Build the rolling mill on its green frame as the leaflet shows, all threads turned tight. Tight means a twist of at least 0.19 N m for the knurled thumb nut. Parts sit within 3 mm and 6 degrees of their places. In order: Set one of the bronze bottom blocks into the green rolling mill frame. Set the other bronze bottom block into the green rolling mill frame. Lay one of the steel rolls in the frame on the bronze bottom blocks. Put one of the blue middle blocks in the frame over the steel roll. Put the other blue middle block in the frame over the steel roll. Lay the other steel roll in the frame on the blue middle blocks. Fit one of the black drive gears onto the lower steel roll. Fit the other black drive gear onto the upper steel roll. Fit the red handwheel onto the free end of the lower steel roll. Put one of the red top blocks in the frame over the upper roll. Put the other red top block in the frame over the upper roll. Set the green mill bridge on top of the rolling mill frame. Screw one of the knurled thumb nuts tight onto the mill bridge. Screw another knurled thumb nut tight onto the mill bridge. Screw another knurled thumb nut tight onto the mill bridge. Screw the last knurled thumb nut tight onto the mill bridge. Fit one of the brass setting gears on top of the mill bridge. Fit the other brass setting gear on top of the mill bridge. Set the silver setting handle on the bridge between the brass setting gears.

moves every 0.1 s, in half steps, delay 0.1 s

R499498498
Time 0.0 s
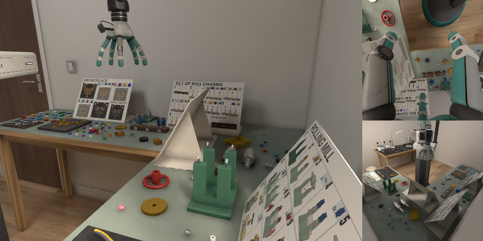C516 R444505489500600500484500599158t500410647i585472647m553573647r447573647l415472647e372385446

Ri502499499l498499499
Ri510497495l490497495
Ri519494489l481494489
Ri518494489l482494489
Ri516495489l484495489
Ri512496491l488496491
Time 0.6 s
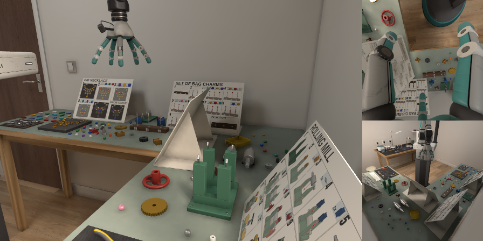C516 R444505489500600500484500599158t500410647i603466637m553573647r447573647l397466637e372385446

hold
hold
hold
B503500504
B509499513
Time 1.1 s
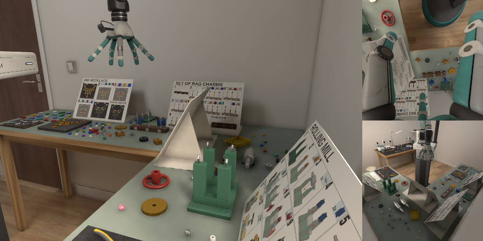C516 R444505489500600500484500599158t500410647i613463629m553573647r447573647l387463629e372385446

B518499526
B528499538
B536499549
B542499558
B546499564
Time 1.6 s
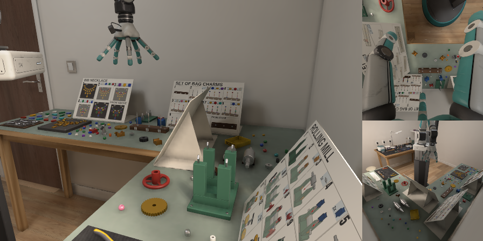C516 R448505506500600500472500596158t500410647i613463629m553573647r447573647l387463629e380385452

B548499568
B549499570
B548500569
B546500564
B541499557
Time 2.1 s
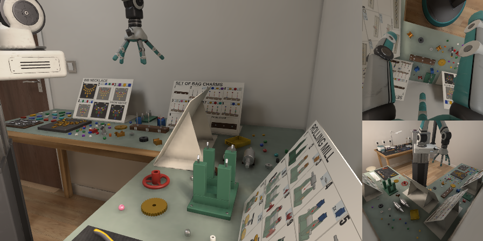C516 R450505538500600500449500586158t500410647i613463629m553573647r447573647l387463629e398385469

B534499549
B526499539
B518499526
B509499513
R500498494
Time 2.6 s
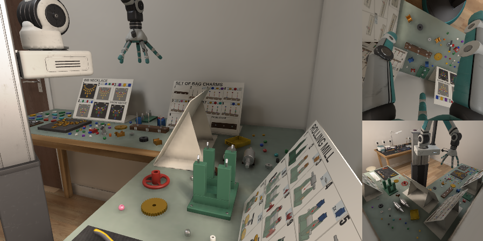C516 R448505556500600500437500578158t500410647i613463629m553573647r447573647l387463629e406385482

hold
hold
hold
R510522487500512500500t500501500
R517548472500526500500t500504500m498497500r502497500
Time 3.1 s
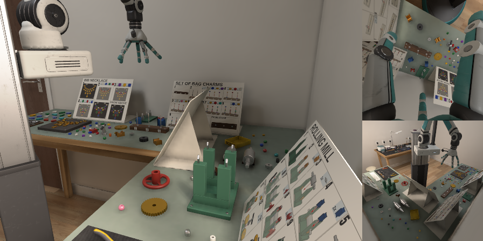C516 R448506557500600500437500578158t500410647i613463629m553573647r447573647l387463629e407385483

R524574459500542500500t500508500m496494500r504494500
R531590452500556500500t500510500m494492500r506492500
R535606445501570499500t500510500m494491500r506491500
R538614439501582499500t500508500m494491500r506491500
R539616437500588500500t500506500m494491500r506491500
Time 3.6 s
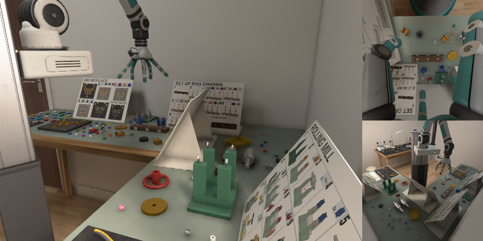C516 R455529545500600500482500598139t500423647i613463629m546563647r454563647l387463629e415389489

R539616437500592500500t500505500m493491500r507491500
R539616437501592499500t500505500m493491500r507491500
R539616437500590497500t500506500m493491500r507491500
R538612439499582499500t500508500m494491500r506491500
R535606442500574500500t500508500m493491500r507491500
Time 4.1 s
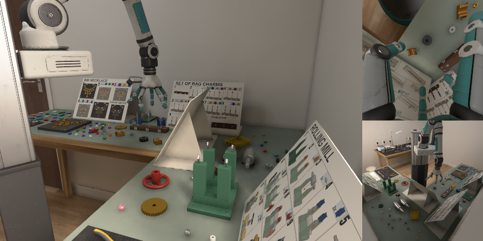C516 R465558531500600500555500584113t500431647i613463629m537550647r463550647l387463629e434404499

R531592452501560499500t500509500m493491500r507491500
R524572462500542497500t500508500m493491500r507491500
R511538477500522497500t500508500m493490500r507491500
R501510490t500509500m493490500r507490500
R500498497t500510500m493490500r507490500
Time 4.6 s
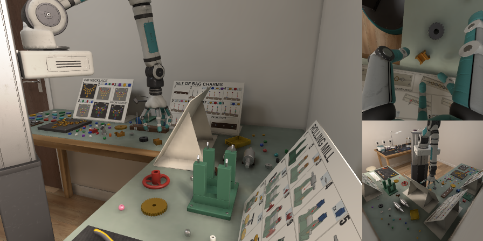C516 R472580520500600500588500548079t500445647i613463629m526536647r474536647l387463629e449419502

Rt500511500m497495500r503495500
Rt500511499m497496499r503496499
Rt500511499
R500496497t500506500
Rt500505500
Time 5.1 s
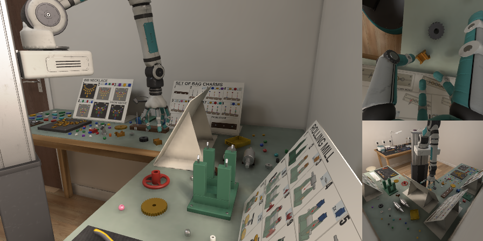C516 R472580520500600500587500548055t500462646i613463629m520528646r480528646l387463629e449419502

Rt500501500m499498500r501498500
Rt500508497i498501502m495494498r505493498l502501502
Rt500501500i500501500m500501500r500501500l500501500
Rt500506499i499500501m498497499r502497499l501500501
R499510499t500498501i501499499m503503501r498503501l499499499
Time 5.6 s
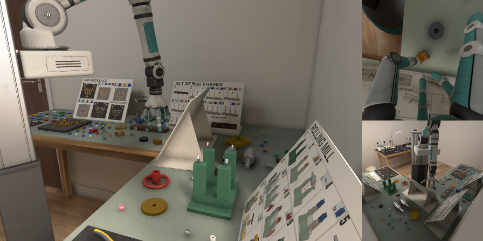C516 R472579520500600500587500549047t500467645i612464630m518525646r482525646l388464630e449419501

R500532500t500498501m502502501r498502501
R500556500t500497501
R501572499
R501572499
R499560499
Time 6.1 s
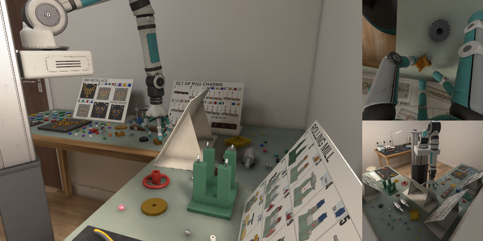C516 R473592520500600499587500549051t500466646i613463629m520527646r480527647l387463629e454429505

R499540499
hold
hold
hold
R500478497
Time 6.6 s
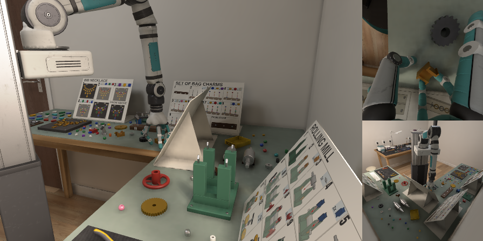C516 R473600520500600500587500549053t500466646i613463629m521529647r480527647l387463629e456437507

R500458497
R501440501m499498499
R503432503
R507432510
R509444514501502501500
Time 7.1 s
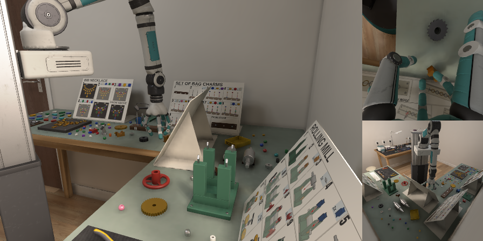C516 R473587521501600500587500549052t500466646i613463629m520527646r480528647l387463629e453427505

R506468508
R501488501
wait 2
Rt500499500i502500498m502503500r502497500l498500498
Ri498501502l502501502
Ri494502506r505494497l506502506
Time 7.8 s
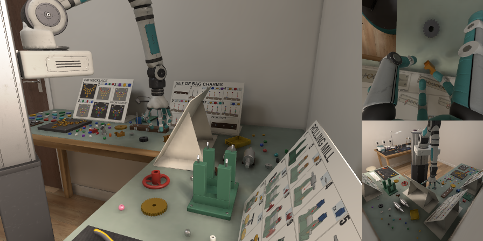C516 R474581523500600500588500548052t500466646i613463629m520527646r480527647l387463629e450421503

Ri494502506r505494497l506502506
Ri493502506r505494497l507502506
Ri493502505r504494497l507502505
Ri493502505r504494496l507502505
Ri493503505r504494496l507502505
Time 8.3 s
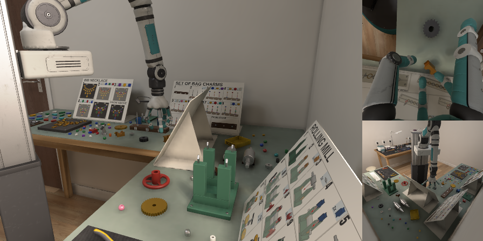C516 R474581523500600500588500548048t500465646i604466637m522530646r486519643l396466637e450421503

Ri493503505r504494496l507503505
Ri493503505r504495496l507503505
Ri492502504r504495496l507503504
Ri492502504r504495496l508502504
R501494499499494499500i485505507r507490491l515505507
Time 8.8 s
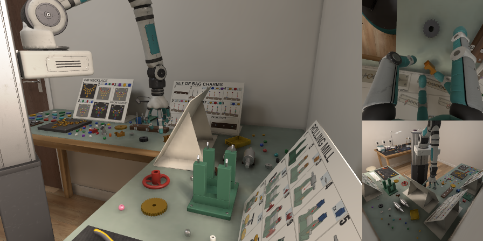C516 R474581523500600500588500548041t500465646i594470644m522530646r492511637l406470644e450421503

R507476501496466499500i484505506r507490491l516505506
R511456503491436497500i484505506r507491490l516505506
R516446504490416496500i484505505r506492489l516505505
R516448504489406497500i484505503r506492489l516505504
R517456506484402499500i485505503r505493489l512504502
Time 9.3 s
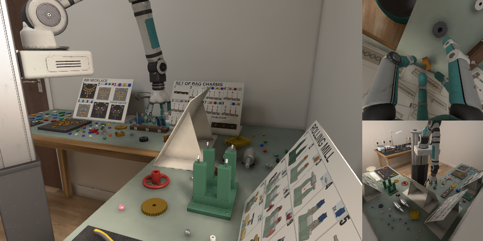C516 R476573524503600496562502579034t500465646i573476653m522530646r501498625l427476653e446416502

R520470508483402500500i489504501r505493488
R518498507483404503500i491503500r504494488l505502500
R514526503482404504500r504495488l505502500
R511542503480404506500i494502499r504495488l506502500
R511546503479404507500i494502499r503496488l505502499
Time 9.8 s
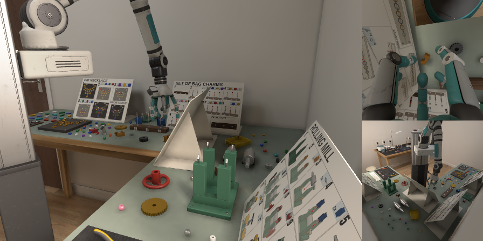C516 R481570526510599486476516596042t500465646i554482655m522530646r509488607l441481655e444416504

R511548503476404510500i494502499r503496489l505501499
R509552503477408511500i494502499r502498493l505501499
R509564503480422511500i495502499l505502499
R507572501486442509500i495502498l505502499
R504568499493468504500i496501498l505502499
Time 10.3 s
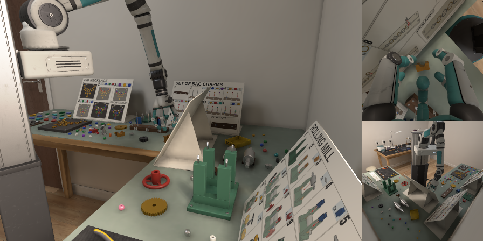C516 R484584527516596477412524542046t500465646i546485653m522530646r513484593l449483653e447430513

R501552499i496501498l505501498
R500528497i495501498l505501498
Ri495502498l505501498
Ri495502498l505502498
Ri496501497l505502498
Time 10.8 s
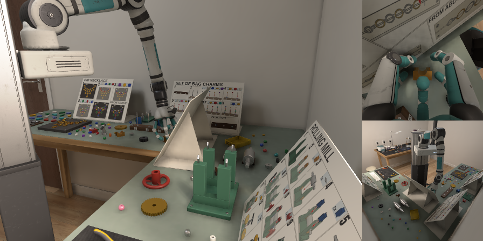C516 R485596527517596476407524528046t500465646i539487650m522530646r513483593l457486651e450440516

Ri496501497m496494501l507502497
Rm496495501l506502501
Rm496495501l506502501
Rm496495501l506502501
Rm496495501l508503500
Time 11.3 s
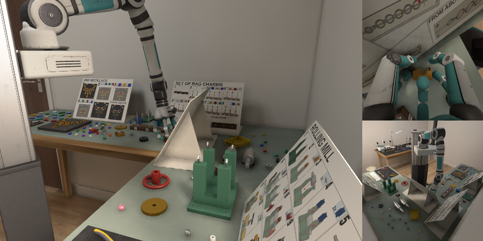C516 R485596527517596476407524528043t500465646i533489647m519526647r513483593l464488649e450440516

Rm496494501l509503499
Rm495494500l509503499
Rm495493499l510503498
Rm494492498l510503497
Rm493491497l511504497
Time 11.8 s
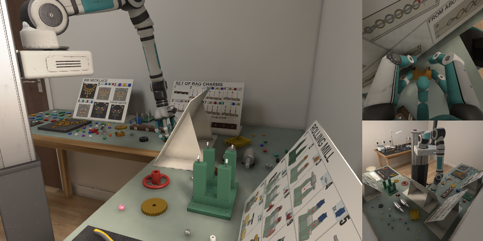C516 R485596527517596476407524528037t500465646i533489647m514519649r513483593l476492650e450440516

Rl511505496
hold
hold
hold
R500492497
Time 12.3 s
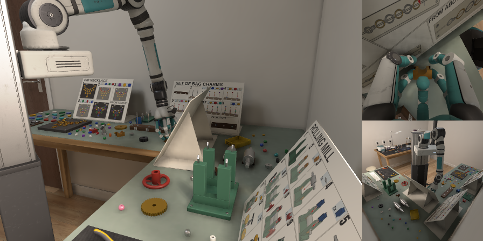C516 R485596527517596476407524528036t500465646i533489647m514517650r513483593l478492650e450440516

R500472500
R501454501500496500500
R503460503501478501500
R506476506503458503500
R507490507501446501500
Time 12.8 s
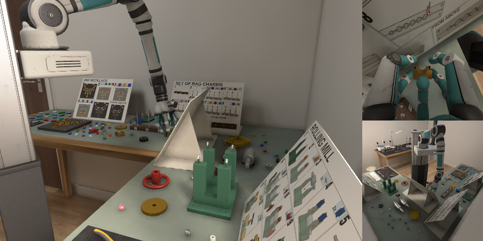C516 R486589528519596479404523518036t500465646i533489647m515517650r513483593l478492650e448434515

R504496507501444501500
R503500506500442500500
R506500506500442497500
R506508506500448497500
R504518507500458497500
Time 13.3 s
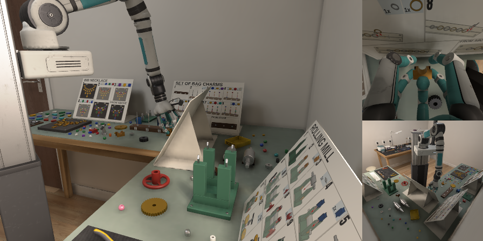C516 R487589531527596491408523468036t500465646i533489647m515517650r513483593l478492650e448432513

R503530503500476497500
R501536501
R501524499
hold
hold
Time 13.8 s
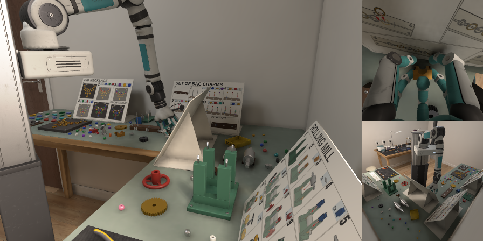C516 R488596532529595495414524454036t500465646i533489647m515517650r513483593l478492650e450438515

hold
hold
hold
R494496497497500489500
R490494499496500476500
R484494502495500468500
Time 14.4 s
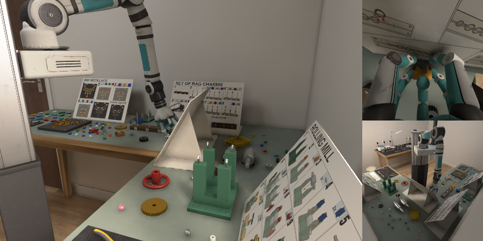C516 R488596532532594494415526454036t500465646i533489647m515517650r513483593l478492650e449438516

R484496502494500460500
R482498502493500453500
R480498503491500446500
R479500502491500444500
R479504502491500444500
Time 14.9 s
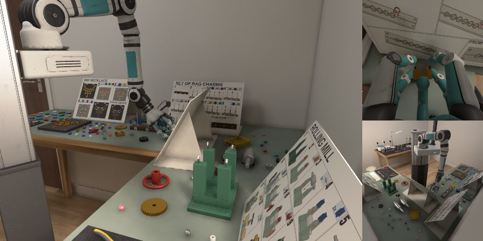C516 R485594533565575489431553452036t500465646i533489647m515517650r513483593l478492650e437446528

R480510500491500444500
R482508499494500463500
R486504497501500501500
R496498499506500528500
R497498497506500540500
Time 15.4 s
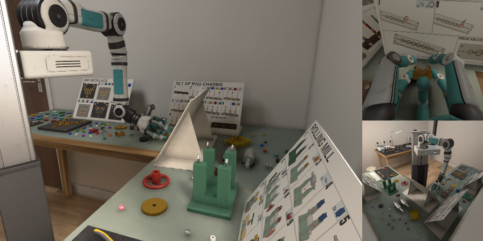C516 R480596533586549486451571448036t500465646i533489647m515517650r513483593l478492650e425463538

R497502497506500540500
R496504499506500540500
R499504499506500531500
R500500497503500517500
R500500497
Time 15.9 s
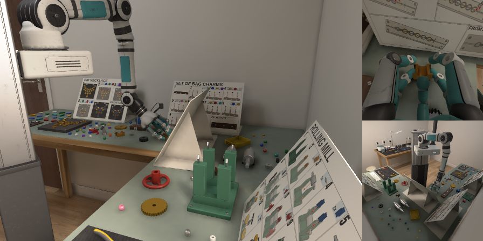C516 R479597534565575489431553452036t500465646i533489647m515516650r513483593l480491649e433449531

hold
hold
Rm504506500l494498500
hold
Rl494498499
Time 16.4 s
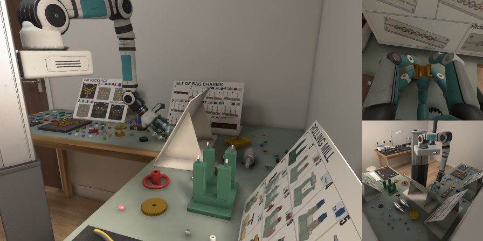C516 R479597534563577489429552452036t500465646i533489647m515517650r513483593l479491649e434448531

Rm504506499l493498499
Rm503506499l493499499
Rm503506499l493500499
Rm502506499l494500499
Rm501504498
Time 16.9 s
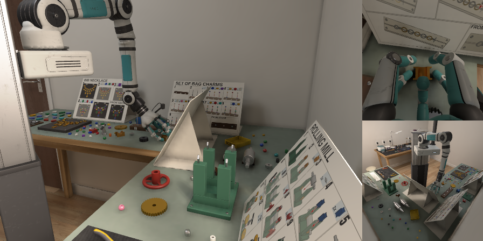C516 R479597534563577489429552452043t500465646i533489647m521526649r513483593l469489648e434448531

hold
hold
hold
R500472497
R500446497
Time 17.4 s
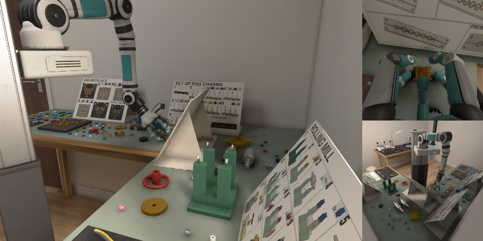C516 R479597533563577489429552452046t500465646i533489647m522530647r513483593l465488647e434448531

R503438497497510506500
R503448497492520514500
R506466500493526521500
R504482499497530528500
R504490499503534531500
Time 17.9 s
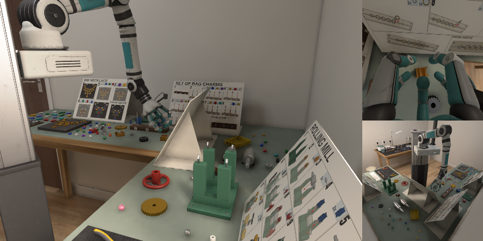C516 R479585533555581479420544459046t500465646i533489647m522530647r513483593l465488647e434435526

R503490500510534532500
R503490497514532534500
R504488496521532532500
R503490494524530529500
R503490494527528527500
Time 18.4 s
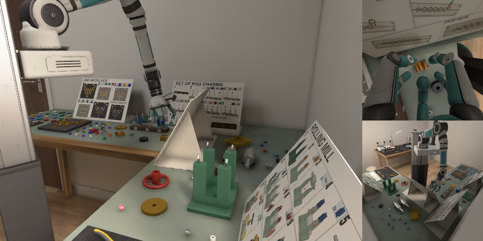C516 R480583533518596479402517492046t500465646i533489647m522530647r513483593l465488647e442429517

R501490496528526522500
R501490496528526517500
R501490496524522513500
hold
hold
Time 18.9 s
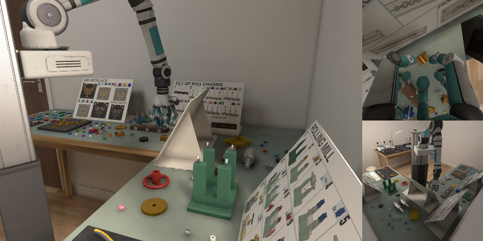C516 R480581533500600500401500516046t500465646i533489647m522530647r513483593l465488647e449425507

R499498499
hold
R500500497t500501500i560481496m498498500r485520538l442481496
R497506497i573476488r467544553l430477488
R497510497i562480485
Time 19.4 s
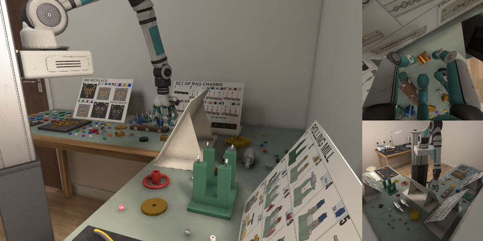C516 R480581534500600500401500516039t500466646i561480651m521529647r508490613l438479652e450425507

R497512497
R497512497i513496491l487496491
R497512497i509497493r497504502l492498494
R499512499i507498494l493498495
R499512499l495499496
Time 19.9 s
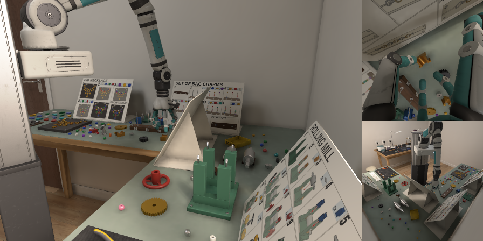C516 R479585533500600500401500516052t500466647i611464631m520528647r480527646l392465633e450427508

R497512497l497499497
R497512497i502499497
R499510499
R499510499l498499498
R497512497l498499498
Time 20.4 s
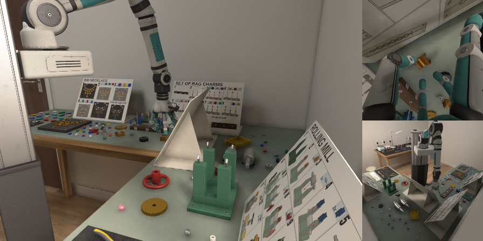C516 R479588534500600500401500516052t500466646i610464632m520528647r480527647l391465633e451430509

R497512497
R500512497i504499496l496499496
R501512499
R500512497
R499512499l498499498
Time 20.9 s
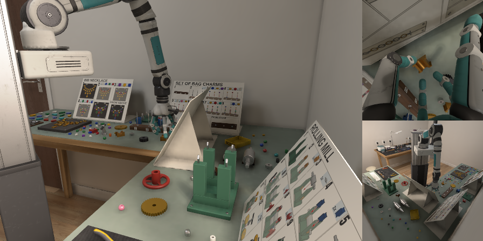C516 R479592534500600500401500516052t500466646i610464632m520528647r480527647l391465633e452433510

R499512499
R500512497
R500512497l496499496
R500510497
R500510497
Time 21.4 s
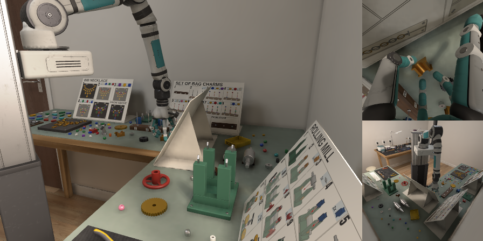C516 R479596534500600500401500516052t500466646i610464632m520528647r480527647l391464633e453437511

R500512497
R500512497
R499512499
R499508499
R500504497
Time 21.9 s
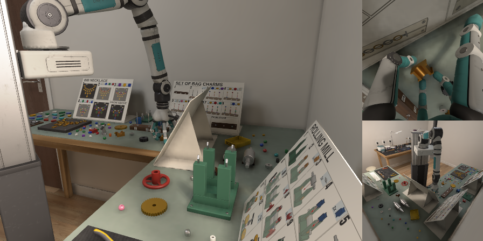C516 R479599534500600500401500516052t500466646i610464632m520528647r480527647l391465633e454440512

R500500497
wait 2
Rt500503500i503499497m498497500r502497500
Rt500505500m497496500r503496500
Rm497496500r503496500
Rt500505500m497496500r503495500
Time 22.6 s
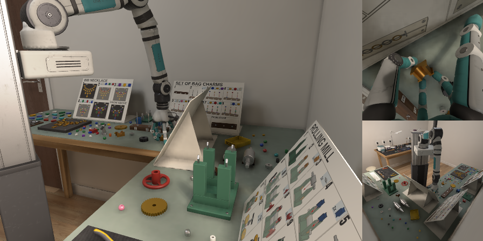C516 R478600534500600500401500516046t500469647i610464632m518525647r482525647l391465633e454440512

Rt500505500m497496500r503495500
Rt500505500m497496500r504495500
Rt500505500m497496500r504495500
Rt500505500m497496500r504495499
Rt500499500m497495500r504495499
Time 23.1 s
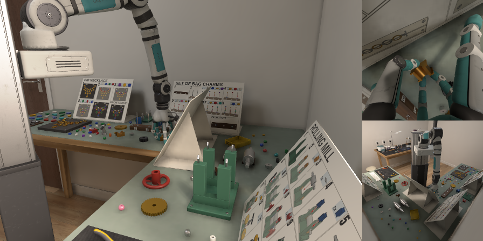C516 R478600534500600500401500516033t500476647i610464632m514520647r485520647l391465633e454440512

Rt500502499m499498499r502498499
Rt500507497i502499498m497495497r504494497l498499498
Rt500514494i498501501m495493495r505492495l501500501
R500486497t500515493i495502504m494491495r506490495l504501503
R500462497i494502505m495490495r505490495l505502504
R503434491501502499500i496501503l505502504
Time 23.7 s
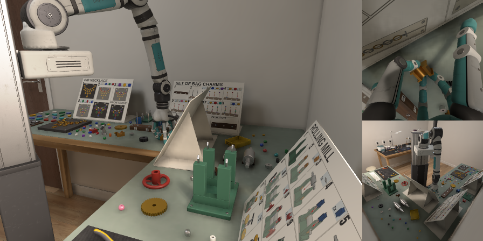C516 R478598534500600500401500516027t500478646i604467637m511518646r488518646l394465635e454440511

R504410479500508500500i498500501m496490495l506502504
R508392466500514500500i499500501m497490495l506502504
R514380457500518500500
R515376450500520500500i501500499m497489495r504489495l505502503
R515374450500522500500
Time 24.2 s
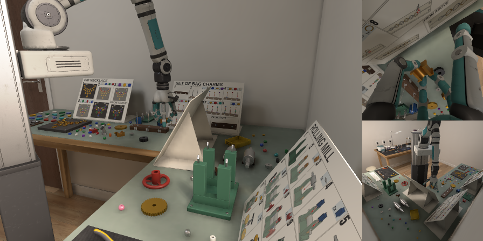C516 R481572526501600500404500526027t500478646i600467640m511518646r488518646l402468641e449419502

R515374448499524501500i499500500r503489495l504501502
R518378442499526501500i497501502l504501502
R522384432499530501500i496502503
R525394421500534500500i495502503m497489495l504501502
R528406406500538500500i498501501m498489495
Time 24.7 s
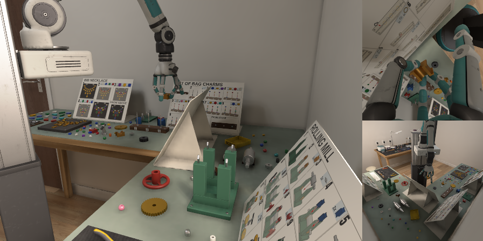C516 R486540511500600500413500549027t500478647i596469642m512518646r488517646l407470644e435396482

R532424394499542501500
R537442385499546501500i499500500r502489495l502501501
R540462377499548501500
R540476371499550501500i498501501
R540490368500550500500i497501501
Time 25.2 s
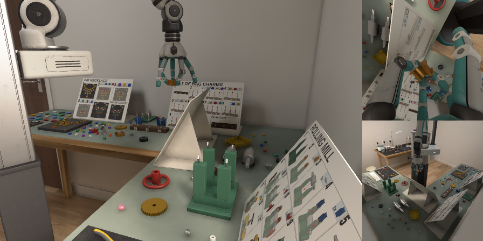C516 R495524482500600501440499580027t500478647i593470643m512517646r488517646l410471645e427387465

R543496368499550499500
R543500368497548500500
R540500368497546500500i498500501r501489495
R540502368497546500500
R540504368499544499500
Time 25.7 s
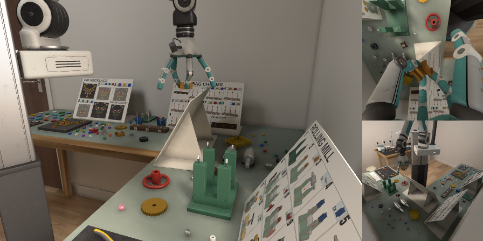C516 R506523447500600501480499598027t500477647i590471645m512517646r488517646l411471645e432389453

R541510370500542500500
R540520371500540500500
R539536375497538500500m499489496r501489496
R536554384497534500500
R532572394499530499500
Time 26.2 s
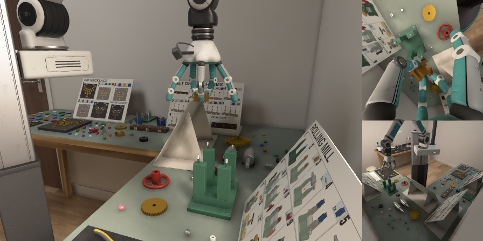C516 R517528413499600501517499598027t500477647i589471645m512517646r487517646l411471645e443397439

R528588406499524499500
R523602425499520499500
R517602449497514500500
R508592474497508497500
R500568492497504497500
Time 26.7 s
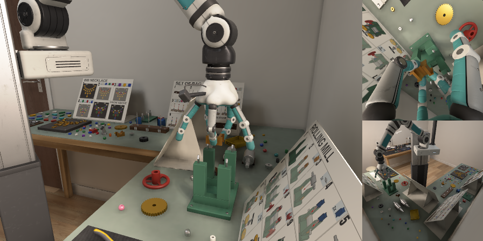C516 R523553393499600501536499593027t500477647i589471645m512517646r487517647l411471645e457417425

R497534500
hold
hold
hold
Rt500515492m500488495r500489495
hold
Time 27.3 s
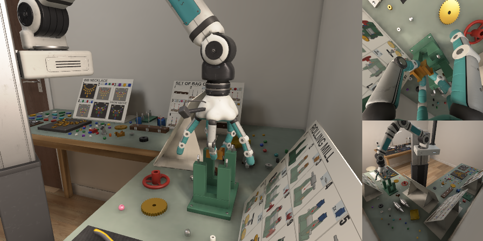C516 R523560393500600500537500593027t500477647i589471645m512517646r487517647l411471645e460422423

hold
R497498503
hold
hold
R497496500
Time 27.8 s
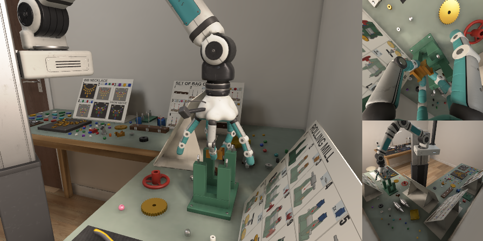C516 R523560393500600500537500593027t500477647i589471645m512517646r487517646l411471645e460422423

Ri504499497r500489497l497499498
Rt500513493i506498497m500491496r500491497l495498497
Ri508498496l493498496
Ri508498496l493498496
Ri506498496l493498496
Ri505498497m500491497l494498496
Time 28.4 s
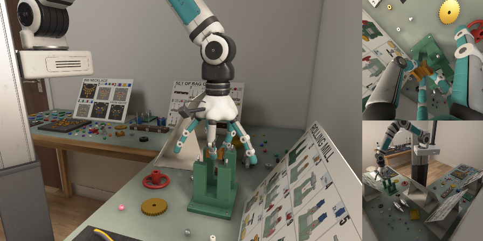C516 R523560393500600500537500593028t500477647i598468641m512517646r487517647l403469641e460422423

Ri504499497l495498496
Ri504499497l495498497
hold
hold
R490514507500496500500
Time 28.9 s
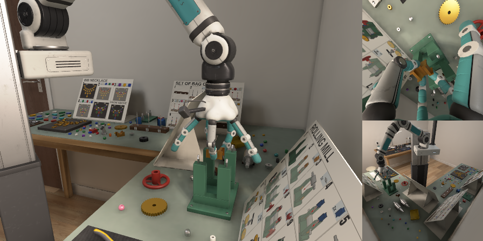C516 R523560393500600500537500593028t500477647i603467637m513517646r487517647l395466636e460422423

R485532510499494501500
R487538507
R494530503
R497516500
hold
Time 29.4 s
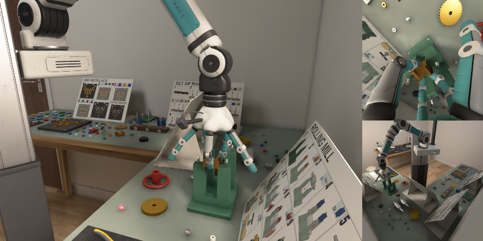C516 R521567394499600499534501594028t500477647i604466636m513517646r487517647l395466636e462426422

hold
hold
hold
R499524501
R499554501
R497576500
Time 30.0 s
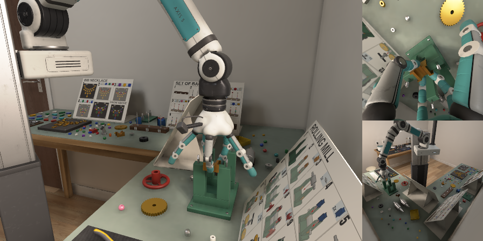C516 R521571394499600499534501594028t500477647i604466636m513517646r487517647l395466636e463428422

R497578500
R496566501
R497546503
R499522501
R497506500i504498496l497499498
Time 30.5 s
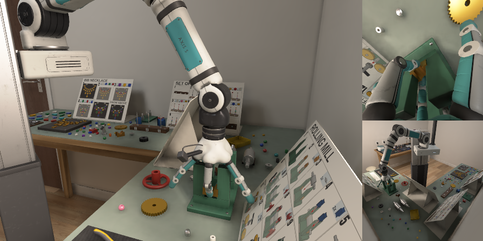C516 R521588394499600500534501594028t500477647i604466636m513517646r487517647l395466636e468441420

hold
Ri504498496l497500498
Rt500510495i503499497m499493497r501493497l499500499
Rt500503498i500500501m500498499r500498499
R497498503t500499500i498501502m501500500r499500500
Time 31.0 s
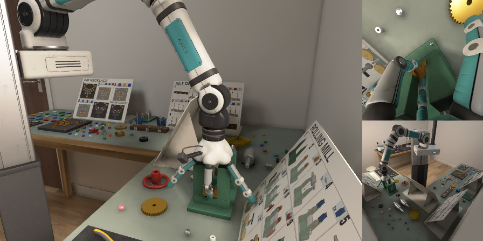C516 R522588394500600500534500594028t500477646i608464632m513518646r487517647l392465633e468442419

Rm501500500r499500500l499499499
R496494504t500499500m501500500r499500500l499499499
R494474503i499501501m501501500r499500500
R496448501t500497500m502502500r498502500l499500499
R499418501t500494500i502499499m504505500r495506500
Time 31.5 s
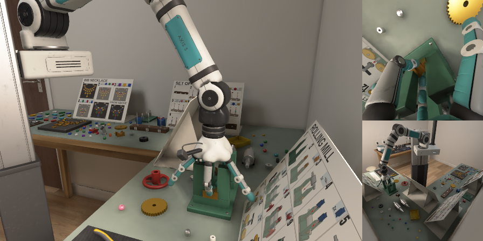C516 R521586394499600500534500594031t500475647i606465634m514519647r487519647l393465634e468440420

R497398503t500493500i504499497m505506500r495507500l496499497
R494382511i504499497l494498494
R489376523t500498500i504499497m502503500
R478376540
R467382557i502499498
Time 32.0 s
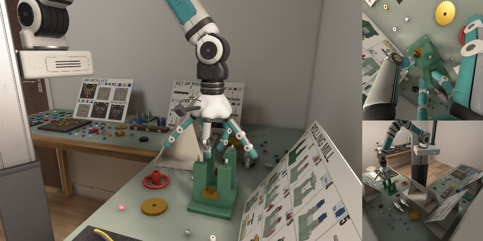C516 R520556398500600499534501594047t500468647i611464630m519525647r481525647l389464631e459420425

R455390571l499500499
R447400580
R439420591l499500500
R432438601
R426458610
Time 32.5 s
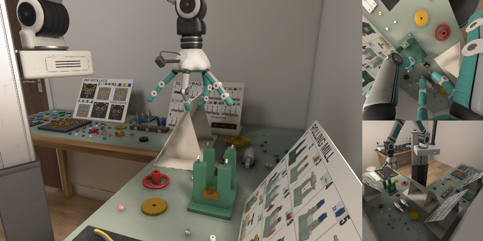C516 R507531418500600499534501594048t500468647i612463629m519526647r481526647l387463629e441396439

R425474614
R423488615
R423496615
R423500615
R423500615503498500500
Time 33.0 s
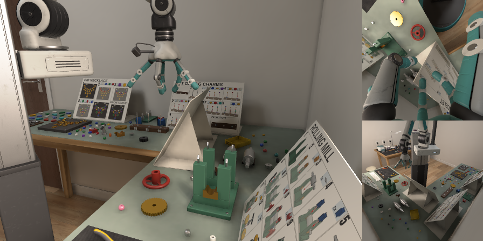C516 R486526448500600498534501594048t500468647i612463629m519526647r481526647l387463629e423385452

R422500617503488500500
R422500617501474501500
R423500615503464503500
R426500615503458503500
R426500615503454500500
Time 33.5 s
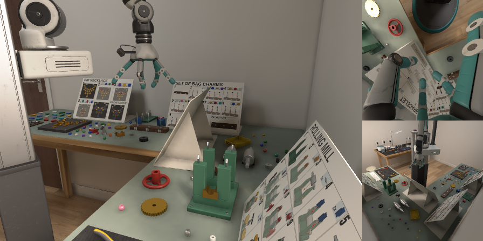C516 R466526479500600499515501599048t500468647i612463629m519526647r481526647l387463629e409381460

R426500615503452500500
R425500614503452503500
R425502614503452503500
R426512615504452501500
R427524614504456501500
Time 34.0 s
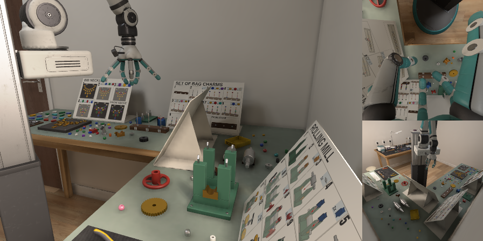C516 R446526509501600499472501596048t500468647i612463629m519526647r481526647l387463629e403381466

R430542608501460501500
R433560602501464501500
R440582592503470503500
R447598582503476503500
R455610568501482501500
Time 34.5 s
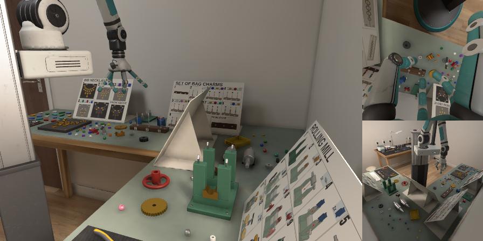C516 R428541536500600499443501582048t500468647i612463629m519526647r481526647l387463629e408388489

R462620555503486500500
R469622546504488501500
R472618540504490501500
R476602533503492500500
R482582524
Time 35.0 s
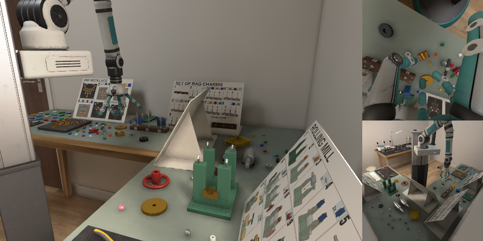C516 R419572550500600500433500574048t500468647i612463629m519526647r481526647l387463629e411409519

R490546513501498501500
R496516501
R500500497
R500498497501500499500
hold
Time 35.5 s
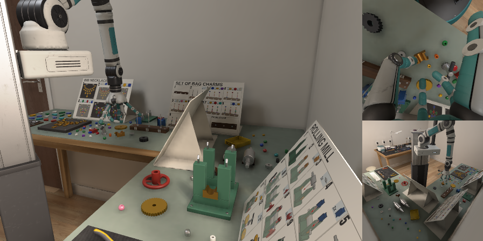C516 R418581552500600500432500573048t500468647i612463629m519526647r481526647l387463629e411419527

hold
R501520499500516500500t500499500m501501500r499501500
R503544497500530500500t500498500m501502500r499502500
R503562497500526500500
R501568499500516500500
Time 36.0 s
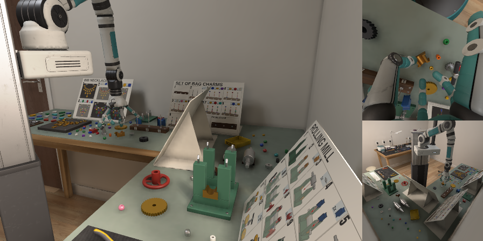C516 R418587552500600500443500582050t500467647i612463629m519527647r480527647l387463629e412423529

R500562497
R500548497
R500524497
R500506497
hold
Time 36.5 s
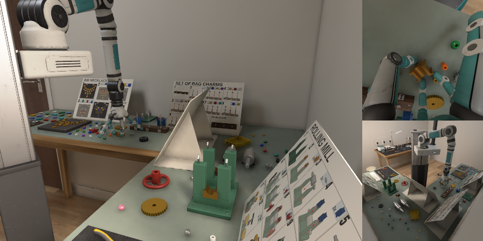C516 R418599552500600500446500584052t500466647i612463629m520527647r480528647l387463629e413436535

hold
hold
hold
R501498496
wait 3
Rt500504500m498497500r503496500
Rt500505500m497495500r504495500
Rt500505500r504495500
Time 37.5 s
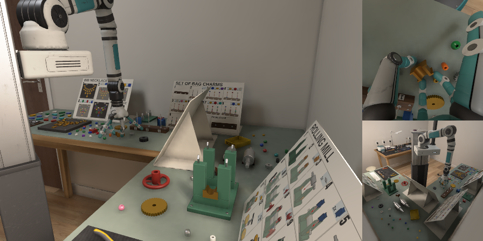C516 R418599552500600500446500584052t500466647i612463629m520527647r480528647l387463629e414436535

Rt500505500m497495500r504495500
Rt500505500m497496500r504495500
Rt500505500m497496500r504495500
Rt500505500m496495500r504494499
Rt500505500m496495500r504494499
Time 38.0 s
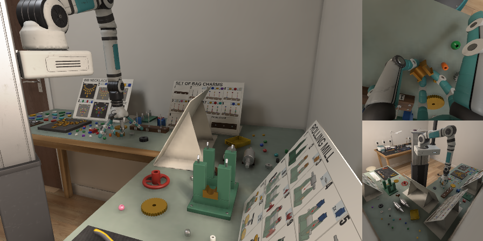C516 R418599552500600500446500584035t500474647i612463629m515521647r486520647l387463629e414436535

Rt500500499m498497500r501498499
R500498497t500506497i499500501m498496497r503495497l501500501
Rt500511494i497501503m496493495r505491495l504501503
Rt500515493i494502505m494491494r507489494l507502506
R500484497i494502505r506490494
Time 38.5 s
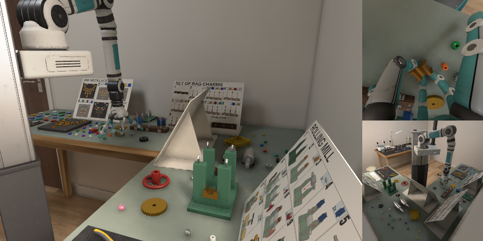C516 R418599552500600500446500584028t500476647i612463630m512517646r489517647l389464631e414436535

R500458497i494502505m496491495r505489494l506502505
R506430491i494502505l506502505
R513410482500502500500i494502504m497491496r504489495l506502505
R521394470500504500500i494502504r503489495l506502504
R528382463500504500500i494502504l503501502
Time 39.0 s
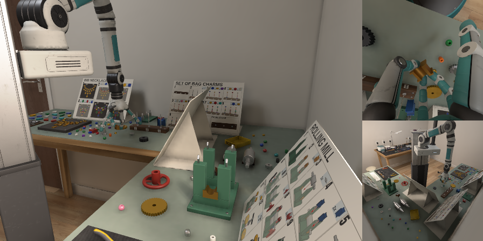C516 R420587551500600500447500585026t500477647i603466637m511517646r490517646l397467638e413424529

R531376460500504500500i494502504
R531374460500504500500i493502504m498491496r503488494l503501502
R534376457499504501500i493502504
R538378453499506501500
R543386444500510500500i496502502
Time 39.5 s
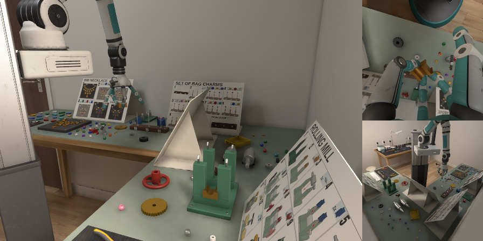C516 R428554541500600501450499587026t500477647i593469643m511517646r489517646l403468642e413397504

R552394436499514499500
R562408423497518500500
R570424415499522501500
R577442407500526500500t500514493m499491496r502488495
R583460402499530499500
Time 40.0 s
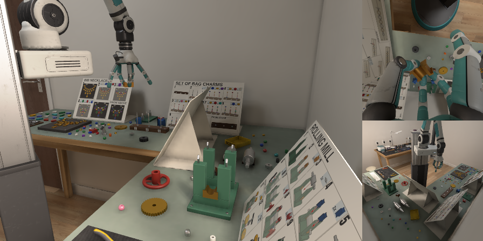C516 R440530525500600501460499592026t500477647i589471645m512517646r489517646l404469642e407383475

R585478396499534499500
R587490395497534500500
R588496393497532500500
R588500393499532499500
R588500393499532499500
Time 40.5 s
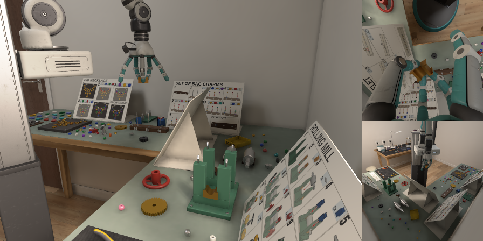C516 R462522499499600501488499599026t500477647i589471645m512517646r489517647l404469642e408382464

R588500393499528499500m500490497r501487495
R590500395497526497500
R590502395496524499500
R587502395497522500500
R588502393499518499500
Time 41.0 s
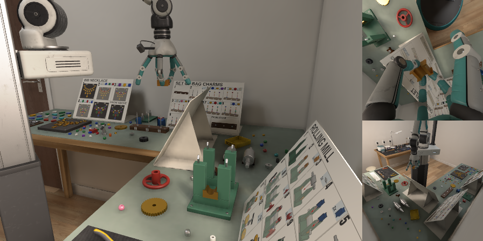C516 R487522469500600501516499599026t500477647i589471645m512517646r489516647l404469642e420384459

R588504393499516499500
R587510395499514499500
R585524396499514499500
R583538399499512499500
R578556406499508499500
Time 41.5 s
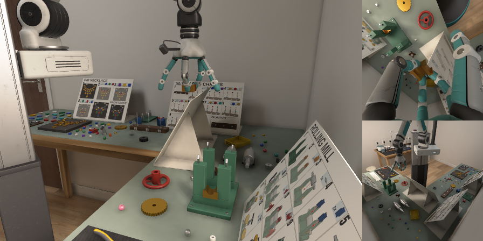C516 R510525442500600501530499595026t500477647i589471645m512517646r488516647l404469642e437392450

R570576415499506499500
R560592427
R549602442
R532600462
R514592480t500515492m501490496r500487495
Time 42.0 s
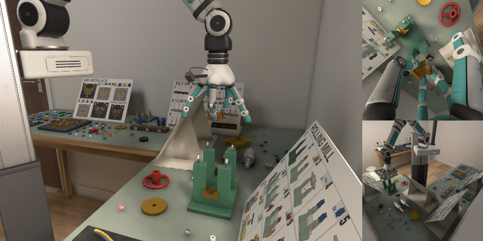C516 R528545421499600501535499594026t500477647i589471645m512517646r488516647l404469642e458411438

R504564493
R499530499
hold
hold
hold
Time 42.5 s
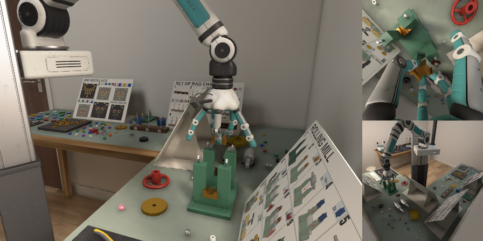C516 R530559418500600501535500594027t500477647i589471645m512516646r488516647l404469642e464421436

hold
hold
R497498503
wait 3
Rt500513493i506498497m502490496r500490496l497499498
Ri507497496
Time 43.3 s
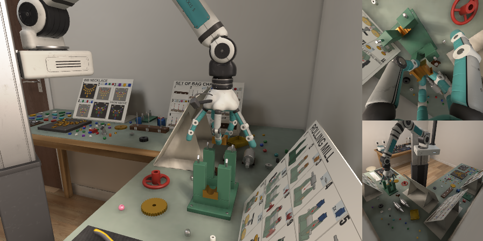C516 R530559418500600500535500594027t500476647i589471645m512516646r488516647l404469642e464421436

Ri507497496
Ri507498496m501491497l497499498
Ri507498496l497499498
Ri506498496
Rl497499498
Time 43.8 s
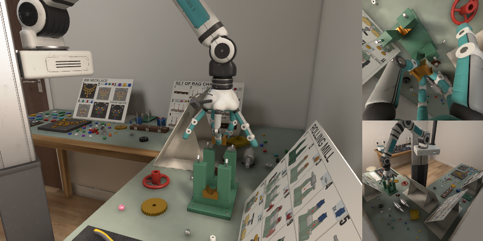C516 R530559418500600500535500594027t500476647i600467639m513516646r488516647l400467639e464421436

Ri503499497l497499498
hold
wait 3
R494496500
hold
hold
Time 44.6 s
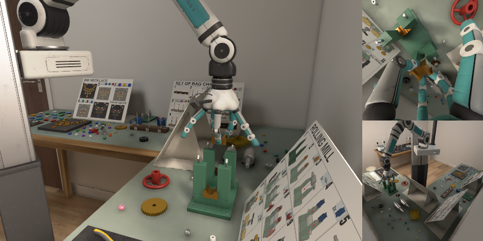C516 R530559418500600500535500594027t500476647i604466636m513516646r488516647l396466637e464421436

hold
R500516503497500500500
R501534507494500500500
R500538506494500500500
R499528501
R497512500
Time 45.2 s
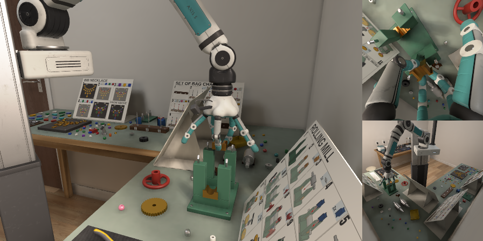C516 R530565419499600498535502594027t500476647i604466636m513516646r488516647l396466637e467425437

hold
hold
R497498500
hold
hold
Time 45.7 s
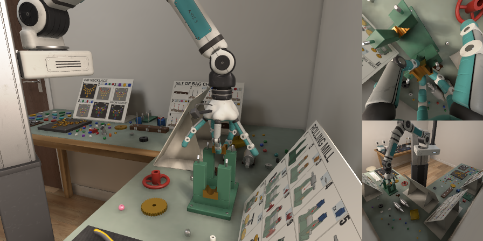C516 R531567419500600497535503594027t500476647i604466636m513516646r488516647l396466637e467426436

R497524500
R497554500
R497574500
R497578500
R497566500
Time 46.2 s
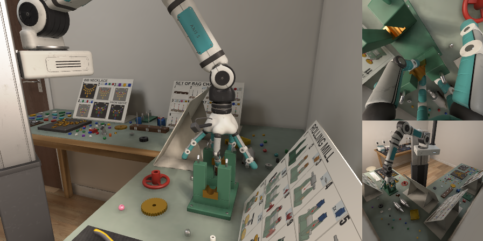C516 R531577419499600497535503594027t500476647i604466636m513516646r488516647l396466637e471434436

R497546500
R497522500
Ri507498495m501492497r500492497l497499498
Rm500492497r499492497
Ri507498494l497500498
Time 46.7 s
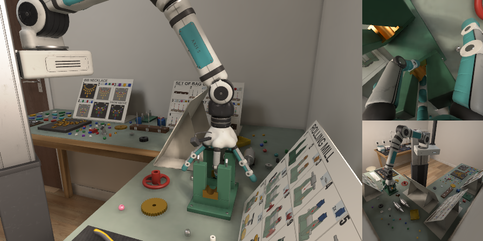C516 R531588419500600498535502594027t500477646i607465633m513517646r489517647l395466636e474442434

Rt500509496i502499498m500494498r500494498l498500499
Rt500503498i498500501m500498499r500498499l501500500
R497500503t500499500i497501503m501500500r499500500
Rm501500500r499500500
R496496504t500499500i498501502m501500500r499500500
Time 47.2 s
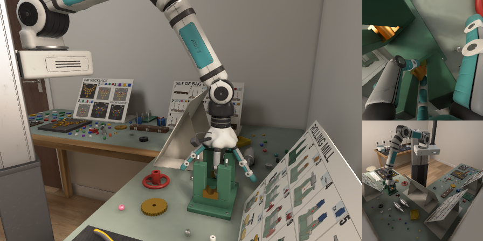C516 R531588418500600498535502594030t500475646i609464632m514518647r489518647l396466637e474442434

R496476504t500499500m501500500r499500500l498500499
R496448504t500497500m502502500r497502500l498500499
R497412503t500493500i501500499m505506499r494506499l494499496
R497390503t500493500i503499498m505507499r494508499l494498495
R501376507500492500500t500496500i504499497m503506500r495506500l495498496
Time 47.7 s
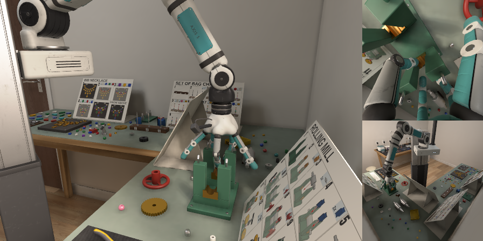C516 R531575419500600497535502594040t500470646i608465633m517521646r485522647l395466636e471434436

R513378521500480500500
R543416556501452501500i502499498l496499496
R569464593501424504500l496499496
R583496610500408503500l496499496
R583510610501402501500
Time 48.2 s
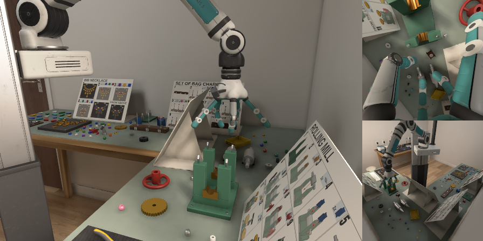C516 R539554430500600498502502600048t500468647i612464630m519526647r481526647l390464632e466421443

R577532604503400500500
R570554597503402500500
R563574587503410500500
R557584576501420499500
R544580560501436499500
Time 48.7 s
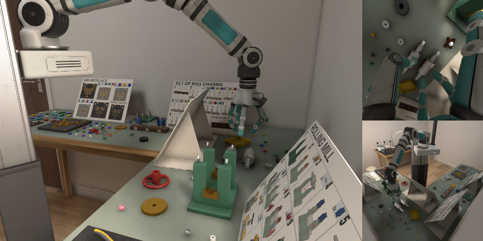C516 R560565457499600499423500564048t500468647i613463629m519526647r481526647l387464629e477443457

R531566545501456499500
R516538524501478499500
R503514506
hold
R497498497501500499500
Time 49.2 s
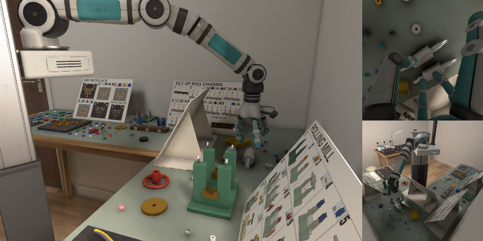C516 R567579468499600500406499534048t500468647i613463629m519526647r481526647l387464629e480464462

hold
hold
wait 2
R499518501t500497500m502503500r498503500
R500542500499502499500t500494500m504505500r496505500
R499562499t500495500r497504500
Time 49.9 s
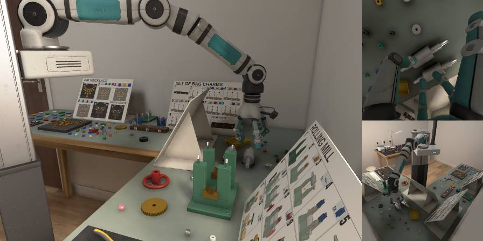C516 R568580467500600500406500534049t500467647i613463629m519526647r481526647l387464629e480465461

R500568500501502499500
R497562500
R499546499
R499524499
hold
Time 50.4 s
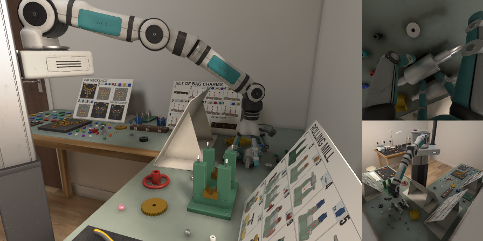C516 R568596467500600500406500535060t500462647i613463629m522531647r478530647l387464629e479484461

hold
hold
Rt500503500m498497500r502497500
Rt500505500m497496500r503496500
Rm497496500r503496500
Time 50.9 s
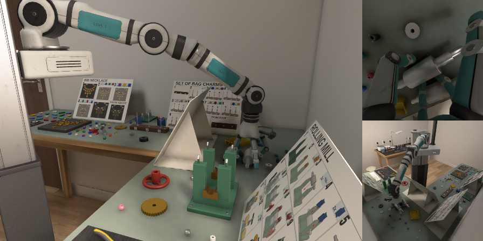C516 R568598467500600500406500535057t500464647i613463629m522530647r479529647l387464629e478486461

Rt500505500m497496500r503496500
Rt500505500m497496500r503496500
Rt500505500m497496500r503495500
Rt500501500m500499500r501499500
Rt500510495i498501502m495492496r506492495l502501502
Rt500520489i494502505m489485491r511484490l505501504
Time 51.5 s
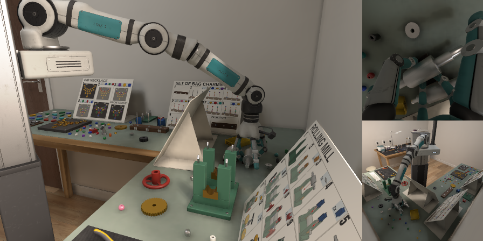C516 R568598467500600500406500535046t500470647i613463629m518525647r482525648l387464629e478486461

Rt500527484m486479487r514479486l506502505
R497480500t500525486i494502505m488480489r512480489l506502505
R497454500t500525486i494502505m491481490r510480490l506502505
R493422490500514500500i494502505r508480490l506502505
R481394473499540501500i494502504m492480490l506502504
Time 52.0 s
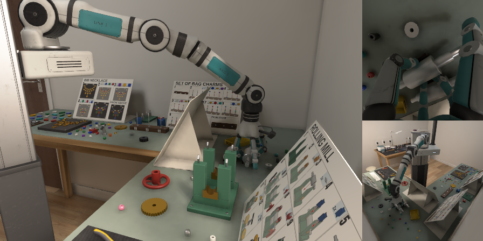C516 R568596467500600500406500535039t500472646i605466635m514523645r487523645l394466635e479481461

R470390456497566506500t500526485i494502504r508479489l506502504
R466396449499584507500i494502504m493480490r507479489l507502504
R460410447497592509500i493502504l507502504
R461416448494596509500i494502504l507502504
R463426447494596509500i495502503m494480490r507479489l506502503
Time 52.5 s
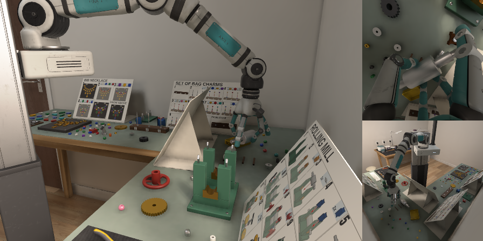C516 R561571456496600500443497582039t500472646i596469642m514523645r486523645l404469641e479451456

R463432447494596509500i496501502m494479490r506478489l505502503
R460440444492596509500i499500500
R459446442490596510500i499500500
R458454440490596510500i499501500m495479489r506478489
R458462437489596509500
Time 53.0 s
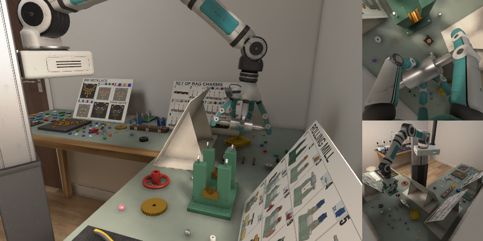C516 R550556442488599501528502596039t500472646i591470644m514523645r486523646l410471645e474436448

R454472435489594509500i498501501m496478490r505478489
R451480433487594510500
R450488428487594510500
R447492425486594511500
R444496420486594511500m497478490r504478490
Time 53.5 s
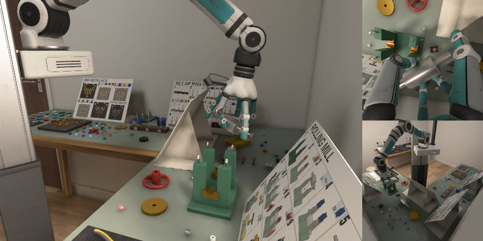C516 R539552424482598504591515539039t500472646i589471645m514523645r486523646l411471645e469429439

R443500416486594511500
R450520431489576509500
R469546461493544507500m498478490r503477490
R487548487496518504500
R499522499
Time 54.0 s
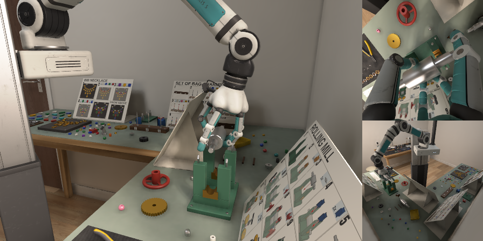C516 R526558405478597509592524468039t500472646i589472645m514523645r485523646l411471645e467431427

hold
R496490501
Rm499478490r502477489
hold
Ri508497495r501477490l492497495
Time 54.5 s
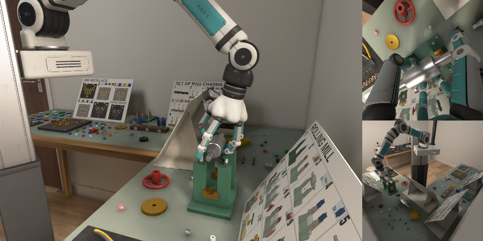C516 R526561405477597508591524466039t500471646i589472645m515523645r485523646l411471645e468433427

Ri512496493l489496493
Ri513496492l488496493
R497492500i512496492l488496492
Ri510496492l490497492
Ri509497492l492498493
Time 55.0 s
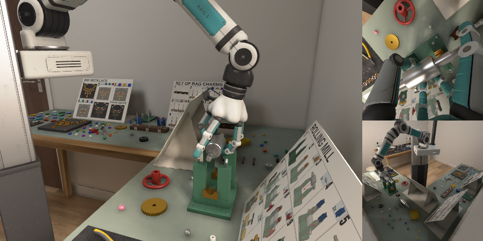C516 R526562405477597508591524466039t500471646i604467636m515523645r485523646l396466637e468433427

Ri507498494l493498494
hold
hold
hold
R499514501
R500536503501500499500
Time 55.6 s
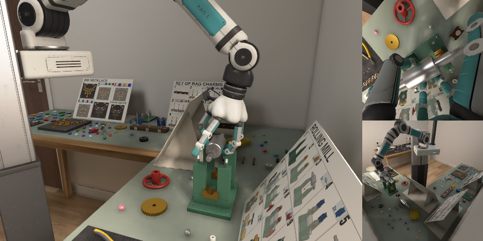C516 R526562405477597508591524466039t500471646i612464629m515523645r485523646l388464630e468433427

R500558503
R500564500
R497562500
R497550500
R497536500
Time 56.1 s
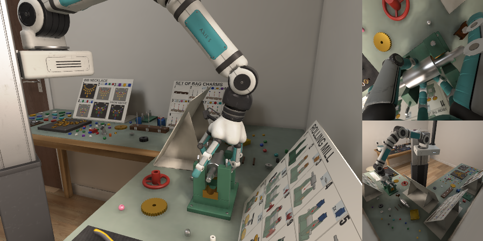C516 R526578406477597509591524467039t500471646i612464629m515523645r485523646l388464630e472445426

R497524500
R499508499
hold
hold
hold
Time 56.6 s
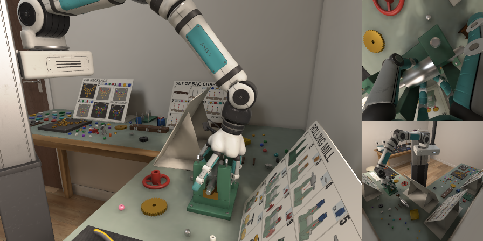C516 R526585406478597509591524467039t500471646i612464629m515523645r485523646l388464630e473451425

R499506501
R499518501
R497514500
hold
R497494500
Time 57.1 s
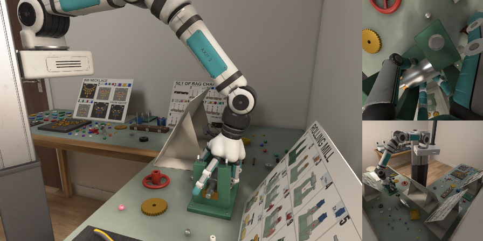C516 R527588406478597508591524467039t500471646i612464629m515522645r485522646l388464630e474454425

hold
R496498501t500521489m495485493r505485493
Rt500507497m500494498r500494498
R497496500t500499500m501500500r499500500
Rm501500500r499500500
R496492501t500500499m501500500r499500500
R496472501t500500499m501501500r499500500
R497446500t500498500m502502500r498502500
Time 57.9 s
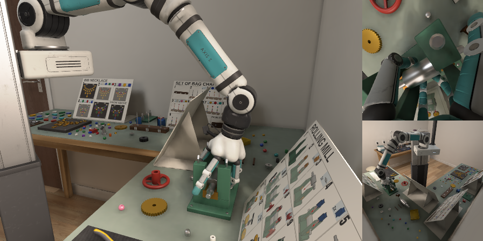C516 R526588406478597509591524467043t500468646i612464629m515524646r485524646l388464630e474454425

R497416500t500497500m503502499r497501499
R496398501t500498500r497502499
R494382511t500499500m503502500r497503500
R490376524t500499501m502501501
R482376544m502501501r498502501
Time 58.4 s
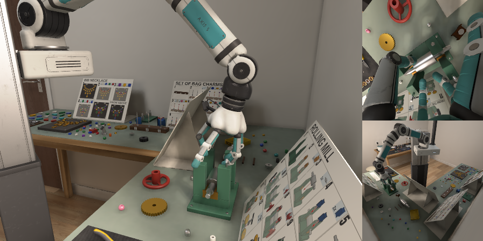C516 R526566406478597508591523467050t500466646i612464629m518527645r481527646l388464630e469436427

R472382560497502500500i500500501l499499500
R464390574494504497500t500499500
R457400587494504497500i501500500
R453418599496502496500
R450438611496500496500
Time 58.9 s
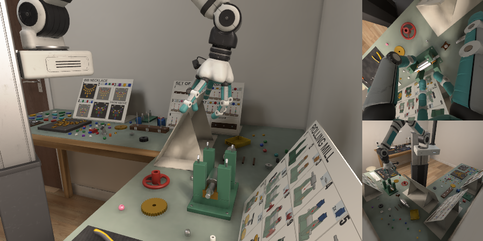C516 R519536423480598505591520464054t500465647i613464629m520528646r480529646l387463629e455409439

R444458619496498496500
R443472623496496496500
R442486625497494494500
R442494625497494494500
R440498624499494493500
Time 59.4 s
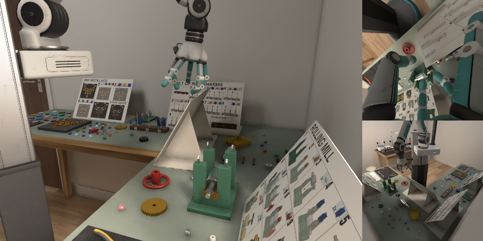C516 R506526451485599501593514465054t500464647i613464629m520528646r480529646l387463629e440394455

R442500625499492493500
R442500625500490494500
R443498624501488493500
R443498624501486493500
R443500624503486494500
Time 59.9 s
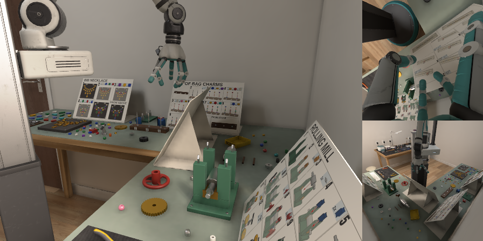C516 R491526485491600497596507472054t500464647i613464629m520528646r480529646l387463629e429389468

R443500624504484493500
R443500624506484494500
R443498624504484496500
R444498625504484496500
R444500625504484499500
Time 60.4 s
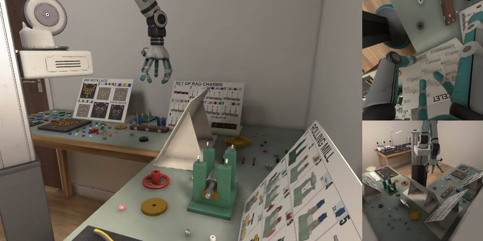C516 R476526518498600498599501485054t500464647i613464629m520528646r480529646l387463629e421388479

R444500625504488499500
R446500623503494500500
R446500623
R446504623
R446512623
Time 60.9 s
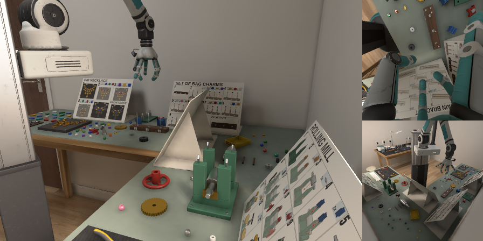C516 R459526555500600499600499495054t500464647i613464629m520528646r480529646l387463629e418393494

R447530619
R450546614
R454566604
R458584594
R465602578
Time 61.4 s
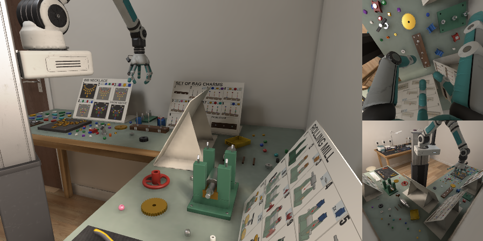C516 R445536586500600499600500495054t500464647i613464629m520528646r480529646l387463629e416407515

R471612567
R478616554
R482614544
R486602534
R489580526
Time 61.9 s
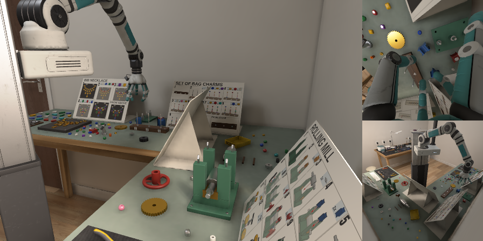C516 R437565604500600498600500495054t500464647i613464629m520528646r480529646l387463629e415432533

R494544511
R499514501
hold
hold
hold
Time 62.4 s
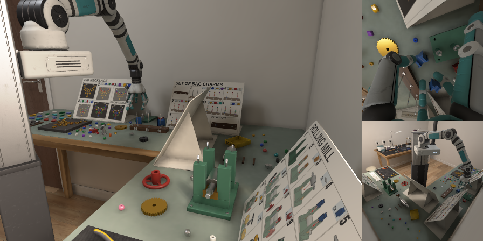C516 R435576608500600499600500495054t500464647i613464629m520528646r480529646l387463629e415442537

hold
R504498496
hold
hold
hold
R500518492501508499500t500501500r500499500
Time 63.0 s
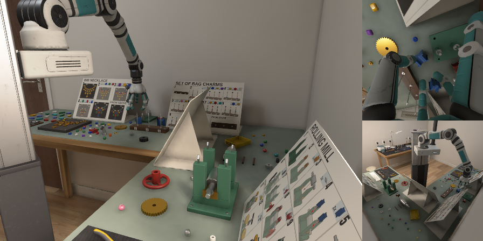C516 R436576607500600499600500495054t500464647i613464629m520528646r480529646l387463629e415442537

R500540486501516499500t500505499i499500501m498497499r502497499l502501501
R501560484500516500500t500501500i500499500m500499500r500499500l500501500
R501568490500510500500t500503499i499500500m499498499r502498499
R501562493t500499501i500500499m501501501r500500501l498499499
R499546496i501500498
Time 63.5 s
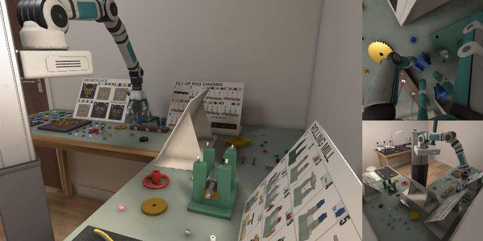C516 R436588605500600499599500485050t500467646i612464630m519527646r480527646l388464630e416451539

R500524497i502499498
Rt500499500i502499498
Rl499500499
Ri504499496
Rt500503500m499498500r502498500
Rt500505500m497496500r503495500
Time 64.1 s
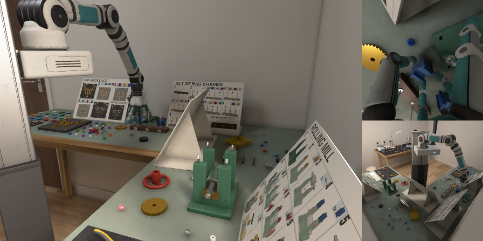C516 R436595605501600500599499485052t500466647i609465633m520528647r480527647l389464631e417456540

Rt500505500m497496500r503495500
Rt500505500m497496500r503495500
Rt500505500m497496500r504495500
Rt500505500m497496500r501499500
Rt500505500m497496500r500500499
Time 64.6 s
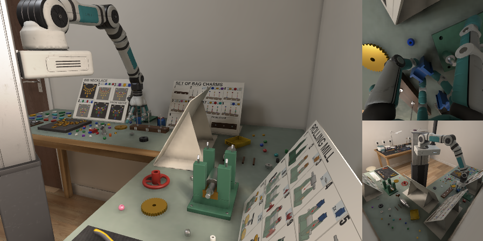C516 R436595605501600500599499485037t500474647i609465632m516522647r485521647l389464631e417456540

Rm497496500
Rt500500499m497495500
Rm496495500
Rt500502499m499499499
Rt500509497i502499498m498497497r503495498l500500499
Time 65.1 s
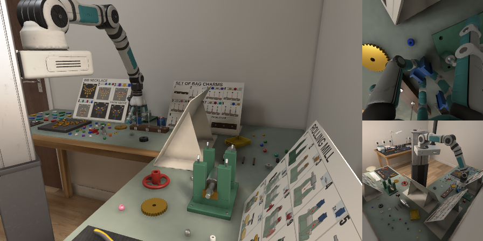C516 R436595605501600500599499485033t500475646i609465632m512517648r484522647l389464631e417456540

Rt500514495i499500501m496494495r506492496l503501502
Rt500514493i496501503m494490494r507490495l506502505
R500492497t500512494i494502505l506502505
R500470497i494502505m496488494r504491496l504501503
R501442496t500512494i494502505r503491496l502501501
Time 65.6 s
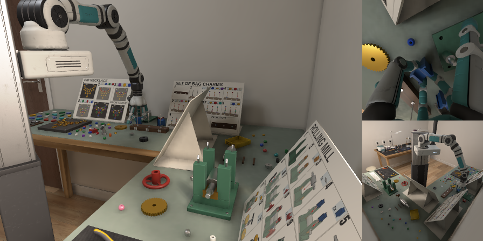C516 R436594605500600499599499485028t500479646i605466636m511518646r487520645l398467638e417456540

R506412483501494501500i496501503l501500501
R511392469501486501500
R515378459500480500500
R517372452499476499500m498488495r502491497
R519368449497472500500
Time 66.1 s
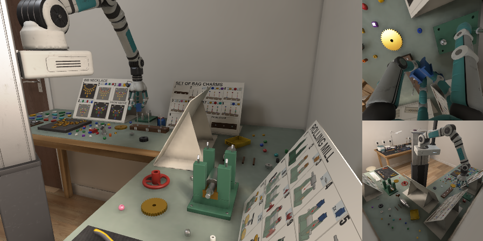C516 R439569599500600501600500496028t500479646i600467640m511518646r487520645l401468641e417434533

R519368449499470501500
R522372443499468501500
R525376432499468501500
R530388421497470500500m498488495r501491496l499500499
R536400406499470499500
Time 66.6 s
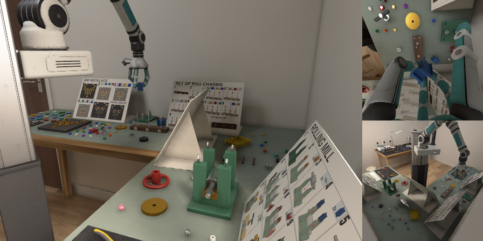C516 R444539586500600501598500521028t500479646i600467640m512517646r487520646l401468641e416407515

R542418392499472499500
R546436382499474501500
R548458377499476501500
R551474371497476500500m499488495r500491497
R551486368497478500500
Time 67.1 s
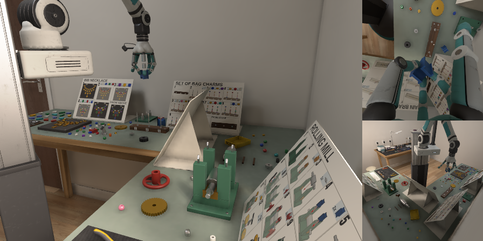C516 R456519555500600501588500547028t500478646i600467640m512517646r487519645l404469643e414390491

R551494368499480499500
R553498367499482499500
R553498367497482500500
R553498367499484501500
R553500367500486500500m500488495r499491496
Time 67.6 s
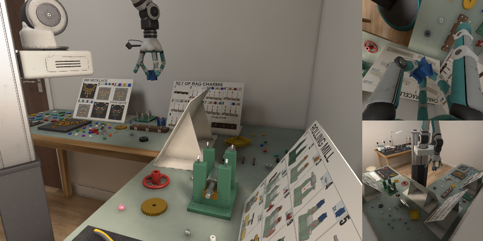C516 R470518520500600500578500562028t500478647i600467640m512517646r487519646l404469643e414385475

R553498367499486499500
R551498368499486499500
R551498368499488499500
R553500367497490500500
R553500367497490500500
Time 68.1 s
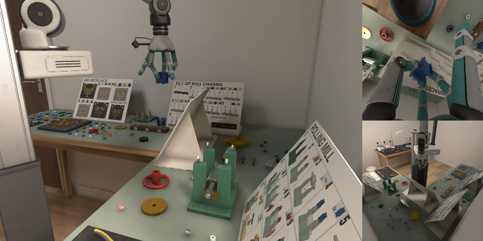C516 R484518486500600501570499571028t500478647i600467640m512517646r487519645l404469643e415383464

R553498367497488500500
R553498367499488499500m501488496r499492498
R553498367499488499500
R553498367499486499500
R553500367497486500500
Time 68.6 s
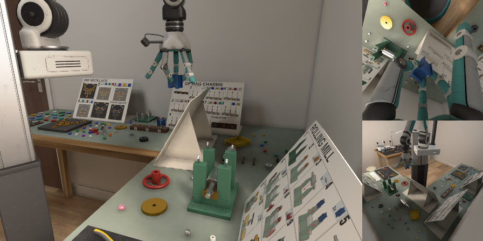C516 R498518452500600501562499578028t500478647i600467640m512516646r486519645l404469643e423385455

R551504368497486500500
R551512368499486499500
R551526371499484499500
R548542377499484499500
R544562387497484500500
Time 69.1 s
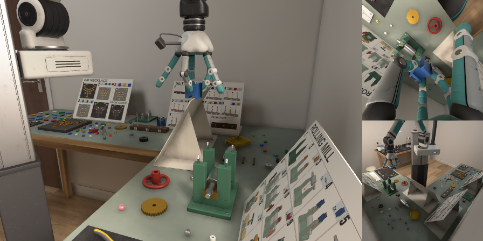C516 R512522418500600501551499586028t500478647i600467640m513516646r486519645l404469643e436393442

R540580396497482500500
R533598415499480499500t500514493r498492498
R525606435497482497500
R514598460497488497500
R504582482499494499500
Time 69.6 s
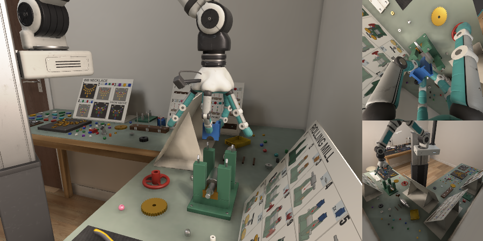C516 R521546395499600500536500593028t500478647i600467640m512516646r486519646l404469643e453411427

R500548494
hold
hold
hold
R499498501
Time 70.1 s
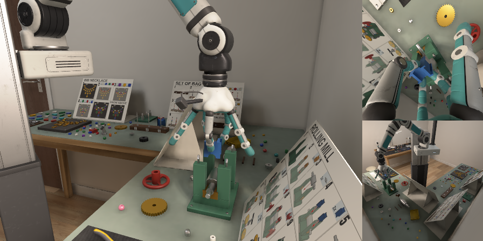C516 R521554394500600500535500594028t500478647i600467640m513516646r486519646l404469643e458418424

hold
R497498503
R497498503
R497498503
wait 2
R496516501497508497500t501514493m501488495r497491497
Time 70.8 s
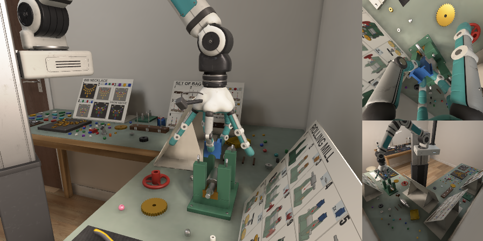C516 R521555394500600500535500594028t500478647i600467640m513516646r486519646l404469643e458418424

R494534503494516497500
R496538504496514499500
R499528501
R497514500
hold
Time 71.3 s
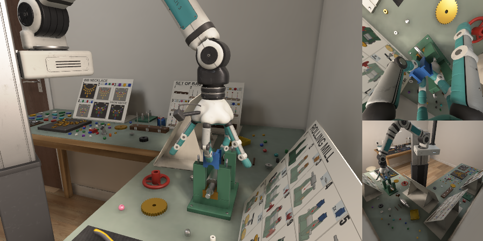C516 R521563394501600498543502590028t500478647i600467640m512516646r486519646l404469643e460422424

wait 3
R497496500
hold
hold
R496518499
R496542499
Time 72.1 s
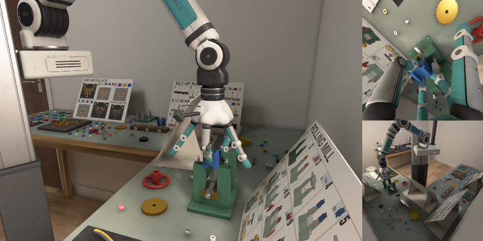C516 R521563394501600497542502591028t500478647i600467640m512516646r486519646l404469643e460422424

R496558499
R496562499t501515492r498492498
R496552499t501516492
R496538499t501514492
R496520499
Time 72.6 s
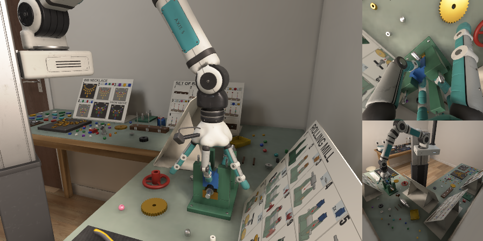C516 R521577394501600498542502591029t500478646i600467640m513517646r486519646l404469643e465432421

hold
hold
Rt501510495m500491497r500494498l497499498
R497496500t500504498m500497499r500498499l499500499
Rt500499500m501500500r499500500l499500500
R496494499m501500500r499500500
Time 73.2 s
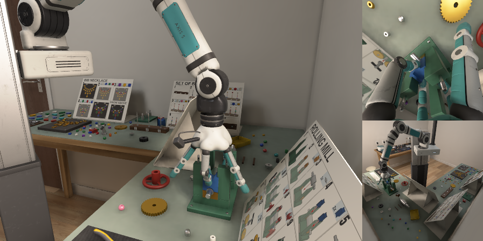C516 R521579394501600498542502591029t500478646i600467640m513517646r486520646l405469643e466434421

R496478499t500499500m501500500r499500500l498499499
R497456500t500499500m501500500r499500500
R497434500t500496500i502499498m503502499r497502500l497499498
R497422500t500493500i506498496m505506499r495505500l493498495
R497422500t500493500r496505500l491497493
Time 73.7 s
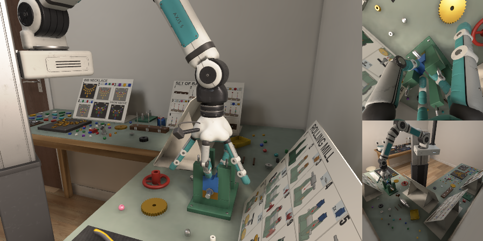C516 R521571394501600497542502591034t500475646i600467640m514519646r484522646l404469643e463428422

R499432501i511497491r498503500l487496490
R499458501m501502501l489496491
Rt500499500l492497493
Ri507498494
Rl496499497
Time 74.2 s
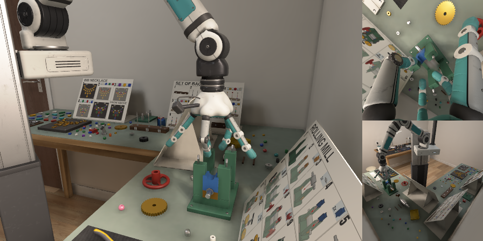C516 R521558394501600497542502591048t500468646i607465634m519525647r481526646l393465634e458419424

Rt500493500i503499498m502503500r502497501l497499498
Ri493502506l503501503
Ri493502506r505494497l506502505
Ri493502506r505494497l507502505
Ri493502505r505494497l507502505
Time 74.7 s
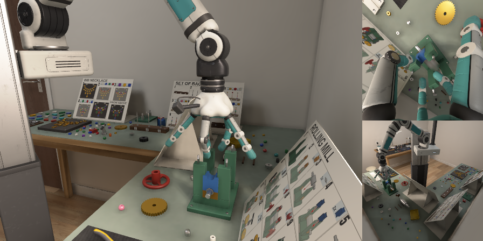C516 R521558394501600497542502591052t500462646i607465635m520528647r483523647l395466636e458419424

Ri493502505r504494497l507502505
Ri493502505r504494497l507503505
Ri493503505r504494496l507503504
Ri493503505r504494496l507503504
Ri493503504r504494496l508502504
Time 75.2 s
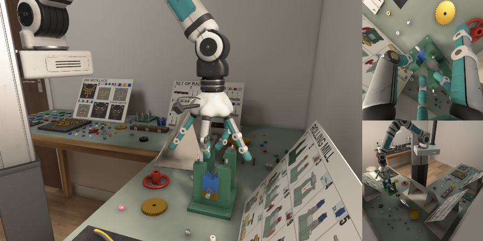C516 R521558394501600497542502591045t500461646i597468642m521528647r490514642l405469644e458419424

Ri492502504r504495496l508502504
Ri492502504r504495496l508502504
Ri492502504r504495496l508503503
R497494503i492503503r504495495l508503503
R494474511500502500500i492503503r504495495l508503503
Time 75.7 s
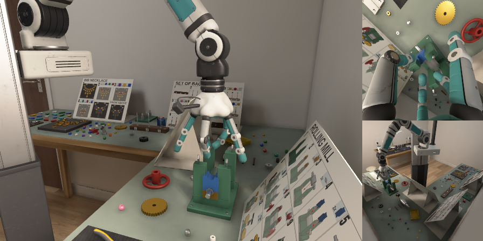C516 R521558394501600497542502591038t500461646i586472648m521528647r496506636l417473649e458419424

R492450523i492503503r503495495l508503503
R488426541499504499500i492503503r503495495l508503502
R481412560500506500500i492503502r503495495l508503502
R477410581i494502502r503496495l508502502
R474416598503504500500i495501501r503496495l508502502
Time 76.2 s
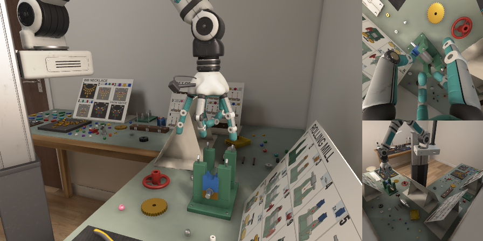C516 R518544402501600497545502589034t500461646i573477653m521528647r501499628l429477653e452408431

R470432613i496501501r503496494l508502501
R467450622i498501500r503496494l507502501
R463470629501498501500i498501500r503496494
R463484632i498501500r503496494l505502500
R464494633503496500500i497501500r503497494
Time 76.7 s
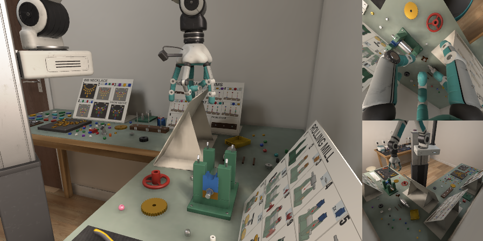C516 R510528432502600498546501589039t500461646i568478654m521528647r505493620l439480655e438393447

R464498633503496500500i497501500r503497494l503501500
R464498633503496500500i497501500r502497494l503501500
R464500633503496500500i496501500r502497494l503501500
R463500632503496500500i496501500r502497494l503501500
R463500632501494501500i496501500r502497494l503501500
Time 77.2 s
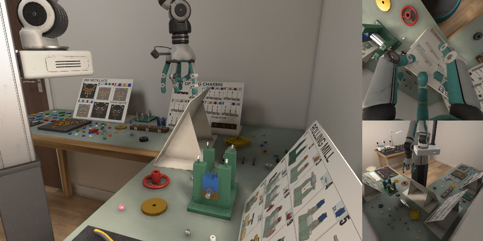C516 R501527468502600498544501590043t500461646i563480654m521528647r509488611l445482655e432389460

R466500632501494501500i496501500r502497494
R466500632503496500500r502497494
R464500633504496501500i497501500r502498494l502500499
R464500633i497501500r502498494
R466500632501498501500r501498494l502501499
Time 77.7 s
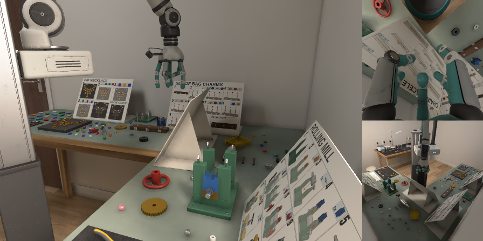C516 R491527503502600499540501592046t500461646i558481654m521528647r511484603l448483655e428390473

R466500632501498501500i498501500r501499495l503501499
R466500632i498501500r500499496l503501499
R466500632r500500497l503501499
R466504632r500500497l503501499
R466510632i499500499l504501499
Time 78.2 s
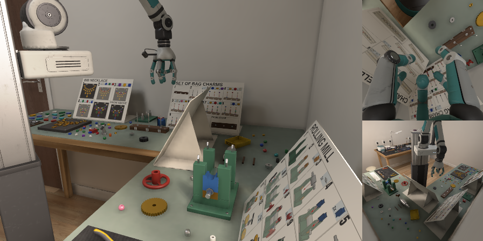C516 R482527539501600499539501592048t500461646i555483654m521528647r513483596l453484653e427394489

R467522628l504501499
R467536622504502501500i498500499
R470558613504504501500i497501499l503501499
R474578601501506501500i497501499l503501499
R479600581501508501500i497501499
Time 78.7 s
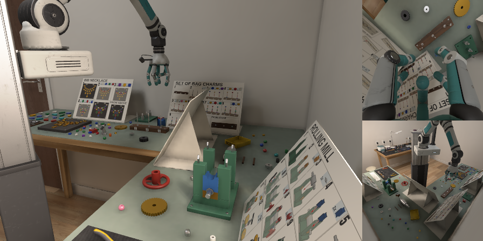C516 R473536573500600499540500592047t500461646i552483653m521528647r513483594l457486652e428407508

R485614564503508500500i497501499l503501499
R492620551503506500500i496501499
R498614548l502501499
R500598540501502499500i497501499l502501499
R503578531i497501499l502501499
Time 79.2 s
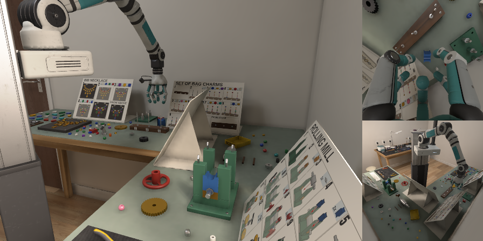C516 R469565591499600499545501589047t500461646i547485651m521528647r513483594l461487650e432433526

R502544516i497501499l502501499
Ri497501499l502501499
R500498497i497501499l502501499
Rl502501499
Ri498501499l502500499
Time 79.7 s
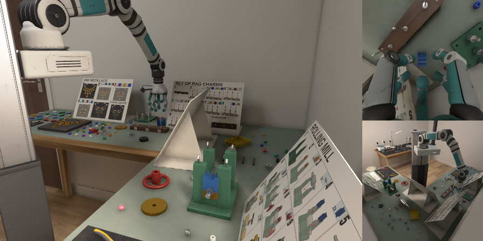C516 R469576596500600499545500589047t500461646i543486650m521528647r513483594l464488649e433443530

Ri498501499l502500499
R501498496i498501499l502500499
R503498494i498501499l502501499
Ri498501499
Ri498501499
Ri498500499
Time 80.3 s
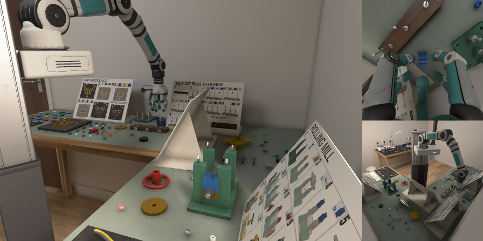C516 R470576595500600500545500589047t500461646i539488648m521528647r513483594l467489647e433443530

Ri498500499
R500508497
R500530497501498501500
R500552494
R501566496
R500564497
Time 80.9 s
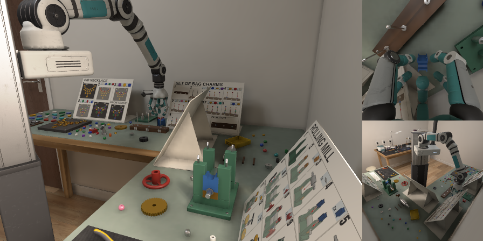C516 R470582595500600500545500589047t500461646i537488647m521528647r513483594l467489647e434448531

R499554499
R499534499
R499514496
Rl499500499
Rl497501499
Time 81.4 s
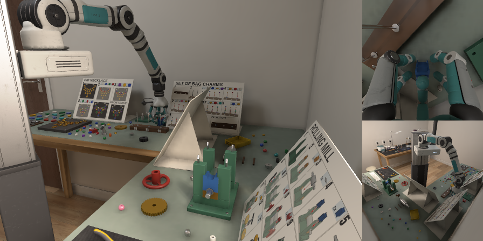C516 R469594595500600500545500589047t500461646i537488647m521528647r513483594l468489647e435459532

Rl496501499
R501496499l495501500
R501492499l495500501
R500492497l497500502
Rl500499502
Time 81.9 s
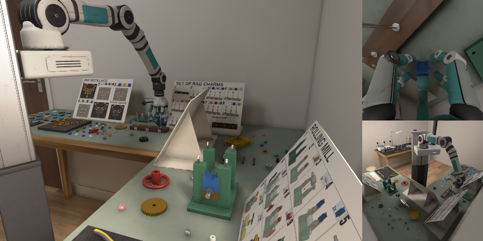C516 R470594595500600500545500589047t500461646i537488647m521528647r513483594l464490646e435458532

Rl503499502
Rl504500500
hold
Rm496495501l506502501
Rl506502501
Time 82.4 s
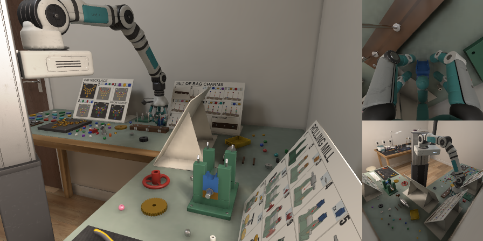C516 R470594595500600500545500589047t500461646i537488647m521528647r513483594l467489648e435458532

Rm496495501l506502501
Rm496494501l507502500
Rm496494500l508503499
Rm495494499l509503499
Rm494492498l509503498
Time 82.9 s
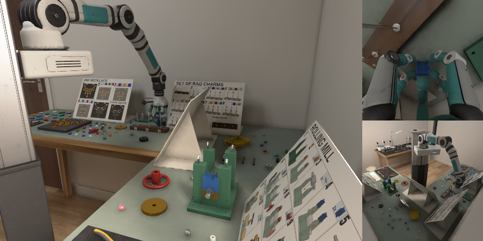C516 R470594595500600500545500589040t500461646i537488647m515520648r513483594l477493649e435458532

Rm494492498l510503497
Rl511504496
Rm494492497
Rm493492496
Rm492492496
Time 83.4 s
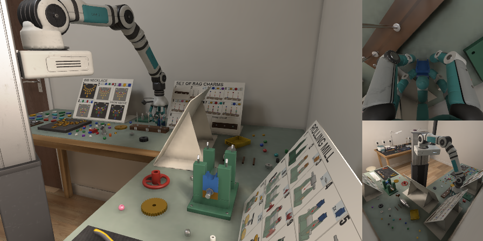C516 R470594595500600500545500589038t500461646i537488647m513516649r513483594l481492649e435458532

hold
Rm492493496
R500496497
R499484499
R499466499
R485460510
R461470526
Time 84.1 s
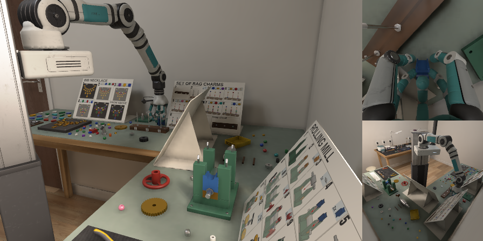C516 R469591595500600500545500589038t500461646i537488647m513516649r513483594l481492649e434455532

R445492536
R449512534
R466526523
R486530509
R497522500
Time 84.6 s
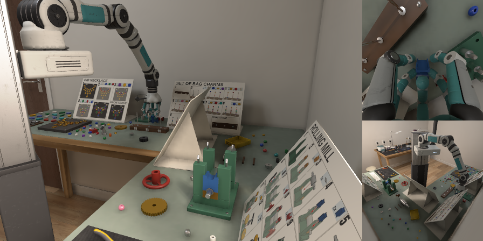C516 R459590603500600500545500590038t500461646i537488647m513516649r513483594l481492649e428457536

R500510497501498499500
hold
R499500496500500500500
hold
Rm504506499l494498500
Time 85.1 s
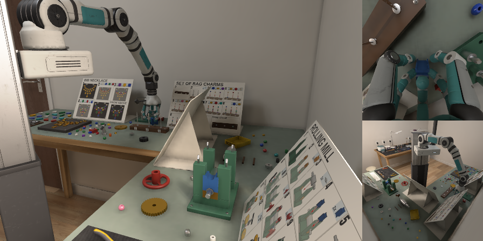C516 R458594604500600500544500590037t500461646i537488647m513515649r513483594l481491649e428460536

hold
Rl493498500
R500500497m504506500l493498499
Rm504507499l493499499
Rm503507499l493500499
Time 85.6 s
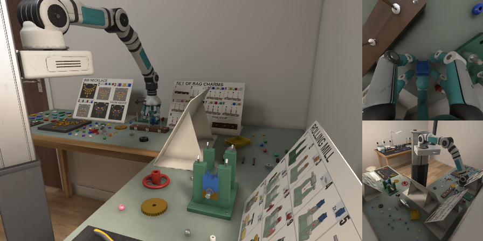C516 R458594604500600500544500590042t500461646i537488647m517521648r513483594l474489649e428461536

Rl495500499
hold
hold
hold
R500472497
R500448497500502500500
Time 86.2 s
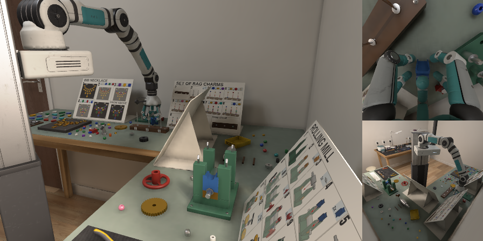C516 R458594603500600500544500590047t500461646i537488647m520528647r513483594l468489647e428461536

R501438499500518500500
R501448496500540500500
R503464497500564500500
R503480497500580500500
R501486499500590500500
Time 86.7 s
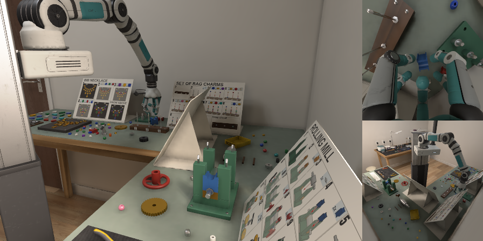C516 R459582603500600500567500574047t500461646i537488647m520528647r513483594l467489647e427450535

R501488499500592500500
R500490497500592500500
R503490497500592500500
R503490497500592500500
R503490497501590501500
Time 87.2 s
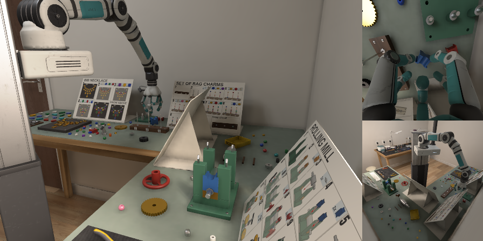C516 R459580604500600500600500508047t500461646i537488647m520528647r513483594l467489647e427449534

R500488497501590499500
R503488497501592499500
R501486499500592500500
R503486497500586500500
R501490499500554500500
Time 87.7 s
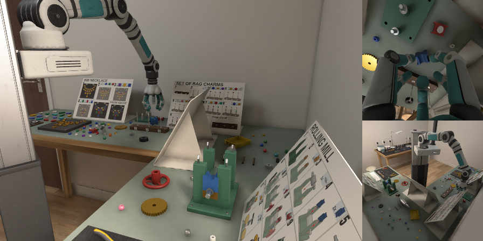C516 R460577604500600500566500425047t500461646i537488647m520528647r513483594l467489647e428447534

R500496497
hold
hold
R500504497t500505500i562480493r482524541l433479492
R499510496i575476483r471540551l421475483
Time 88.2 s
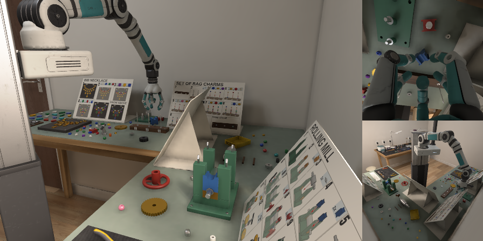C516 R460576604500600500547500412047t500461646i537488647m520528647r513483594l467489647e428446534

R499512496500502500500l434479480
R499510499t500501500
R499510499i509497492r489515506l490497491
R500510497r494508503
R500510497
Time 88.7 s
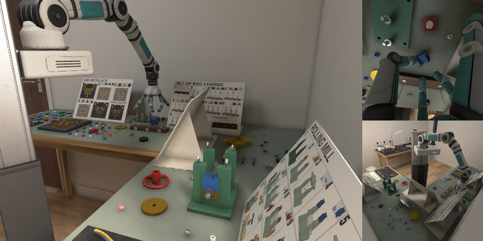C516 R460580604500600499546499411048t500466646i611464631m520528647r484522645l390464631e428449534

R500510497l499500499
R500512497l499500500
R499512496
R497512497
R499510499
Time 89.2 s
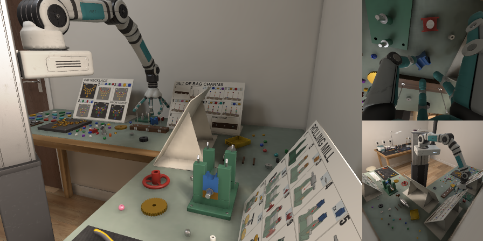C516 R460583604500600499546499411052t500466646i612464629m520528647r480527646l387463629e428452535

R500510497
R500510497
R500512497
R500512497
R500510497
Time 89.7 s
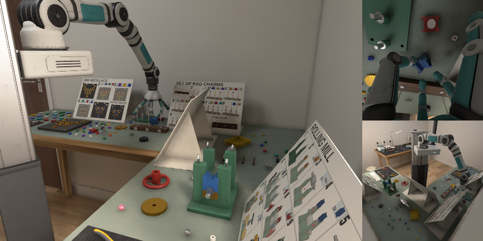C516 R460587604500600499546499411052t500466646i612464629m520528647r480527646l387464629e428455535

R500510497
R500510497
R500512497
R500512497
R499510499
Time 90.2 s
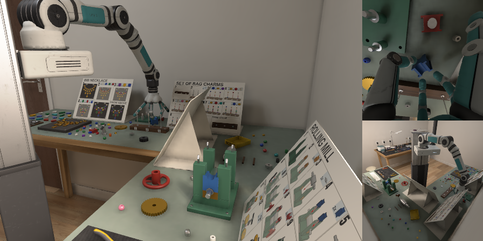C516 R460590604500600499546499411052t500466646i612464629m520528647r480527646l387464629e428458536

R499510499
R499510496
R499512496
R500510497
hold
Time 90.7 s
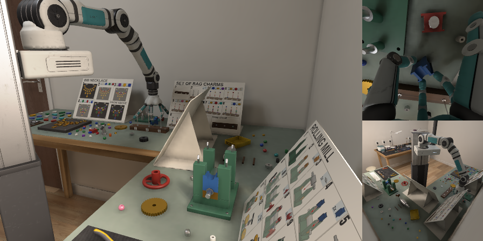C516 R460594604500600499546499411052t500466646i612464629m520528647r480527646l387464629e428462536

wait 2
R500498497
Rt500501500m498498499r501499500
Rt500505500m497495499r503497500
Rm497495500
Rt500505500m497496500r502496500
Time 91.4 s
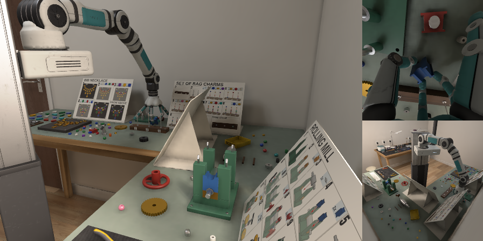C516 R460595604500600500546500411047t500469646i612464629m518525646r482526646l387464629e428463536

Rt500505500m497496500r502496500
Rt500505500m497496500r502496500
Rt500505500m497496500r503496500
Rt500505500m497496500r503496500
Rt500505500m500499500r503496500
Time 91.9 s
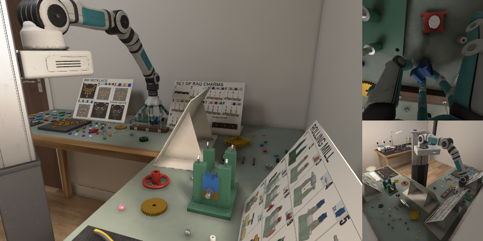C516 R460595604500600500546499411033t500476647i612464629m515520647r485520647l387464629e428463536

Rt500501500m499499500r501500500
Rt500505497i499500502m497495497r503496497l502500502
Rt500510494i496501504m494491495r505493495l506502505
R500494497t500513493i494502505m492489493r506490494
R500470497t500512494i492503507m494490495r505491496l506502505
R497444494i493502505r504491496l506502505
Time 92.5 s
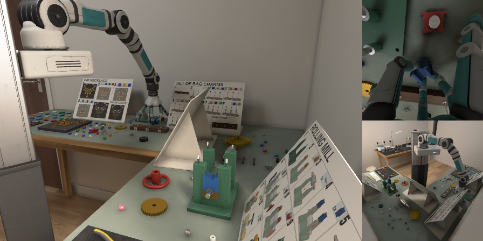C516 R460595604500600499546499411029t500478646i610464632m513519646r488519646l391465632e428462536

R483422480i496501503m497490496r503491496l506502505
R467410462l506502504
R459398448l506502504
R458392440i501500499l506502504
R475384439l506502504
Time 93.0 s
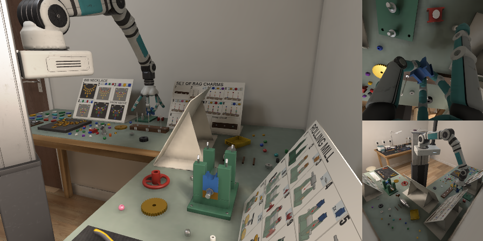C516 R454575597500600500546500411028t500478646i599468641m512518646r488518646l400468640e425439532

R495378445
R512374448
R521376445m498490495r502491496l501500500
R529382433500502500500
R533390423500506500500
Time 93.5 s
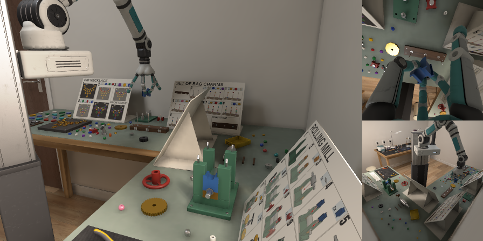C516 R453544583501600500546500411028t500478646i596469643m512518646r488518646l406470644e421410516

R540404411499508501500t500513493m498490496r501490496l502501501
R546420399499510501500
R551440388499512501500
R554456382497514500500l502501501
R556474378497516500500
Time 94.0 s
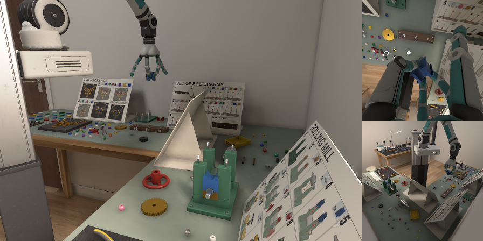C516 R464521559500600501539501408028t500478646i595469643m512518646r487518646l408470644e419393494

R557488376500518500500
R556496375500520500500
R556498375499520499500m499489496l502500500
R556498375499522499500
R557498374499522499500
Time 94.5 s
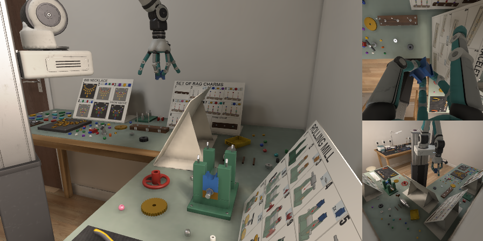C516 R479518527500600501523501403028t500478646i595469643m512518646r487518646l410471645e420387478

R557498374497522500500
R557498374497524500500
R558498375499524499500
R557498376499522499500
R556498375500522500500m500489496r500490497
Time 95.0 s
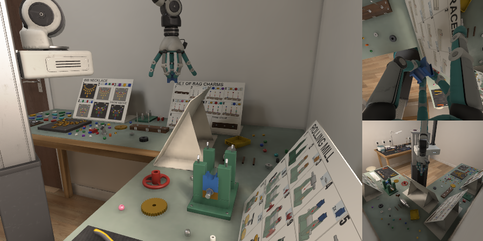C516 R494518494500600501502501400028t500478646i595469643m512518646r487518645l411471645e424387467

R557498374500522500500
R557498374499522499500
R557498377497520500500
R557504377497518500500
R557514376499518499500
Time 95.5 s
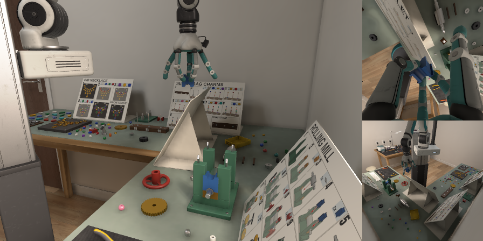C516 R509518461499600501483501402028t500478646i595469643m513517646r487517646l411471645e432389457

R554528379499516499500
R551544385499514499500
R547564395499512499500
R542580406499510499500
R533594423499508499500
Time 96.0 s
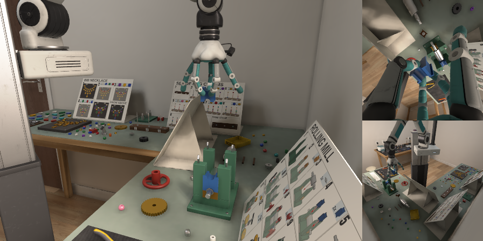C516 R523528430500600501469501405028t500478646i595469643m513517646r487517646l411471645e447400445

R526602442
R515594465
R506578486m500490496r499490496
R500544497
R499514501499500499500
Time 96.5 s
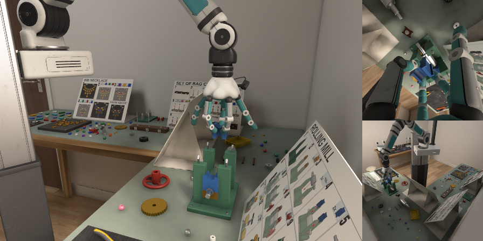C516 R530551417499600501465501406028t500478646i595469643m513517646r487517646l411471645e461417436

hold
hold
hold
hold
R496496501
R494496503
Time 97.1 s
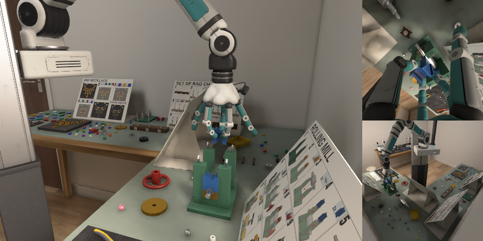C516 R530555417500600500465500406028t500477646i595469643m513517646r487517646l411471645e462418436

hold
hold
hold
R499516499
R499534499503502500500
R499538499
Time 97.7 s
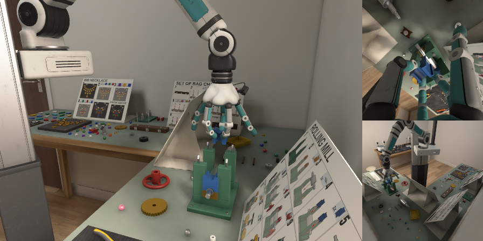C516 R530556417500600500465500406028t500477646i595469643m513517646r487517646l411471645e463419436

R499528499501500499500
R499512501t500515492m501490496r498490496
hold
R497496500
hold
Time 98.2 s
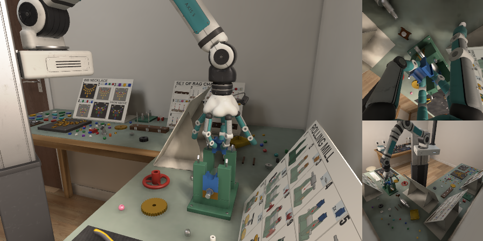C516 R530563417500600502465502406028t500477646i595469643m513517646r486517646l411471645e465423434

hold
hold
R497520503
R497542503
R497558503
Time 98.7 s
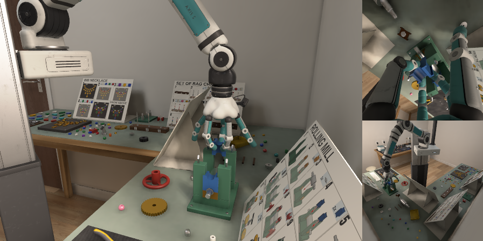C516 R530566417500600502465502406028t500477646i595469643m513517646r486517646l411471645e466425434

R499558501
R497550500
R497536500m502490497
R497518500
hold
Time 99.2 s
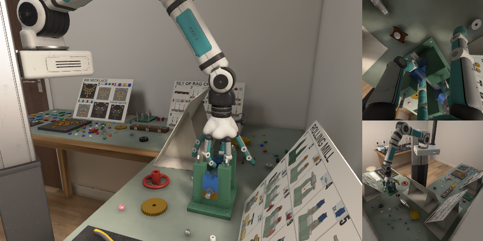C516 R530579417500600502465502406028t500478646i595469643m513517646r486517646l411471645e471435433

hold
Rt500511494i503499498m499494498r500494498
Rt500504498i501500499m500497499r500498499
R499496501t500499500i501500500m501500500r499500500
R497492500m501501500r499500500
R497472500t500499500i502499499r499500500
R497446503m501501500r499500500
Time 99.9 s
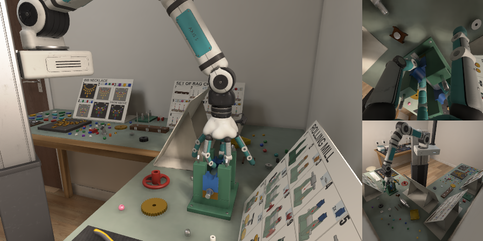C516 R530579417500600502465502406032t500475647i595469643m514519646r486518646l411471645e471435433

R499414504t500497500i503499498m503503500r498503500l496499498
R503404514500494500500t500494500i507498495m505506500r496507500l490497495
R520442554500466500500t500491500i509497493m506508500r494509501l484495491
R535494596499432501500t500490500i513496490m506509500r493510501l487496492
R541528616499412501500t500492500i511496491r496507501l489496492
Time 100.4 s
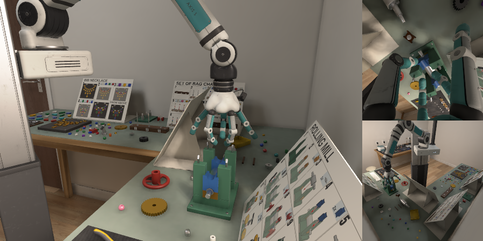C516 R533562425500600502481502402047t500468647i600468640m519525646r481525646l399467639e466423437

R542538614499404499500i508497493l491497493
R539540609500402497500l493498494
R538538604501402499500i504499497l495499496
R538536604500404500500i504499497
R538538604499408499500
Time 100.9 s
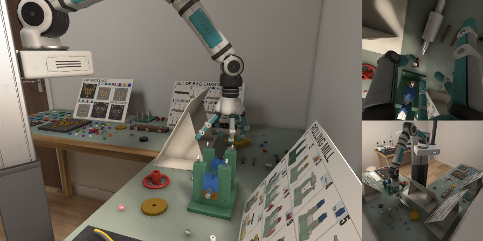C516 R544572454499600500564501424059t500462647i607465635m522530646r478531647l388464630e474434453

R533534594500424497500i504499497
R526526576501446499500i504499496
R514512542501472499500
R503502514i503499497
Ri503499497
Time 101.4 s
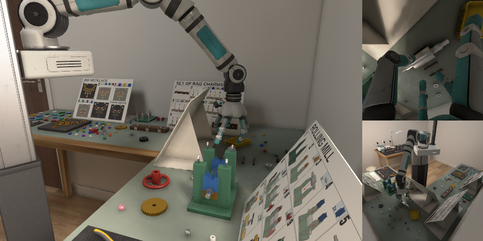C516 R551579474500600500594500465060t500462647i610464632m522530646r478531647l387464629e477447465

hold
R497498500500500500500i503499497
hold
R497510500
R497530500i503499497
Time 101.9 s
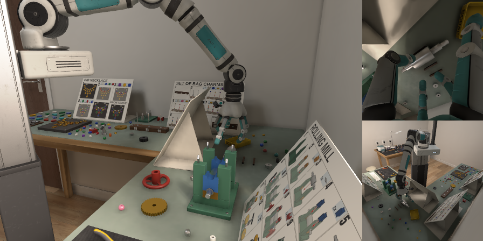C516 R551579474500600500594500465060t500462647i611464631m522530646r478531647l387464629e477447465

R497552500
R497566500
R497566500
R497556500
R497536500
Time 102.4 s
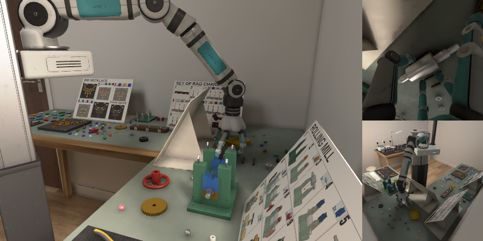C516 R551595474500600500594500465060t500462647i611464631m522530646r478531647l387464629e479459465

R497514500
hold
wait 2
Rt500504500i501499498m498498500r502497500
Rt500505500m497497500r503495500
Rt500505500m497496500
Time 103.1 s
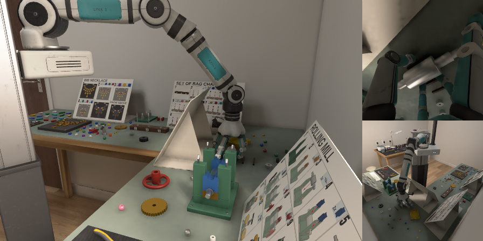C516 R551598474500600500594500465058t500463647i611464631m522530646r478530647l387464629e480463466

Rt500505500i503499497m498496500r503495500
Rt500505500m498496500r500499500
Rt500505500m501500500
Rt500505500m500501500
Rt500505498m497496498r504495498
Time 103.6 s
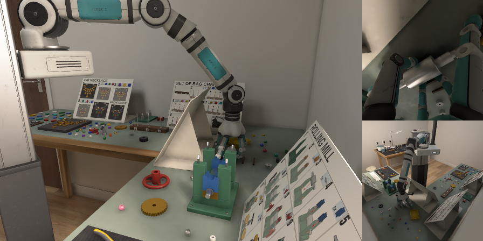C516 R551598474500600500594500465047t500470647i609464632m519526647r481526647l387464629e480463466

Rt500514493i501500500m491487494r510487494l503501502
Rt500523487i498501502m486479489r515479488l506501505
R497482500t500525485i494502505m485478488r515477487l506502505
R496454499t500525485m487478488r512477487l506502505
R494422486i494502505m490479489r509478488l506502505
R488396463501498499500i494502504r508478489l506502505
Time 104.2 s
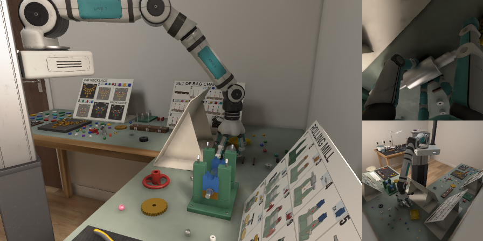C516 R551597474500600500594500465040t500473646i607465635m514525645r486525646l393465634e479460465

R477378441500496500500t500526485m492479489l506502504
R471374427500496500500i497501502l506502504
R468380415500494500500i495502503m493478490r507478489l505502503
R464392406499494501500i494502503l506502503
R460406396499496501500
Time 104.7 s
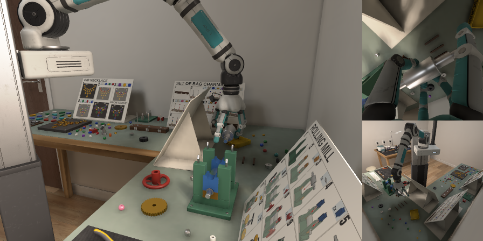C516 R545568458501600500595500468039t500473646i599468640m514524645r486524646l402468641e473432457

R455422386i496501502m494478489r506477489l505501503
R451446376i495502502m494477489l505501502
R449468372500502500500
R449488372500504500500
R451498373499508501500m495477489r505477489
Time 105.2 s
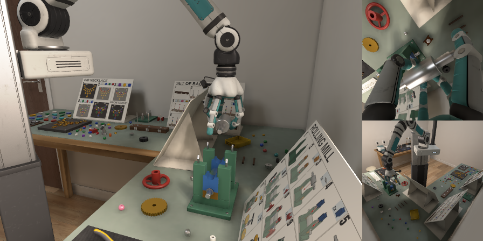C516 R534552427500600500595500470039t500473646i590471644m514524646r486524646l410471645e463417441

R460520401499508501500
R476548445
R490548482t500527484m497477489r504477489
R497522497
R499498501
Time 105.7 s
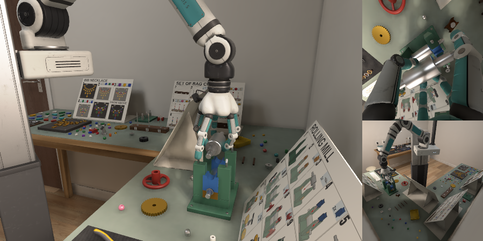C516 R526561405500600501594500465039t500472646i589471645m514523646r485523646l411471645e462422429

Rm498478490r503478490
hold
hold
R500510500r502477490
R501528501501500499500
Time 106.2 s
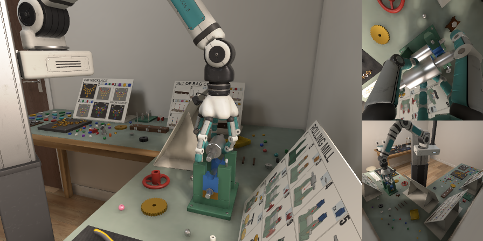C516 R526562405500600500594500465039t500472646i589471645m515523646r485523646l411471645e463422429

R499538501m499477490r501477491
R499534501
R496528501
R497518500
R499504499t500528483m500477490r500478490
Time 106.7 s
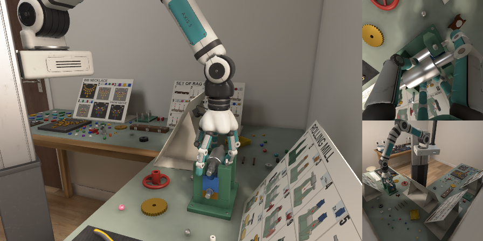C516 R526572406500600501594500465039t500472647i589471645m515523646r485523646l411471645e466429428

R497496500
hold
Rm501478490r498478490
hold
hold
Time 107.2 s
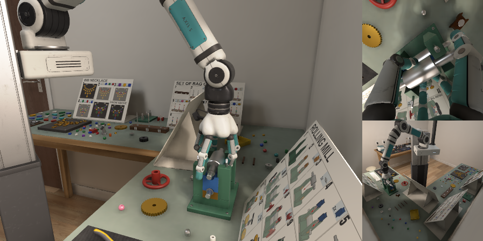C516 R526574406501600501594500465039t500471647i589471645m515522646r485522646l411471645e467431427

R497504500m502478491r498478491
R497516500
R497514500
Rm503478491r497479491
hold
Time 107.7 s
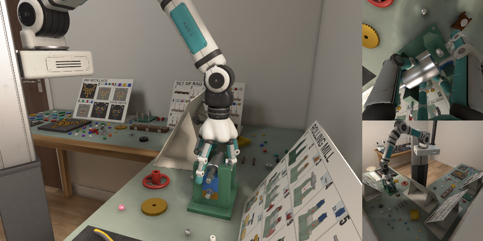C516 R526577406500600501594500465039t500471647i589471645m515522645r485522646l411471645e468433427

Rm504478491r496479492
R497500500t500523488m500485494r500485495
R497498500t500508497m500495499r500495499
R496496501t500499500m500501500r499500500
Rm501500500r499500500
R497494500m501500500r499500500
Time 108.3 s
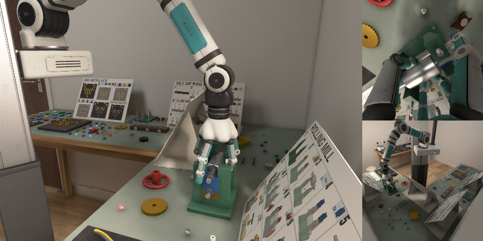C516 R527577406501600501594500465041t500469647i589471645m515523646r485523646l411471645e468433427

R497480500t500500499m502500500r499500500
R497462500t500498500i502499499m503502500r497502500l498500499
R496442501t500495499i509497496m506506500r494506500l491497495
R496430501t500494499i513496493m506507500r494507500l487496493
R497428500i513496492l483495489
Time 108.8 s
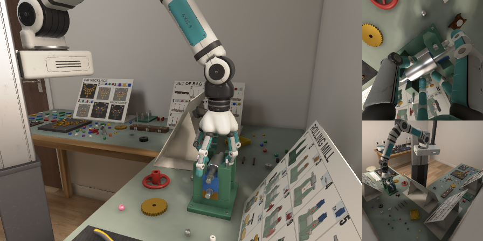C516 R526570406501600501594500465049t500466647i592470644m518526646r482525646l409470644e466428428

R497438500t500499500i512496491l486496490
R499462499i511496492l491497493
R497486500i508497494l494498495
Ri505498496
R499498501l497499498
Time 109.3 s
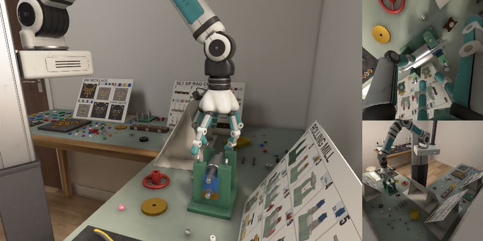C516 R526558405501600501594500465060t500462646i611464631m523531646r478531646l390464631e461420429

Rt500487500i505499495m501502500r504494501l502501501
Rt500483500i496501503l514504510
Rt500485500i487504511m501502501r509488495
Ri487504511r509488495l514504509
Ri486505510r509488494l515505508
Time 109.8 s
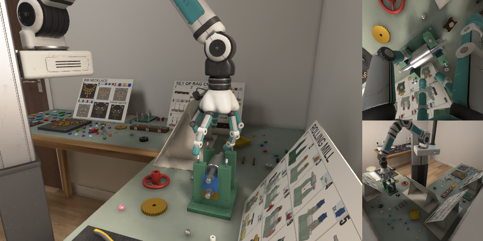C516 R526558406500600501594500465066t500447646i607465634m524533646r482524646l398467637e461420429

Ri489504507r508489493l515505507
Ri491503505r508489492l515505507
Ri492502504r508490492l515505505
Ri493502503r507490491l516505505
Ri493502503r507491490l516505504
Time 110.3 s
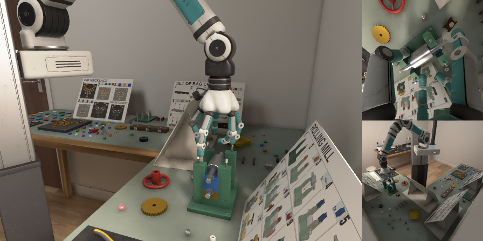C516 R526558406500600501594500465054t500445646i591471645m524533647r495507635l419474648e461420429

Ri494502502r506491490l516505503
Ri494502502r506492489l516505502
Ri495502501r505492489l515505501
R496494501i495502501r505493489l512504500
R493474510501498499500i495502501r505493488l509503499
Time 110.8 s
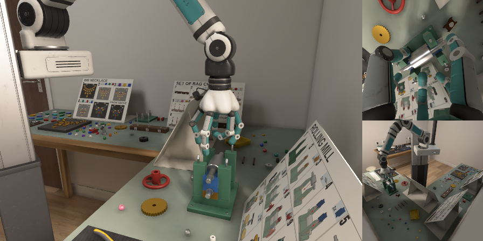C516 R526558406500600501594500465053t500445647i581474649m524533647r504494620l443481652e461420429

R486448520i494502501r504494488l506502499
R479422536501498496500i494502501r504495488l505502498
R471410550503498494500i495502500r503495488l505502498
R462404567506496494500i495502500r503496488l505502498
R455410582507492496500i495502500r502498491l505502498
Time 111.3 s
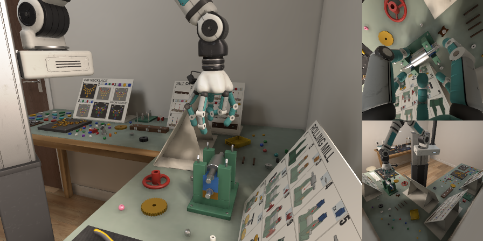C516 R523544413504600502594497467060t500445647i572477650m524533647r511485603l454485650e453408434

R447430599510490499500i494502500r501499494l505501498
R442454611511486503500i494502500l504501498
R440478618513484507500i495501499
R437492621513484510500i495501499
R433500619514482511500i495501499
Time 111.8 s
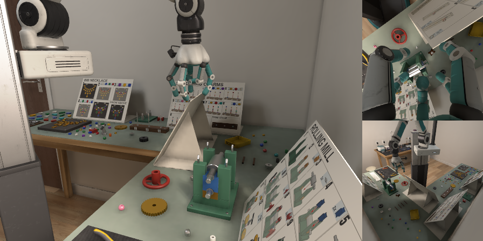C516 R509528439503599510597499477062t500445647i564479650m524533647r512483593l461487647e437393447

R432500618514482511500i495502499
R430500617514480511500i495502499
R429500615513480513500i495502499
R426500615511478511500i495502498
R426500615513478510500
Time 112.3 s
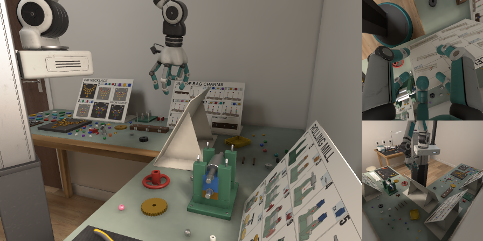C516 R491528471491597520599511494062t500445647i557482648m524533647r512483593l461487647e431389456

R426500615513476510500
R430502617511474511500i499500500
R443516615511472511500
R451538609509474514500
R463572592506482520500
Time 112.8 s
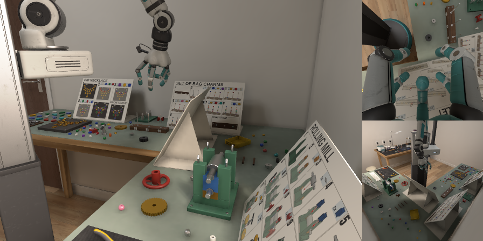C516 R472529502477594525597519518062t500445647i553483647m524533647r512483593l461487647e428388467

R471602572503488525500
R476622558500492525500
R476626550500494523500
R476624544500496520500
R478618540500496517500
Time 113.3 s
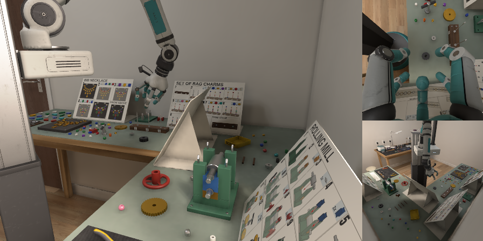C516 R464551520457588523589536528062t500445647i553483647m524533647r512483593l461487647e450409486

R480602534500496511500
R485580524501498507500
R490544513
R496514501500500500500
hold
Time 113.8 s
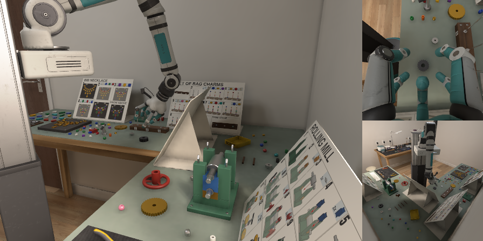C516 R458578530446582521583547531062t500445647i553483647m524533647r512483593l461487647e461432497

hold
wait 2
R501498499
R503498497
hold
hold
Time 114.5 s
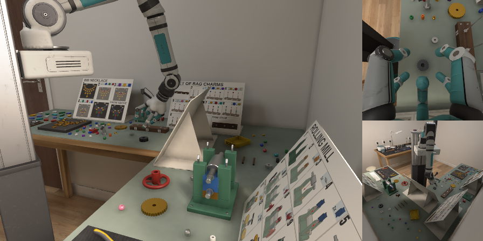C516 R459578530446582520583546531062t500445647i553483647m524533647r512483593l461487647e461432497

hold
R484518504
R470538510
R469560512
R477570509
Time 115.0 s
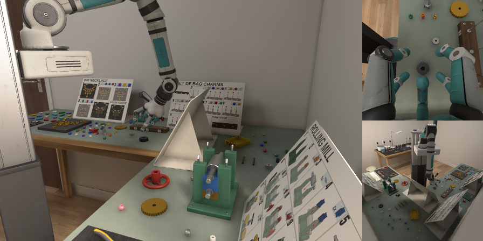C516 R455584531446582520583547531062t500445647i553483647m524533647r512483593l461487647e461435500

R487566502
R496550499
R499528499
hold
hold
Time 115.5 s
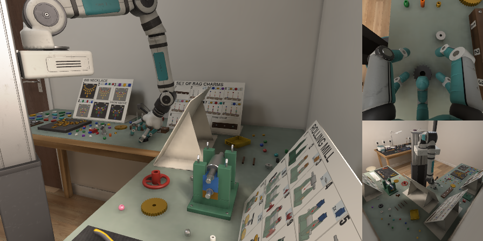C516 R453597532446582520583547531062t500445647i553483647m524533647r512483593l461487647e463448503

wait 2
R500498497m495492500l509503500
Rm496495502l506502502
Rm496495502l506502502
Rm496495501l506502501
Rm496494501l506502501
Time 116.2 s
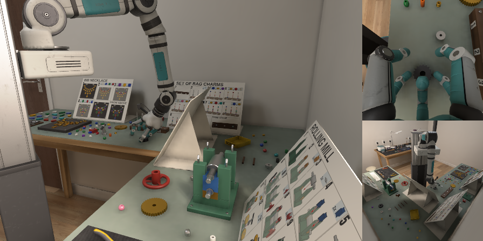C516 R453597532446582520583546531058t500445647i553483647m520529649r512483593l467489649e463448503

Rm496494501l506502501
Rm496494501l506502501
Rm496494500l507502500
Rm496494500l506502500
Rm495495500l506503500
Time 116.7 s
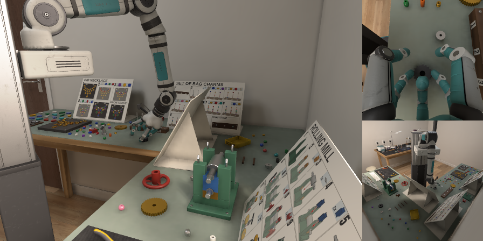C516 R453597532446582520583546531053t500445647i553483647m517522651r512483593l473491651e463448503

Rl506504500
Rm494496500l506505500
Rm492496499l506506500
R499498499l508507498
R499492499
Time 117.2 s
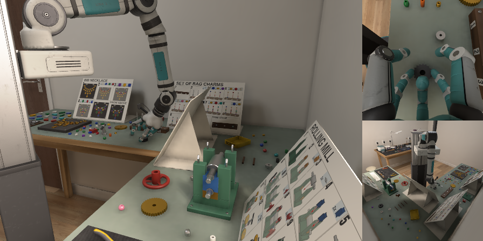C516 R453597532446582520583546531053t500445647i553483647m517522653r512483593l474491653e463448503

R499472499
R500446497
R508420491
R517400483
R525384477
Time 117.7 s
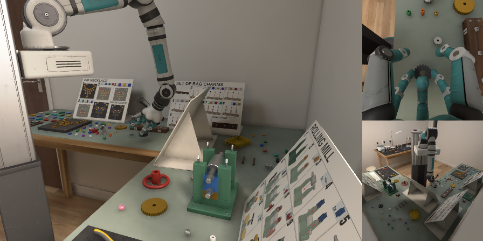C516 R453589532447582520583546531054t500445647i553483647m516524654r512483593l473493654e461438501

R529376473
R529372473
R529372473
R529372473
R531374471500498500500
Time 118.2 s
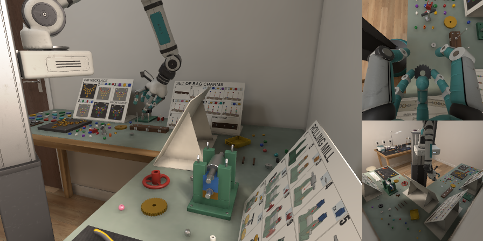C516 R461554525447582521583546531054t500445647i553483647m516524654r512483593l473493654e452413489

R529374473
R528378474
R524392476500500503500
R521412479
R511448489
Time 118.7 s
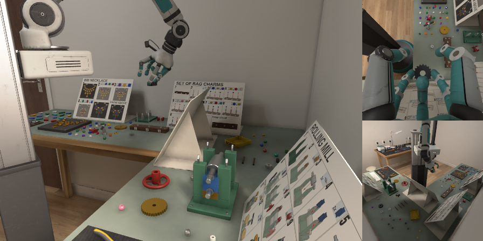C516 R469522518447582521583546532054t500445647i553483647m516524654r512483593l473493654e439396477

R504482496
hold
hold
hold
hold
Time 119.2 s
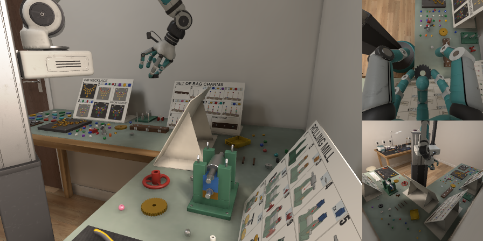C516 R470516517446582520583546532054t500445647i553483647m516524654r512483593l473493654e437394475

R497498497
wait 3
B501497497
B505488490
B511474479
B516461469
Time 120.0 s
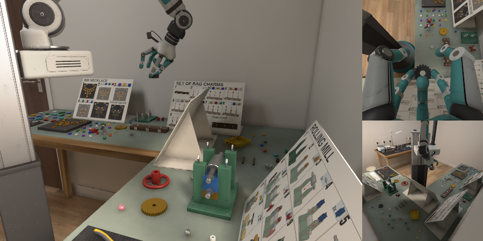C516 R472516516447582521583546531054t500445647i553483647m516524654r512483593l473493654e439394473

B520451460
B522445455
B522443454
B521446456
B519452460
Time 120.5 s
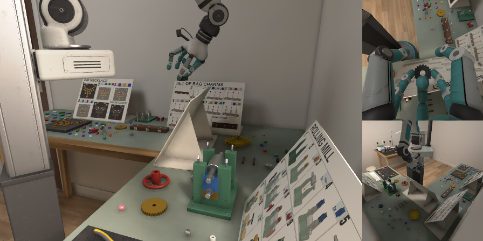C516 R502516490450582528586547520054t500445647i553483647m516524654r512483593l473493654e466394450

B515461467
R494498501 B511473477
B505487489
hold
hold
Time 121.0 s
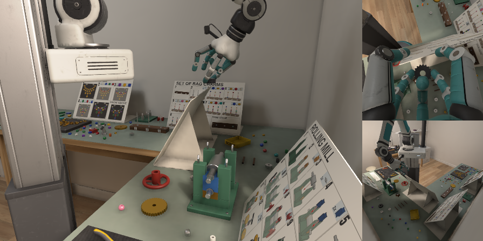C516 R527516463453581534588547509054t500445647i553483647m516524654r512483593l473493654e482394431

hold
hold
hold
hold
hold
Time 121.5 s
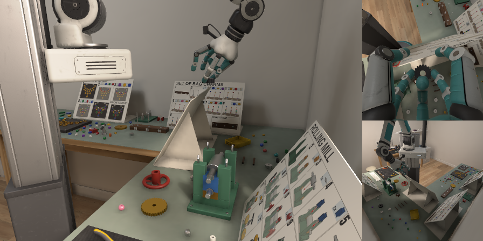C516 R526516464453582534588546509054t500445647i553483647m516524654r512483593l473493654e482394432

hold
R511484481487510499500
R524476461469524501500
R534500448448536510500
R537538447433542517500
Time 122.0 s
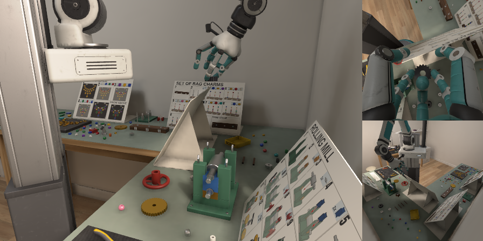C516 R528514460456585529588547497054t500445647i553483647m516524654r512483593l473493654e481393431

R532570460421542517500
R521584475414540513500
R512588486411536502500
R509586489410532493500
R505588491412528480500
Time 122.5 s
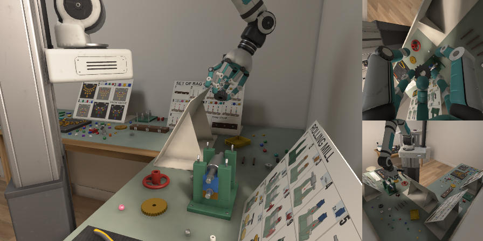C516 R536531450449584484570531436054t500445647i552483647m516524654r512483593l473493654e496407441

R503590490413524471500
R503596490415520459500
R506602490419514449500
R503598490432508450500
R503592490448504454500
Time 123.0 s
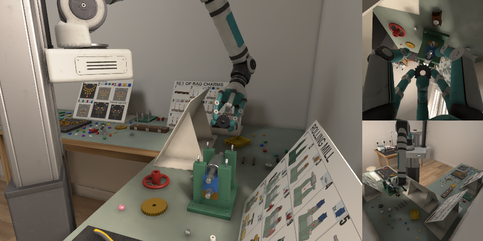C516 R538556446462565434550454426054t500445647i552483647m516523654r512483593l474493654e507433460

R501564489468500468500
R499530493486500485500
hold
hold
Rt500502500
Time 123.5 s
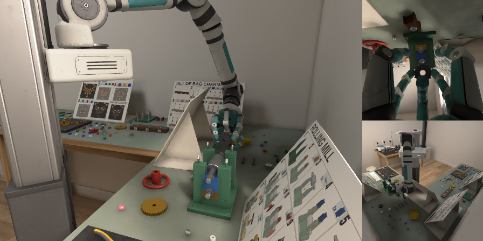C516 R540569444475553419534426442054t500445647i552483647m516523654r512483593l474492654e509449468

Rt500516501
Rt500508505
Rt500508504
Rt500510503
Rt500515500
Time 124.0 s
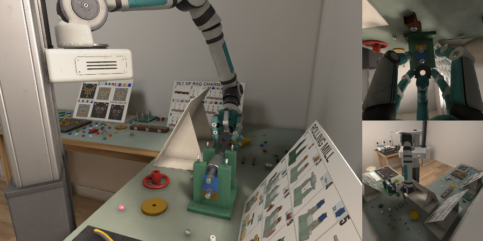C516 R539569444475553419534427442047t500455651i552483647m516523654r512483593l474492654e509449468

Rt500517498
Rt500519496
hold
hold
hold
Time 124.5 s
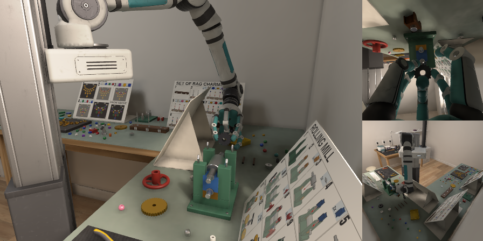C516 R539569444475553419534427442030t500480648i552483647m516523654r512483593l474492654e509449468

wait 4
R501496498
hold
R499498497
hold
R498502495
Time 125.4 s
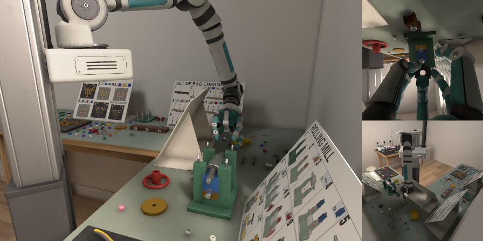C516 R540569444475553419534427441029t500482647i552483647m516523654r512483593l474492654e509449468

R496520491504498498500
R495542485509496496500
R493562480
R492572474
R488564465
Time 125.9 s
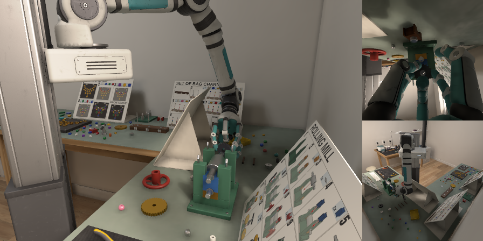C516 R539577442477556421534428439029t500482647i552483647m516523654r512483593l474492654e510453467

R486546460
R485522462
R487506467
R493498480
hold
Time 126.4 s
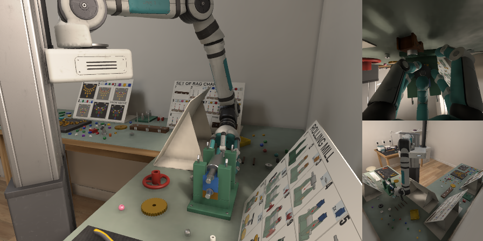C516 R535588432477556421534428439029t500482647i552483647m516523654r512483593l474492654e513460464

hold
hold
hold
R495498488
R491498476
R490498473
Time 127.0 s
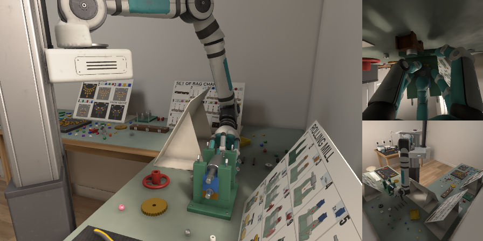C516 R535588431477556421534428439029t500482647i552483647m516523654r512483593l474492654e513459463

R491498479
R495498488
R497498494
hold
hold
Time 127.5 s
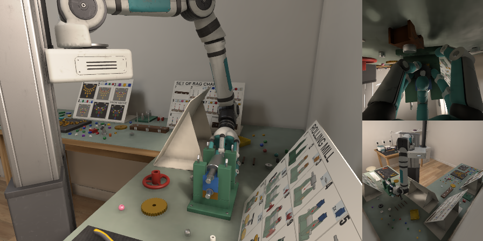C516 R534588428477556421534428439029t500482647i552483647m517522654r512483593l475491654e514458461

Rt500503499m504506500l493498500
hold
hold
Rm504506499l493498499
Rt500501500m504506499l493498499
Rm504506499l493498499
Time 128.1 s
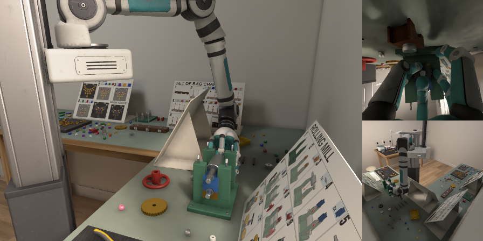C516 R534588427477556421534428439031t500485646i552483647m520528654r512483593l468489653e514458461

Rm504505499l494498499
Rm504505498l494498498
Rm504505498l494498498
Rm503504498
Rm501501498l499500498
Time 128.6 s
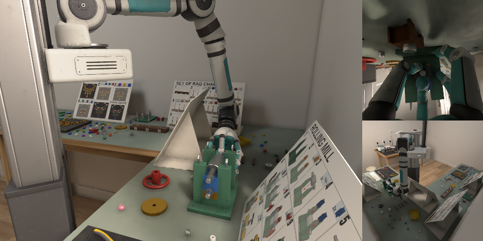C516 R534588427477556421534428439037t500486646i552483647m526536651r512483593l459487651e514458461

Rm499499498l501500498
R500498500m498497498l502501498
R505496515m498497498l503501498
R514494531m498497498l503501498
R531494534
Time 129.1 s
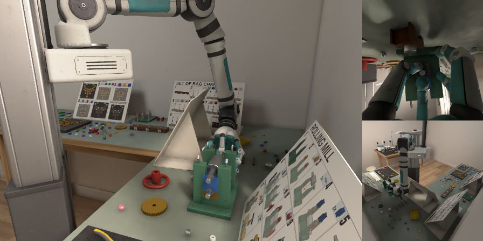C516 R535588430477556421534428439036t500486646i552483647m525534648r512483593l460487648e514458462

R549494528
R562498512
R564498497
R541498493
hold
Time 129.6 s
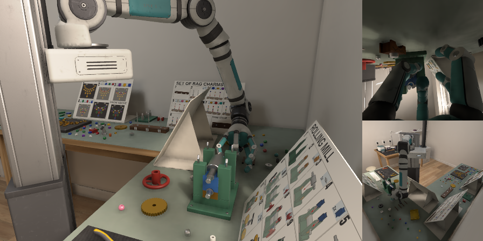C516 R549587434477556421534428439035t500486646i552483647m524533647r512483593l462488647e514464462

hold
hold
hold
R499500497
hold
R499500497
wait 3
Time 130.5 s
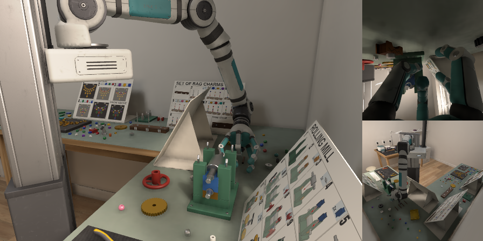C516 R549587434477556421534428439035t500486646i552483647m524533647r512483593l462488647e515465461

Rt500491498
hold
Rt500490499
Rt500485502
Rt500483502
Rt500482502
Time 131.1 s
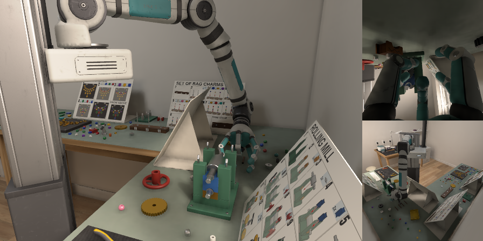C516 R549587434477556421534428439045t500470646i552483647m524533647r512483593l462488647e515465461

Rt500482501
Rt500484500
hold
hold
hold
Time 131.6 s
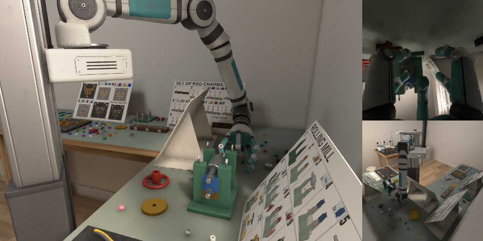C516 R549587434477556421534428439062t500446647i552483647m524533647r512483593l462488647e515465461

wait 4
R498498499
hold
hold
hold
R520490489523504481500
R542480478545508461500
R551474471558514450500
R546480471562520448500
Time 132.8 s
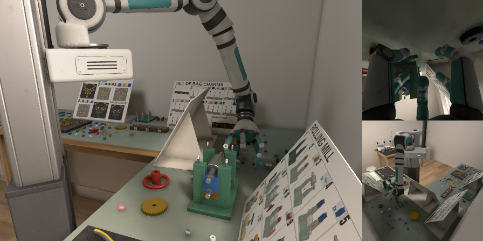C516 R555586432486575435519438424062t500445647i552483647m524533647r512483593l461488647e515454457

R544480475566524445500
R543482476568528445500
R535484479560526456500
R523488483540518470500
R517494491527512481500
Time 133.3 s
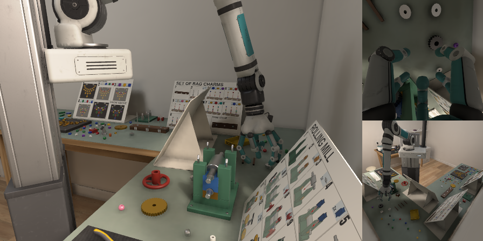C516 R567582427517597484481488403062t500445647i552483647m524533647r512483593l461488647e513429434

R512496495522510485500
R511496493521510484500
R511494488521512484500
R511494488521512484500
R518494489530514480500
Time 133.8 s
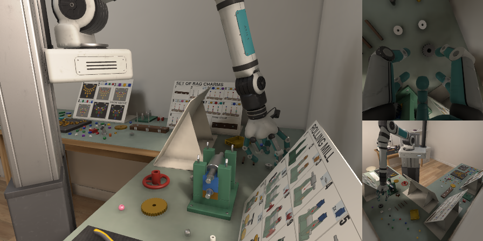C516 R571581426531595501471511405062t500445647i552483647m524533647r512483593l461488647e513427425

R534490480548522468500
R540486474552526465500
R524490482531516478500
R507496495509504492500
hold
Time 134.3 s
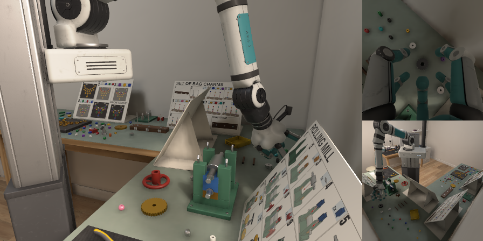C516 R579578422552582523463546420062t500445647i552483647m524533647r512483593l461488647e513430413

R497498501
hold
R498498499500502500500
R509512505500516500500
R522532515501532498500
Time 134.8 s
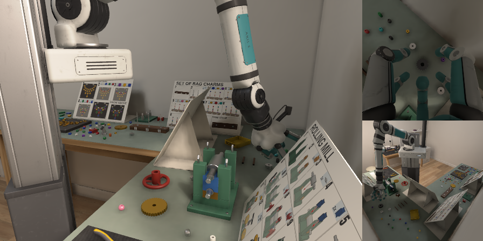C516 R579578422553582523462547420062t500445647i552483647m524533647r512483593l461488647e513431413

R525552517500536500500
R521566512500530500500
R512566507498518499500
R503558502
R498534499
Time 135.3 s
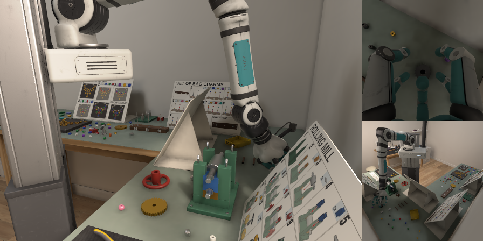C516 R585594425557582509444546432062t500445647i552483647m524533647r512483593l461488647e519444420

R498512499500500500500
hold
R497498501
hold
hold
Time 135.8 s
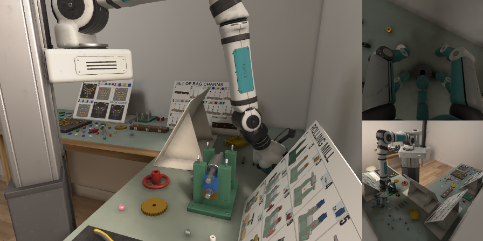C516 R585597425557582509444546432062t500445647i552483647m524533647r512483593l461488647e520448421

hold
R499496502
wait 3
Rm496495502l506502502
hold
Rm496495502l506502502
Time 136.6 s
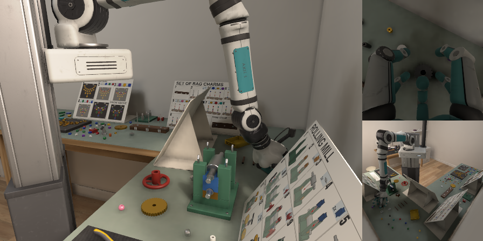C516 R585597425557582509444546432060t500445647i552483647m523531648r512483593l463488648e520448421

Rm496495501l506502501
Rm496494501l506502501
Rm496494501l507502501
Rm496494501l507502501
Rm496494501l507502500
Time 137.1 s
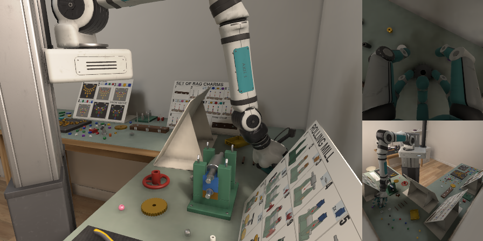C516 R585597425557582509444546432054t500445647i552483647m517524650r512483593l472491650e520448421

Rm496495500l507502500
Rm495495500l506503500
Rm494496500
Rm493496500l506505500
Rm491494498l507506499
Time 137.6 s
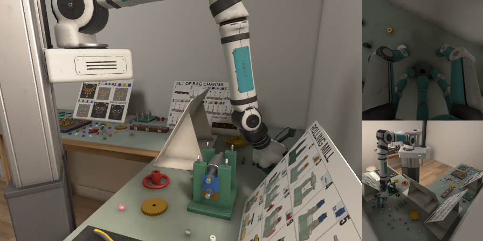C516 R585597425557582509444546432053t500445647i552483647m517522653r512483593l474490653e520448421

R498498499
R498494499
R497472501
R493446505498498503500
R469434522488488521500
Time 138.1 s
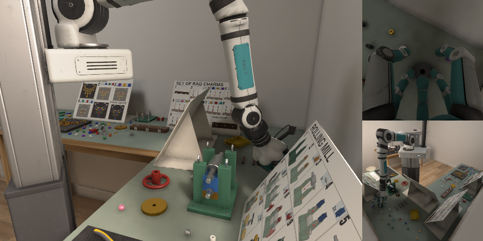C516 R585593425556582509444546432053t500445647i552483647m515522654r512483593l473492654e520446421

R445438536478476538500
R442452538475472543500
R453466531474476538500
R461476524473478535500
R458476525469476538500
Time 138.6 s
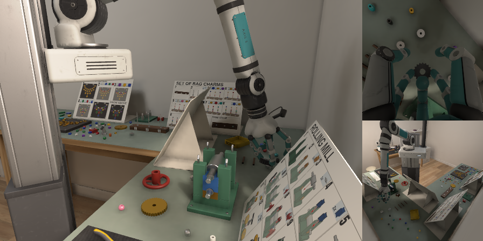C516 R573581433528596499449514415053t500445647i552483647m515522654r512483593l473492654e513429429

R448472530458470545500
R443466536448464551500
R438466541440462553500
R436468540434462552500
R429466540427464551500
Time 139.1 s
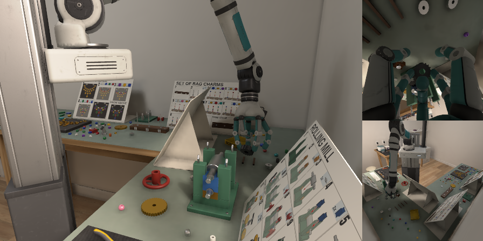C516 R557574441492591459483458411053t500445647i552483647m516522654r512483593l473492654e510429447

R424466537422466548500
R428482521435474537500
R441502499458482522500
R464508486480492511500
R487504490493498505500
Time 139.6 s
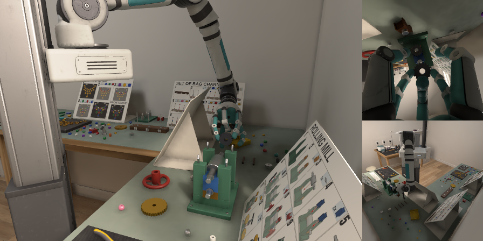C516 R540568445484553417520419445052t500445647i552483647m516522654r512483593l473491654e507446469

hold
hold
hold
hold
R498500496
hold
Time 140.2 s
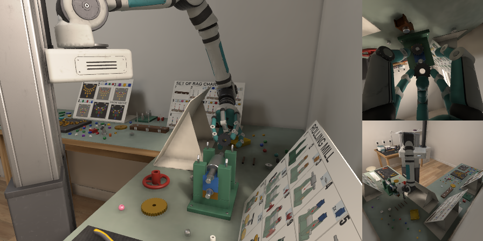C516 R540569444483551416522419446052t500445647i552483647m516522654r512483593l473491654e507448470

R498500495
hold
hold
hold
R494516487503498499500
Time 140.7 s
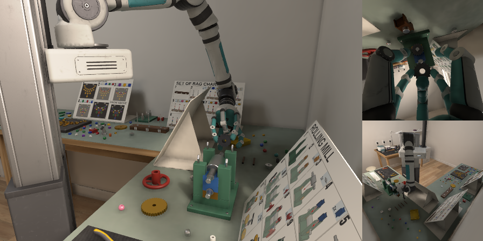C516 R539569444483551416521419446052t500445647i552483647m516522654r512483593l473491654e507448470

R490532473505498498500
R484534459
R483526453
R485514457
R488502468
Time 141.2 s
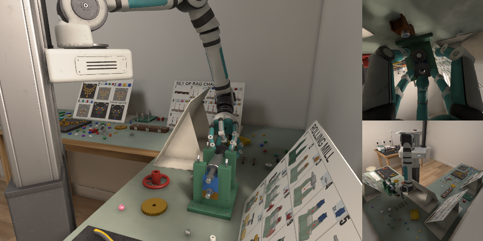C516 R536576435484553417522420444052t500445647i552483647m516521654r512483593l473491654e509450467

R492498482
R496498491
R499498497
hold
R499498497
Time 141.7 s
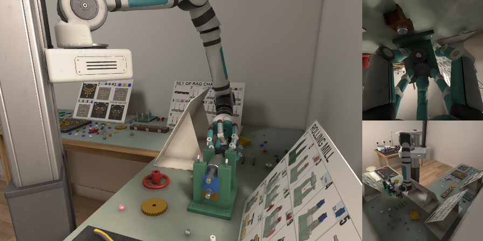C516 R535576432484553417521420444052t500445647i552483647m516521654r512483593l473491654e510449465

R495498488
R491498476
R490498473
R491498479
R494498487
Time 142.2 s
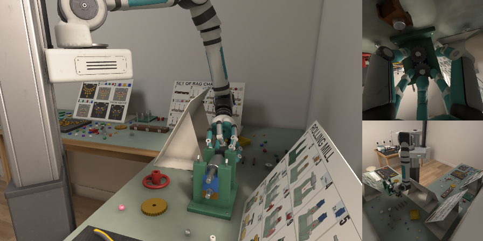C516 R534577428484553417521420444052t500445647i552483647m516521654r512483593l473491654e511448464

R497498494
hold
hold
Rt500518500i489504500m504506500l495499500
Rl493499500
Ri489504500m503506500
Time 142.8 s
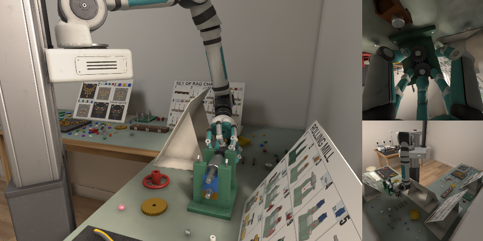C516 R534576428484553417522420444050t500449647i551484647m517521654r512483593l474490654e511448463

Ri490503500m503506499l493499499
Ri492502500m504506499l493498499
Rm504506499l493498499
Rm504505499l494498499
Rm504505499l494498499
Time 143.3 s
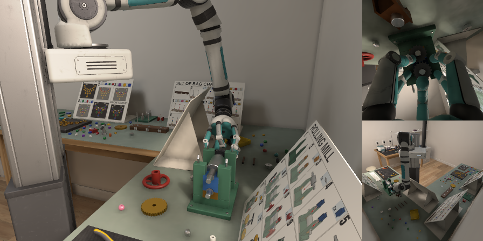C516 R534576427484553417522420444048t500463647i536488647m522531653r512483593l463488653e511448463

Rm503504498l496498498
Rm501502498l498499498
Rm499499498l501500498
Rm498497498l503501498
R500498500m498497498l504501498
R506496517m498497498l504501498
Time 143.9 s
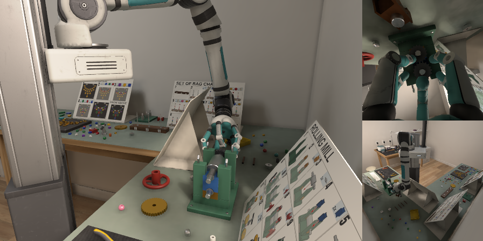C516 R534576428484553417522420444051t500463647i535488647m525534650r512483593l459487650e511448463

R514488536503500499500m498497498l504501497
R514462536513506505500
R511436525529516510500l501501499
R507418499546524512500
R501412478558528515500
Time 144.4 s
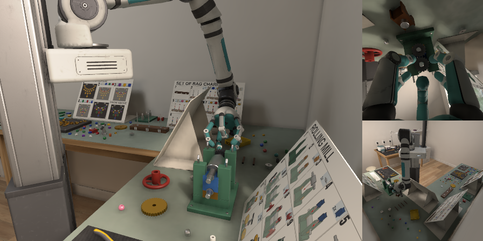C516 R536569435478561424521426436047t500463647i535488647m522530647r512483593l465488646e509440462

R496414459566532510500
R492420445570534503500
R489434434568534493500
R486448428565534486500
R483462424558534480500
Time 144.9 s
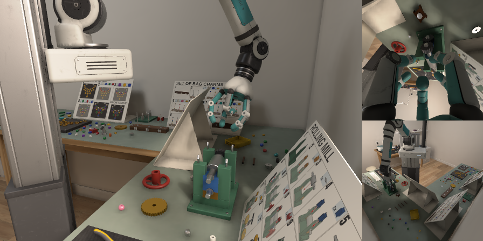C516 R535551428461587471504471404047t500463647i535488647m522530647r512483593l465489647e501410433

R484472422550532473500
R482482418540532465500
R479490415533534461500
R476494408522534457500
R476498401511532453500
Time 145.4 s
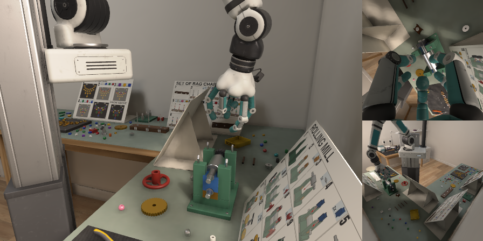C516 R532543406488595528472524407047t500463647i535488647m522530647r512483593l465489647e486399407

R473502393497530457500
R473506390485528462500
R477512399481524473500
R481520416481518485500
R490516448486510492500
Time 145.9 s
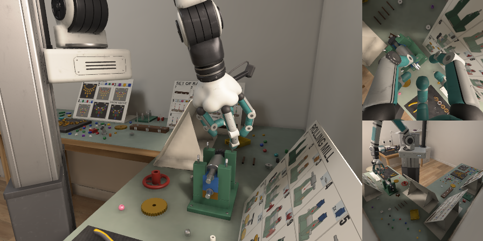C516 R526544378530593523459534415047t500463647i535488647m522530647r512483593l465489647e473395393

R496506479
hold
hold
hold
hold
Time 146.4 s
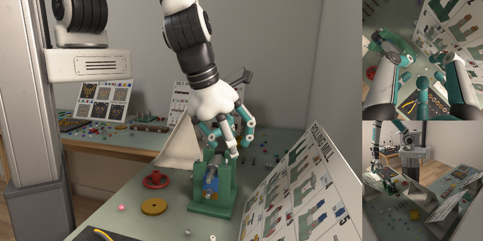C516 R525547371534593516456531415047t500463647i535488647m522530647r512483593l465489647e472396390

R501500503
R502498505
hold
hold
hold
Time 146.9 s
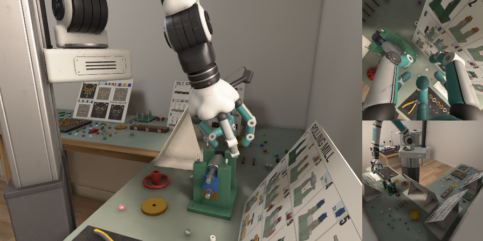C516 R526547372534593516456530415047t500463647i535488647m522530647r512483593l465489647e472396390

hold
B497504502
B493510504
R496498502 B488516507
B483522510
B479528514
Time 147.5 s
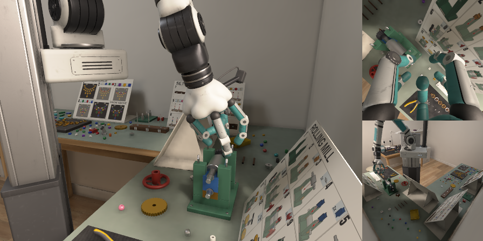C516 R522547376534593516458530415047t500463647i535488647m522530647r512483593l465489647e469396393

B475533516
B472537518
B469541519
B467544521
B465546522
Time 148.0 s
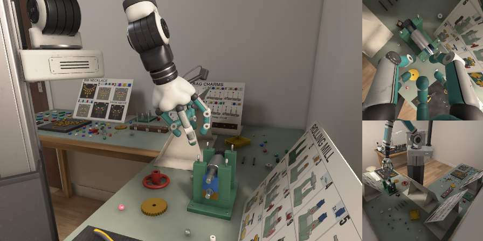C516 R502547394533593518463530412047t500463647i535488647m522530647r512483593l465489647e450396406

B464547523
B464547523
B464547522
B465546521
B467544521
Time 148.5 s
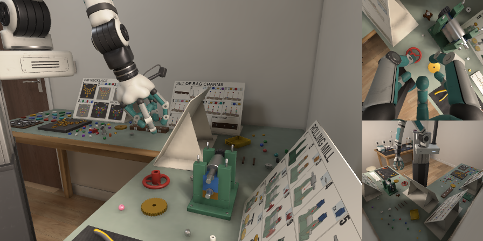C516 R476547415531593521471530409047t500463647i535488647m522530647r512483593l465489647e423396423

B469540520
B472536518
B476532515
B480528513
B484522510
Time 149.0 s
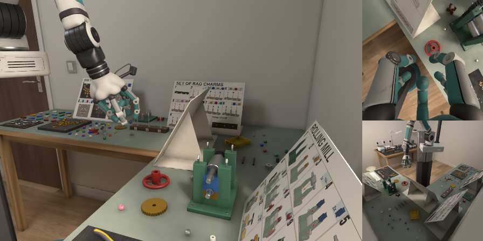C516 R455547429530593523476530408047t500463647i535488647m522530647r512483593l465489647e399396435

B488515508
B493509504
hold
hold
hold
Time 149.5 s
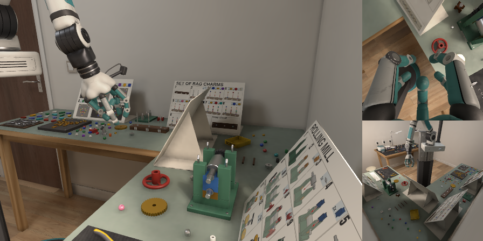C516 R447547434529593524478530407047t500463647i535488647m522530647r512483593l465489647e391396439

hold
hold
R515516495
R535538489
R558562483
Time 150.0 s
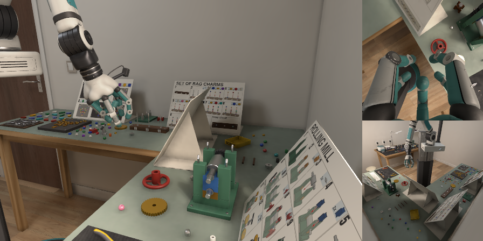C516 R450549434529593524478531407047t500463647i535488647m522530647r512483593l465489647e393397438

R572576477
R582584476
R582584476
R572576480
R556560485
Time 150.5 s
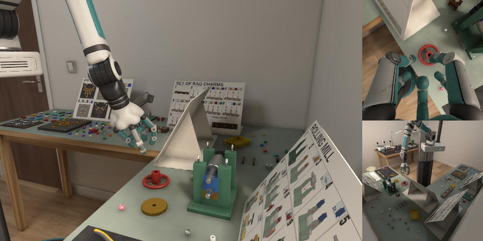C516 R469570428528593524478531407047t500463647i535488647m522530647r512483593l465489647e411418432

R531530491
R508506497
hold
hold
hold
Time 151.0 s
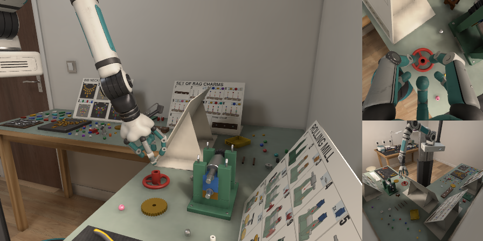C516 R475577426529593524478531407047t500463647i535488647m522530647r512483593l465489647e416427430

hold
R499498499
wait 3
R506516508
R513538515
R512560517
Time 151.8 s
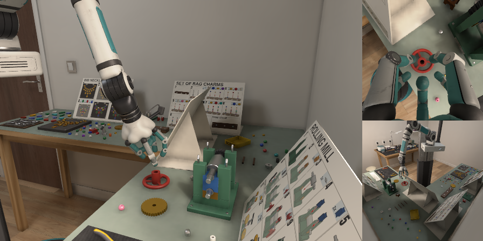C516 R476578426529593524478531407047t500463647i535488647m522530647r512483593l465489647e417428430

R510568513
R503564506
R499550501
R497526500
hold
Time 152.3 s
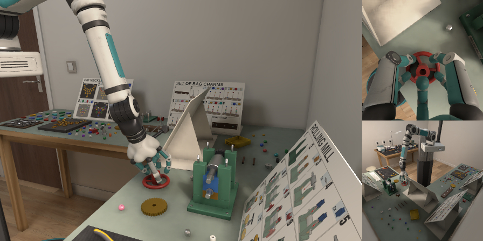C516 R478595429529593524478531407047t500463647i535488647m522530647r512483593l465489647e423442430

hold
R497498500
Ri492503500m495493500l508502500
Ri494502501m496495501l506502501
Ri494502501m496495501l506502501
Ri494502501m496494501l506502501
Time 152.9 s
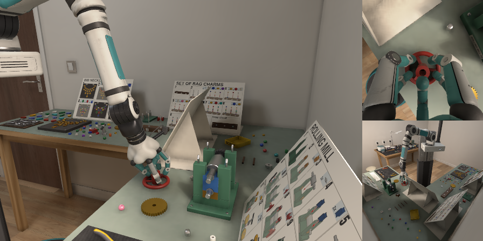C516 R478595429529593524478530407044t500463647i530490648m518525648r512483593l470490647e424443430

Ri494502501m496494501l507502501
Ri493502500m496494500l507502501
Ri492503499m495493499l508502499
Ri491503498m494492498l510503498
Ri490503497m494491497l510503497
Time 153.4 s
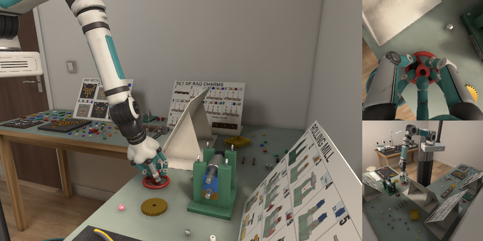C516 R478595429529593524478530407037t500463647i521493648m513517648r512483593l479493648e424443430

Ri490504497m493491496l510504496
Ri490504496m493491496l512504495
hold
Rm495492496
hold
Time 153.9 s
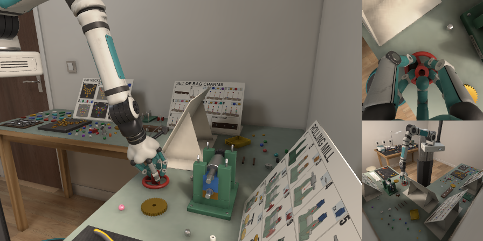C516 R478595429529593524478530407035t500463647i519493649m510515649r512483593l479493649e424443430

R499498501
R499492501
R500470500
R501448499496494499500
R508450494476472496500
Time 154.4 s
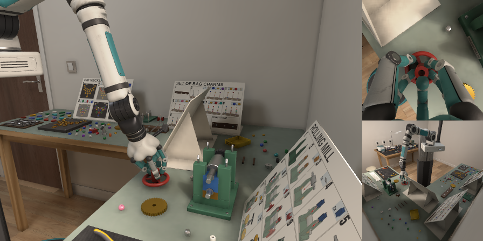C516 R479591429529593523479530407035t500463647i519494649m510515649r512483593l479493650e423441430

R514468491456448494500
R520482491443434493500
R517492491442430494500
R511496494452442495500
R507496496465456496500
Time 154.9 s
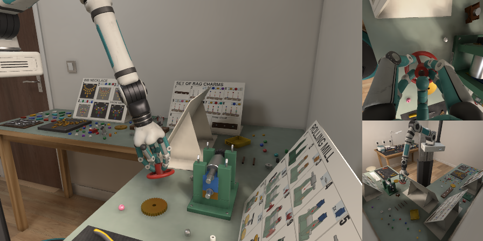C516 R483586426529596498529489405035t500463647i519494649m510515649r512483593l479493650e423433439

R504496496472464495500
R504496496472464495500
R504498496463452495500
R507498493452436493500
R510498490445426488500
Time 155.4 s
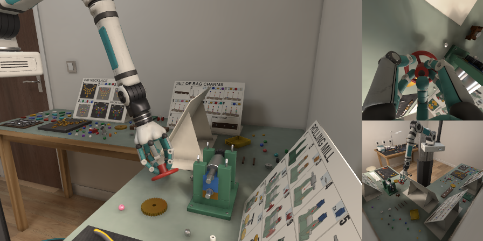C516 R486586424537591481562461433035t500463647i518494648m510515649r512483593l479493650e425434444

R511496488443424487500
R514496486443424484500
R515498484444424480500
R518500481444424474500
R521504478446428467500
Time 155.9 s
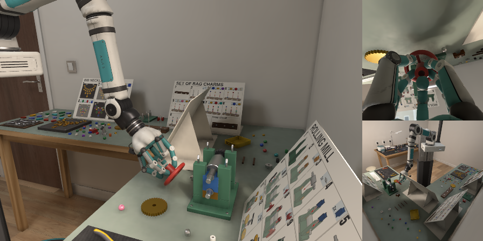C516 R491585420567571476574435514035t500463647i518494648m510515648r512483593l479492650e427440442

R517518483463448472500
R510536490483476486500
R503530497
R499512499
hold
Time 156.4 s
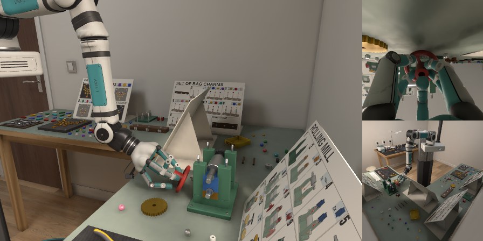C516 R495590417583554484554432550035t500463647i518495648m510516649r512483593l478494650e428455433

hold
R496502499i500500499
Ri506498500
Ri506498500
Ri506497500
Ri507498499l512503495
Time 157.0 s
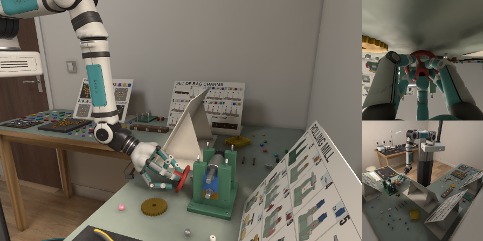C516 R495590417583554484554432550035t500463647i520495648m510516649r512483593l479495649e428456433

Ri508497500
Ri509497501m494491495
hold
hold
R484506502
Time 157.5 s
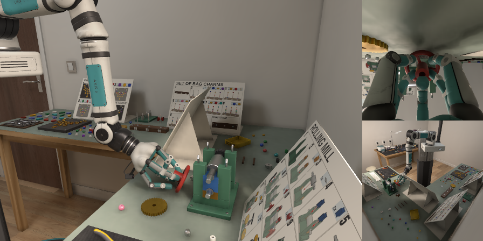C516 R495590417583554484554432550035t500463647i532491648m511516649r512483593l479495649e428456433

R472510503
R466514506502502507500
R469516506505502513500
R473516505505500518500
R480514503503500520500
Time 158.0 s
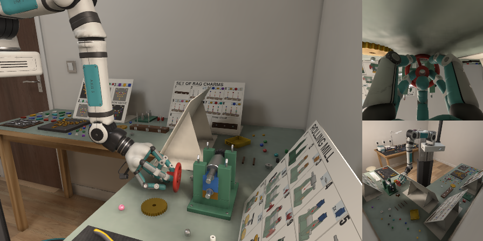C516 R489591418581557484556434549036t500463647i533490648m511517649r512483593l479496649e427455432

R486512503505500518500m493491495
R492504503505502515500m492495496l508505496
hold
Rl506505497
Rl506504497
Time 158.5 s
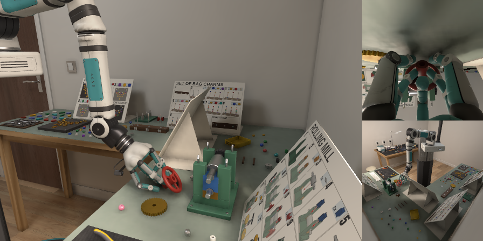C516 R486594419573567486565440547034t500463647i533490648m511514648r512483593l483494648e427451433

hold
Rm504506500l493498500
hold
Rm505506500l493498500
Rm506508502l490497502
R497498500m507509502l489496502
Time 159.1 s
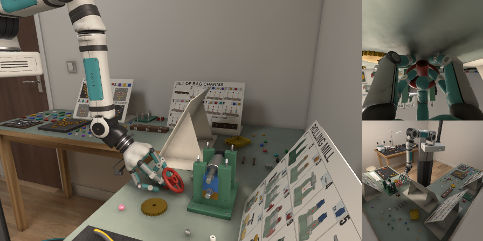C516 R486594419572568486565440547038t500463647i533490648m514519648r512483593l477493648e427451433

Rm506509501l491496501
Rm506508501l491497500
Rm506509501l490497500
Rm506509501l489497500
Rm506509500l489497500
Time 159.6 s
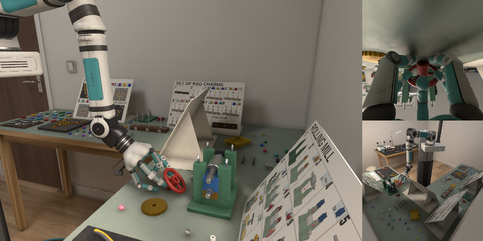C516 R486594419572568486565440547048t500463647i533490648m523530650r512483593l463488650e427451433

Rm506509500l489497500
Rm506509500l488496500
Ri501499499m506508499l490496499
R496496502t500503500i535488502m492489497r493509526l466488496
R483482503t500506500i579473481m488484497r472539554l440480479
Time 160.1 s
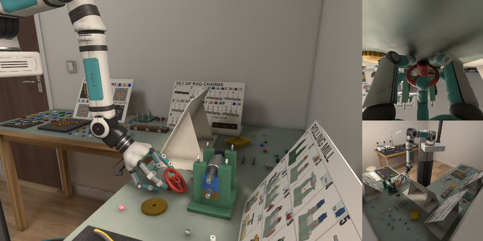C516 R486594419572568486565440547058t500463647i533490648m532543650r512483593l447483650e427451433

R469464506i575475480m490487497
R458446509500498503500t500506500m493491499
R459436514502500507500t500505499m496495499l490497492
R483428503505516518500t500504500m497495500
R504432496513532532500m496495500
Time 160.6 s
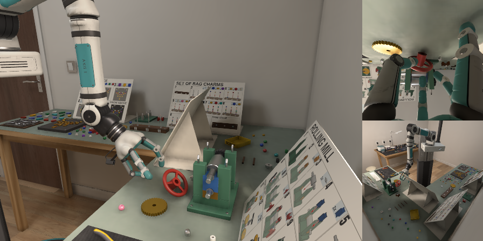C516 R480585420572568486565441547042t500470647i603469638m520528647r486519646l389464630e423439433

R515442493525544538500t500501500m499499500r500500499
R518452493533550538500m498497500
R515464495532540528500
R510474498524526515500r500501501
R506484497517518508500
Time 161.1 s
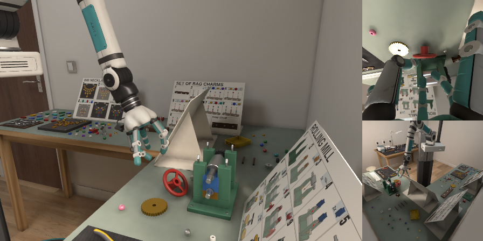C516 R482570418542589484591458507037t500473647i613464629m516522647r485521646l387463629e417421441

R503488497511512505500
R500492497506506503500
hold
hold
hold
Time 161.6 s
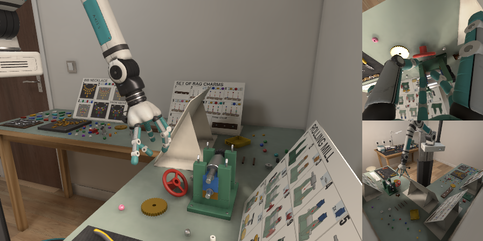C516 R483568418536592488593463495037t500473646i613464629m516521647r485522647l387463629e415419440

R500492497507510504500
R504484496517518508500
R506482497517516505500
hold
hold
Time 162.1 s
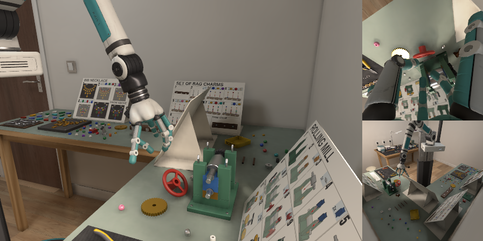C516 R483566417532594493593467483037t500473646i613464629m516521647r485522647l387463629e415418439

hold
hold
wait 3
R506508500508516497500
R513518498518532493500
R517532497520534494500
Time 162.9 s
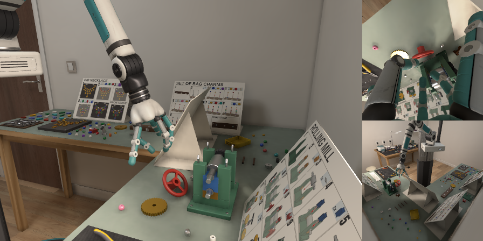C516 R484566417532594494592467478037t500473646i613464629m516521647r485522647l387463629e415419438

R515542495517528494500
R510558498510516496500
R504568498503506497500
R501564501
R499550501
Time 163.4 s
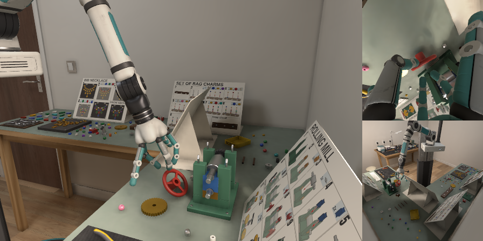C516 R488582417535594498584468456037t500473646i613464629m516521647r485522647l387463629e421431435

R497526500
hold
hold
hold
Rt500501500m499499500r501497500
Rt500505500m497496500r503495500
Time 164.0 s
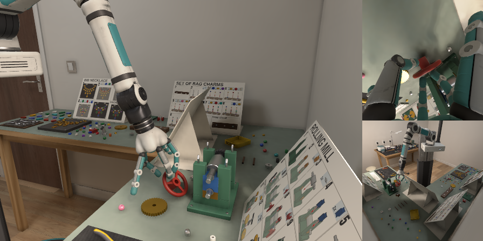C516 R488587417535593498584467456037t500473646i613464629m516521647r485522647l387463629e423437434

R499498501m496496500r503495499
Rt500505500m496495500r504495499
Rt500505500m496495499r504495499
Rt500505500m497495500r503496500
Rt500505500m497495500r503496500
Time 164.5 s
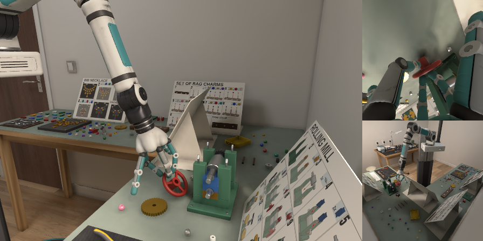C516 R488587417536593498584467456022t500481647i613464629m511515647r489515647l387463629e423437434

Rt500505500m497496500r503496500
Rt500505500m496495500r503495500
Rt500505500m496495499r503495500
Rt500504498m497496498r502496498
R497498500t500514490i498501502m493489491r507489491l504501503
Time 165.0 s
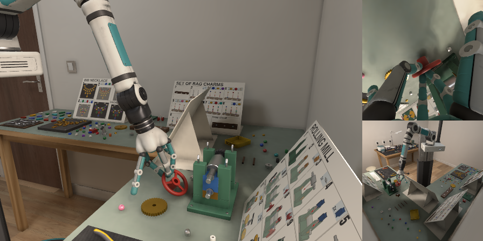C516 R488587417536593498584467456011t500486648i613464629m507511648r492511648l387463629e423437434

Rt500523483i495502505m488482485r512483485l506502505
Rt500526480i494502505m487480483r513481483l506502505
R497494500t500525482i494502505r512481485l506502505
R497474500t500524483i494502505m488481485l506502505
R498450496501502499500i494502505l506502505
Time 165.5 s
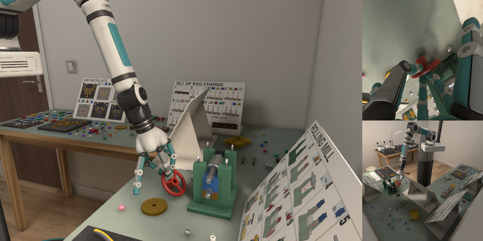C516 R488587417535594498584467456007t500488645i606466635m506510646r494510645l395466635e423437434

R498432470506510497500i494502505l506502504
R492432442514522497500t500515488r512487488l506502504
R467446427530544498500t500490506i508497493m501505504r499506504l492498494
R445468428547564498500i512496490m499502504r501503504l486496489
R473486421555572492500r502501503
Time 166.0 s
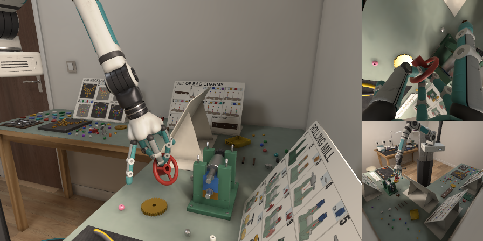C516 R484572405537593504570475433001t500492643i604466637m507506646r493506645l397467637e416427428

R522494410556572485500m500502500r504498501
R560500405559570479500t500502499m498499498r506494501
R576502407560566475500t500514492i499500501m491489492r508491492l502500502
R577506411553556473500t500523485i496501503m485481486r513484484l506502505
R573512418545544474500t500529479i493502506m483477481r515479477
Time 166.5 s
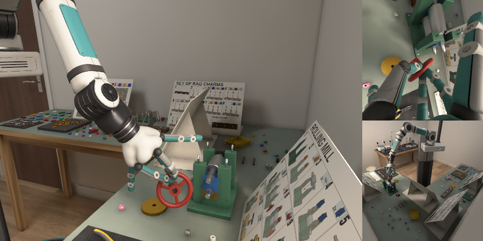C516 R495571381560577521513516402006t500486647i612464630m507508647r495506649l388464630e410439410

R553530454531528480500i494502505r515481480l506502505
R528550494515514490500t500526481i494502505l506502505
R513538512i494502505m486476481l506502505
R504514510t500525482i494502504r516482482l506502504
Ri495502503r516483483l506502504
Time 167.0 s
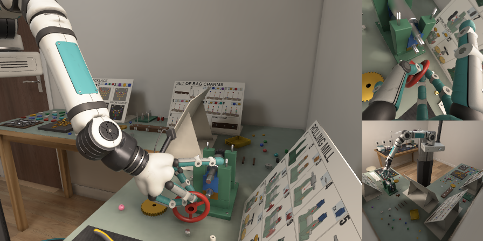C516 R505580374571566524499535406004t500488646i604466637m505509647r494505646l397467638e411461404

R497498503t500519486i497501502m485483484r515486486
R499496501i495501503l505501503
R499476501i495501503
R494454500i496501502m485483483
R476444491501500499500i498501501l502501501
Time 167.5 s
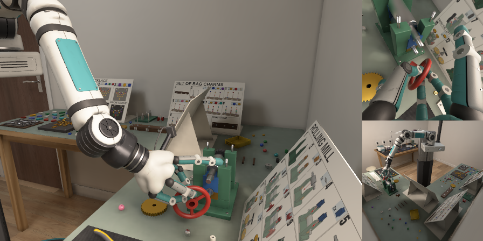C516 R506578374571566523499534406000t500493643i596469642m505503646r494501644l404469642e411459404

R453446477i498501501l502501501
R442448477499496504500i497501501l502501501
R440450490493492510500l502501501
R450462527488484521500i497501501
R457478562484474531500i498501501l502501501
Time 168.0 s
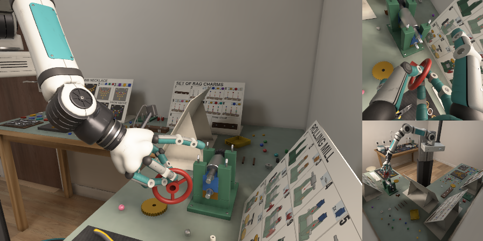C516 R493564370568570524501532405000t500493643i591470644m505503645r494501644l408470644e405444402

R465488577480468536500
R466494576475466537500l502500501
R469496570470466535500
R473496568468464530500
R484496568467462526500r515486485
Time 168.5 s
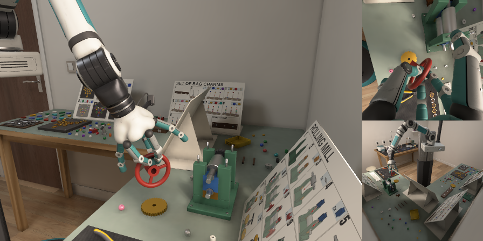C516 R483562389536591520522513403000t500493643i589471645m505503645r494501644l410471645e407428414

R499498565465462519500
R525498552462462511500
R549500536462460505500
R561512528462460499500
R560528530463460498500
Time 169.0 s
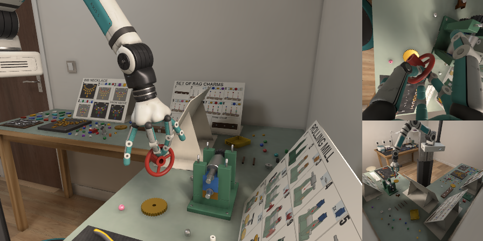C516 R488563401522598498554486417000t500493643i589471645m505503645r494501644l410470645e414423429

R549544539469460498500t500495502i518494489m499501500r502504501l483495489
R533556546473462499500t500505497i520493487m493494495r508497496l481494487
R519556543482468499500t500514490i511496493m488486488r513489489l489497493
R508544535487476499500t500521484i497501502m484482482r516485484l503501502
R502522518t500519486
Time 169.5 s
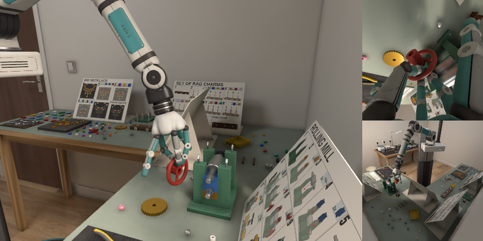C516 R499575410526595483576469442000t500492643i606466635m505504646r494502645l395466635e423434439

R497506506499496499500i494502504m485483483l506502504
Ri493502504l507502504
Ri493502504l507502504
Ri493502504l507502504
Ri494502503l506502503
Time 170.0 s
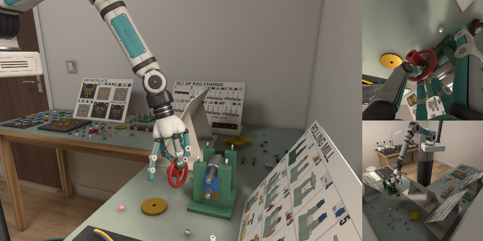C516 R499578412527594482579467448000t500494642i595469642m504503645r494501644l406469642e425436440

hold
R497494500i497501501
hold
hold
hold
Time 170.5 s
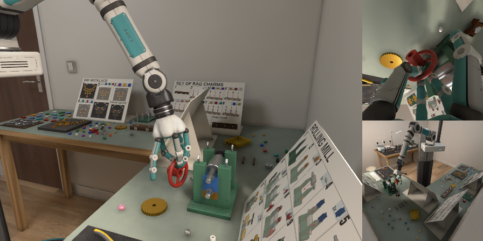C516 R499578412527594482579467447000t500494642i589471645m504503645r494501644l410471645e425436440

R497508500
R497518500
R496522502
R494518503
R493514504
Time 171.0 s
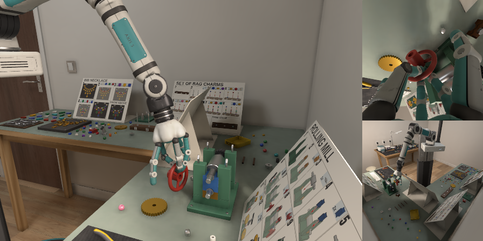C516 R499581412527594482579467447000t500494642i589471645m504503645r494501644l410471645e426439440

R492508506
R487504507
R483502512
R480502515
R479504516
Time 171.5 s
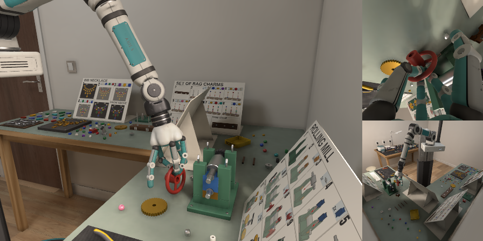C516 R496585415527594482579467447000t500494642i589471645m504503645r493501644l410471645e426440440

R478506515
R478508515r516486485
R478512515
R478516515t500518486
R478518512
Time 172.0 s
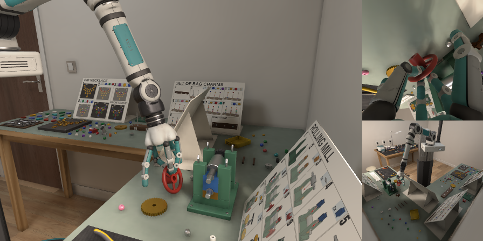C516 R492586418528594482578467448000t500493643i589471645m504503645r493501644l410471645e426438442

R479520510
R479522508
R477524506
R479522505m487482484
hold
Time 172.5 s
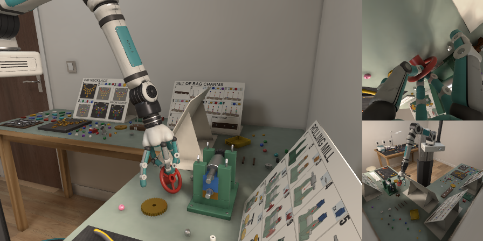C516 R490587420529594481578465448000t500492644i589471645m503505645r493500644l410471645e426438443

hold
R490510502m488482485r516488486
R496500502t500511491i506498497m493489491r511495492l494498497
R496500502t500494499i516495491m504505499r499511500l485495491
R496496502t500482503i519494488m511515502r493517502l483494489
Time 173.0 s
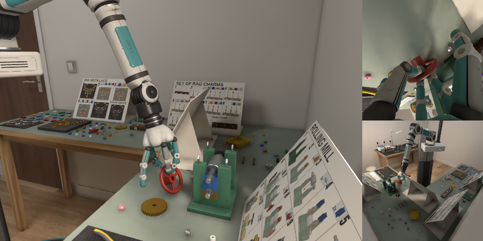C516 R491588420528594481578467448000t500493642i592470644m503504644r492500644l407470643e426439443

R490496502t500481505i515495489m510514502r493515502
R486496503t500485504i511497491m509514502r492516503l490497492
R483498503t500492502l493498494
R482498505
R485496505t500500499m502502501
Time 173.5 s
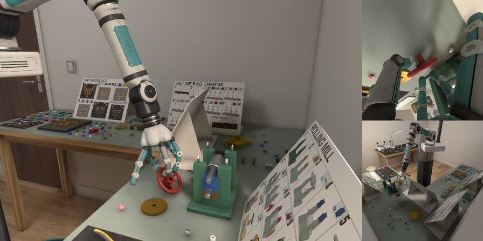C516 R488588421527594482579467447038t500471647i612464630m515521646r484521646l389464631e426438443

R485494505t500502499
R485494505
R485494505
R486496503
R490498502
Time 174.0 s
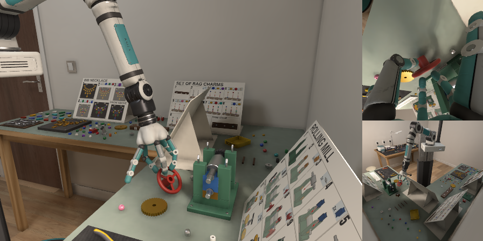C516 R485587422527594482579467448040t500472646i613464629m516523647r484522646l388463629e425435444

hold
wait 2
Rt500503500m498497499r502498500
Rt500504500m497495499r503497500
Rt500504500m497496500r503497500
Rt500504500m497497500r503496500
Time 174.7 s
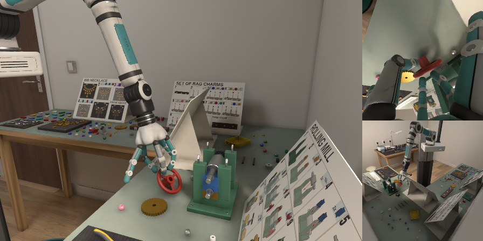C516 R484587422527595482579467447035t500475646i613464629m515521646r485521646l388463629e425435444

Rt500504500m497497500r502496500
Rt500504500m497496500r502496500
Rt500504500m497496500r503496500
Rt500504500m497496500r503496500
Rt500504500m497496500r503496500
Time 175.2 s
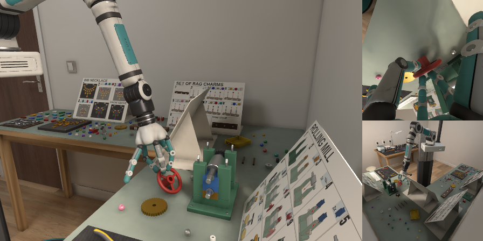C516 R484587422527595482579467447023t500481646i613464629m511516647r488516647l388463629e425435444

Rt500504500m497496500r503496500
Rt500504500m497496500r503496500
Rt500504501m497495500r503495500
Rt500501500m499499499r501498499
Rt500510494i497500502m495492494r506492494l502501502
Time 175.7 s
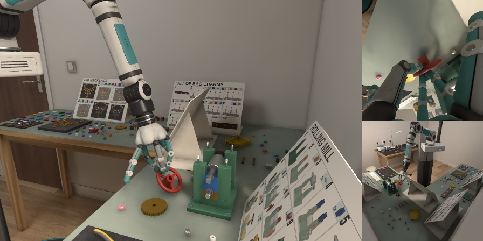C516 R484587422527595482579467447012t500485647i613464629m507511648r492512648l388463629e425435444

Rt500520485i494502505m490485487r511485487l504502504
Rt500526480i494502505m486480483r513481484l506502505
Rt500524482i494502505m487481484l506502505
Ri494502505l506502505
Ri494502505l506502505
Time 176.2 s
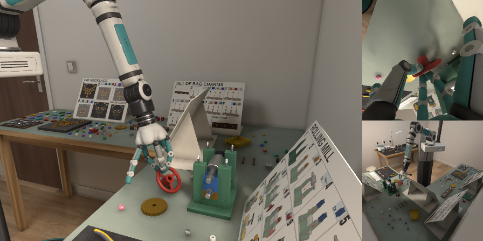C516 R484587422527595482579467447007t500488645i607465634m506510646r494510645l393465634e425435444

Ri494502504m488480485l506502504
Ri494502504r511481486l506502504
R497482500i493502504l507502504
R497456500i493502504l507502504
R487434488507510496500i493502504m488480484l507502504
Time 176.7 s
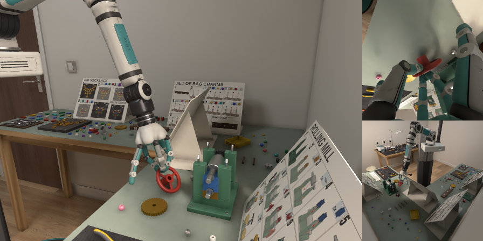C516 R484586422527595482579467448007t500488645i598468641m506510646r494510646l402468641e425434444

R471426467518526487500i494502503l506502503
R468444441529540478500
R476472421536548474500
R487494410540552472500
R514500405547554468500
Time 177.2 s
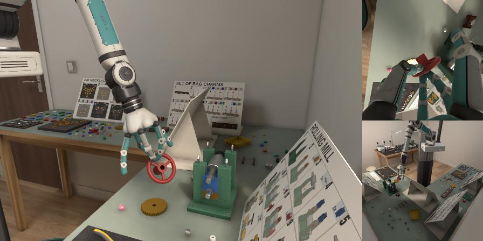C516 R479572411537593491557470423007t500489645i590471645m506510646r494510646l410471645e415422434

R540500400554554461500
R562500395559550456500
R573500392561542456500t500522484m489478483r511480485l501500500
R573504398556532459500
R569508408545520465500
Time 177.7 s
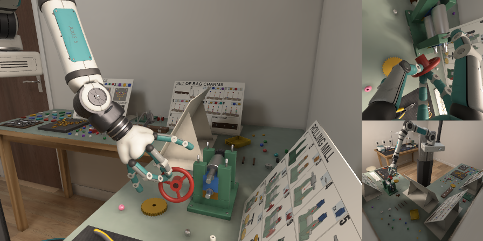C516 R492572385566574511510506401007t500489645i590471645m506510646r494510646l410471645e410438411

R553524445529512475500
R532546492515506487500
R516546518506502494500
R506522514
hold
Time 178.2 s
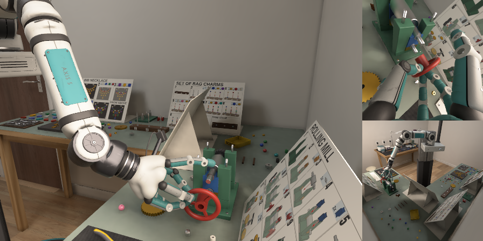C516 R504580374579557521503530405007t500489645i590471645m506510646r494510646l411471645e410462403

hold
hold
hold
R500498503
R502500504t500522485m489477483r510480485
hold
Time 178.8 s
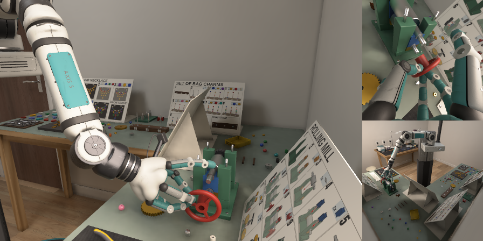C516 R505581374580557520503530405007t500489645i590471645m506510646r494510646l411471645e410463403

R499498501501500499500
hold
hold
R508496521493506502500
R515496539489510503500
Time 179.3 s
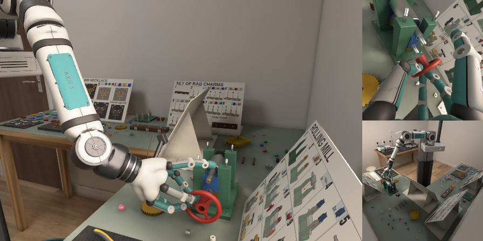C516 R505581375580557521503530405007t500488645i590471645m506509646r494509645l411471645e410463403

R511498535
R502498513t501523483m491478483r510481486
R497498500500502500500
hold
Rt501524482m491479484r509483487
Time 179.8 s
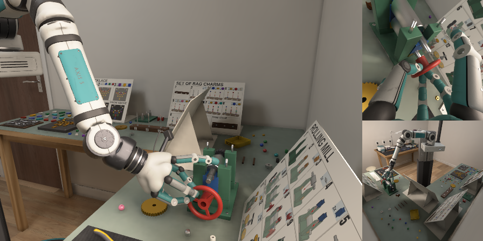C516 R507581380580559514498526403006t500487646i590471645m506509645r494508645l411471645e413459407

hold
hold
R497496500
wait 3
R503496511
R505496521
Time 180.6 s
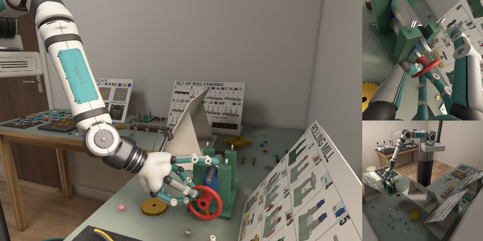C516 R507581380580559514497526403006t500487646i590471645m506508645r494508645l411471645e413459407

R506496525t501525482m492479484r508483488
R505496521
R503498514
R499498510500498500500
hold
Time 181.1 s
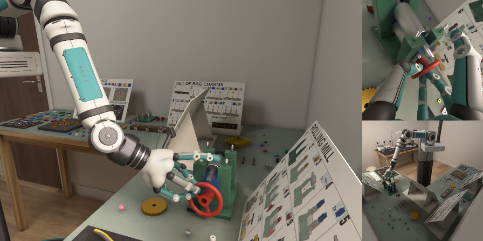C516 R508581383580559513497526403006t500488645i590471645m506509645r494509645l411471645e415458409

hold
R500500508
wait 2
Rm492477484r506482488
hold
R497498509
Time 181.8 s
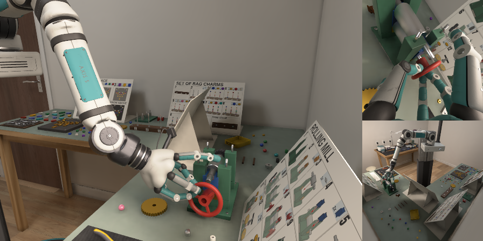C516 R509581384580559513497525403005t500489645i590471645m506509645r495509645l411471645e415458409

hold
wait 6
R496496502t501517488m493482488r505487492
R494494497500500500500t500506497m498493497r501495498
R493494496t500499500m500501500r500501500
hold
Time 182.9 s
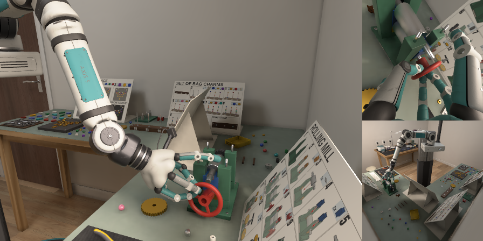C516 R509581383579559513497525403006t500489645i590471645m506509646r495509645l411471645e415458409

Rt500500499m500500499r500500499
Rt500500499m500500499r500500499
R497498500503498500500t500498499i501500499m502501499r499502499l498500499
R497498500504496499500t500493500i509497495m505505499r496506500l491497496
R497498497507492498500t500487500i513496492m509509499r493509500l487496493
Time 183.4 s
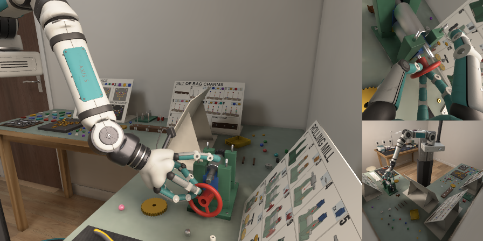C516 R508581383579559514498526403013t500486645i590471645m508513646r493511646l411471645e415458409

R500496494511488500500t500489501i517494489m510511500r493508501l484495490
R500498494514486500500t500494501i514495490m509509500r495506501l487496491
R497500494514486500500i510497492m503503501r497503501l489497492
R497498494514486500500t500500501i506498495m499499501l494498494
R500498494511488500500l497499497
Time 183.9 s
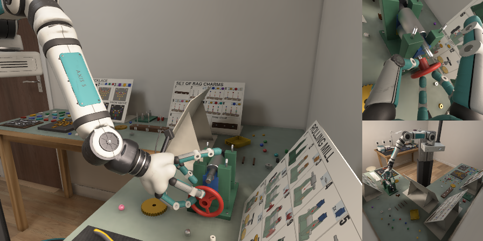C516 R508581382577557528507536407039t500473646i609464632m518524646r485521646l391465633e412464405

R506506494l497499497
R513514495501498499500
R516516498m499499500
R514514497
R510506501500500500500
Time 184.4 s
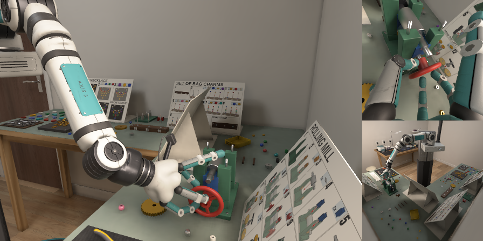C516 R511583381576555535513541410037t500474647i613463629m516522646r485521646l389464631e412473404

R504502507l499500499
R503500511l498500499
R503500511
R503500511
R503500511
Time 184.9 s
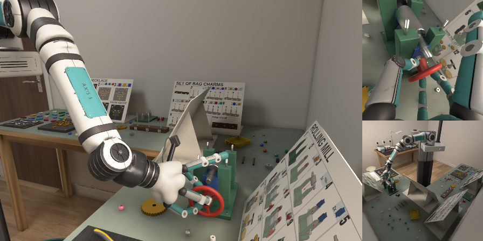C516 R512584381575555536513541410037t500474647i613463629m516522646r485521646l388463630e412475405

R503500511l499501499
R502500510
hold
Rl500501501
hold
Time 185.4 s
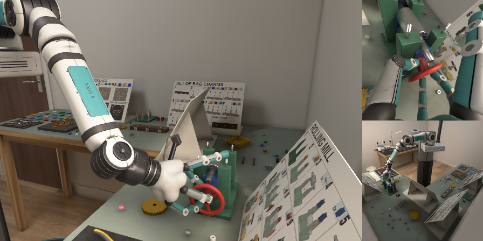C516 R513584383575556536513541410037t500474647i613463629m516522646r485521646l386463628e413475406

hold
hold
R483486503l499501499
R465468502
R445452500l501500500
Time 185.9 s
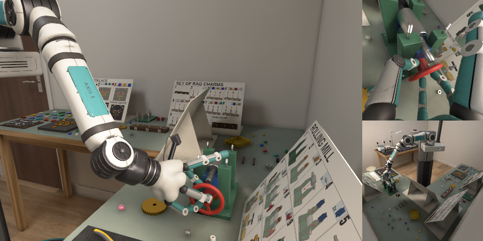C516 R512583383575555536513541410037t500474647i613463629m516522646r485521646l386464629e413473405

R431450508500500503500l499499499
R425468547500500508500l497498497
R427488588499498513500l497499497
R427500613496496516500l499499499
R426500617492492517500
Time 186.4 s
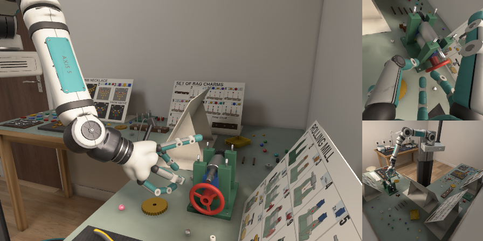C516 R495575392573559535510541409037t500474647i613463629m516522646r485521646l387463629e410450405

R423500618489490517500
R425500616485486516500
R425502616482482516500
R425502616479478516500
R425500616478474517500
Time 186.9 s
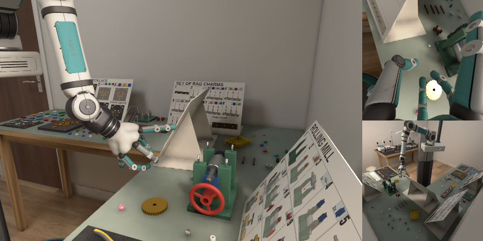C516 R476576420562571534513533406037t500474647i613463629m516522646r485521646l387463629e413432418

R426500618475468517500
R426500618473462516500
R425500616472458515500
R425500616471452513500
R426500618471446513500
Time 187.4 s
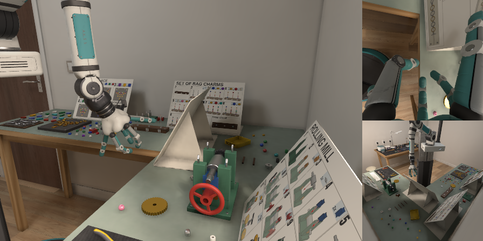C516 R454577454539588529540512409037t500474647i613463629m516522646r485521646l387463629e417421440

R426502615471442513500
R426502615472438512500
R426502612475436509500
R429502609478436509500
R430500605479436508500
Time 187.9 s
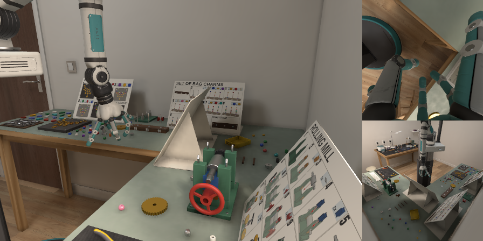C516 R436577481518597519577498437037t500474647i613463629m516522646r485521646l387463629e416415472

R431500603480436506500
R431502603483436503500
R431504603486436503500
R429504603487438505500
R426504603489438503500
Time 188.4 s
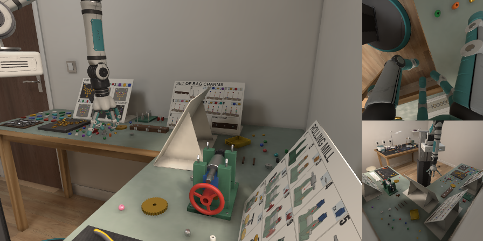C516 R417578509505600506600495491037t500474647i613463629m516522646r485521646l387463629e403414502

R423506606490440502500
R422506608493442502500
R420504609496446502500
R422504608499452504500
R424504608502456504500
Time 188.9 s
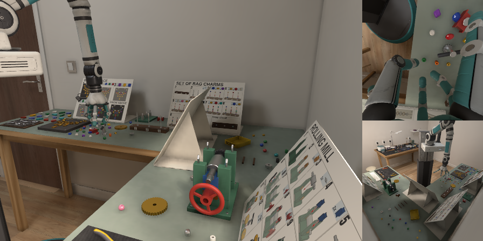C516 R395579542502600497587499550037t500474647i613463629m516522646r485521646l387463629e383417525

R430502605503460503500
R440500589504468504500
R452500570504478504500
R473498540504488501500
R490498513
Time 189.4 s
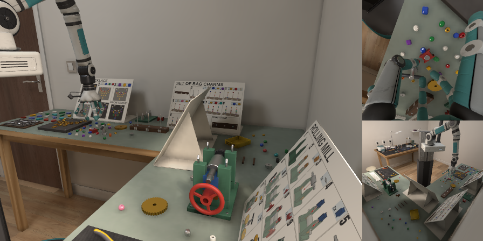C516 R379580566501600498567501574037t500474647i613463629m516522646r485521646l387463629e367421535

hold
R501498496501500501500
hold
hold
hold
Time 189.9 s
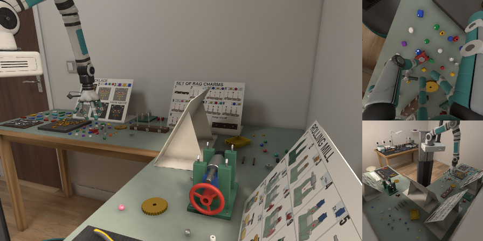C516 R376580569500600500564500577037t500474647i613463629m516522646r485521646l387463629e366421535

hold
R501498496
R503498494
hold
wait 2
R500520497500498500500t500497500m501502500r498502500
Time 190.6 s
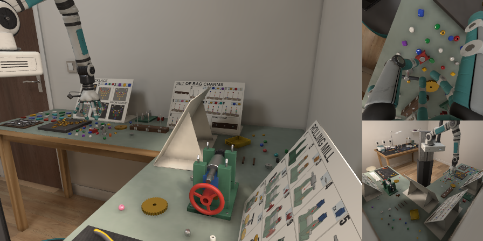C516 R377580569500600500564500577037t500474647i613463629m516522646r485521646l387463629e367421535

R501542499t500494500m503505500r496505500
R501560499t500493500m504506500r496506500
R501566501
R499560499
R500544497
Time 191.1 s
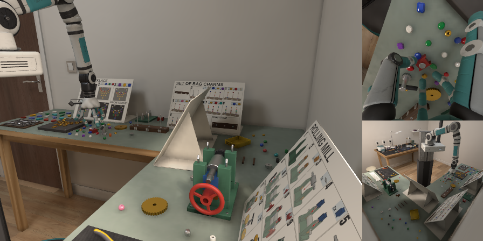C516 R377590569500600499564500577048t500468647i613463629m518526646r481526646l387463629e368432540

R500522497
R500506497
Rm501501501
hold
Rm502501502
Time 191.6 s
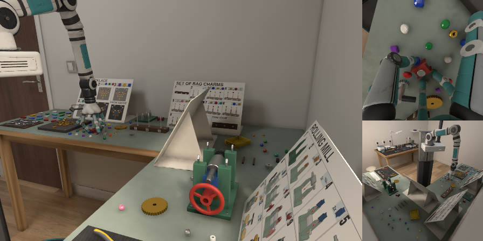C516 R377598569500600500564500577051t500466647i613463629m519527645r480527647l387463629e369437542

R500498494m502502502
hold
R498498496
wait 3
R500496497
R500494497
Rm502501501
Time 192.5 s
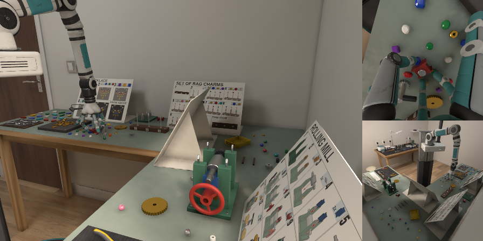C516 R377597569500600500564500577052t500466647i613463629m520528647r480527647l387463629e369436542

Rm500499500
Rm499499499
hold
Rt500502500m498497499r501499500
Rt500505500m497496500r503496500
Rt500505500
Rt500505500m497496500r503496500
Rt500505500m497496500r503496500
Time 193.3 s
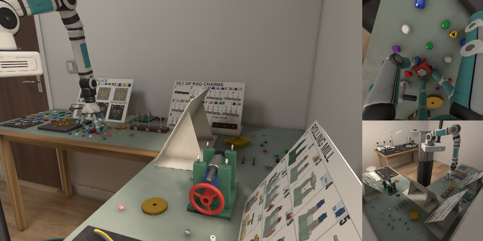C516 R377597569500600500564500577044t500470647i613463629m518524647r482525647l387463629e369436542

Rt500505500m497496500r503496500
Rt500505500m497496500r503496500
Rt500505500m497496500r503496500
Rt500505500m497496500r503496500
Rt500502499m498498499r501498499
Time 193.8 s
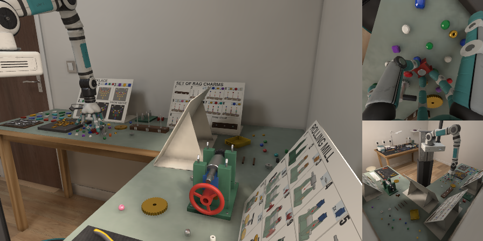C516 R377597569500600500564500577032t500477647i613463629m514520647r486520647l387463629e369436542

Rt500507496i497501503m496495497r503495497l502501502
Rt500512493i494502505m494491494r505491494l505502505
R500494497t500513493i494502505m494490494r506490494l507503506
R500472497t500513493i494502505l507502506
R501446493500498500500t500508496i494502505m497493497r503494497l506502505
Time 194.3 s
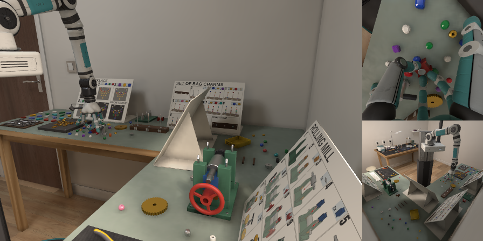C516 R377596569500600500564500577020t500483644i607465634m510516644r490516644l393465634e369436542

R511422477500494500500t500507496i494502505r503494497l506502505
R523408456500490500500t500508496i494502504m497494497
R538406431500484500500i494502504m497493497
R548412413500480500500
R555424400500480500500i495502503m497493496l501500501
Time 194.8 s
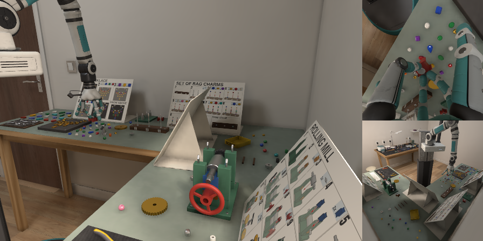C516 R383575558500600500556500583020t500483644i599468640m509516645r491516644l399467639e371417531

R559438393500480500500
R561456387500480500500
R564470384499482499500i497501502
R565484380497484500500
R567492378497486500500
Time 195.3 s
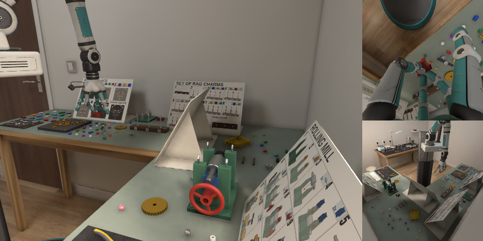C516 R399562529500600501541499591020t500483644i594470643m509516645r491516644l400467640e381402510

R567496378499488499500
R567498378500490500500
R568500377
R568502377499498499500
R567506378
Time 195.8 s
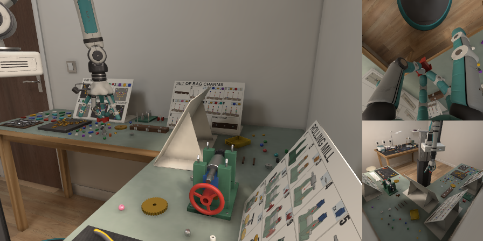C516 R417561498499600501533499595020t500483644i592470644m509516645r491516644l400467640e395400489

R564510384499502499500
R557516397499504499500
R545520416499504499500
R526514450
hold
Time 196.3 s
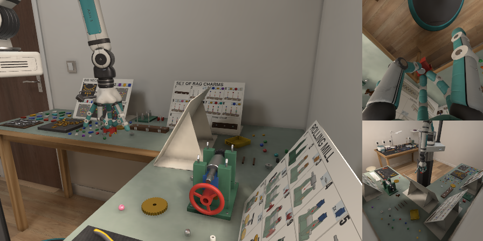C516 R431565472500600501534499594020t500483644i592470644m509516645r491516644l400467640e405403470

hold
R499500501
B501500500
B506499500
B515497500
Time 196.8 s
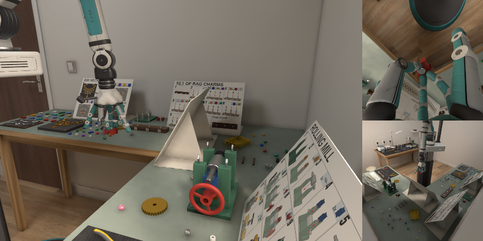C516 R432565471500600500534500594020t500483644i592470644m509516645r491516644l400467640e406404469

B526496500
B536495501
B543494501
B546493501
B546492500
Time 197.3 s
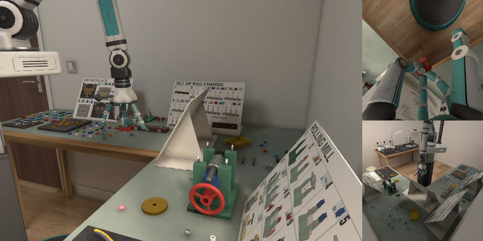C516 R447565480500600500534500594020t500483644i592470644m509516645r491516644l400467640e419404476

B543493500
B538494501
B530496501
B520497500
B510499500
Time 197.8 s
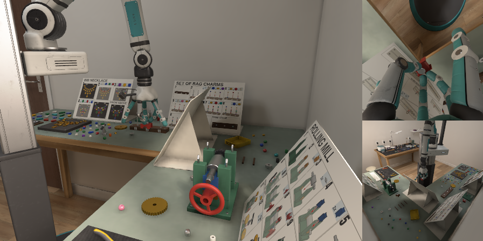C516 R465566491500600500534500594020t500483644i592470644m509516645r491516644l400467640e438404487

hold
hold
hold
hold
R476490496
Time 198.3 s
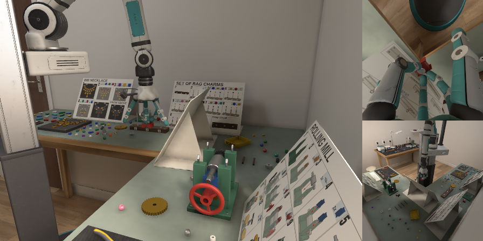C516 R466565491500600500534500594020t500483644i592470644m509516645r491516644l400467640e440404489

R453474488
R463446472500504500500
R491420455500506500500
R524410435500508500500
R550414417500510500500
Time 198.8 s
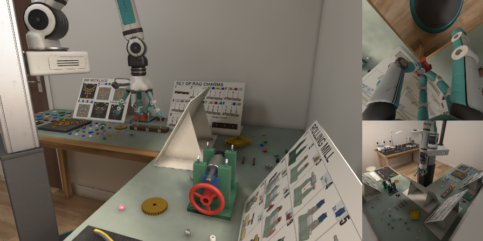C516 R460553484500600500537500593020t500483644i592470644m509516645r491516644l400467640e429395485

R566428403500512500500
R572444394499510501500
R575462388499506501500
R576476387
R574488386
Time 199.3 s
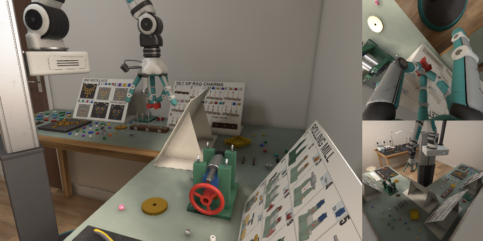C516 R479537458500600501544499590020t500483644i592470644m509516645r491516644l400467640e421391473

R576494384
R577498386499498499500
R576500387499496499500
R575502386499494499500
R573508387499492499500
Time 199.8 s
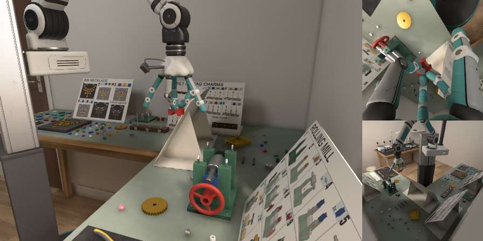C516 R499537427499600501542499591020t500483644i592470644m509516645r491516644l400467640e432401459

R573518390499492499500
R572530394499494499500
R564548406499494499500
R551564421499494499500
R530574451
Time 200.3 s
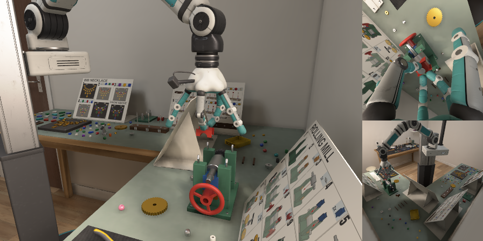C516 R518546399499600501536499593020t500483644i592470644m509516645r491516644l400467640e445423444

R514572480497498497500
R504544499
R500514503
hold
hold
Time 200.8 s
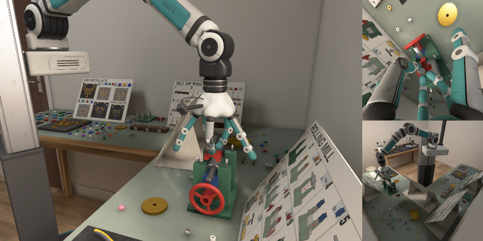C516 R522558394500600500535500594020t500483644i592470644m509516645r491516644l400467640e450437439

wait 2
R496496504
hold
R494498503
R496498501
hold
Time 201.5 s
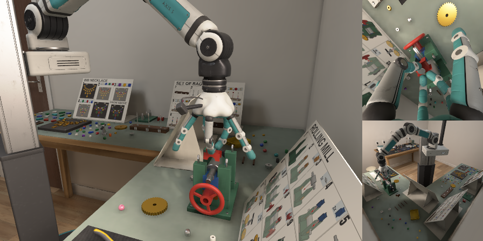C516 R521558395500600500535500594020t500483644i592470644m509516645r491516644l400467640e450437439

hold
R499506499501500501500
R499518499504498501500
R497526497
R497522497
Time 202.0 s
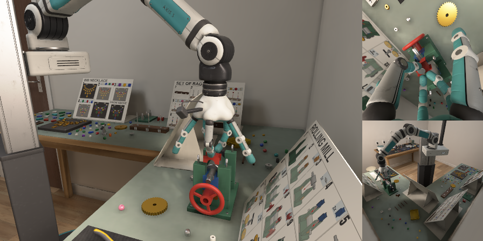C516 R521560395499600501534499594020t500483644i592470644m509516645r491516644l400467640e450439438

R497512500
hold
hold
hold
R497498500497500500500
R499500501493500502500
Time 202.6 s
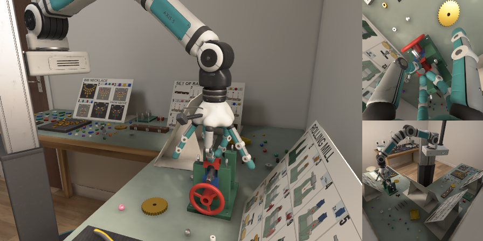C516 R521563394499600502534498594020t500483644i592470644m508516645r491516644l400467640e451442438

R499510501
R497520500
R497522500
R499518499
hold
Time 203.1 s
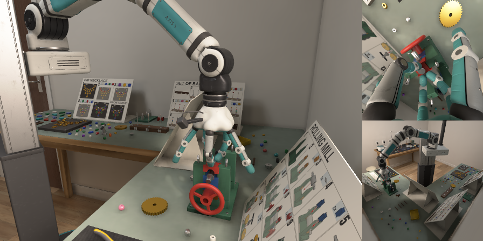C516 R521567394499600499534501594020t500483644i592470644m508516645r491516644l400467640e452444438

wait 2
Ri501500499
R497496500t500504497i506498496m500496498r500496498l497499498
Rt500497501i514495490m504501501r497501501l491497493
R497492500t500492502i516495489m506504502r494505502
R497472500t500491502i514495489m507505502
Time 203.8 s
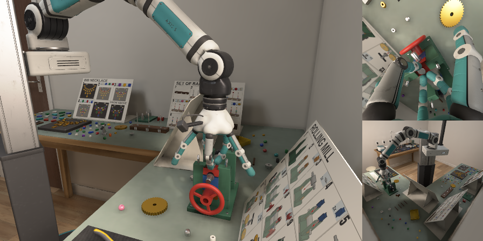C516 R521569394499600499534501594021t500482644i598468641m509516645r491516644l397466638e452445438

R497452500501504499500i509497492l496499496
R493438496506522497500l496499496
R486440492513544496500
R476456485521566493500
R469476481527582492500t500501500
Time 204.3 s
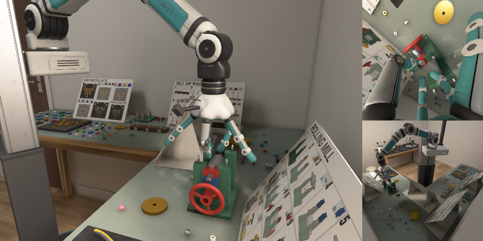C516 R520557393501600503549497587036t500473646i612463629m516521647r485521646l392465634e449437437

R469494478531588494500
R471502481534588497500
R473512485535586501500
R479520488538584504500
R481524490541584504500
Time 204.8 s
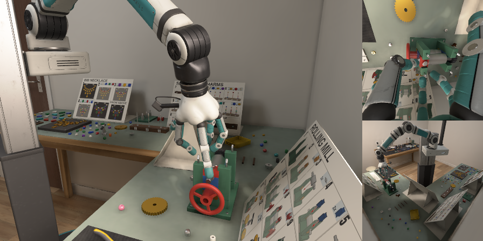C516 R513555389516596525595478523036t500474646i613463629m516521647r485521646l392465634e441436428

R483524489543584505500
R484526490544582506500
R484528493547580509500
R484528493550578509500
R484528493551576510500
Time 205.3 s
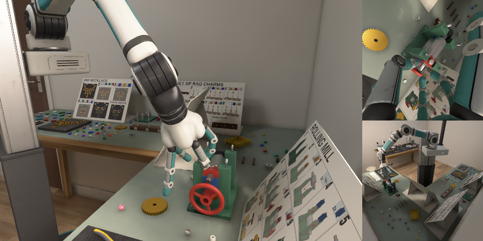C516 R510562386537583541582492443036t500474646i613463629m516521647r485521646l392465634e436444419

R484530493554576510500
R484534493555574512500
R484538493557570510500
R487540493552562509500
R497536494533540507500
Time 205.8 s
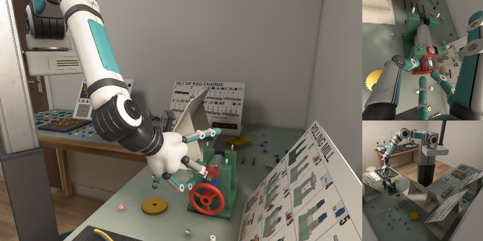C516 R507571384559566546526538411036t500474646i613463629m516521647r485521646l392465634e430454411

R513530496511514503500
R523530497
R523530497
R521526495
R517522497
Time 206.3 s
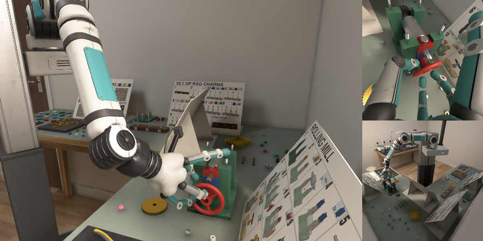C516 R510580382565561545510552415036t500474646i613463629m516521647r485521646l392465634e430466410

R511516500
R507508504
R506502506
R503500508
R500498508
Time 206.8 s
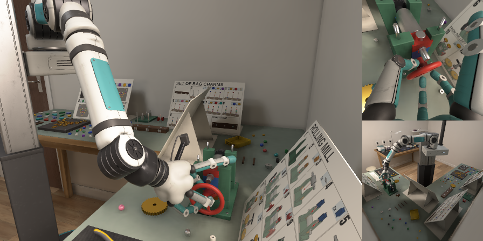C516 R513584382565561545510551415036t500474646i613463629m516521647r485521646l392465634e431471411

R500498508
R502498507
R502498507m499499500
hold
hold
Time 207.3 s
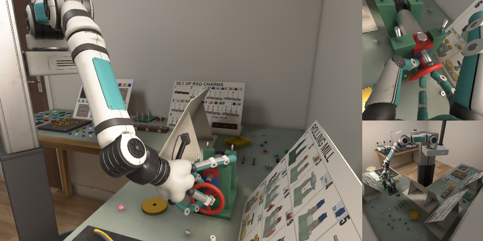C516 R514584383565561544510551415036t500474646i613463629m516522647r485521646l392465634e432470411

hold
hold
hold
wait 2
Rm499498499
hold
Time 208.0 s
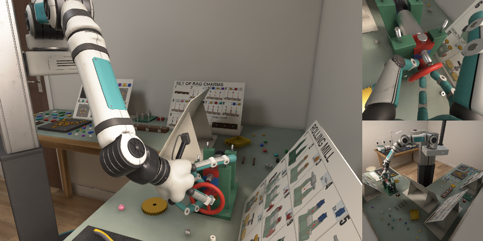C516 R514584383565561544510551415037t500474646i613463629m516522647r485522646l392465634e432470411

hold
Rr499499500
Rr499499501
hold
Rm498499500
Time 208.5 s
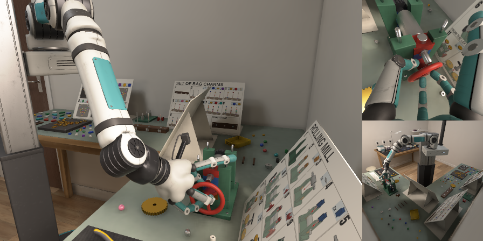C516 R514584383565561544510551415036t500474646i613463629m516521646r485521647l392465634e432470411

Rr499498500
hold
hold
hold
hold
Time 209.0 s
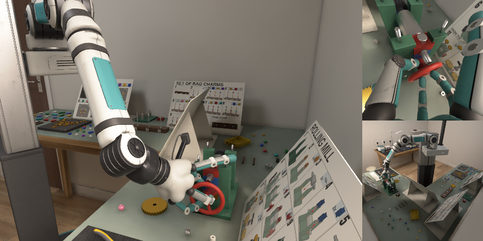C516 R514584383565561544510551415036t500474646i613463629m515521647r485521647l392465634e432470411

hold
Rr499499499
hold
Rm499500499
hold
Rr500499500
hold
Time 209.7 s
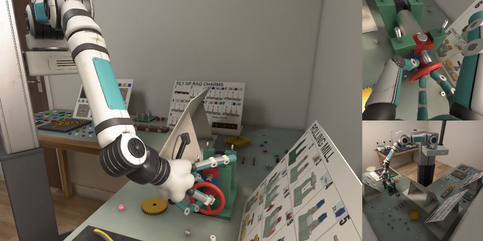C516 R514584383565561544510551415036t500474646i613463629m515521646r484521646l392465634e432470411

hold
hold
R487484502
R472464500
R452440501
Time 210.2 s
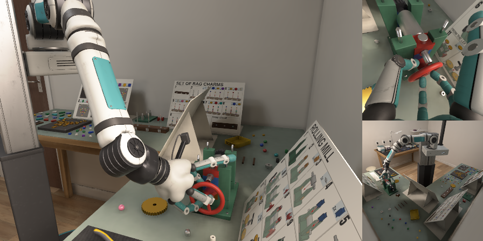C516 R513583384565561544510551415036t500474646i613463629m515522646r484521647l392465634e432469411

R435428504m501500500
R420426511r500501500
R411432525497496500500
R428454569492486500500
R452478613486474500500
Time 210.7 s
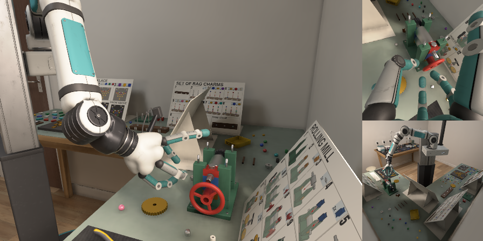C516 R497568385566561544510551414036t500474646i613463629m515521646r484521646l392465634e423445409

R468492636482468502500
R471494639479464502500
R471494639477460500500
R470494638479458499500
R471492636477454498500
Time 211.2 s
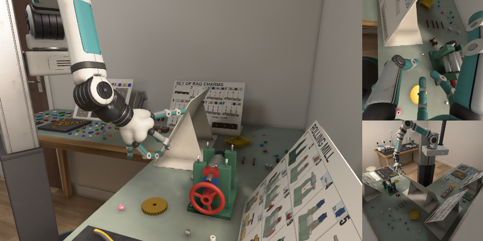C516 R484563419552570549535535413036t500474646i613463629m515521646r484521646l392465634e427426421

R471492636477450498500
R470492638476448496500
R470494638477444495500
R471494636477440495500
R471494636476438493500
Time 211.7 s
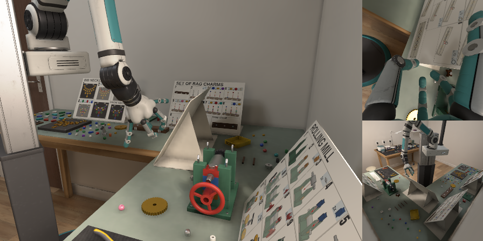C516 R476562455531580552572515433036t500474646i613463629m515521646r484521646l392465634e434414440

R471492636477434492500
R471492636479432490500
R470492632480432489500
R471494628483432489500
R471494622484434490500
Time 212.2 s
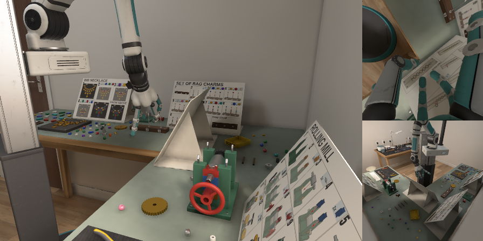C516 R467561491508589545599499485036t500474646i613463629m515521646r484521646l392465634e440406468

R472492621484436490500
R472492621486436489500
R471494619487436487500
R472494621487436487500
R471492625489436489500
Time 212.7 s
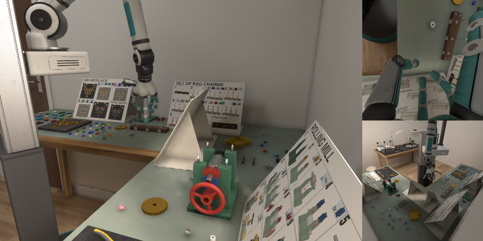C516 R460560523494595531589491545036t500474646i613463629m515521646r484521646l392465634e437402497

R470492629489436489500
R468492631489436489500
R468494633490438487500
R467494635490442487500
R467492635491446489500
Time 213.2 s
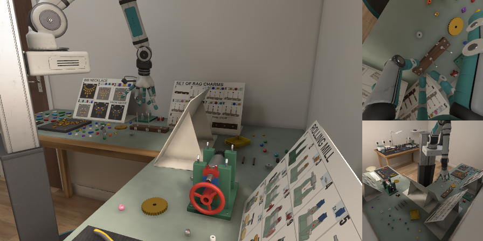C516 R451558558491599515547491588036t500474646i613463629m515521646r484521646l392465634e426403522

R468492633491448489500
R470494632493452490500
R472496632493458490500
R482504630494464492500
R502516624496470493500
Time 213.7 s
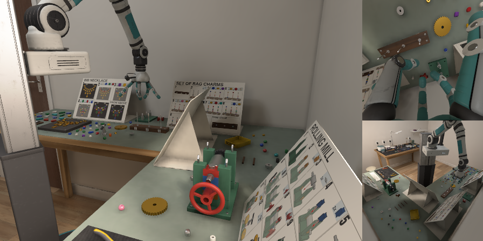C516 R443557594497600502502498600036t500474646i613463629m515521646r484521646l392465634e414412541

R537538605
R566556584501494499500
R584568562
R589568549
R578560537
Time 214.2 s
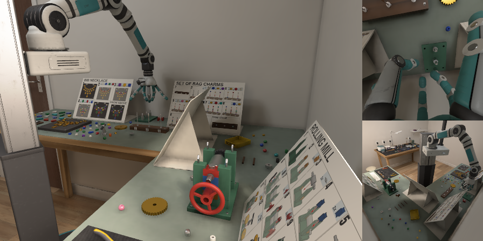C516 R454569621500600499488501599036t500474646i613463629m515521646r484521646l392465634e419436556

R564546529
R537526514
hold
hold
R500496497
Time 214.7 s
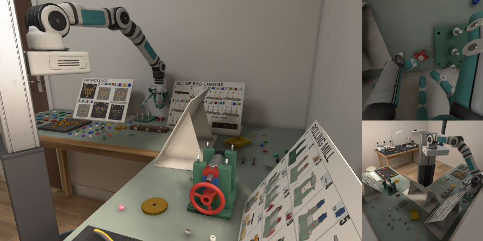C516 R467580628500600500488500599036t500474646i613463629m516521646r484521646l392465634e425455558

R501502499500506500500t500497500m501502500r499502500
R503518497500532500500t500494500m503505500r497505500
R504538496500556500500t500492500m504506500r496506500
R503558494500554500500
R501568496501538499500
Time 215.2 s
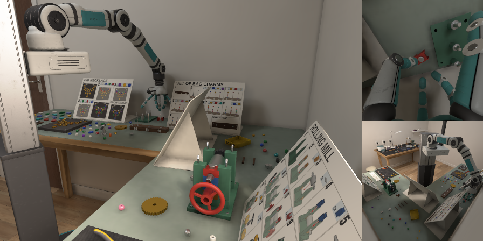C516 R468584628500600500510500600046t500469646i613463629m518525646r482525646l392465634e425459558

R499562496501520499500
R500548497
R500526497
hold
hold
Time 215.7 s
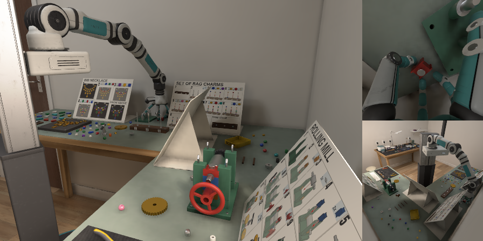C516 R468598628500600499528500596052t500466646i613463629m520527646r480527647l392465634e425473558

hold
hold
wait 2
R500496494
hold
hold
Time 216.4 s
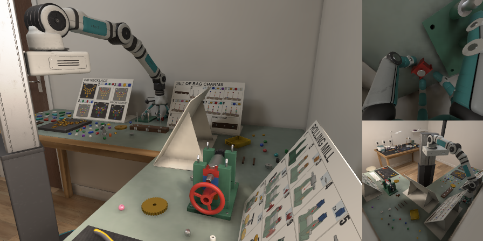C516 R468598628501600500527500596052t500466646i613463629m520527646r480527647l392465634e425473558

hold
Rt500503500m499498500r502497500l495498495
Rt500504500m498497500r503496500
Rt500504500
Rt500504500m498497500r503496500
R500498497t500504500m498497500r503496500
Rt500504500m498497500r503496500l496499496
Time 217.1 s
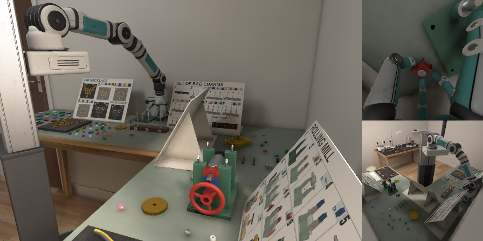C516 R468598628501600500527500596043t500471646i613463629m518524646r483523647l391464633e425472558

Rt500504500m498497500r503496500
Rt500504501m498497501r503495500
Rt500499500m498497500r500499499
Rt500499500m497496500r499500499
Rm497496500
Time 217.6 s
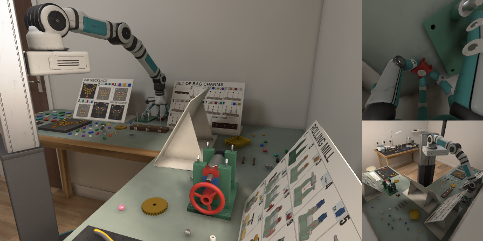C516 R468598628501600500527500596034t500475647i613463629m515520647r486520647l391465633e425473558

Rm497496500
Rm497496500
Rm497495500
Rt500503499i500500501m499498499r501499500
Rt500508496i498501503m496495496r504495497l498500498
Rt500513494i494502505m494492494r506492496l502501501
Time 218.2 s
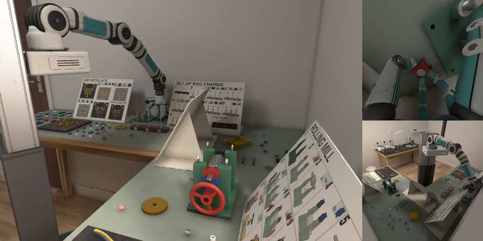C516 R468598628501600500527500596031t500473647i613463629m511515648r485520646l391465633e425473558

Rt500513494m494491494r506492496l504501503
R500482497i491503507m496490495r504493497l504501503
R499456496i495502504m497489494l503501502
R487432490i497501502r502494497
R469420481
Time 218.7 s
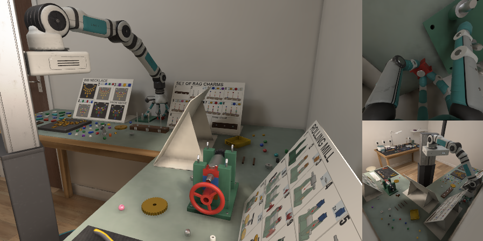C516 R468594627501600500527500596026t500476646i600468640m509516646r489517645l400468640e426468558

R451410473l498499499
R439404463
R431398459i503499498m498489495
R430392454
R440386453499498501500
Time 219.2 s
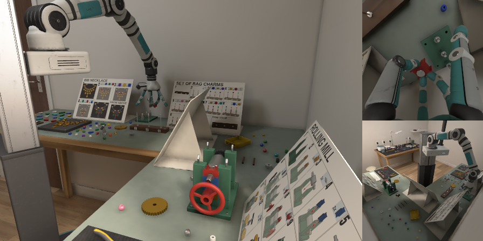C516 R455571620501600500527499596025t500476646i596469642m509515646r489517645l401468640e419437555

R455380451499496501500m498489495r501494498
R478374448499494501500
R499372446499492501500
R520384433499492501500
R535402415t500513494m499488495r500493497l501500500
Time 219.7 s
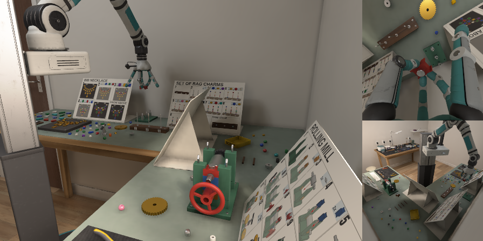C516 R446539607501600501523499597026t500476646i598468642m510515646r489517645l400467640e410408540

R548426396
R553450385499502501500l502501501
R555470377499504501500l504502503
R556482373499506501500l505502503
R556490373499506499500
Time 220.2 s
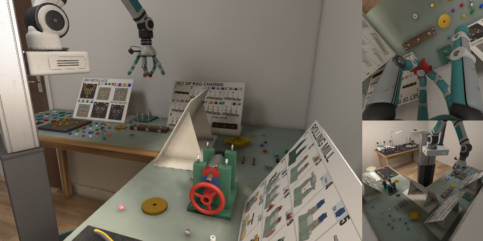C516 R456523584500600501522499598026t500476646i598468642m510515646r489517645l402468641e409393520

R557496372499506499500m499488495r499494498l501500500
R557498372499506499500l501500500
R557498372500508500500l502501501
R554498372499508501500
R556498373497508500500l503501501
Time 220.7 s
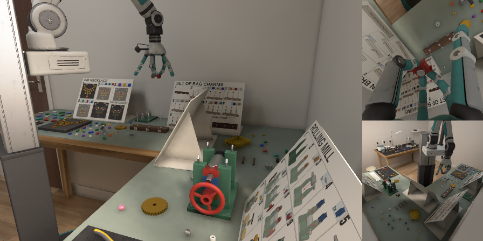C516 R472521547500600501528499596026t500475646i598468642m511514646r489517645l407470643e411388505

R557498372499508499500
R557500372499508499500
R557500372499508499500
R556500373497506500500
R556498373497506500500t501514493m500488495r498494499l501500501
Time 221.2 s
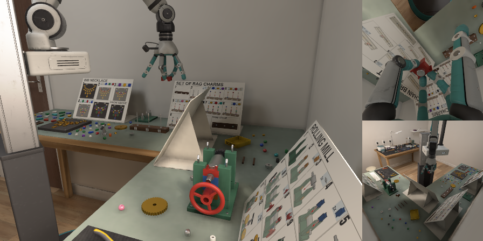C516 R487521514500600501535499594026t500475646i598468642m511514646r489517645l410471645e416388493

R556498370499506499500
R556498370
R556498373499504499500
R556498373
R556500373
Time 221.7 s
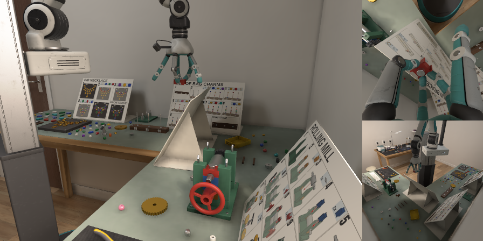C516 R501521484500600501539499592026t500475646i598468642m511514646r489517645l411471645e425392482

R556502373
R555508375
R553518376
R552532380
R548552387499498499500
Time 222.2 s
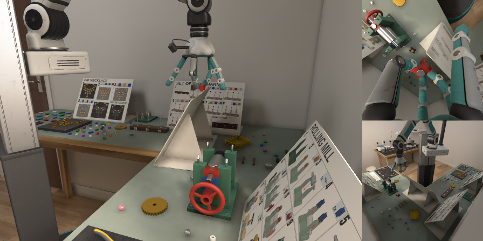C516 R516523450500600501540499592026t500475646i598468642m511514646r489517645l411471645e437402468

R544572397499496499500
R537590413499494499500
R530600432499494499500t501514493r497494498
R519600454499494499500
R508590477
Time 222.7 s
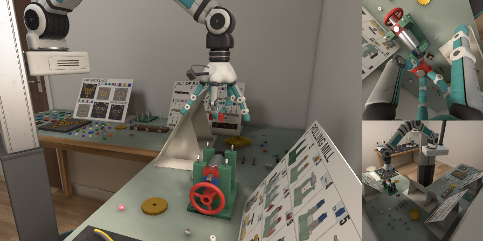C516 R529544421499600501536499593026t500475646i598468642m511514646r488517645l411471645e451425453

R501562493
R500528500
R499504501
hold
hold
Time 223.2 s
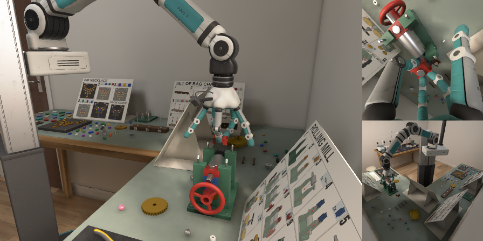C516 R530558418500600500535500594026t500475646i598468642m511514646r488517645l411471646e455435450

hold
hold
R496498504
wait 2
R497496500
hold
R497500500
R497516503499506496500
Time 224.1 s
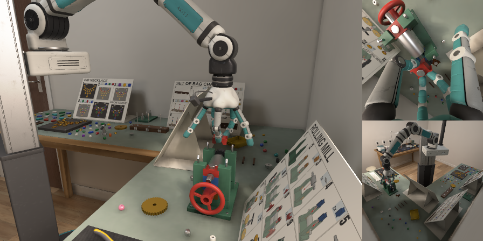C516 R530558418500600500535500594026t500475646i598468642m511514646r488517645l411471646e455435451

R497532506496512493500
R497536506
R497528503
R497514500
hold
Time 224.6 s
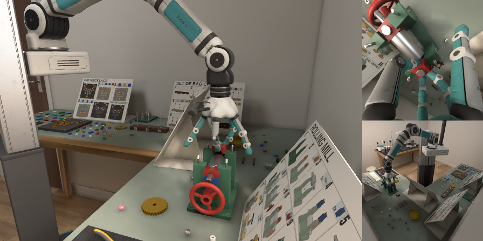C516 R530566419503600498540500592026t500475646i598468642m511514646r488517645l411471646e456438451

Rt501514493m500489496r497495499
hold
Rt501515492m500489495
R497498500503500497500
R497500500507500496500
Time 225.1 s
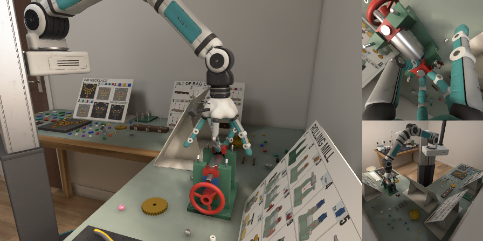C516 R530566419503600499540500592027t500476646i598468642m511515646r487517645l411471646e456438451

R497506500t501514493r498495498
R499510501
hold
R499500501
hold
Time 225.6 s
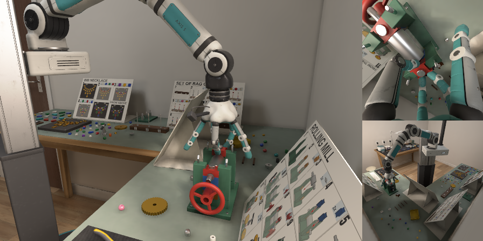C516 R530568419504600501540497592027t500476646i598468642m511515646r487517645l411471646e456439449

hold
Rt501507497i501500499m500494498r499498500
R499494501t500499500i501500500m500499500r500500501
Rm501500500r500501500
R497492500m501501500r500501500
R497472500t500500499r499501499
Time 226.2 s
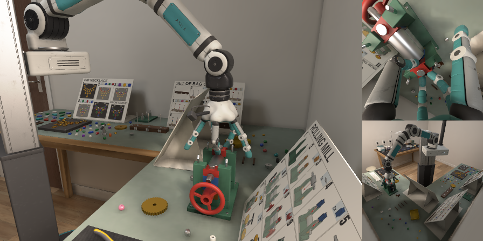C516 R531568419504600501540497592029t500474646i597469642m511516647r487518646l411471646e456439450

R500448503t500499500m501502500r498502500l498500499
R520436519t500494501i508497494m506507500r496505501l488496493
R544444537t500493501i510496492m507509500r495507501l482494489
R576478557497498500500t500495500i509497493m506508500l482494488
R592520569491492497500t500499500i508497493
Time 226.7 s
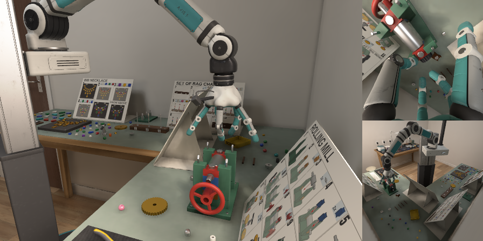C516 R534557422505600501540497592037t500471647i601467639m514519646r484521646l405469642e455434453

R587566571474478489500i506498495l494498495
R573592560459466482500l496499496
R556598551456466480500i502499498l497499497
R544590537462472482500i501500499l497499497
R520570505476482488500
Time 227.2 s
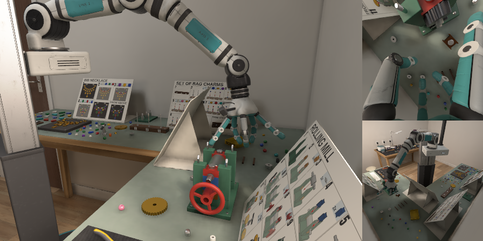C516 R557573439516596479521518596047t500468647i612463630m519526646r481525646l390464632e465453467

R498546479
R491518475i502499498
R491504486
R496498496
R497498497i501500499
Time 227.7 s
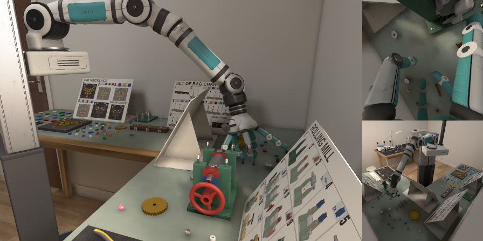C516 R559584437523593470515527595048t500468647i612464630m519526646r481525646l389464631e466461468

hold
hold
hold
R504500507i502499498
R513502510
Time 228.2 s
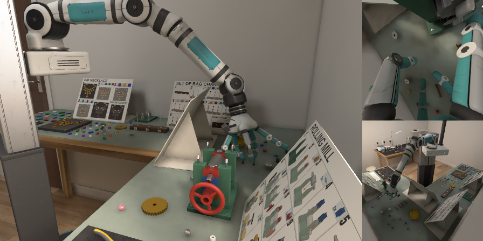C516 R559584436523593470515527595048t500468647i611464631m519526646r481525646l389464631e466461468

R517508505
R518510495i501500499
R510506493
R500500492
hold
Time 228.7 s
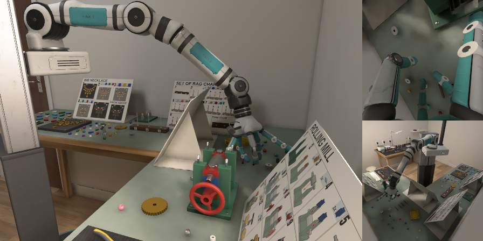C516 R564586437523593470515527595048t500468647i612464630m519526646r481525646l389464631e467469469

hold
R497496500i502499498
hold
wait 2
R496498499
hold
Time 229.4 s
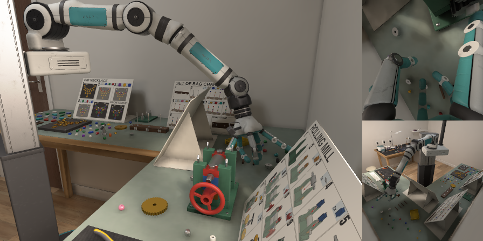C516 R563586436523593470515527595048t500468647i613463629m519526646r481525646l389464631e467469468

R497496497
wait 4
R497498500
R496498499
hold
Ri499500501
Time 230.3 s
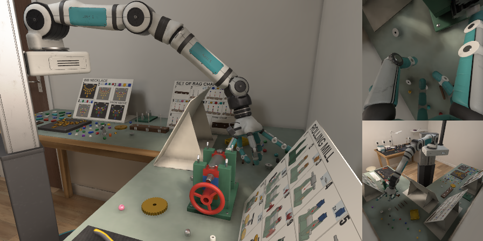C516 R563586435523593470515527595048t500468647i613463629m519526646r481525646l389464631e467469468

hold
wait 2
R497498497
R496498496i499500500
hold
R496496499499498499500i501499498
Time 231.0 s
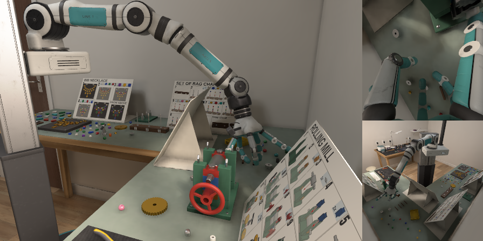C516 R563586435522593470515527595048t500468647i612465630m519526646r481525646l389464631e467469468

Ri500499499
Ri501497498
Ri502497497
Ri503496497
R497498497i503496496
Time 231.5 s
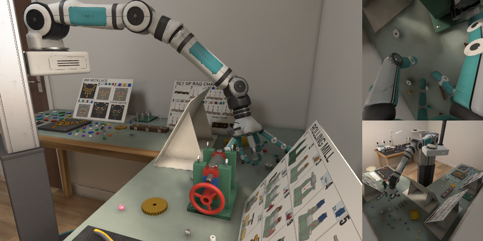C516 R563586435523592470515527595048t500468647i612465629m519526646r481525646l389464631e467468468

R496498496i503496497
R494496494i501496498
R496496496
Ri499496500
hold
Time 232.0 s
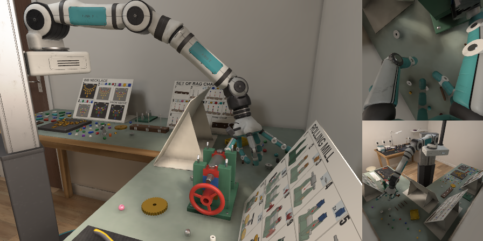C516 R563586434523592470516527595048t500468647i613464629m519526646r481525646l389464631e467468467

Ri499496501
Ri500496499
hold
Ri499496500
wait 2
R499498501i501496498
R500498503
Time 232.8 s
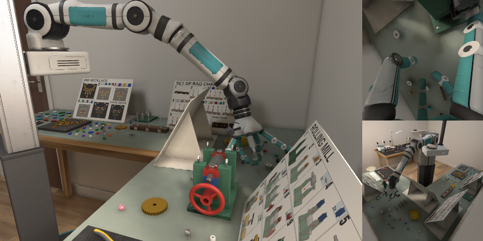C516 R563586434523592470516527595048t500468647i612464630m519526646r481525646l389464630e467468467

Ri502496497
hold
Ri502497497
Ri502497497
Ri502497497
hold
Ri502498497
hold
Ri502498498
Ri503498497
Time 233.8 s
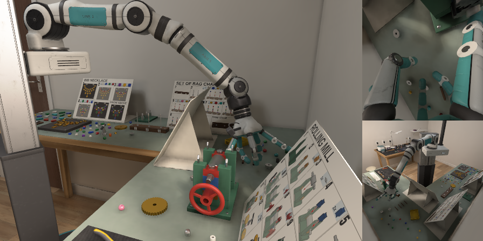C516 R563586435523592470515527595048t500468647i612463629m519526646r481525646l388464630e467468468

Ri503498496
R494498494
R491496492
R494496492
Ri502496496
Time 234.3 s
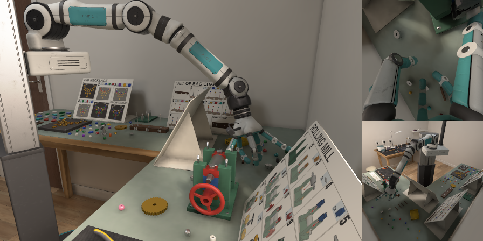C516 R563586434523592470515527595048t500468647i612465630m519526646r481525646l388464630e467468467

Ri503495495
hold
Ri503495494
Ri503494494
Ri504494493
Ri505493492
Ri505493491
R494498497i506492490
R493498493i506492489
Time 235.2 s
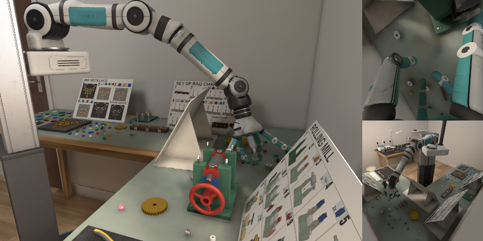C516 R563586434523592470516527595048t500468647i613465630m519526646r481525646l388464630e467468467

R493498490i507492488
R493498490i508492487
Ri508492487
Ri509491486
Ri508491487
Ri508491486
R496498501i509491485
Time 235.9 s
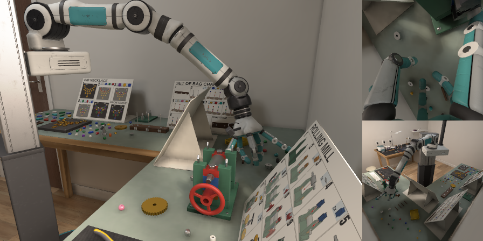C516 R563586433523592470517527595048t500468647i614464629m519526646r481525646l388464630e467468467

R499498513i509490485
R502492521i509491484
R505482524i508493486
R506462523i503500496
R503442517i497506506
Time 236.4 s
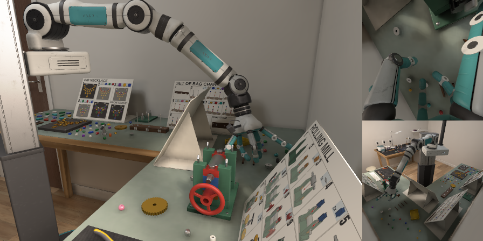C516 R564584437523592470515527595048t500468647i620455619m519526646r481525646l388464630e467467469

R502450510i495507508
Ri496505506
Ri496503504
hold
Rt500499500i499501501
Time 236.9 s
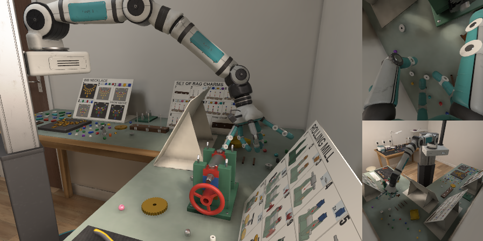C516 R565576439523592470515527595048t500468647i613463629m519526646r481525646l388464630e467460470

Rt500494502i498501502m504505502r497505502l501500500
Rt500477505i490503508m513518505r487519505l509503507
Rt500461504i480506514m525534504r476534504l518506512
Rt500455499i476508515m529540498r473538499l520506512
Rt500465495m522530495r478531495l514505507
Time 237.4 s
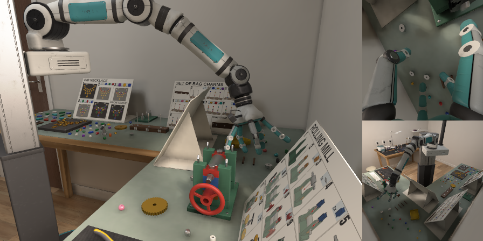C516 R565576439523592470515527595106t500438652i600467639m536549652r465549652l404469642e467460470

Rt500480495l507502502
Rt500491497r494508497
Rt500496499
hold
R497494500t500503500i498501501r500499500l499500499
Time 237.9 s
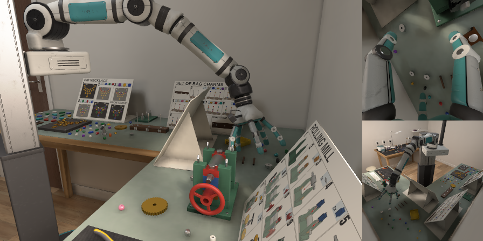C516 R565576439523592470515527595158t500410646i586472646m552572647r448573647l416472647e467460470

R494474503t500510500i495502501m498497500r503496500l503501500
R492448509501500501500t500512500i492503500m496494500r505493500l507502500
R489418514501498501500t500511500i490503500m494492500r506492500l509503500
R486398517503498503500t500507500i490503500m494491500r506492500l510503500
R482380524503498503500t500505500i490503500m494492500r506492500l510503500
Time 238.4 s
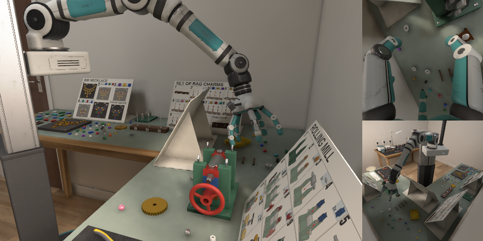C516 R564567441523593470514527595145t500422647i578475647m548566647r452566647l422474647e465451471

R475374532504496504500t500504500i490503500m494492500r506491500l509503500
R467374546504494504500t500504500i490503500m494492500r506491500l509503500
R459384560504492504500t500505500i490503500m494492500r506491500l509503500
R448402577504488504500t500507500i489503500m494492500r507491500l510503500
R436422592504486504500t500508500i489503500m494491500r507491500l510503500
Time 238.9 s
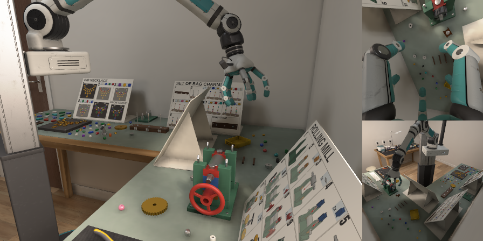C516 R556533453522594475508524597116t500431647i561480647m538552647r462551647l438479647e456424476

R430446604503484506500t500508500i489504500m494491500r507491500l510503500
R425466612504484507500t500508500i489504500m493491500r507491500l510504500
R424484613506482506500t500508500i489504500m493491500r507490500l511504500
R423492614506480506500t500508500i489504500m493491500r507490500l511504500
R423498614504478507500t500509500i489504500m493490500r507490500l511504500
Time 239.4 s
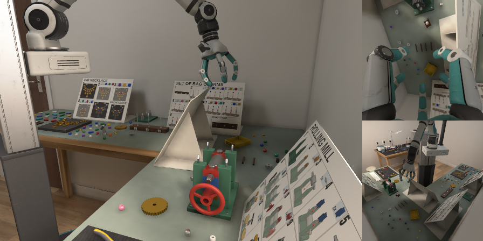C516 R537523482522596482492520598085t500443647i545485647m529539647r473538647l453485647e441405486

R424500616504476507500t500510500i489504500m493490500r507490500l511504500
R423500614504476507500t500511500i489503500m493490500r507490500l511504500
R424498613504476507500t500511499i489503499m493491499r507490499l511504499
R424498613504474507500t500511499i488504499m493490499r504495499l512503499
R424500613504472507500t500511500i494502500m496495500r503495500l506502500
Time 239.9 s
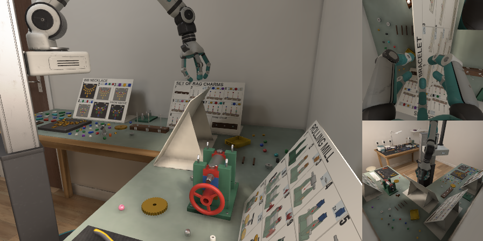C516 R519522509520597488472517594055t500458647i531490647m520527647r482525647l467490647e430397496

R424500613504472507500t500511500i495502500m497496500r503496500l505501500
R426498614504472507500t500511500m498497500l505501500
R426498614503472508500t500501500i496501499m497496499r502497499l505501499
R425500612503470508500t500504498i491503496m494491496r506492496l511504496
R425500612503470508500t500502500i500500501m500499500r501500500l501501500
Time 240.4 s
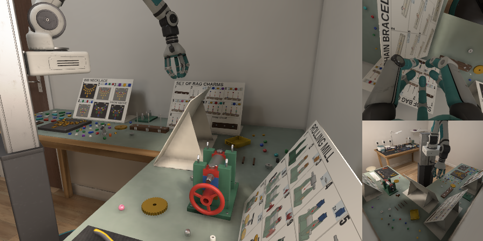C516 R498522540516599495448513584034t500473646i522493646m514519647r486519646l477492647e421394506

R425498612502470507500t500501500i499500500m500499500r501500500l501501500
R427498613502470507500t500505499i495502498m497496498r503496498l505502498
R427500613502470507500t500501501i502499501m501503501r498502501l498499501
R427502613502470507500t500501500i501500500m500501500r499500500l499500500
R425506612502472507500t500500501i505498502m503504502r497504502l495498502
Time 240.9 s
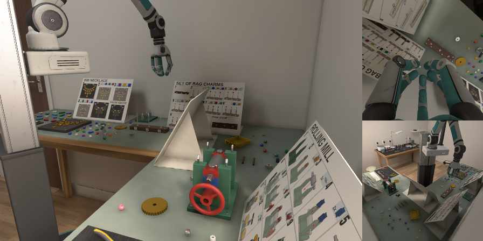C516 R476523574510599499424508564026t500476646i518494645m511516645r489516645l482494645e415395517

R428520609502474507500
R431536606502474507500
R436560594500476506500
R445582583500480506500
R456602566500486506500
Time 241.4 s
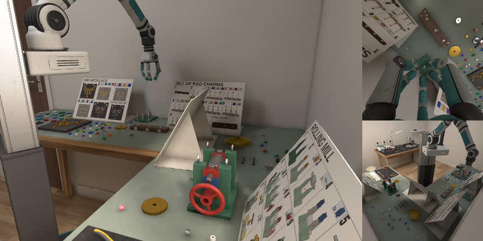C516 R458533603505600500411504545030t500476647i522493647m513518646r487518646l478493647e413404534

R467616551500490506500m500501500
R475626537501492504500
R481628531501494504500
R478610546501496501500
R473586571
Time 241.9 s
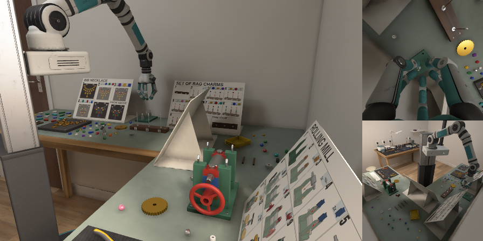C516 R449565616500600499407500537031t500476647i522493647m513519647r487519646l478493647e416426552

R470558580503498500500
R474536573
R485516544
R493504516
hold
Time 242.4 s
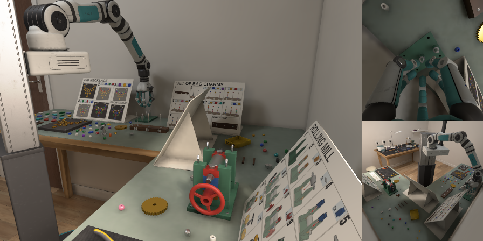C516 R443577633500600500407500536031t500476647i522493647m513519647r487519646l478493647e413447562

R501496496500500500500
hold
R500498497
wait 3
R503498494
hold
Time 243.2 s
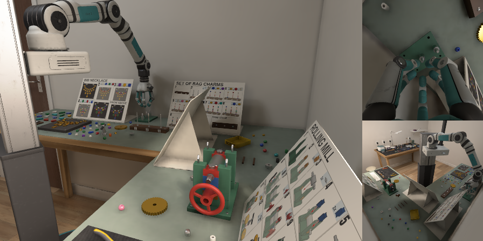C516 R443577633500600500407500536031t500476647i522493647m513519647r487519646l478493647e413447562

hold
hold
R500518497
R500542497
R500562497
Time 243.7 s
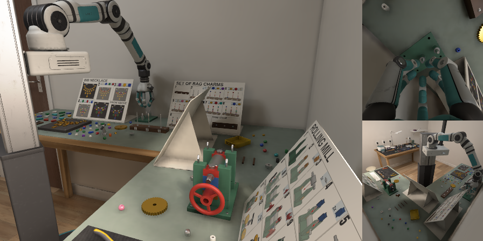C516 R444579633500600500407500536031t500476647i522493647m513519647r487519646l478493647e413448562

R501566499
R500560497
R500546497
R500524497
R500506497
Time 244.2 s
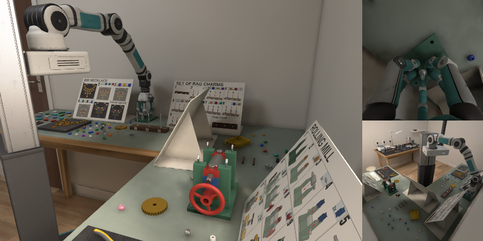C516 R444594633500600499407500536031t500476647i522493647m513519647r487519646l478493647e414462564

hold
hold
Rt500503500i497501500m498497500r502498500l503501500
Rt500505500i495502500m497496500r502496500l505502500
Rt500505500r503496500
Rt500505500i495502500m497496500r503496500l505502500
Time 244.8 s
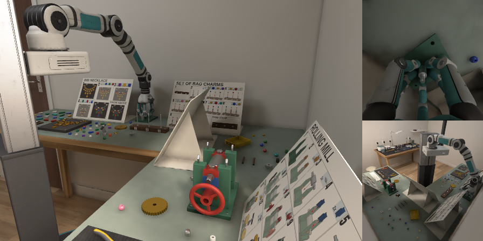C516 R444596633500600500407500536026t500479647i520493647m512517647r488517647l480493647e414463564

Rt500505500i495502500m497496500r503496500l505502500
Rt500505500i495502500m497496500r503496500l505502500
Rt500505500i494502500m497495500r503496500l506502500
Rt500505497i493502496m496494496r504494496l507502496
Rt500514491i479507486m488482486r513482486l521506486
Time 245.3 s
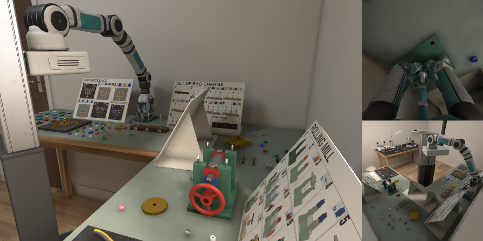C516 R444596633500600500407500536016t500485647i515495648m509513647r491513647l485495648e414463564

Rt500523483i468510473m481473474r519473474l532510473
R500482497t500525481i465511469m479471470r521471470l535511469
R500456497i466511470m479472471r521471471l534512470
R503418494501504499500t500524483
R505386486501506499500i467511471
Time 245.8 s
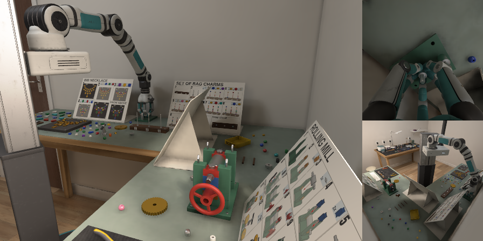C516 R444594632500600499407500536012t500487645i512496646m508511646r492512646l487496646e414460564

R511364472500510500500
R515356459500516500500
R516356452500522500500
R516360449500522500500
R519360449500524500500
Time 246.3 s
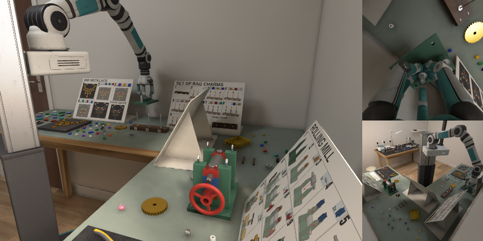C516 R446566626501600500411500545012t500487645i512496646m508511646r492512646l487496646e414431555

R520362445499526501500
R524370432499528501500
R528378419500532500500
R534392405500536500500
R538410392500540500500
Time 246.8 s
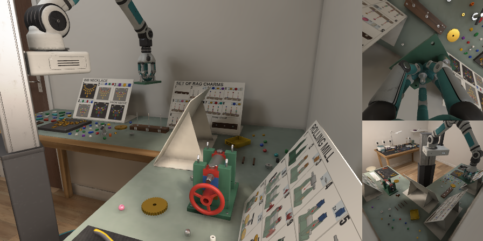C516 R452530608500600500426500567012t500487645i512496646m508511646r492512646l487496646e411405537

R540432381499544501500
R545450373499546501500
R546468369499548501500
R546482366499552499500
R547490365499554499500
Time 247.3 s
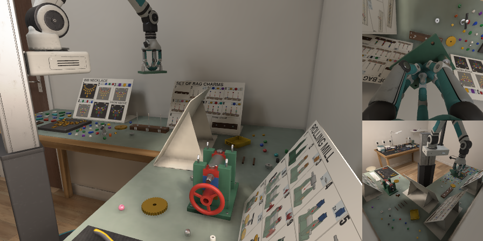C516 R464515577500600500458499591012t500487645i512496646m508511646r492512646l487496646e409391516

R547492365500554500500
R547492365500556500500
R549492366499558499500
R549490366497560500500
R547492365499560501500
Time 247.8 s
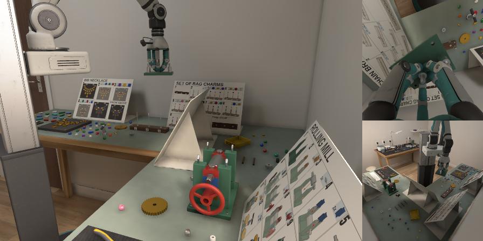C516 R476515542500600501508499600012t500487645i512496646m508511646r492512646l487496646e409387501

R546492366500560500500
R546492366499560499500
R547490365499560499500
R547492365499560499500
R549492366497558500500
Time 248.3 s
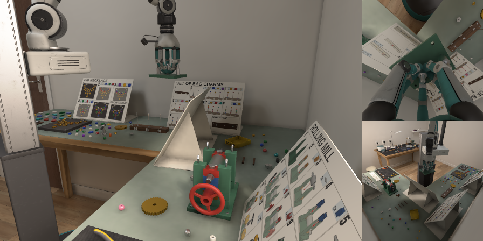C516 R489515507500600501560500580012t500487645i512496646m508511646r492512646l487496646e412386490

R549492366497558500500
R549492366499556499500
R546490366499554499500t500523484m478473471l534512470
R546490366499550499500
R546492366499548499500
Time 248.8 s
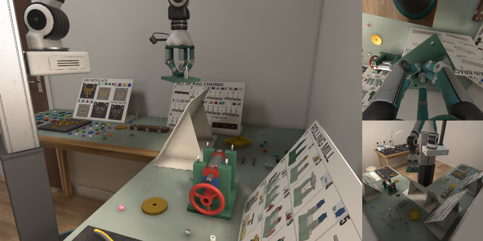C516 R501515472500600501592500540012t500487645i512496646m508511646r492512646l487496646e421390479

R546494366499548499500
R547498368499546499500
R546508369497542500500
R543524372497538500500
R540544381499536499500
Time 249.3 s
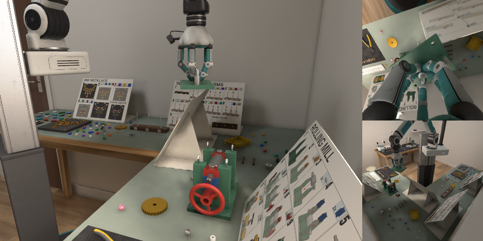C516 R514516436500600500600501498012t500487645i512496646m508512646r492512646l487496646e432400464

R538562392499532499500
R531580408499528499500
R524596426499524499500
R516596449499518499500
R509586473499510499500
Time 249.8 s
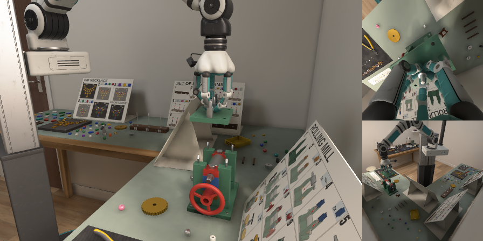C516 R523534411499600500596501472012t500487645i512496646m508512646r492512646l487496646e446421449

R503556491
R499520501
Ri467511471r521470470l534513470
R499488501500500497500
hold
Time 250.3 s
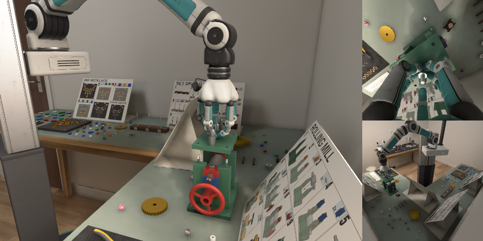C516 R525551405499600500594501465012t500487646i512496646m508512646r492512646l487496646e450431445

hold
R499508504497498500500
R500522508497496500500
R499526507
R499516501
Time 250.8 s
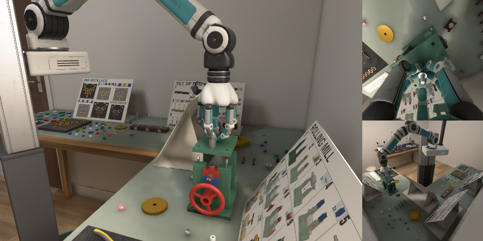C516 R525555406500600499594500466012t500487646i512496646m508512646r492512646l487496646e451433445

R496506501500498500500
hold
hold
R497488500
hold
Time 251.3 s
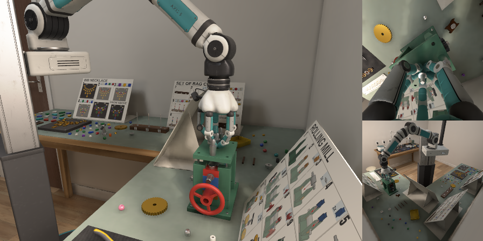C516 R526558406500600499595500468012t500487646i512496646m508512646r491512646l487496646e452435445

hold
R496490501
R494488503
hold
hold
R497490500
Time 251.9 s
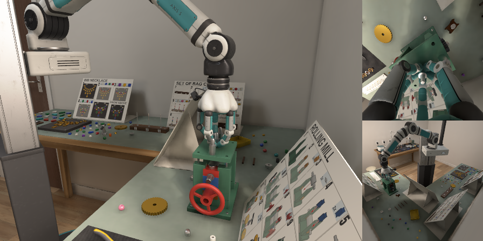C516 R525558406500600499595500468012t500487646i512496646m508512646r491512646l487496646e452435445

hold
R497500500
R497518500
R496522501
R496510501
Rt500522485m479473472l534514470
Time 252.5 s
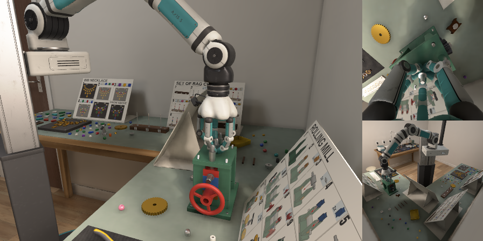C516 R525563406499600499595500468012t500487646i512496646m508512646r491512646l487496646e453438444

hold
hold
R496498501t500512493i482506488m488485488r512483487l519508487
R496496501t500501500i499500500m500499500r500499500l501500500
Rt500499500i501500500m500501500r500501500l499500500
R497494500
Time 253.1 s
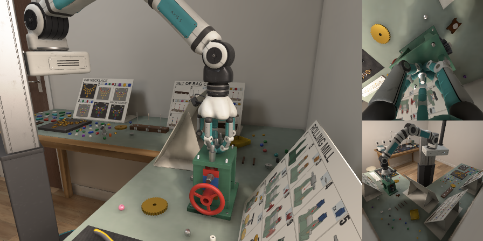C516 R525562406500600499595500468013t500486646i513496647m508512646r491512647l486496647e453438444

R497478500t500500499i500500499m500500499r500500499l500500499
R497456500t500499499i500500499m500500499l500500499
R496436501t500495499i504498499m502503499r497503499l496498499
R496434501t500492500i508497499m505506499r496505499l492497499
R499458501t500493501i507497500m504505500r496505500l493497500
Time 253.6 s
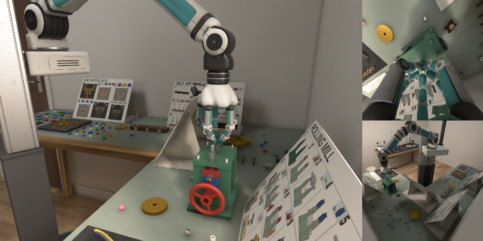C516 R525555406500600499595500468018t500484645i515495646m509514646r490514646l484495646e451433445

R499484501i505498501m503503501r498503501l496499501
hold
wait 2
Rr500501500l500499500
Rt500490503i513496504m506508503r494508503l487495504
Rt500469507i544486506m518525506r482525506l457486505
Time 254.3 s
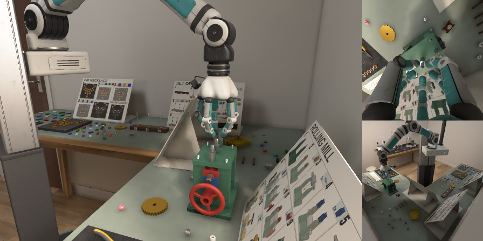C516 R525549407500600499595500468031t500477646i522493646m514519646r486519647l477493647e450430446

Rt500451504i565479498m530540504r471539504l435479497
Rt500446497i574476480m531542499r471540499l426476480
Rt500464494m524532494r476533494
Rt500480494m513518494
Ri512496490l490497492
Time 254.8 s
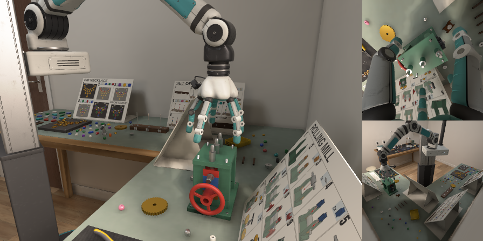C516 R525549406500600499595500468146t500416649i601467639m547565650r454564651l398467639e450430446

Rr498503498l495498495
Rt500499500l497499497
R496494501t500506501m499499500r501499500
R492474509t500512501m497496500r503496500
R486448520500502500500t500513500m495494500r505493500
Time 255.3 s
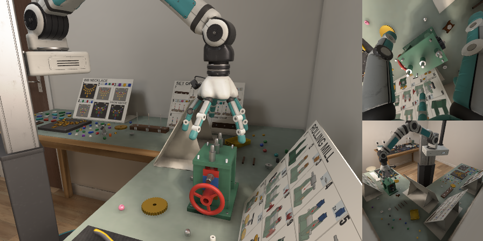C516 R525549407500600499595500468158t500410647i612463629m553572647r447572647l388463630e450430446

R475424537500504500500t500509499m494492499r506492499
R466414553500504500500t500506499m494492499r506492499
R453410571t500505500m494492500r506492500
R442418589500502500500t500505500m494492500r506492500
R435434601t500505500m494491500r507491500
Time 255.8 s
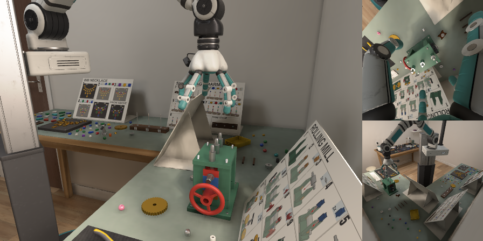C516 R518531418500600499594499465133t500426647i613463629m544561646r456560646l388463629e441411454

R431452609t500506500m493490500r507491500
R428470614t500507500m493490500r507491500
R427484616501498501500t500507500m493491500r507491500
R426494617503496500500t500507500m493491500r507490500
R426498617503494500500t500508500m493491500r507490500
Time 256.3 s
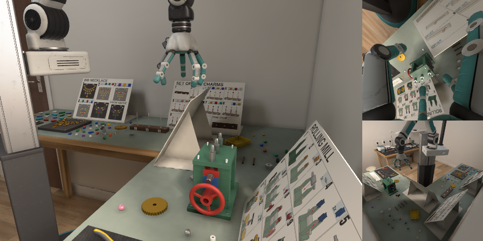C516 R500519446501600498594499465104t500436647i613463629m534547647r466547647l388463629e424393470

R426498617501492501500t500508500m493490500r507490500
R426498617501492501500t500508500m493490500r507490500
R426498617501490501500t500509500m493490500r507490500
R426500617501486501500t500510500m493490500r507490500
R427500616501484501500t500511500m493490500r507490500
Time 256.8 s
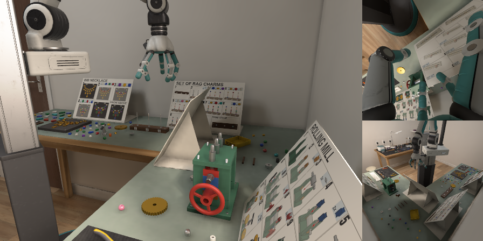C516 R481519478501600498596499472073t500448647i613463629m524533647r476533647l388463629e408384482

R427500616503482500500t500511500m497496500r503496500
R427502616504478501500t500511500m497496500r503496500
R427510616503476503500t500511500m498497500
R431524614501476501500t500506500m499499500r501499500
R434540611503476500500t500507497i498501502m495493497r505493497l502501502
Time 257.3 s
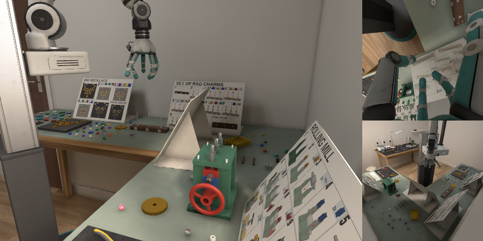C516 R463520506501600499599499487049t500464647i613463629m518525647r482525647l388463629e396381488

R437560603504476501500t500501500i501500500m499499500r501499500l499500500
R444578593503478503500t500503500
R452596581501484501500t500506498i498501502m497496498r503496498l502501502
R459608571501488501500t500500501i499500500m501501500r499501500l501500500
R464618557503492500500t500499500m500501500r499500500
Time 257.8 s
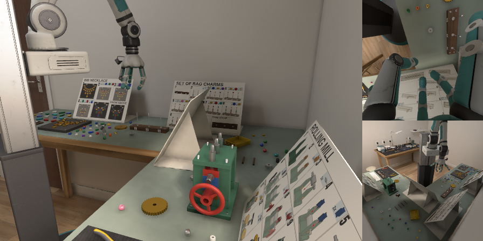C516 R445538535501600499600500509037t500472646i613464629m515521646r485521646l388464630e406386504

R471624547503496500500t500499502i502499499m502503502r497503502l496499496
R474626541503496500500l498499498
R477620539
R478602531503496500500r500501500l497499498
R482578524l496499496
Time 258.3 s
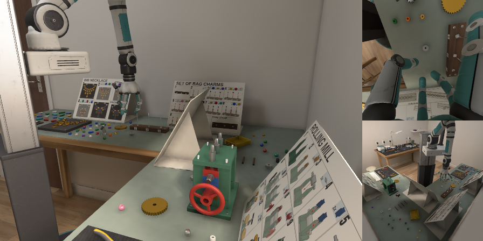C516 R437570548500600499599500514039t500472647i613463629m516522647r483522647l391464633e422408532

R490544513
hold
hold
hold
hold
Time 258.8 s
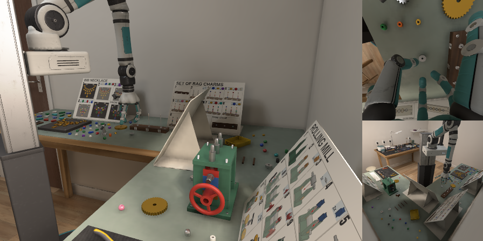C516 R434581552500600500599500515040t500472647i613463629m516522647r484523647l387463629e425417539

hold
R500500497500498500500
R501500496
hold
hold
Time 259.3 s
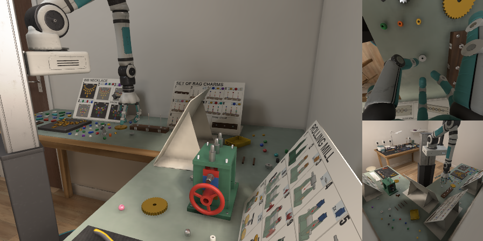C516 R434581552500600500599500516040t500472647i613463629m516522647r484523647l387463629e425417539

hold
R500520497
R500544497
R500562497
R500568500
R499562499
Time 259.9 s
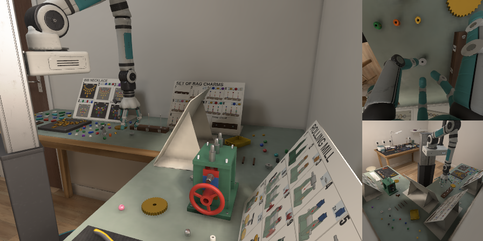C516 R435589552500600500599500516040t500472647i613463629m516522647r484523647l387463629e428425543

R499548496
R500524497
R500506497
hold
hold
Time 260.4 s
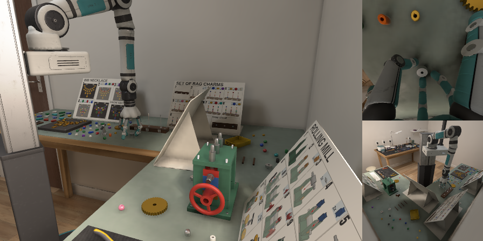C516 R435600552500600500599500516040t500472647i613463629m516522647r484523647l387463629e431435547

Rt500502500m498498500r501498500
Rt500506500m496495500r503495500
Rt500509500m495492500r505493500
Rt500511500m495493500r506491500
Rt500506499m496494499r504495499
Rm497495499r502497499
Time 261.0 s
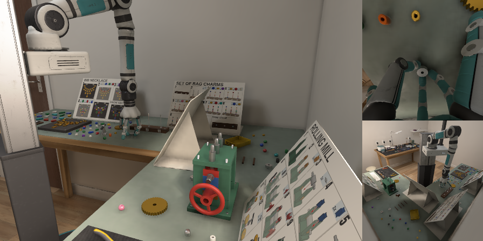C516 R435599552500600500599500516024t500481647i613463629m512516648r488517647l387463629e431435547

Rt500505497i499500501m497496497r503496497l501500501
Rt500509495i495502505m495494496r505493496l505501504
R500494497t500512493i494502505m494492494r506491494l506502505
R500472497t500509496i494502505m496495497r504494497l506502505
R503446494500502500500t500508496i494502505l506502505
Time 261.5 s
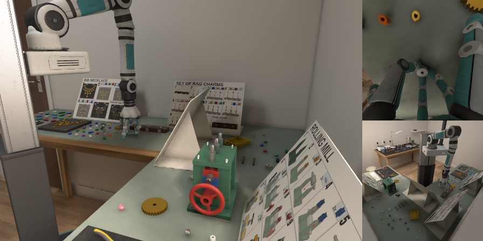C516 R435599552500600500599500516020t500483646i609464632m510514647r489515647l391464632e431435547

R508420480500508500500i494502505l506502505
R516404460500516500500i494502505r504494496l506502504
R525392446500526500500i494502504r504493496l506502504
R529386439500532500500t500509495i495502503m495494496r505492495l506502504
R530382434499534501500t500510494m495493495l507502504
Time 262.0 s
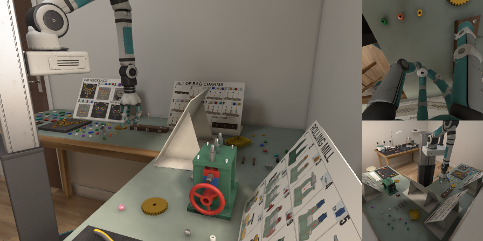C516 R438578545500600500600500504020t500483646i601467639m510514647r489515647l399467638e428414534

R530382432499536501500t500511494i495502503r505491495l507502504
R531384430500538500500i495502503l507502504
R534388427500542500500i495501503l505502503
R538396420499546501500l504502502
R542406410497550500500
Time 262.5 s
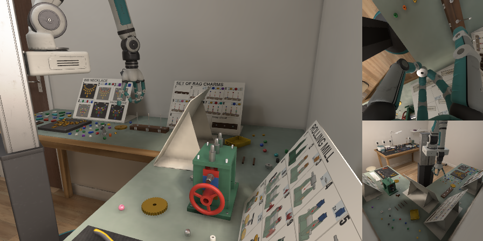C516 R446547527500600501596500471019t500483646i594470643m510514646r489515647l409470644e414390506

R548420399497554500500
R552434392497558500500
R556450385499560501500
R559464379499560501500
R562480376497560500500
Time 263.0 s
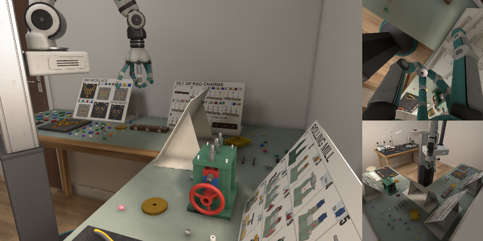C516 R459528501500600501570501428019t500483646i592470644m510514646r489515647l411471645e401382487

R560492375497558500500
R562498373497556500500
R562500373497552500500
R562500373497548500500
R559500373499546499500
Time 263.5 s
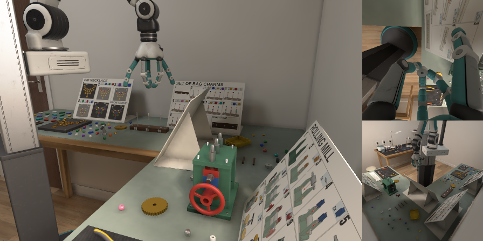C516 R475525468499600501525501403019t500483646i592470644m510514646r489515647l411471645e409385478

R562500373499544499500
R560502375497540500500
R560504375497538500500
R560506375497534500500m495494497r505490495
R559512376499532499500
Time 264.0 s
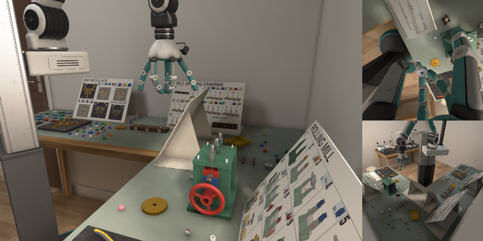C516 R491525435499600501486501401019t500483646i592470644m510514646r489515647l411471645e422393464

R557522377499530499500
R553540385499526499500
R549560395497522500500
R544584420497516500500
R539600448499508499500
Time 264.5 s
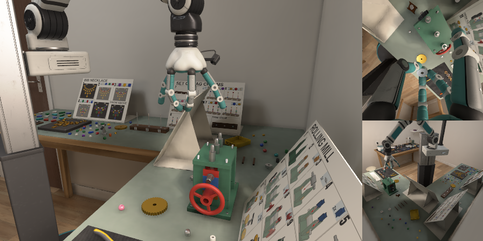C516 R506533404499600501461501408019t500483646i592470644m510514647r488515647l411471645e436411447

R525598474497504497500
R514582491
R504546501
R500516503
hold
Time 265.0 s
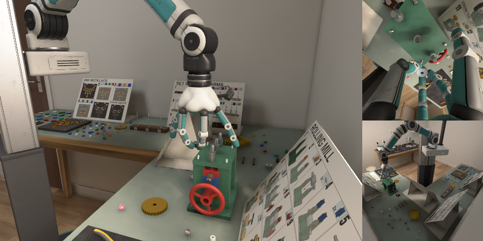C516 R512555396499600500457500410019t500483646i592470644m510514647r488515647l411471645e445428440

hold
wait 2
R497498503
R496496504
hold
hold
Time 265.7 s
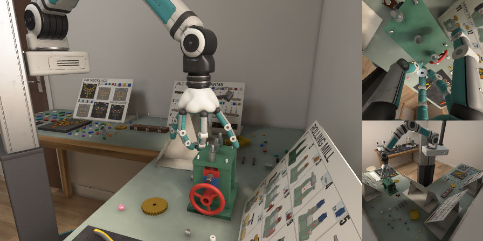C516 R512555397500600500457500410019t500483646i592470644m510514647r488515647l411471645e445428440

hold
R501516501
R504532504
R503534503503500500500
R501524501t499510495r506490494
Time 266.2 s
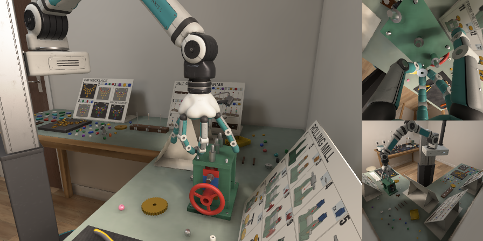C516 R513560397500600500457500410019t500483646i592470644m510514647r488515647l411471645e447430439

R497512500
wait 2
Rt499508496m497495497r505492495
R499496501t500503499m499498499r502497499
Rt500499500m500501500r500501500
hold
R496498501t500499500m500501500r499500500
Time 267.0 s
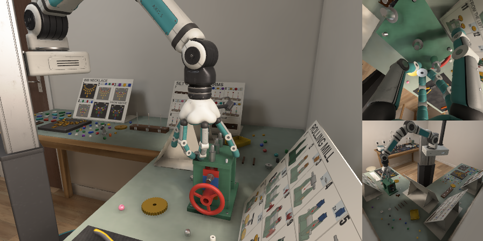C516 R513562397500600501457501410022t500482647i592470644m510515647r488516647l411471645e448433439

R490498504497498500500m501501500r499500500
R475498509t500497499m502502499r498502499
R466498509t500496499m502503499
R481498485t500497500
R509498464i504499498m501501499r500501500l496499498
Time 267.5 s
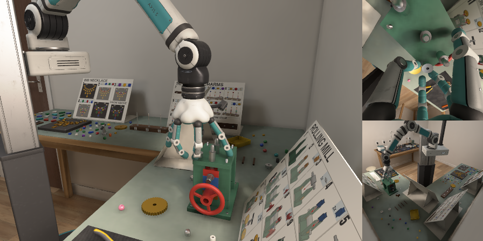C516 R508562398500600500458500409029t500478646i592470644m512518646r486518646l411471645e446430439

R536498474i511496493m501501500l486495492
R549498498i511497493l488496493
R526498528t500508497l491497494
R491498547t500503499i506498495m500500501l493498495
R459496530i506498495r500499500l493498495
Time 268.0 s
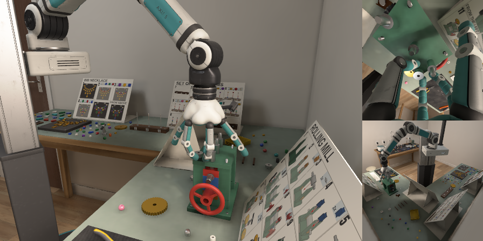C516 R515562397500600500458500409031t500478646i603467638m513519646r488522647l399467638e449435439

R449498501t500499500
R470500471m496498498l497499498
R504500456m495497498
R536498474i503499498m499499499l497499498
R551496499
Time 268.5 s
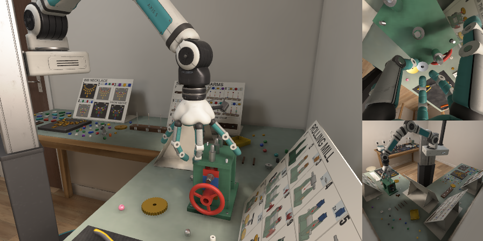C516 R510562394499600500458500409034t500471648i608465633m513519646r486519647l392465633e446432438

R526498528t500508498
R489498545t500503499i501500499l499499499
R459496530t500501500i501500499l499499499
R451498502t500499500
R470500471r500497499
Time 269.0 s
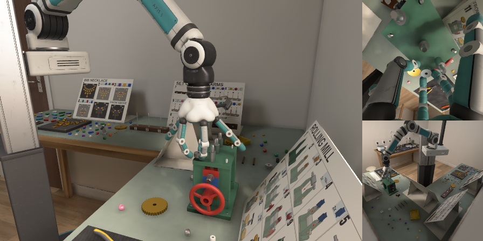C516 R511562399500600499458499409034t500478646i611464631m518521648r486520647l389464631e447431440

R502500458m495497499
R534498474i501500499l499500499
R548498499t500504499m500499500
R526500528t500507498
R492498545l498499498
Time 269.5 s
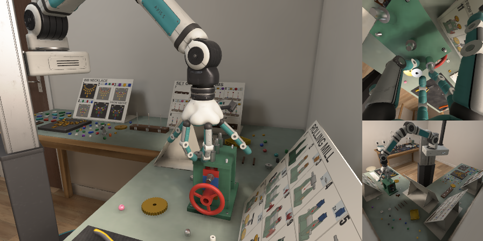C516 R515562395500600500458500409031t500476647i612464630m513518647r486519646l389464631e448435438

R459494530t500501500l497499497
R448496502r499495499
R470500471t500499500m495499499r500497500
R503500456m494498498r500499500
R536498474m498499499
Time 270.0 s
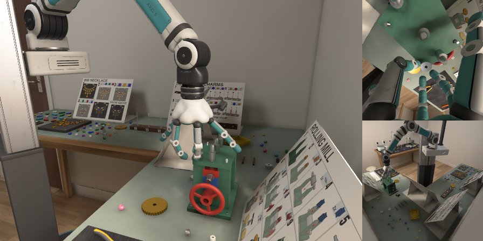C516 R508562396500600500458500409031t500476647i612464630m514519647r486519647l389464630e446430438

R550496501
R524500529t500508498
R489498545t500503499
R458496529t500501500
R449498501t500499500r499494499
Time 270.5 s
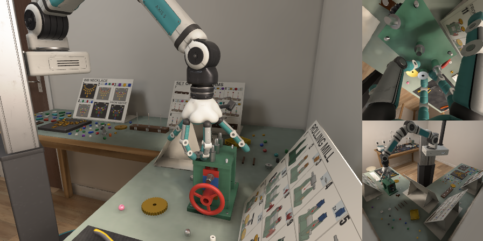C516 R513562399500600499458499409033t500478646i612464630m515519647r487523648l389464630e448433440

R470500471r500497499
R504500456m495498498
R536498474m499499500
R550496501
R524498529t500508497
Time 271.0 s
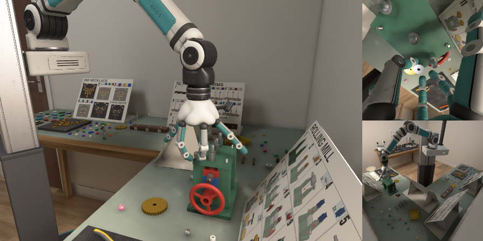C516 R513562394500600500458500409033t500473648i612464630m513519646r486518646l389464630e447434437

R489498545t500503499
R459496530t500501500
R451498502r499495499
R470500471t500499500r500497499
R504500456m494498498r500499500
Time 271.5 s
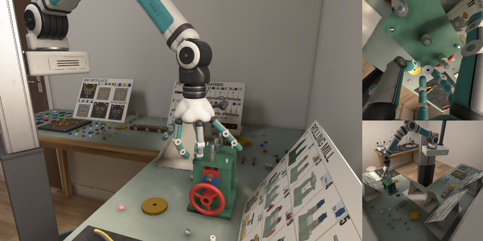C516 R508562398500600500458500409032t500478646i612464630m516520648r486519647l389464630e446430440

R535498473m498499499
R548498499t500504499
R524500529t500508498
R491498547t500503499
R459494530
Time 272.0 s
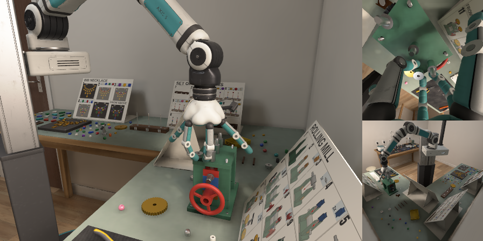C516 R515563397500600500458500409031t500478647i612464630m513519647r488523647l389464630e449435439

R449496501t500499500r499494498
R470500471
R503500456m495497498
R535498475m499499499
R548498499r500500501
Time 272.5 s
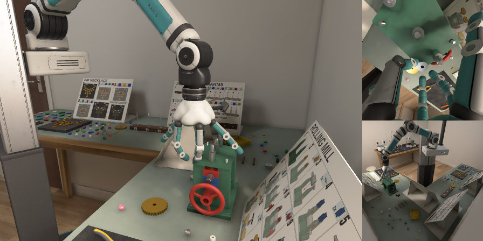C516 R510562394500600500458500409034t500471649i612464630m513518646r487518646l389464630e446432438

R526500528t500507498
R491498547
R459496530t500501500m500500501
R448498502r499494498
R468500472r500496498
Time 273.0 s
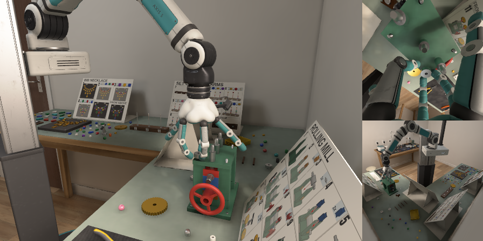C516 R511562399500600499458499409034t500478647i612464630m519520648r486520648l389464630e448431440

R504500456m494498498r500499499
R535498473m499499499
R549496498
R526498528t500507497
R491498547
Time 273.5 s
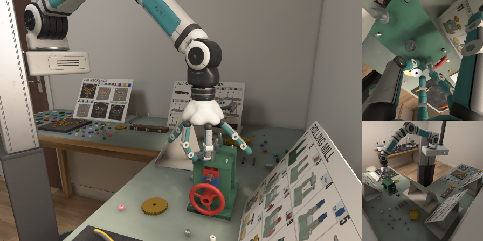C516 R514562394500600500458500409031t500475647i612464630m513518647r487518646l388464630e448436438

R459496530t500501500
R448498502t500499500r499494499
R468500472r500496500
R502500458t500499500m494498498r500499500
R535498473m498499499
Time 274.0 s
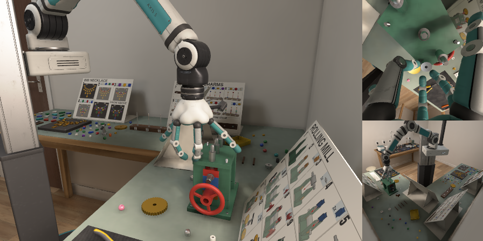C516 R508562396500600500458500409031t500476646i612464630m514519647r487519647l388464630e446430438

R549496498t500504499
R526500528t500507498
R491498547
R459496530t500501500
R448496505r499494498
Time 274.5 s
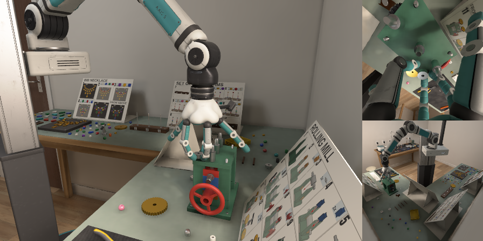C516 R513563399500600499458499409033t500478646i612464630m515519647r487524648l388464630e448433440

R459500496t500499500r500496499
R480500498m494497499r500499500
Rm498499500
Rm500499500
R500498497m501500500
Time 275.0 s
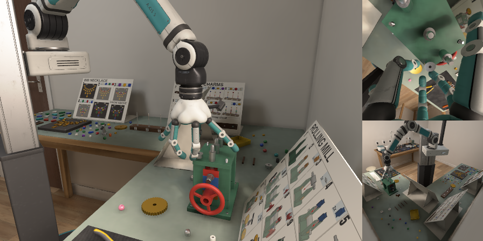C516 R507563399500600500458500409030t500477646i612464630m513518647r486519647l388464630e446429439

R508498477
R521498461
R536498477
R548496499t500505499
R525500529t500507498
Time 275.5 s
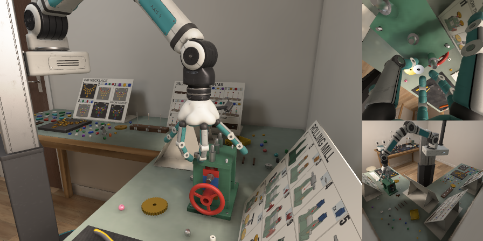C516 R513562394500600500458500409033t500473648i612464630m514518647r486519647l388464630e447434437

R491498547
R459496530t500500499
R448498502t500499500r499494498
R468500472m495499499r500496499
R501500456m493498498
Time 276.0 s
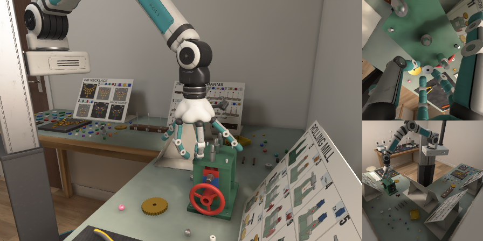C516 R508563398500600499458499409032t500477646i612464630m517520648r487519647l388464630e447430440

R535498473m498499499
R550498501t500504499
R526500528500502500500t500508498
R489498545t500503499
R459496530
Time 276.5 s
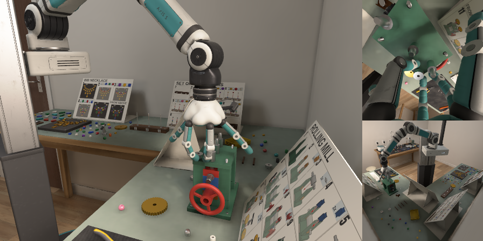C516 R515563397500600500457500410031t500478647i612464630m513518646r488522647l388464630e449435439

R449496504t500499500r499495498
R468500472r500497499
R502500458m494497498
R536498474m498499499
R549496498m500499500
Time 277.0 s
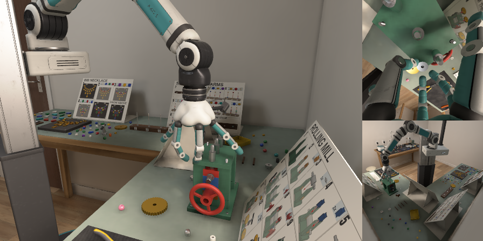C516 R510563395499600501457500409034t500471649i612464630m513519646r487519647l388464630e446432437

R524500529t500507497m501500500
R491498547t500503499
R459496530t500501500
R448498502r499494498
R468500472t500499500m495499499r500496498
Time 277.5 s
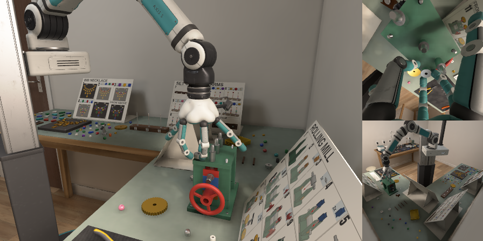C516 R511562399500600500457500410034t500478646i612464630m519520648r486520647l388464630e448431440

R502500458m494498499r500499500
R536498474
R549496498m500499500
R526498528t500507498m501500500
R491498547t500503500
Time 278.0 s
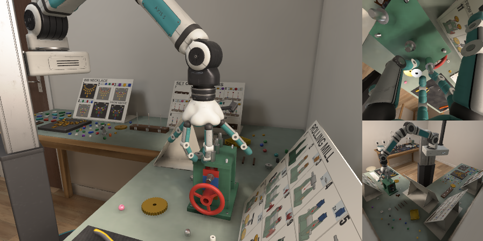C516 R515563395500600500457500410031t500476647i612464629m513518647r486519647l388464630e448436438

R459496530t500501500
R448498502t500499500r499494498
R468500472m495499499r500496499
R502500458
R535498473r500499500
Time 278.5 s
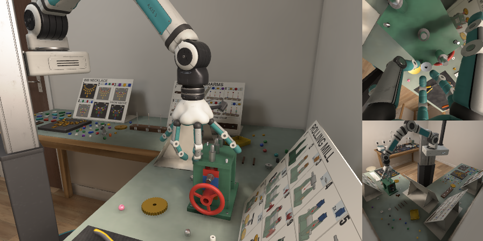C516 R509563396500600500457500410031t500476647i612464629m514519647r487519647l388464630e446431438

R548496499t500504499m500499500
R524500529t500507498
R491498547
R461496529t500501500
R451498502r499495499
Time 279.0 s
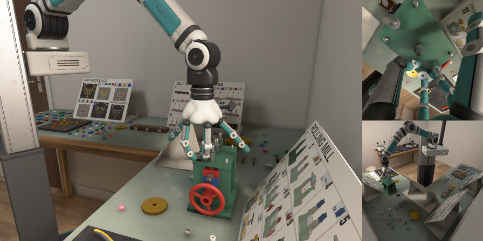C516 R513563399500600500457500410033t500478646i612464630m515519647r488524648l388464630e448433440

R468500472t500499500r499496499
R502500458m494498498r500499500
R535498473m498499499
R548496499t500504499
R526498528t500507498
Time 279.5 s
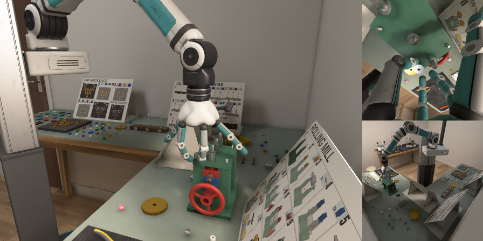C516 R512563394500600501458500409034t500471648i612464629m513519647r486519647l388464630e447434437

R491498547t500503499
R459496530r499499499
R448498502t500499500r499494498
R468500472r499496499
R502500458m494498498r500499500
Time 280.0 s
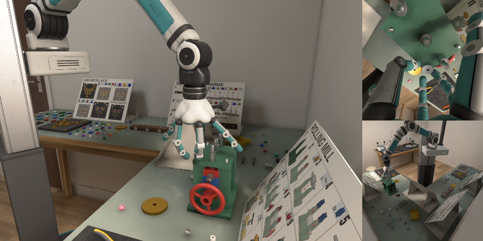C516 R509563399500600500457500410033t500478646i612464629m518521648r487520647l388464630e447430439

R536498474m498499499
R551498499t500504499
R526500528t500507498m501500500
R489498545t500503499
R459494530
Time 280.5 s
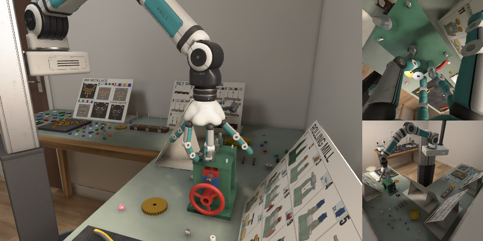C516 R515563397500600500457500410031t500478647i612464629m513518646r489523647l388464630e449436439

R448498502t500499500r499495499
R468500472m496499499r499496499
R502500458m494498498
R536498474m498499500
R550496501t500504499
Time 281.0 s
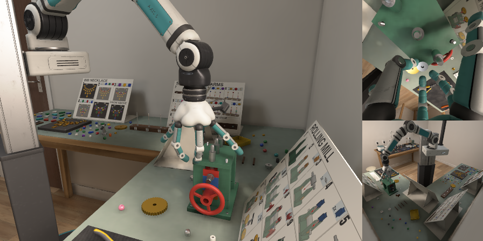C516 R510563395499600501458501409034t500471648i612464630m513519646r486519647l388464630e446433437

R527498526t500507498
R489500545
R459496530t500501500
R449498504r499494499
R468500472t500499500
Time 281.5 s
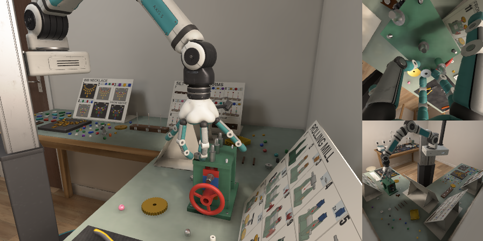C516 R511563399500600500457500410034t500478647i612464629m520520649r486520647l388464630e448432440

R501500456m494498498r501499500
R535498473m499499499
R552496498t500504499
R527500529t500508498
R491498547t500503499
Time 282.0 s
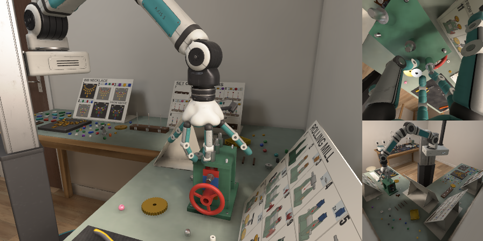C516 R515563395500600500457500410030t500476647i612464629m513518646r487518647l388464630e448436438

R459496530
R448498508t500499500r495493499
R476498491r498495498
R513498487m494498498r500499499
R522498491m498499499
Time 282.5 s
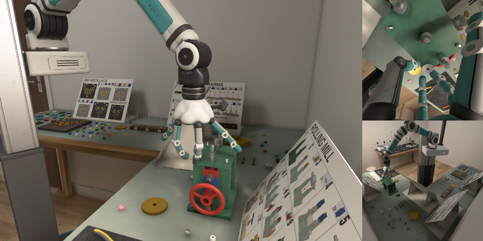C516 R509563398500600500457500410031t500477647i612464629m515520647r486518647l388464630e446430439

hold
hold
hold
hold
R499500499t500502500m500499500r500499500l499500499
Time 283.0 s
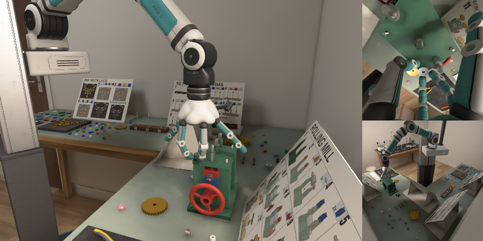C516 R512563397500600500457500410030t500477647i612464629m513519646r487518646l388464630e448433439

Rt500505500m498496500r502497500
hold
Rt500505500r503497500
Rt500501500m497496500r503497500
R499500501t500500499m500501500r503496500
R499500501500508500500t500502499m500499500r500499500
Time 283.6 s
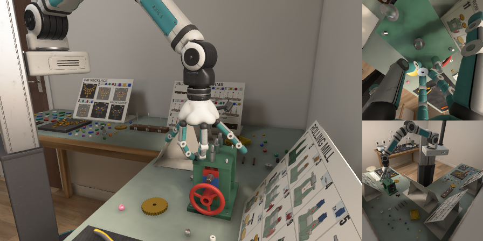C516 R512563397500600500457500410022t500481647i612464629m512516647r489515647l389464631e448433439

R499500501500516500500t500512494i498500502m495492495r505493495l499500499
R499498501499520499500t500521488i494502505m489485490r509487490l502501502
R499498501499520499500m489485490r509486490l505502504
R497496500500520500500i494502505l507502505
R497496500500520500500i494502505l507502505
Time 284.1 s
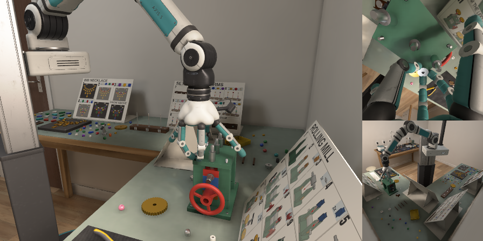C516 R512563397500600500447500415019t500483646i609465633m511515646r491514646l391465633e448433439

R497496500500520500500i494502505l506502504
R499496501500520500500i494502504m491485490l506502504
R500496500500520500500i494502504l507502504
R497496500500520500500i494502504l507502504
R497496500500520500500i494502504l507502504
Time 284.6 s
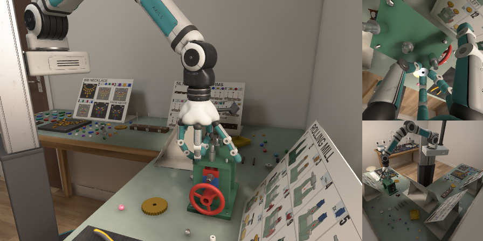C516 R512563397500600500432500426018t500483646i600468639m510515646r491514646l401468640e448433439

R497496500500520500500l506502503
R497496500499520499500i498500501
R497496500499520499500t500518489l503501501
R497496500500520500500t500520488m490484489r508485490
R499496499500520500500t500519489i499500500m491485490r508486491
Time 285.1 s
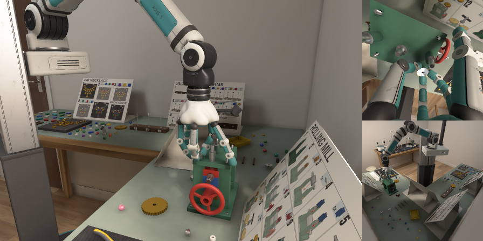C516 R512563397500600500419500442018t500483646i594469643m510515646r491514646l410471645e448433439

R499496499500520500500t500518489
R497496500500520500500t500521487m490483488r509485489
R497496500500520500500t500523485i498501501m488481487r511483488
R497496500500520500500t500526483i497501501m487480485r512481486
R497496500500520500500
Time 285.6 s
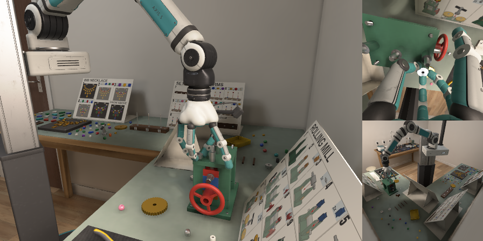C516 R512563397500600500410500456018t500483646i593470644m510515646r491513645l411471645e448433439

R497496500500520500500i498501501
hold
hold
hold
Rt500514493m494489494r506490494
R499494499t500499500m500499500r500499500
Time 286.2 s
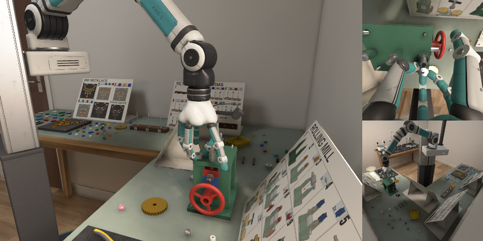C516 R512563397500600500405500469018t500483646i589471645m510515646r491513645l411471645e448433439

Rm500501500r500501500
R499498499500496500500m500501499r500500499
R497498500500466500500t500500499r500500499
R497496500499434499500t500500499m501501499r500500499
R499496501499418499500t500496499i502499499m503504500r498504499l498499499
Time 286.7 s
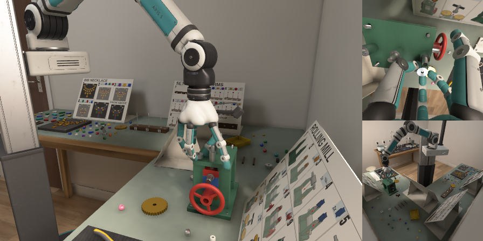C516 R512563397500600500411500454022t500480647i589471645m510516646r489515646l411471645e448433439

R497498503500414500500t500495500i512496493r497505500l489496494
R497498503500414500500t500495500i513496492m503502501r497505500l484495491
R497498500500422500500t500498501i513496492r498502501l486496492
R497498500500450500500i512496491l488496491
R499498501i510497492l491497493
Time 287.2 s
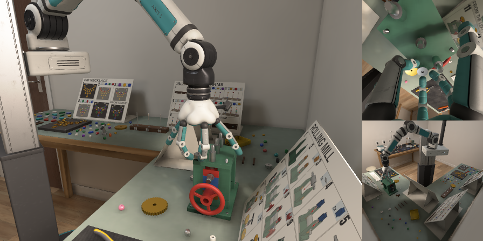C516 R512563397500600500465500406033t500475647i603466637m514520646r486520646l395466636e447433439

Ri507498494l493498494
hold
Rt500503499i503499498m499499500r500499500l498499498
R497500500t500506499m497496500r502497500
hold
R499500501t500504500m497496500r503497500
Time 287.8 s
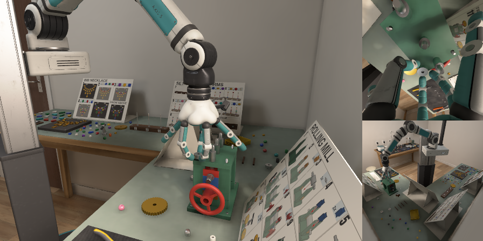C516 R512563397500600500469500405029t500478646i613463629m513519647r486519646l387463629e447433439

Rt500504500m497496500r503496500
Rt500499500m497496500
Rm500500499r503496500
R497498500500508500500t500505498i499500501m497495497r502497498
R496500501500516500500t500516492i496501503m491488492r508490493l503501503
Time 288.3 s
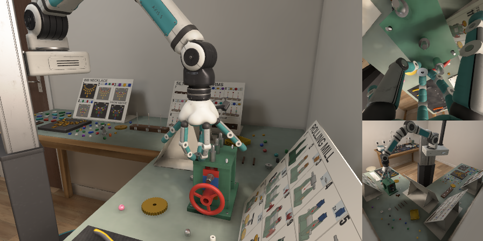C516 R512563397500600500468500405022t500480647i613463629m511515648r489515647l387463629e448433439

R497498503500520500500t500524485i494502505m486482487r512484487l506502505
R499498501500520500500t500519489i494502505m488485490r509487491l506502505
R499498501500520500500i494502505l506502505
R499496501500520500500t500519489i494502505m487485489r508486491l506502505
R499498501500520500500t500518489i494502505l506502505
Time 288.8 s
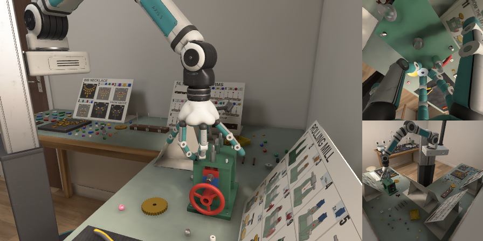C516 R512563397500600500453500412018t500483646i606465635m511514647r491514646l393465634e448433439

R499498501500520500500t500519488i494502504l506502504
R497496500500520500500t500522486i494502504m485483486r509484489l505502504
R499498499500520500500t500524484i495502503m483481484r509481487l504502503
R500498500500520500500t500525483i495502503m483480484r509481487l504501502
R500496500500520500500i495501503l501500500
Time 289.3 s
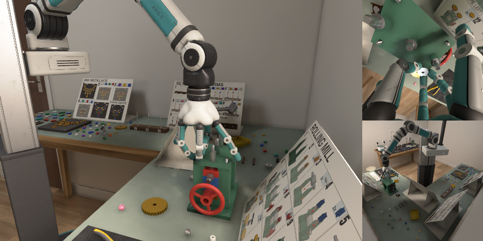C516 R512563397500600500439500420018t500483646i598468641m511514647r492514645l400468640e448433439

R500496500499520499500i496501502l501500500
R499496499499522499500l503501502
R499496499500522500500
R499496499500520500500i498501501m484480484r508481487l504501502
R499496499500520500500i498501501l501500500
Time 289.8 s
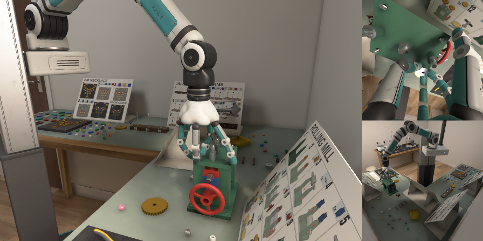C516 R512563397500600500425500434018t500483646i592470644m510514646r493514645l405469643e448433439

R499496499500520500500
Ri498501501l502501501
R499496499499506499500r506480488
hold
hold
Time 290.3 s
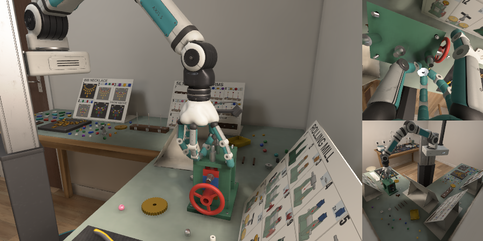C516 R512563397500600500417500444018t500483646i590471645m511514646r493515645l408470644e448433439

Rt501520488m487485489r504484492
R499494499t500507497m495494497r502494498
Rt500499500m501500500r500500499l499500500
R499496499500494500500r500500499
R499496499500464500500t500500499m500501499r499500499
R500496500500430500500t500500499m500501499r500500499
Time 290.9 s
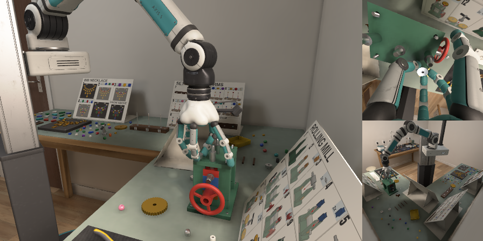C516 R512563397500600500420500441022t500480647i590471645m512515647r492516646l408470644e448433439

R499496501500414500500t500498499m502503500r499502500l501500500
R497498503500416500500t500496499i508497496m503504500r497504500l494498496
R497498500500446500500t500496500i513496492r495504500l486495491
Rt500497501i516495489r496502501l484495489
Ri515495489l487496490
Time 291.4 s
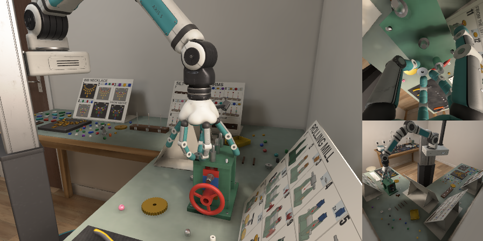C516 R512563397500600500468500405030t500477646i596469642m514518646r489519646l403468641e448433439

Rr499500501l492497493
Rt500501500i507497494m499499500r500499500l493498493
R497500503t500505500m497497500r502496500
Ri502499498r502495500
R499500501t500505500m497496500r503496500
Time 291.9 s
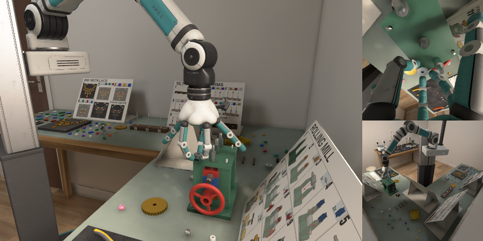C516 R512563397500600500469500405028t500478647i612463630m513518646r487518647l391465633e448433439

Rt500505500m497496500r503496500
Rt500505500m497496500r503496500
Rt500500499m497496500r500499500
R499498501500508500500t500506496i499501501m497496497r504495496l496499497
R499500501500516500500t500517490i496501503m492489492r509487491l499499499
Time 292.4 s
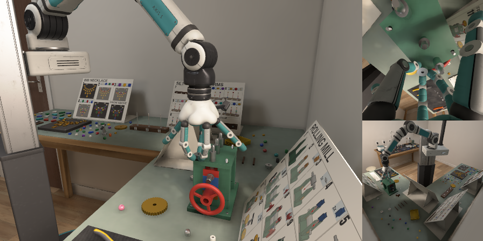C516 R512563397500600500468500405021t500481647i613463629m510514648r489515648l391465633e448433439

R497500503500520500500t500526484i494502505m487482486r514481486l502500502
R497498503499520499500t500526483i494502505m486481485r514480485l506502505
R497496500499520499500i494502505l507502505
R497496500500520500500i494502505m485482485l506502505
R497496500500520500500i494502504m484483485l503501502
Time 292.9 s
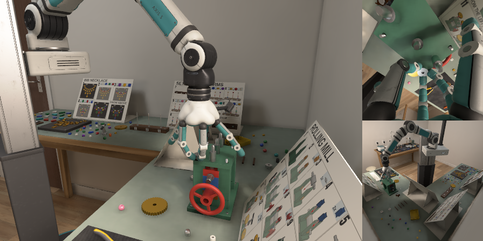C516 R512563397500600500451500413017t500484646i605466636m512512646r491515646l398467638e448433439

R497496500500520500500i494502504l501500501
R500496500500520500500i494502504m482484484r511479485
R500496500500520500500i493502504
R499496499500520500500i493502504m481484484r509479485
R497496500500520500500
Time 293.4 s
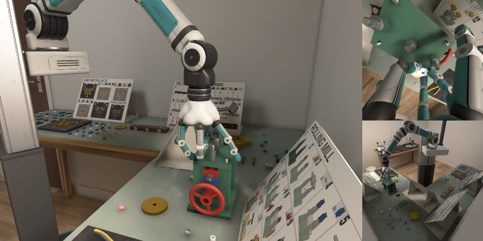C516 R512563397500600500437500423017t500484646i596469642m513511646r493515646l400467640e448433439

R497496500499520499500i495502503m480486485r509478486
R497496500499522499500
R497496500500522500500t501524483m478487485r507478486
R499496499500520500500
R497496500500520500500
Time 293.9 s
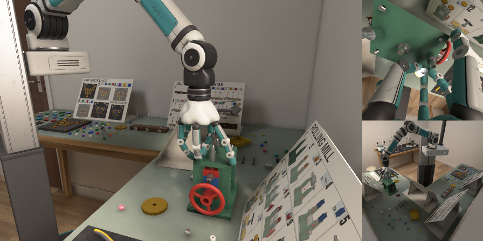C516 R512563397500600500425500434018t500484646i590471645m513511646r494516646l400467640e448433439

R497496500500520500500
R497496500500514500500t501524484m477487485r506476486
Rt501524484
Rt502524483m476488484
Rt502524484
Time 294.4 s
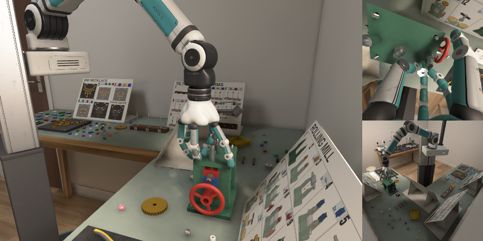C516 R512563397500600500417500444018t500484646i589471645m513511646r493516646l400467640e448433439

Rt501519488m483488488r508484490
Rt500507497m493497497r502493497
R497494500t500499500m501500500r499500500
Rm500501500r499500500
R497498500500496500500t500500499
R497498500500464500500t500500499m500501499r499500499
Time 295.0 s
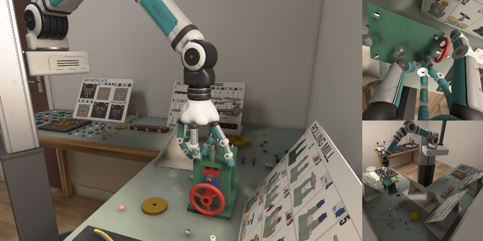C516 R512563397500600500417500444022t500482647i589471645m515512646r492517647l400467640e448433439

R497496500500430500500t500498499m501503499r498502499
R499496501500414500500t500495500i508497496m502506500r496504500l496499497
R499498501500418500500t500494500i513496492m500506501r495504500l493498495
R499498501500448500500t500496501i516495489r496502501l493498495
Rt500499500i514496490l494498495
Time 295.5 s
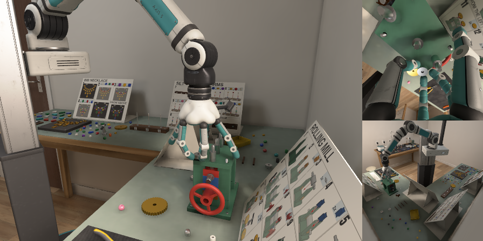C516 R512563397500600500454500411028t500478646i594470644m516516646r490519646l399467639e448433439

Ri511496491m499502500r499499500l495499496
Ri507498494r499499500l494498495
Rt500501500i503499497m498499500r500498500
R497500500t500504500m497497500r502496500l497499497
R497502500501498499500r503496500
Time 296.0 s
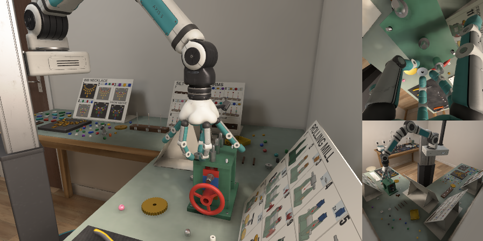C516 R512563397500600500468500405032t500476646i609465632m514519646r486519647l389464631e448433439

Rt500504500m497496500r503496500
R499498501499500499500t500504500m497496500r503496500
Rt500504500m497496500r503496500
R497498503500502500500t500499500m497496500r500499500
R499498501500508500500t500509495i501499499m495492495r506492495l499500499
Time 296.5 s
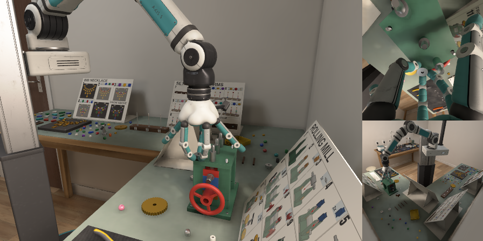C516 R512563397500600500469500405022t500481647i610464632m510515647r489515647l389464631e448433439

R499500501500516500500t500519488i499500501m490485489r511485489l502501502
R497498503500520500500t500523485i496501504m488483486r513482486l505502504
R497496503500520500500t500518489i493502506m491487490r509485490l507502505
R497496503500520500500t500519488i493502506m489486489r509483489l507502505
R497496503500520500500t500521486i494502505m487484487r509481487l506502504
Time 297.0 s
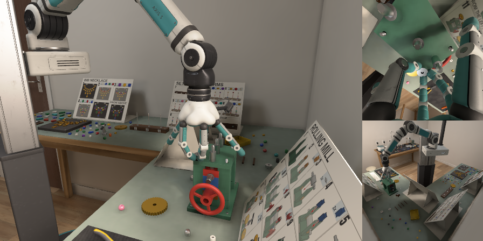C516 R512563397500600500455500411018t500483645i606465636m511512646r492515646l396466636e448433439

R499496501500520500500t500524484m485483485r510479485l506502504
R499496501500520500500i497501502m484483485r510478485l507502504
R499496501500520500500t500523485m484484486l507502504
R497496503500520500500r508477486l507502504
R499496501501520499500m483485486r508477485l507502503
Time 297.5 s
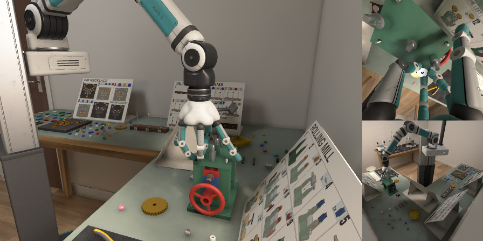C516 R512563397500600500439500421017t500483645i598468641m512511646r493516646l405469642e448433439

R499496501501520499500
R499496501500520500500m481486485r507476485
R499496501500520500500
R499496501500520500500
R499496501499522499500t501522485m479487485
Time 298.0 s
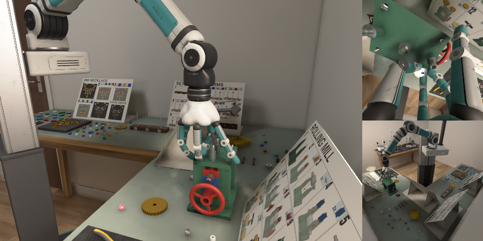C516 R512563397500600500426500433017t500484645i597468642m513510646r492515646l411471645e448433439

R499496501499522499500
R497496500500520500500t501522486m478488485
R497496500500512500500
Rt501522486m476489485
Rt501522486
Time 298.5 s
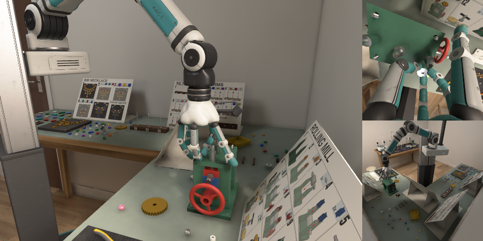C516 R512563397500600500417500444017t500484645i597468642m513510646r492515646l411471645e448433439

Rt501522486m475490485
Rt502522485r508476484
Rt502522485
Rt502522485m474490484
R496494501t502522485
Rt502522486
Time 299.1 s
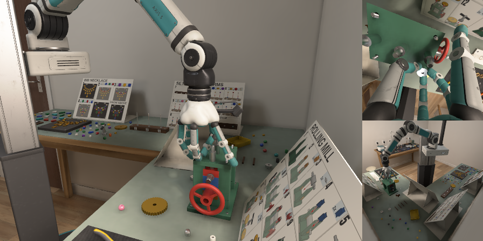C516 R512563397500600500418500443017t500484645i597468642m513510646r492515646l411471645e448433439

Rt502522486m474491484
Rt502522486r509476484
Rt502522485m474491484
R496494501t501512494i502500499m487493493r505487493
R496492501t500501500i501500500m500499500r501500500
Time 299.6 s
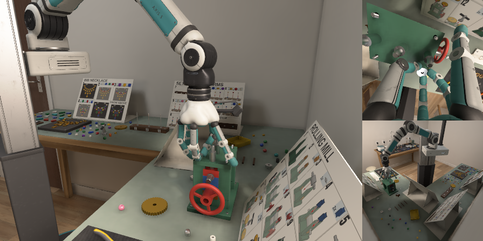C516 R512563397500600500418500443017t500483645i597468642m512512646r491514646l411471645e448433439

Rt500499500m501500500r500501500
R497496500
R497498500500482500500t500500499m499501499r499500499
R497498500500446500500t500500499m499502499r498501499l498500499
R497496500500420500500t500497499i501499499m501505499r496504500l497499499
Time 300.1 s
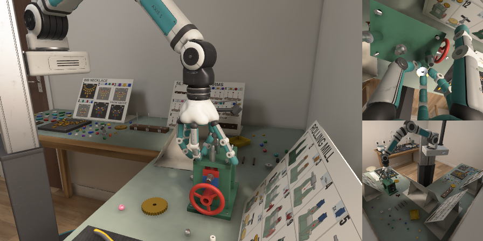C516 R512563397500600500423500436022t500480646i597468642m514513646r491516646l411471645e447432439

R497496500500412500500t500496499r497504500
R499498501500430500500m502503500
R499498501500466500500t500499501i506498496m501502501l492497495
Rt500500501i510497492m500502501r499500501l486495491
R499498501500500500500t500499501i510497492m499502501r498500501l484495490
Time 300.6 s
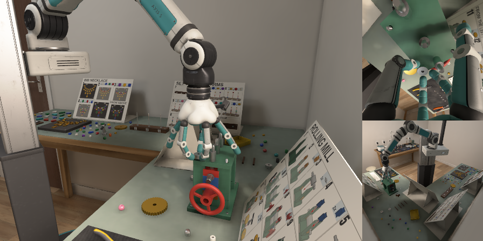C516 R512562397500600500469500405031t500477646i601467639m515517646r487520646l405469642e447432439

Ri508498493m499502501l487496491
Rt500502501i508498493m497499500r501497500l491497493
R499500501t500504501m497496500r503496500
Rt500504500m497496500r503496500
Rt500506500m497496500r503496500l499500499
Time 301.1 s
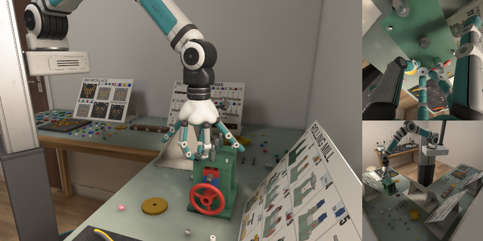C516 R512563397500600500469500405028t500478647i609465633m513518647r487518647l388464630e447433439

Rt500506500m497496500r503496500
Rt500500499m499499500r503495500
R497500500500504500500t500506496m497495497r504495497l501500501
R497500500500512500500t500516490i499500500m491487491r509488491l504501504
R499500501500518500500t500526483i497501503m486482485r513482485l506502505
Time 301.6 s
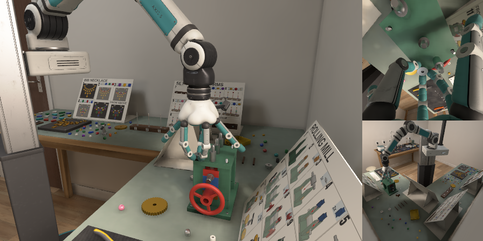C516 R512563397500600500467500405021t500481647i610464632m511515647r490514648l387463629e447433439

R499498501500520500500t500527482i495502504m486481485r513481485l506502506
R499496501500520500500i495502504l506502505
R496496501500520500500i495502504r511480485l506502505
R496496501500520500500t500520488i494502504m489486490r507483489l506502505
R497496500500520500500t500518489m489489491r505484490l506502504
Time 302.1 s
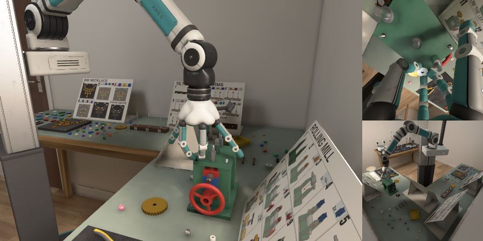C516 R512563397500600500450500414018t500483646i603467638m511512646r493515646l396466637e448433439

R499496501499520499500t500521487m487487490r506482489l503501502
R499496501499520499500t500519489i496501502m487489491r505482490
R497496503500520500500t500522486i495501503m486487489r506480488l503501502
R497496500500520500500t500524484i495501503m484486487r508478486
R497496500500520500500t501525483i496501502m483485486r508476484
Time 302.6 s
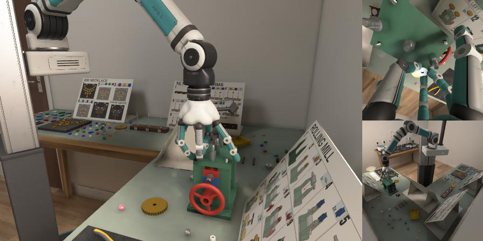C516 R512563397500600500435500424018t500483646i595469643m512511646r493515646l402468641e448433439

R497496500500520500500i498501501m482486486
R496496501500520500500
R497496500500520500500t501524483i498501501m481487486r509478485
R497496500500520500500
R497496500500522500500t501524484m479488486
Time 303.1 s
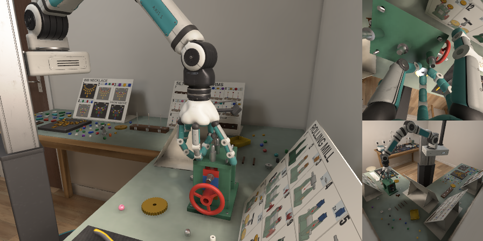C516 R512563397500600500423500437017t500484645i592470644m513510645r491514646l404469642e448433439

R497496500499518499500
Rt501524484i499500500m477489486
hold
Rt501524484i499500500m476490486r508477485
Rt501524484
Rt501513493m489493494r505488494
R497494500t500501500m500499500r501500500
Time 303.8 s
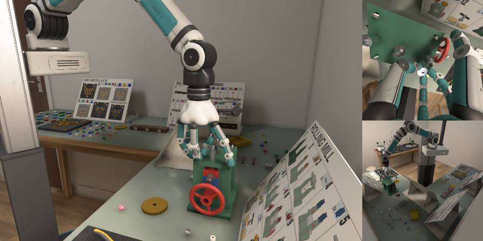C516 R512563397500600500417500444017t500484645i589471645m514510646r492514646l404469642e448433439

Rt500499500m500501500r500501500
R497498500r499500499
R497498500500482500500t500500499m499501499r499500499
R497496500500446500500t500500499m500501499r499500499
R497496500500420500500t500497499m502504500r497503500
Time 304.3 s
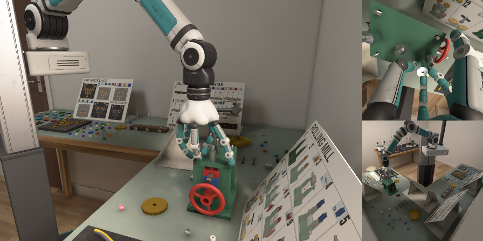C516 R512563397500600500420500440022t500481646i589471645m515511646r491516646l404469642e447433439

R497496500500412500500t500496499r497504500
R499498501500430500500r498503500
R499498501500464500500t500499500i508498496m500503500r498501500l495498496
Rt500499501i513496492m499504501r498500501l491497494
Ri513496492m498504501r498500501l487496490
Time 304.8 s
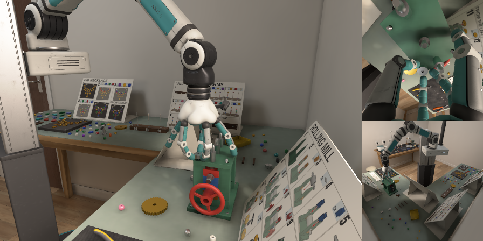C516 R512562397500600500469500405030t500477645i593470643m517515646r488519646l402468641e447432439

Rt500499501i513496491
Ri509497493m499502500r499500500l492498493
Ri508497494
R499500501i506498496l497499497
Ri504499497l498499498
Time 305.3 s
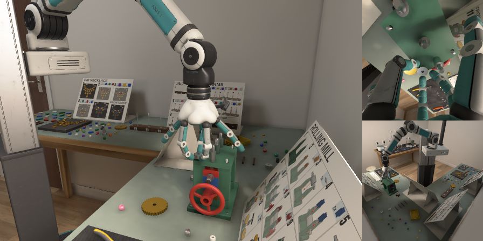C516 R512562397500600500469500405032t500476646i610464632m515519646r486519646l389464631e447432439

Ri502500498
Ri501500499
Ri503499497
Rt500501500i502499498m499499500r501499500
Rt500505500i502499498m497497500r503496500
R499500501
Rt500505500m497496500r503496500
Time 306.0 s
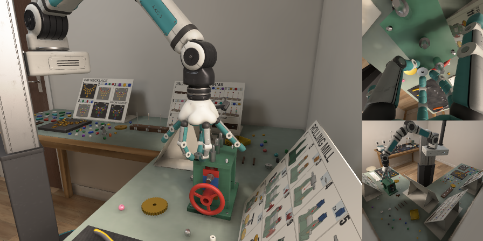C516 R512563397500600500469500405030t500477646i611464631m514518647r487518646l387463629e447433439

Rt500505500m497496500r503496500
Rt500499500m497496500r503496500
R497498500500502500500t500501499m499499499r501499499
R497500500500508500500t500511493i499500500m494492494r506492494l503501502
R499500501500516500500t500522487i497501503m489486489r510485489l506502505
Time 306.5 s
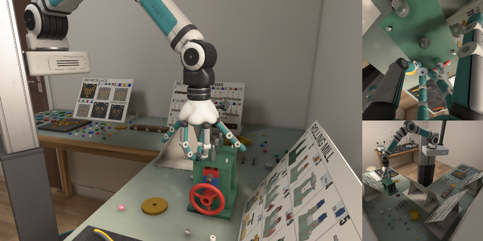C516 R512563397500600500468500405022t500480647i612464630m511515647r489515647l387463629e448433439

R499498501500520500500t500527482i494502505m486481485r513481485l506502505
R499496501500520500500i494502505m487482487l506502505
R499496501500520500500i494502505r511480486l506502505
R497496503500520500500t500520488i494502505m490487491r508483490l506502504
R496496501500520500500t500517490m491489492r506484491l506502504
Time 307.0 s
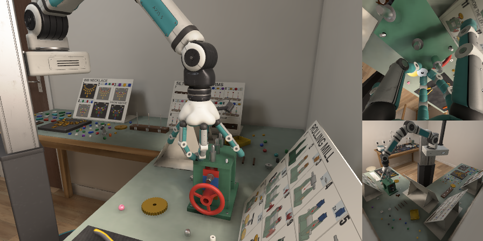C516 R512563397500600500453500412018t500483645i604466637m510513645r492515646l395466636e448433439

R496496501500520500500l506502504
R499496501500520500500t500520488m488488490r506481489l507502504
R499496501500520500500t500522485m486486488r507479487l507502504
R499496501500520500500t500524484m484485487r509477485l506502504
R499496501500520500500r508477485l505502503
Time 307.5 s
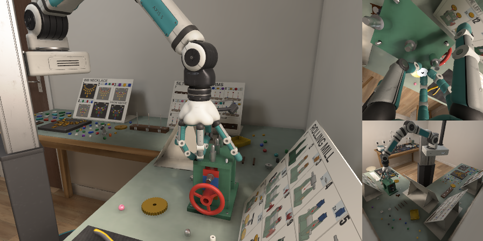C516 R512563397500600500437500422018t500484645i600468640m512512645r492516646l405469642e448433439

R499496501499520499500m483486487l504502502
R496496501499520499500r508476485
R497496500500520500500
R497496500501520499500m481487486r510478485
R497496500501520499500
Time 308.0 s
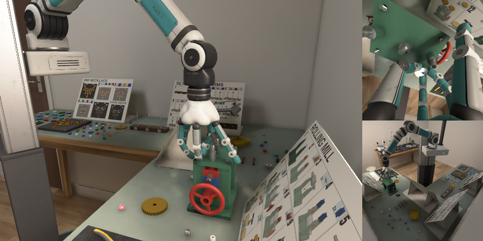C516 R512563397500600500425500434017t500484645i600468640m514511645r491514646l411471645e448433439

R497496500500520500500t501523484m479488486
hold
R497496500500506500500t501523484m477490486
hold
hold
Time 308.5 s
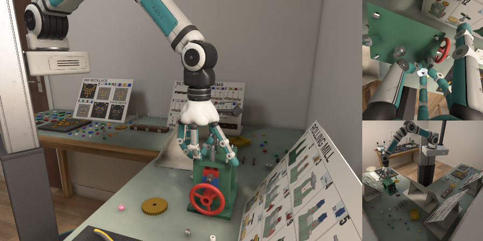C516 R512563397500600500417500444017t500484645i600468640m514510645r492515646l411471645e448433439

Rt501512493m490493494r505488493
R497494500t500501500m500499500r500499500
Rt500499500m500501500r499500500
R497494500r499500500
R497474500t500500499m499501499r499500499
R497448500t500500499m500501500r499501500
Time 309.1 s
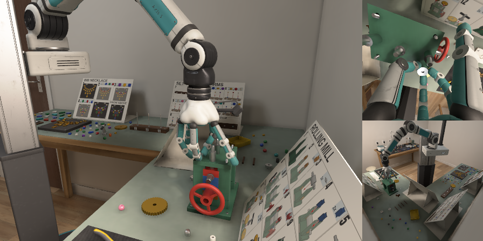C516 R512562397500600501417500445022t500481646i600468640m516511646r491516646l411471645e447433439

R497416500t500496499i501500499m502505500r497504500l498499499
R497396503t500495501i507498495m501507501r496504501l489496494
R499378501t500495501i510497492m500507501l484495491
R499372501m499505501r497502500l485495490
R499380501i507498494r498501500l488496491
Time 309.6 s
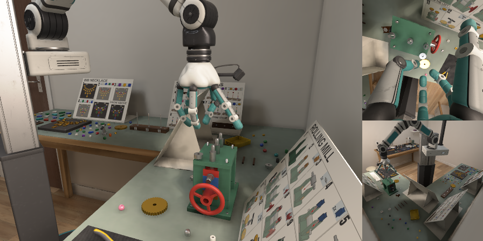C516 R512537397500600500417500445031t500477646i606466635m516518646r487520647l399467639e441419443

R499400501t500499500i505498496l491497493
R499442501l494498495
R497480500
Ri501500498
Rl499499499
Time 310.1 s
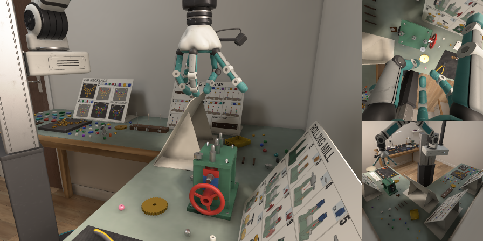C516 R512520397500600500417500445033t500475646i611464631m515519647r486520646l388464630e436411446

Rt500487500i505498495m504507500r504494500l498499497
Rt500486500i501500499r506491497l507502505
Ri489504509r508488493l513504511
R499498501r508488492l514504510
Ri486504510r508489491l514505509
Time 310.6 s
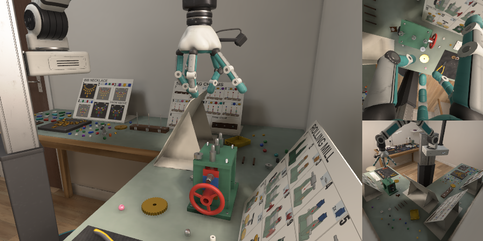C516 R512520397500600500417500445039t500462646i607466635m519526647r492510642l395466635e436411446

Ri486504509r508490491l514505509
Ri485505508r507490490l515505507
Ri485505507r507491490l515505507
Ri485505507r506491489l516505506
Ri484505505r506492489l516505505
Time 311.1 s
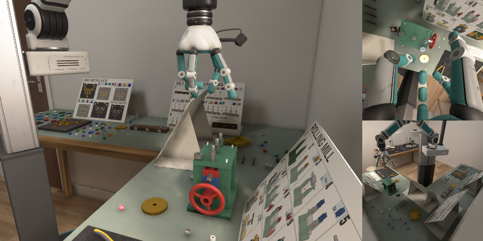C516 R512520397500600500417500445035t500462646i584473648m519526647r503495628l417473648e436411446

Ri484505505r506492488l516505504
Ri488504503r505493488l516505503
Ri489504502r505493488l516505502
Rr504495489l516505501
Rt500502499i494502500r502497491l516505500 B500495500
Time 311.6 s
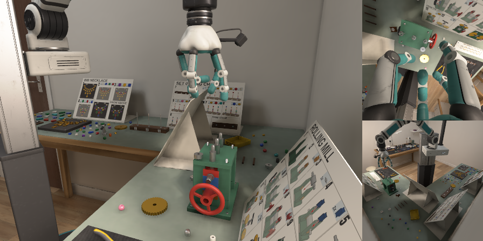C516 R512520397500600500417500445044t500462647i565479654m519526647r512484611l441481653e436411446

Rt500499500i495501500r501499493l514505499 B500486500
Ri495501500r500500494l511504499 B501474500
Rt500499501i495502499r500500494l508503498 B502464500
Ri495502499r500500494l507502498 B502456500
Ri495502499r500500494 B502450500
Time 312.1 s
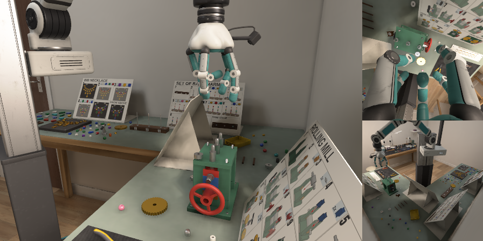C516 R520520388500600500417500445046t500461647i556482654m519526647r513483600l459487652e442411439

Ri495502499r500500495l505501498 B503445500
Ri495502499r500500496l505501498 B503442500
Ri495502499l504501498 B503442499
Ri495501498l504502497 B502443499
Ri495501498l503501497 B502445500
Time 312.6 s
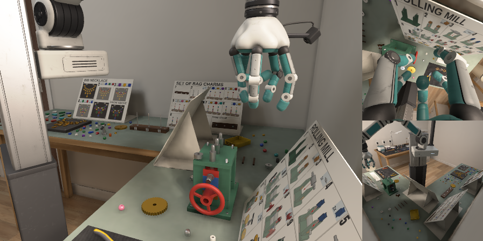C516 R540520365500600501417500445046t500461647i549485652m519526647r513483593l466489649e462411417

Ri495501498l502501498 B502450500
Ri495502498 B502457500
Ri495502498 B502465500
Ri495502498 B502475500
Ri495501498 B501485500
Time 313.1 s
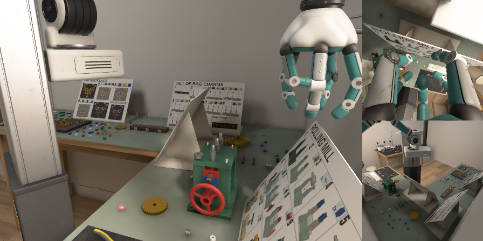C516 R556520348500600501417500445046t500461647i541487649m519526647r513483593l469490647e478410398

Ri497501498
hold
hold
hold
hold
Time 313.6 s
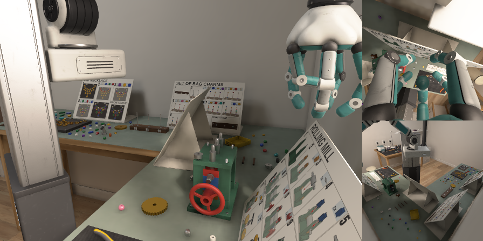C516 R557520347500600500417500445046t500461647i537488647m519526647r513483593l469490647e481410396

R506490523499478501500
R512478551496454504500
R518478576494430509500
R523486589496414513500
R523492592496406516500
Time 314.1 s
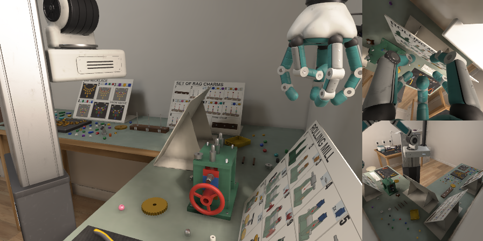C516 R560517358496600497444495417046t500461647i537488647m519526647r513483593l469490647e482408401

R521496587496404516500
R521498582497402517500
R520498580498402520500
R520502577499404521500
R518506576499404524500
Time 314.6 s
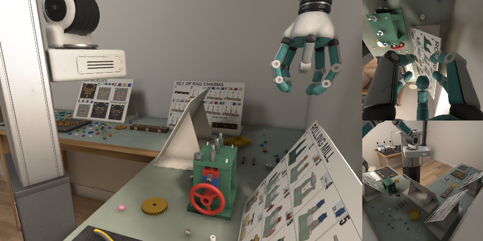C516 R566516378488598487522490403046t500461647i537488647m519526647r513483593l469490647e487408413

R517512572500404525500
R515520568501406528500
R514532563501406531500
R514540561501408534500
R511550552502410538500
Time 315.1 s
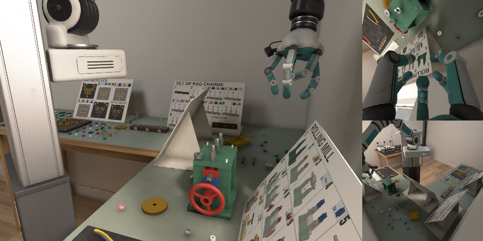C516 R571523398480594471593508464046t500461647i537488647m519526647r513483593l469490647e493413424

R509558545502410541500
R506566537502412544500
R505572530505414547500
R503580520504416551500
R502584513504416554500
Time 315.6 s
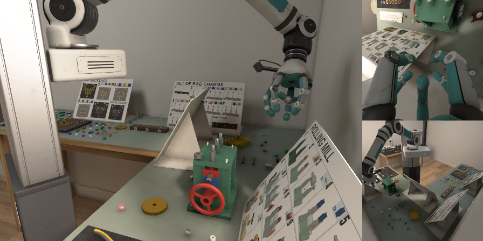C516 R573540408474585454579546541046t500461647i537488647m519526647r513483593l469490647e503428433

R499590507505418555500
R497596503505420558500
R496604501505424561500
R497608503507428559500
R497600503505440549500
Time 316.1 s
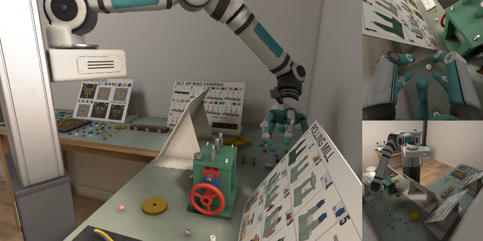C516 R574566409471572437500566575046t500461647i537488647m519526647r513483593l469490647e511454440

R496582501502454538500
R497546500502474521500
R497514500
R499498499501498499500
hold
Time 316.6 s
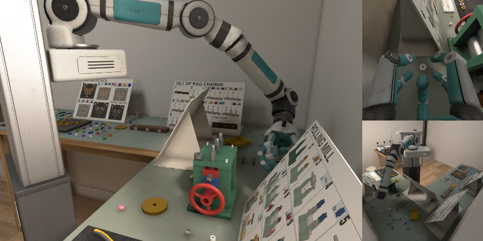C516 R574580409473567431464560572046t500461647i537488647m519526647r513483593l469490647e512474443

hold
R491512480511518491500
R485530461524532484500
R482552452529536484500
R482566461524530487500
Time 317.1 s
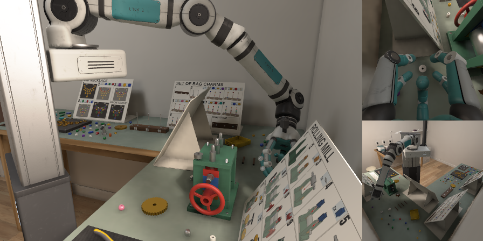C516 R572585404469576443480553582046t500461647i537488647m519526647r513483593l469490647e513472438

R488568478513518493500
R494554494506506497500
R496530501
hold
hold
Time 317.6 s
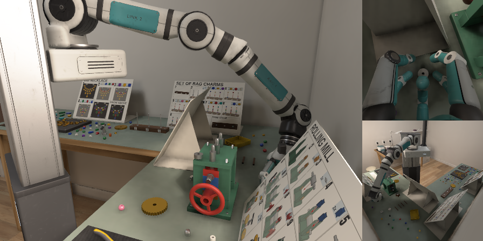C516 R570599400466582454491546588046t500461647i537488647m520526646r513483593l469489646e512483431

Rm499502501l499502501
Rm498502501
R497496500m498503501l498503502
R497494500m497503501
Rm497503500l497503501
hold
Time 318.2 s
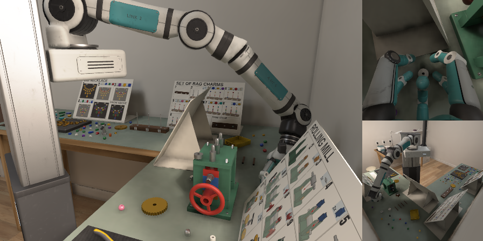C516 R570598400466582454491546588046t500461647i537488647m518527647r513483593l469491648e512482430

hold
Rm498493501l507501501
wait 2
Rl504501500
Rm499499500
hold
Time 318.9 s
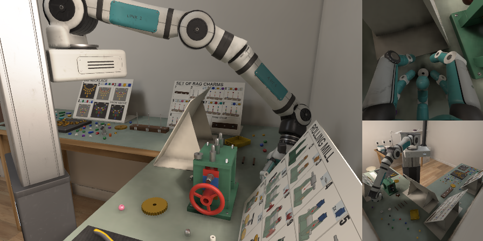C516 R570598400466582454491546588042t500461647i537488647m516521648r513483593l475492649e512482431

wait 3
R497496500
hold
R497496500
hold
hold
Rm496494500l507502500
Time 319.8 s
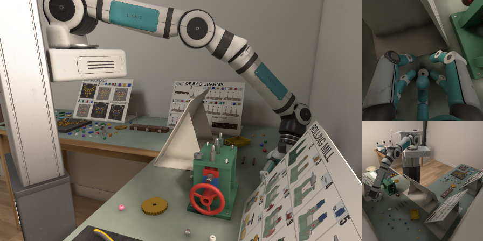C516 R570598400466582454491546588042t500461647i537488647m515521648r513483593l476492649e512482431

Rm495493499l510503498
Rm495493499l511503497
Rm494491497l512504495
Rm493491496l513505493
hold
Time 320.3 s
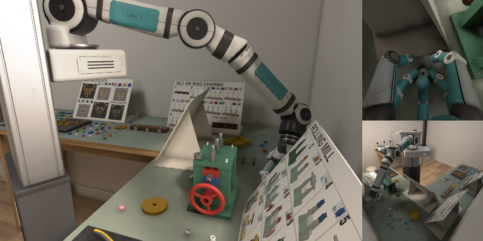C516 R570598400466582454491546588038t500461647i537488647m513516649r513483593l484494648e512482431

Rm491493496l510506494
Rm491493495l509506495
Rl507506496
Rm492492495
hold
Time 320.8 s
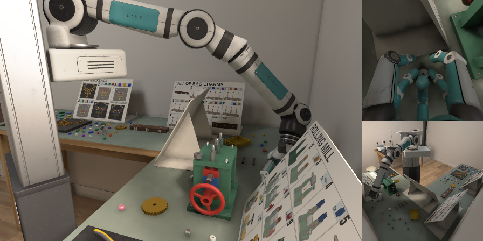C516 R570598400466582454491546588037t500461647i537488647m512515649r513483593l486494647e512482431

hold
R497486506
R497478514
R501480534
R502492549
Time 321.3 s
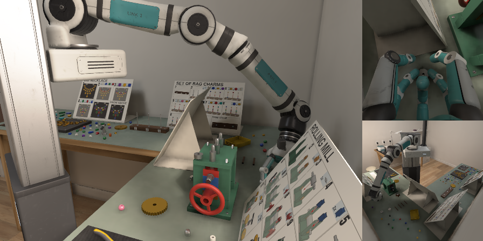C516 R570595402467582454491546588037t500461647i537488647m512515649r513483593l486494647e512479431

R505496558
R504498559
R501500557
R501500551
R501508534
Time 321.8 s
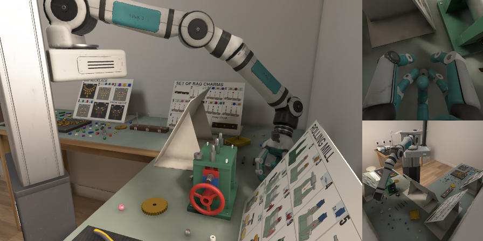C516 R572595417466582453491546588037t500461647i537488647m512515649r513483593l486494647e512481439

R499516516
R497512503
R497502500
hold
hold
Rm504506500l493498500
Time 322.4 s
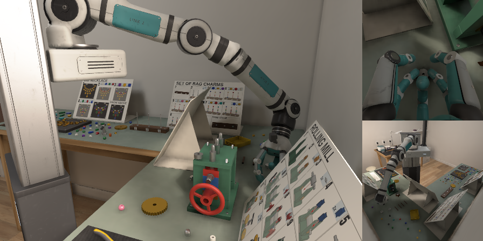C516 R572598421466582454491546588037t500461647i537488647m512515649r513483593l486494647e511486441

hold
hold
Rm505507501l494498500
Rm504506500l493498499
Rm503505499l493498499
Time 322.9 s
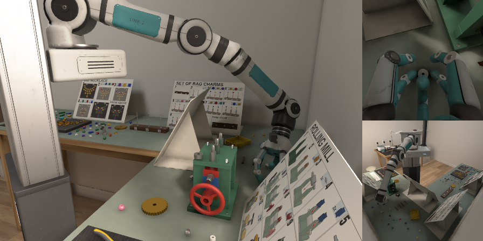C516 R572598421466582454491546588043t500461647i537488647m518523649r513483593l478492647e511486441

Rl492498500
Rm500501498
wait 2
Rm500501500
hold
R497494500
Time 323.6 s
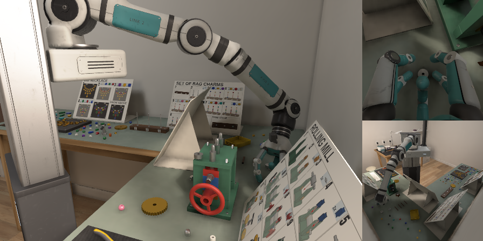C516 R572598421466582454491546588046t500461647i537488647m519526647r513483593l469490646e511486441

R499472501
R500446500500504497500
R499436499507518487500
R496444499512538476500
R496460496516558463500
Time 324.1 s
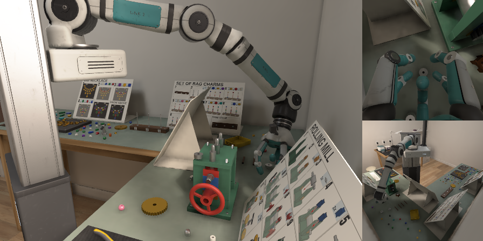C516 R572589421467584457498545589046t500461647i537488647m519526647r513483593l469490646e512473440

R496474496520574456500
R496480496522584454500
R496482499520586456500
R496482499518586459500
R496482499516582466500
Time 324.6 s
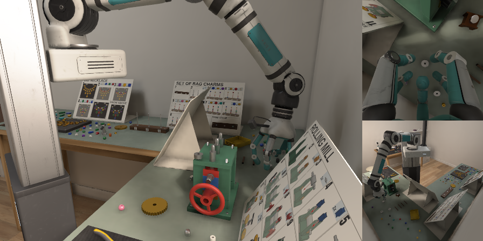C516 R572583421485598489567518572046t500461647i537488647m519526647r513483593l469490646e510447430

R496488499511552480500
R497494500504520493500
hold
hold
R497504500500498500500t500503500i531490503m499498500r493509525l465489505
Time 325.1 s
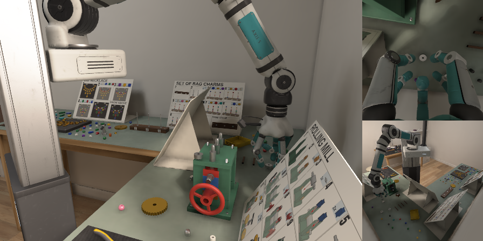C516 R572581421500600500592500540046t500461647i537488647m519526647r513483593l469490646e508439426

R497510500t500506500i576475482m498496500r471540554l418474483
R497514500t500506500r471539549
R497512500t500506500
R496512501r490514507
R499512501t500504498i503499498m497497498r499502500l496499497
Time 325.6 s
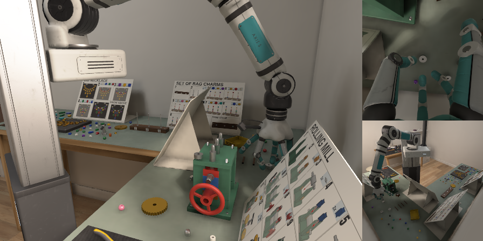C516 R572583421500600500591500541039t500468647i609465633m517523647r487518645l392465634e508441426

R499512501t500503500i501500499m499500500r499502501l498499498
R499512501t500502500r499501500
R497512500
R497512500m501501500
R497512500
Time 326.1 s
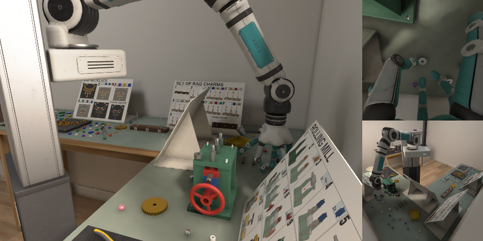C516 R572587422500600500591500541039t500472646i612464629m516522647r484522646l388464630e509444426

R497512500
R497512500
R497512500
R497512500
R497512500
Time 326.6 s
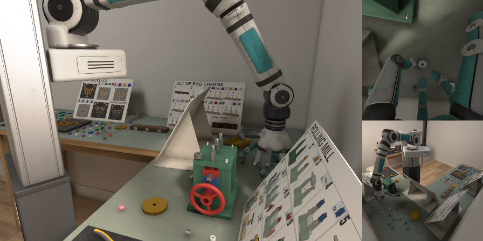C516 R572591422500600500591500541040t500472646i612464629m517523647r484522646l388463630e510447426

R497512500
R497514500
R499514501
R499512501
R497510500
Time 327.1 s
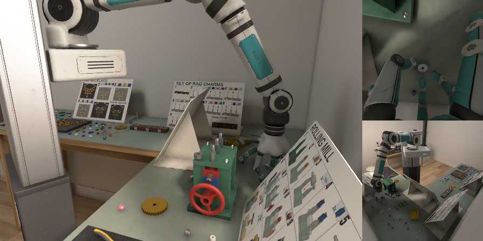C516 R572595422500600500591500541040t500472646i612464629m517523647r484522646l388463630e511451426

R497512500
R497512500
R497512500
hold
hold
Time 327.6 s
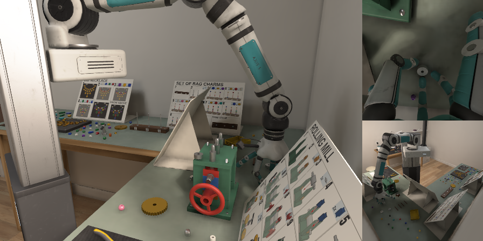C516 R572599422500600500591500541040t500472646i612464629m517523647r484522646l388463630e512454426

hold
R497498500t500503500m498497500r502498500
Rt500507500m496494500r504495500
Rt500510500m494492500r506493500
Rt500511500m493491500r506491500
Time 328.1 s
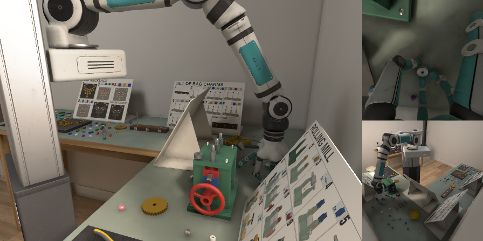C516 R572599422500600500591500541035t500475647i612464629m515521647r485521646l388463630e512454426

Rt500503499m498498499r501498499
Rt500505497i497501503m497495497r503496497l502501501
Rt500509494i494502505m495492495r505494495l505502504
Rt500510494m495492495r506493496l507502506
R499484501i494502505m495493496l506502505
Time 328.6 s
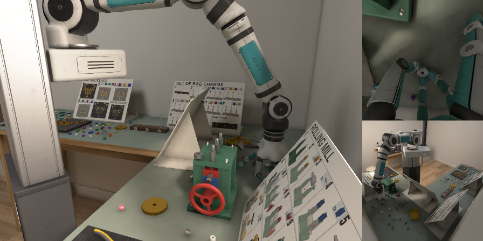C516 R572599422500600500591500541020t500483646i609465633m511515646r489515645l394466635e512454426

R497460500t500508496i494502505r505494497l504501503
R493432499500494500500i494502504
R484412496500482500500i494502504l502501501
R474394495500466500500i493502504
R465382494500450500500i493502504l503501502
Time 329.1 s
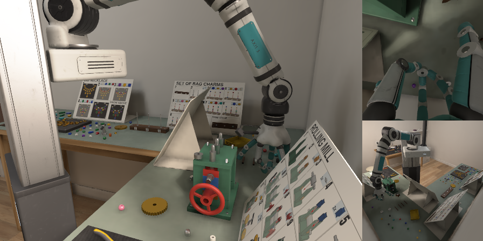C516 R571587421500600500589500546020t500483645i601467638m510515646r489514646l400467640e509443426

R459376494500442500500i493502504l505501503
R453376491500442500500i494502503
R443382490499454501500i495502503
R430392486499474501500
R415424482500490503500i497501502r506494496l502501501
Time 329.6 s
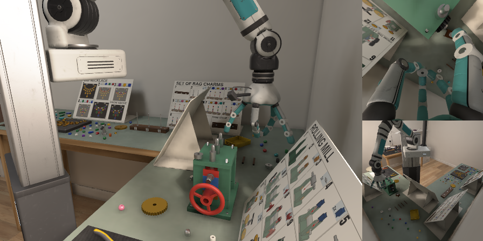C516 R558553419501600500557500582019t500483645i591471644m510515646r489514646l405469642e494414425

R398470479
R412518482
R450552491500500500500l502501501
R483554497
R496528499
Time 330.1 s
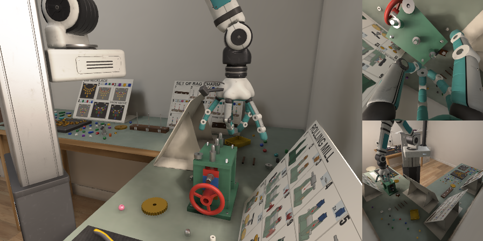C516 R539553415501600500554500584019t500483645i589471645m511515646r489514646l407470644e484403423

Rl502501501
hold
hold
R497516500
R497532500
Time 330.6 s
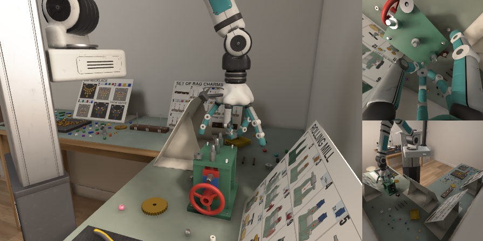C516 R539555415500600500555500584019t500483645i589471645m511515646r489514646l409471645e486405423

R497536500
R497526500
R497512500500500500500
R497502500
hold
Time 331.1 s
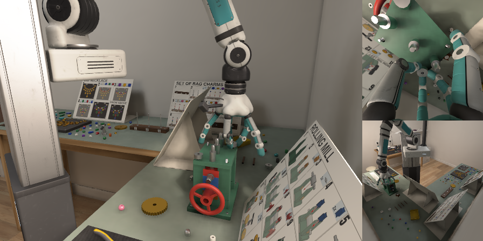C516 R539562415500600500555500584019t500483645i589471645m511514646r489515646l409471645e490410422

hold
R497498500t500504498m498497498r503497498
R497496500t500499500m500499500r500499500
Rm500501500r500501500
Rm500501500r500501500
Rt500500499m501501500r500501500
R501498499t500499500m501501500r499501500
R517498491t500498500m501501500r499502500
R528498488
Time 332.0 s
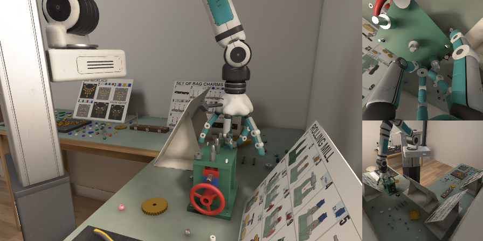C516 R539562415500600500555500584024t500481646i589471645m512516646r488516646l409471645e490410422

R516498510r500501500
R492498537i503499499m500501500l497499499
R464498532i505500498l496499498
R445500511i504500498
R466500478t500509497i502500499
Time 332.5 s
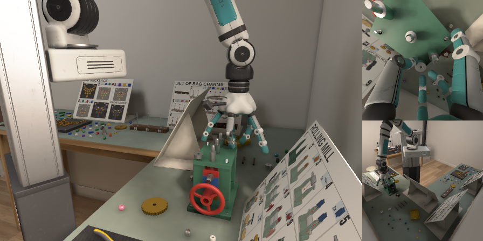C516 R540562417500600500554501584032t500472648i592470644m512518647r487518646l407470644e491410424

R499498455t500503499i506498496l494498496
R532498467t500499500i509497494m501500500r498498500l491497494
R547500492r497492498
R530500524r499495498
R499498544m494498498r500499499
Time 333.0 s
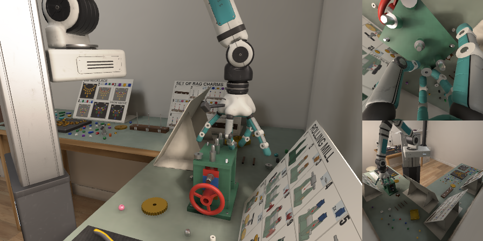C516 R541562413500600500554500584031t500478646i600468639m518520648r487519647l399467638e491411421

R464498532i506498496m498499499l495498496
R445500508r500501501
R467498477t500508497
R499498455t500503499i503499498m501500500l497499497
R532498467t500500501i503499498l497499497
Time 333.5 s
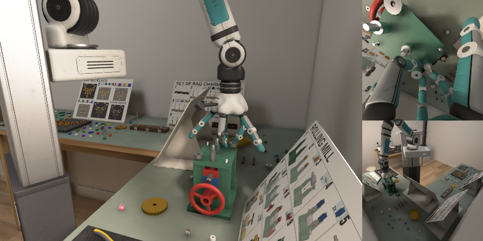C516 R536562417500600500554500584029t500477646i607465634m513518646r487518646l394465635e490409423

R545500494t500499501r499494498
R529500525m496500499r500495498
R499498544m494499499r500499500
R465498530i501499498m498500500l498499499
R446500507
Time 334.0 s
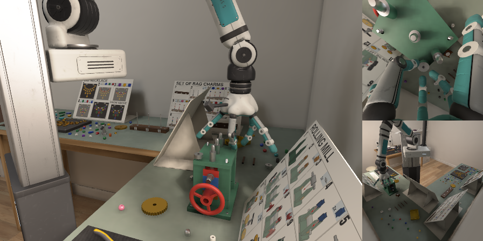C516 R542562416500600500554500584033t500472649i610465632m514519646r487518646l390464631e491411423

R467498477t500508497
R499498455t500503499i502500499
R532498467t500500499r499498499
R545500494t500499500i501500500r499494498
R530498526r500495498l500500499
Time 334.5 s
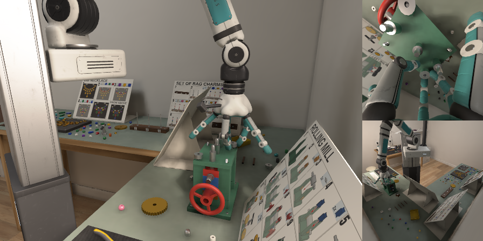C516 R538562412500600500554500584033t500478646i612464630m517520648r487522648l388464630e490410421

R499498544m495497498r500498499
R464498532m499499499r500499500l498500498
R445500508i501499499
R467498477t500508497l496499496
R499498455t500502499
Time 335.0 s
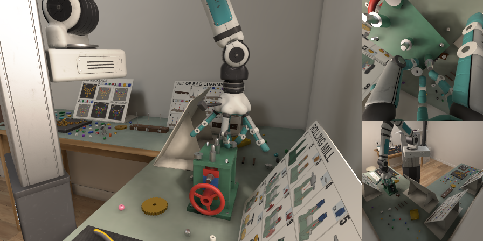C516 R537562418500600500554500584031t500475647i612464630m513519646r487518646l390465632e490409424

R532500467l496499496
R547500492t500499501r499494499l496499496
R530498524r499495499
R499498544m495498499r499499500l496498496
R464498532m499499500
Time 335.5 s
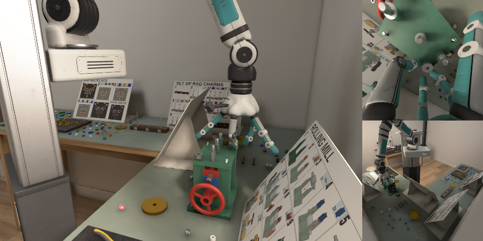C516 R543562414500600500554500584031t500477647i612463629m515520647r487519647l390465632e492411422

R446500507
R467500477t500508497l498499498
R499498455t500503499l499500499
R532498467t500501500r500498499
R547500492t500499500r500494498
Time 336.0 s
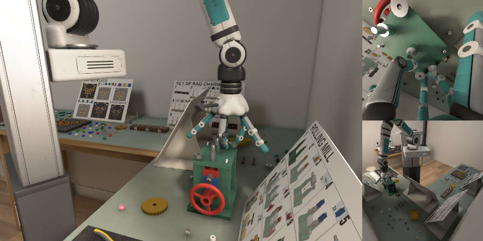C516 R537562414500600500554500584033t500478646i612463629m514519647r488525648l387463629e490409421

R530500526m496499499r500496498
R499498544m494498498r500499500
R464498532m498499499
R446498507
R467498477t500508498
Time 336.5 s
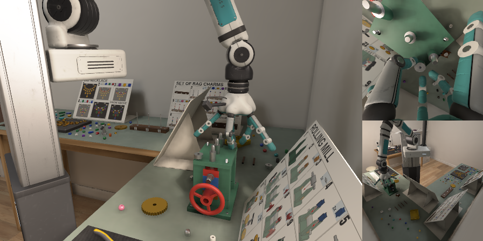C516 R540562417500600500554500584034t500471648i612463629m513519646r486519647l387463629e491410424

R499498455t500503499
R532500467t500501500
R547500492t500499500r499494498
R530498526r500495498
R499498544r500498499
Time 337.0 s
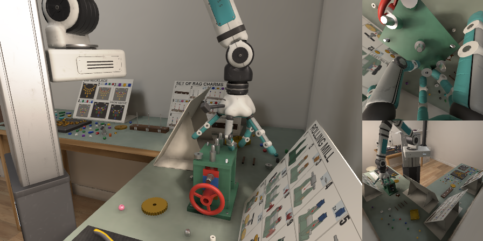C516 R541562413500600500554500584033t500478646i612463629m518520648r487520647l387463629e491411421

R464498532r499499500
R446500507
R468498475t500507497
R499498455t500502499
R532498467
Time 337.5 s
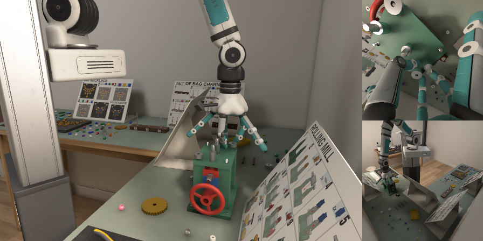C516 R536562416500600500554500584031t500477646i613463629m513519646r487520647l387463629e490409423

R545500494r500494499
R530500526r500496499
R499500544t500500501m494498499
R465498530m499499500
R446500507
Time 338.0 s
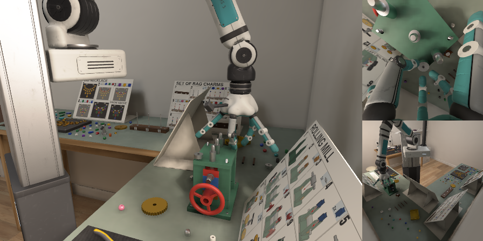C516 R542562416500600500554500584034t500472648i612463629m513519646r486519647l387463629e492411423

R467498477t500507497
R499498455
R532498467t500500499r500498500
R545500494r500494499
R530498526t500499501r500496499
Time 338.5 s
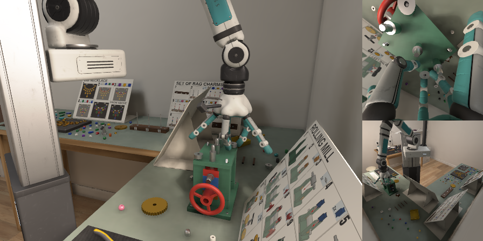C516 R538562412500600500554500584033t500478646i613463629m517519648r486522648l387463629e490410421

R499498544m494498498
R465498530m498499499
R446500507
R467498477t500507497r500501500
R499498455
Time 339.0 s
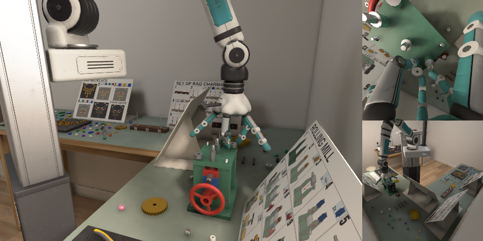C516 R537562418500600500554500584031t500475648i613463629m513518646r486518647l387463629e490409424

R532500467t500500499
R548500488t500499500r500494498
R538498501r500495499
Rr500498500
hold
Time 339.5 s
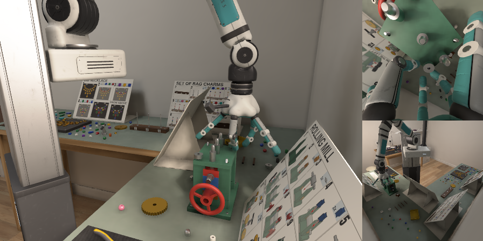C516 R543562412500600500554500584032t500477646i613463629m516520647r487520647l387463629e492412421

hold
R491498524
R481498546
R462498533
R446500507t500506499
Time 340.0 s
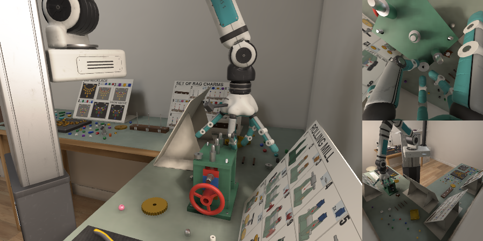C516 R542562417500600500554500584033t500472648i613463629m513518646r486518647l387463629e492411423

R468498475t500508498
R499498455t500503499
R532500467t500500499
R547500492t500499500r499494498
R530498524r500495498
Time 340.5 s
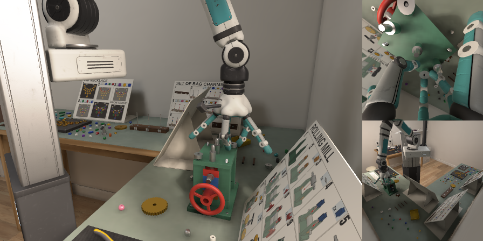C516 R537562413500600500554500584033t500478646i613463629m514519647r487525648l387463629e491410421

R499498544m495498499r500499500
R464498532
R446500507
R467498477t500507498m501500500
R499498455
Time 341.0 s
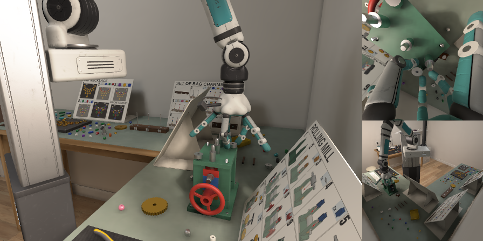C516 R537563418500600500554500584031t500475647i613463629m513518647r486519647l387463629e490409424

R532498467t500501500r499498499
R547500492t500499500r500494498
R530500526m496500499r500495498
R501498545m494498498r500498499
R464498532m498499499r499499500
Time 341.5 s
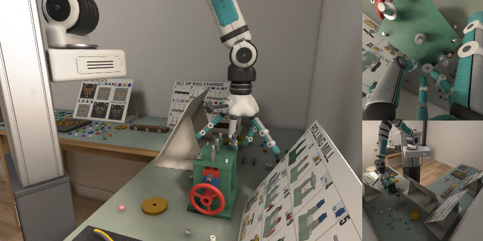C516 R543563414500600500554500584031t500477646i613463629m515519647r487519647l387463629e492412422

R446500507t500506498
R468498475t500508497
R499498455t500503499
R532498467t500500501
R545500494t500499500r500494498
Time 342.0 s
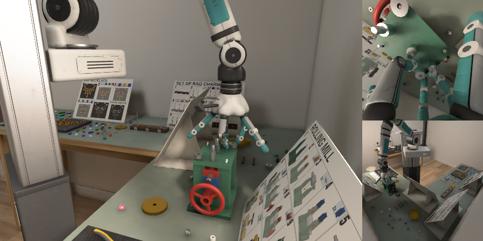C516 R537562414500600500554500584033t500478646i613463629m514518646r488525648l387463629e490410421

R530498526t500499500r500495498
R499498544m494498499r500499500
R465498530m498499500
R446500507t500506498
R467500477t500508498
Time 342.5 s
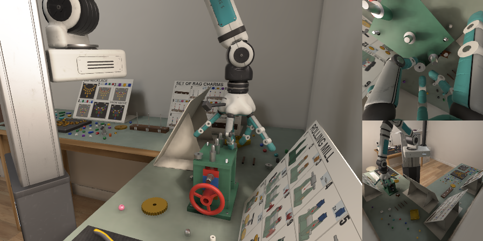C516 R540563418500600500554500584034t500471648i613463629m513518647r486519647l387463629e491410424

R499498455t500503500
R532498467t500500501
R547500492t500499500r500494498
R532500525r500495498
R499498544m494498498r500498499
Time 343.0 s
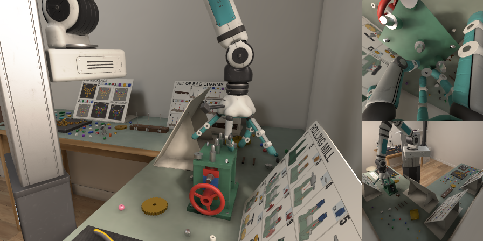C516 R541563413500600500554500584033t500478647i613463629m518520648r486520647l387463629e491411421

R464498532m499499499
R446500507
R467498477t500507497
R499498455t500502499
R532498467
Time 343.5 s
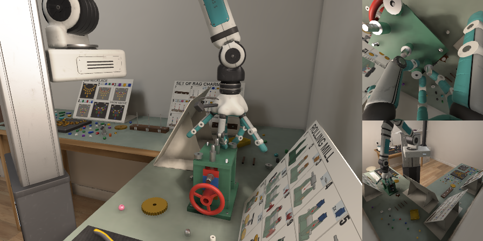C516 R536563416500600500554500584031t500477646i613463629m513518646r487520647l387463629e490409423

R547500492r499494499
R532498525r500495499
R499498544m494499499r500499500
R464498532
R445500508m499500500
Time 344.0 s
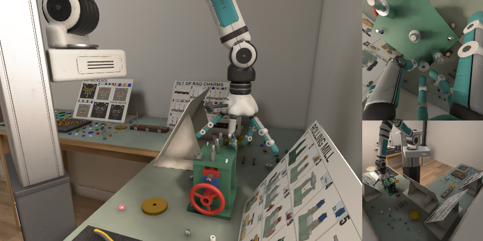C516 R542563416500600500554500584033t500472648i613463629m514519647r486518646l387463629e492411423

R467498477t500507498
R499498455t500502500
R532500467
R547500492t500499500r500494498
R532498525m497499499r500495498
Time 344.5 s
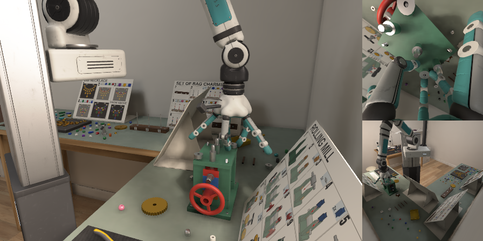C516 R538563412500600500554500584034t500478647i613463629m516520647r486523648l387463629e491411421

R499498544m495498498r500498499
R464498532m499499499r499499500
R446500507
R467498477t500508498
R499498455t500503499
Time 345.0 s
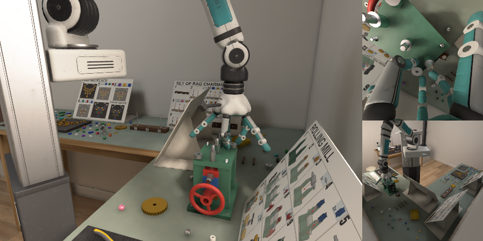C516 R537563418500600500554500584031t500475647i613463629m513519646r486518646l387463629e490410424

R532498467t500501500
R547500492r500494499
R530498526m496499500r500495499
R499498544t500499500m494498499r500499500
R464498532m498499500
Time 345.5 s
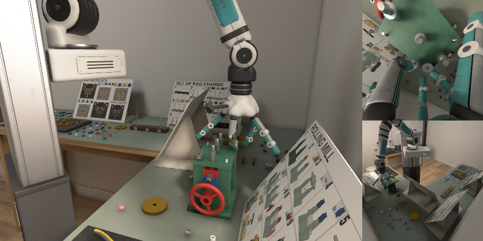C516 R543563414500600500554500584031t500478646i613463629m515519647r487519647l387463629e492412422

R445500508t500505498
R467500477t500508497m501500500
R499498455t500502499
R532498467
R548500491t500499501r495492499
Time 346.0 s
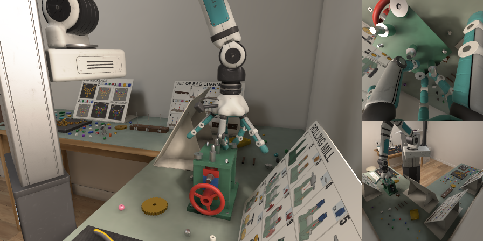C516 R536563414500600500554500584032t500478646i613463629m513518647r491526647l387463629e490410421

R530500524m497499499
R499498544m495498498
R464498532r501500500
R442500508t500505498m500499500
R463498478t500508497
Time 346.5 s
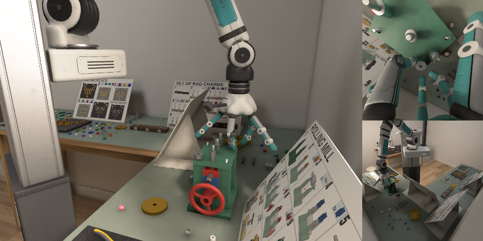C516 R540563417500600500554500584034t500471649i613463629m513519646r486518647l387463629e491411424

R499498455t500503499
R532500467t500501500
R542500491t500499500r500493498
R521496510m496500499r500495498
R485498516m494499498r500498499
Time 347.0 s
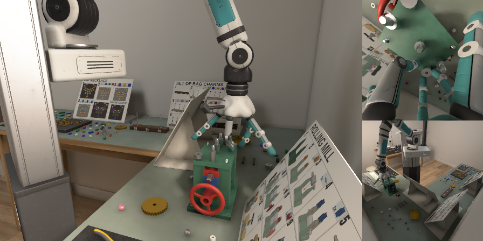C516 R539563412500600500554500584034t500478647i613463629m520519648r486521647l387463629e491411421

R475498512m497499499
Rm499500500r500501500
hold
hold
hold
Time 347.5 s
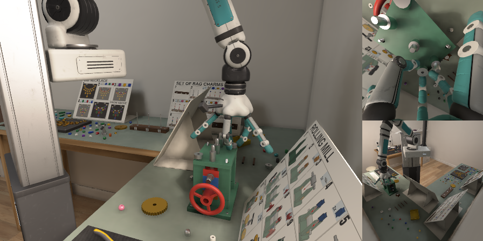C516 R539563415500600500555500584030t500477646i613463629m513519646r487518646l387463629e491410422

R515498493
R528498488
R517500511
R492500537
R464498532
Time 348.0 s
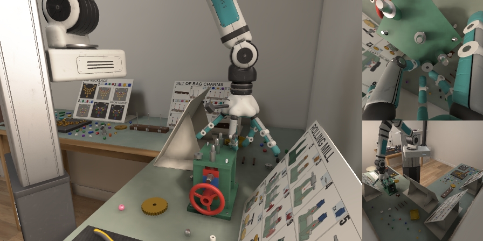C516 R543563414500600500555500584030t500477646i613463629m513519647r487519646l387463629e492412422

R445498508t500506498
R463498478t500509497
R499498455t500503499
R532500467t500500501r499498500
R544500492t500499501r500494499
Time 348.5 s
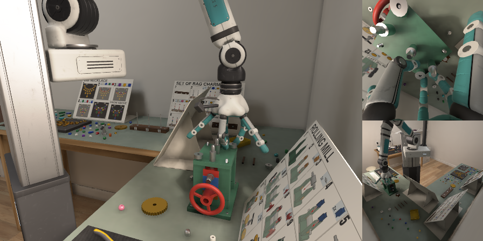C516 R537563414500600500554500584032t500478646i613463629m513519647r488524648l387463629e490410421

R530498524r500496499
R499498544
R465498533
R445500508t500505498
R463498478t500508497
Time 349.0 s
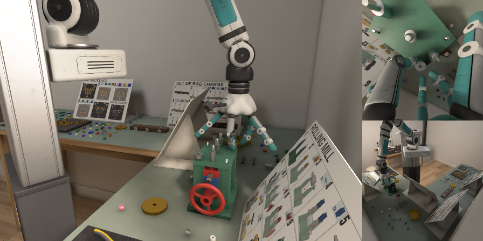C516 R540563417500600500554500584035t500470649i613463629m514519647r486518646l387463629e491411424

R499498455t500503499
R531500466t500501500
R544500492t500499500
R532498525
R499498544m496497498
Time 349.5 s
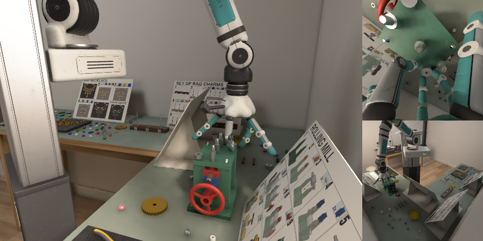C516 R541563413500600500554500584033t500478647i613463629m517521648r486519647l387463629e492412421

R464498532m499499499
R445500508t500506498
R466498478t500508497
R499498455t500502499
R531498466
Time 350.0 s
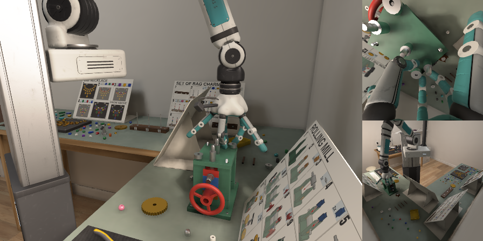C516 R536563416500600500554500584031t500477646i613463629m513519646r487520647l387463629e490409423

R544500492
R532498525m496499500
R499498544m496498499
R465498530
R445500508
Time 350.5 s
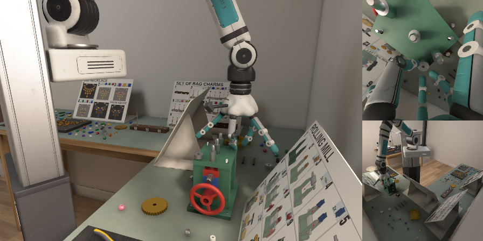C516 R543563416500600500554500584034t500472648i613463629m514519647r486518646l387463629e492411423

R466498478t500508498
R499498455t500502499
R531500466t500501500
R544500492t500499500
R532498525m496499499
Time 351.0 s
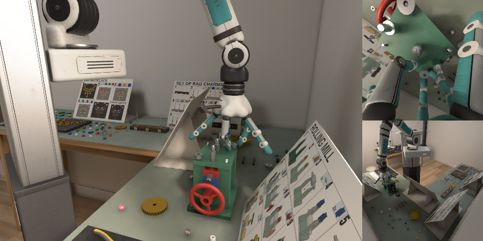C516 R538563413500600500554500584033t500478646i613463629m517520647r486521647l387463629e491411421

R499498544
R464498532
R445498508t500506498
R464498477t500508497
R499498455t500502499
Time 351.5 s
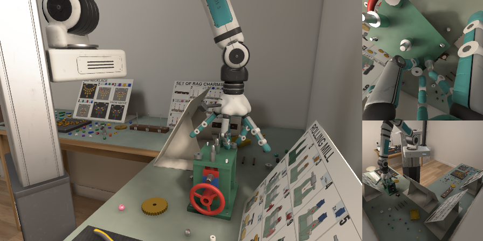C516 R537563418500600500554500584031t500475647i613463629m513519647r486518646l387463629e490410424

R532500467
R544500489t500499501
R520498508
R485498516
R475496512
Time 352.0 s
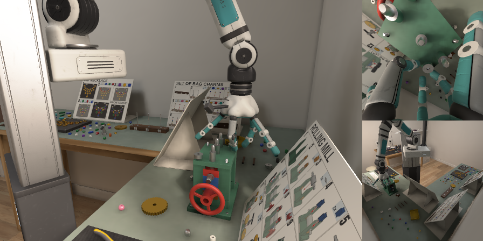C516 R542563413500600500555500584031t500477647i613463629m514520647r486519646l387463629e492412421

R487496504
hold
hold
R500498500500456500500
R497498500500418500500
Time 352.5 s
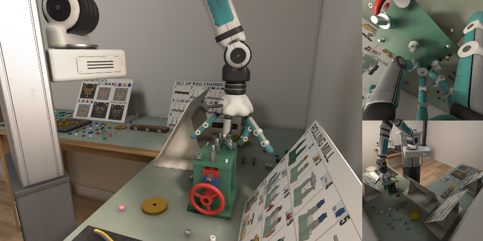C516 R539563415500600500555500584030t500477647i613463629m513519647r486518646l387463629e491410422

R497498500500434500500
R497498500500474500500
hold
hold
R497500500501500499500t500504500m499497500r502498500
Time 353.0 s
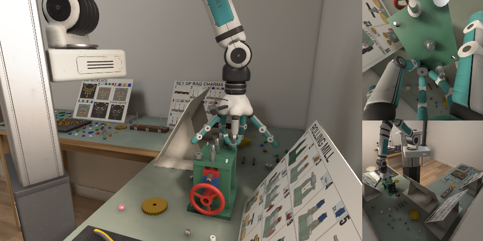C516 R539563415500600500516500599030t500477647i613463629m513519646r486518646l387463629e491410422

R497502500t500505500m497496500r503497500
Rt500506500r503497500
Rt500506500m497496500r503496500
Rt500500499m497496500r503496500
R499498499500502500500t500502499m499499500r500499500
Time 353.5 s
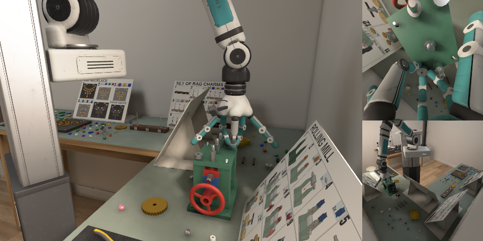C516 R539563415500600500516500599021t500482648i613463629m511515647r489515647l387463629e491411422

R500500500500508500500t500512494i499501501m494492495r505493495l503501502
R499500499500516500500t500523487i496502504m489485489r510486489l506502505
R497498500500520500500t500528481i493502506m485480484r514481485l506502505
R497498500500520500500i494502505l506502505
R497498500500520500500i494502505m483481484r512480486l506502505
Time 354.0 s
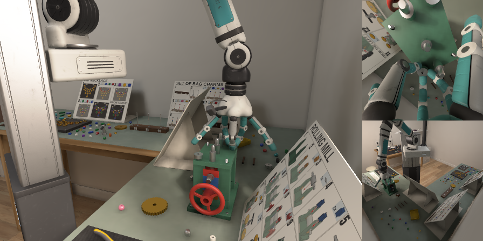C516 R539563415500600500527500596018t500484646i608465634m512513647r491515646l392465633e491411422

R497498500500520500500t500526482i494502505m482482484r511480486l506502505
R496498501500522500500i494502505r510480486l506502504
R496498501500522500500m480483483r509479486l506502504
R496498501500522500500m479484483r508479486l507502504
R497498503500522500500l507502504
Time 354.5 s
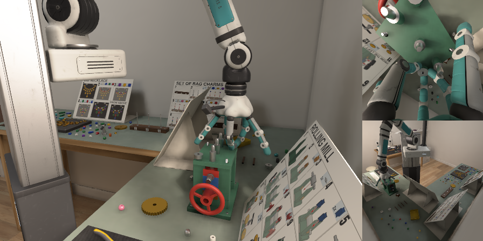C516 R539563414500600500544500590018t500484646i600467640m514512647r493516646l401468640e491411422

R499496501500520500500t501526482m480484484r508478486l507502504
R501496499499520499500t501525483m483485486r510477485l506502503
R503496497500522497500
R503496497501522499500
R503496497500520500500
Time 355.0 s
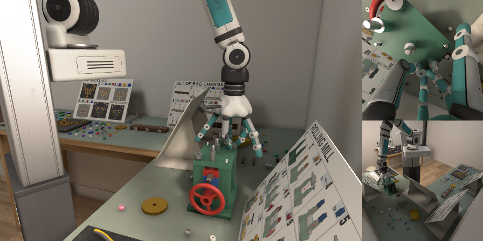C516 R538563415500600500561500579017t500484646i600468640m510511645r492516646l410471645e491411422

R503496497500520500500t501525483m483486486r508475484
R503496497500520500500
R503496497500522497500
R503496497500522497500t501525483m482487486r505474484
R503496497500520500500
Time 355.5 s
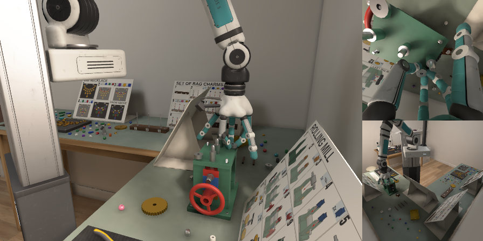C516 R538563415500600500575500567016t500485646i600468640m510511645r494517646l410471645e491411422

R503496497500520500500
R501496496500522500500t501525483m482488487r504473484
R501496496500522497500t501525483
R501496496500522497500t502525483r503472484
R501496496500522500500t502525483
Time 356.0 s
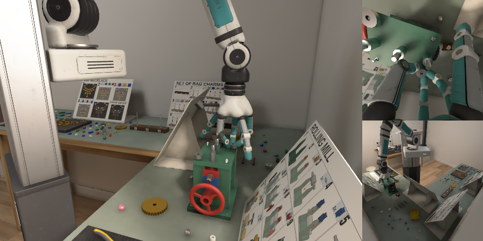C516 R538563415500600500585500552016t500485646i600468640m510511645r494517646l410471645e491411422

R501496496500520500500t502525483m482489488r503471484
Rt502525483
R501496496501506499500t502525482r502471483
Rt502525483r502470483
Rt502525483
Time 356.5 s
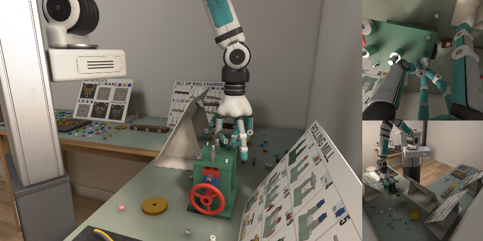C516 R539563415500600501591500542016t500484646i600468640m509511645r493517646l410471645e491411422

Rt502520488m487492492r505477487
Rt501507497m495497498r501492497
R501494493t500499500m500501500r499500500
Rr499500500
R501498496499494499500t500500499m499501499r498500500
R500498497499458499500t500500499m499500499
R499496499500418500500t500498500m500502499r497501500
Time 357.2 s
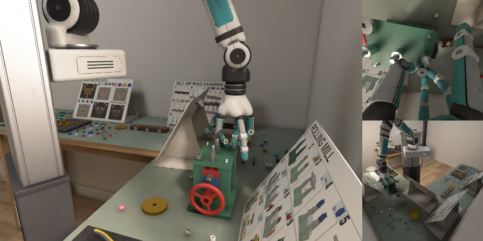C516 R539563415500600500590500543021t500482647i600468640m512513646r494519646l410471645e491411422

R499496499500398500500t500494499i504499497m502505499r495503499l492498496
R499498499500396500500t500493499i507498495m503506499r494502500l487496492
R497498500500428500500t500495500i510497492m503505501l487496492
R497498500t500499501i509497492m501503501r497500501l487496491
Rm500501501l491497493
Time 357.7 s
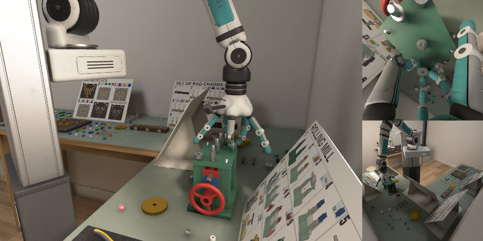C516 R539563415500600500534500594033t500475646i605466636m514519645r487520646l400468639e491411422

R497498500499500499500i504499496l492497494
Rl495498495
hold
Rt500501500i501499499r500499500l499500499
R499500499t500505500m498497500r502496500
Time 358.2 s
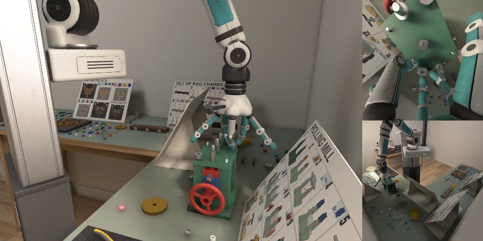C516 R539563415500600500531500595033t500476647i612464630m514520646r486520647l390464631e491410422

Rt500505500m498496500
Rt500505500m498496500r503496500l497499497
R497500500t500505500m497496500r503496500
Rt500505500m497496500r503496500
Rt500500499m497496500r503496500
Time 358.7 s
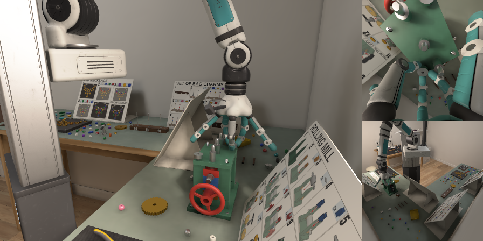C516 R539563415500600500531500595023t500482647i613463629m512516646r488516647l389464631e491411422

R497498500500506500500t500504498m499498499r502497498
R497498500500514500500t500515492i496501503m493491494r507490493l500499500
R497500500500520500500t500524485i494502505m488484488r512483487l503501502
R497498500501520499500t500528481i494502505m486481485r514480484l506502505
R499498501501520499500t500526482i494502505m485482485l506502505
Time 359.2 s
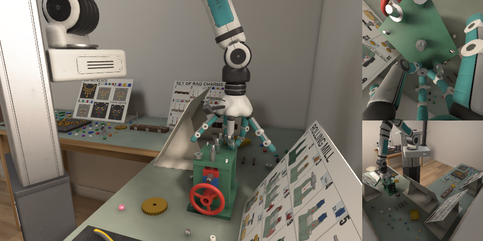C516 R539563415500600500540500592018t500484646i610464632m511514646r490514646l390464632e491411422

R499498501500520500500i494502505l506502505
R499496501500520500500i494502504m483483485l506502505
R497496500500520500500i494502504m482484485r511479486l506502504
R496496501500520500500i494502504r510479486l503501502
R497496503500522500500i494503504m480485485r509478486
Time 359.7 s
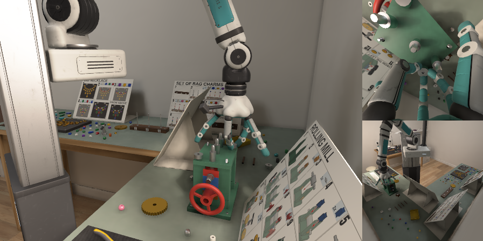C516 R539563414500600500555500583018t500485646i601467638m514512646r493515646l399467639e491411422

R497496503500522500500i494503504
R497496503501520499500t501526482i493502504r508478486
R497496503501520499500t501526482i493502503m479486484
R497496503500522500500
R497496503500522500500t501526482m478486484r507477486
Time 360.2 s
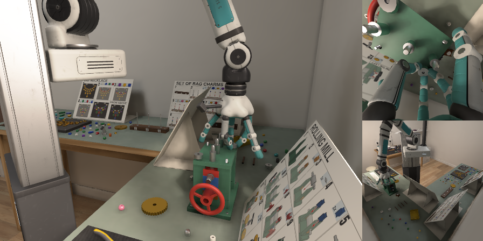C516 R539563414500600500569500572018t500484646i592470644m514512646r493515646l404469642e491411422

R497496503500522500500
R497496503500524500500t501526482m477487485r506477486
R497496503501522499500t501526483r506476486
R497496503501516499500t502526483m476487485
Rt502526482
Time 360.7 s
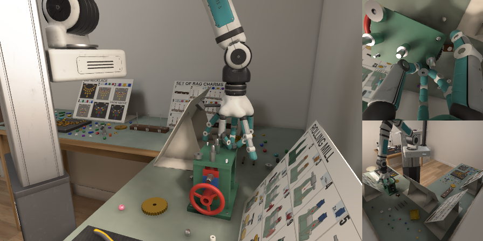C516 R539563414500600500581500558018t500484646i589471645m514512646r493516646l404469642e491411422

Rt502526482m476488484r505475485
Rt502526482m476488484
Rt502522485m479489487r506478487
Rt501509495m493496496r504490495l499500499
R504494496t500499500m504500501r504500499l499500500
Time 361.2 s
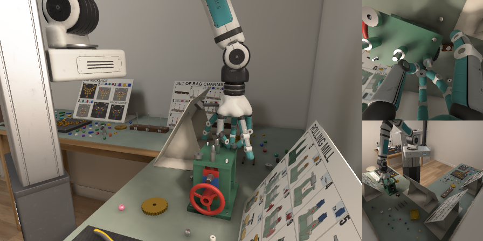C516 R538563416500600500583500556017t500485646i589471645m509511645r489516647l404469642e491411422

Rt500499500m504501501r503501499
R504498496500498500500t500499500m503501501l498499499
R501498496500470500500m502502500r501500499
R500496497500434500500t500498499i503499499m501503500r499501500l498499499
R500496500500416500500t500494499i508497496m503507500r496504500l495498497
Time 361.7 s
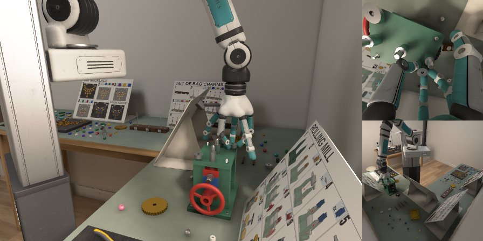C516 R539563415500600500578500562023t500481647i589471645m515513646r492518646l403469642e491411422

R499498501500414500500t500493499i512496493m501507500r495503500l494498495
R497498500500440500500t500496500i513496492m500504500r496501500l489496491
R496498499500474500500i512496492r497500500l492497493
Ri509497494m499500501l492497493
R497498500i507498494l495499496
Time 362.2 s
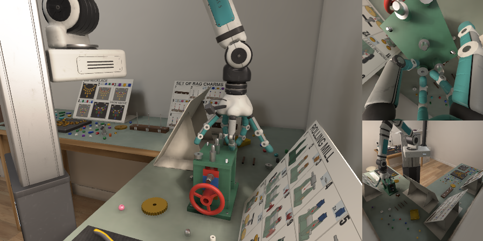C516 R539563415500600500531500595033t500475646i603466637m516519646r487520646l397466638e491411422

Ri507498494m499501500r500499500l490497492
Rt500503500m497498500r502496500
R497500500t500504500m496496500
Rt500504500m497496500r503496500
R497500500t500504500m497495500r503496500
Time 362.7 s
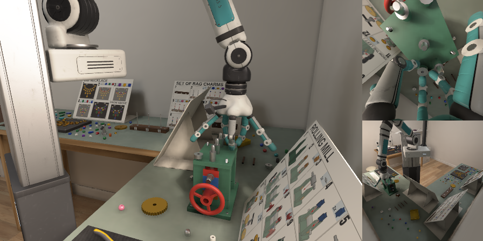C516 R539563415500600500531500595028t500478646i612463629m513518647r487517646l390464632e491411422

Rt500504500m497495500r503496500
Rt500504501m497496500r500500499
R497498500500506497500t500502499m498497498r502497498
R497500500500514497500t500513492i497501503m493490492r508489493l501500501
R499500499500520500500t500519487i494502505m489486489r511484490l504501503
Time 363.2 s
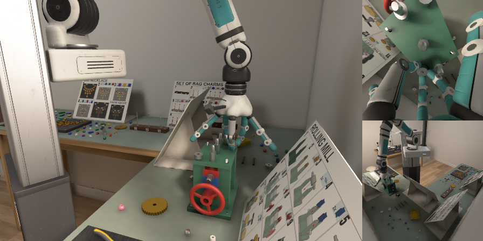C516 R539563415500600500533500594021t500481647i613463629m510514648r489516647l389464631e491411422

R499498499500520500500t500518489m490487490l507502506
R499496499500520500500i494502505l506502505
R499496499500520500500i494502505m489488491l506502505
R499498499500520500500i494502505l505502504
R497498500500520500500t500518489i494502504m487488490r508483490l504502503
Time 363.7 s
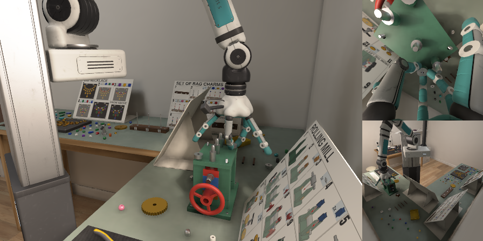C516 R539563415500600500548500588018t500483646i606466635m511512646r491515646l395466636e491411422

R497496500500520500500t500521486i494502504m484486488r509482488
R497496500500520500500t500523484i493502504m482485486r510480486
R497498500500520500500t500524484i493502504r510479486l502500501
R497496500500520500500i493502504m481485485l503501502
R497496500500520500500i494502503r509478486
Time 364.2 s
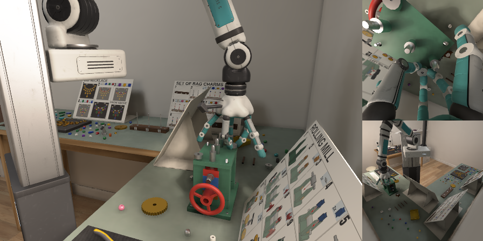C516 R539563415500600500564500577017t500483645i596469642m512511646r492515646l400468640e491411422

R497496500500522500500
R497496500500522500500i497501501m479486485r508477486l501500501
R497498500500520500500
R497498500500520500500t501523484m478487485l500500499
R497496500500522500500t501523484m477488485r507476486l498499498
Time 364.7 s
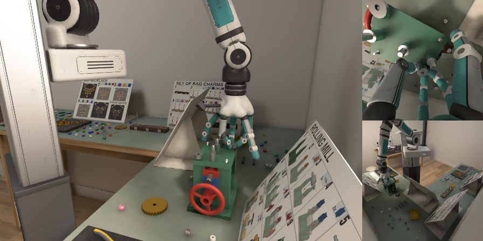C516 R539563415500600500577500564017t500483645i589471645m513510646r493515646l403468642e491411422

R499496501500516500500t501523484m476489485r506476486l498499499
Rt501523484r506475485l503501502
hold
Rt501522485m480491488r509474483l502501501
Rt501519488m483492490r510478486
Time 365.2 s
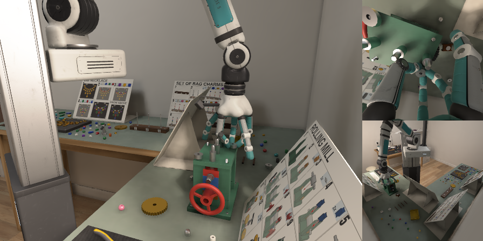C516 R538563416500600500583500556015t500484644i589471645m510509645r491516647l405469643e491411422

Rt500508495m493496496r504490495
R503494494t500499500m500500499r500500501
R503496494m500501500r499500500
Rr499500500
R501482496t500500499m498501499r499500499
R500460497t500498499i502500499m499503499r498501499l499499500
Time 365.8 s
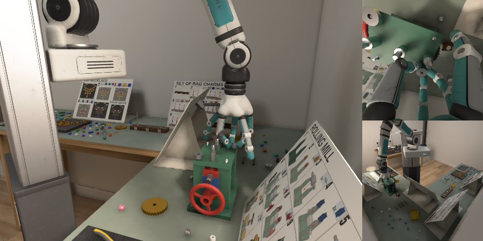C516 R539563415500600500583500555021t500482645i589471645m513510646r490517647l404469642e491411422

R510448507500504497500t500495500i507498497m501507499r496504499l495498497
R526454522500508500500t500494501i512496493m503508500r496503500l490497493
R549488544500526500500i513496492m503507501l493498495
R569530561500546500500t500498501i513496491l493498495
R580554569500562500500i510497493m501502501r499500500l494498495
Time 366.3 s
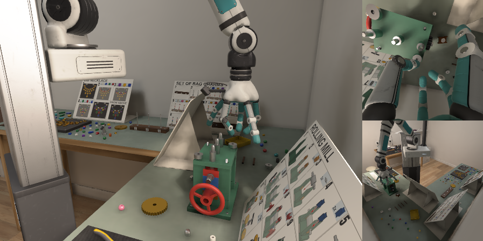C516 R543554418500600500586500551030t500476645i597469641m514517645r487520646l398467638e488407425

R585558571500574500500i507497494m500501501
R583556572501582499500i506498495
R580556572501584499500l496499496
R578554569501578499500
R576552565501570499500l497499497
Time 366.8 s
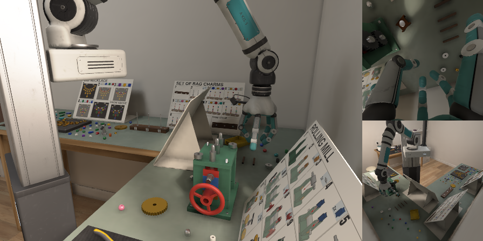C516 R567569439499600500598501481034t500475646i611464630m515520646r486520646l390464632e503428436

R566544555500554497500
R553534546500538497500i501500499
R530520529501520499500l496499496
R510506510501508499500
hold
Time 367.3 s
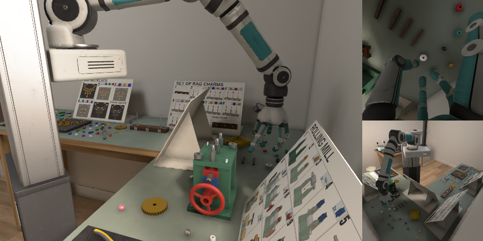C516 R583581453499600500581500441034t500475646i613464629m515520647r486520646l390464632e510447443

hold
hold
hold
R497520500t500497500m502503500r498503500
R497542500
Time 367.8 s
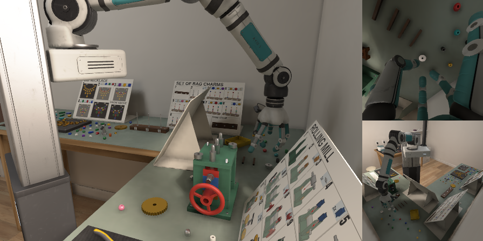C516 R583581453500600500581500441034t500475646i613464629m515520647r486520646l390464632e510447443

R497562500
R500568500
R499562499
R499546499
R497524500
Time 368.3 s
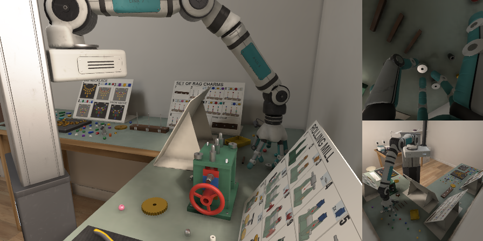C516 R583597453500600500581500441040t500472646i613464629m517523647r484523646l390464632e512461443

hold
R497498500
hold
R499498499t500501500m499499500r501499500l498499497
Rt500504500m497496500r503496500
Rt500507500m495493500r505493500
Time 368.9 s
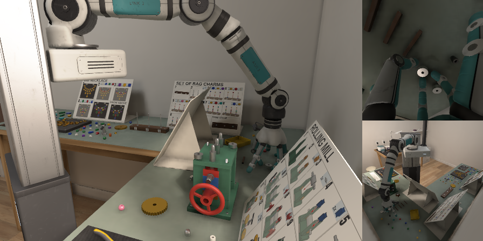C516 R583599453500600500581500441040t500472646i613464629m517523647r484523646l390464632e512464443

Rt500510500m494491500r506491500
Rt500507501m496495500r503495500
Rt500503499i498500502m497497498r502497498l497499497
Rt500506496i496501503m496495496r504494496l499500499
Rt500509494i494502505m495493495r506492495l503501502
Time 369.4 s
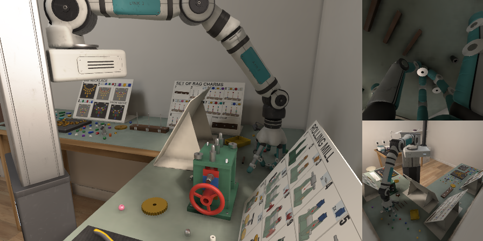C516 R583599453500600500581500441022t500481647i613464629m511515647r489516647l392465633e512464443

R497492500t500507496i494502505m497495497r504494497l505501504
R497470500t500505497i494502505m498497498r503495497l504501503
R496442496i494502505l502501502
R483418481500506500500i494502504l501501501
R467402462500516500500i494502504r503496498
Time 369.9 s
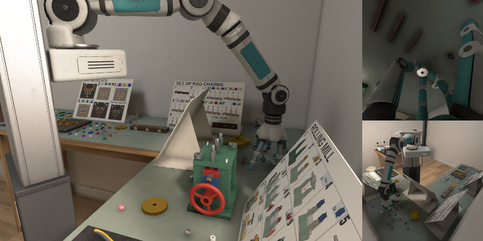C516 R583594452500600500581500441020t500482645i604466636m511514645r489515646l399467640e512458443

R454392450500524500500i493502504m497497498r503495497l501500500
R445388442500530500500t500507497i493502504m496496498r503494497
R441388435500534500500t500508496i494502504r504493496
R438394429500538503500i495502503m496495497l504501502
R431404422500542503500i495502503l506502503
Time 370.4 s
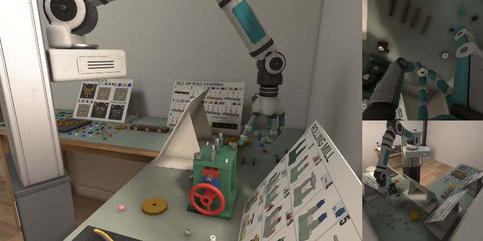C516 R571566439502600500565499424020t500482645i595469642m510514646r489515646l401468640e503427436

R425416414500544503500i496501502m496495497l506502504
R418434407499548501500l506502503
R413452400499550501500
R410474397501550501500
R409492396501550501500l502501501
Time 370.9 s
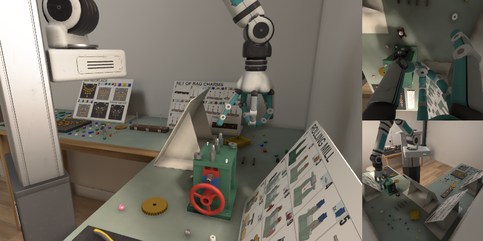C516 R551546416501600500529500404020t500482645i590471645m510514645r489515646l409470644e486405424

R409504398499550501500t500507497m497497498r503494497
R418514407499546501500t500508496m496496497r504493496
R444540437499530501500
R473560471499514501500m496495497
R493544493
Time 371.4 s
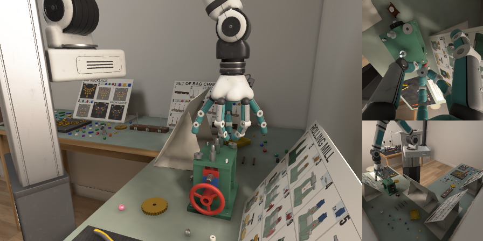C516 R531549391501600501489501401020t500482645i590471645m510514645r489515646l411471645e479401411

R500514500
Rt500507496m497497498r503494497
R496498501t500505497m498498499r503495498
R497502500
R499516501
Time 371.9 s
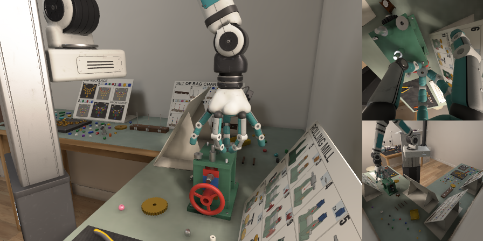C516 R530555390500600500487500401020t500482645i590471645m510514646r489515646l411471645e482405409

R500528503
R500532503
R500526500
hold
R499502501
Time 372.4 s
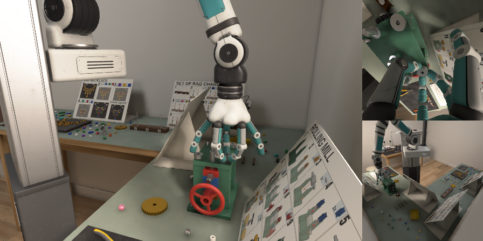C516 R530562390500600500487500401020t500482645i590471645m510514646r489515646l411471645e486409408

hold
Rt500506497m498496498r504494496
Rt500505498m498497498r503495497
R499498501t500502499m499499499r501498499
R499496501t500499500m500501500r500500501
Rr500501500
Rt500499500m501501500r499501500
R497498500t500499500
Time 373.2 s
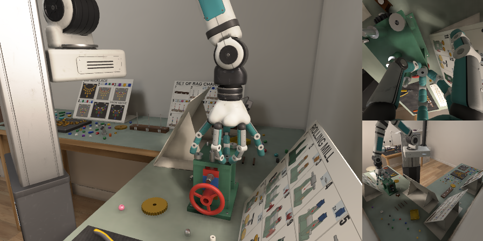C516 R530562391500600500487500401024t500481645i590471645m511516646r488517647l411471645e486409408

R492498500t500498500m501501500
R476498502t500499500
R466498498i504499498m501501500r499501500l496499498
R487498482
R519498469i506498497l494498497
R542500488t500499501i511496493m500501500l488496493
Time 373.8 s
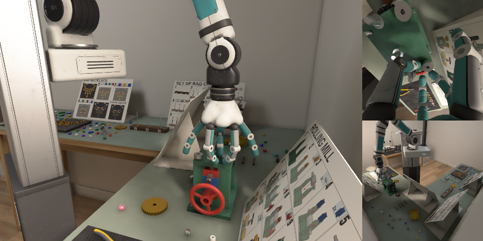C516 R526562389500600500487500401027t500480645i592470644m513518646r487517647l408471644e484408407

R551498513i510497494
R520500534t500508497
R478500540t500503499i505498496r500501500l495498496
R454498516t500500499i505498496l495498496
R450498488t500499500r499494498
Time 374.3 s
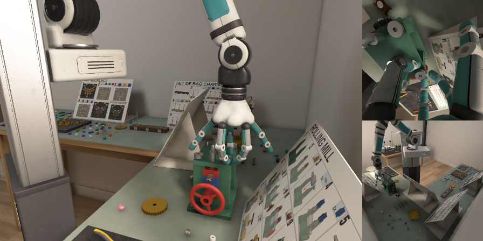C516 R532562392500600500487500401031t500479646i603466637m513518646r489525648l396467637e486409409

R478500465r499495498
R516500460m495497498r500498499
R542500485i503499498l498499498
R550498515m500499500l497499498
R519498535t500507498
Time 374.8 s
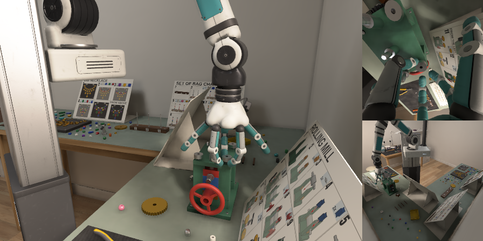C516 R530562388500600501488501401033t500471648i608465633m513518646r487518646l392465634e486410406

R478498540i501500499l498500498
R452498515t500500501r499498500l498500498
R449500487t500499500i502500498r499494499l496499497
R478498465i503499497m496500499r499496499
R515498462m494499498l497499497
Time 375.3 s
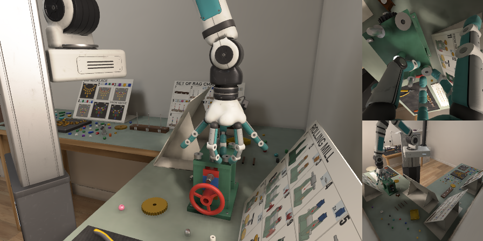C516 R528562392501600500488500401033t500478647i609465633m519519648r486520647l392465633e485408408

R541498487m498499499r500499500
R550498515t500504499i504499496
R519500535t500507498
R478500540
R452498515t500501500
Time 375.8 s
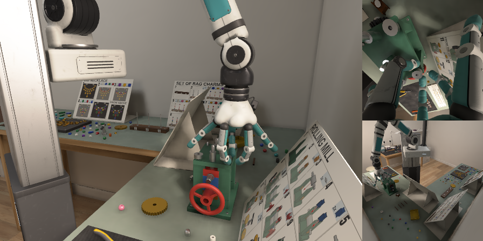C516 R533562391500600500487500401030t500477647i610465632m513518646r487520647l388464630e487410408

R449500487t500499500r499494498
R478500465t500499500r499495499
R515500462r500499500
R541498487
R547498515t500504499
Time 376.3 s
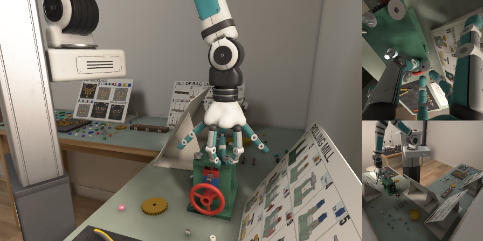C516 R527562388500600501488501401032t500473648i610465632m514519646r487518647l388464630e485409406

R516500535t500508498
R478498540t500503499l499499499
R454496516
R449498487t500499500r499494498
R478500465r499495498
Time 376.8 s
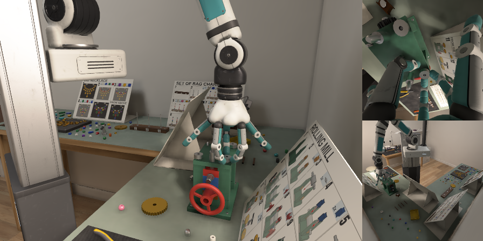C516 R529562393501600500488500401033t500478646i610465632m517519647r487522648l387463629e486408409

R516500460r499498499
R541500487r499500500
R547498515
R516500535t500507497
R478498540t500503499
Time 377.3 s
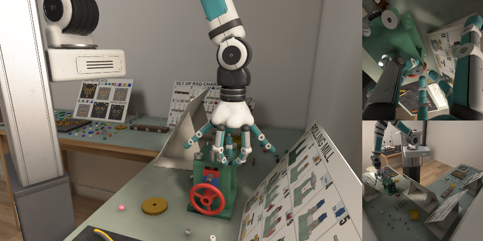C516 R533562389500600500487500401031t500475647i610465632m513518646r486518646l387463629e487411407

R454496516t500501500
R450498485r500494499
R478500465t500499500m496500499r500496499
R515500462m494498499
R541498487m499499500
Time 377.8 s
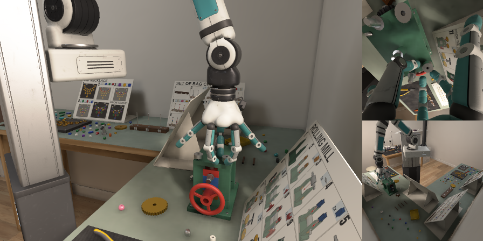C516 R526562389500600500487500401031t500477646i610465632m515519647r487519647l387463629e484408407

R548498513
R518500534t500507498
R478500540
R454496516t500501500
R449498487r499494499
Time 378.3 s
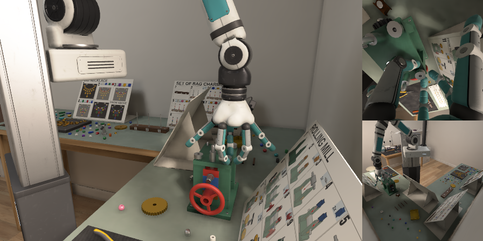C516 R532562392500600500487500401032t500478646i610465632m513518647r488524647l387463629e487409409

R478500465m496500499r500496499
R515500462m494498498r500499500
R541498487m498499499
R548498513
R518500534t500507498
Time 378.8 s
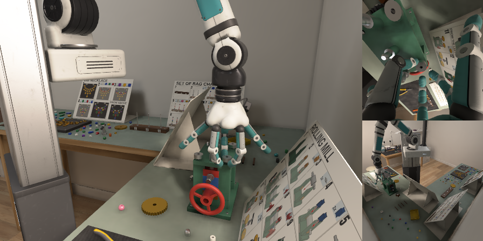C516 R528562387500600501488501401034t500471648i610465632m513519647r486518646l387463629e486410406

R478498540
R454496516t500501500
R449500487t500499500r500494498
R478500465r500496499
R516500460r500499500
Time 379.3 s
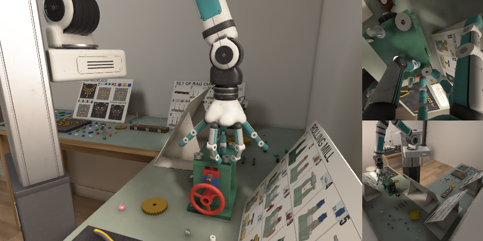C516 R527562391500600500488500401033t500478647i610465632m518520648r486520647l387463629e485408408

R542498485
R547498515
R516500535t500508497
R478498540t500503499
R452496515t500501500
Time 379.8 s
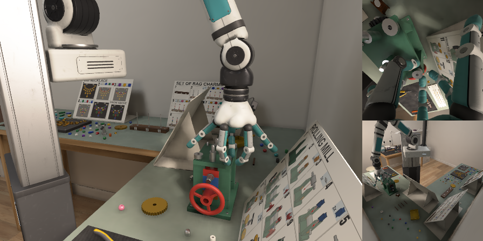C516 R533562390500600500488500401031t500476647i610465632m513519646r486519647l387463629e487410408

R449500487t500499500r500494498
R478500465t500499500r500496498
R516500460r500499499
R542498485
R548498516t500504499
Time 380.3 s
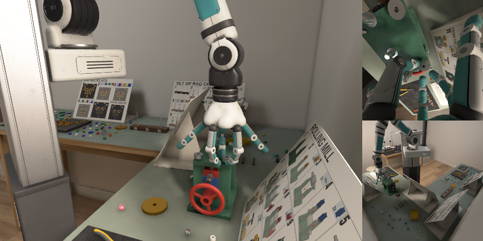C516 R527562387500600501488501401033t500473648i610465632m514519646r487518646l387463629e485409406

R518500536t500508498
R478498540t500503499
R452496515r499498500
R446500490t500499500r500494499
R462500485r500495499
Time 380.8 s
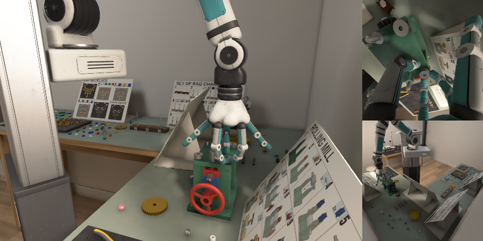C516 R531562393500600500488500401033t500478646i610465632m514519647r487525647l387463629e486409409

R481500493m494498498r500498500
Rm498499499
hold
R500498497m501500500
R515498481
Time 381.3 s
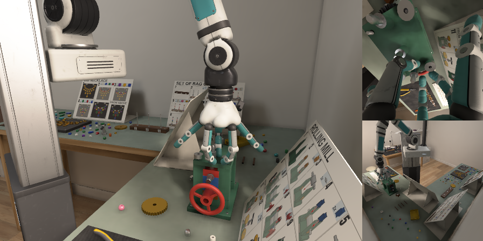C516 R525562391500600500487500401030t500477646i610465632m513519646r486518647l387463629e484408407

R532498467
R544500487
R547498515t500504499
R518500536t500508498
R478498540t500503499
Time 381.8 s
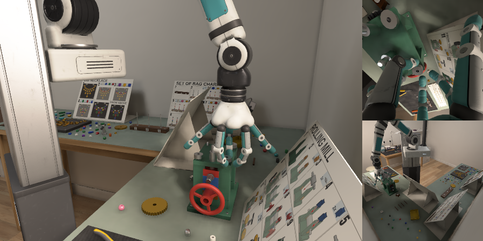C516 R533563389500600500487500401032t500475647i610465632m514519646r486518647l387463629e487411407

R452496515
R449498487t500499500r499494498
R478500465m496499500r500496499
R516500460m494498499r500499500
R542500485m498499500
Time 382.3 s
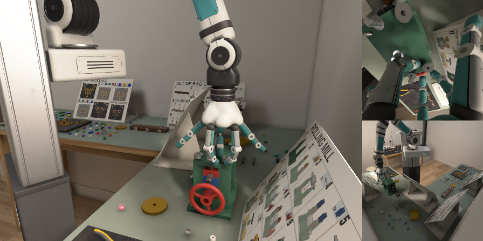C516 R526562389500600500487500401031t500477647i610465632m515520647r487519646l387463629e485408407

R550498515
R518500536t500508498
R477498541t500503499
R452496515
R450498485t500499500r499494498
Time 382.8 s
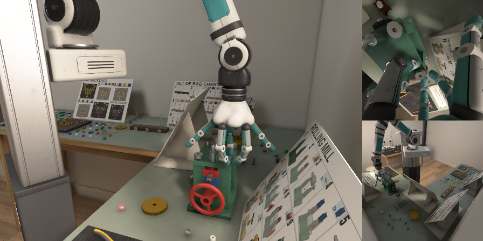C516 R533563392500600500487500401032t500477647i610465632m513519647r489523648l387463629e487410409

R478500465r500495498
R515500462m495498498r500498499
R541500487m499499499r500499500
R550498515
R519500535t500507497
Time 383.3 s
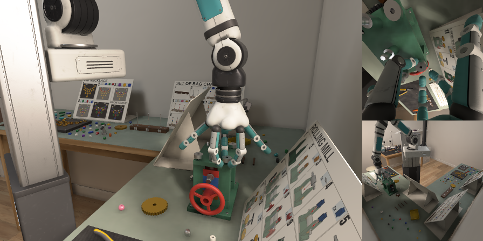C516 R530562388500600501488501401034t500471649i610465632m513519647r487518646l387463629e486410406

R477498541t500503499
R451498516t500501500r499498500
R449500487
R478500465r499495498
R516498460m494498498r500499499
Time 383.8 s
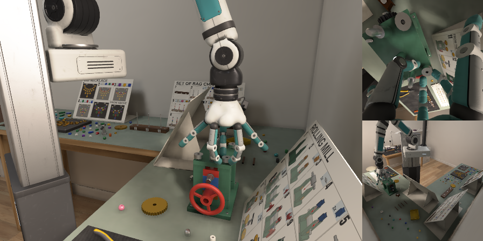C516 R528562392501600500488500401034t500478646i610465632m519520648r487521647l387463629e485408408

R542498485m498499500
R547498515
R516500535t500507497
R478500540
R452498515t500501500r499498500
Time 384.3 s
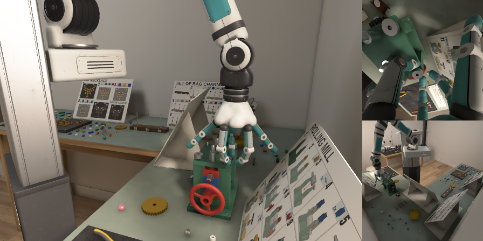C516 R533563391500600500487500401031t500477647i610465632m513519647r487520647l387463629e487411408

R449498487t500499501r499494499
R478500465r500495499
R516500460t500499500m495498498r500498500
R541498487r500499500
R548498516t500504498m500500499
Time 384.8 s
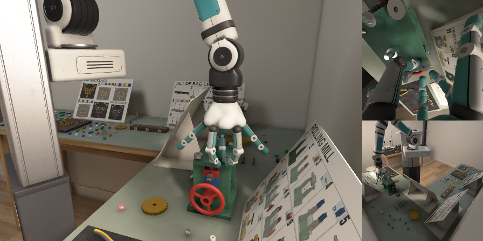C516 R527563388500600501488501401033t500473648i610465632m514519647r486518647l387463629e485410406

R518500536t500508497
R478498540t500503499
R452496515
R449500487t500499500r499494498
R478500465m496499500r500495499
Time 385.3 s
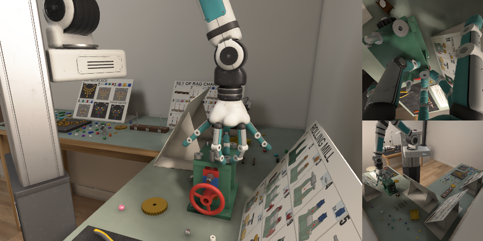C516 R529562393500600500488500401033t500478646i610465632m517519647r487522648l387463629e486409409

R516500460r500499500
R542498485
R547498515t500504499
R516500535t500507498
R477500541
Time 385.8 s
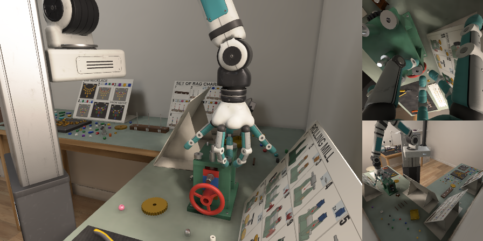C516 R533563389500600500487500401031t500475647i610465632m513519647r487519647l387463629e487411407

R452498515t500501500
R450498485r499494498
R478498465t500499500r500495498
R515498462m495498497r500498499
R541498487m499499499
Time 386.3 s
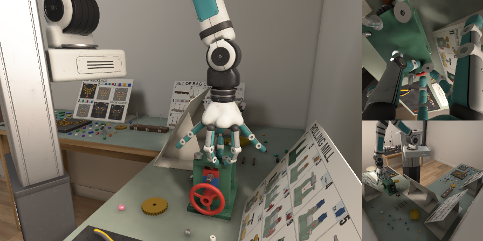C516 R526563389500600500487500401031t500477646i610465632m514519647r487519646l387463629e485409406

R550498515t500504499
R519500535t500507498
R477500541
R452498515r499498500
R449500487t500499500r499494499
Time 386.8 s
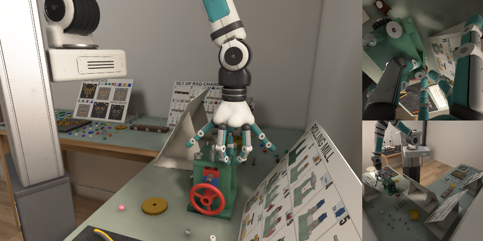C516 R532563392500600500488500401033t500477646i610465632m513518646r489525647l387463629e487410409

R478500465t500499500r499495499
R515498462m494498498r500499499
R541498487m498499499r500499500
R547498515t500504499
R519500535t500508498
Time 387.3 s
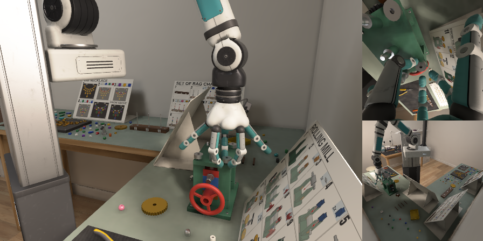C516 R530563388500600501488501401034t500471648i610465632m513519646r487518646l387463629e486410406

R478500540t500503499m501500500
R452498515
R449498487t500499500r497493499
R478500465m496500500r499495499
R516500460m495498499r500499499
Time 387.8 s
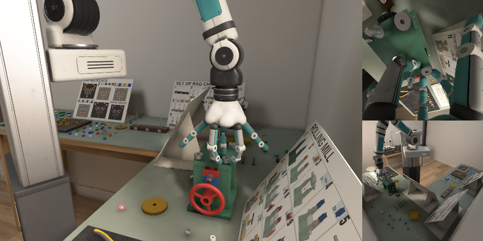C516 R527563391500600500488500401033t500478646i610465632m518520647r487520647l387463629e485408408

R541498487m498499500
R548498516
R519498535t500508497
R478498540t500503499
R452498515t500501500i504499496r499498500
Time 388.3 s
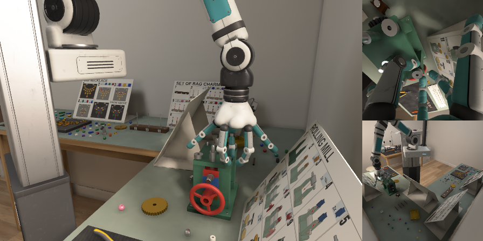C516 R533563391500600500487500401031t500477647i610464632m513518647r488521646l387463629e487411408

R448500491r498494500
R481498485t500499500m497499499r498495499
R517498491m495498498r499498500
R524498498m499499499
hold
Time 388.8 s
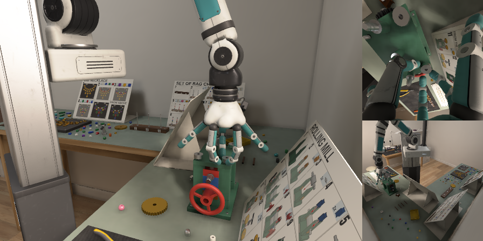C516 R528563390500600500487500401030t500477646i611464631m513519647r487519647l387463629e486409408

hold
hold
hold
R497498500500464500500
R497498500500430500500
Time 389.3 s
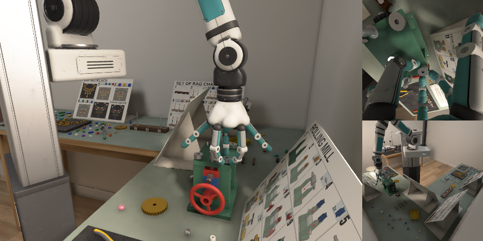C516 R530563390500600500487500401030t500477646i611464631m513518646r486518647l387463629e486410408

R497498500500416500500
R499498501500422500500
R499498501500450500500
hold
hold
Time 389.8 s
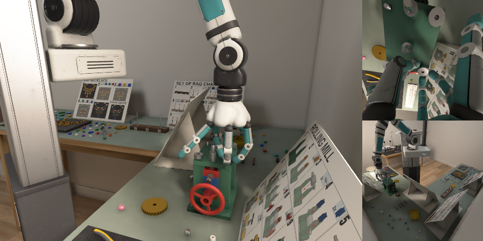C516 R530563391500600500547500412030t500477646i611464631m513518646r486518647l387463629e486409408

R497498500500500500500
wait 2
R499500501t500501500i502499498m499499500r502498500
R499502501t500504500m497496500r503496500
Rr504496500
Rt500504500m497496500r504495499
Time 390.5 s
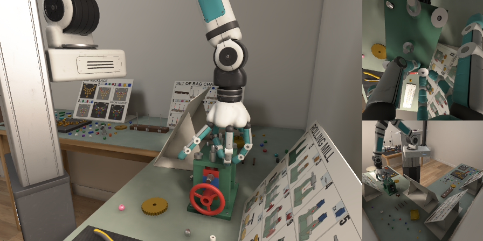C516 R530563391500600500548500412027t500478646i611464631m513518646r487517647l387463629e486410408

Rt500504501m501500500r501499500
R497500500499502499500t500504500r500500499
R497500500499508499500t500505497i501499499m496495497r504494497l501501501
R499498501500516500500t500514491i498500501m490487492r509487492l504501503
R499498501500520500500t500519487i495501504m486483488r512483488l506502505
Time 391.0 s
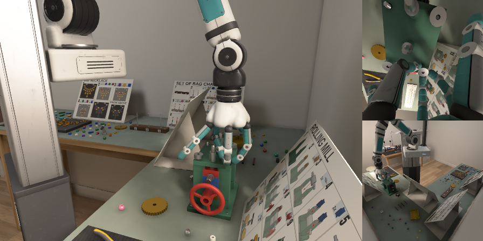C516 R530563390500600500545500411021t500482647i612464630m512516647r489515647l388463630e486410408

R499498501500520500500t500517489i494502505m488485490r511484490l506502505
R499498501500520500500t500518488i494502505r510484489l506502505
R499498501500520500500t500520487i494502505m487484488r511481488l506502505
R499496501500520500500t500523484i494502505m485482486r512479485l506502504
R497496500500520500500i494502504m484482485r512478484l506502504
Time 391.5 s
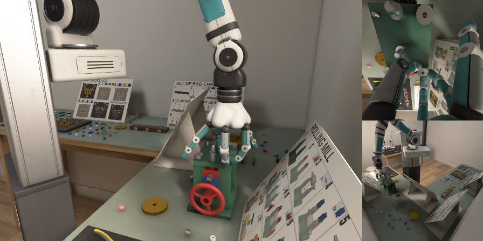C516 R530563390500600500529500404019t500483646i604466637m511514646r492515646l396466636e486410408

R497498500500522500500t500521485m485485487r510479486l506502504
R496498501500522500500t500516490m488490491r506482490l507502504
R496496501500520500500t500518488i496502502m486488490r507480488l507502504
R496496501501520499500t500521486i495502503m485487488r508478486l506502504
R496498501501520499500t500523484i495502503m483485486r510476484l506502503
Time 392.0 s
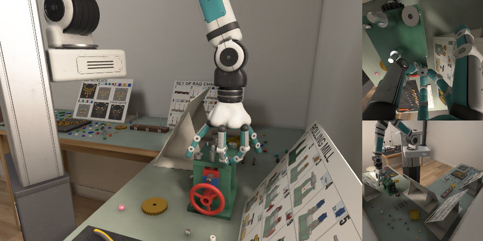C516 R530563390500600500510500401018t500483645i597468641m512512646r492516646l405469642e487410408

R496496501500520500500i495501502l503501502
R496496501500520500500i497501501r509475484l501501500
R496496501500522500500i498501501m482486486l502500500
R496496501500522500500t501523485i498501501m481487487l502500501
R496496501500520500500
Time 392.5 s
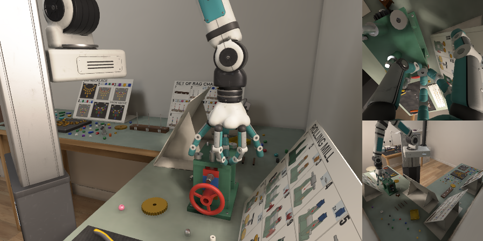C516 R530563390500600500490500401018t500484645i591471644m512511646r492516646l410471644e486410408

R496496501500520500500
R497498500500522500500t501522485m480487486r508474484l501500500
R497498500500522500500
R497496500500522500500t501522485m478488486r511477484
R497496500500520500500
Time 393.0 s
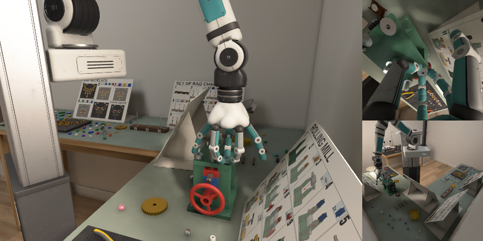C516 R530563390500600500472500404017t500484645i589471645m513512646r489512646l411471645e487410408

R497498500501520499500
R497498500500522497500t501522485m478488486r513479484
R496496501500520500500
R496496501500512500500t501522485m477489486
R497498500500506500500
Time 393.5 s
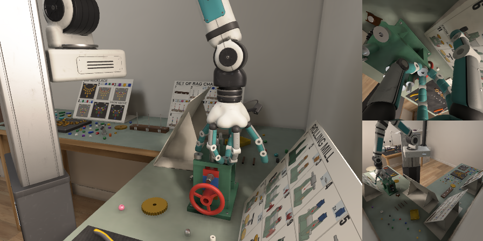C516 R530563391500600500457500410017t500484645i589471645m512512646r490513646l411471645e486410408

hold
Rt501522485m476489485
Rt501517490m483489489r510483489
R497496500t500506497m494497497r503494497
R497494500t500499500m501500500r499500500
R497496500m500501500r499500500
R497498500500494500500t500500499r499500499
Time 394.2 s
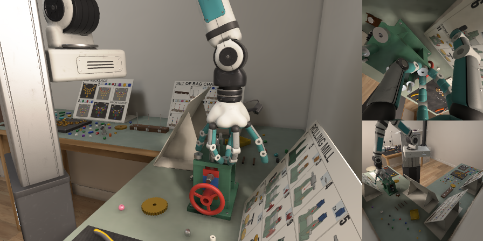C516 R530563390500600500455500411021t500482646i589471645m514512646r489514647l411471645e486410408

R497498500500458500500t500500499m499501499r500501499
R497496500500418500500t500498499m501503499r498502499
R497496500500398500500t500496500m502504500r497504500
R499498501500398500500r498503500
R500498500500430500500t500499500m501501500
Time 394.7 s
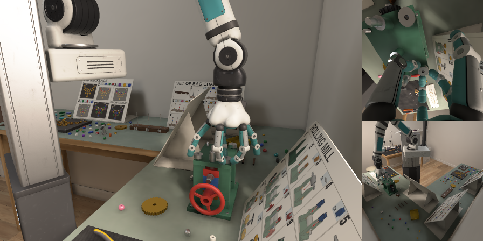C516 R530563390500600500512500401027t500479645i589471645m515516646r487517646l410471645e486409408

R500498500500470500500t500500501i512496494m500502500r499502500l489497494
R497498500t500499501i513496492m499502500l484495491
Rt500498501i513496492l484495490
Rt500499501i515495488m499501501r500500501l486495489
R499500501t500504501m497498501r502497501l491497492
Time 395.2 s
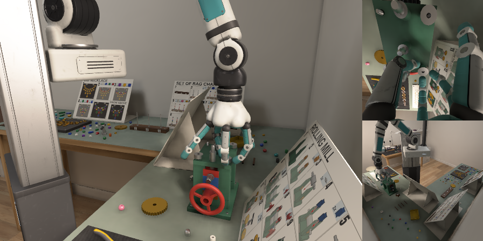C516 R530563390500600500534500406031t500477646i601467639m515518646r486519646l396466637e486409408

R499502501m497497500r503497500
Rt500506500m496496500r504496500
Rt500506500m496495500r504496500
Rt500506500m498498500r503496500
R497498500t500502499r501499499
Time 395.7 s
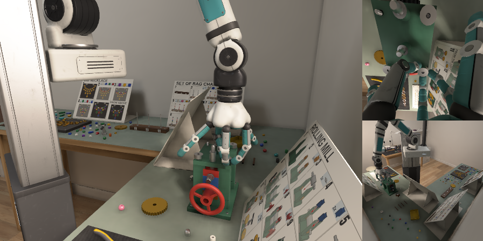C516 R530563390500600500534500406021t500483648i613464629m512516648r489515647l387463629e486410408

R497500500500506500500t500510494i498500502m494492495r505493495l502501502
R497500500500516500500t500520487i495501504m488484489r510485490l506502505
R497498500500520500500t500527480i494502505m484478482r514479484
R497498500500520500500t500526481i494502505m483479483l506502505
R499498499500520500500i494502505m482480483l506502505
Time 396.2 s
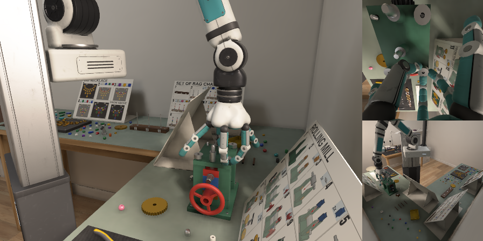C516 R530563391500600500524500403018t500485646i608465634m513513647r491515646l392465633e486410408

R500496500500520500500t500525482i494502505m481481483l506502505
R500496500500520497500i494502504r511480486l506502504
R500496500500520497500i494502504m479483483r510479486l506502504
R500496500500522500500i494502504r509479486l506502504
R500496500500522500500i494502504m477484483l507502504
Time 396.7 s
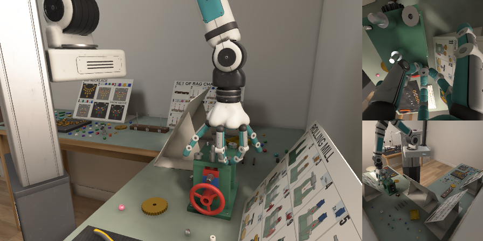C516 R529563391500600500506500400018t500485646i599468640m515512647r494516646l401468640e486410408

R501496499500522500500
R501496499500522500500t501525482m475484482r506477486l505502503
R501496499500522500500t501525482m473485482l504502502
R501496499500522500500t501525482r505476486l504501502
R496498499500522500500t501526482m476485483
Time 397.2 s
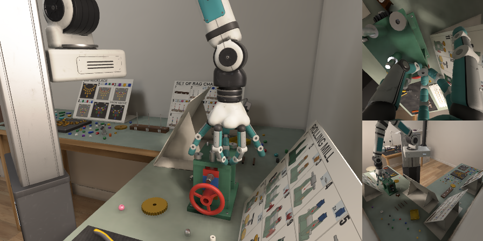C516 R530563391500600500490500401018t500484646i594469643m514512646r494517646l408470644e486410408

R492498500500522500500t502525483m484484486r508475485
R492498500500522500500t502525482
R493498502500520500500t502525482r507475484
R493498502500514500500t502526482r506474484
Rt502526482
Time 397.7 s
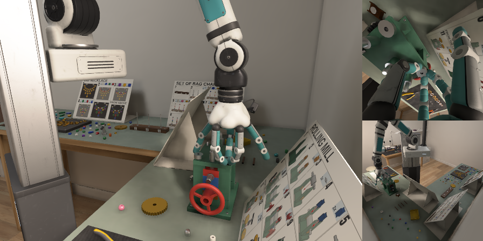C516 R531563390501600500471500404017t500485646i594469643m509512645r493517646l410471645e486410408

Rt502525482m484486487r505473484
Rt502525482
Rt501522485m487487489r504476486
R490496502t501510495m494495496r503490496
R492494500t500499500m500501500r500501500
R493496502
R493498502501498501500m499501500r498500500
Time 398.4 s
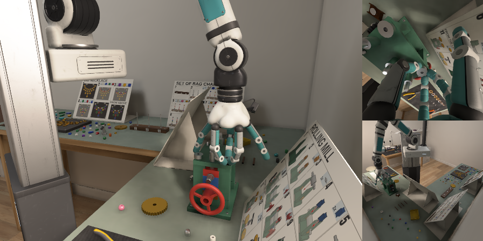C516 R530563390501600500469500405019t500483647i594469643m511513646r494517647l410471645e486410408

R496498501500470500500t500500499m499501499r498500500
R496498501500436500500t500499499m500501499r498501500
R496496501500416500500t500495499i504499497m503505499r495504500l495498497
R497496500500414500500t500494500i510497493m504505500r495502500l493498496
R499498499500440500500i512496492m504505500r495501500l482495488
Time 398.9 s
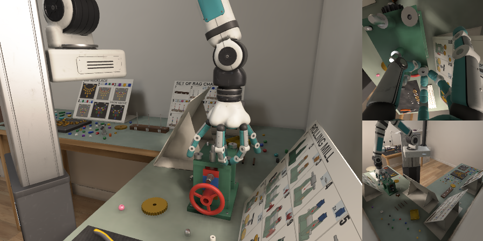C516 R530563390500600500515500401027t500479646i595469642m512517646r490520646l408469644e486409408

R500500500500474500500i512496491m502502501
R499498501i510497492m500500501l486496490
Ri505499496
R497498500t500501500i505498495r500499500l495498496
R497500500t500504500m498497500r502496500
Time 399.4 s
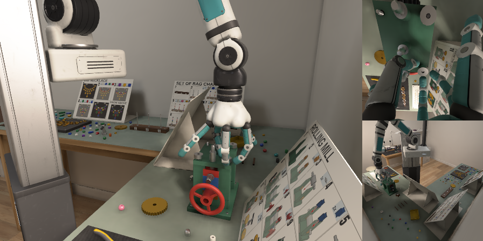C516 R530563390500600500534500406034t500475646i610464632m515520647r486520647l389464631e486409408

R497502500t500505500m497496500
Rt500505500m497496500r503496500
Rt500505500i501500499m497495500r503496500
Rt500505500m497495500r503496500
R499498501t500505500m499499499r503496500
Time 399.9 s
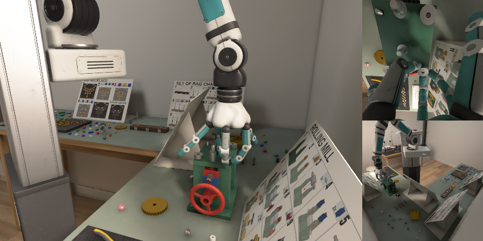C516 R530563390500600500534500406023t500481647i612463629m512516647r489516647l387463629e486410407

R499498501500506500500t500503498m497496497r502497498
R499498501500514500500t500513492i497501503m491488492r507490493l502501502
R499500501500520500500t500519487i494502505m488483488r511485488l505502505
R499498501499520499500i494502505m488485489r510485489l507503506
R499496501499520499500t500519488i494502505m487485489l507502506
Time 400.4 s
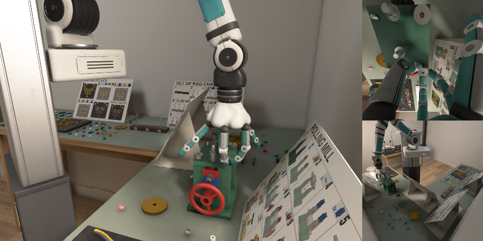C516 R530563390500600500523500403018t500484646i609464632m512514647r491514646l390464632e486410407

R500496500500520500500t500521486i494502505m484484487r510483488l506502505
R500498500500520500500t500523484i494502505m482482485r511480486l506502505
R500496500500520500500t500524483i494502504m481482484r511479485
R500496500500522500500i494502504
R500498500500522500500i494502504m480482484r509479486
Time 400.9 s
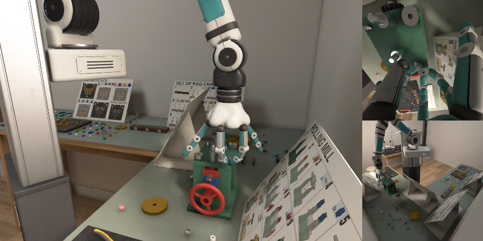C516 R529563390500600500506500400018t500484646i600467639m514513647r493515646l399467639e486410408

R500496500500522500500i493502504m479483484l501500501
R500496500500522500500t501524483i494502504r507478486
R503498500499522499500
R503496500499520499500t501524483i497501502m481481484r504478487
R503496500501522499500t501524483i499500500r503477487
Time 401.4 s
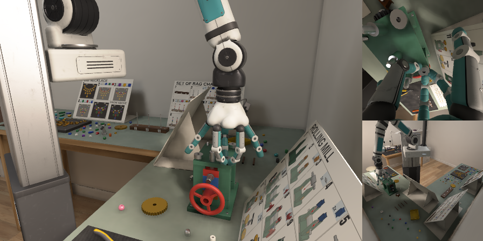C516 R529563391500600500488500401018t500484646i593470644m512515647r496516645l401468641e486410408

R504496499501522499500
R504496499499522499500
R503498500499522499500t501525483i498501500m482481484r502476487
R496498501500516500500t501525482i498501501m486482485r505475485
Rt501525483i498501501m487483486
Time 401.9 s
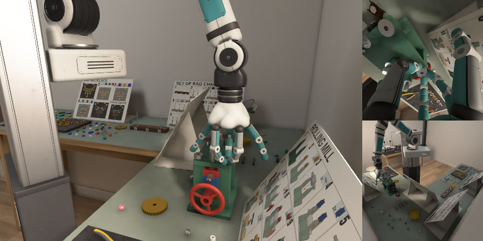C516 R530563390500600500471500404017t500484646i591470644m508513646r493516646l402468641e486410408

Rt501525483r505474485
Rt501525483r504474485
Rt501522486m488485489r504477487
R494496503t500509495m495494496r503491496l499500500
R494494503t500499500m500501500r500500501
Rr499500500
R496498501501498501500m500500499r499500499
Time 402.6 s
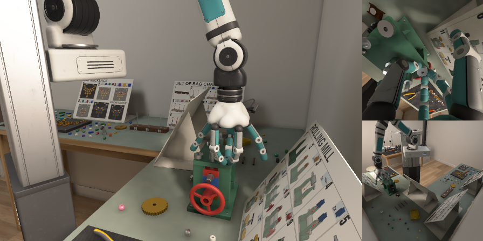C516 R530563390500600500469500405020t500482646i589471645m511514647r494517647l402468641e486410408

R496498501501470501500t500500499m500500499r498500499l501500501
R497496500500436500500t500498499m500501499r498501499
R497496500500416500500t500494500i506498497m503504500r495503500l497499498
R497498500500412500500t500494500i513496492m504505499r495503500l492498494
R497498500500440500500t500496501i518494489m504505500r495502501l494498496
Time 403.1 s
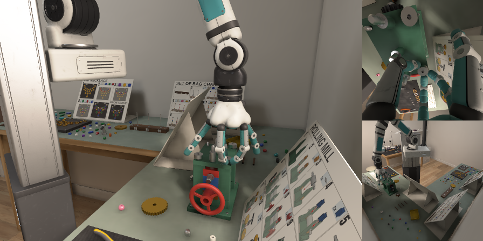C516 R530563390500600500507500400025t500479646i590471645m512517646r491519646l401468641e486410408

R497498500500476500500i515495490m502502500r497500500l491497493
R499498501i511497492m500500501l494498495
Rt500501500i505498495r499500500l495498495
Ri504499496r499499500l495498495
R497500500t500504500m498497500r502497500
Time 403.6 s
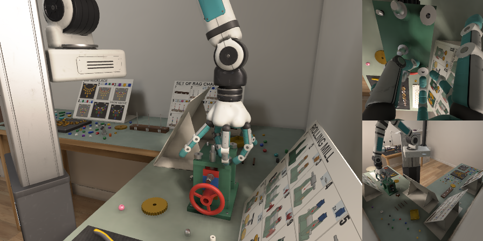C516 R530563390500600500533500406033t500475647i610464632m514520647r486520646l392465633e486410408

R497502500t500505500m497496500
Rt500505500m497496500r502497500
Rt500505500m497495500r502496500l499500499
R500498500t500505500m497495499r502496500
Rt500505500m499499499r503496500
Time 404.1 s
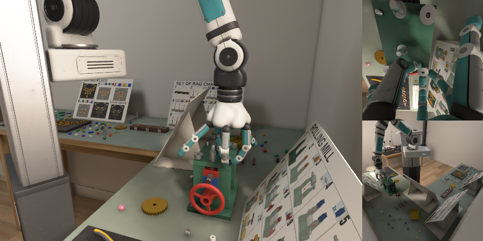C516 R530563390500600500533500406022t500482647i609465632m512516647r488516646l388463629e486410408

R499498501499506499500t500500499m500500499r503496500
R497498500499514499500t500509495i502499498m494492496r504495497l501500502
R497500500500518500500t500518489i499500500m489485491r509488491l504501504
R499500501500520500500t500520488i496501503m488484489r510486489l506502505
R499498501500520500500i495502504r509487490l508503507
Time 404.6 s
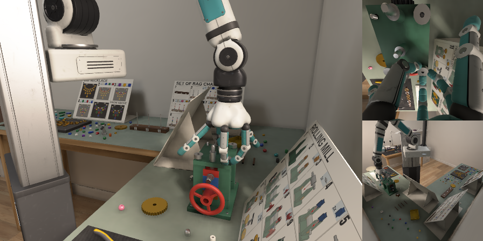C516 R530563390500600500526500403019t500483647i608465633m511514647r490514647l388463630e486410408

R499498501500520500500t500521486i496501503m485484488r509485489l507502506
R500498500500520500500t500524484i498501501m483483486r510482487
R500498500500520500500t500526482m481482484r510480486l503501502
R500498500501520499500i501500499
R500498500501522499500m479483484l502501501
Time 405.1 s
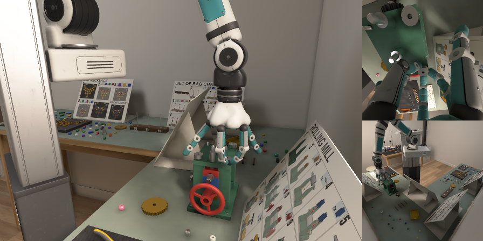C516 R530563390499600500508500400018t500484646i598468642m514512647r493515646l399467639e486410408

R500496500500522500500i503499498l503501502
R500498500499522499500
R500498500499522499500t501525482m477483483r507479486l504501502
R500496500500522500500
R503498500500522500500t501525483m476483483r505478487
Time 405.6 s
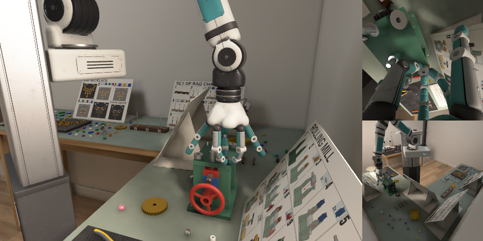C516 R529563391500600500488500401018t500484646i597469642m515513647r495515645l404469642e486410408

R503498500500522500500t501525483r504478487l503501501
R504496499500522500500t501525483m480481483r502478488l504501502
R504498499500522500500t502525483r502477488l504501502
R504498499499516499500t502525483r501477488l504501502
Rt502526482r500476487
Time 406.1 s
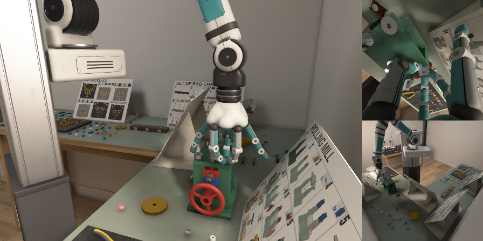C516 R529563391500600500471500404018t500484646i597469642m511514647r495516645l409470644e486410408

Rt502526482m484481484r503475485
Rt502526482m487481485r505475485
Rt502522486m489484488r506478488
R493496502t501510495i501500499m495493496r503491496
R493494502t500499500i501500500m499500500r500500501
Rm500501500r499500500
R494498503500498500500t500500499i501499499r499500499
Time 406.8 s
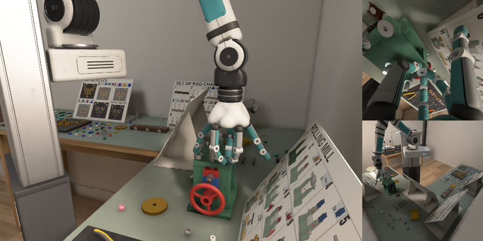C516 R530563390500600500469500405019t500482647i596469643m509514647r492516646l411471645e486410408

R496498501500472500500t500500499m500501499r498500499
R496498501500436500500t500499499i501500500m500502499r497501500l498499499
R497496500500416500500t500495500i505499497m504505499r495504500l493498496
R499496501500414500500t500494500i509497493m505504499r496503501l492498496
R499498501500440500500t500496500i509497493l486496492
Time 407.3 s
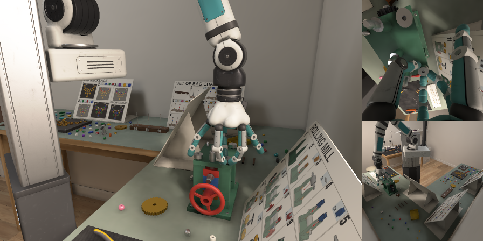C516 R530563390500600500507500400026t500479646i599468641m510518646r489518646l409470644e486409408

R499500501500474500500t500499500i506498495m502501500r498500500l487496491
Rm501500501r499500500l489496491
R499498499i508497493r499500500l492498493
Rr500499500l492498493
Rt500504500m498497500r502496500
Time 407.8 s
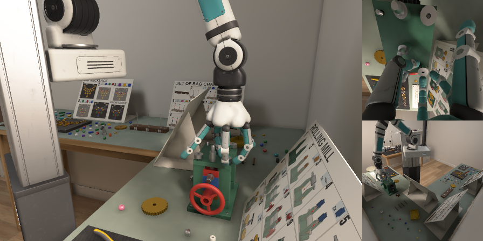C516 R530563390500600500534500406033t500476646i605466636m514521647r486520646l395465636e486409408

R499500501m497495500l495498495
Rt500505500r503496500
R497500500t500505500m497495500r503496500
Rt500504500m497495500r503496500
Rt500505500m496495500r503496500
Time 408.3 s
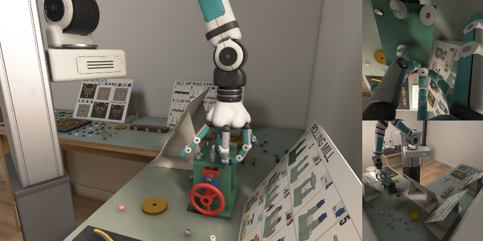C516 R530563390500600500534500406023t500481646i612463630m512516647r489515647l391464632e486410408

R499500501500506500500t500507496m495494496r504495496l497499498
R499500501501514501500t500517489i497501503m490487489r509487490l500501500
R497500500501520501500t500525481i494502505m485480483r514481484l504501503
R497498500500520500500i492503507l506502505
R497496500499520499500t500524483m484482485l506502505
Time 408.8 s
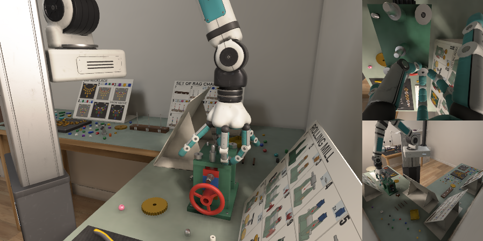C516 R530563390499600500527500404018t500484646i611464631m511514647r490514646l390465632e486410407

R499496501500520497500i494502505r512481486l506502505
R499496501501520499500i494502505m482483484l506502504
R500496500500520500500t500523484m481483484l506502504
R500496500500522500500
R500496500500522500500m479484484r509479486l506502503
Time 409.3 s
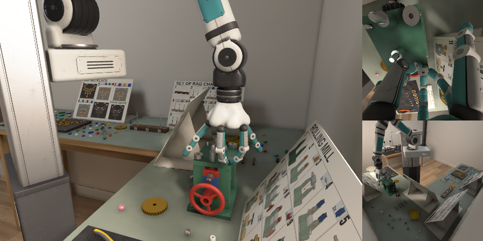C516 R530563390500600500508500400018t500484645i601467639m514512646r493515645l400468640e486410407

R500496500500522500500
R500496500500520500500t501523484m477485484r507478487l505502503
R500496500500520500500t501523484l505502503
R500496500500522500500
R500496500500522500500t501523484m475486483r506477486l503501501
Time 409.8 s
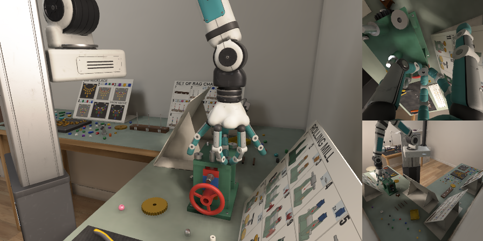C516 R530563391500600500490500401018t500484645i600468640m515511646r494515646l407470644e486410408

R499498499500522500500
R499498499499522499500t501523484m474487483r505476486l501500500
R499496499499522499500t502523484
R499496499500516500500t502524484
R494498500501508501500t502524484m476488484r506475485
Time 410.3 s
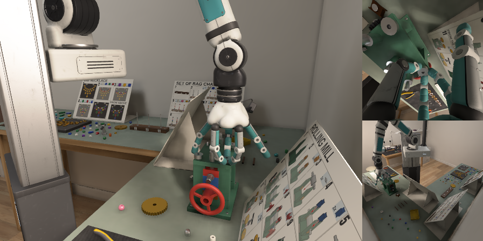C516 R530563390500600500472500404018t500484645i600468640m513511646r493516646l411471645e486410408

Rt502523484m480489486r509475483
Rt502523484m481489487
Rt502520487m488488490r509479486
Rt501509495m496494496r503490495
R489496503t500499500m502499500r499500500
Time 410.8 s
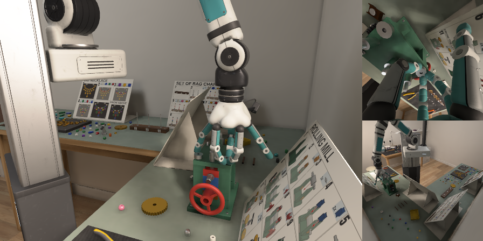C516 R531563390500600500469500405017t500484645i600468640m505514645r491515647l411471645e486410408

Rm502499500r499500500
R492500503500498500500m501500500r499500500
R494500503500470500500t500500499m500500499r499501500
R494498503501434501500t500499499m500501499r498502500
R493498502501414501500t500496499i503499498m503504499r496504499l494498497
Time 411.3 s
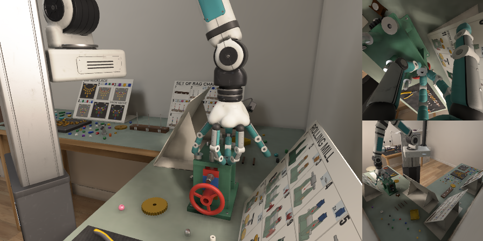C516 R530563390500600500483500401022t500481646i600468640m509516646r490517647l411471645e486410408

R497498500500412500500t500494500i507498495m505504500r496503500l488496493
R499498501499440499500t500496501m506503500l486496491
R499498501500476500500i505498496m504502501l487496491
Rt500500501i504498497m501500501l490497493
R497498500500500500500i504499497l493498495
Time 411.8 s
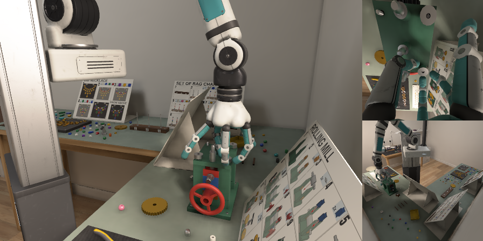C516 R530563390500600500534500406033t500476646i606466636m515520646r486520647l395466636e486409408

Ri507498494m500500501r501499500l493498495
R497500500t500504500m498498500r503496500
R500502500t500505500m497496500r503495500
Rt500505500m497495500r503495500
Rt500505500m497496500r503495500
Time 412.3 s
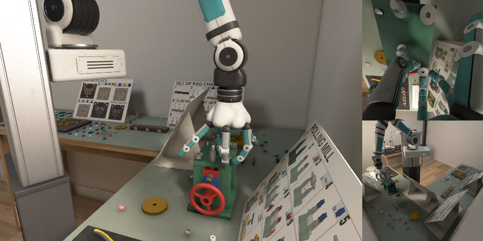C516 R530563390500600500534500406026t500479647i613464629m513518647r488516647l388464630e486410408

Rt500505500m497495500r504495500
Rt500500499m497495500r501499499
R497498500500508500500t500504498m498497498r503496497
R497500500500516500500t500514492i498501502m493490493r509488492l503501502
R496500501500520500500t500521488i494502505m489486489r512483489l506502505
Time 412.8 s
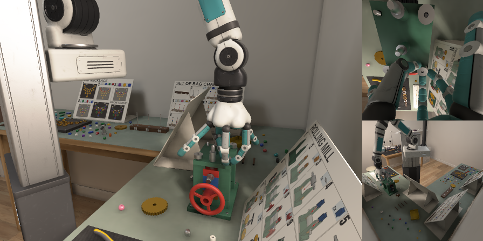C516 R530563390500600500530500405020t500482647i613463629m511514647r489514647l388464630e486410407

R497498503500520500500i494502506l506502505
R499498501500520500500i494502505m488487490l506502505
R499498501500520500500i494502505l506502505
R499496501499520499500t500521487i494502505m485486488r511482488l506502504
R499498501499522499500t500523485i494502504m483484486r511480486l506502504
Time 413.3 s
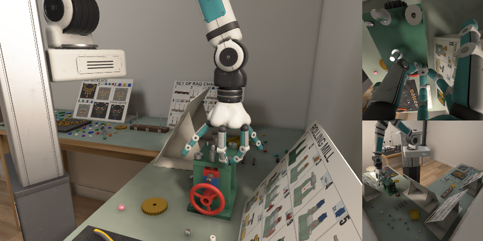C516 R530563390500600500512500401018t500484646i605466636m512512647r492514647l396466637e486410407

R499498501501522499500t500525483i495501504m481483484r511477484l506502504
R500496500501520499500l507502504
R499498499500514500500i496501502m480484484l507502504
Ri498501501m479484484l507502504
hold
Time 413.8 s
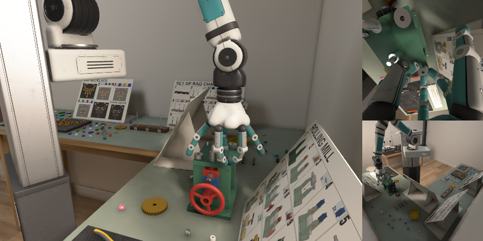C516 R530563390500600500497500400017t500484646i598468641m514511646r493515647l405469642e486410407

Rt501525483i497501502m478485484r508476485l504501502
Rt501522486m481486486r508479487
R500496500t500510495i499500501m492494495r503491495l501500500
R500494500t500499500i502499499m500500501r500501500l499500499
Rm500501500
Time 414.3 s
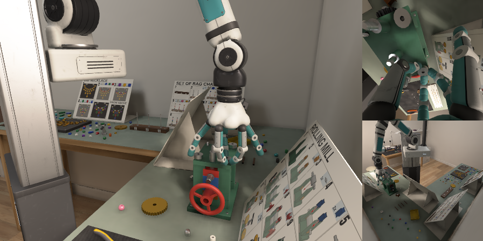C516 R530563390500600500497500400019t500483646i595469643m514511647r493515647l409470644e486410407

Ri501500499r499500500l499500500
R499480501t500500499m500501499r500500499
R499456501t500499499m501502499r499501499
R504432507t500494499i504499497m503505499r495505499l495498497
R517420517500496500500t500494500i510497493m501506500r494505500l487496492
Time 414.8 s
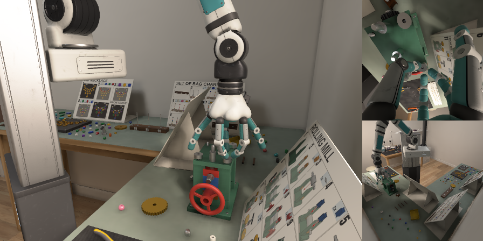C516 R530557390500600500496500400023t500481646i597469642m515513646r492517646l408470644e484407409

R550438540500486500500i511496492m500506501r495503501l487496492
R585470565500478500500i511496491l488496491
R605492579501474501500i507497494m499502500r498500500l491497492
R609498580501474501500i505498495l493497494
R606504580500478500500t500500501l495498496
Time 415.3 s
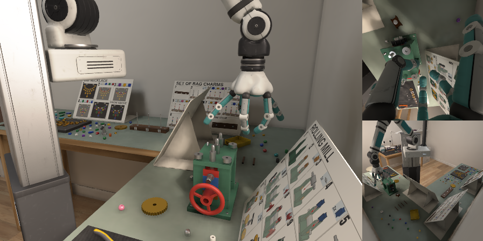C516 R549546405500600500513500401034t500475646i610464631m515520647r486521647l391465633e484404418

R603514580501480499500l497499498
R600530577501480499500
R597544572500482497500
R590562568500484497500i501500500l499500499
R583576564501486499500
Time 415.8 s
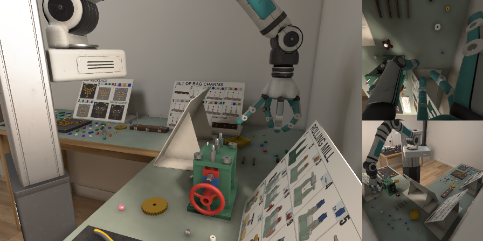C516 R577554426500600500530500405034t500475647i612463629m515520646r485521647l389464631e499421428

R576586557501488499500
R566590550500490497500l498499498
R552584539500492497500
R540570530500494497500
R523542517l499500499
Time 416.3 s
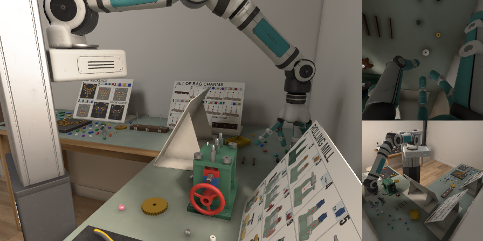C516 R595577439499600500540500408034t500475647i613463629m515520646r485521647l388463630e511452436

R506516506
R499498499501500499500
hold
hold
R497520500t500499499m500501500l498499498
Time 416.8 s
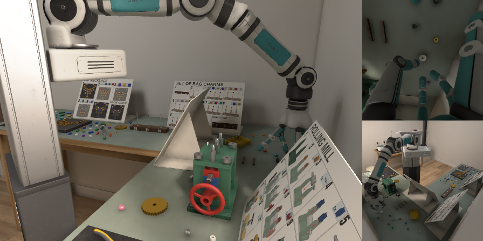C516 R597580441500600500540500409034t500475647i613463629m515520646r485521647l389464631e513461436

R497544500t500497499m502503500r498502500
R497564500t500497500
R499568499
R496562499
R497546500
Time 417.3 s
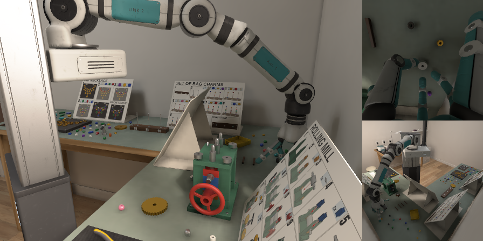C516 R597595441499600500540500408040t500472647i613463629m516523646r484522647l387463629e513473436

R497524500
R497506500
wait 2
Rt500502500m499499500r501499500
Rt500506500m497496500r503496500
Rt500509500m495493500r505493500
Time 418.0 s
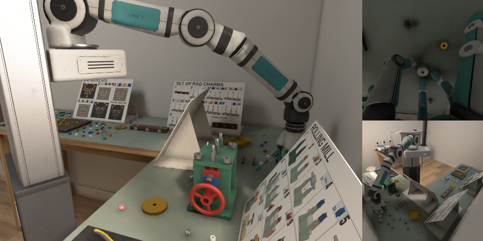C516 R597599441500600500540500409040t500473647i613463629m517523646r484523647l387463629e512480436

Rt500510500m494492500r506491500
Rt500505500m494492500r505494500
Rt500505500m497496500r503495500
Rt500504498m499498498r502498498
Rt500508495i498501502m497496496r504495496l502501502
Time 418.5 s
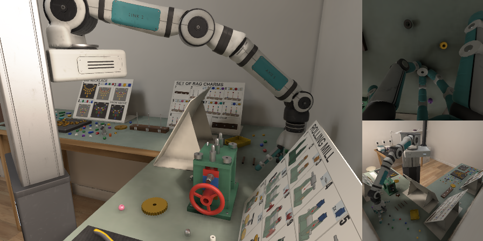C516 R597599441500600500540500409022t500482647i613463629m511515648r489515648l387463629e512480436

Rt500512493i494502505m495493495r506492494l506502505
Ri494502505m494492495l507502506
R497492500i494502505l506502505
R497470500i494502505l506502505
R496446499500498500500i494502505l506502505
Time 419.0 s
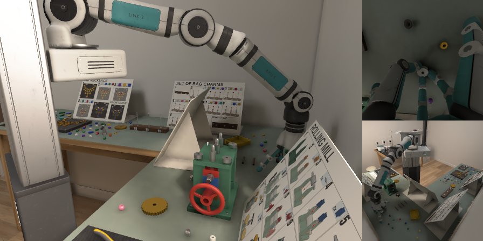C516 R597599441500600500540500409020t500484646i608465634m511515646r489515647l393465634e512480436

R482428496500484500500i494502504m495492495r506492495l506502504
R463420492500468500500i494502504l505502504
R450412488500452500500i494502504
R440410484500436500500i493502504l503501502
R432406484500420500500m496492496l500500499
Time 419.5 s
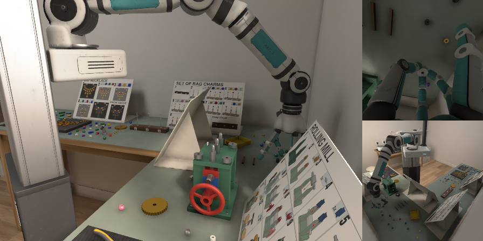C516 R591581439500600500559500419020t500484646i598468641m511515646r489514647l400468640e512454436

R428402483499410501500
R423406482499404501500i497501501l501500501
R419416480499402501500i497501501l506502503
R415426479500402503500
R410436478500404503500i498501501m495493496l501500501
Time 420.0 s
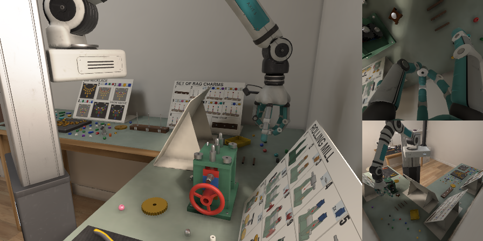C516 R572557434501600500599499488020t500484646i591470644m511515646r489515647l403468642e500422433

R401448476499404501500l503501501
R392460474499404501500l502501501
R381478471499404501500r507492495l500500499
R374492467499406501500l501500500
R374504467499416501500
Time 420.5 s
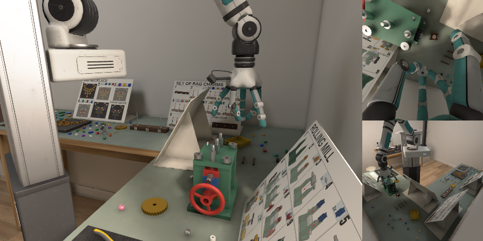C516 R545545428501600500572499570020t500484646i589471645m511515646r489515647l408470644e483401430

R384516471500432503500l503501502
R420540482500456503500
R464558491500478500500
R491544497
hold
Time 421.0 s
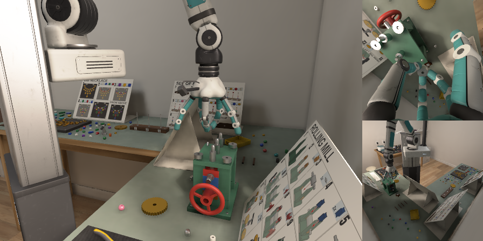C516 R521553421501600500527500596020t500484646i589471645m511515646r489515647l410471645e478398426

hold
hold
R499516499499500501500
R499532499
R499534499
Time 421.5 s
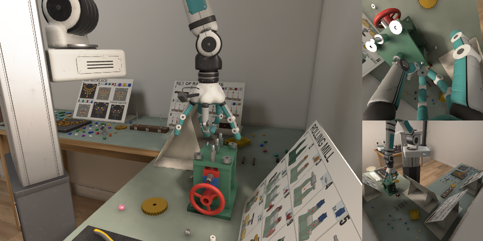C516 R521556421500600500526500596020t500484646i589471645m511515646r489515647l410471645e481400426

R499526499
R497514500
hold
hold
R497498500t500505498m498496498r503496498
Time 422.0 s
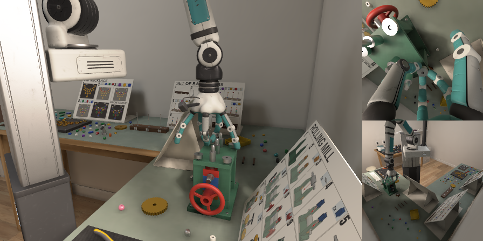C516 R521562421500600500526500596020t500484646i589471645m511515646r489515646l411471645e485404425

Rt500501500m500499500r501500500
Rt500499500m500501500r500501500
Rm501501500r500501500
Rt500499499r500501499
R503498500m501501499r499501499
R518498498t500497500m502503500r498503500
R530498498t500497500r498502500
R512498517
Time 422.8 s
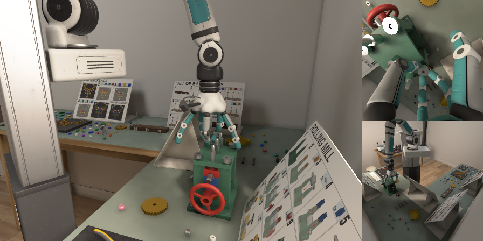C516 R523562421500600499526501596026t500480646i589471645m513517646r488517646l411471646e486405425

R482498533t500498500i511496494l489497494
R456498519i515495491m500499500l484495490
R443500493l488496493
R473500468t500508497i508498495l493497495
R513500457i506498496l495498496
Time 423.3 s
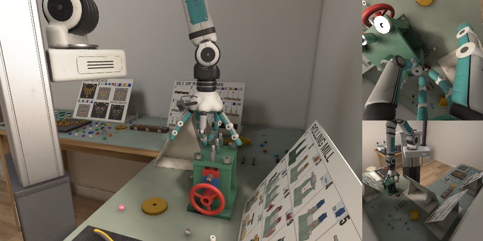C516 R520562424500600499526501597033t500473648i600468639m514519646r486518646l399467639e484403427

R541500478t500501500i505498496l495498496
R547500506r499494499
R522498532t500499500r500496499
R487498543m494499499
R457498522i502499498m498500500l498500498
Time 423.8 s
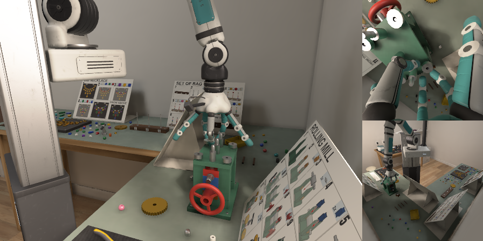C516 R525562422500600500526500596031t500478646i608465633m515519647r486519647l391464633e486405426

R445500491t500506498r501500500
R474500467t500509497l498499498
R513498457t500503499i502500499l496499496
R541498478i502500499r499499500l496499496
R547500506t500499501r499494499
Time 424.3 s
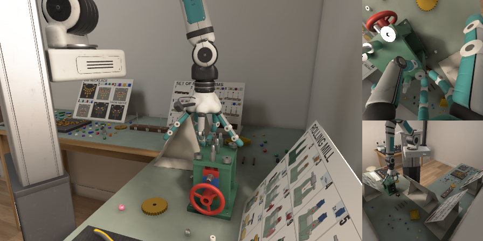C516 R519562420500600500526500597032t500478646i611464631m513519647r489525648l392465633e485404424

R522500532m497499499r499495499
R487500543m496498498r500498499
R458498521i500500499m499499499l494498494
R445500491
R475500468t500508497i502499498
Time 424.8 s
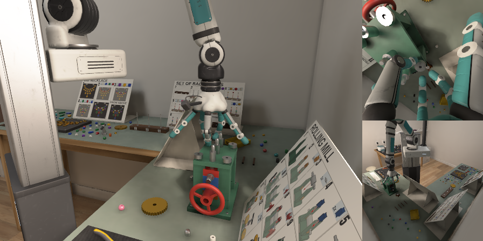C516 R521562424500600499526501596034t500471649i611464631m513519646r487518646l392465634e485404428

R512498459i502499498l496498496
R541498478t500500499r499499500
R547500506t500499500i502500498r499494499
R522498532r499495499l496499496
R487498543i501500499m495498499r500498500
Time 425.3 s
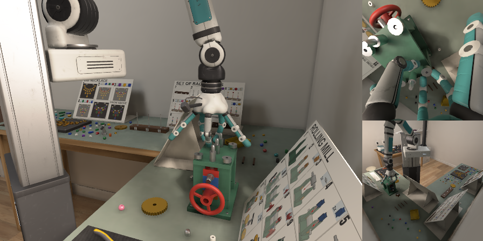C516 R524562420500600500526500596033t500477646i612464630m517520648r487520647l390464632e486405425

R458498521m499499500
R445500491t500506498l498499498
R474500467t500509497
R513498457t500503499l497499497
R541500478t500500501
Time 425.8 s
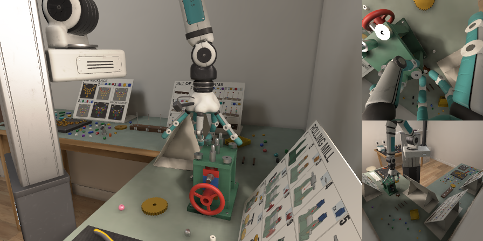C516 R518562422500600499526501596030t500477646i612464629m514519647r487520647l390464632e484403425

R547500509t500499501r499494498
R523498534r499495498
R488498541m495499498r500499499
R456500519m498499499
R445500491t500505498
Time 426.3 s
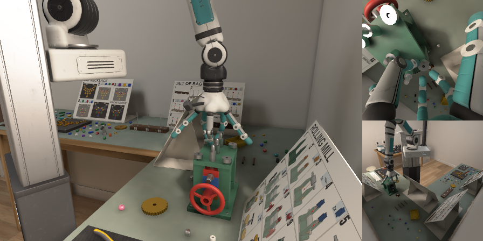C516 R524562424500600499526501596033t500472649i612464629m514519647r487518646l389464631e486405427

R473500468t500508496
R512498459t500503498
R541500478t500501500m501500500
R548500508t500499501r499494499
R523498534r499495499
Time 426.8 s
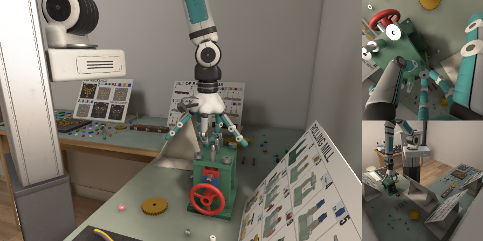C516 R520562419500600500526500596033t500478646i612464629m514519647r488525648l389464631e485405424

R487498543m495499499r500498500
R456498519
R443500490m499500500
R474500467t500508497
R512498459t500503499
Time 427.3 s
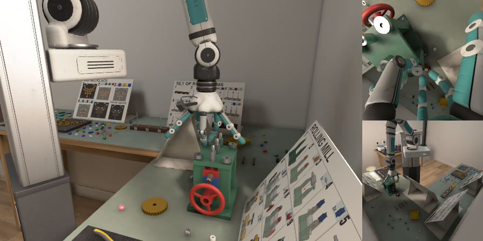C516 R518562423500600499526501597031t500475647i612464629m513519646r487518647l389464631e485403427

R542500479t500501500
R548500508t500499500r499494498
R522498532t500499500r499495498
R485498541m496498499r499499500
R456500519
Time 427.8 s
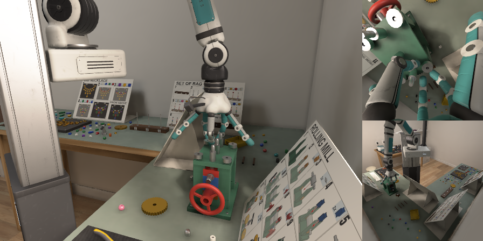C516 R525562422500600500526500596031t500477647i612464629m514520647r487519646l389464631e486405426

R445500491t500506498m500499500
R475498468t500508497
R513498457t500503499
R541500478t500500501
R547500509t500499501r500494498
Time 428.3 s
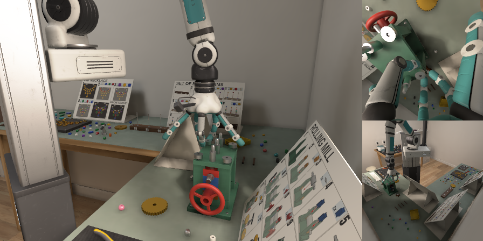C516 R519562420500600500526500597033t500478646i612464629m514518647r488525648l389464631e485404424

R523498534t500499500r500495498
R487498543m494499498r500498499
R456500519m498500499r500499500
R445500491t500506498
R475500468t500509497
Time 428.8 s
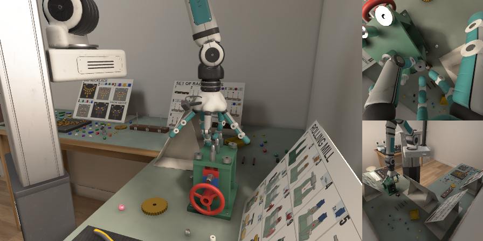C516 R521562424500600499526501596034t500470649i612464629m513519646r486518646l389464631e485404428

R513498457t500503499
R541500478t500501500
R547500506t500499501r499494499
R522498532r499495499
R487498543t500499500m496498499r500499500
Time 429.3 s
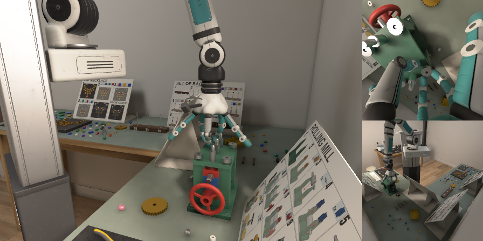C516 R524562420500600500526500596033t500478646i612464629m517521647r487520647l389464631e486405425

R457498522
R445500491m500499500
R474500467t500509497
R513498457t500503499
R541500478
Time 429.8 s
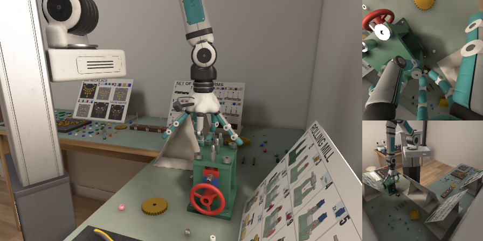C516 R518562422500600499526501596031t500477647i612464629m513519646r487520647l389464631e485404425

R550500503t500499500r499494498
R536498512r499495498
R516498507m494498498
Rm498499499r499499500
R499498499501500499500
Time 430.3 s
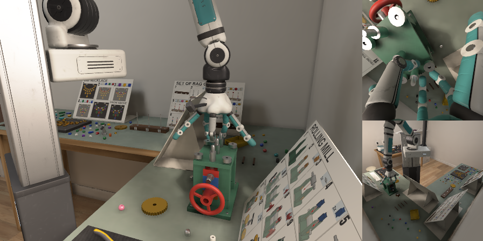C516 R526562421500600500526501596030t500477646i612464629m514519647r486518646l389464630e487406425

hold
hold
R483500523
R468500539
R454498522
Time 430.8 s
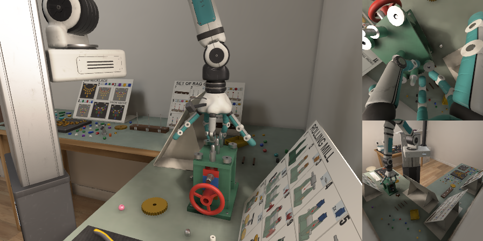C516 R526562421500600500527500596030t500477646i612464629m513518646r486518646l389464630e487405426

R445500491t500506498
R477500466t500509497
R513498457t500503499
R541500478r500499500
R545500508t500499501
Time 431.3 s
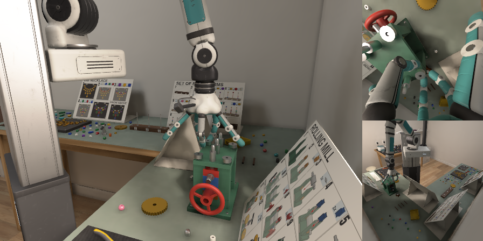C516 R518562421500600500526500596031t500478646i612464629m513518646r488523647l389464630e485404424

R522498532r500496499
R485498541m495498499r500499499
R458498521m499499500
R445500491t500506498
R475500468t500508496
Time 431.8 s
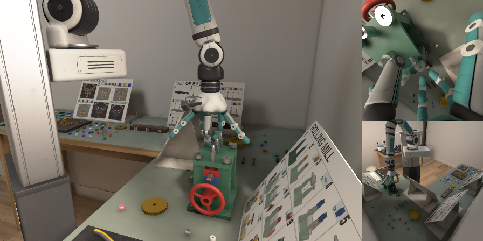C516 R523562425501600500526500596035t500469649i612464629m513519646r486518646l388464630e486404427

R513498457t500503498
R541500478t500500499
R545500508t500499501r500494499
R523498534r500495499
R487498543m494499498r500498500
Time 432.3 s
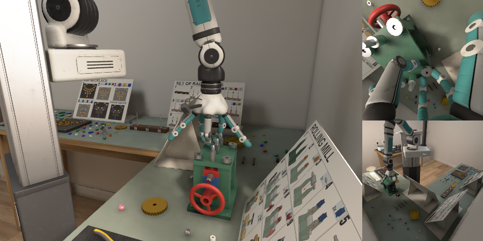C516 R524563420500600500526500596033t500477646i612464629m518520648r486520647l388464630e486405425

R458498521m498500499
R445500491
R475500468t500508497m501500500
R513498457
R541500478t500501500r500499500
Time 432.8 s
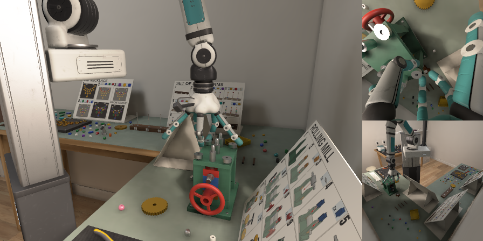C516 R518563422500600500526500596031t500477647i612464629m513519646r487520647l388464630e485404425

R545500508t500499500
R520498534r500496499
R485498541m495498499
R458498521m498499500r500499500
R446500492t500506498
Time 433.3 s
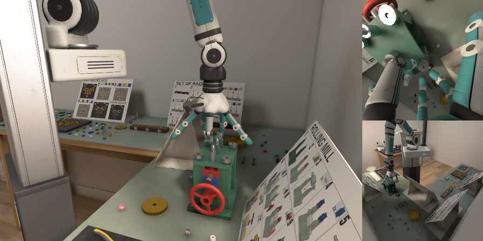C516 R524563423500600500526500596032t500475647i612464629m515519647r486519647l388464630e486405427

R475500468t500508498
R513498457
R541500478t500501500
R547500506t500499500r499494498
R522498532r500496498
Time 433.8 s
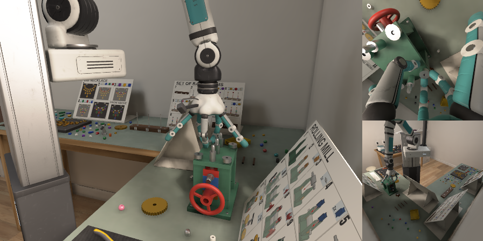C516 R521563419500600500526500596033t500478646i612464629m516519647r487522648l388464630e486405424

R487498543r500499499
R458500521
R445500491
R475500468t500509498
R513498457t500503499
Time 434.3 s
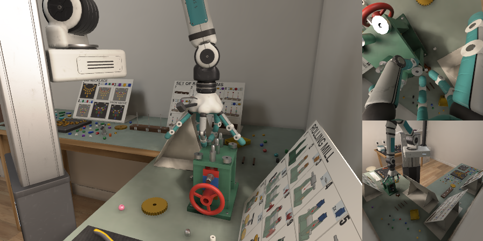C516 R518563424500600500526500596031t500475647i612464629m513519647r487518646l388464630e485404426

R539500480
R545498508t500499500r499494499
R523498534r500495499
R488498541r500498500
R456500519
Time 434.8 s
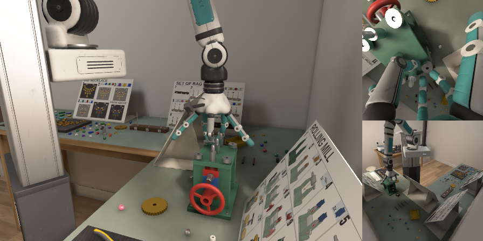C516 R525563422500600500526500596030t500478646i612464629m514519647r487519647l388464630e487406426

R445500491
R475500468t500508497r500501500
R513498457t500503499
R539500480t500501500
R545500508t500499501r499494499
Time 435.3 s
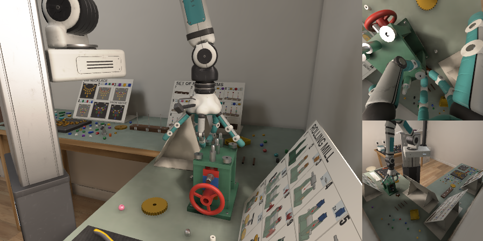C516 R519563420500600500526500597033t500478646i612464629m513519647r489525648l388464630e485404424

R523498534t500499500r500495499
R487498543r500498499
R456498519
R445500491t500506498
R475498468t500509498
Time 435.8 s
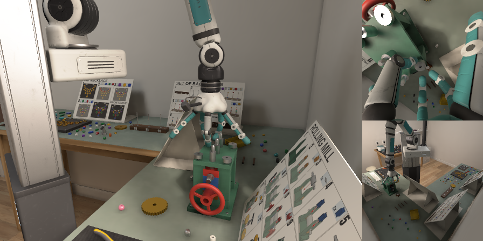C516 R523563425501600500526500597035t500469649i612464629m513519647r487518646l388464630e486404427

R513498457t500503500
R539500480t500501500r499499500
R545500508t500499500r499494499
R522498532r500496499
R485498541t500499500
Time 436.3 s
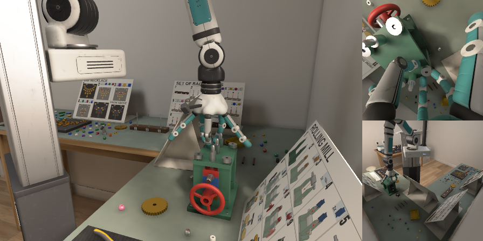C516 R524563420500600500526500596032t500478647i612464629m517520648r486520647l388464630e486405425

R458498521r500499500
R445500491
R475500468t500508497
R513498457t500503499
R539500480t500501500
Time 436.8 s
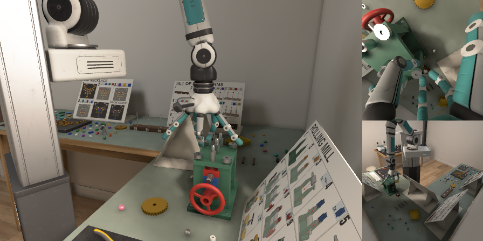C516 R517563423500600500526500596031t500476647i612464629m513519647r487518646l388464630e485404425

R548500508t500499500
R522498532r499495499
R485498541r500499500
R455498521
R445500491t500505499
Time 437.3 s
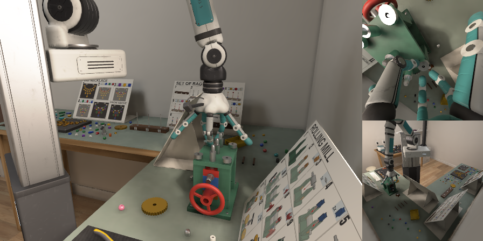C516 R524563424501600500526500596033t500472648i612464629m513519647r486518647l388464630e486405427

R473500468t500509497
R513498457t500503499
R539500480
R545500505t500499501r500493498
R519498515t500499500r500495498
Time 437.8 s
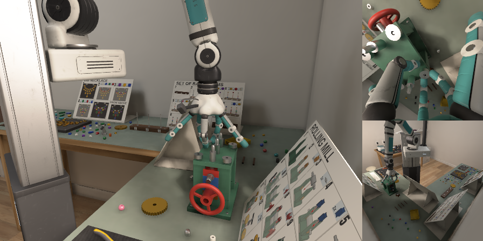C516 R521563419500600500526500596033t500478646i612464629m517519647r486522648l388464630e486405424

R480498512m496498498r500499499
R473496505m499499499
R486496500
hold
hold
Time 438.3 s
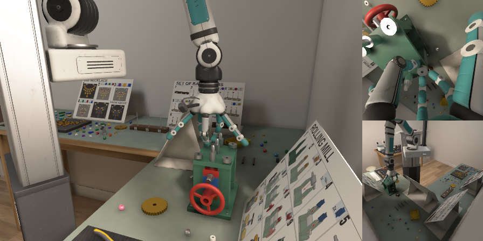C516 R521563421500600500526500596030t500477646i612464629m513518646r486518646l388464630e485404425

hold
hold
R517500497
R532500498
R514500517
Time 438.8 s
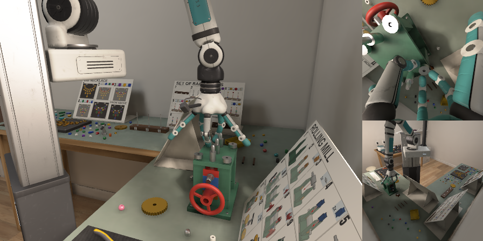C516 R524563421500600500526500596030t500477646i612464629m513518646r486518646l388464630e486405425

R481500534
R455498518
R445500491t500506498
R473500468t500509497
R513498457t500503499
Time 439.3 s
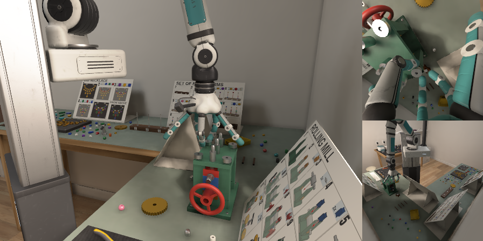C516 R518563423500600500526500597030t500476646i612464629m513518646r486519646l388464630e485404427

R539498480t500500501
R545498508t500499501r500494499
R523498534
R484500543m496498499
R455500521m499499500
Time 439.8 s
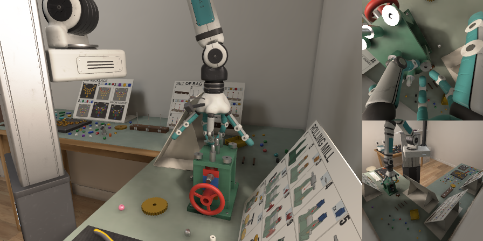C516 R525563423500600500526500596032t500475648i612464629m514519647r486519647l388464630e487406426

R445500491t500506498
R471500467t500510496
R513498457t500503499
R541498478
R545500508t500499500
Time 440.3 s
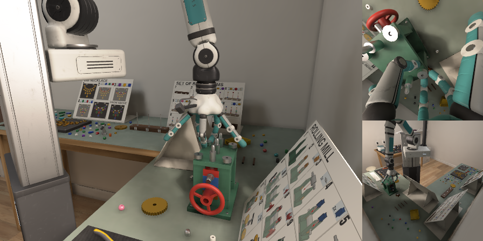C516 R520563419500600500526500596033t500478646i612464629m515519647r487524648l388464630e485404424

R523498534t500499500
R485498541m495498498
R456498519m499499499
R445500491
R473500468t500509497
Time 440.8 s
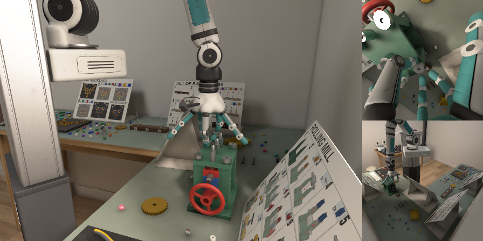C516 R520563424500600500526500596032t500473648i612464629m513518646r486518647l388464630e486404427

R513498457t500503499
R541500478t500501500
R547500509t500499500
R523498534
R485498541t500499500m495499499
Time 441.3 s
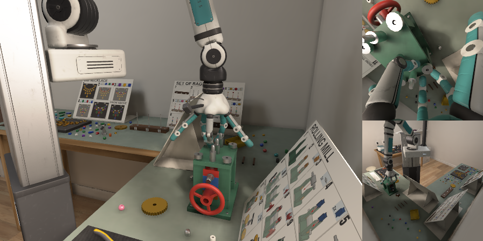C516 R524563420500600500526500596032t500478646i612464629m517520647r486519647l388464630e487406425

R456498519m498500500
R445500491t500506498
R473498468t500509497
R513498457t500503499m501500500
R541500478t500500501
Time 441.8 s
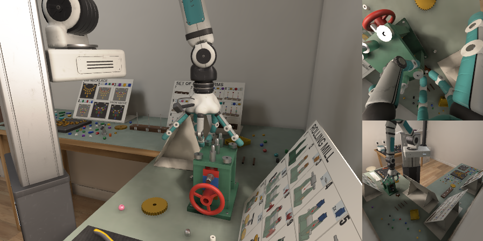C516 R518563421500600500526500596032t500478646i612464629m513519647r489524648l388464630e485404425

R548500508t500499501r499494498
R523498534m496500499r500495498
R484498543m495498499r500499500
R456498519m498499500
R446500490t500506497m500499500
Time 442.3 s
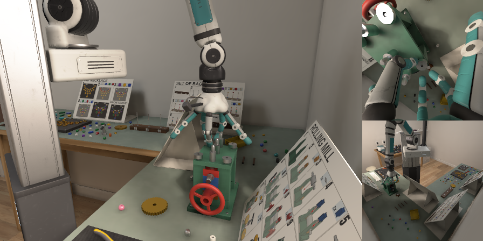C516 R523563425501600500526500597035t500469650i612464629m513519647r486518647l388464630e486405427

R473500468t500509496
R512498459t500503499
R541500478t500500501
R545500505t500499501r500493498
R519498515r500495498
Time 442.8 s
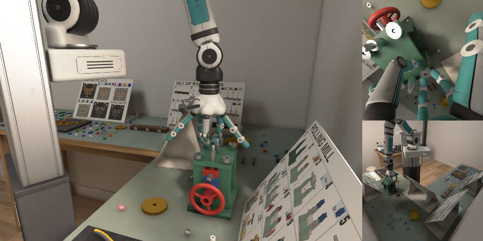C516 R522563419500600500526500596034t500478647i612464629m520519648r486521648l388464630e486405424

R482498510m494499498r500499499
R473496505m498499499
R487496502500500500500
R497498500
hold
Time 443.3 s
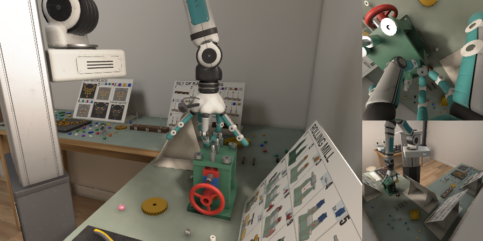C516 R521563421500600500526500596030t500477647i612464629m513519646r486518646l388464630e486405425

hold
hold
R500498500500458500500
R500498500500414500500
R499498499500396500500
R497500500500404500500
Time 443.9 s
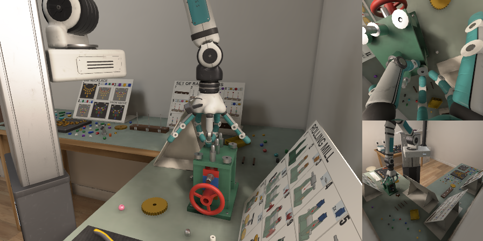C516 R521563421500600500506500600030t500477647i612464629m513518646r486518646l388464630e486405425

R497500500500440500500
R497498500500476500500
hold
R499498499
Rt500502499r501499500l499500499
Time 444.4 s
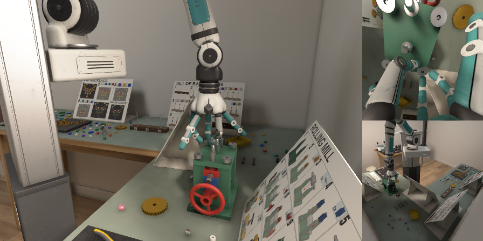C516 R521563421500600500451500587030t500477647i612464629m513518646r486518646l388464630e486405425

R499500499t500505500m498497501r503497501
R497502500501502499500t500505500m498497500r503497500
Rt500505500m497496500r503496500
Rt500500499m497495500r503495500
Rt500499499m497496500r500499500
Rt500506497m498497498r503496497
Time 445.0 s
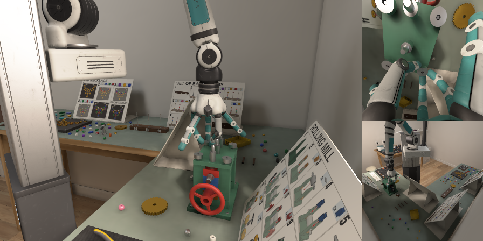C516 R521563421500600500452500588022t500481647i612464629m511515647r489515647l389464631e486405425

R499500499500508500500t500518492i496501504m493490493r508489492l501500500
R500500497500516500500t500526485i494502505m489484487r513483487l504501503
R500498500500520500500t500520488m491487490r510485490l506502505
R499498501499520499500i494502505l505502504
R499498501499520499500t500518489i494502505r508484490l503501502
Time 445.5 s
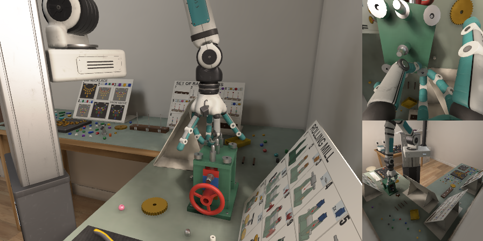C516 R521563421500600500461500592018t500483646i607465634m510513646r491515646l396466637e486405425

R497498500500520500500i494502505m489488491
R497498500501520501500i494502504r507483490l500500499
R497498500500522500500t500519488i495501504m487488490r507482489l498499499
R497498500500522500500t500522486i496501503m485486488r508480488
R497496500500520500500t500524484i496501502m484485486r510478486
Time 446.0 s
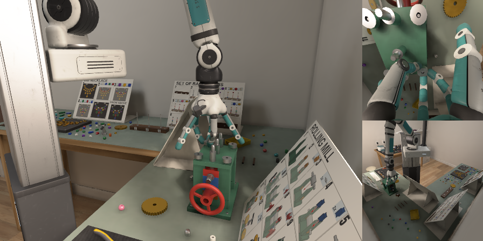C516 R521563421500600500481500598018t500484646i599468640m512512646r492515646l402468642e486405425

R497498500500520500500t500525483i499500500m482484485r510478485
R497498500500520500500m482485485
R497496500500520500500i498501501
R497496500500522500500i496502502m481486485l501500500
R497496500500522500500
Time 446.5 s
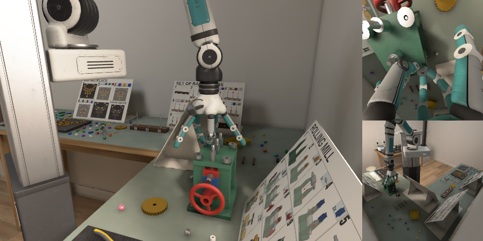C516 R521563421500600500499500600017t500484646i596469642m512511646r492515646l400467640e486405425

R497498500500522500500t501525483i496501502l502501501
R499498501500520500500t501525483i496501502m480486486l504502503
R499496501500520500500t501524483m480487486r509478485l505502503
R497496500500522500500
R497498500501522499500t501525483m479487485r509477485l501500500
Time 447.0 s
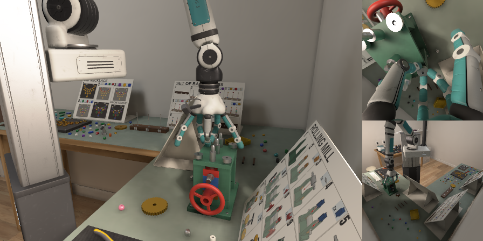C516 R521563421500600500517500598017t500484646i590471645m512511646r492515646l405469643e486405425

R499496501501522499500t501524483i499500500l501500500
R499496501500522500500t501524484m478488485l502501501
R499498501500522500500
R499496501500522500500t501524484m477488485r508477485l503501501
R499496501500522500500t501524484
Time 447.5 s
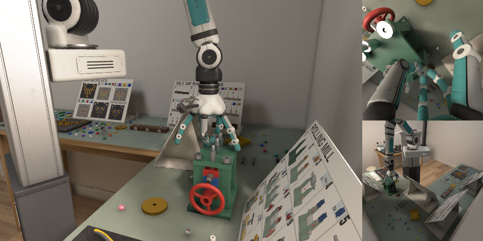C516 R521563421500600500536500593017t500484646i589471645m513511646r492515646l408470644e486405425

R499498501500520500500t501524484m477489485r508476485l502501501
R500498500500514500500t502524484
Rt502524484m476489485
Rt502524484r508476484l501500500
Rt502524484
R499496501t501519489m483489489r506481489
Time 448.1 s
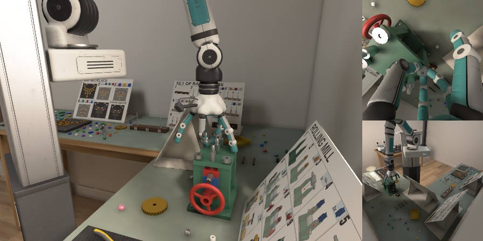C516 R521563421500600500545500589017t500484646i589471645m513511646r492515646l410471645e486405425

Rt500507497m494497497r502493497l499500500
R499494501t500500499m500501500r500501500
R499496501t500500499
R497498500501494499500t500500499m499501500r499500500
R497498500500458500500t500500499m500501499r499500499
R497496500500418500500t500498499m501503499r498502499
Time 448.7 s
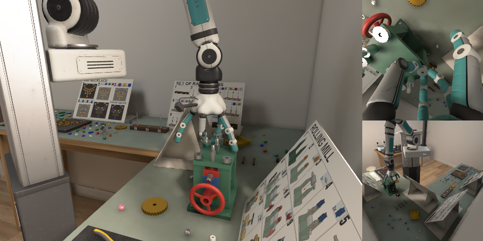C516 R521563421500600500541500591022t500481646i589471645m514512646r491517647l410471645e486405425

R500496500500398500500t500495500i508497496m502506500r496504500l493497496
R499498499500398500500t500494500i513496492m501506501r495504500l492497496
R497498500500430500500t500497501i513496492r497502501l482494488
R497498500500470500500i513496491l485495489
Rl488496490
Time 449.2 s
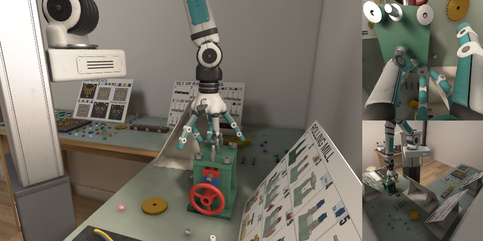C516 R521563421500600500467500595033t500476646i601467638m515518646r486520646l397467638e486405425

Ri507498494m499501500l493498494
Rt500501500i507498495r500498500
R500500500t500505500m497498501r502496500
R499502499t500505500r503495500
R499502499t500505500m497496500r503495500
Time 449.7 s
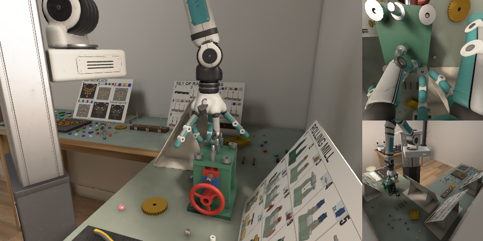C516 R521563421500600500467500594028t500479647i613464629m513519647r487518647l387464629e486405425

Rt500505500m497495500r503495500
Rt500501500m497495500r503495500
Rt500503498m498497498r502497498
R497500500500506500500t500514492i497501503m493490493r508490493l502500502
R499500499500514500500t500524485i494502505m488484487r513483487l505501504
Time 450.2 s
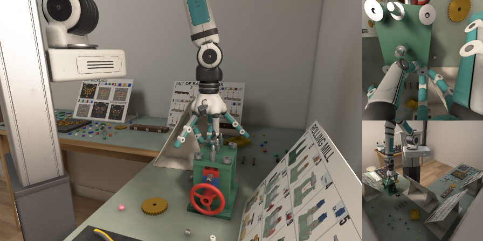C516 R521563421500600500467500594021t500481647i613463629m511515647r489514647l387464629e486405425

R499498499500520500500t500527481i494502505m486481484r514480484l506502505
R497498500500520500500t500526482i494502505m486481485l506502505
R497498500500520500500i494502505r511480485l506502505
R494496500500520500500t500525483i494502505l506502505
R494496500500520500500i494502504m484482485r509479486l506502504
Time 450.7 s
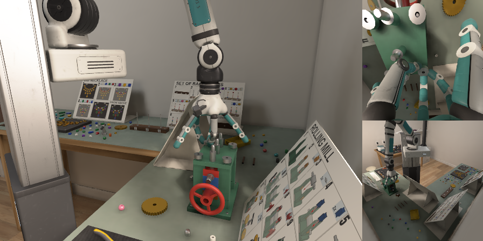C516 R522563421500600500484500599018t500483646i604466637m512514646r493515646l396466636e486405425

R494496500500522500500i495502504r508479486l506502504
R494496500500522500500
R497496500501520499500i496501502r507477486l505502503
R500496500501520499500i500499500m485484487r508477485l505502503
R500496500500520500500t501523485i501500499m486487489r507478487
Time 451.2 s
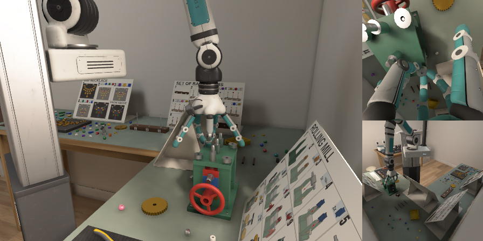C516 R521563421500600500502500600017t500484646i597469642m511512645r493515646l404469642e486405425

R500496500500520500500t501525483i499500501m485486487r508476485l504501502
R501496499500520500500t501525483i499500500
R501496499500520500500t501525483i499500501r507475485
R500496500500520500500t501525483i501500499m484487487r505474484l502501501
R500496500501522499500
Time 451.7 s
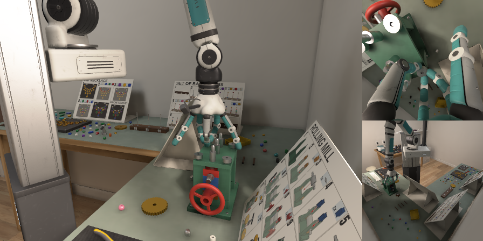C516 R521563421500600500520500598017t500484646i596469643m512511645r494516646l408470644e486405425

R501496499501522499500t501525483m483489488r504473484l502501501
R501496499499514499500
Rt501525483r502471484
R503496500500502500500t501525483m483490489l501500500
Rt502525482r501470483
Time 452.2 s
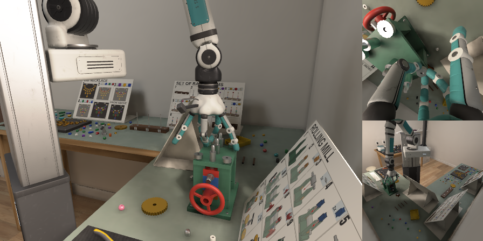C516 R521563421500600500531500595017t500484646i595469643m511510645r495517646l410471645e486405425

Rt502525482m483491489
Rt501522486m486491491r505475485
Rt501510495i502499499m494497497r501489495
R504494499t500499500i501500500m500501500r499500500
Rr499500500
R501498499501500499500m499501500r499500500
R500498500501472499500t500500499m499500499r499500500
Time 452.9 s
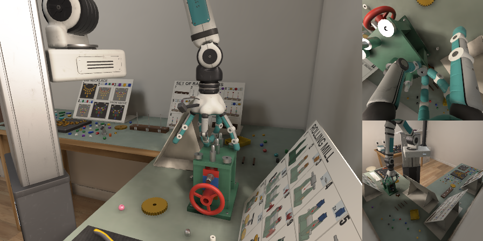C516 R521563421500600500531500595021t500481647i594470644m514512646r494518646l411471645e486405425

R499496499500436500500t500498499i504498497m500502499r497502500l496499498
R499496499499416499500t500495500i508497495m502505500r494504500l491497495
R499498499499412499500t500495500i512496491m502507500r494502500l485495491
R497498500500440500500i509497494m501507500r495501500l484495490
R497498500500476500500i512496490m500503501r497499500l487496490
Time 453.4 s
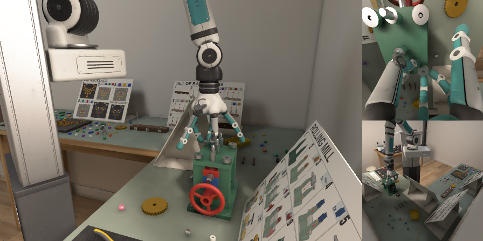C516 R522563421501600500471500596031t500476646i599468640m515518646r489521646l400467639e486405425

R499498499500496500500i509497493l492497493
Rl496499496
Ri506498495l495498496
R497500500t500504500m498497500r502496500
R497502500500500500500m497496500
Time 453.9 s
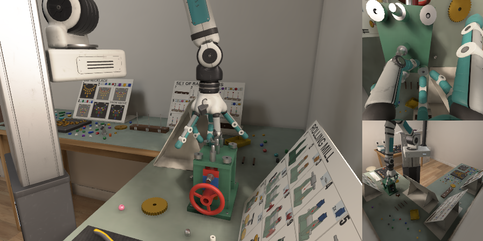C516 R522563421500600500467500594033t500475646i611464631m515520647r487520646l390464632e486405425

Rt500504500m497496500r502496500
Rt500504500m497496500r503496500l499500499
Rt500504500m497496500r503496500
Rt500504500m499499499r503496500
R499498499500506500500t500502499m497497498r502498499
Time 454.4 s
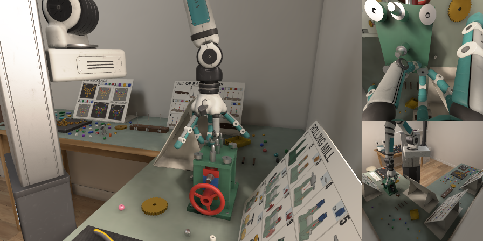C516 R521563421500600500467500594022t500481646i611464631m512516647r489515647l387463629e486405425

R499500499500514500500t500512493i499500501m492489493r507490493l504501503
R499500499500520500500t500518488i496501504m488484489r510485489l506502505
R497498500500520500500i493502506l506502505
R497498500500520500500t500519488i493503506m488484488r509484489l506502505
R497498500500520500500t500521486i494502505m486483486r510482487l506502505
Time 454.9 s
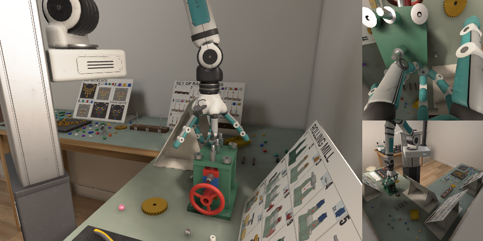C516 R522563421500600500480500598018t500483645i607465635m512514646r492514646l393465634e486405425

R496498499500520500500t500524484i495502504m484481485r510480486l506502504
R496498499500520500500i496501503l506502504
R496496499500520500500m483482485r508479486l506502504
R497496500500522500500l507502504
R499498499500522500500t500523485m484484487r507479487l507502504
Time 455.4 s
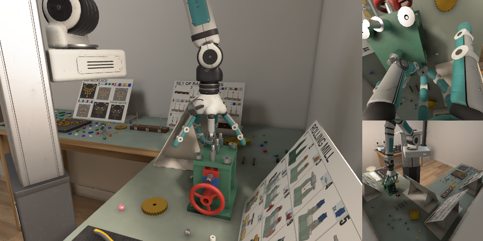C516 R521563421500600500498500600017t500483645i600467640m511512646r493515646l402468640e486405425

R501496499501520499500m486486488r508478486l507502504
R501496499501520499500t500523484m485486487r508477485l506502503
R501498499500520500500
R501496499500520500500m484487487r507476485
R501496499499520499500
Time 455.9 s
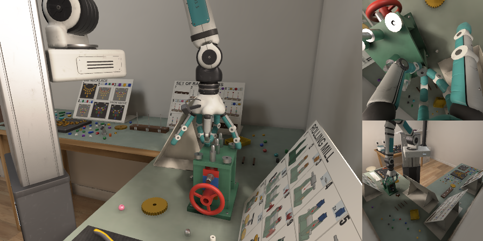C516 R521563421500600500517500599017t500484645i600467640m512511645r494516646l410471644e486405425

R501496499499520499500t501523484m483488487r505474484
R501496499500520500500
R501496499500514500500t501523484m482489488r503473484
hold
hold
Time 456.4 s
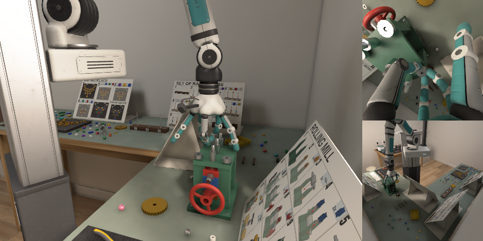C516 R521563421500600500531500595017t500484645i600467640m512510645r495517646l411471645e486405425

R503494500501502499500t501520487m485490491r507477486
Rt500509495m493496496r503490495
Rt500500499m500501500r499500500
R501492499t500499500r499500500
R501472499m499501500r498500500
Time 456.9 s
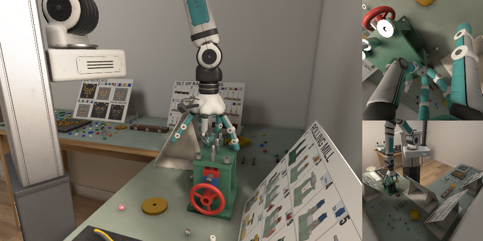C516 R521563421500600500531500595020t500482646i600467640m514511646r495518646l411471645e486405425

R503446494t500500499m499500499r499500500
R514428477500506500500t500498500i501500499m501502499r498502500l498500499
R530422454500510500500t500494501i506498495m502506500r494504500l489496494
R555430425500518500500i505498496m502507501r493503500l484495491
R570444407500522500500i512496490m501506501r494501501l487496492
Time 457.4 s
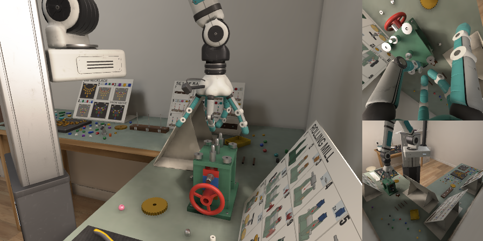C516 R527547415501600500537499593027t500478646i600467640m514515645r491520646l405469642e477397424

R569456405499520501500l488496491
R558464423499516501500l491497492
R533478457500510500500i507498494r499500500l493498494
R508492486t500499501i504499496
Ri504499496l498499498
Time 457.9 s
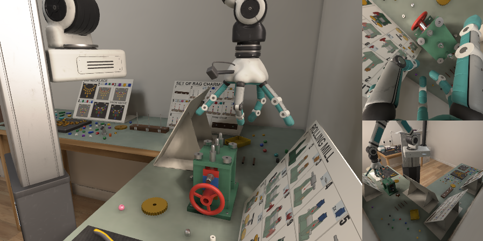C516 R541538396500600501550499587033t500476646i610464632m515519646r486520647l389464630e477399416

Ri503499497m500501500
Ri502499498
hold
Rt500497501i501500499m502503502r498502501l501500501
Rt500481505i495502504m511515505r489515505l507503506
Rt500459506i486505510m525534506r475534506l517506513
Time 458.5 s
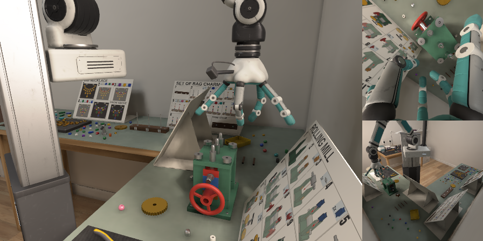C516 R541538396500600500550500587035t500474647i610464632m515521647r485521647l388463629e477399416

Rt500447500i480506512m532544500r467545500l523508515
Rt500456495i484505508m528539495r472538495l520507512
Rt500473493
Ri497501500l506502503
Ri500500499r497504498
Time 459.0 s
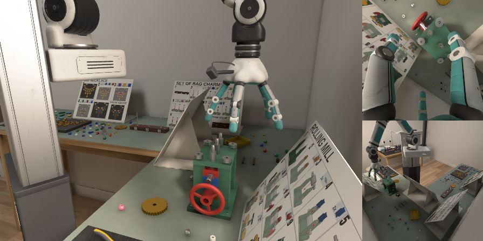C516 R541538396500600500550500587158t500412647i585472647m551571648r449570648l413472646e477399416

Rm501501499
B498502500
B491507500
Rt500501500 B481513500
B471519500
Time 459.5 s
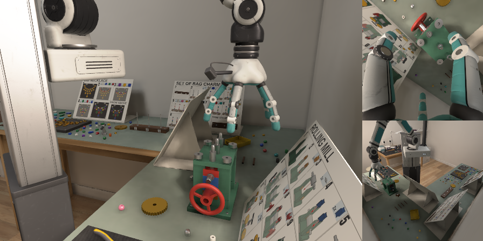C516 R539539396500600500550500587158t500409646i585472647m553573646r447573647l414472647e475399416

B462525500
B456530501
B451533501
B449534500
B449535500
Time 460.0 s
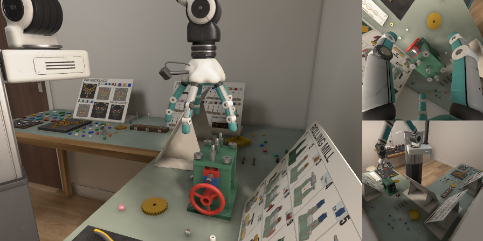C516 R514538394500600500549500587158t500410646i585472647m553573646r447573647l414472647e450398414

B451534501
B454531501
B459527500
B467522500
B476516500
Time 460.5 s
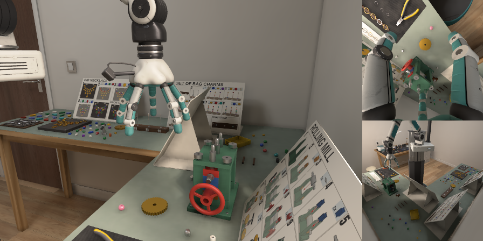C516 R481538392500600500549500587158t500410646i585472647m553573646r447573647l414472647e420399411

B486510500
hold
hold
hold
hold
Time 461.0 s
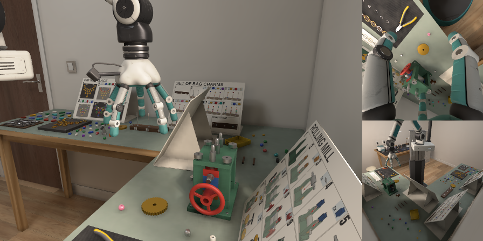C516 R476538391500600500549500587158t500410646i585472647m553573646r447573647l414472647e412399411

hold
R507484484500502500500
R521474464500504500500
R537478441500506500500
R547496426500506500500
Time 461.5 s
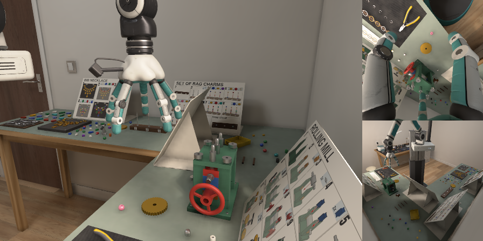C516 R479535386500600500551500586158t500410646i585472647m553573646r447573647l414472647e412399409

R541540429
R529584442
R519612457499498499500
R517620469499496499500
R515622473499496499500
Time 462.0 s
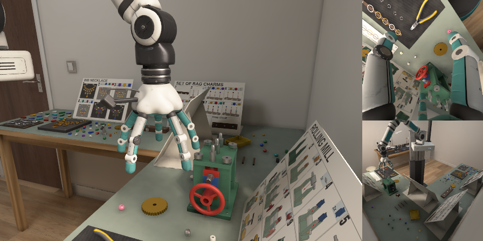C516 R488550371500600501552500585158t500410646i585472647m553573646r447573647l414472647e423413399

R514620474499496499500
R512610479499496499500
R510596484499496499500
R510570501
R510546518
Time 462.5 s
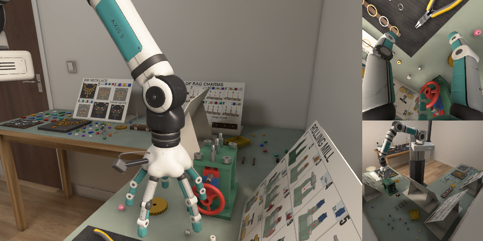C516 R493582365499600500549500587158t500410646i585472647m553573646r447573647l414472647e435438392

R507520518
R500506508
hold
hold
R489498506
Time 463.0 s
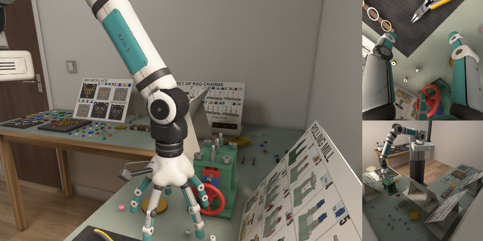C516 R494587367500600500549500587158t500410646i585472647m553573646r447573647l414472647e437443393

R483498512
R486496512
R494496509
hold
hold
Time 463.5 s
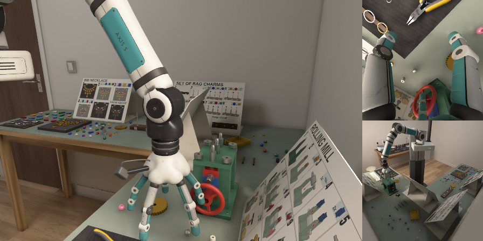C516 R492586369500600500549500587158t500410646i585472647m553573646r447573647l414472647e437441393

hold
hold
R497498503
R499498507
hold
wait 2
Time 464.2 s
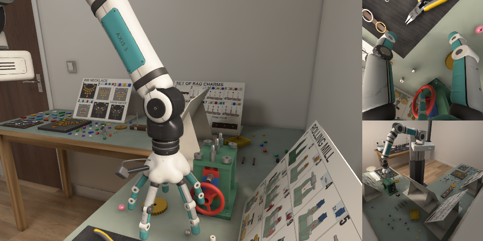C516 R492586370500600500549500587158t500410646i585472647m553573646r447571647l414472647e437441394

hold
Rr500502499
R500498500
Rr501503499
hold
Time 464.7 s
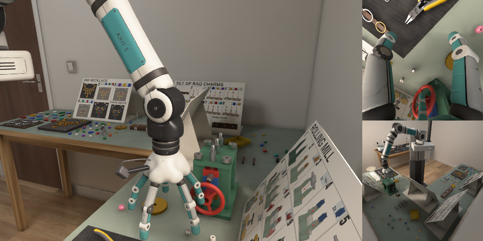C516 R492587370500600500549500587158t500410646i585472647m553573646r447571647l414472647e437441394

Rr500504499
hold
hold
hold
hold
Rr499504498
hold
Rr499505498
hold
hold
hold
hold
Rr499505498
hold
hold
hold
Rr499506498
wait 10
R500496506
R502496507
R502498507
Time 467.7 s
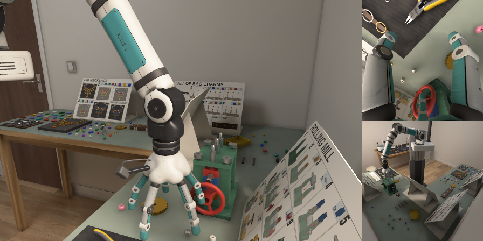C516 R492587370500600500549500587158t500410646i585472647m553573646r447572647l414472647e437441394

Rr499507497
hold
R499498501501498499500r499508496
hold
hold
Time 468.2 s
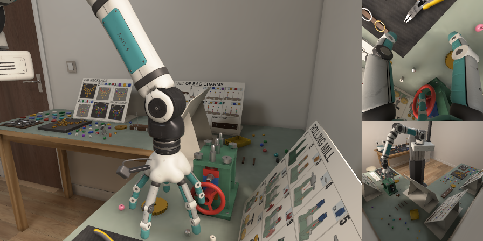C516 R493587371500600500550500587158t500410646i585472647m553573646r447571647l414472647e437441394

Rr498508497
hold
Rr498508497
Rr498508497
hold
Rr499508497
hold
Rt500502500i499501500m499498500r500503498l502500500
R496496496t500506500i495502500m497495500r503497500l505501500
R493494487t500509500i492503500m495493500r505494500l508502500
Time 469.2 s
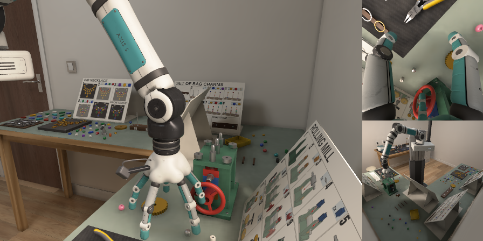C516 R492587371500600500550500587158t500411646i585472647m553572646r447572647l415473647e437441394

R491474483t500510500i491503500m494492500r506491500l509503500
R491448483t500510500i490503500m494492500r506491500l510503500
R493420490t500507500i490503500m494492500r506491500l510503500
R493402504t500505500i490503500m493491500r506491500l510503500
R490386521500498500500t500504500i490503500m493491500r507491500l510503500
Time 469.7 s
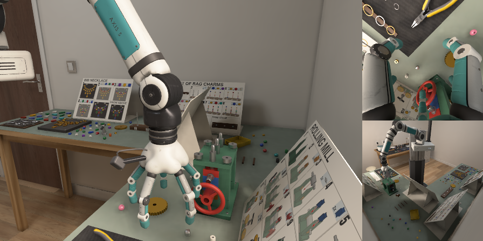C516 R491577367500600500549499587134t500426647i571477647m544560647r456561647l429477647e434434393

R484386540500494500500t500506500i490503500m493491500r507491500l510504500
R473412568500490500500t500507500i490503500m493491500r507491500l510504500
R465452591499486501500t500508500i490503500m493491500r507490500l510504500
R463512595500484503500t500508500i489504500m494492500r506491500l511503500
R467562583501486501500t500509500i496501500m497496500r503496500l504501500
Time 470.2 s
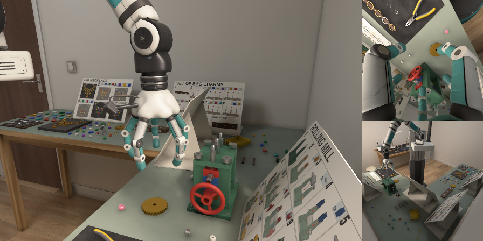C516 R486553381501600500543500590105t500435647i556482647m534547647r466547647l444482647e424412403

R477598556501490501500t500509500i496502500m498497500r502497500l505501500
R486606531t500504500i497501500
R493596513t500504500
R497574506i496501499m498496499r503497499l504501499
R497540503500500497500t500511498i486504497m491488497r509488497l514505497
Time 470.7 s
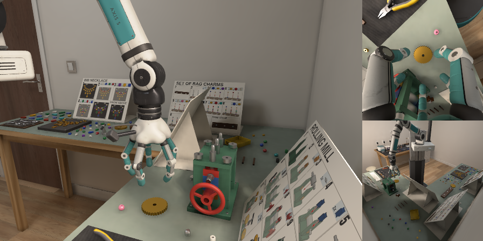C516 R481576394499600500536500593090t500445647i549484647m530542647r470542647l451484647e433424407

R496512501t500502500i500500499m501500500r500500501l499500500
Rt500501500i504499500m502503501r498503501l496499500
R497498500t500497501i507498501l493498501
R497502500
R499520501r499501500
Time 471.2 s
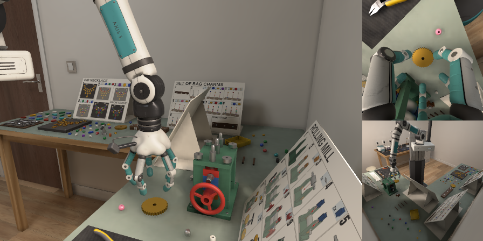C516 R481582395500600500536500593083t500450646i547485646m529540647r471540647l453485646e436428406

R500540503
R499558504
R499568501
R497562500
R497546500
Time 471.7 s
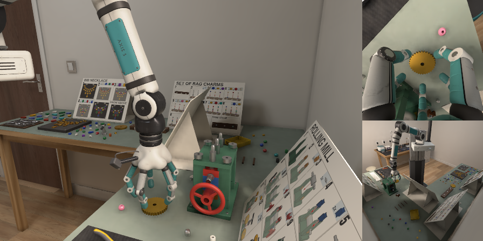C516 R481594395500600500536500593085t500449647i548484646m529540647r470541647l452484647e440438406

R499524501
hold
R497502500m500501500
hold
Rt500502500i499500500m499499500r501499500l501501500
Rt500505500i495501500m497496500r503496500l505502500
Rt500509500i492503500m495493500r505493500l508503500
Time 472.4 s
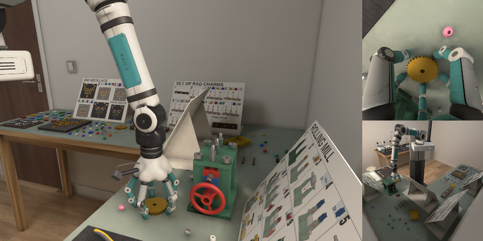C516 R481600395500600500536500593085t500449647i548484646m530540646r471541647l452484646e442444405

Rt500511500i489504500m493491500r507490500l511504500
Rt500505500i490504500m497496500r503496500l505501500
Rt500505500i496501500m497496500r503496500l505501500
Ri496501500m499500500r502497500l500499500
Rt500506498i494502498m495494498r504494498l507502498
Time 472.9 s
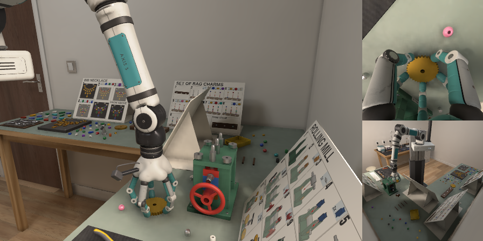C516 R481600395500600500536500593068t500458647i539487646m525534647r476534647l460487647e442444405

Rt500511497i487504496m491488496r508488496l514505496
Rt500514495i482506493m488483493r512483493l520506493
R497498500m489484494
R497474500i483506494m489485494
R499444501r511485494
R508410500
R517388500
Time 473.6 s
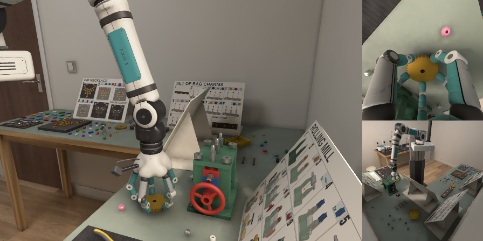C516 R481595395500600500536500593064t500460646i538488646m524533646r477532646l462488646e440439406

R527372498
R530364498
R534362500
R535362498
R541364498
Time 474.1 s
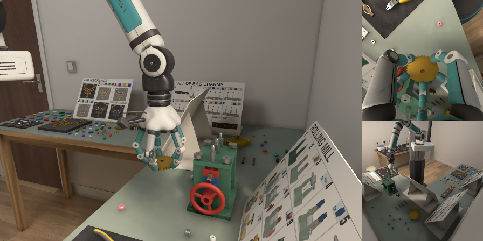C516 R488562395501600500536500593064t500460646i538488646m524533646r477532646l462488646e430417409

R549370498
R569386498
R588408496501498501500
R602452496
R600496494500498500500
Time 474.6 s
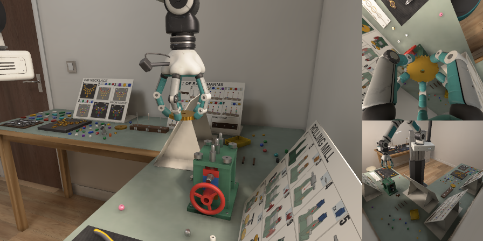C516 R505531394500600500535500594064t500460646i538488646m524533646r477532646l462488646e424409412

R568540496
R533558498
R506542500m490484495l518505494
hold
hold
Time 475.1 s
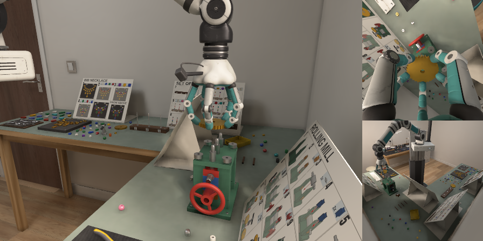C516 R521539394499600500535500594064t500460646i538488646m524533646r477532646l462488646e435425411

R497496500
hold
R499508501
R500526503
R500544503
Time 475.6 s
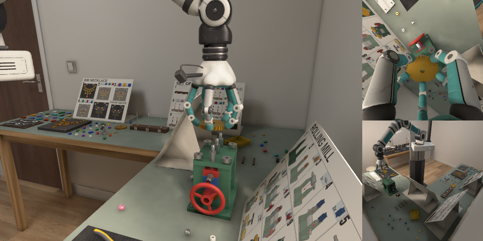C516 R521540394500600500535500594064t500460646i538488646m524533647r477532646l462488646e435425411

R500552500
R497546500500500497500
R496534499
R496518499m490484494r510485494l519504494
R497506500
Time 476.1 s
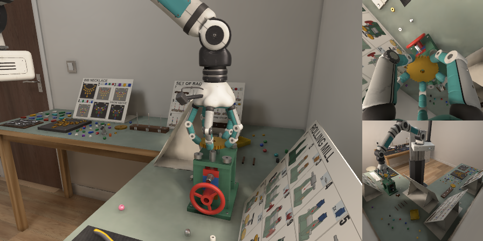C516 R522553394501600500535500594064t500460646i538488646m524533647r477532646l462488646e438432410

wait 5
R497494500
hold
hold
hold
R497508500
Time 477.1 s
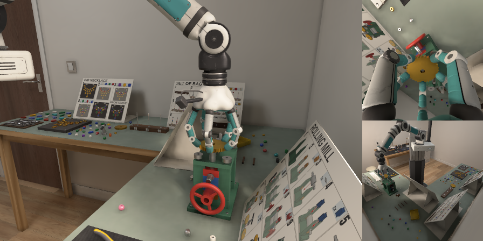C516 R521554394501600500535499594064t500460646i538488646m524533647r477532646l462488646e439433410

R497520500
R497516500
R497502500500500500500
hold
Ri484507495m490484493l519504494
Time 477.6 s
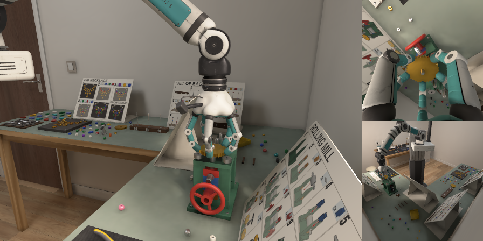C516 R521557394501600500535499594064t500460646i538488646m524533647r477532646l462488646e440435410

R497498500t500510497i488505496m492488495r508489496l514503496
Rt500503499i496502499m497496499r503496499l505501499
R497496500t500499500i500499500m500500501r499500500l499500500
hold
R497492500t500499500i501500500m500501500r500501500
R497472500m500500499r500501500l499500500
R494446503t500497500i503500500m502502499r498502500l498499500
R486422514t500494500i506498500m504505500r496505500l494498500
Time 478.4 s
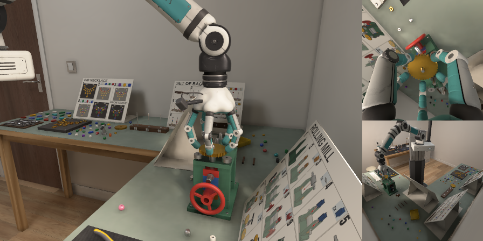C516 R522553394501600500535499594068t500458647i540487646m525534647r476534647l460487647e439433410

R474408530t500492500i508497500m505507500r495507500l492497500
R457412556500506500500r496506500
R443428579501512501500
R432456599500518503500
R425482609500520503500t500499500
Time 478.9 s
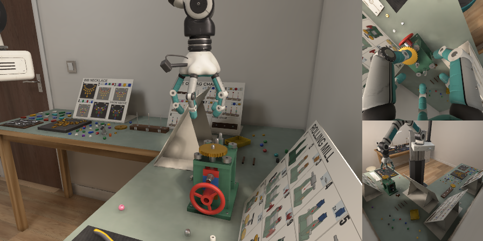C516 R512533407501600500540499592085t500450647i547484646m530541647r471541647l452485647e429414417

R422496614501522501500
R421498616500524500500
R421496616500526500500
R422498614501526501500
R424498616501528501500
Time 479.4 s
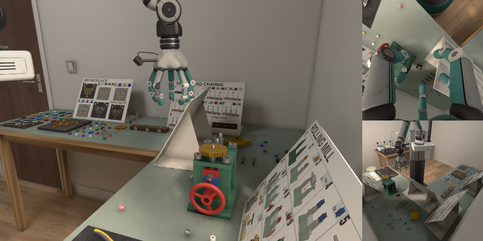C516 R491532438501600499559500580086t500449647i548484646m530541647r470541647l452484647e417401430

R427498616501528501500
R428498617503528500500
R428498617503528500500
R428498617501530501500
R431498617501530501500
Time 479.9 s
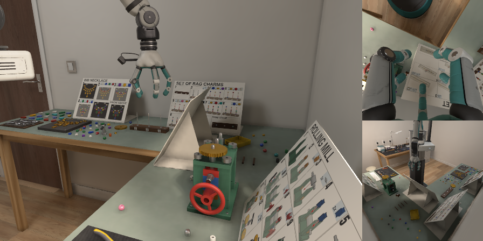C516 R472532469501600500578499562086t500449647i548484646m530541647r470541647l452484647e407395443

R432500618501530501500
R434498620501532501500
R435498621501532501500
R437498620501532501500
R438498621503534500500
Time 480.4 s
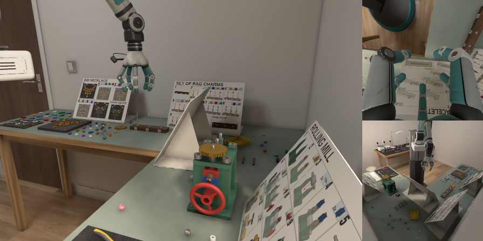C516 R454532502500600499593500537086t500449647i548484646m530541647r470541647l452484647e399395457

R438498621503534500500
R438498621501534501500
R441500621501534501500
R444506621501536501500
R445514620503536500500
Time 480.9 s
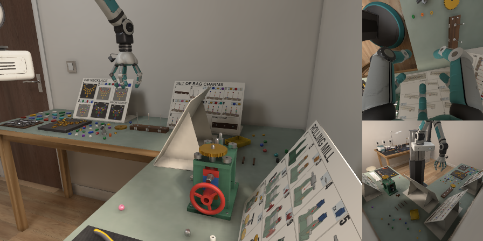C516 R437532535500600499600500507086t500449647i548484646m530541647r470541647l452484647e393400472

R447536615503536500500
R449558607503536500500
R452578595501538501500
R455590587501538501500
R457600578503536500500
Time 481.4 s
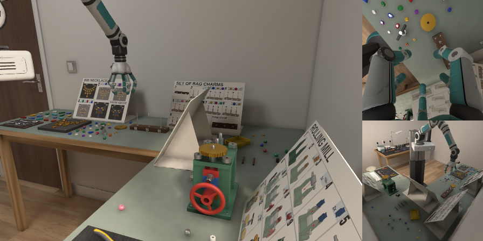C516 R424544562500600499597500476086t500449647i548484646m530541647r470541647l452484647e390416491

R460606570503534500500
R463608564503532500500
R467604560501528499500
R471588550501522499500
R479568538503516500500
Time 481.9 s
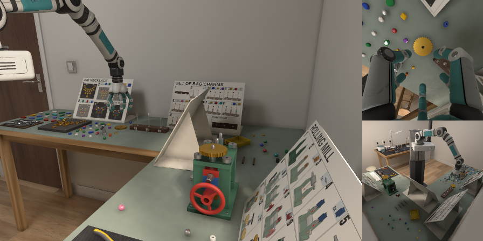C516 R413574583500600499584499446086t500449647i548484646m530541647r470541647l452484647e387444507

R489538520503510500500
hold
hold
hold
R500498497
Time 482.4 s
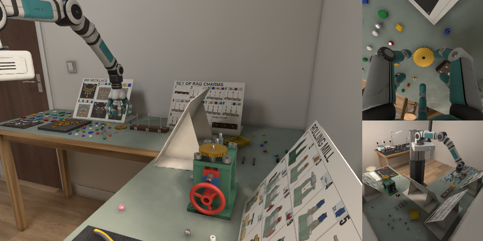C516 R410581587500600500581500441086t500449647i548484646m530541647r470541647l452484647e386456510

hold
R501498496
hold
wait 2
R501520499500476500500
R503544500500456500500
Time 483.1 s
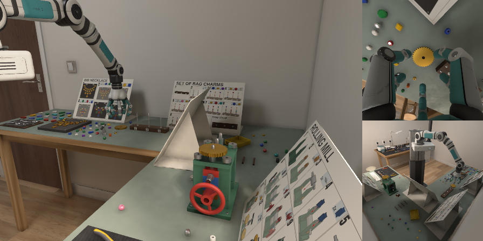C516 R411582587500600500581500441086t500449647i548484646m530541647r470541647l452484647e386456510

R501562499500462500500
R501566499503478500500
R500562497503490500500
R500546497
R500524497500500500500
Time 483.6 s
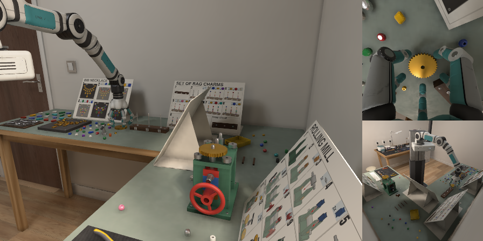C516 R411597587500600500593500464086t500449647i548484646m530541647r470541647l452484647e387470511

hold
hold
R499502496t500502500i499501500m499499500r501499500l501500500
Rt500505500i496502500m497496500r503496500l505502500
Rt500508500i492503500m495493500r505493500l508503500
Rt500510500i489504500m493491500r507491500l511504500
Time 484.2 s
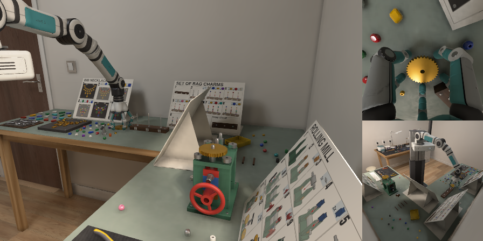C516 R411600587500600500593500464084t500451647i547485646m530541646r470541647l452484646e386474511

Rt500505500i495502500m494492500r506492500l511503500
Rt500505500i496501500m497496500r503496500l505501500
Rt500501500i501500500m497496500r500500499l505502500
Rt500504499i495501499m497496499r504495499l504502499
Rt500509497i488504496m493490496r508489496l511504496
Rt500514496i482506494m489484494r512483494l518506494
R499498496t500513496i482506494m489484494
R499474496m490485494
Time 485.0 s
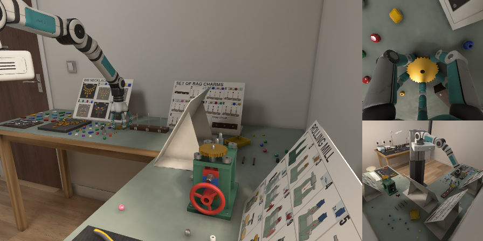C516 R411600587500600500593500464065t500460646i538488646m523532646r476534646l462488646e386474511

R498444493r511484494
R500410486501502499500
R502392472500504500500i483505494
R516380455500508500500
R533378443500512500500
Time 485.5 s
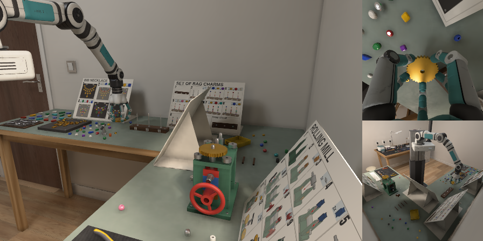C516 R411584585500600500593500463064t500461646i538488646m523532646r476533646l462487646e387455510

R542376440500514500500
R543376439499514501500
R543376439499514501500
R543378436499516501500
R547382431499518501500
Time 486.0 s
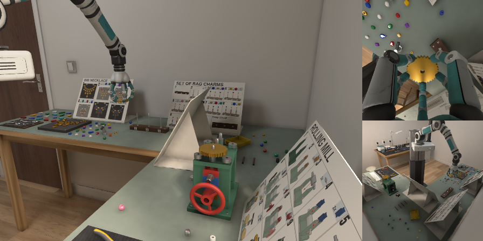C516 R421553570500600501588500452064t500461646i538488646m523532646r476533646l462487646e390424497

R551390424497520500500
R558402417499522499500
R564414409499524499500
R571430399499526501500
R575446391499530501500
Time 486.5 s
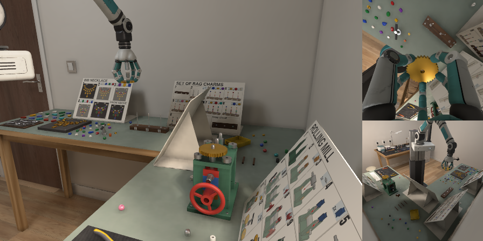C516 R436526549500600501577500437064t500461646i538488646m523532646r476533646l462487646e391404478

R579464387500532500500
R579478387499532499500
R580490386499532499500
R580494386499534499500
R580498383500534500500
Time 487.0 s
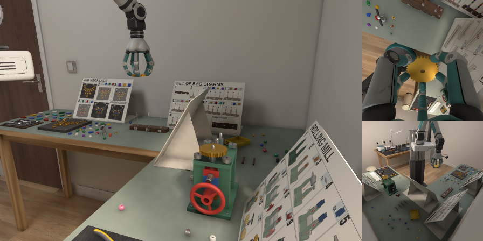C516 R457518520500600501556500417064t500461646i538488646m523532646r476533646l462487646e396396462

R582496384500534500500
R579496384497534500500
R579496384497534500500
R580498386499534499500
R580498386500534500500
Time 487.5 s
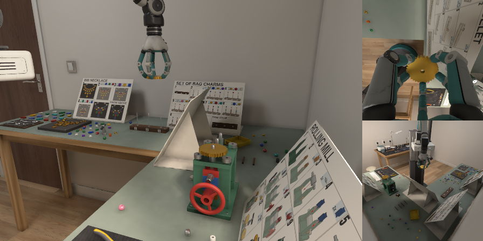C516 R478518490499600500527500404064t500461646i538488646m523532646r476533646l462487646e405396451

R579498384500532500500
R579496384499530499500
R578498386499530499500
R579498387499530499500
R579500387499528499500
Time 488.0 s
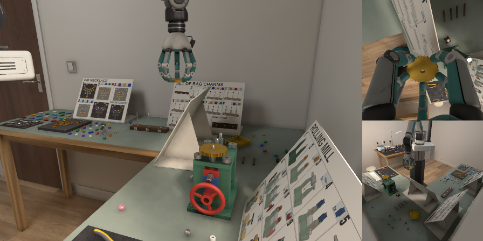C516 R498518463499600500501500400064t500461646i538488646m523532646r476533646l462487646e416401440

R579504387499526499500
R578516389499524499500
R573528393499524499500
R566548403499520499500
R555564417500516497500
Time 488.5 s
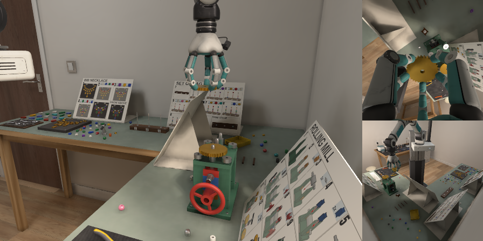C516 R522522430499600500474500404064t500461646i538488646m523532646r476533646l462487646e430415428

R533574449500510497500t500513495i483504494l516506495
R514570477
R501542499
R497512503499500499500
hold
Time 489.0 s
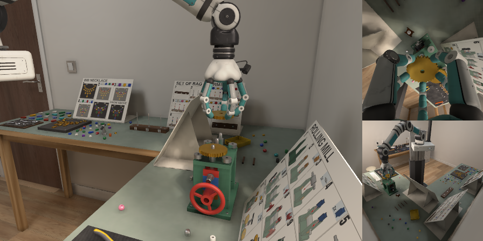C516 R530540417500600500466500406064t500461646i538488646m523532646r476533646l462488646e439430422

hold
R497496500
hold
R496496501
R494494503
hold
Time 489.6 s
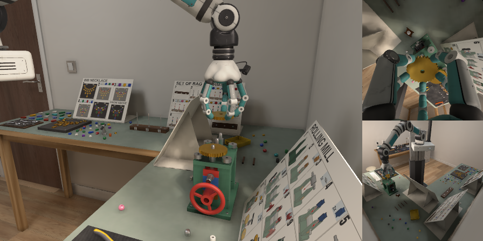C516 R530540418500600500466500406064t500461646i538488646m523532646r476533646l462488646e439430422

hold
hold
R499516501501500501500t500513496r510483494
R501538501
R501550501501500501500
R499546501
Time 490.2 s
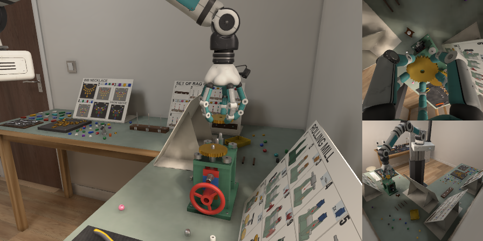C516 R530544418499600500466500406064t500461646i538488646m523532646r476533646l462487646e441433422

R497538500
R497526500
R497512500
hold
hold
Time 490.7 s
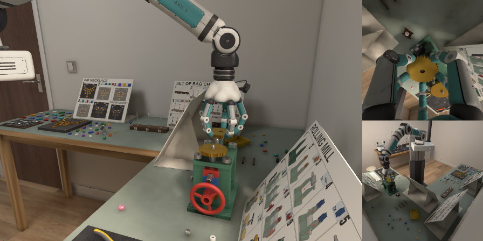C516 R531554418499600501466500406064t500461646i538488646m523532646r476533646l462487646e443440422

hold
hold
R497506500
R496518501
R496516501
hold
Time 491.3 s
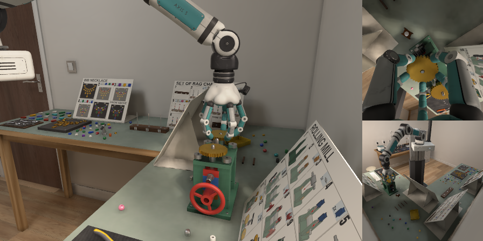C516 R531556418499600501466500406064t500461646i538488646m523532646r476533646l462487646e443441422

hold
Rt500510497i487503496m492489496r508487496l512505496
R497494500t500503499i495501499m497496499r503496499l504502499
Rt500499500i501500500m500501500r500501500l499500500
R497492500
R497484500t500499500m501500500r499500500
R497476500i501500500m501500500r499500500l499500500
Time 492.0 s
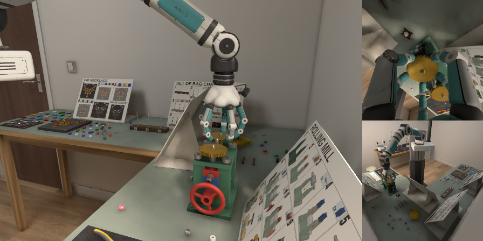C516 R531557418499600501466500406067t500459646i539488646m524533646r475535647l460487646e443441422

R497468500t500496500i503499500m502503500r498502500l497499500
R497464500t500493500i507497500m504506500r496505500l493498500
R497474500t500492500i507497501m505507500r496506500l493498500
Ri506498501l495498500
Rm502503500
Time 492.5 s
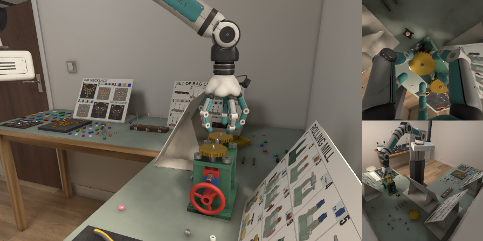C516 R531549418499600501466500406078t500453646i544486646m528538646r472538647l455486646e442437422

hold
Rl499500500
Rt500494502i510497501m503505502r496505502l489497502
Rt500481504i528491501m511515503r489515503l472491502
Rt500468502i550484492m518526502r484522502l454485494
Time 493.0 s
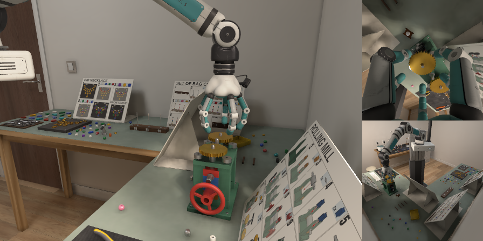C516 R531549418499600501466500406090t500447648i552483648m531543648r469543648l447483648e442437422

Rt500468498i549484486m519526499r481526498l453485487
Rm514519497r486519497l462487482
Rt500490497i516495490m507509497r492511497l479493487
Ri510497492l489496491
Ri508497494
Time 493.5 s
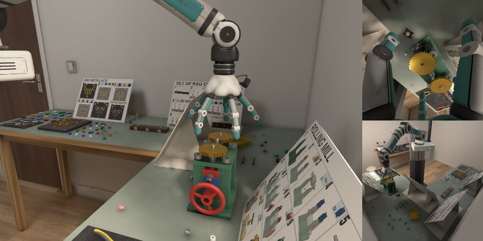C516 R531549418499600501466500406158t500411647i606466635m552572647r448572647l391465632e442437422

R494494503t500505500m499499500r501499500
R489472509500498500500t500511500m497496500r503496500
R479448519500494500500t500513500m495493500r505493500
R467424532500490500500t500510500m494492500r506492500
R453410546500488500500t500507500m494492500r506492500
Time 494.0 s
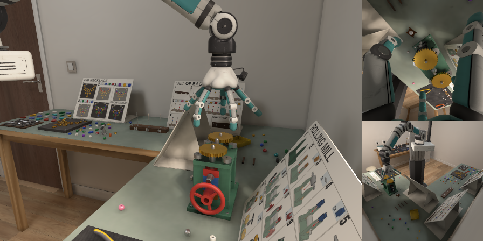C516 R528543421499600501468500405146t500422647i612464630m549567647r452567647l388463629e440432423

R439408563500482500500t500505500m494492500r506492500
R425416577500478500500t500504500m494492500r506492500
R414434589500474500500t500504500m494491500r506491500
R408452595500472500500t500506500m494491500r506491500
R402472598500470503500t500507500m494491500r506491500
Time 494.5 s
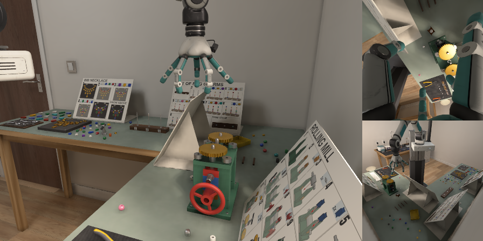C516 R512523438500600500485500401122t500430647i612464630m540556647r460555647l388463629e424408431

R402486600500468503500t500507500m494491500r507491500
R402496600501464501500t500507500m493491500r507491500
R402498600501464501500t500507500m493491500r507491500
R401498599501462501500t500508500m493491500r507491500
R401498599500460500500t500508500m493491500r507491500
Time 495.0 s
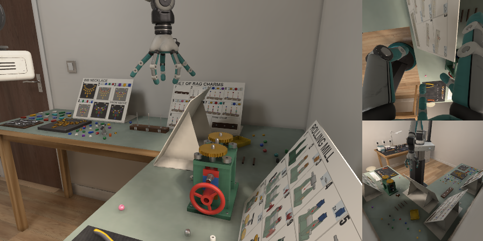C516 R484519467500600500519500402090t500441647i612464630m530541647r470541647l388463629e408396441

R402498600500458500500t500509500m493490500r507490500
R402498600501458501500t500510500m493490500r507490500
R404500599501458501500t500511500m493490500r507490500
R402500598501456501500t500511500m493490500r507490500
R404498599501454501500t500511499m496495499r504495499
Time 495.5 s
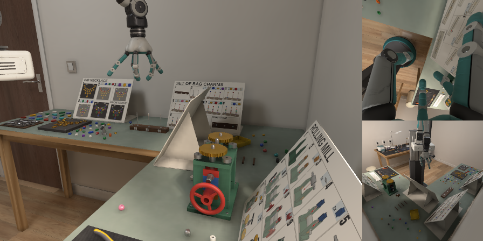C516 R458519494500600499555499417057t500457647i612464630m520527647r481527647l388463629e395390450

R404498599501454501500t500511500m497496499r503496499
R404498599501454501500t500511500
R404500599501454501500t500501499m498498499r502497499
R405506598501456501500t500504498i499500500m496494498r504495498l502501503
R408516598501458501500t500503500i501500499m499499500r500499500l499500500
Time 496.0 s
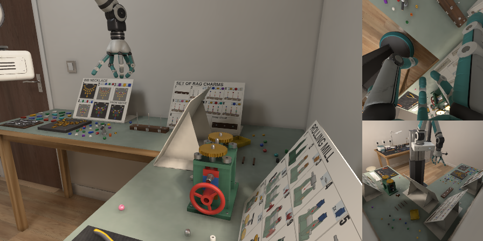C516 R432520521500600499585499447039t500469646i612464630m516521646r485521646l388463629e385390459

R411534595501458501500t500503501r499501501
R412552590501460501500t500502501
R421572582501466501500t500502499m499499499r501499499l501500500
R430590572503470500500t500502500i503499497m501501500r500501500l499500499
R441606560503474500500i503499497l498499498
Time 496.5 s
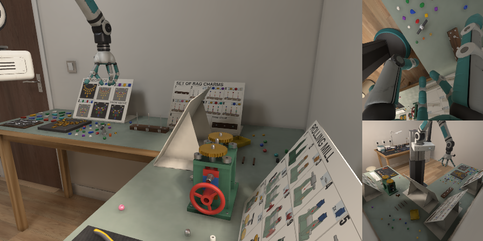C516 R409533545501600499598499480034t500474646i610464631m514520646r485520646l389464631e381398476

R451616550501476501500
R461620540503480503500
R467618534504484501500l499500499
R474602527503488500500
R480582520501490499500
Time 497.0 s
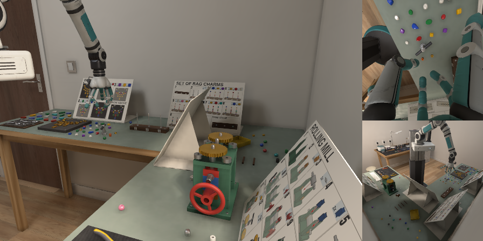C516 R396564558500600499600500499036t500474646i611464631m515521646r485521646l387463629e380418497

R490546510
Rl498499498
hold
R501496496501500501500
R500498497l499500499
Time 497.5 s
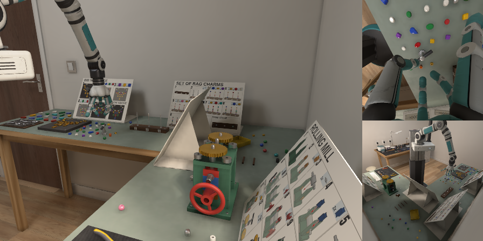C516 R394572560501600500600500503036t500474646i611464631m515521646r485521646l387463629e379427502

hold
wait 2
R501498496
hold
R501496496
hold
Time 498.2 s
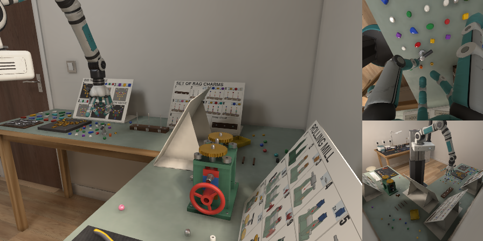C516 R395573560500600500600500503036t500474646i611464631m515521646r485521646l387463629e379427502

hold
hold
R499520499500506500500
R497544497500510500500
R497562497500508500500
R499568499
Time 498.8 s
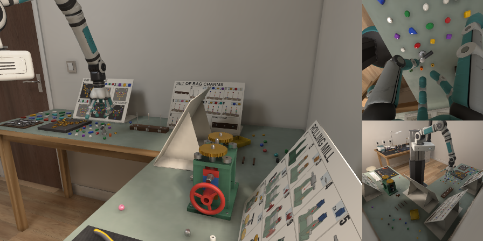C516 R395577560500600500600500499036t500474646i611464631m515521646r485521646l387463629e380430504

R499562496500502500500
R500546497
R500524497
hold
hold
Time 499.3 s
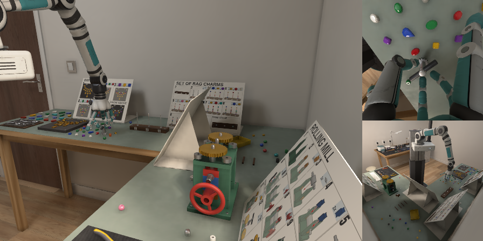C516 R394591560500600499600500497036t500474646i611464631m515521646r485521646l387463629e381441508

hold
Rt500503500i502499498m499498500r501497500
Rt500505500m498497500r502496500
hold
Rt500505500i501500499m498497500r503496500
Rt500505500m498497500r503496500
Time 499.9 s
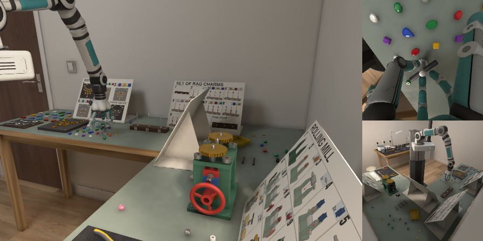C516 R394591560500600499600500497029t500478646i612463630m514519646r487518646l387463629e381441508

Rt500505500m498497500r503496500
Rt500505500m497497500r503496500
Rt500505500m497497500r503496500
Rt500505500m497497501r500500499
Rt500500499m498496500r499501499
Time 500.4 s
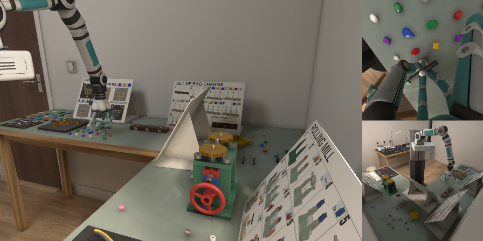C516 R394591560500600499600500497017t500485647i611464631m511515646r490514647l387463629e381441508

Rt500499499m497496500
Rt500506497i501500499m498496497r504494497l502500502
Rt500513494i498501502m495493495r507490495l505502505
Rt500515492i495501504m495492493r508489494l506502505
R500484497t500512494i493502506m496493495r505491496l507502506
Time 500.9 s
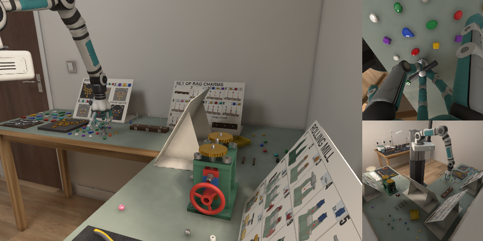C516 R394591560500600499600500497014t500487647i610465632m508513646r491513646l388464630e381441508

R500458497t500511494i493502505l506502505
R508432489i494502505l506502505
R521412473i495502503m497493496l506502505
R533400457t500512493i495502504m496492495r505489494
R544392446t500514492m495491495r506488493
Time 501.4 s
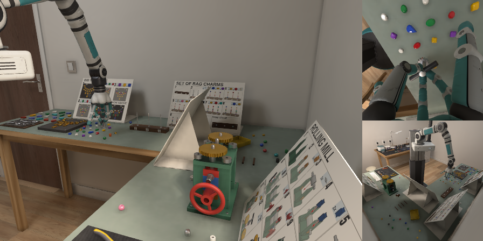C516 R396579557500600500600500497013t500487647i601467639m508513646r492513647l398467638e381430504

R549388438t500515491i496501502m495490494r506487492
R550388437500500500500i501500499
R551392436r506487492
R556396431
R563406424499502499500
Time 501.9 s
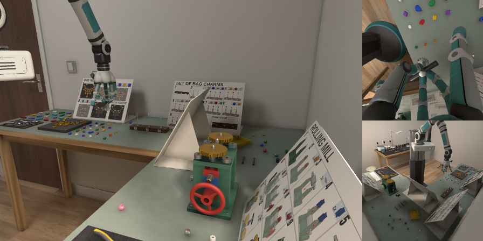C516 R409550542500600501600500497012t500488646i595469643m508512646r492513646l400468640e385406485

R570416417499504499500
R574430410499506501500
R579442404499508501500
R583458400499510499500m496490494r505486492
R585472398499510499500
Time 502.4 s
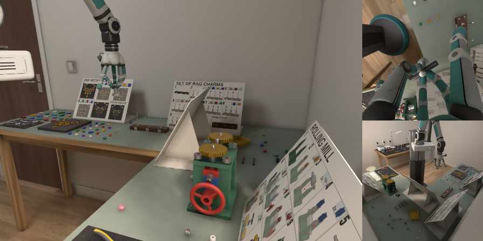C516 R425531523499600501600501494012t500488646i595470643m508512646r492513646l400468640e387393464

R585484396499512499500
R586492394499512499500
R589498394499512499500
R589498394499510499500
R589498394499510499500m497490495r505485491
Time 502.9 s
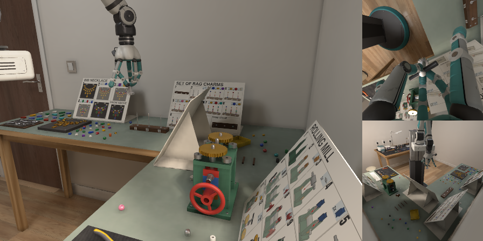C516 R448526496500600501599500483012t500487647i595470643m508512645r491513646l400468640e393390451

R589500394499510499500
R589500394499510499500
R589500394499508499500
R588500395499508499500
R588500395500508500500
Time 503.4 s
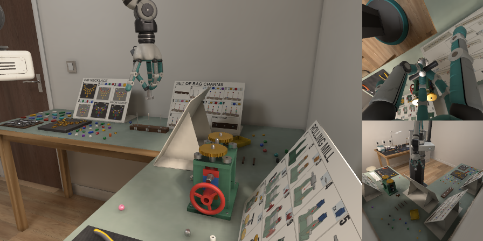C516 R474526466500600501597500474012t500487647i595470643m508512646r491512646l400468640e404393442

R588498395500506500500
R586498394499504499500
R586498394499504499500
R585500396499504499500m498490495
R586500397499504499500
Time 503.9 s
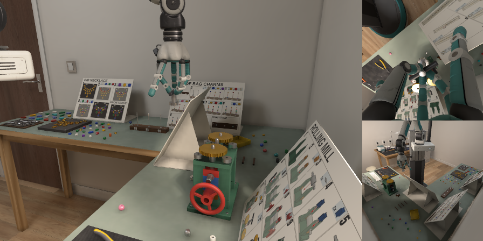C516 R498526438499600501595501469012t500487647i595470643m508512646r491512646l400468640e417401431

R585500398499504499500
R583502400499504499500
R578508403
R560524424499502499500
R531550460
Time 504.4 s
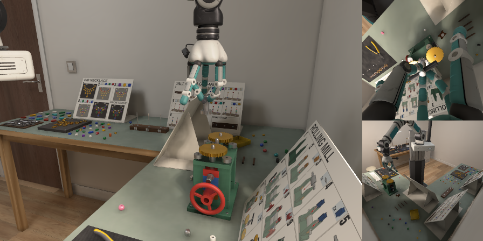C516 R521528411499600501594501466012t500487647i595470643m508512646r491512646l400468640e431417419

R508550489
R500526500m499490496r505484491
hold
hold
hold
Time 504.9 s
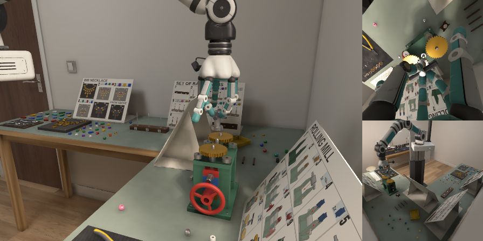C516 R525536405500600500594501465012t500487647i595470643m509512646r491512646l400468640e436425417

hold
R496498504
hold
R494496503
hold
hold
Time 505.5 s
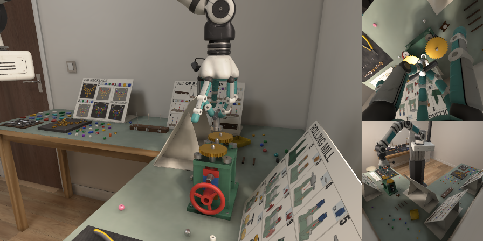C516 R525537406500600500594500465012t500487647i595470643m509512646r492512646l400468640e436425417

hold
R501516501499504501500m499490495r504483490
R504536501499508504500
R504540501499506504500
R500530500
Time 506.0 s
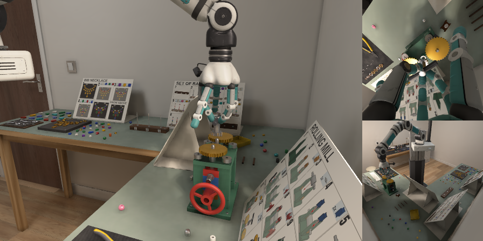C516 R526542406498600499593502462012t500487647i595470643m508511646r491512646l400468640e438429417

R497514500
hold
hold
hold
R497510500m500491496
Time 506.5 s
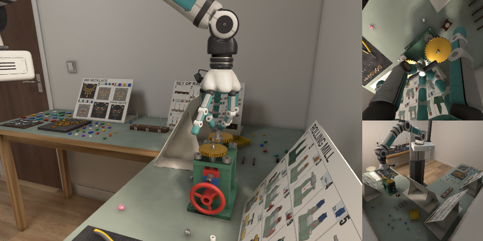C516 R526545406497600499592502462012t500487647i595470643m508511646r491512646l400468640e439432417

R497520500
R497516500
hold
hold
Rt500512493i504498498m499494497r505489493
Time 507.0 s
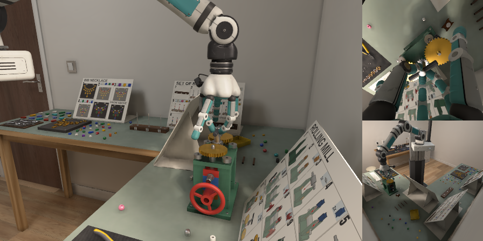C516 R526548406497600499592502462012t500487647i595470643m509511646r491512646l400468640e440434417

R497496500t500504498i501499499m500498499r501496498
Rt500499500i499500500m501500500r499500500
R496492501i497501502m500501500r499500500
R496480501i500501501m501501500r499501500
R497462500t500500499
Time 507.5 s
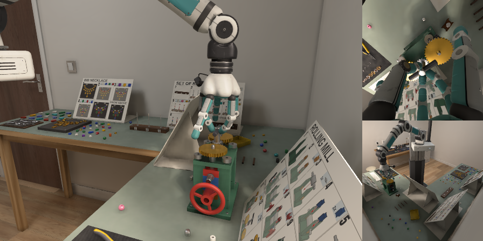C516 R526548406497600499592502462015t500484648i595469643m509512646r491513646l400468640e440433417

R497444500t500496499i503499498m502503500r498503499l498499498
R497430500t500492500i507497495m504506500r496506500l494498496
R497420500t500492500i508497494m505507501r496506501l492497494
R497416500i512496491m503504501r497504501l491497492
R497424500i509497493l493498494
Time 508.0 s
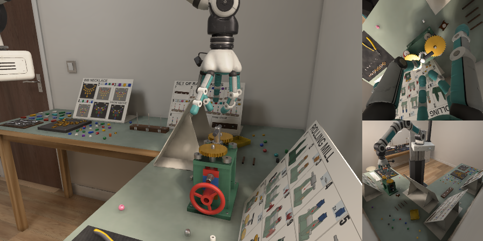C516 R526533406498600499592502462027t500478647i598468641m513517646r487517646l396466637e436426417

R497438500i508497494m500501500l495498495
R497464500i509497492l496499497
R497486500
Ri505498495
Ri503499497
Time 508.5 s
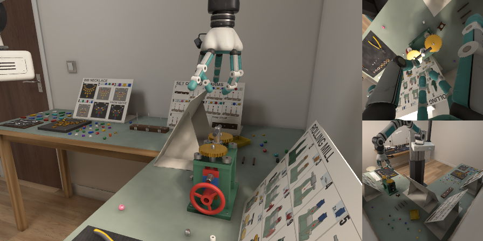C516 R526520406498600499592502462032t500476647i610464632m514519646r486519647l387463629e433420418

hold
hold
hold
hold
hold
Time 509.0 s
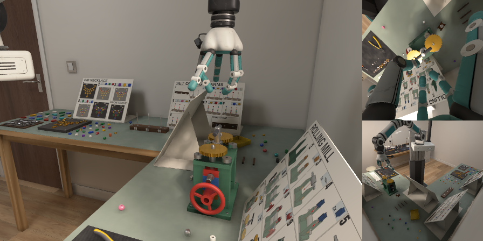C516 R526520406497600499592502462032t500476647i613463629m514519646r486519647l387463629e433420418

hold
hold
hold
hold
hold
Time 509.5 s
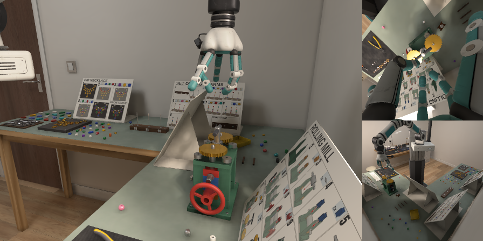C516 R526521406497600499592502462032t500476647i613463629m514519646r486519647l387463629e433420418

done
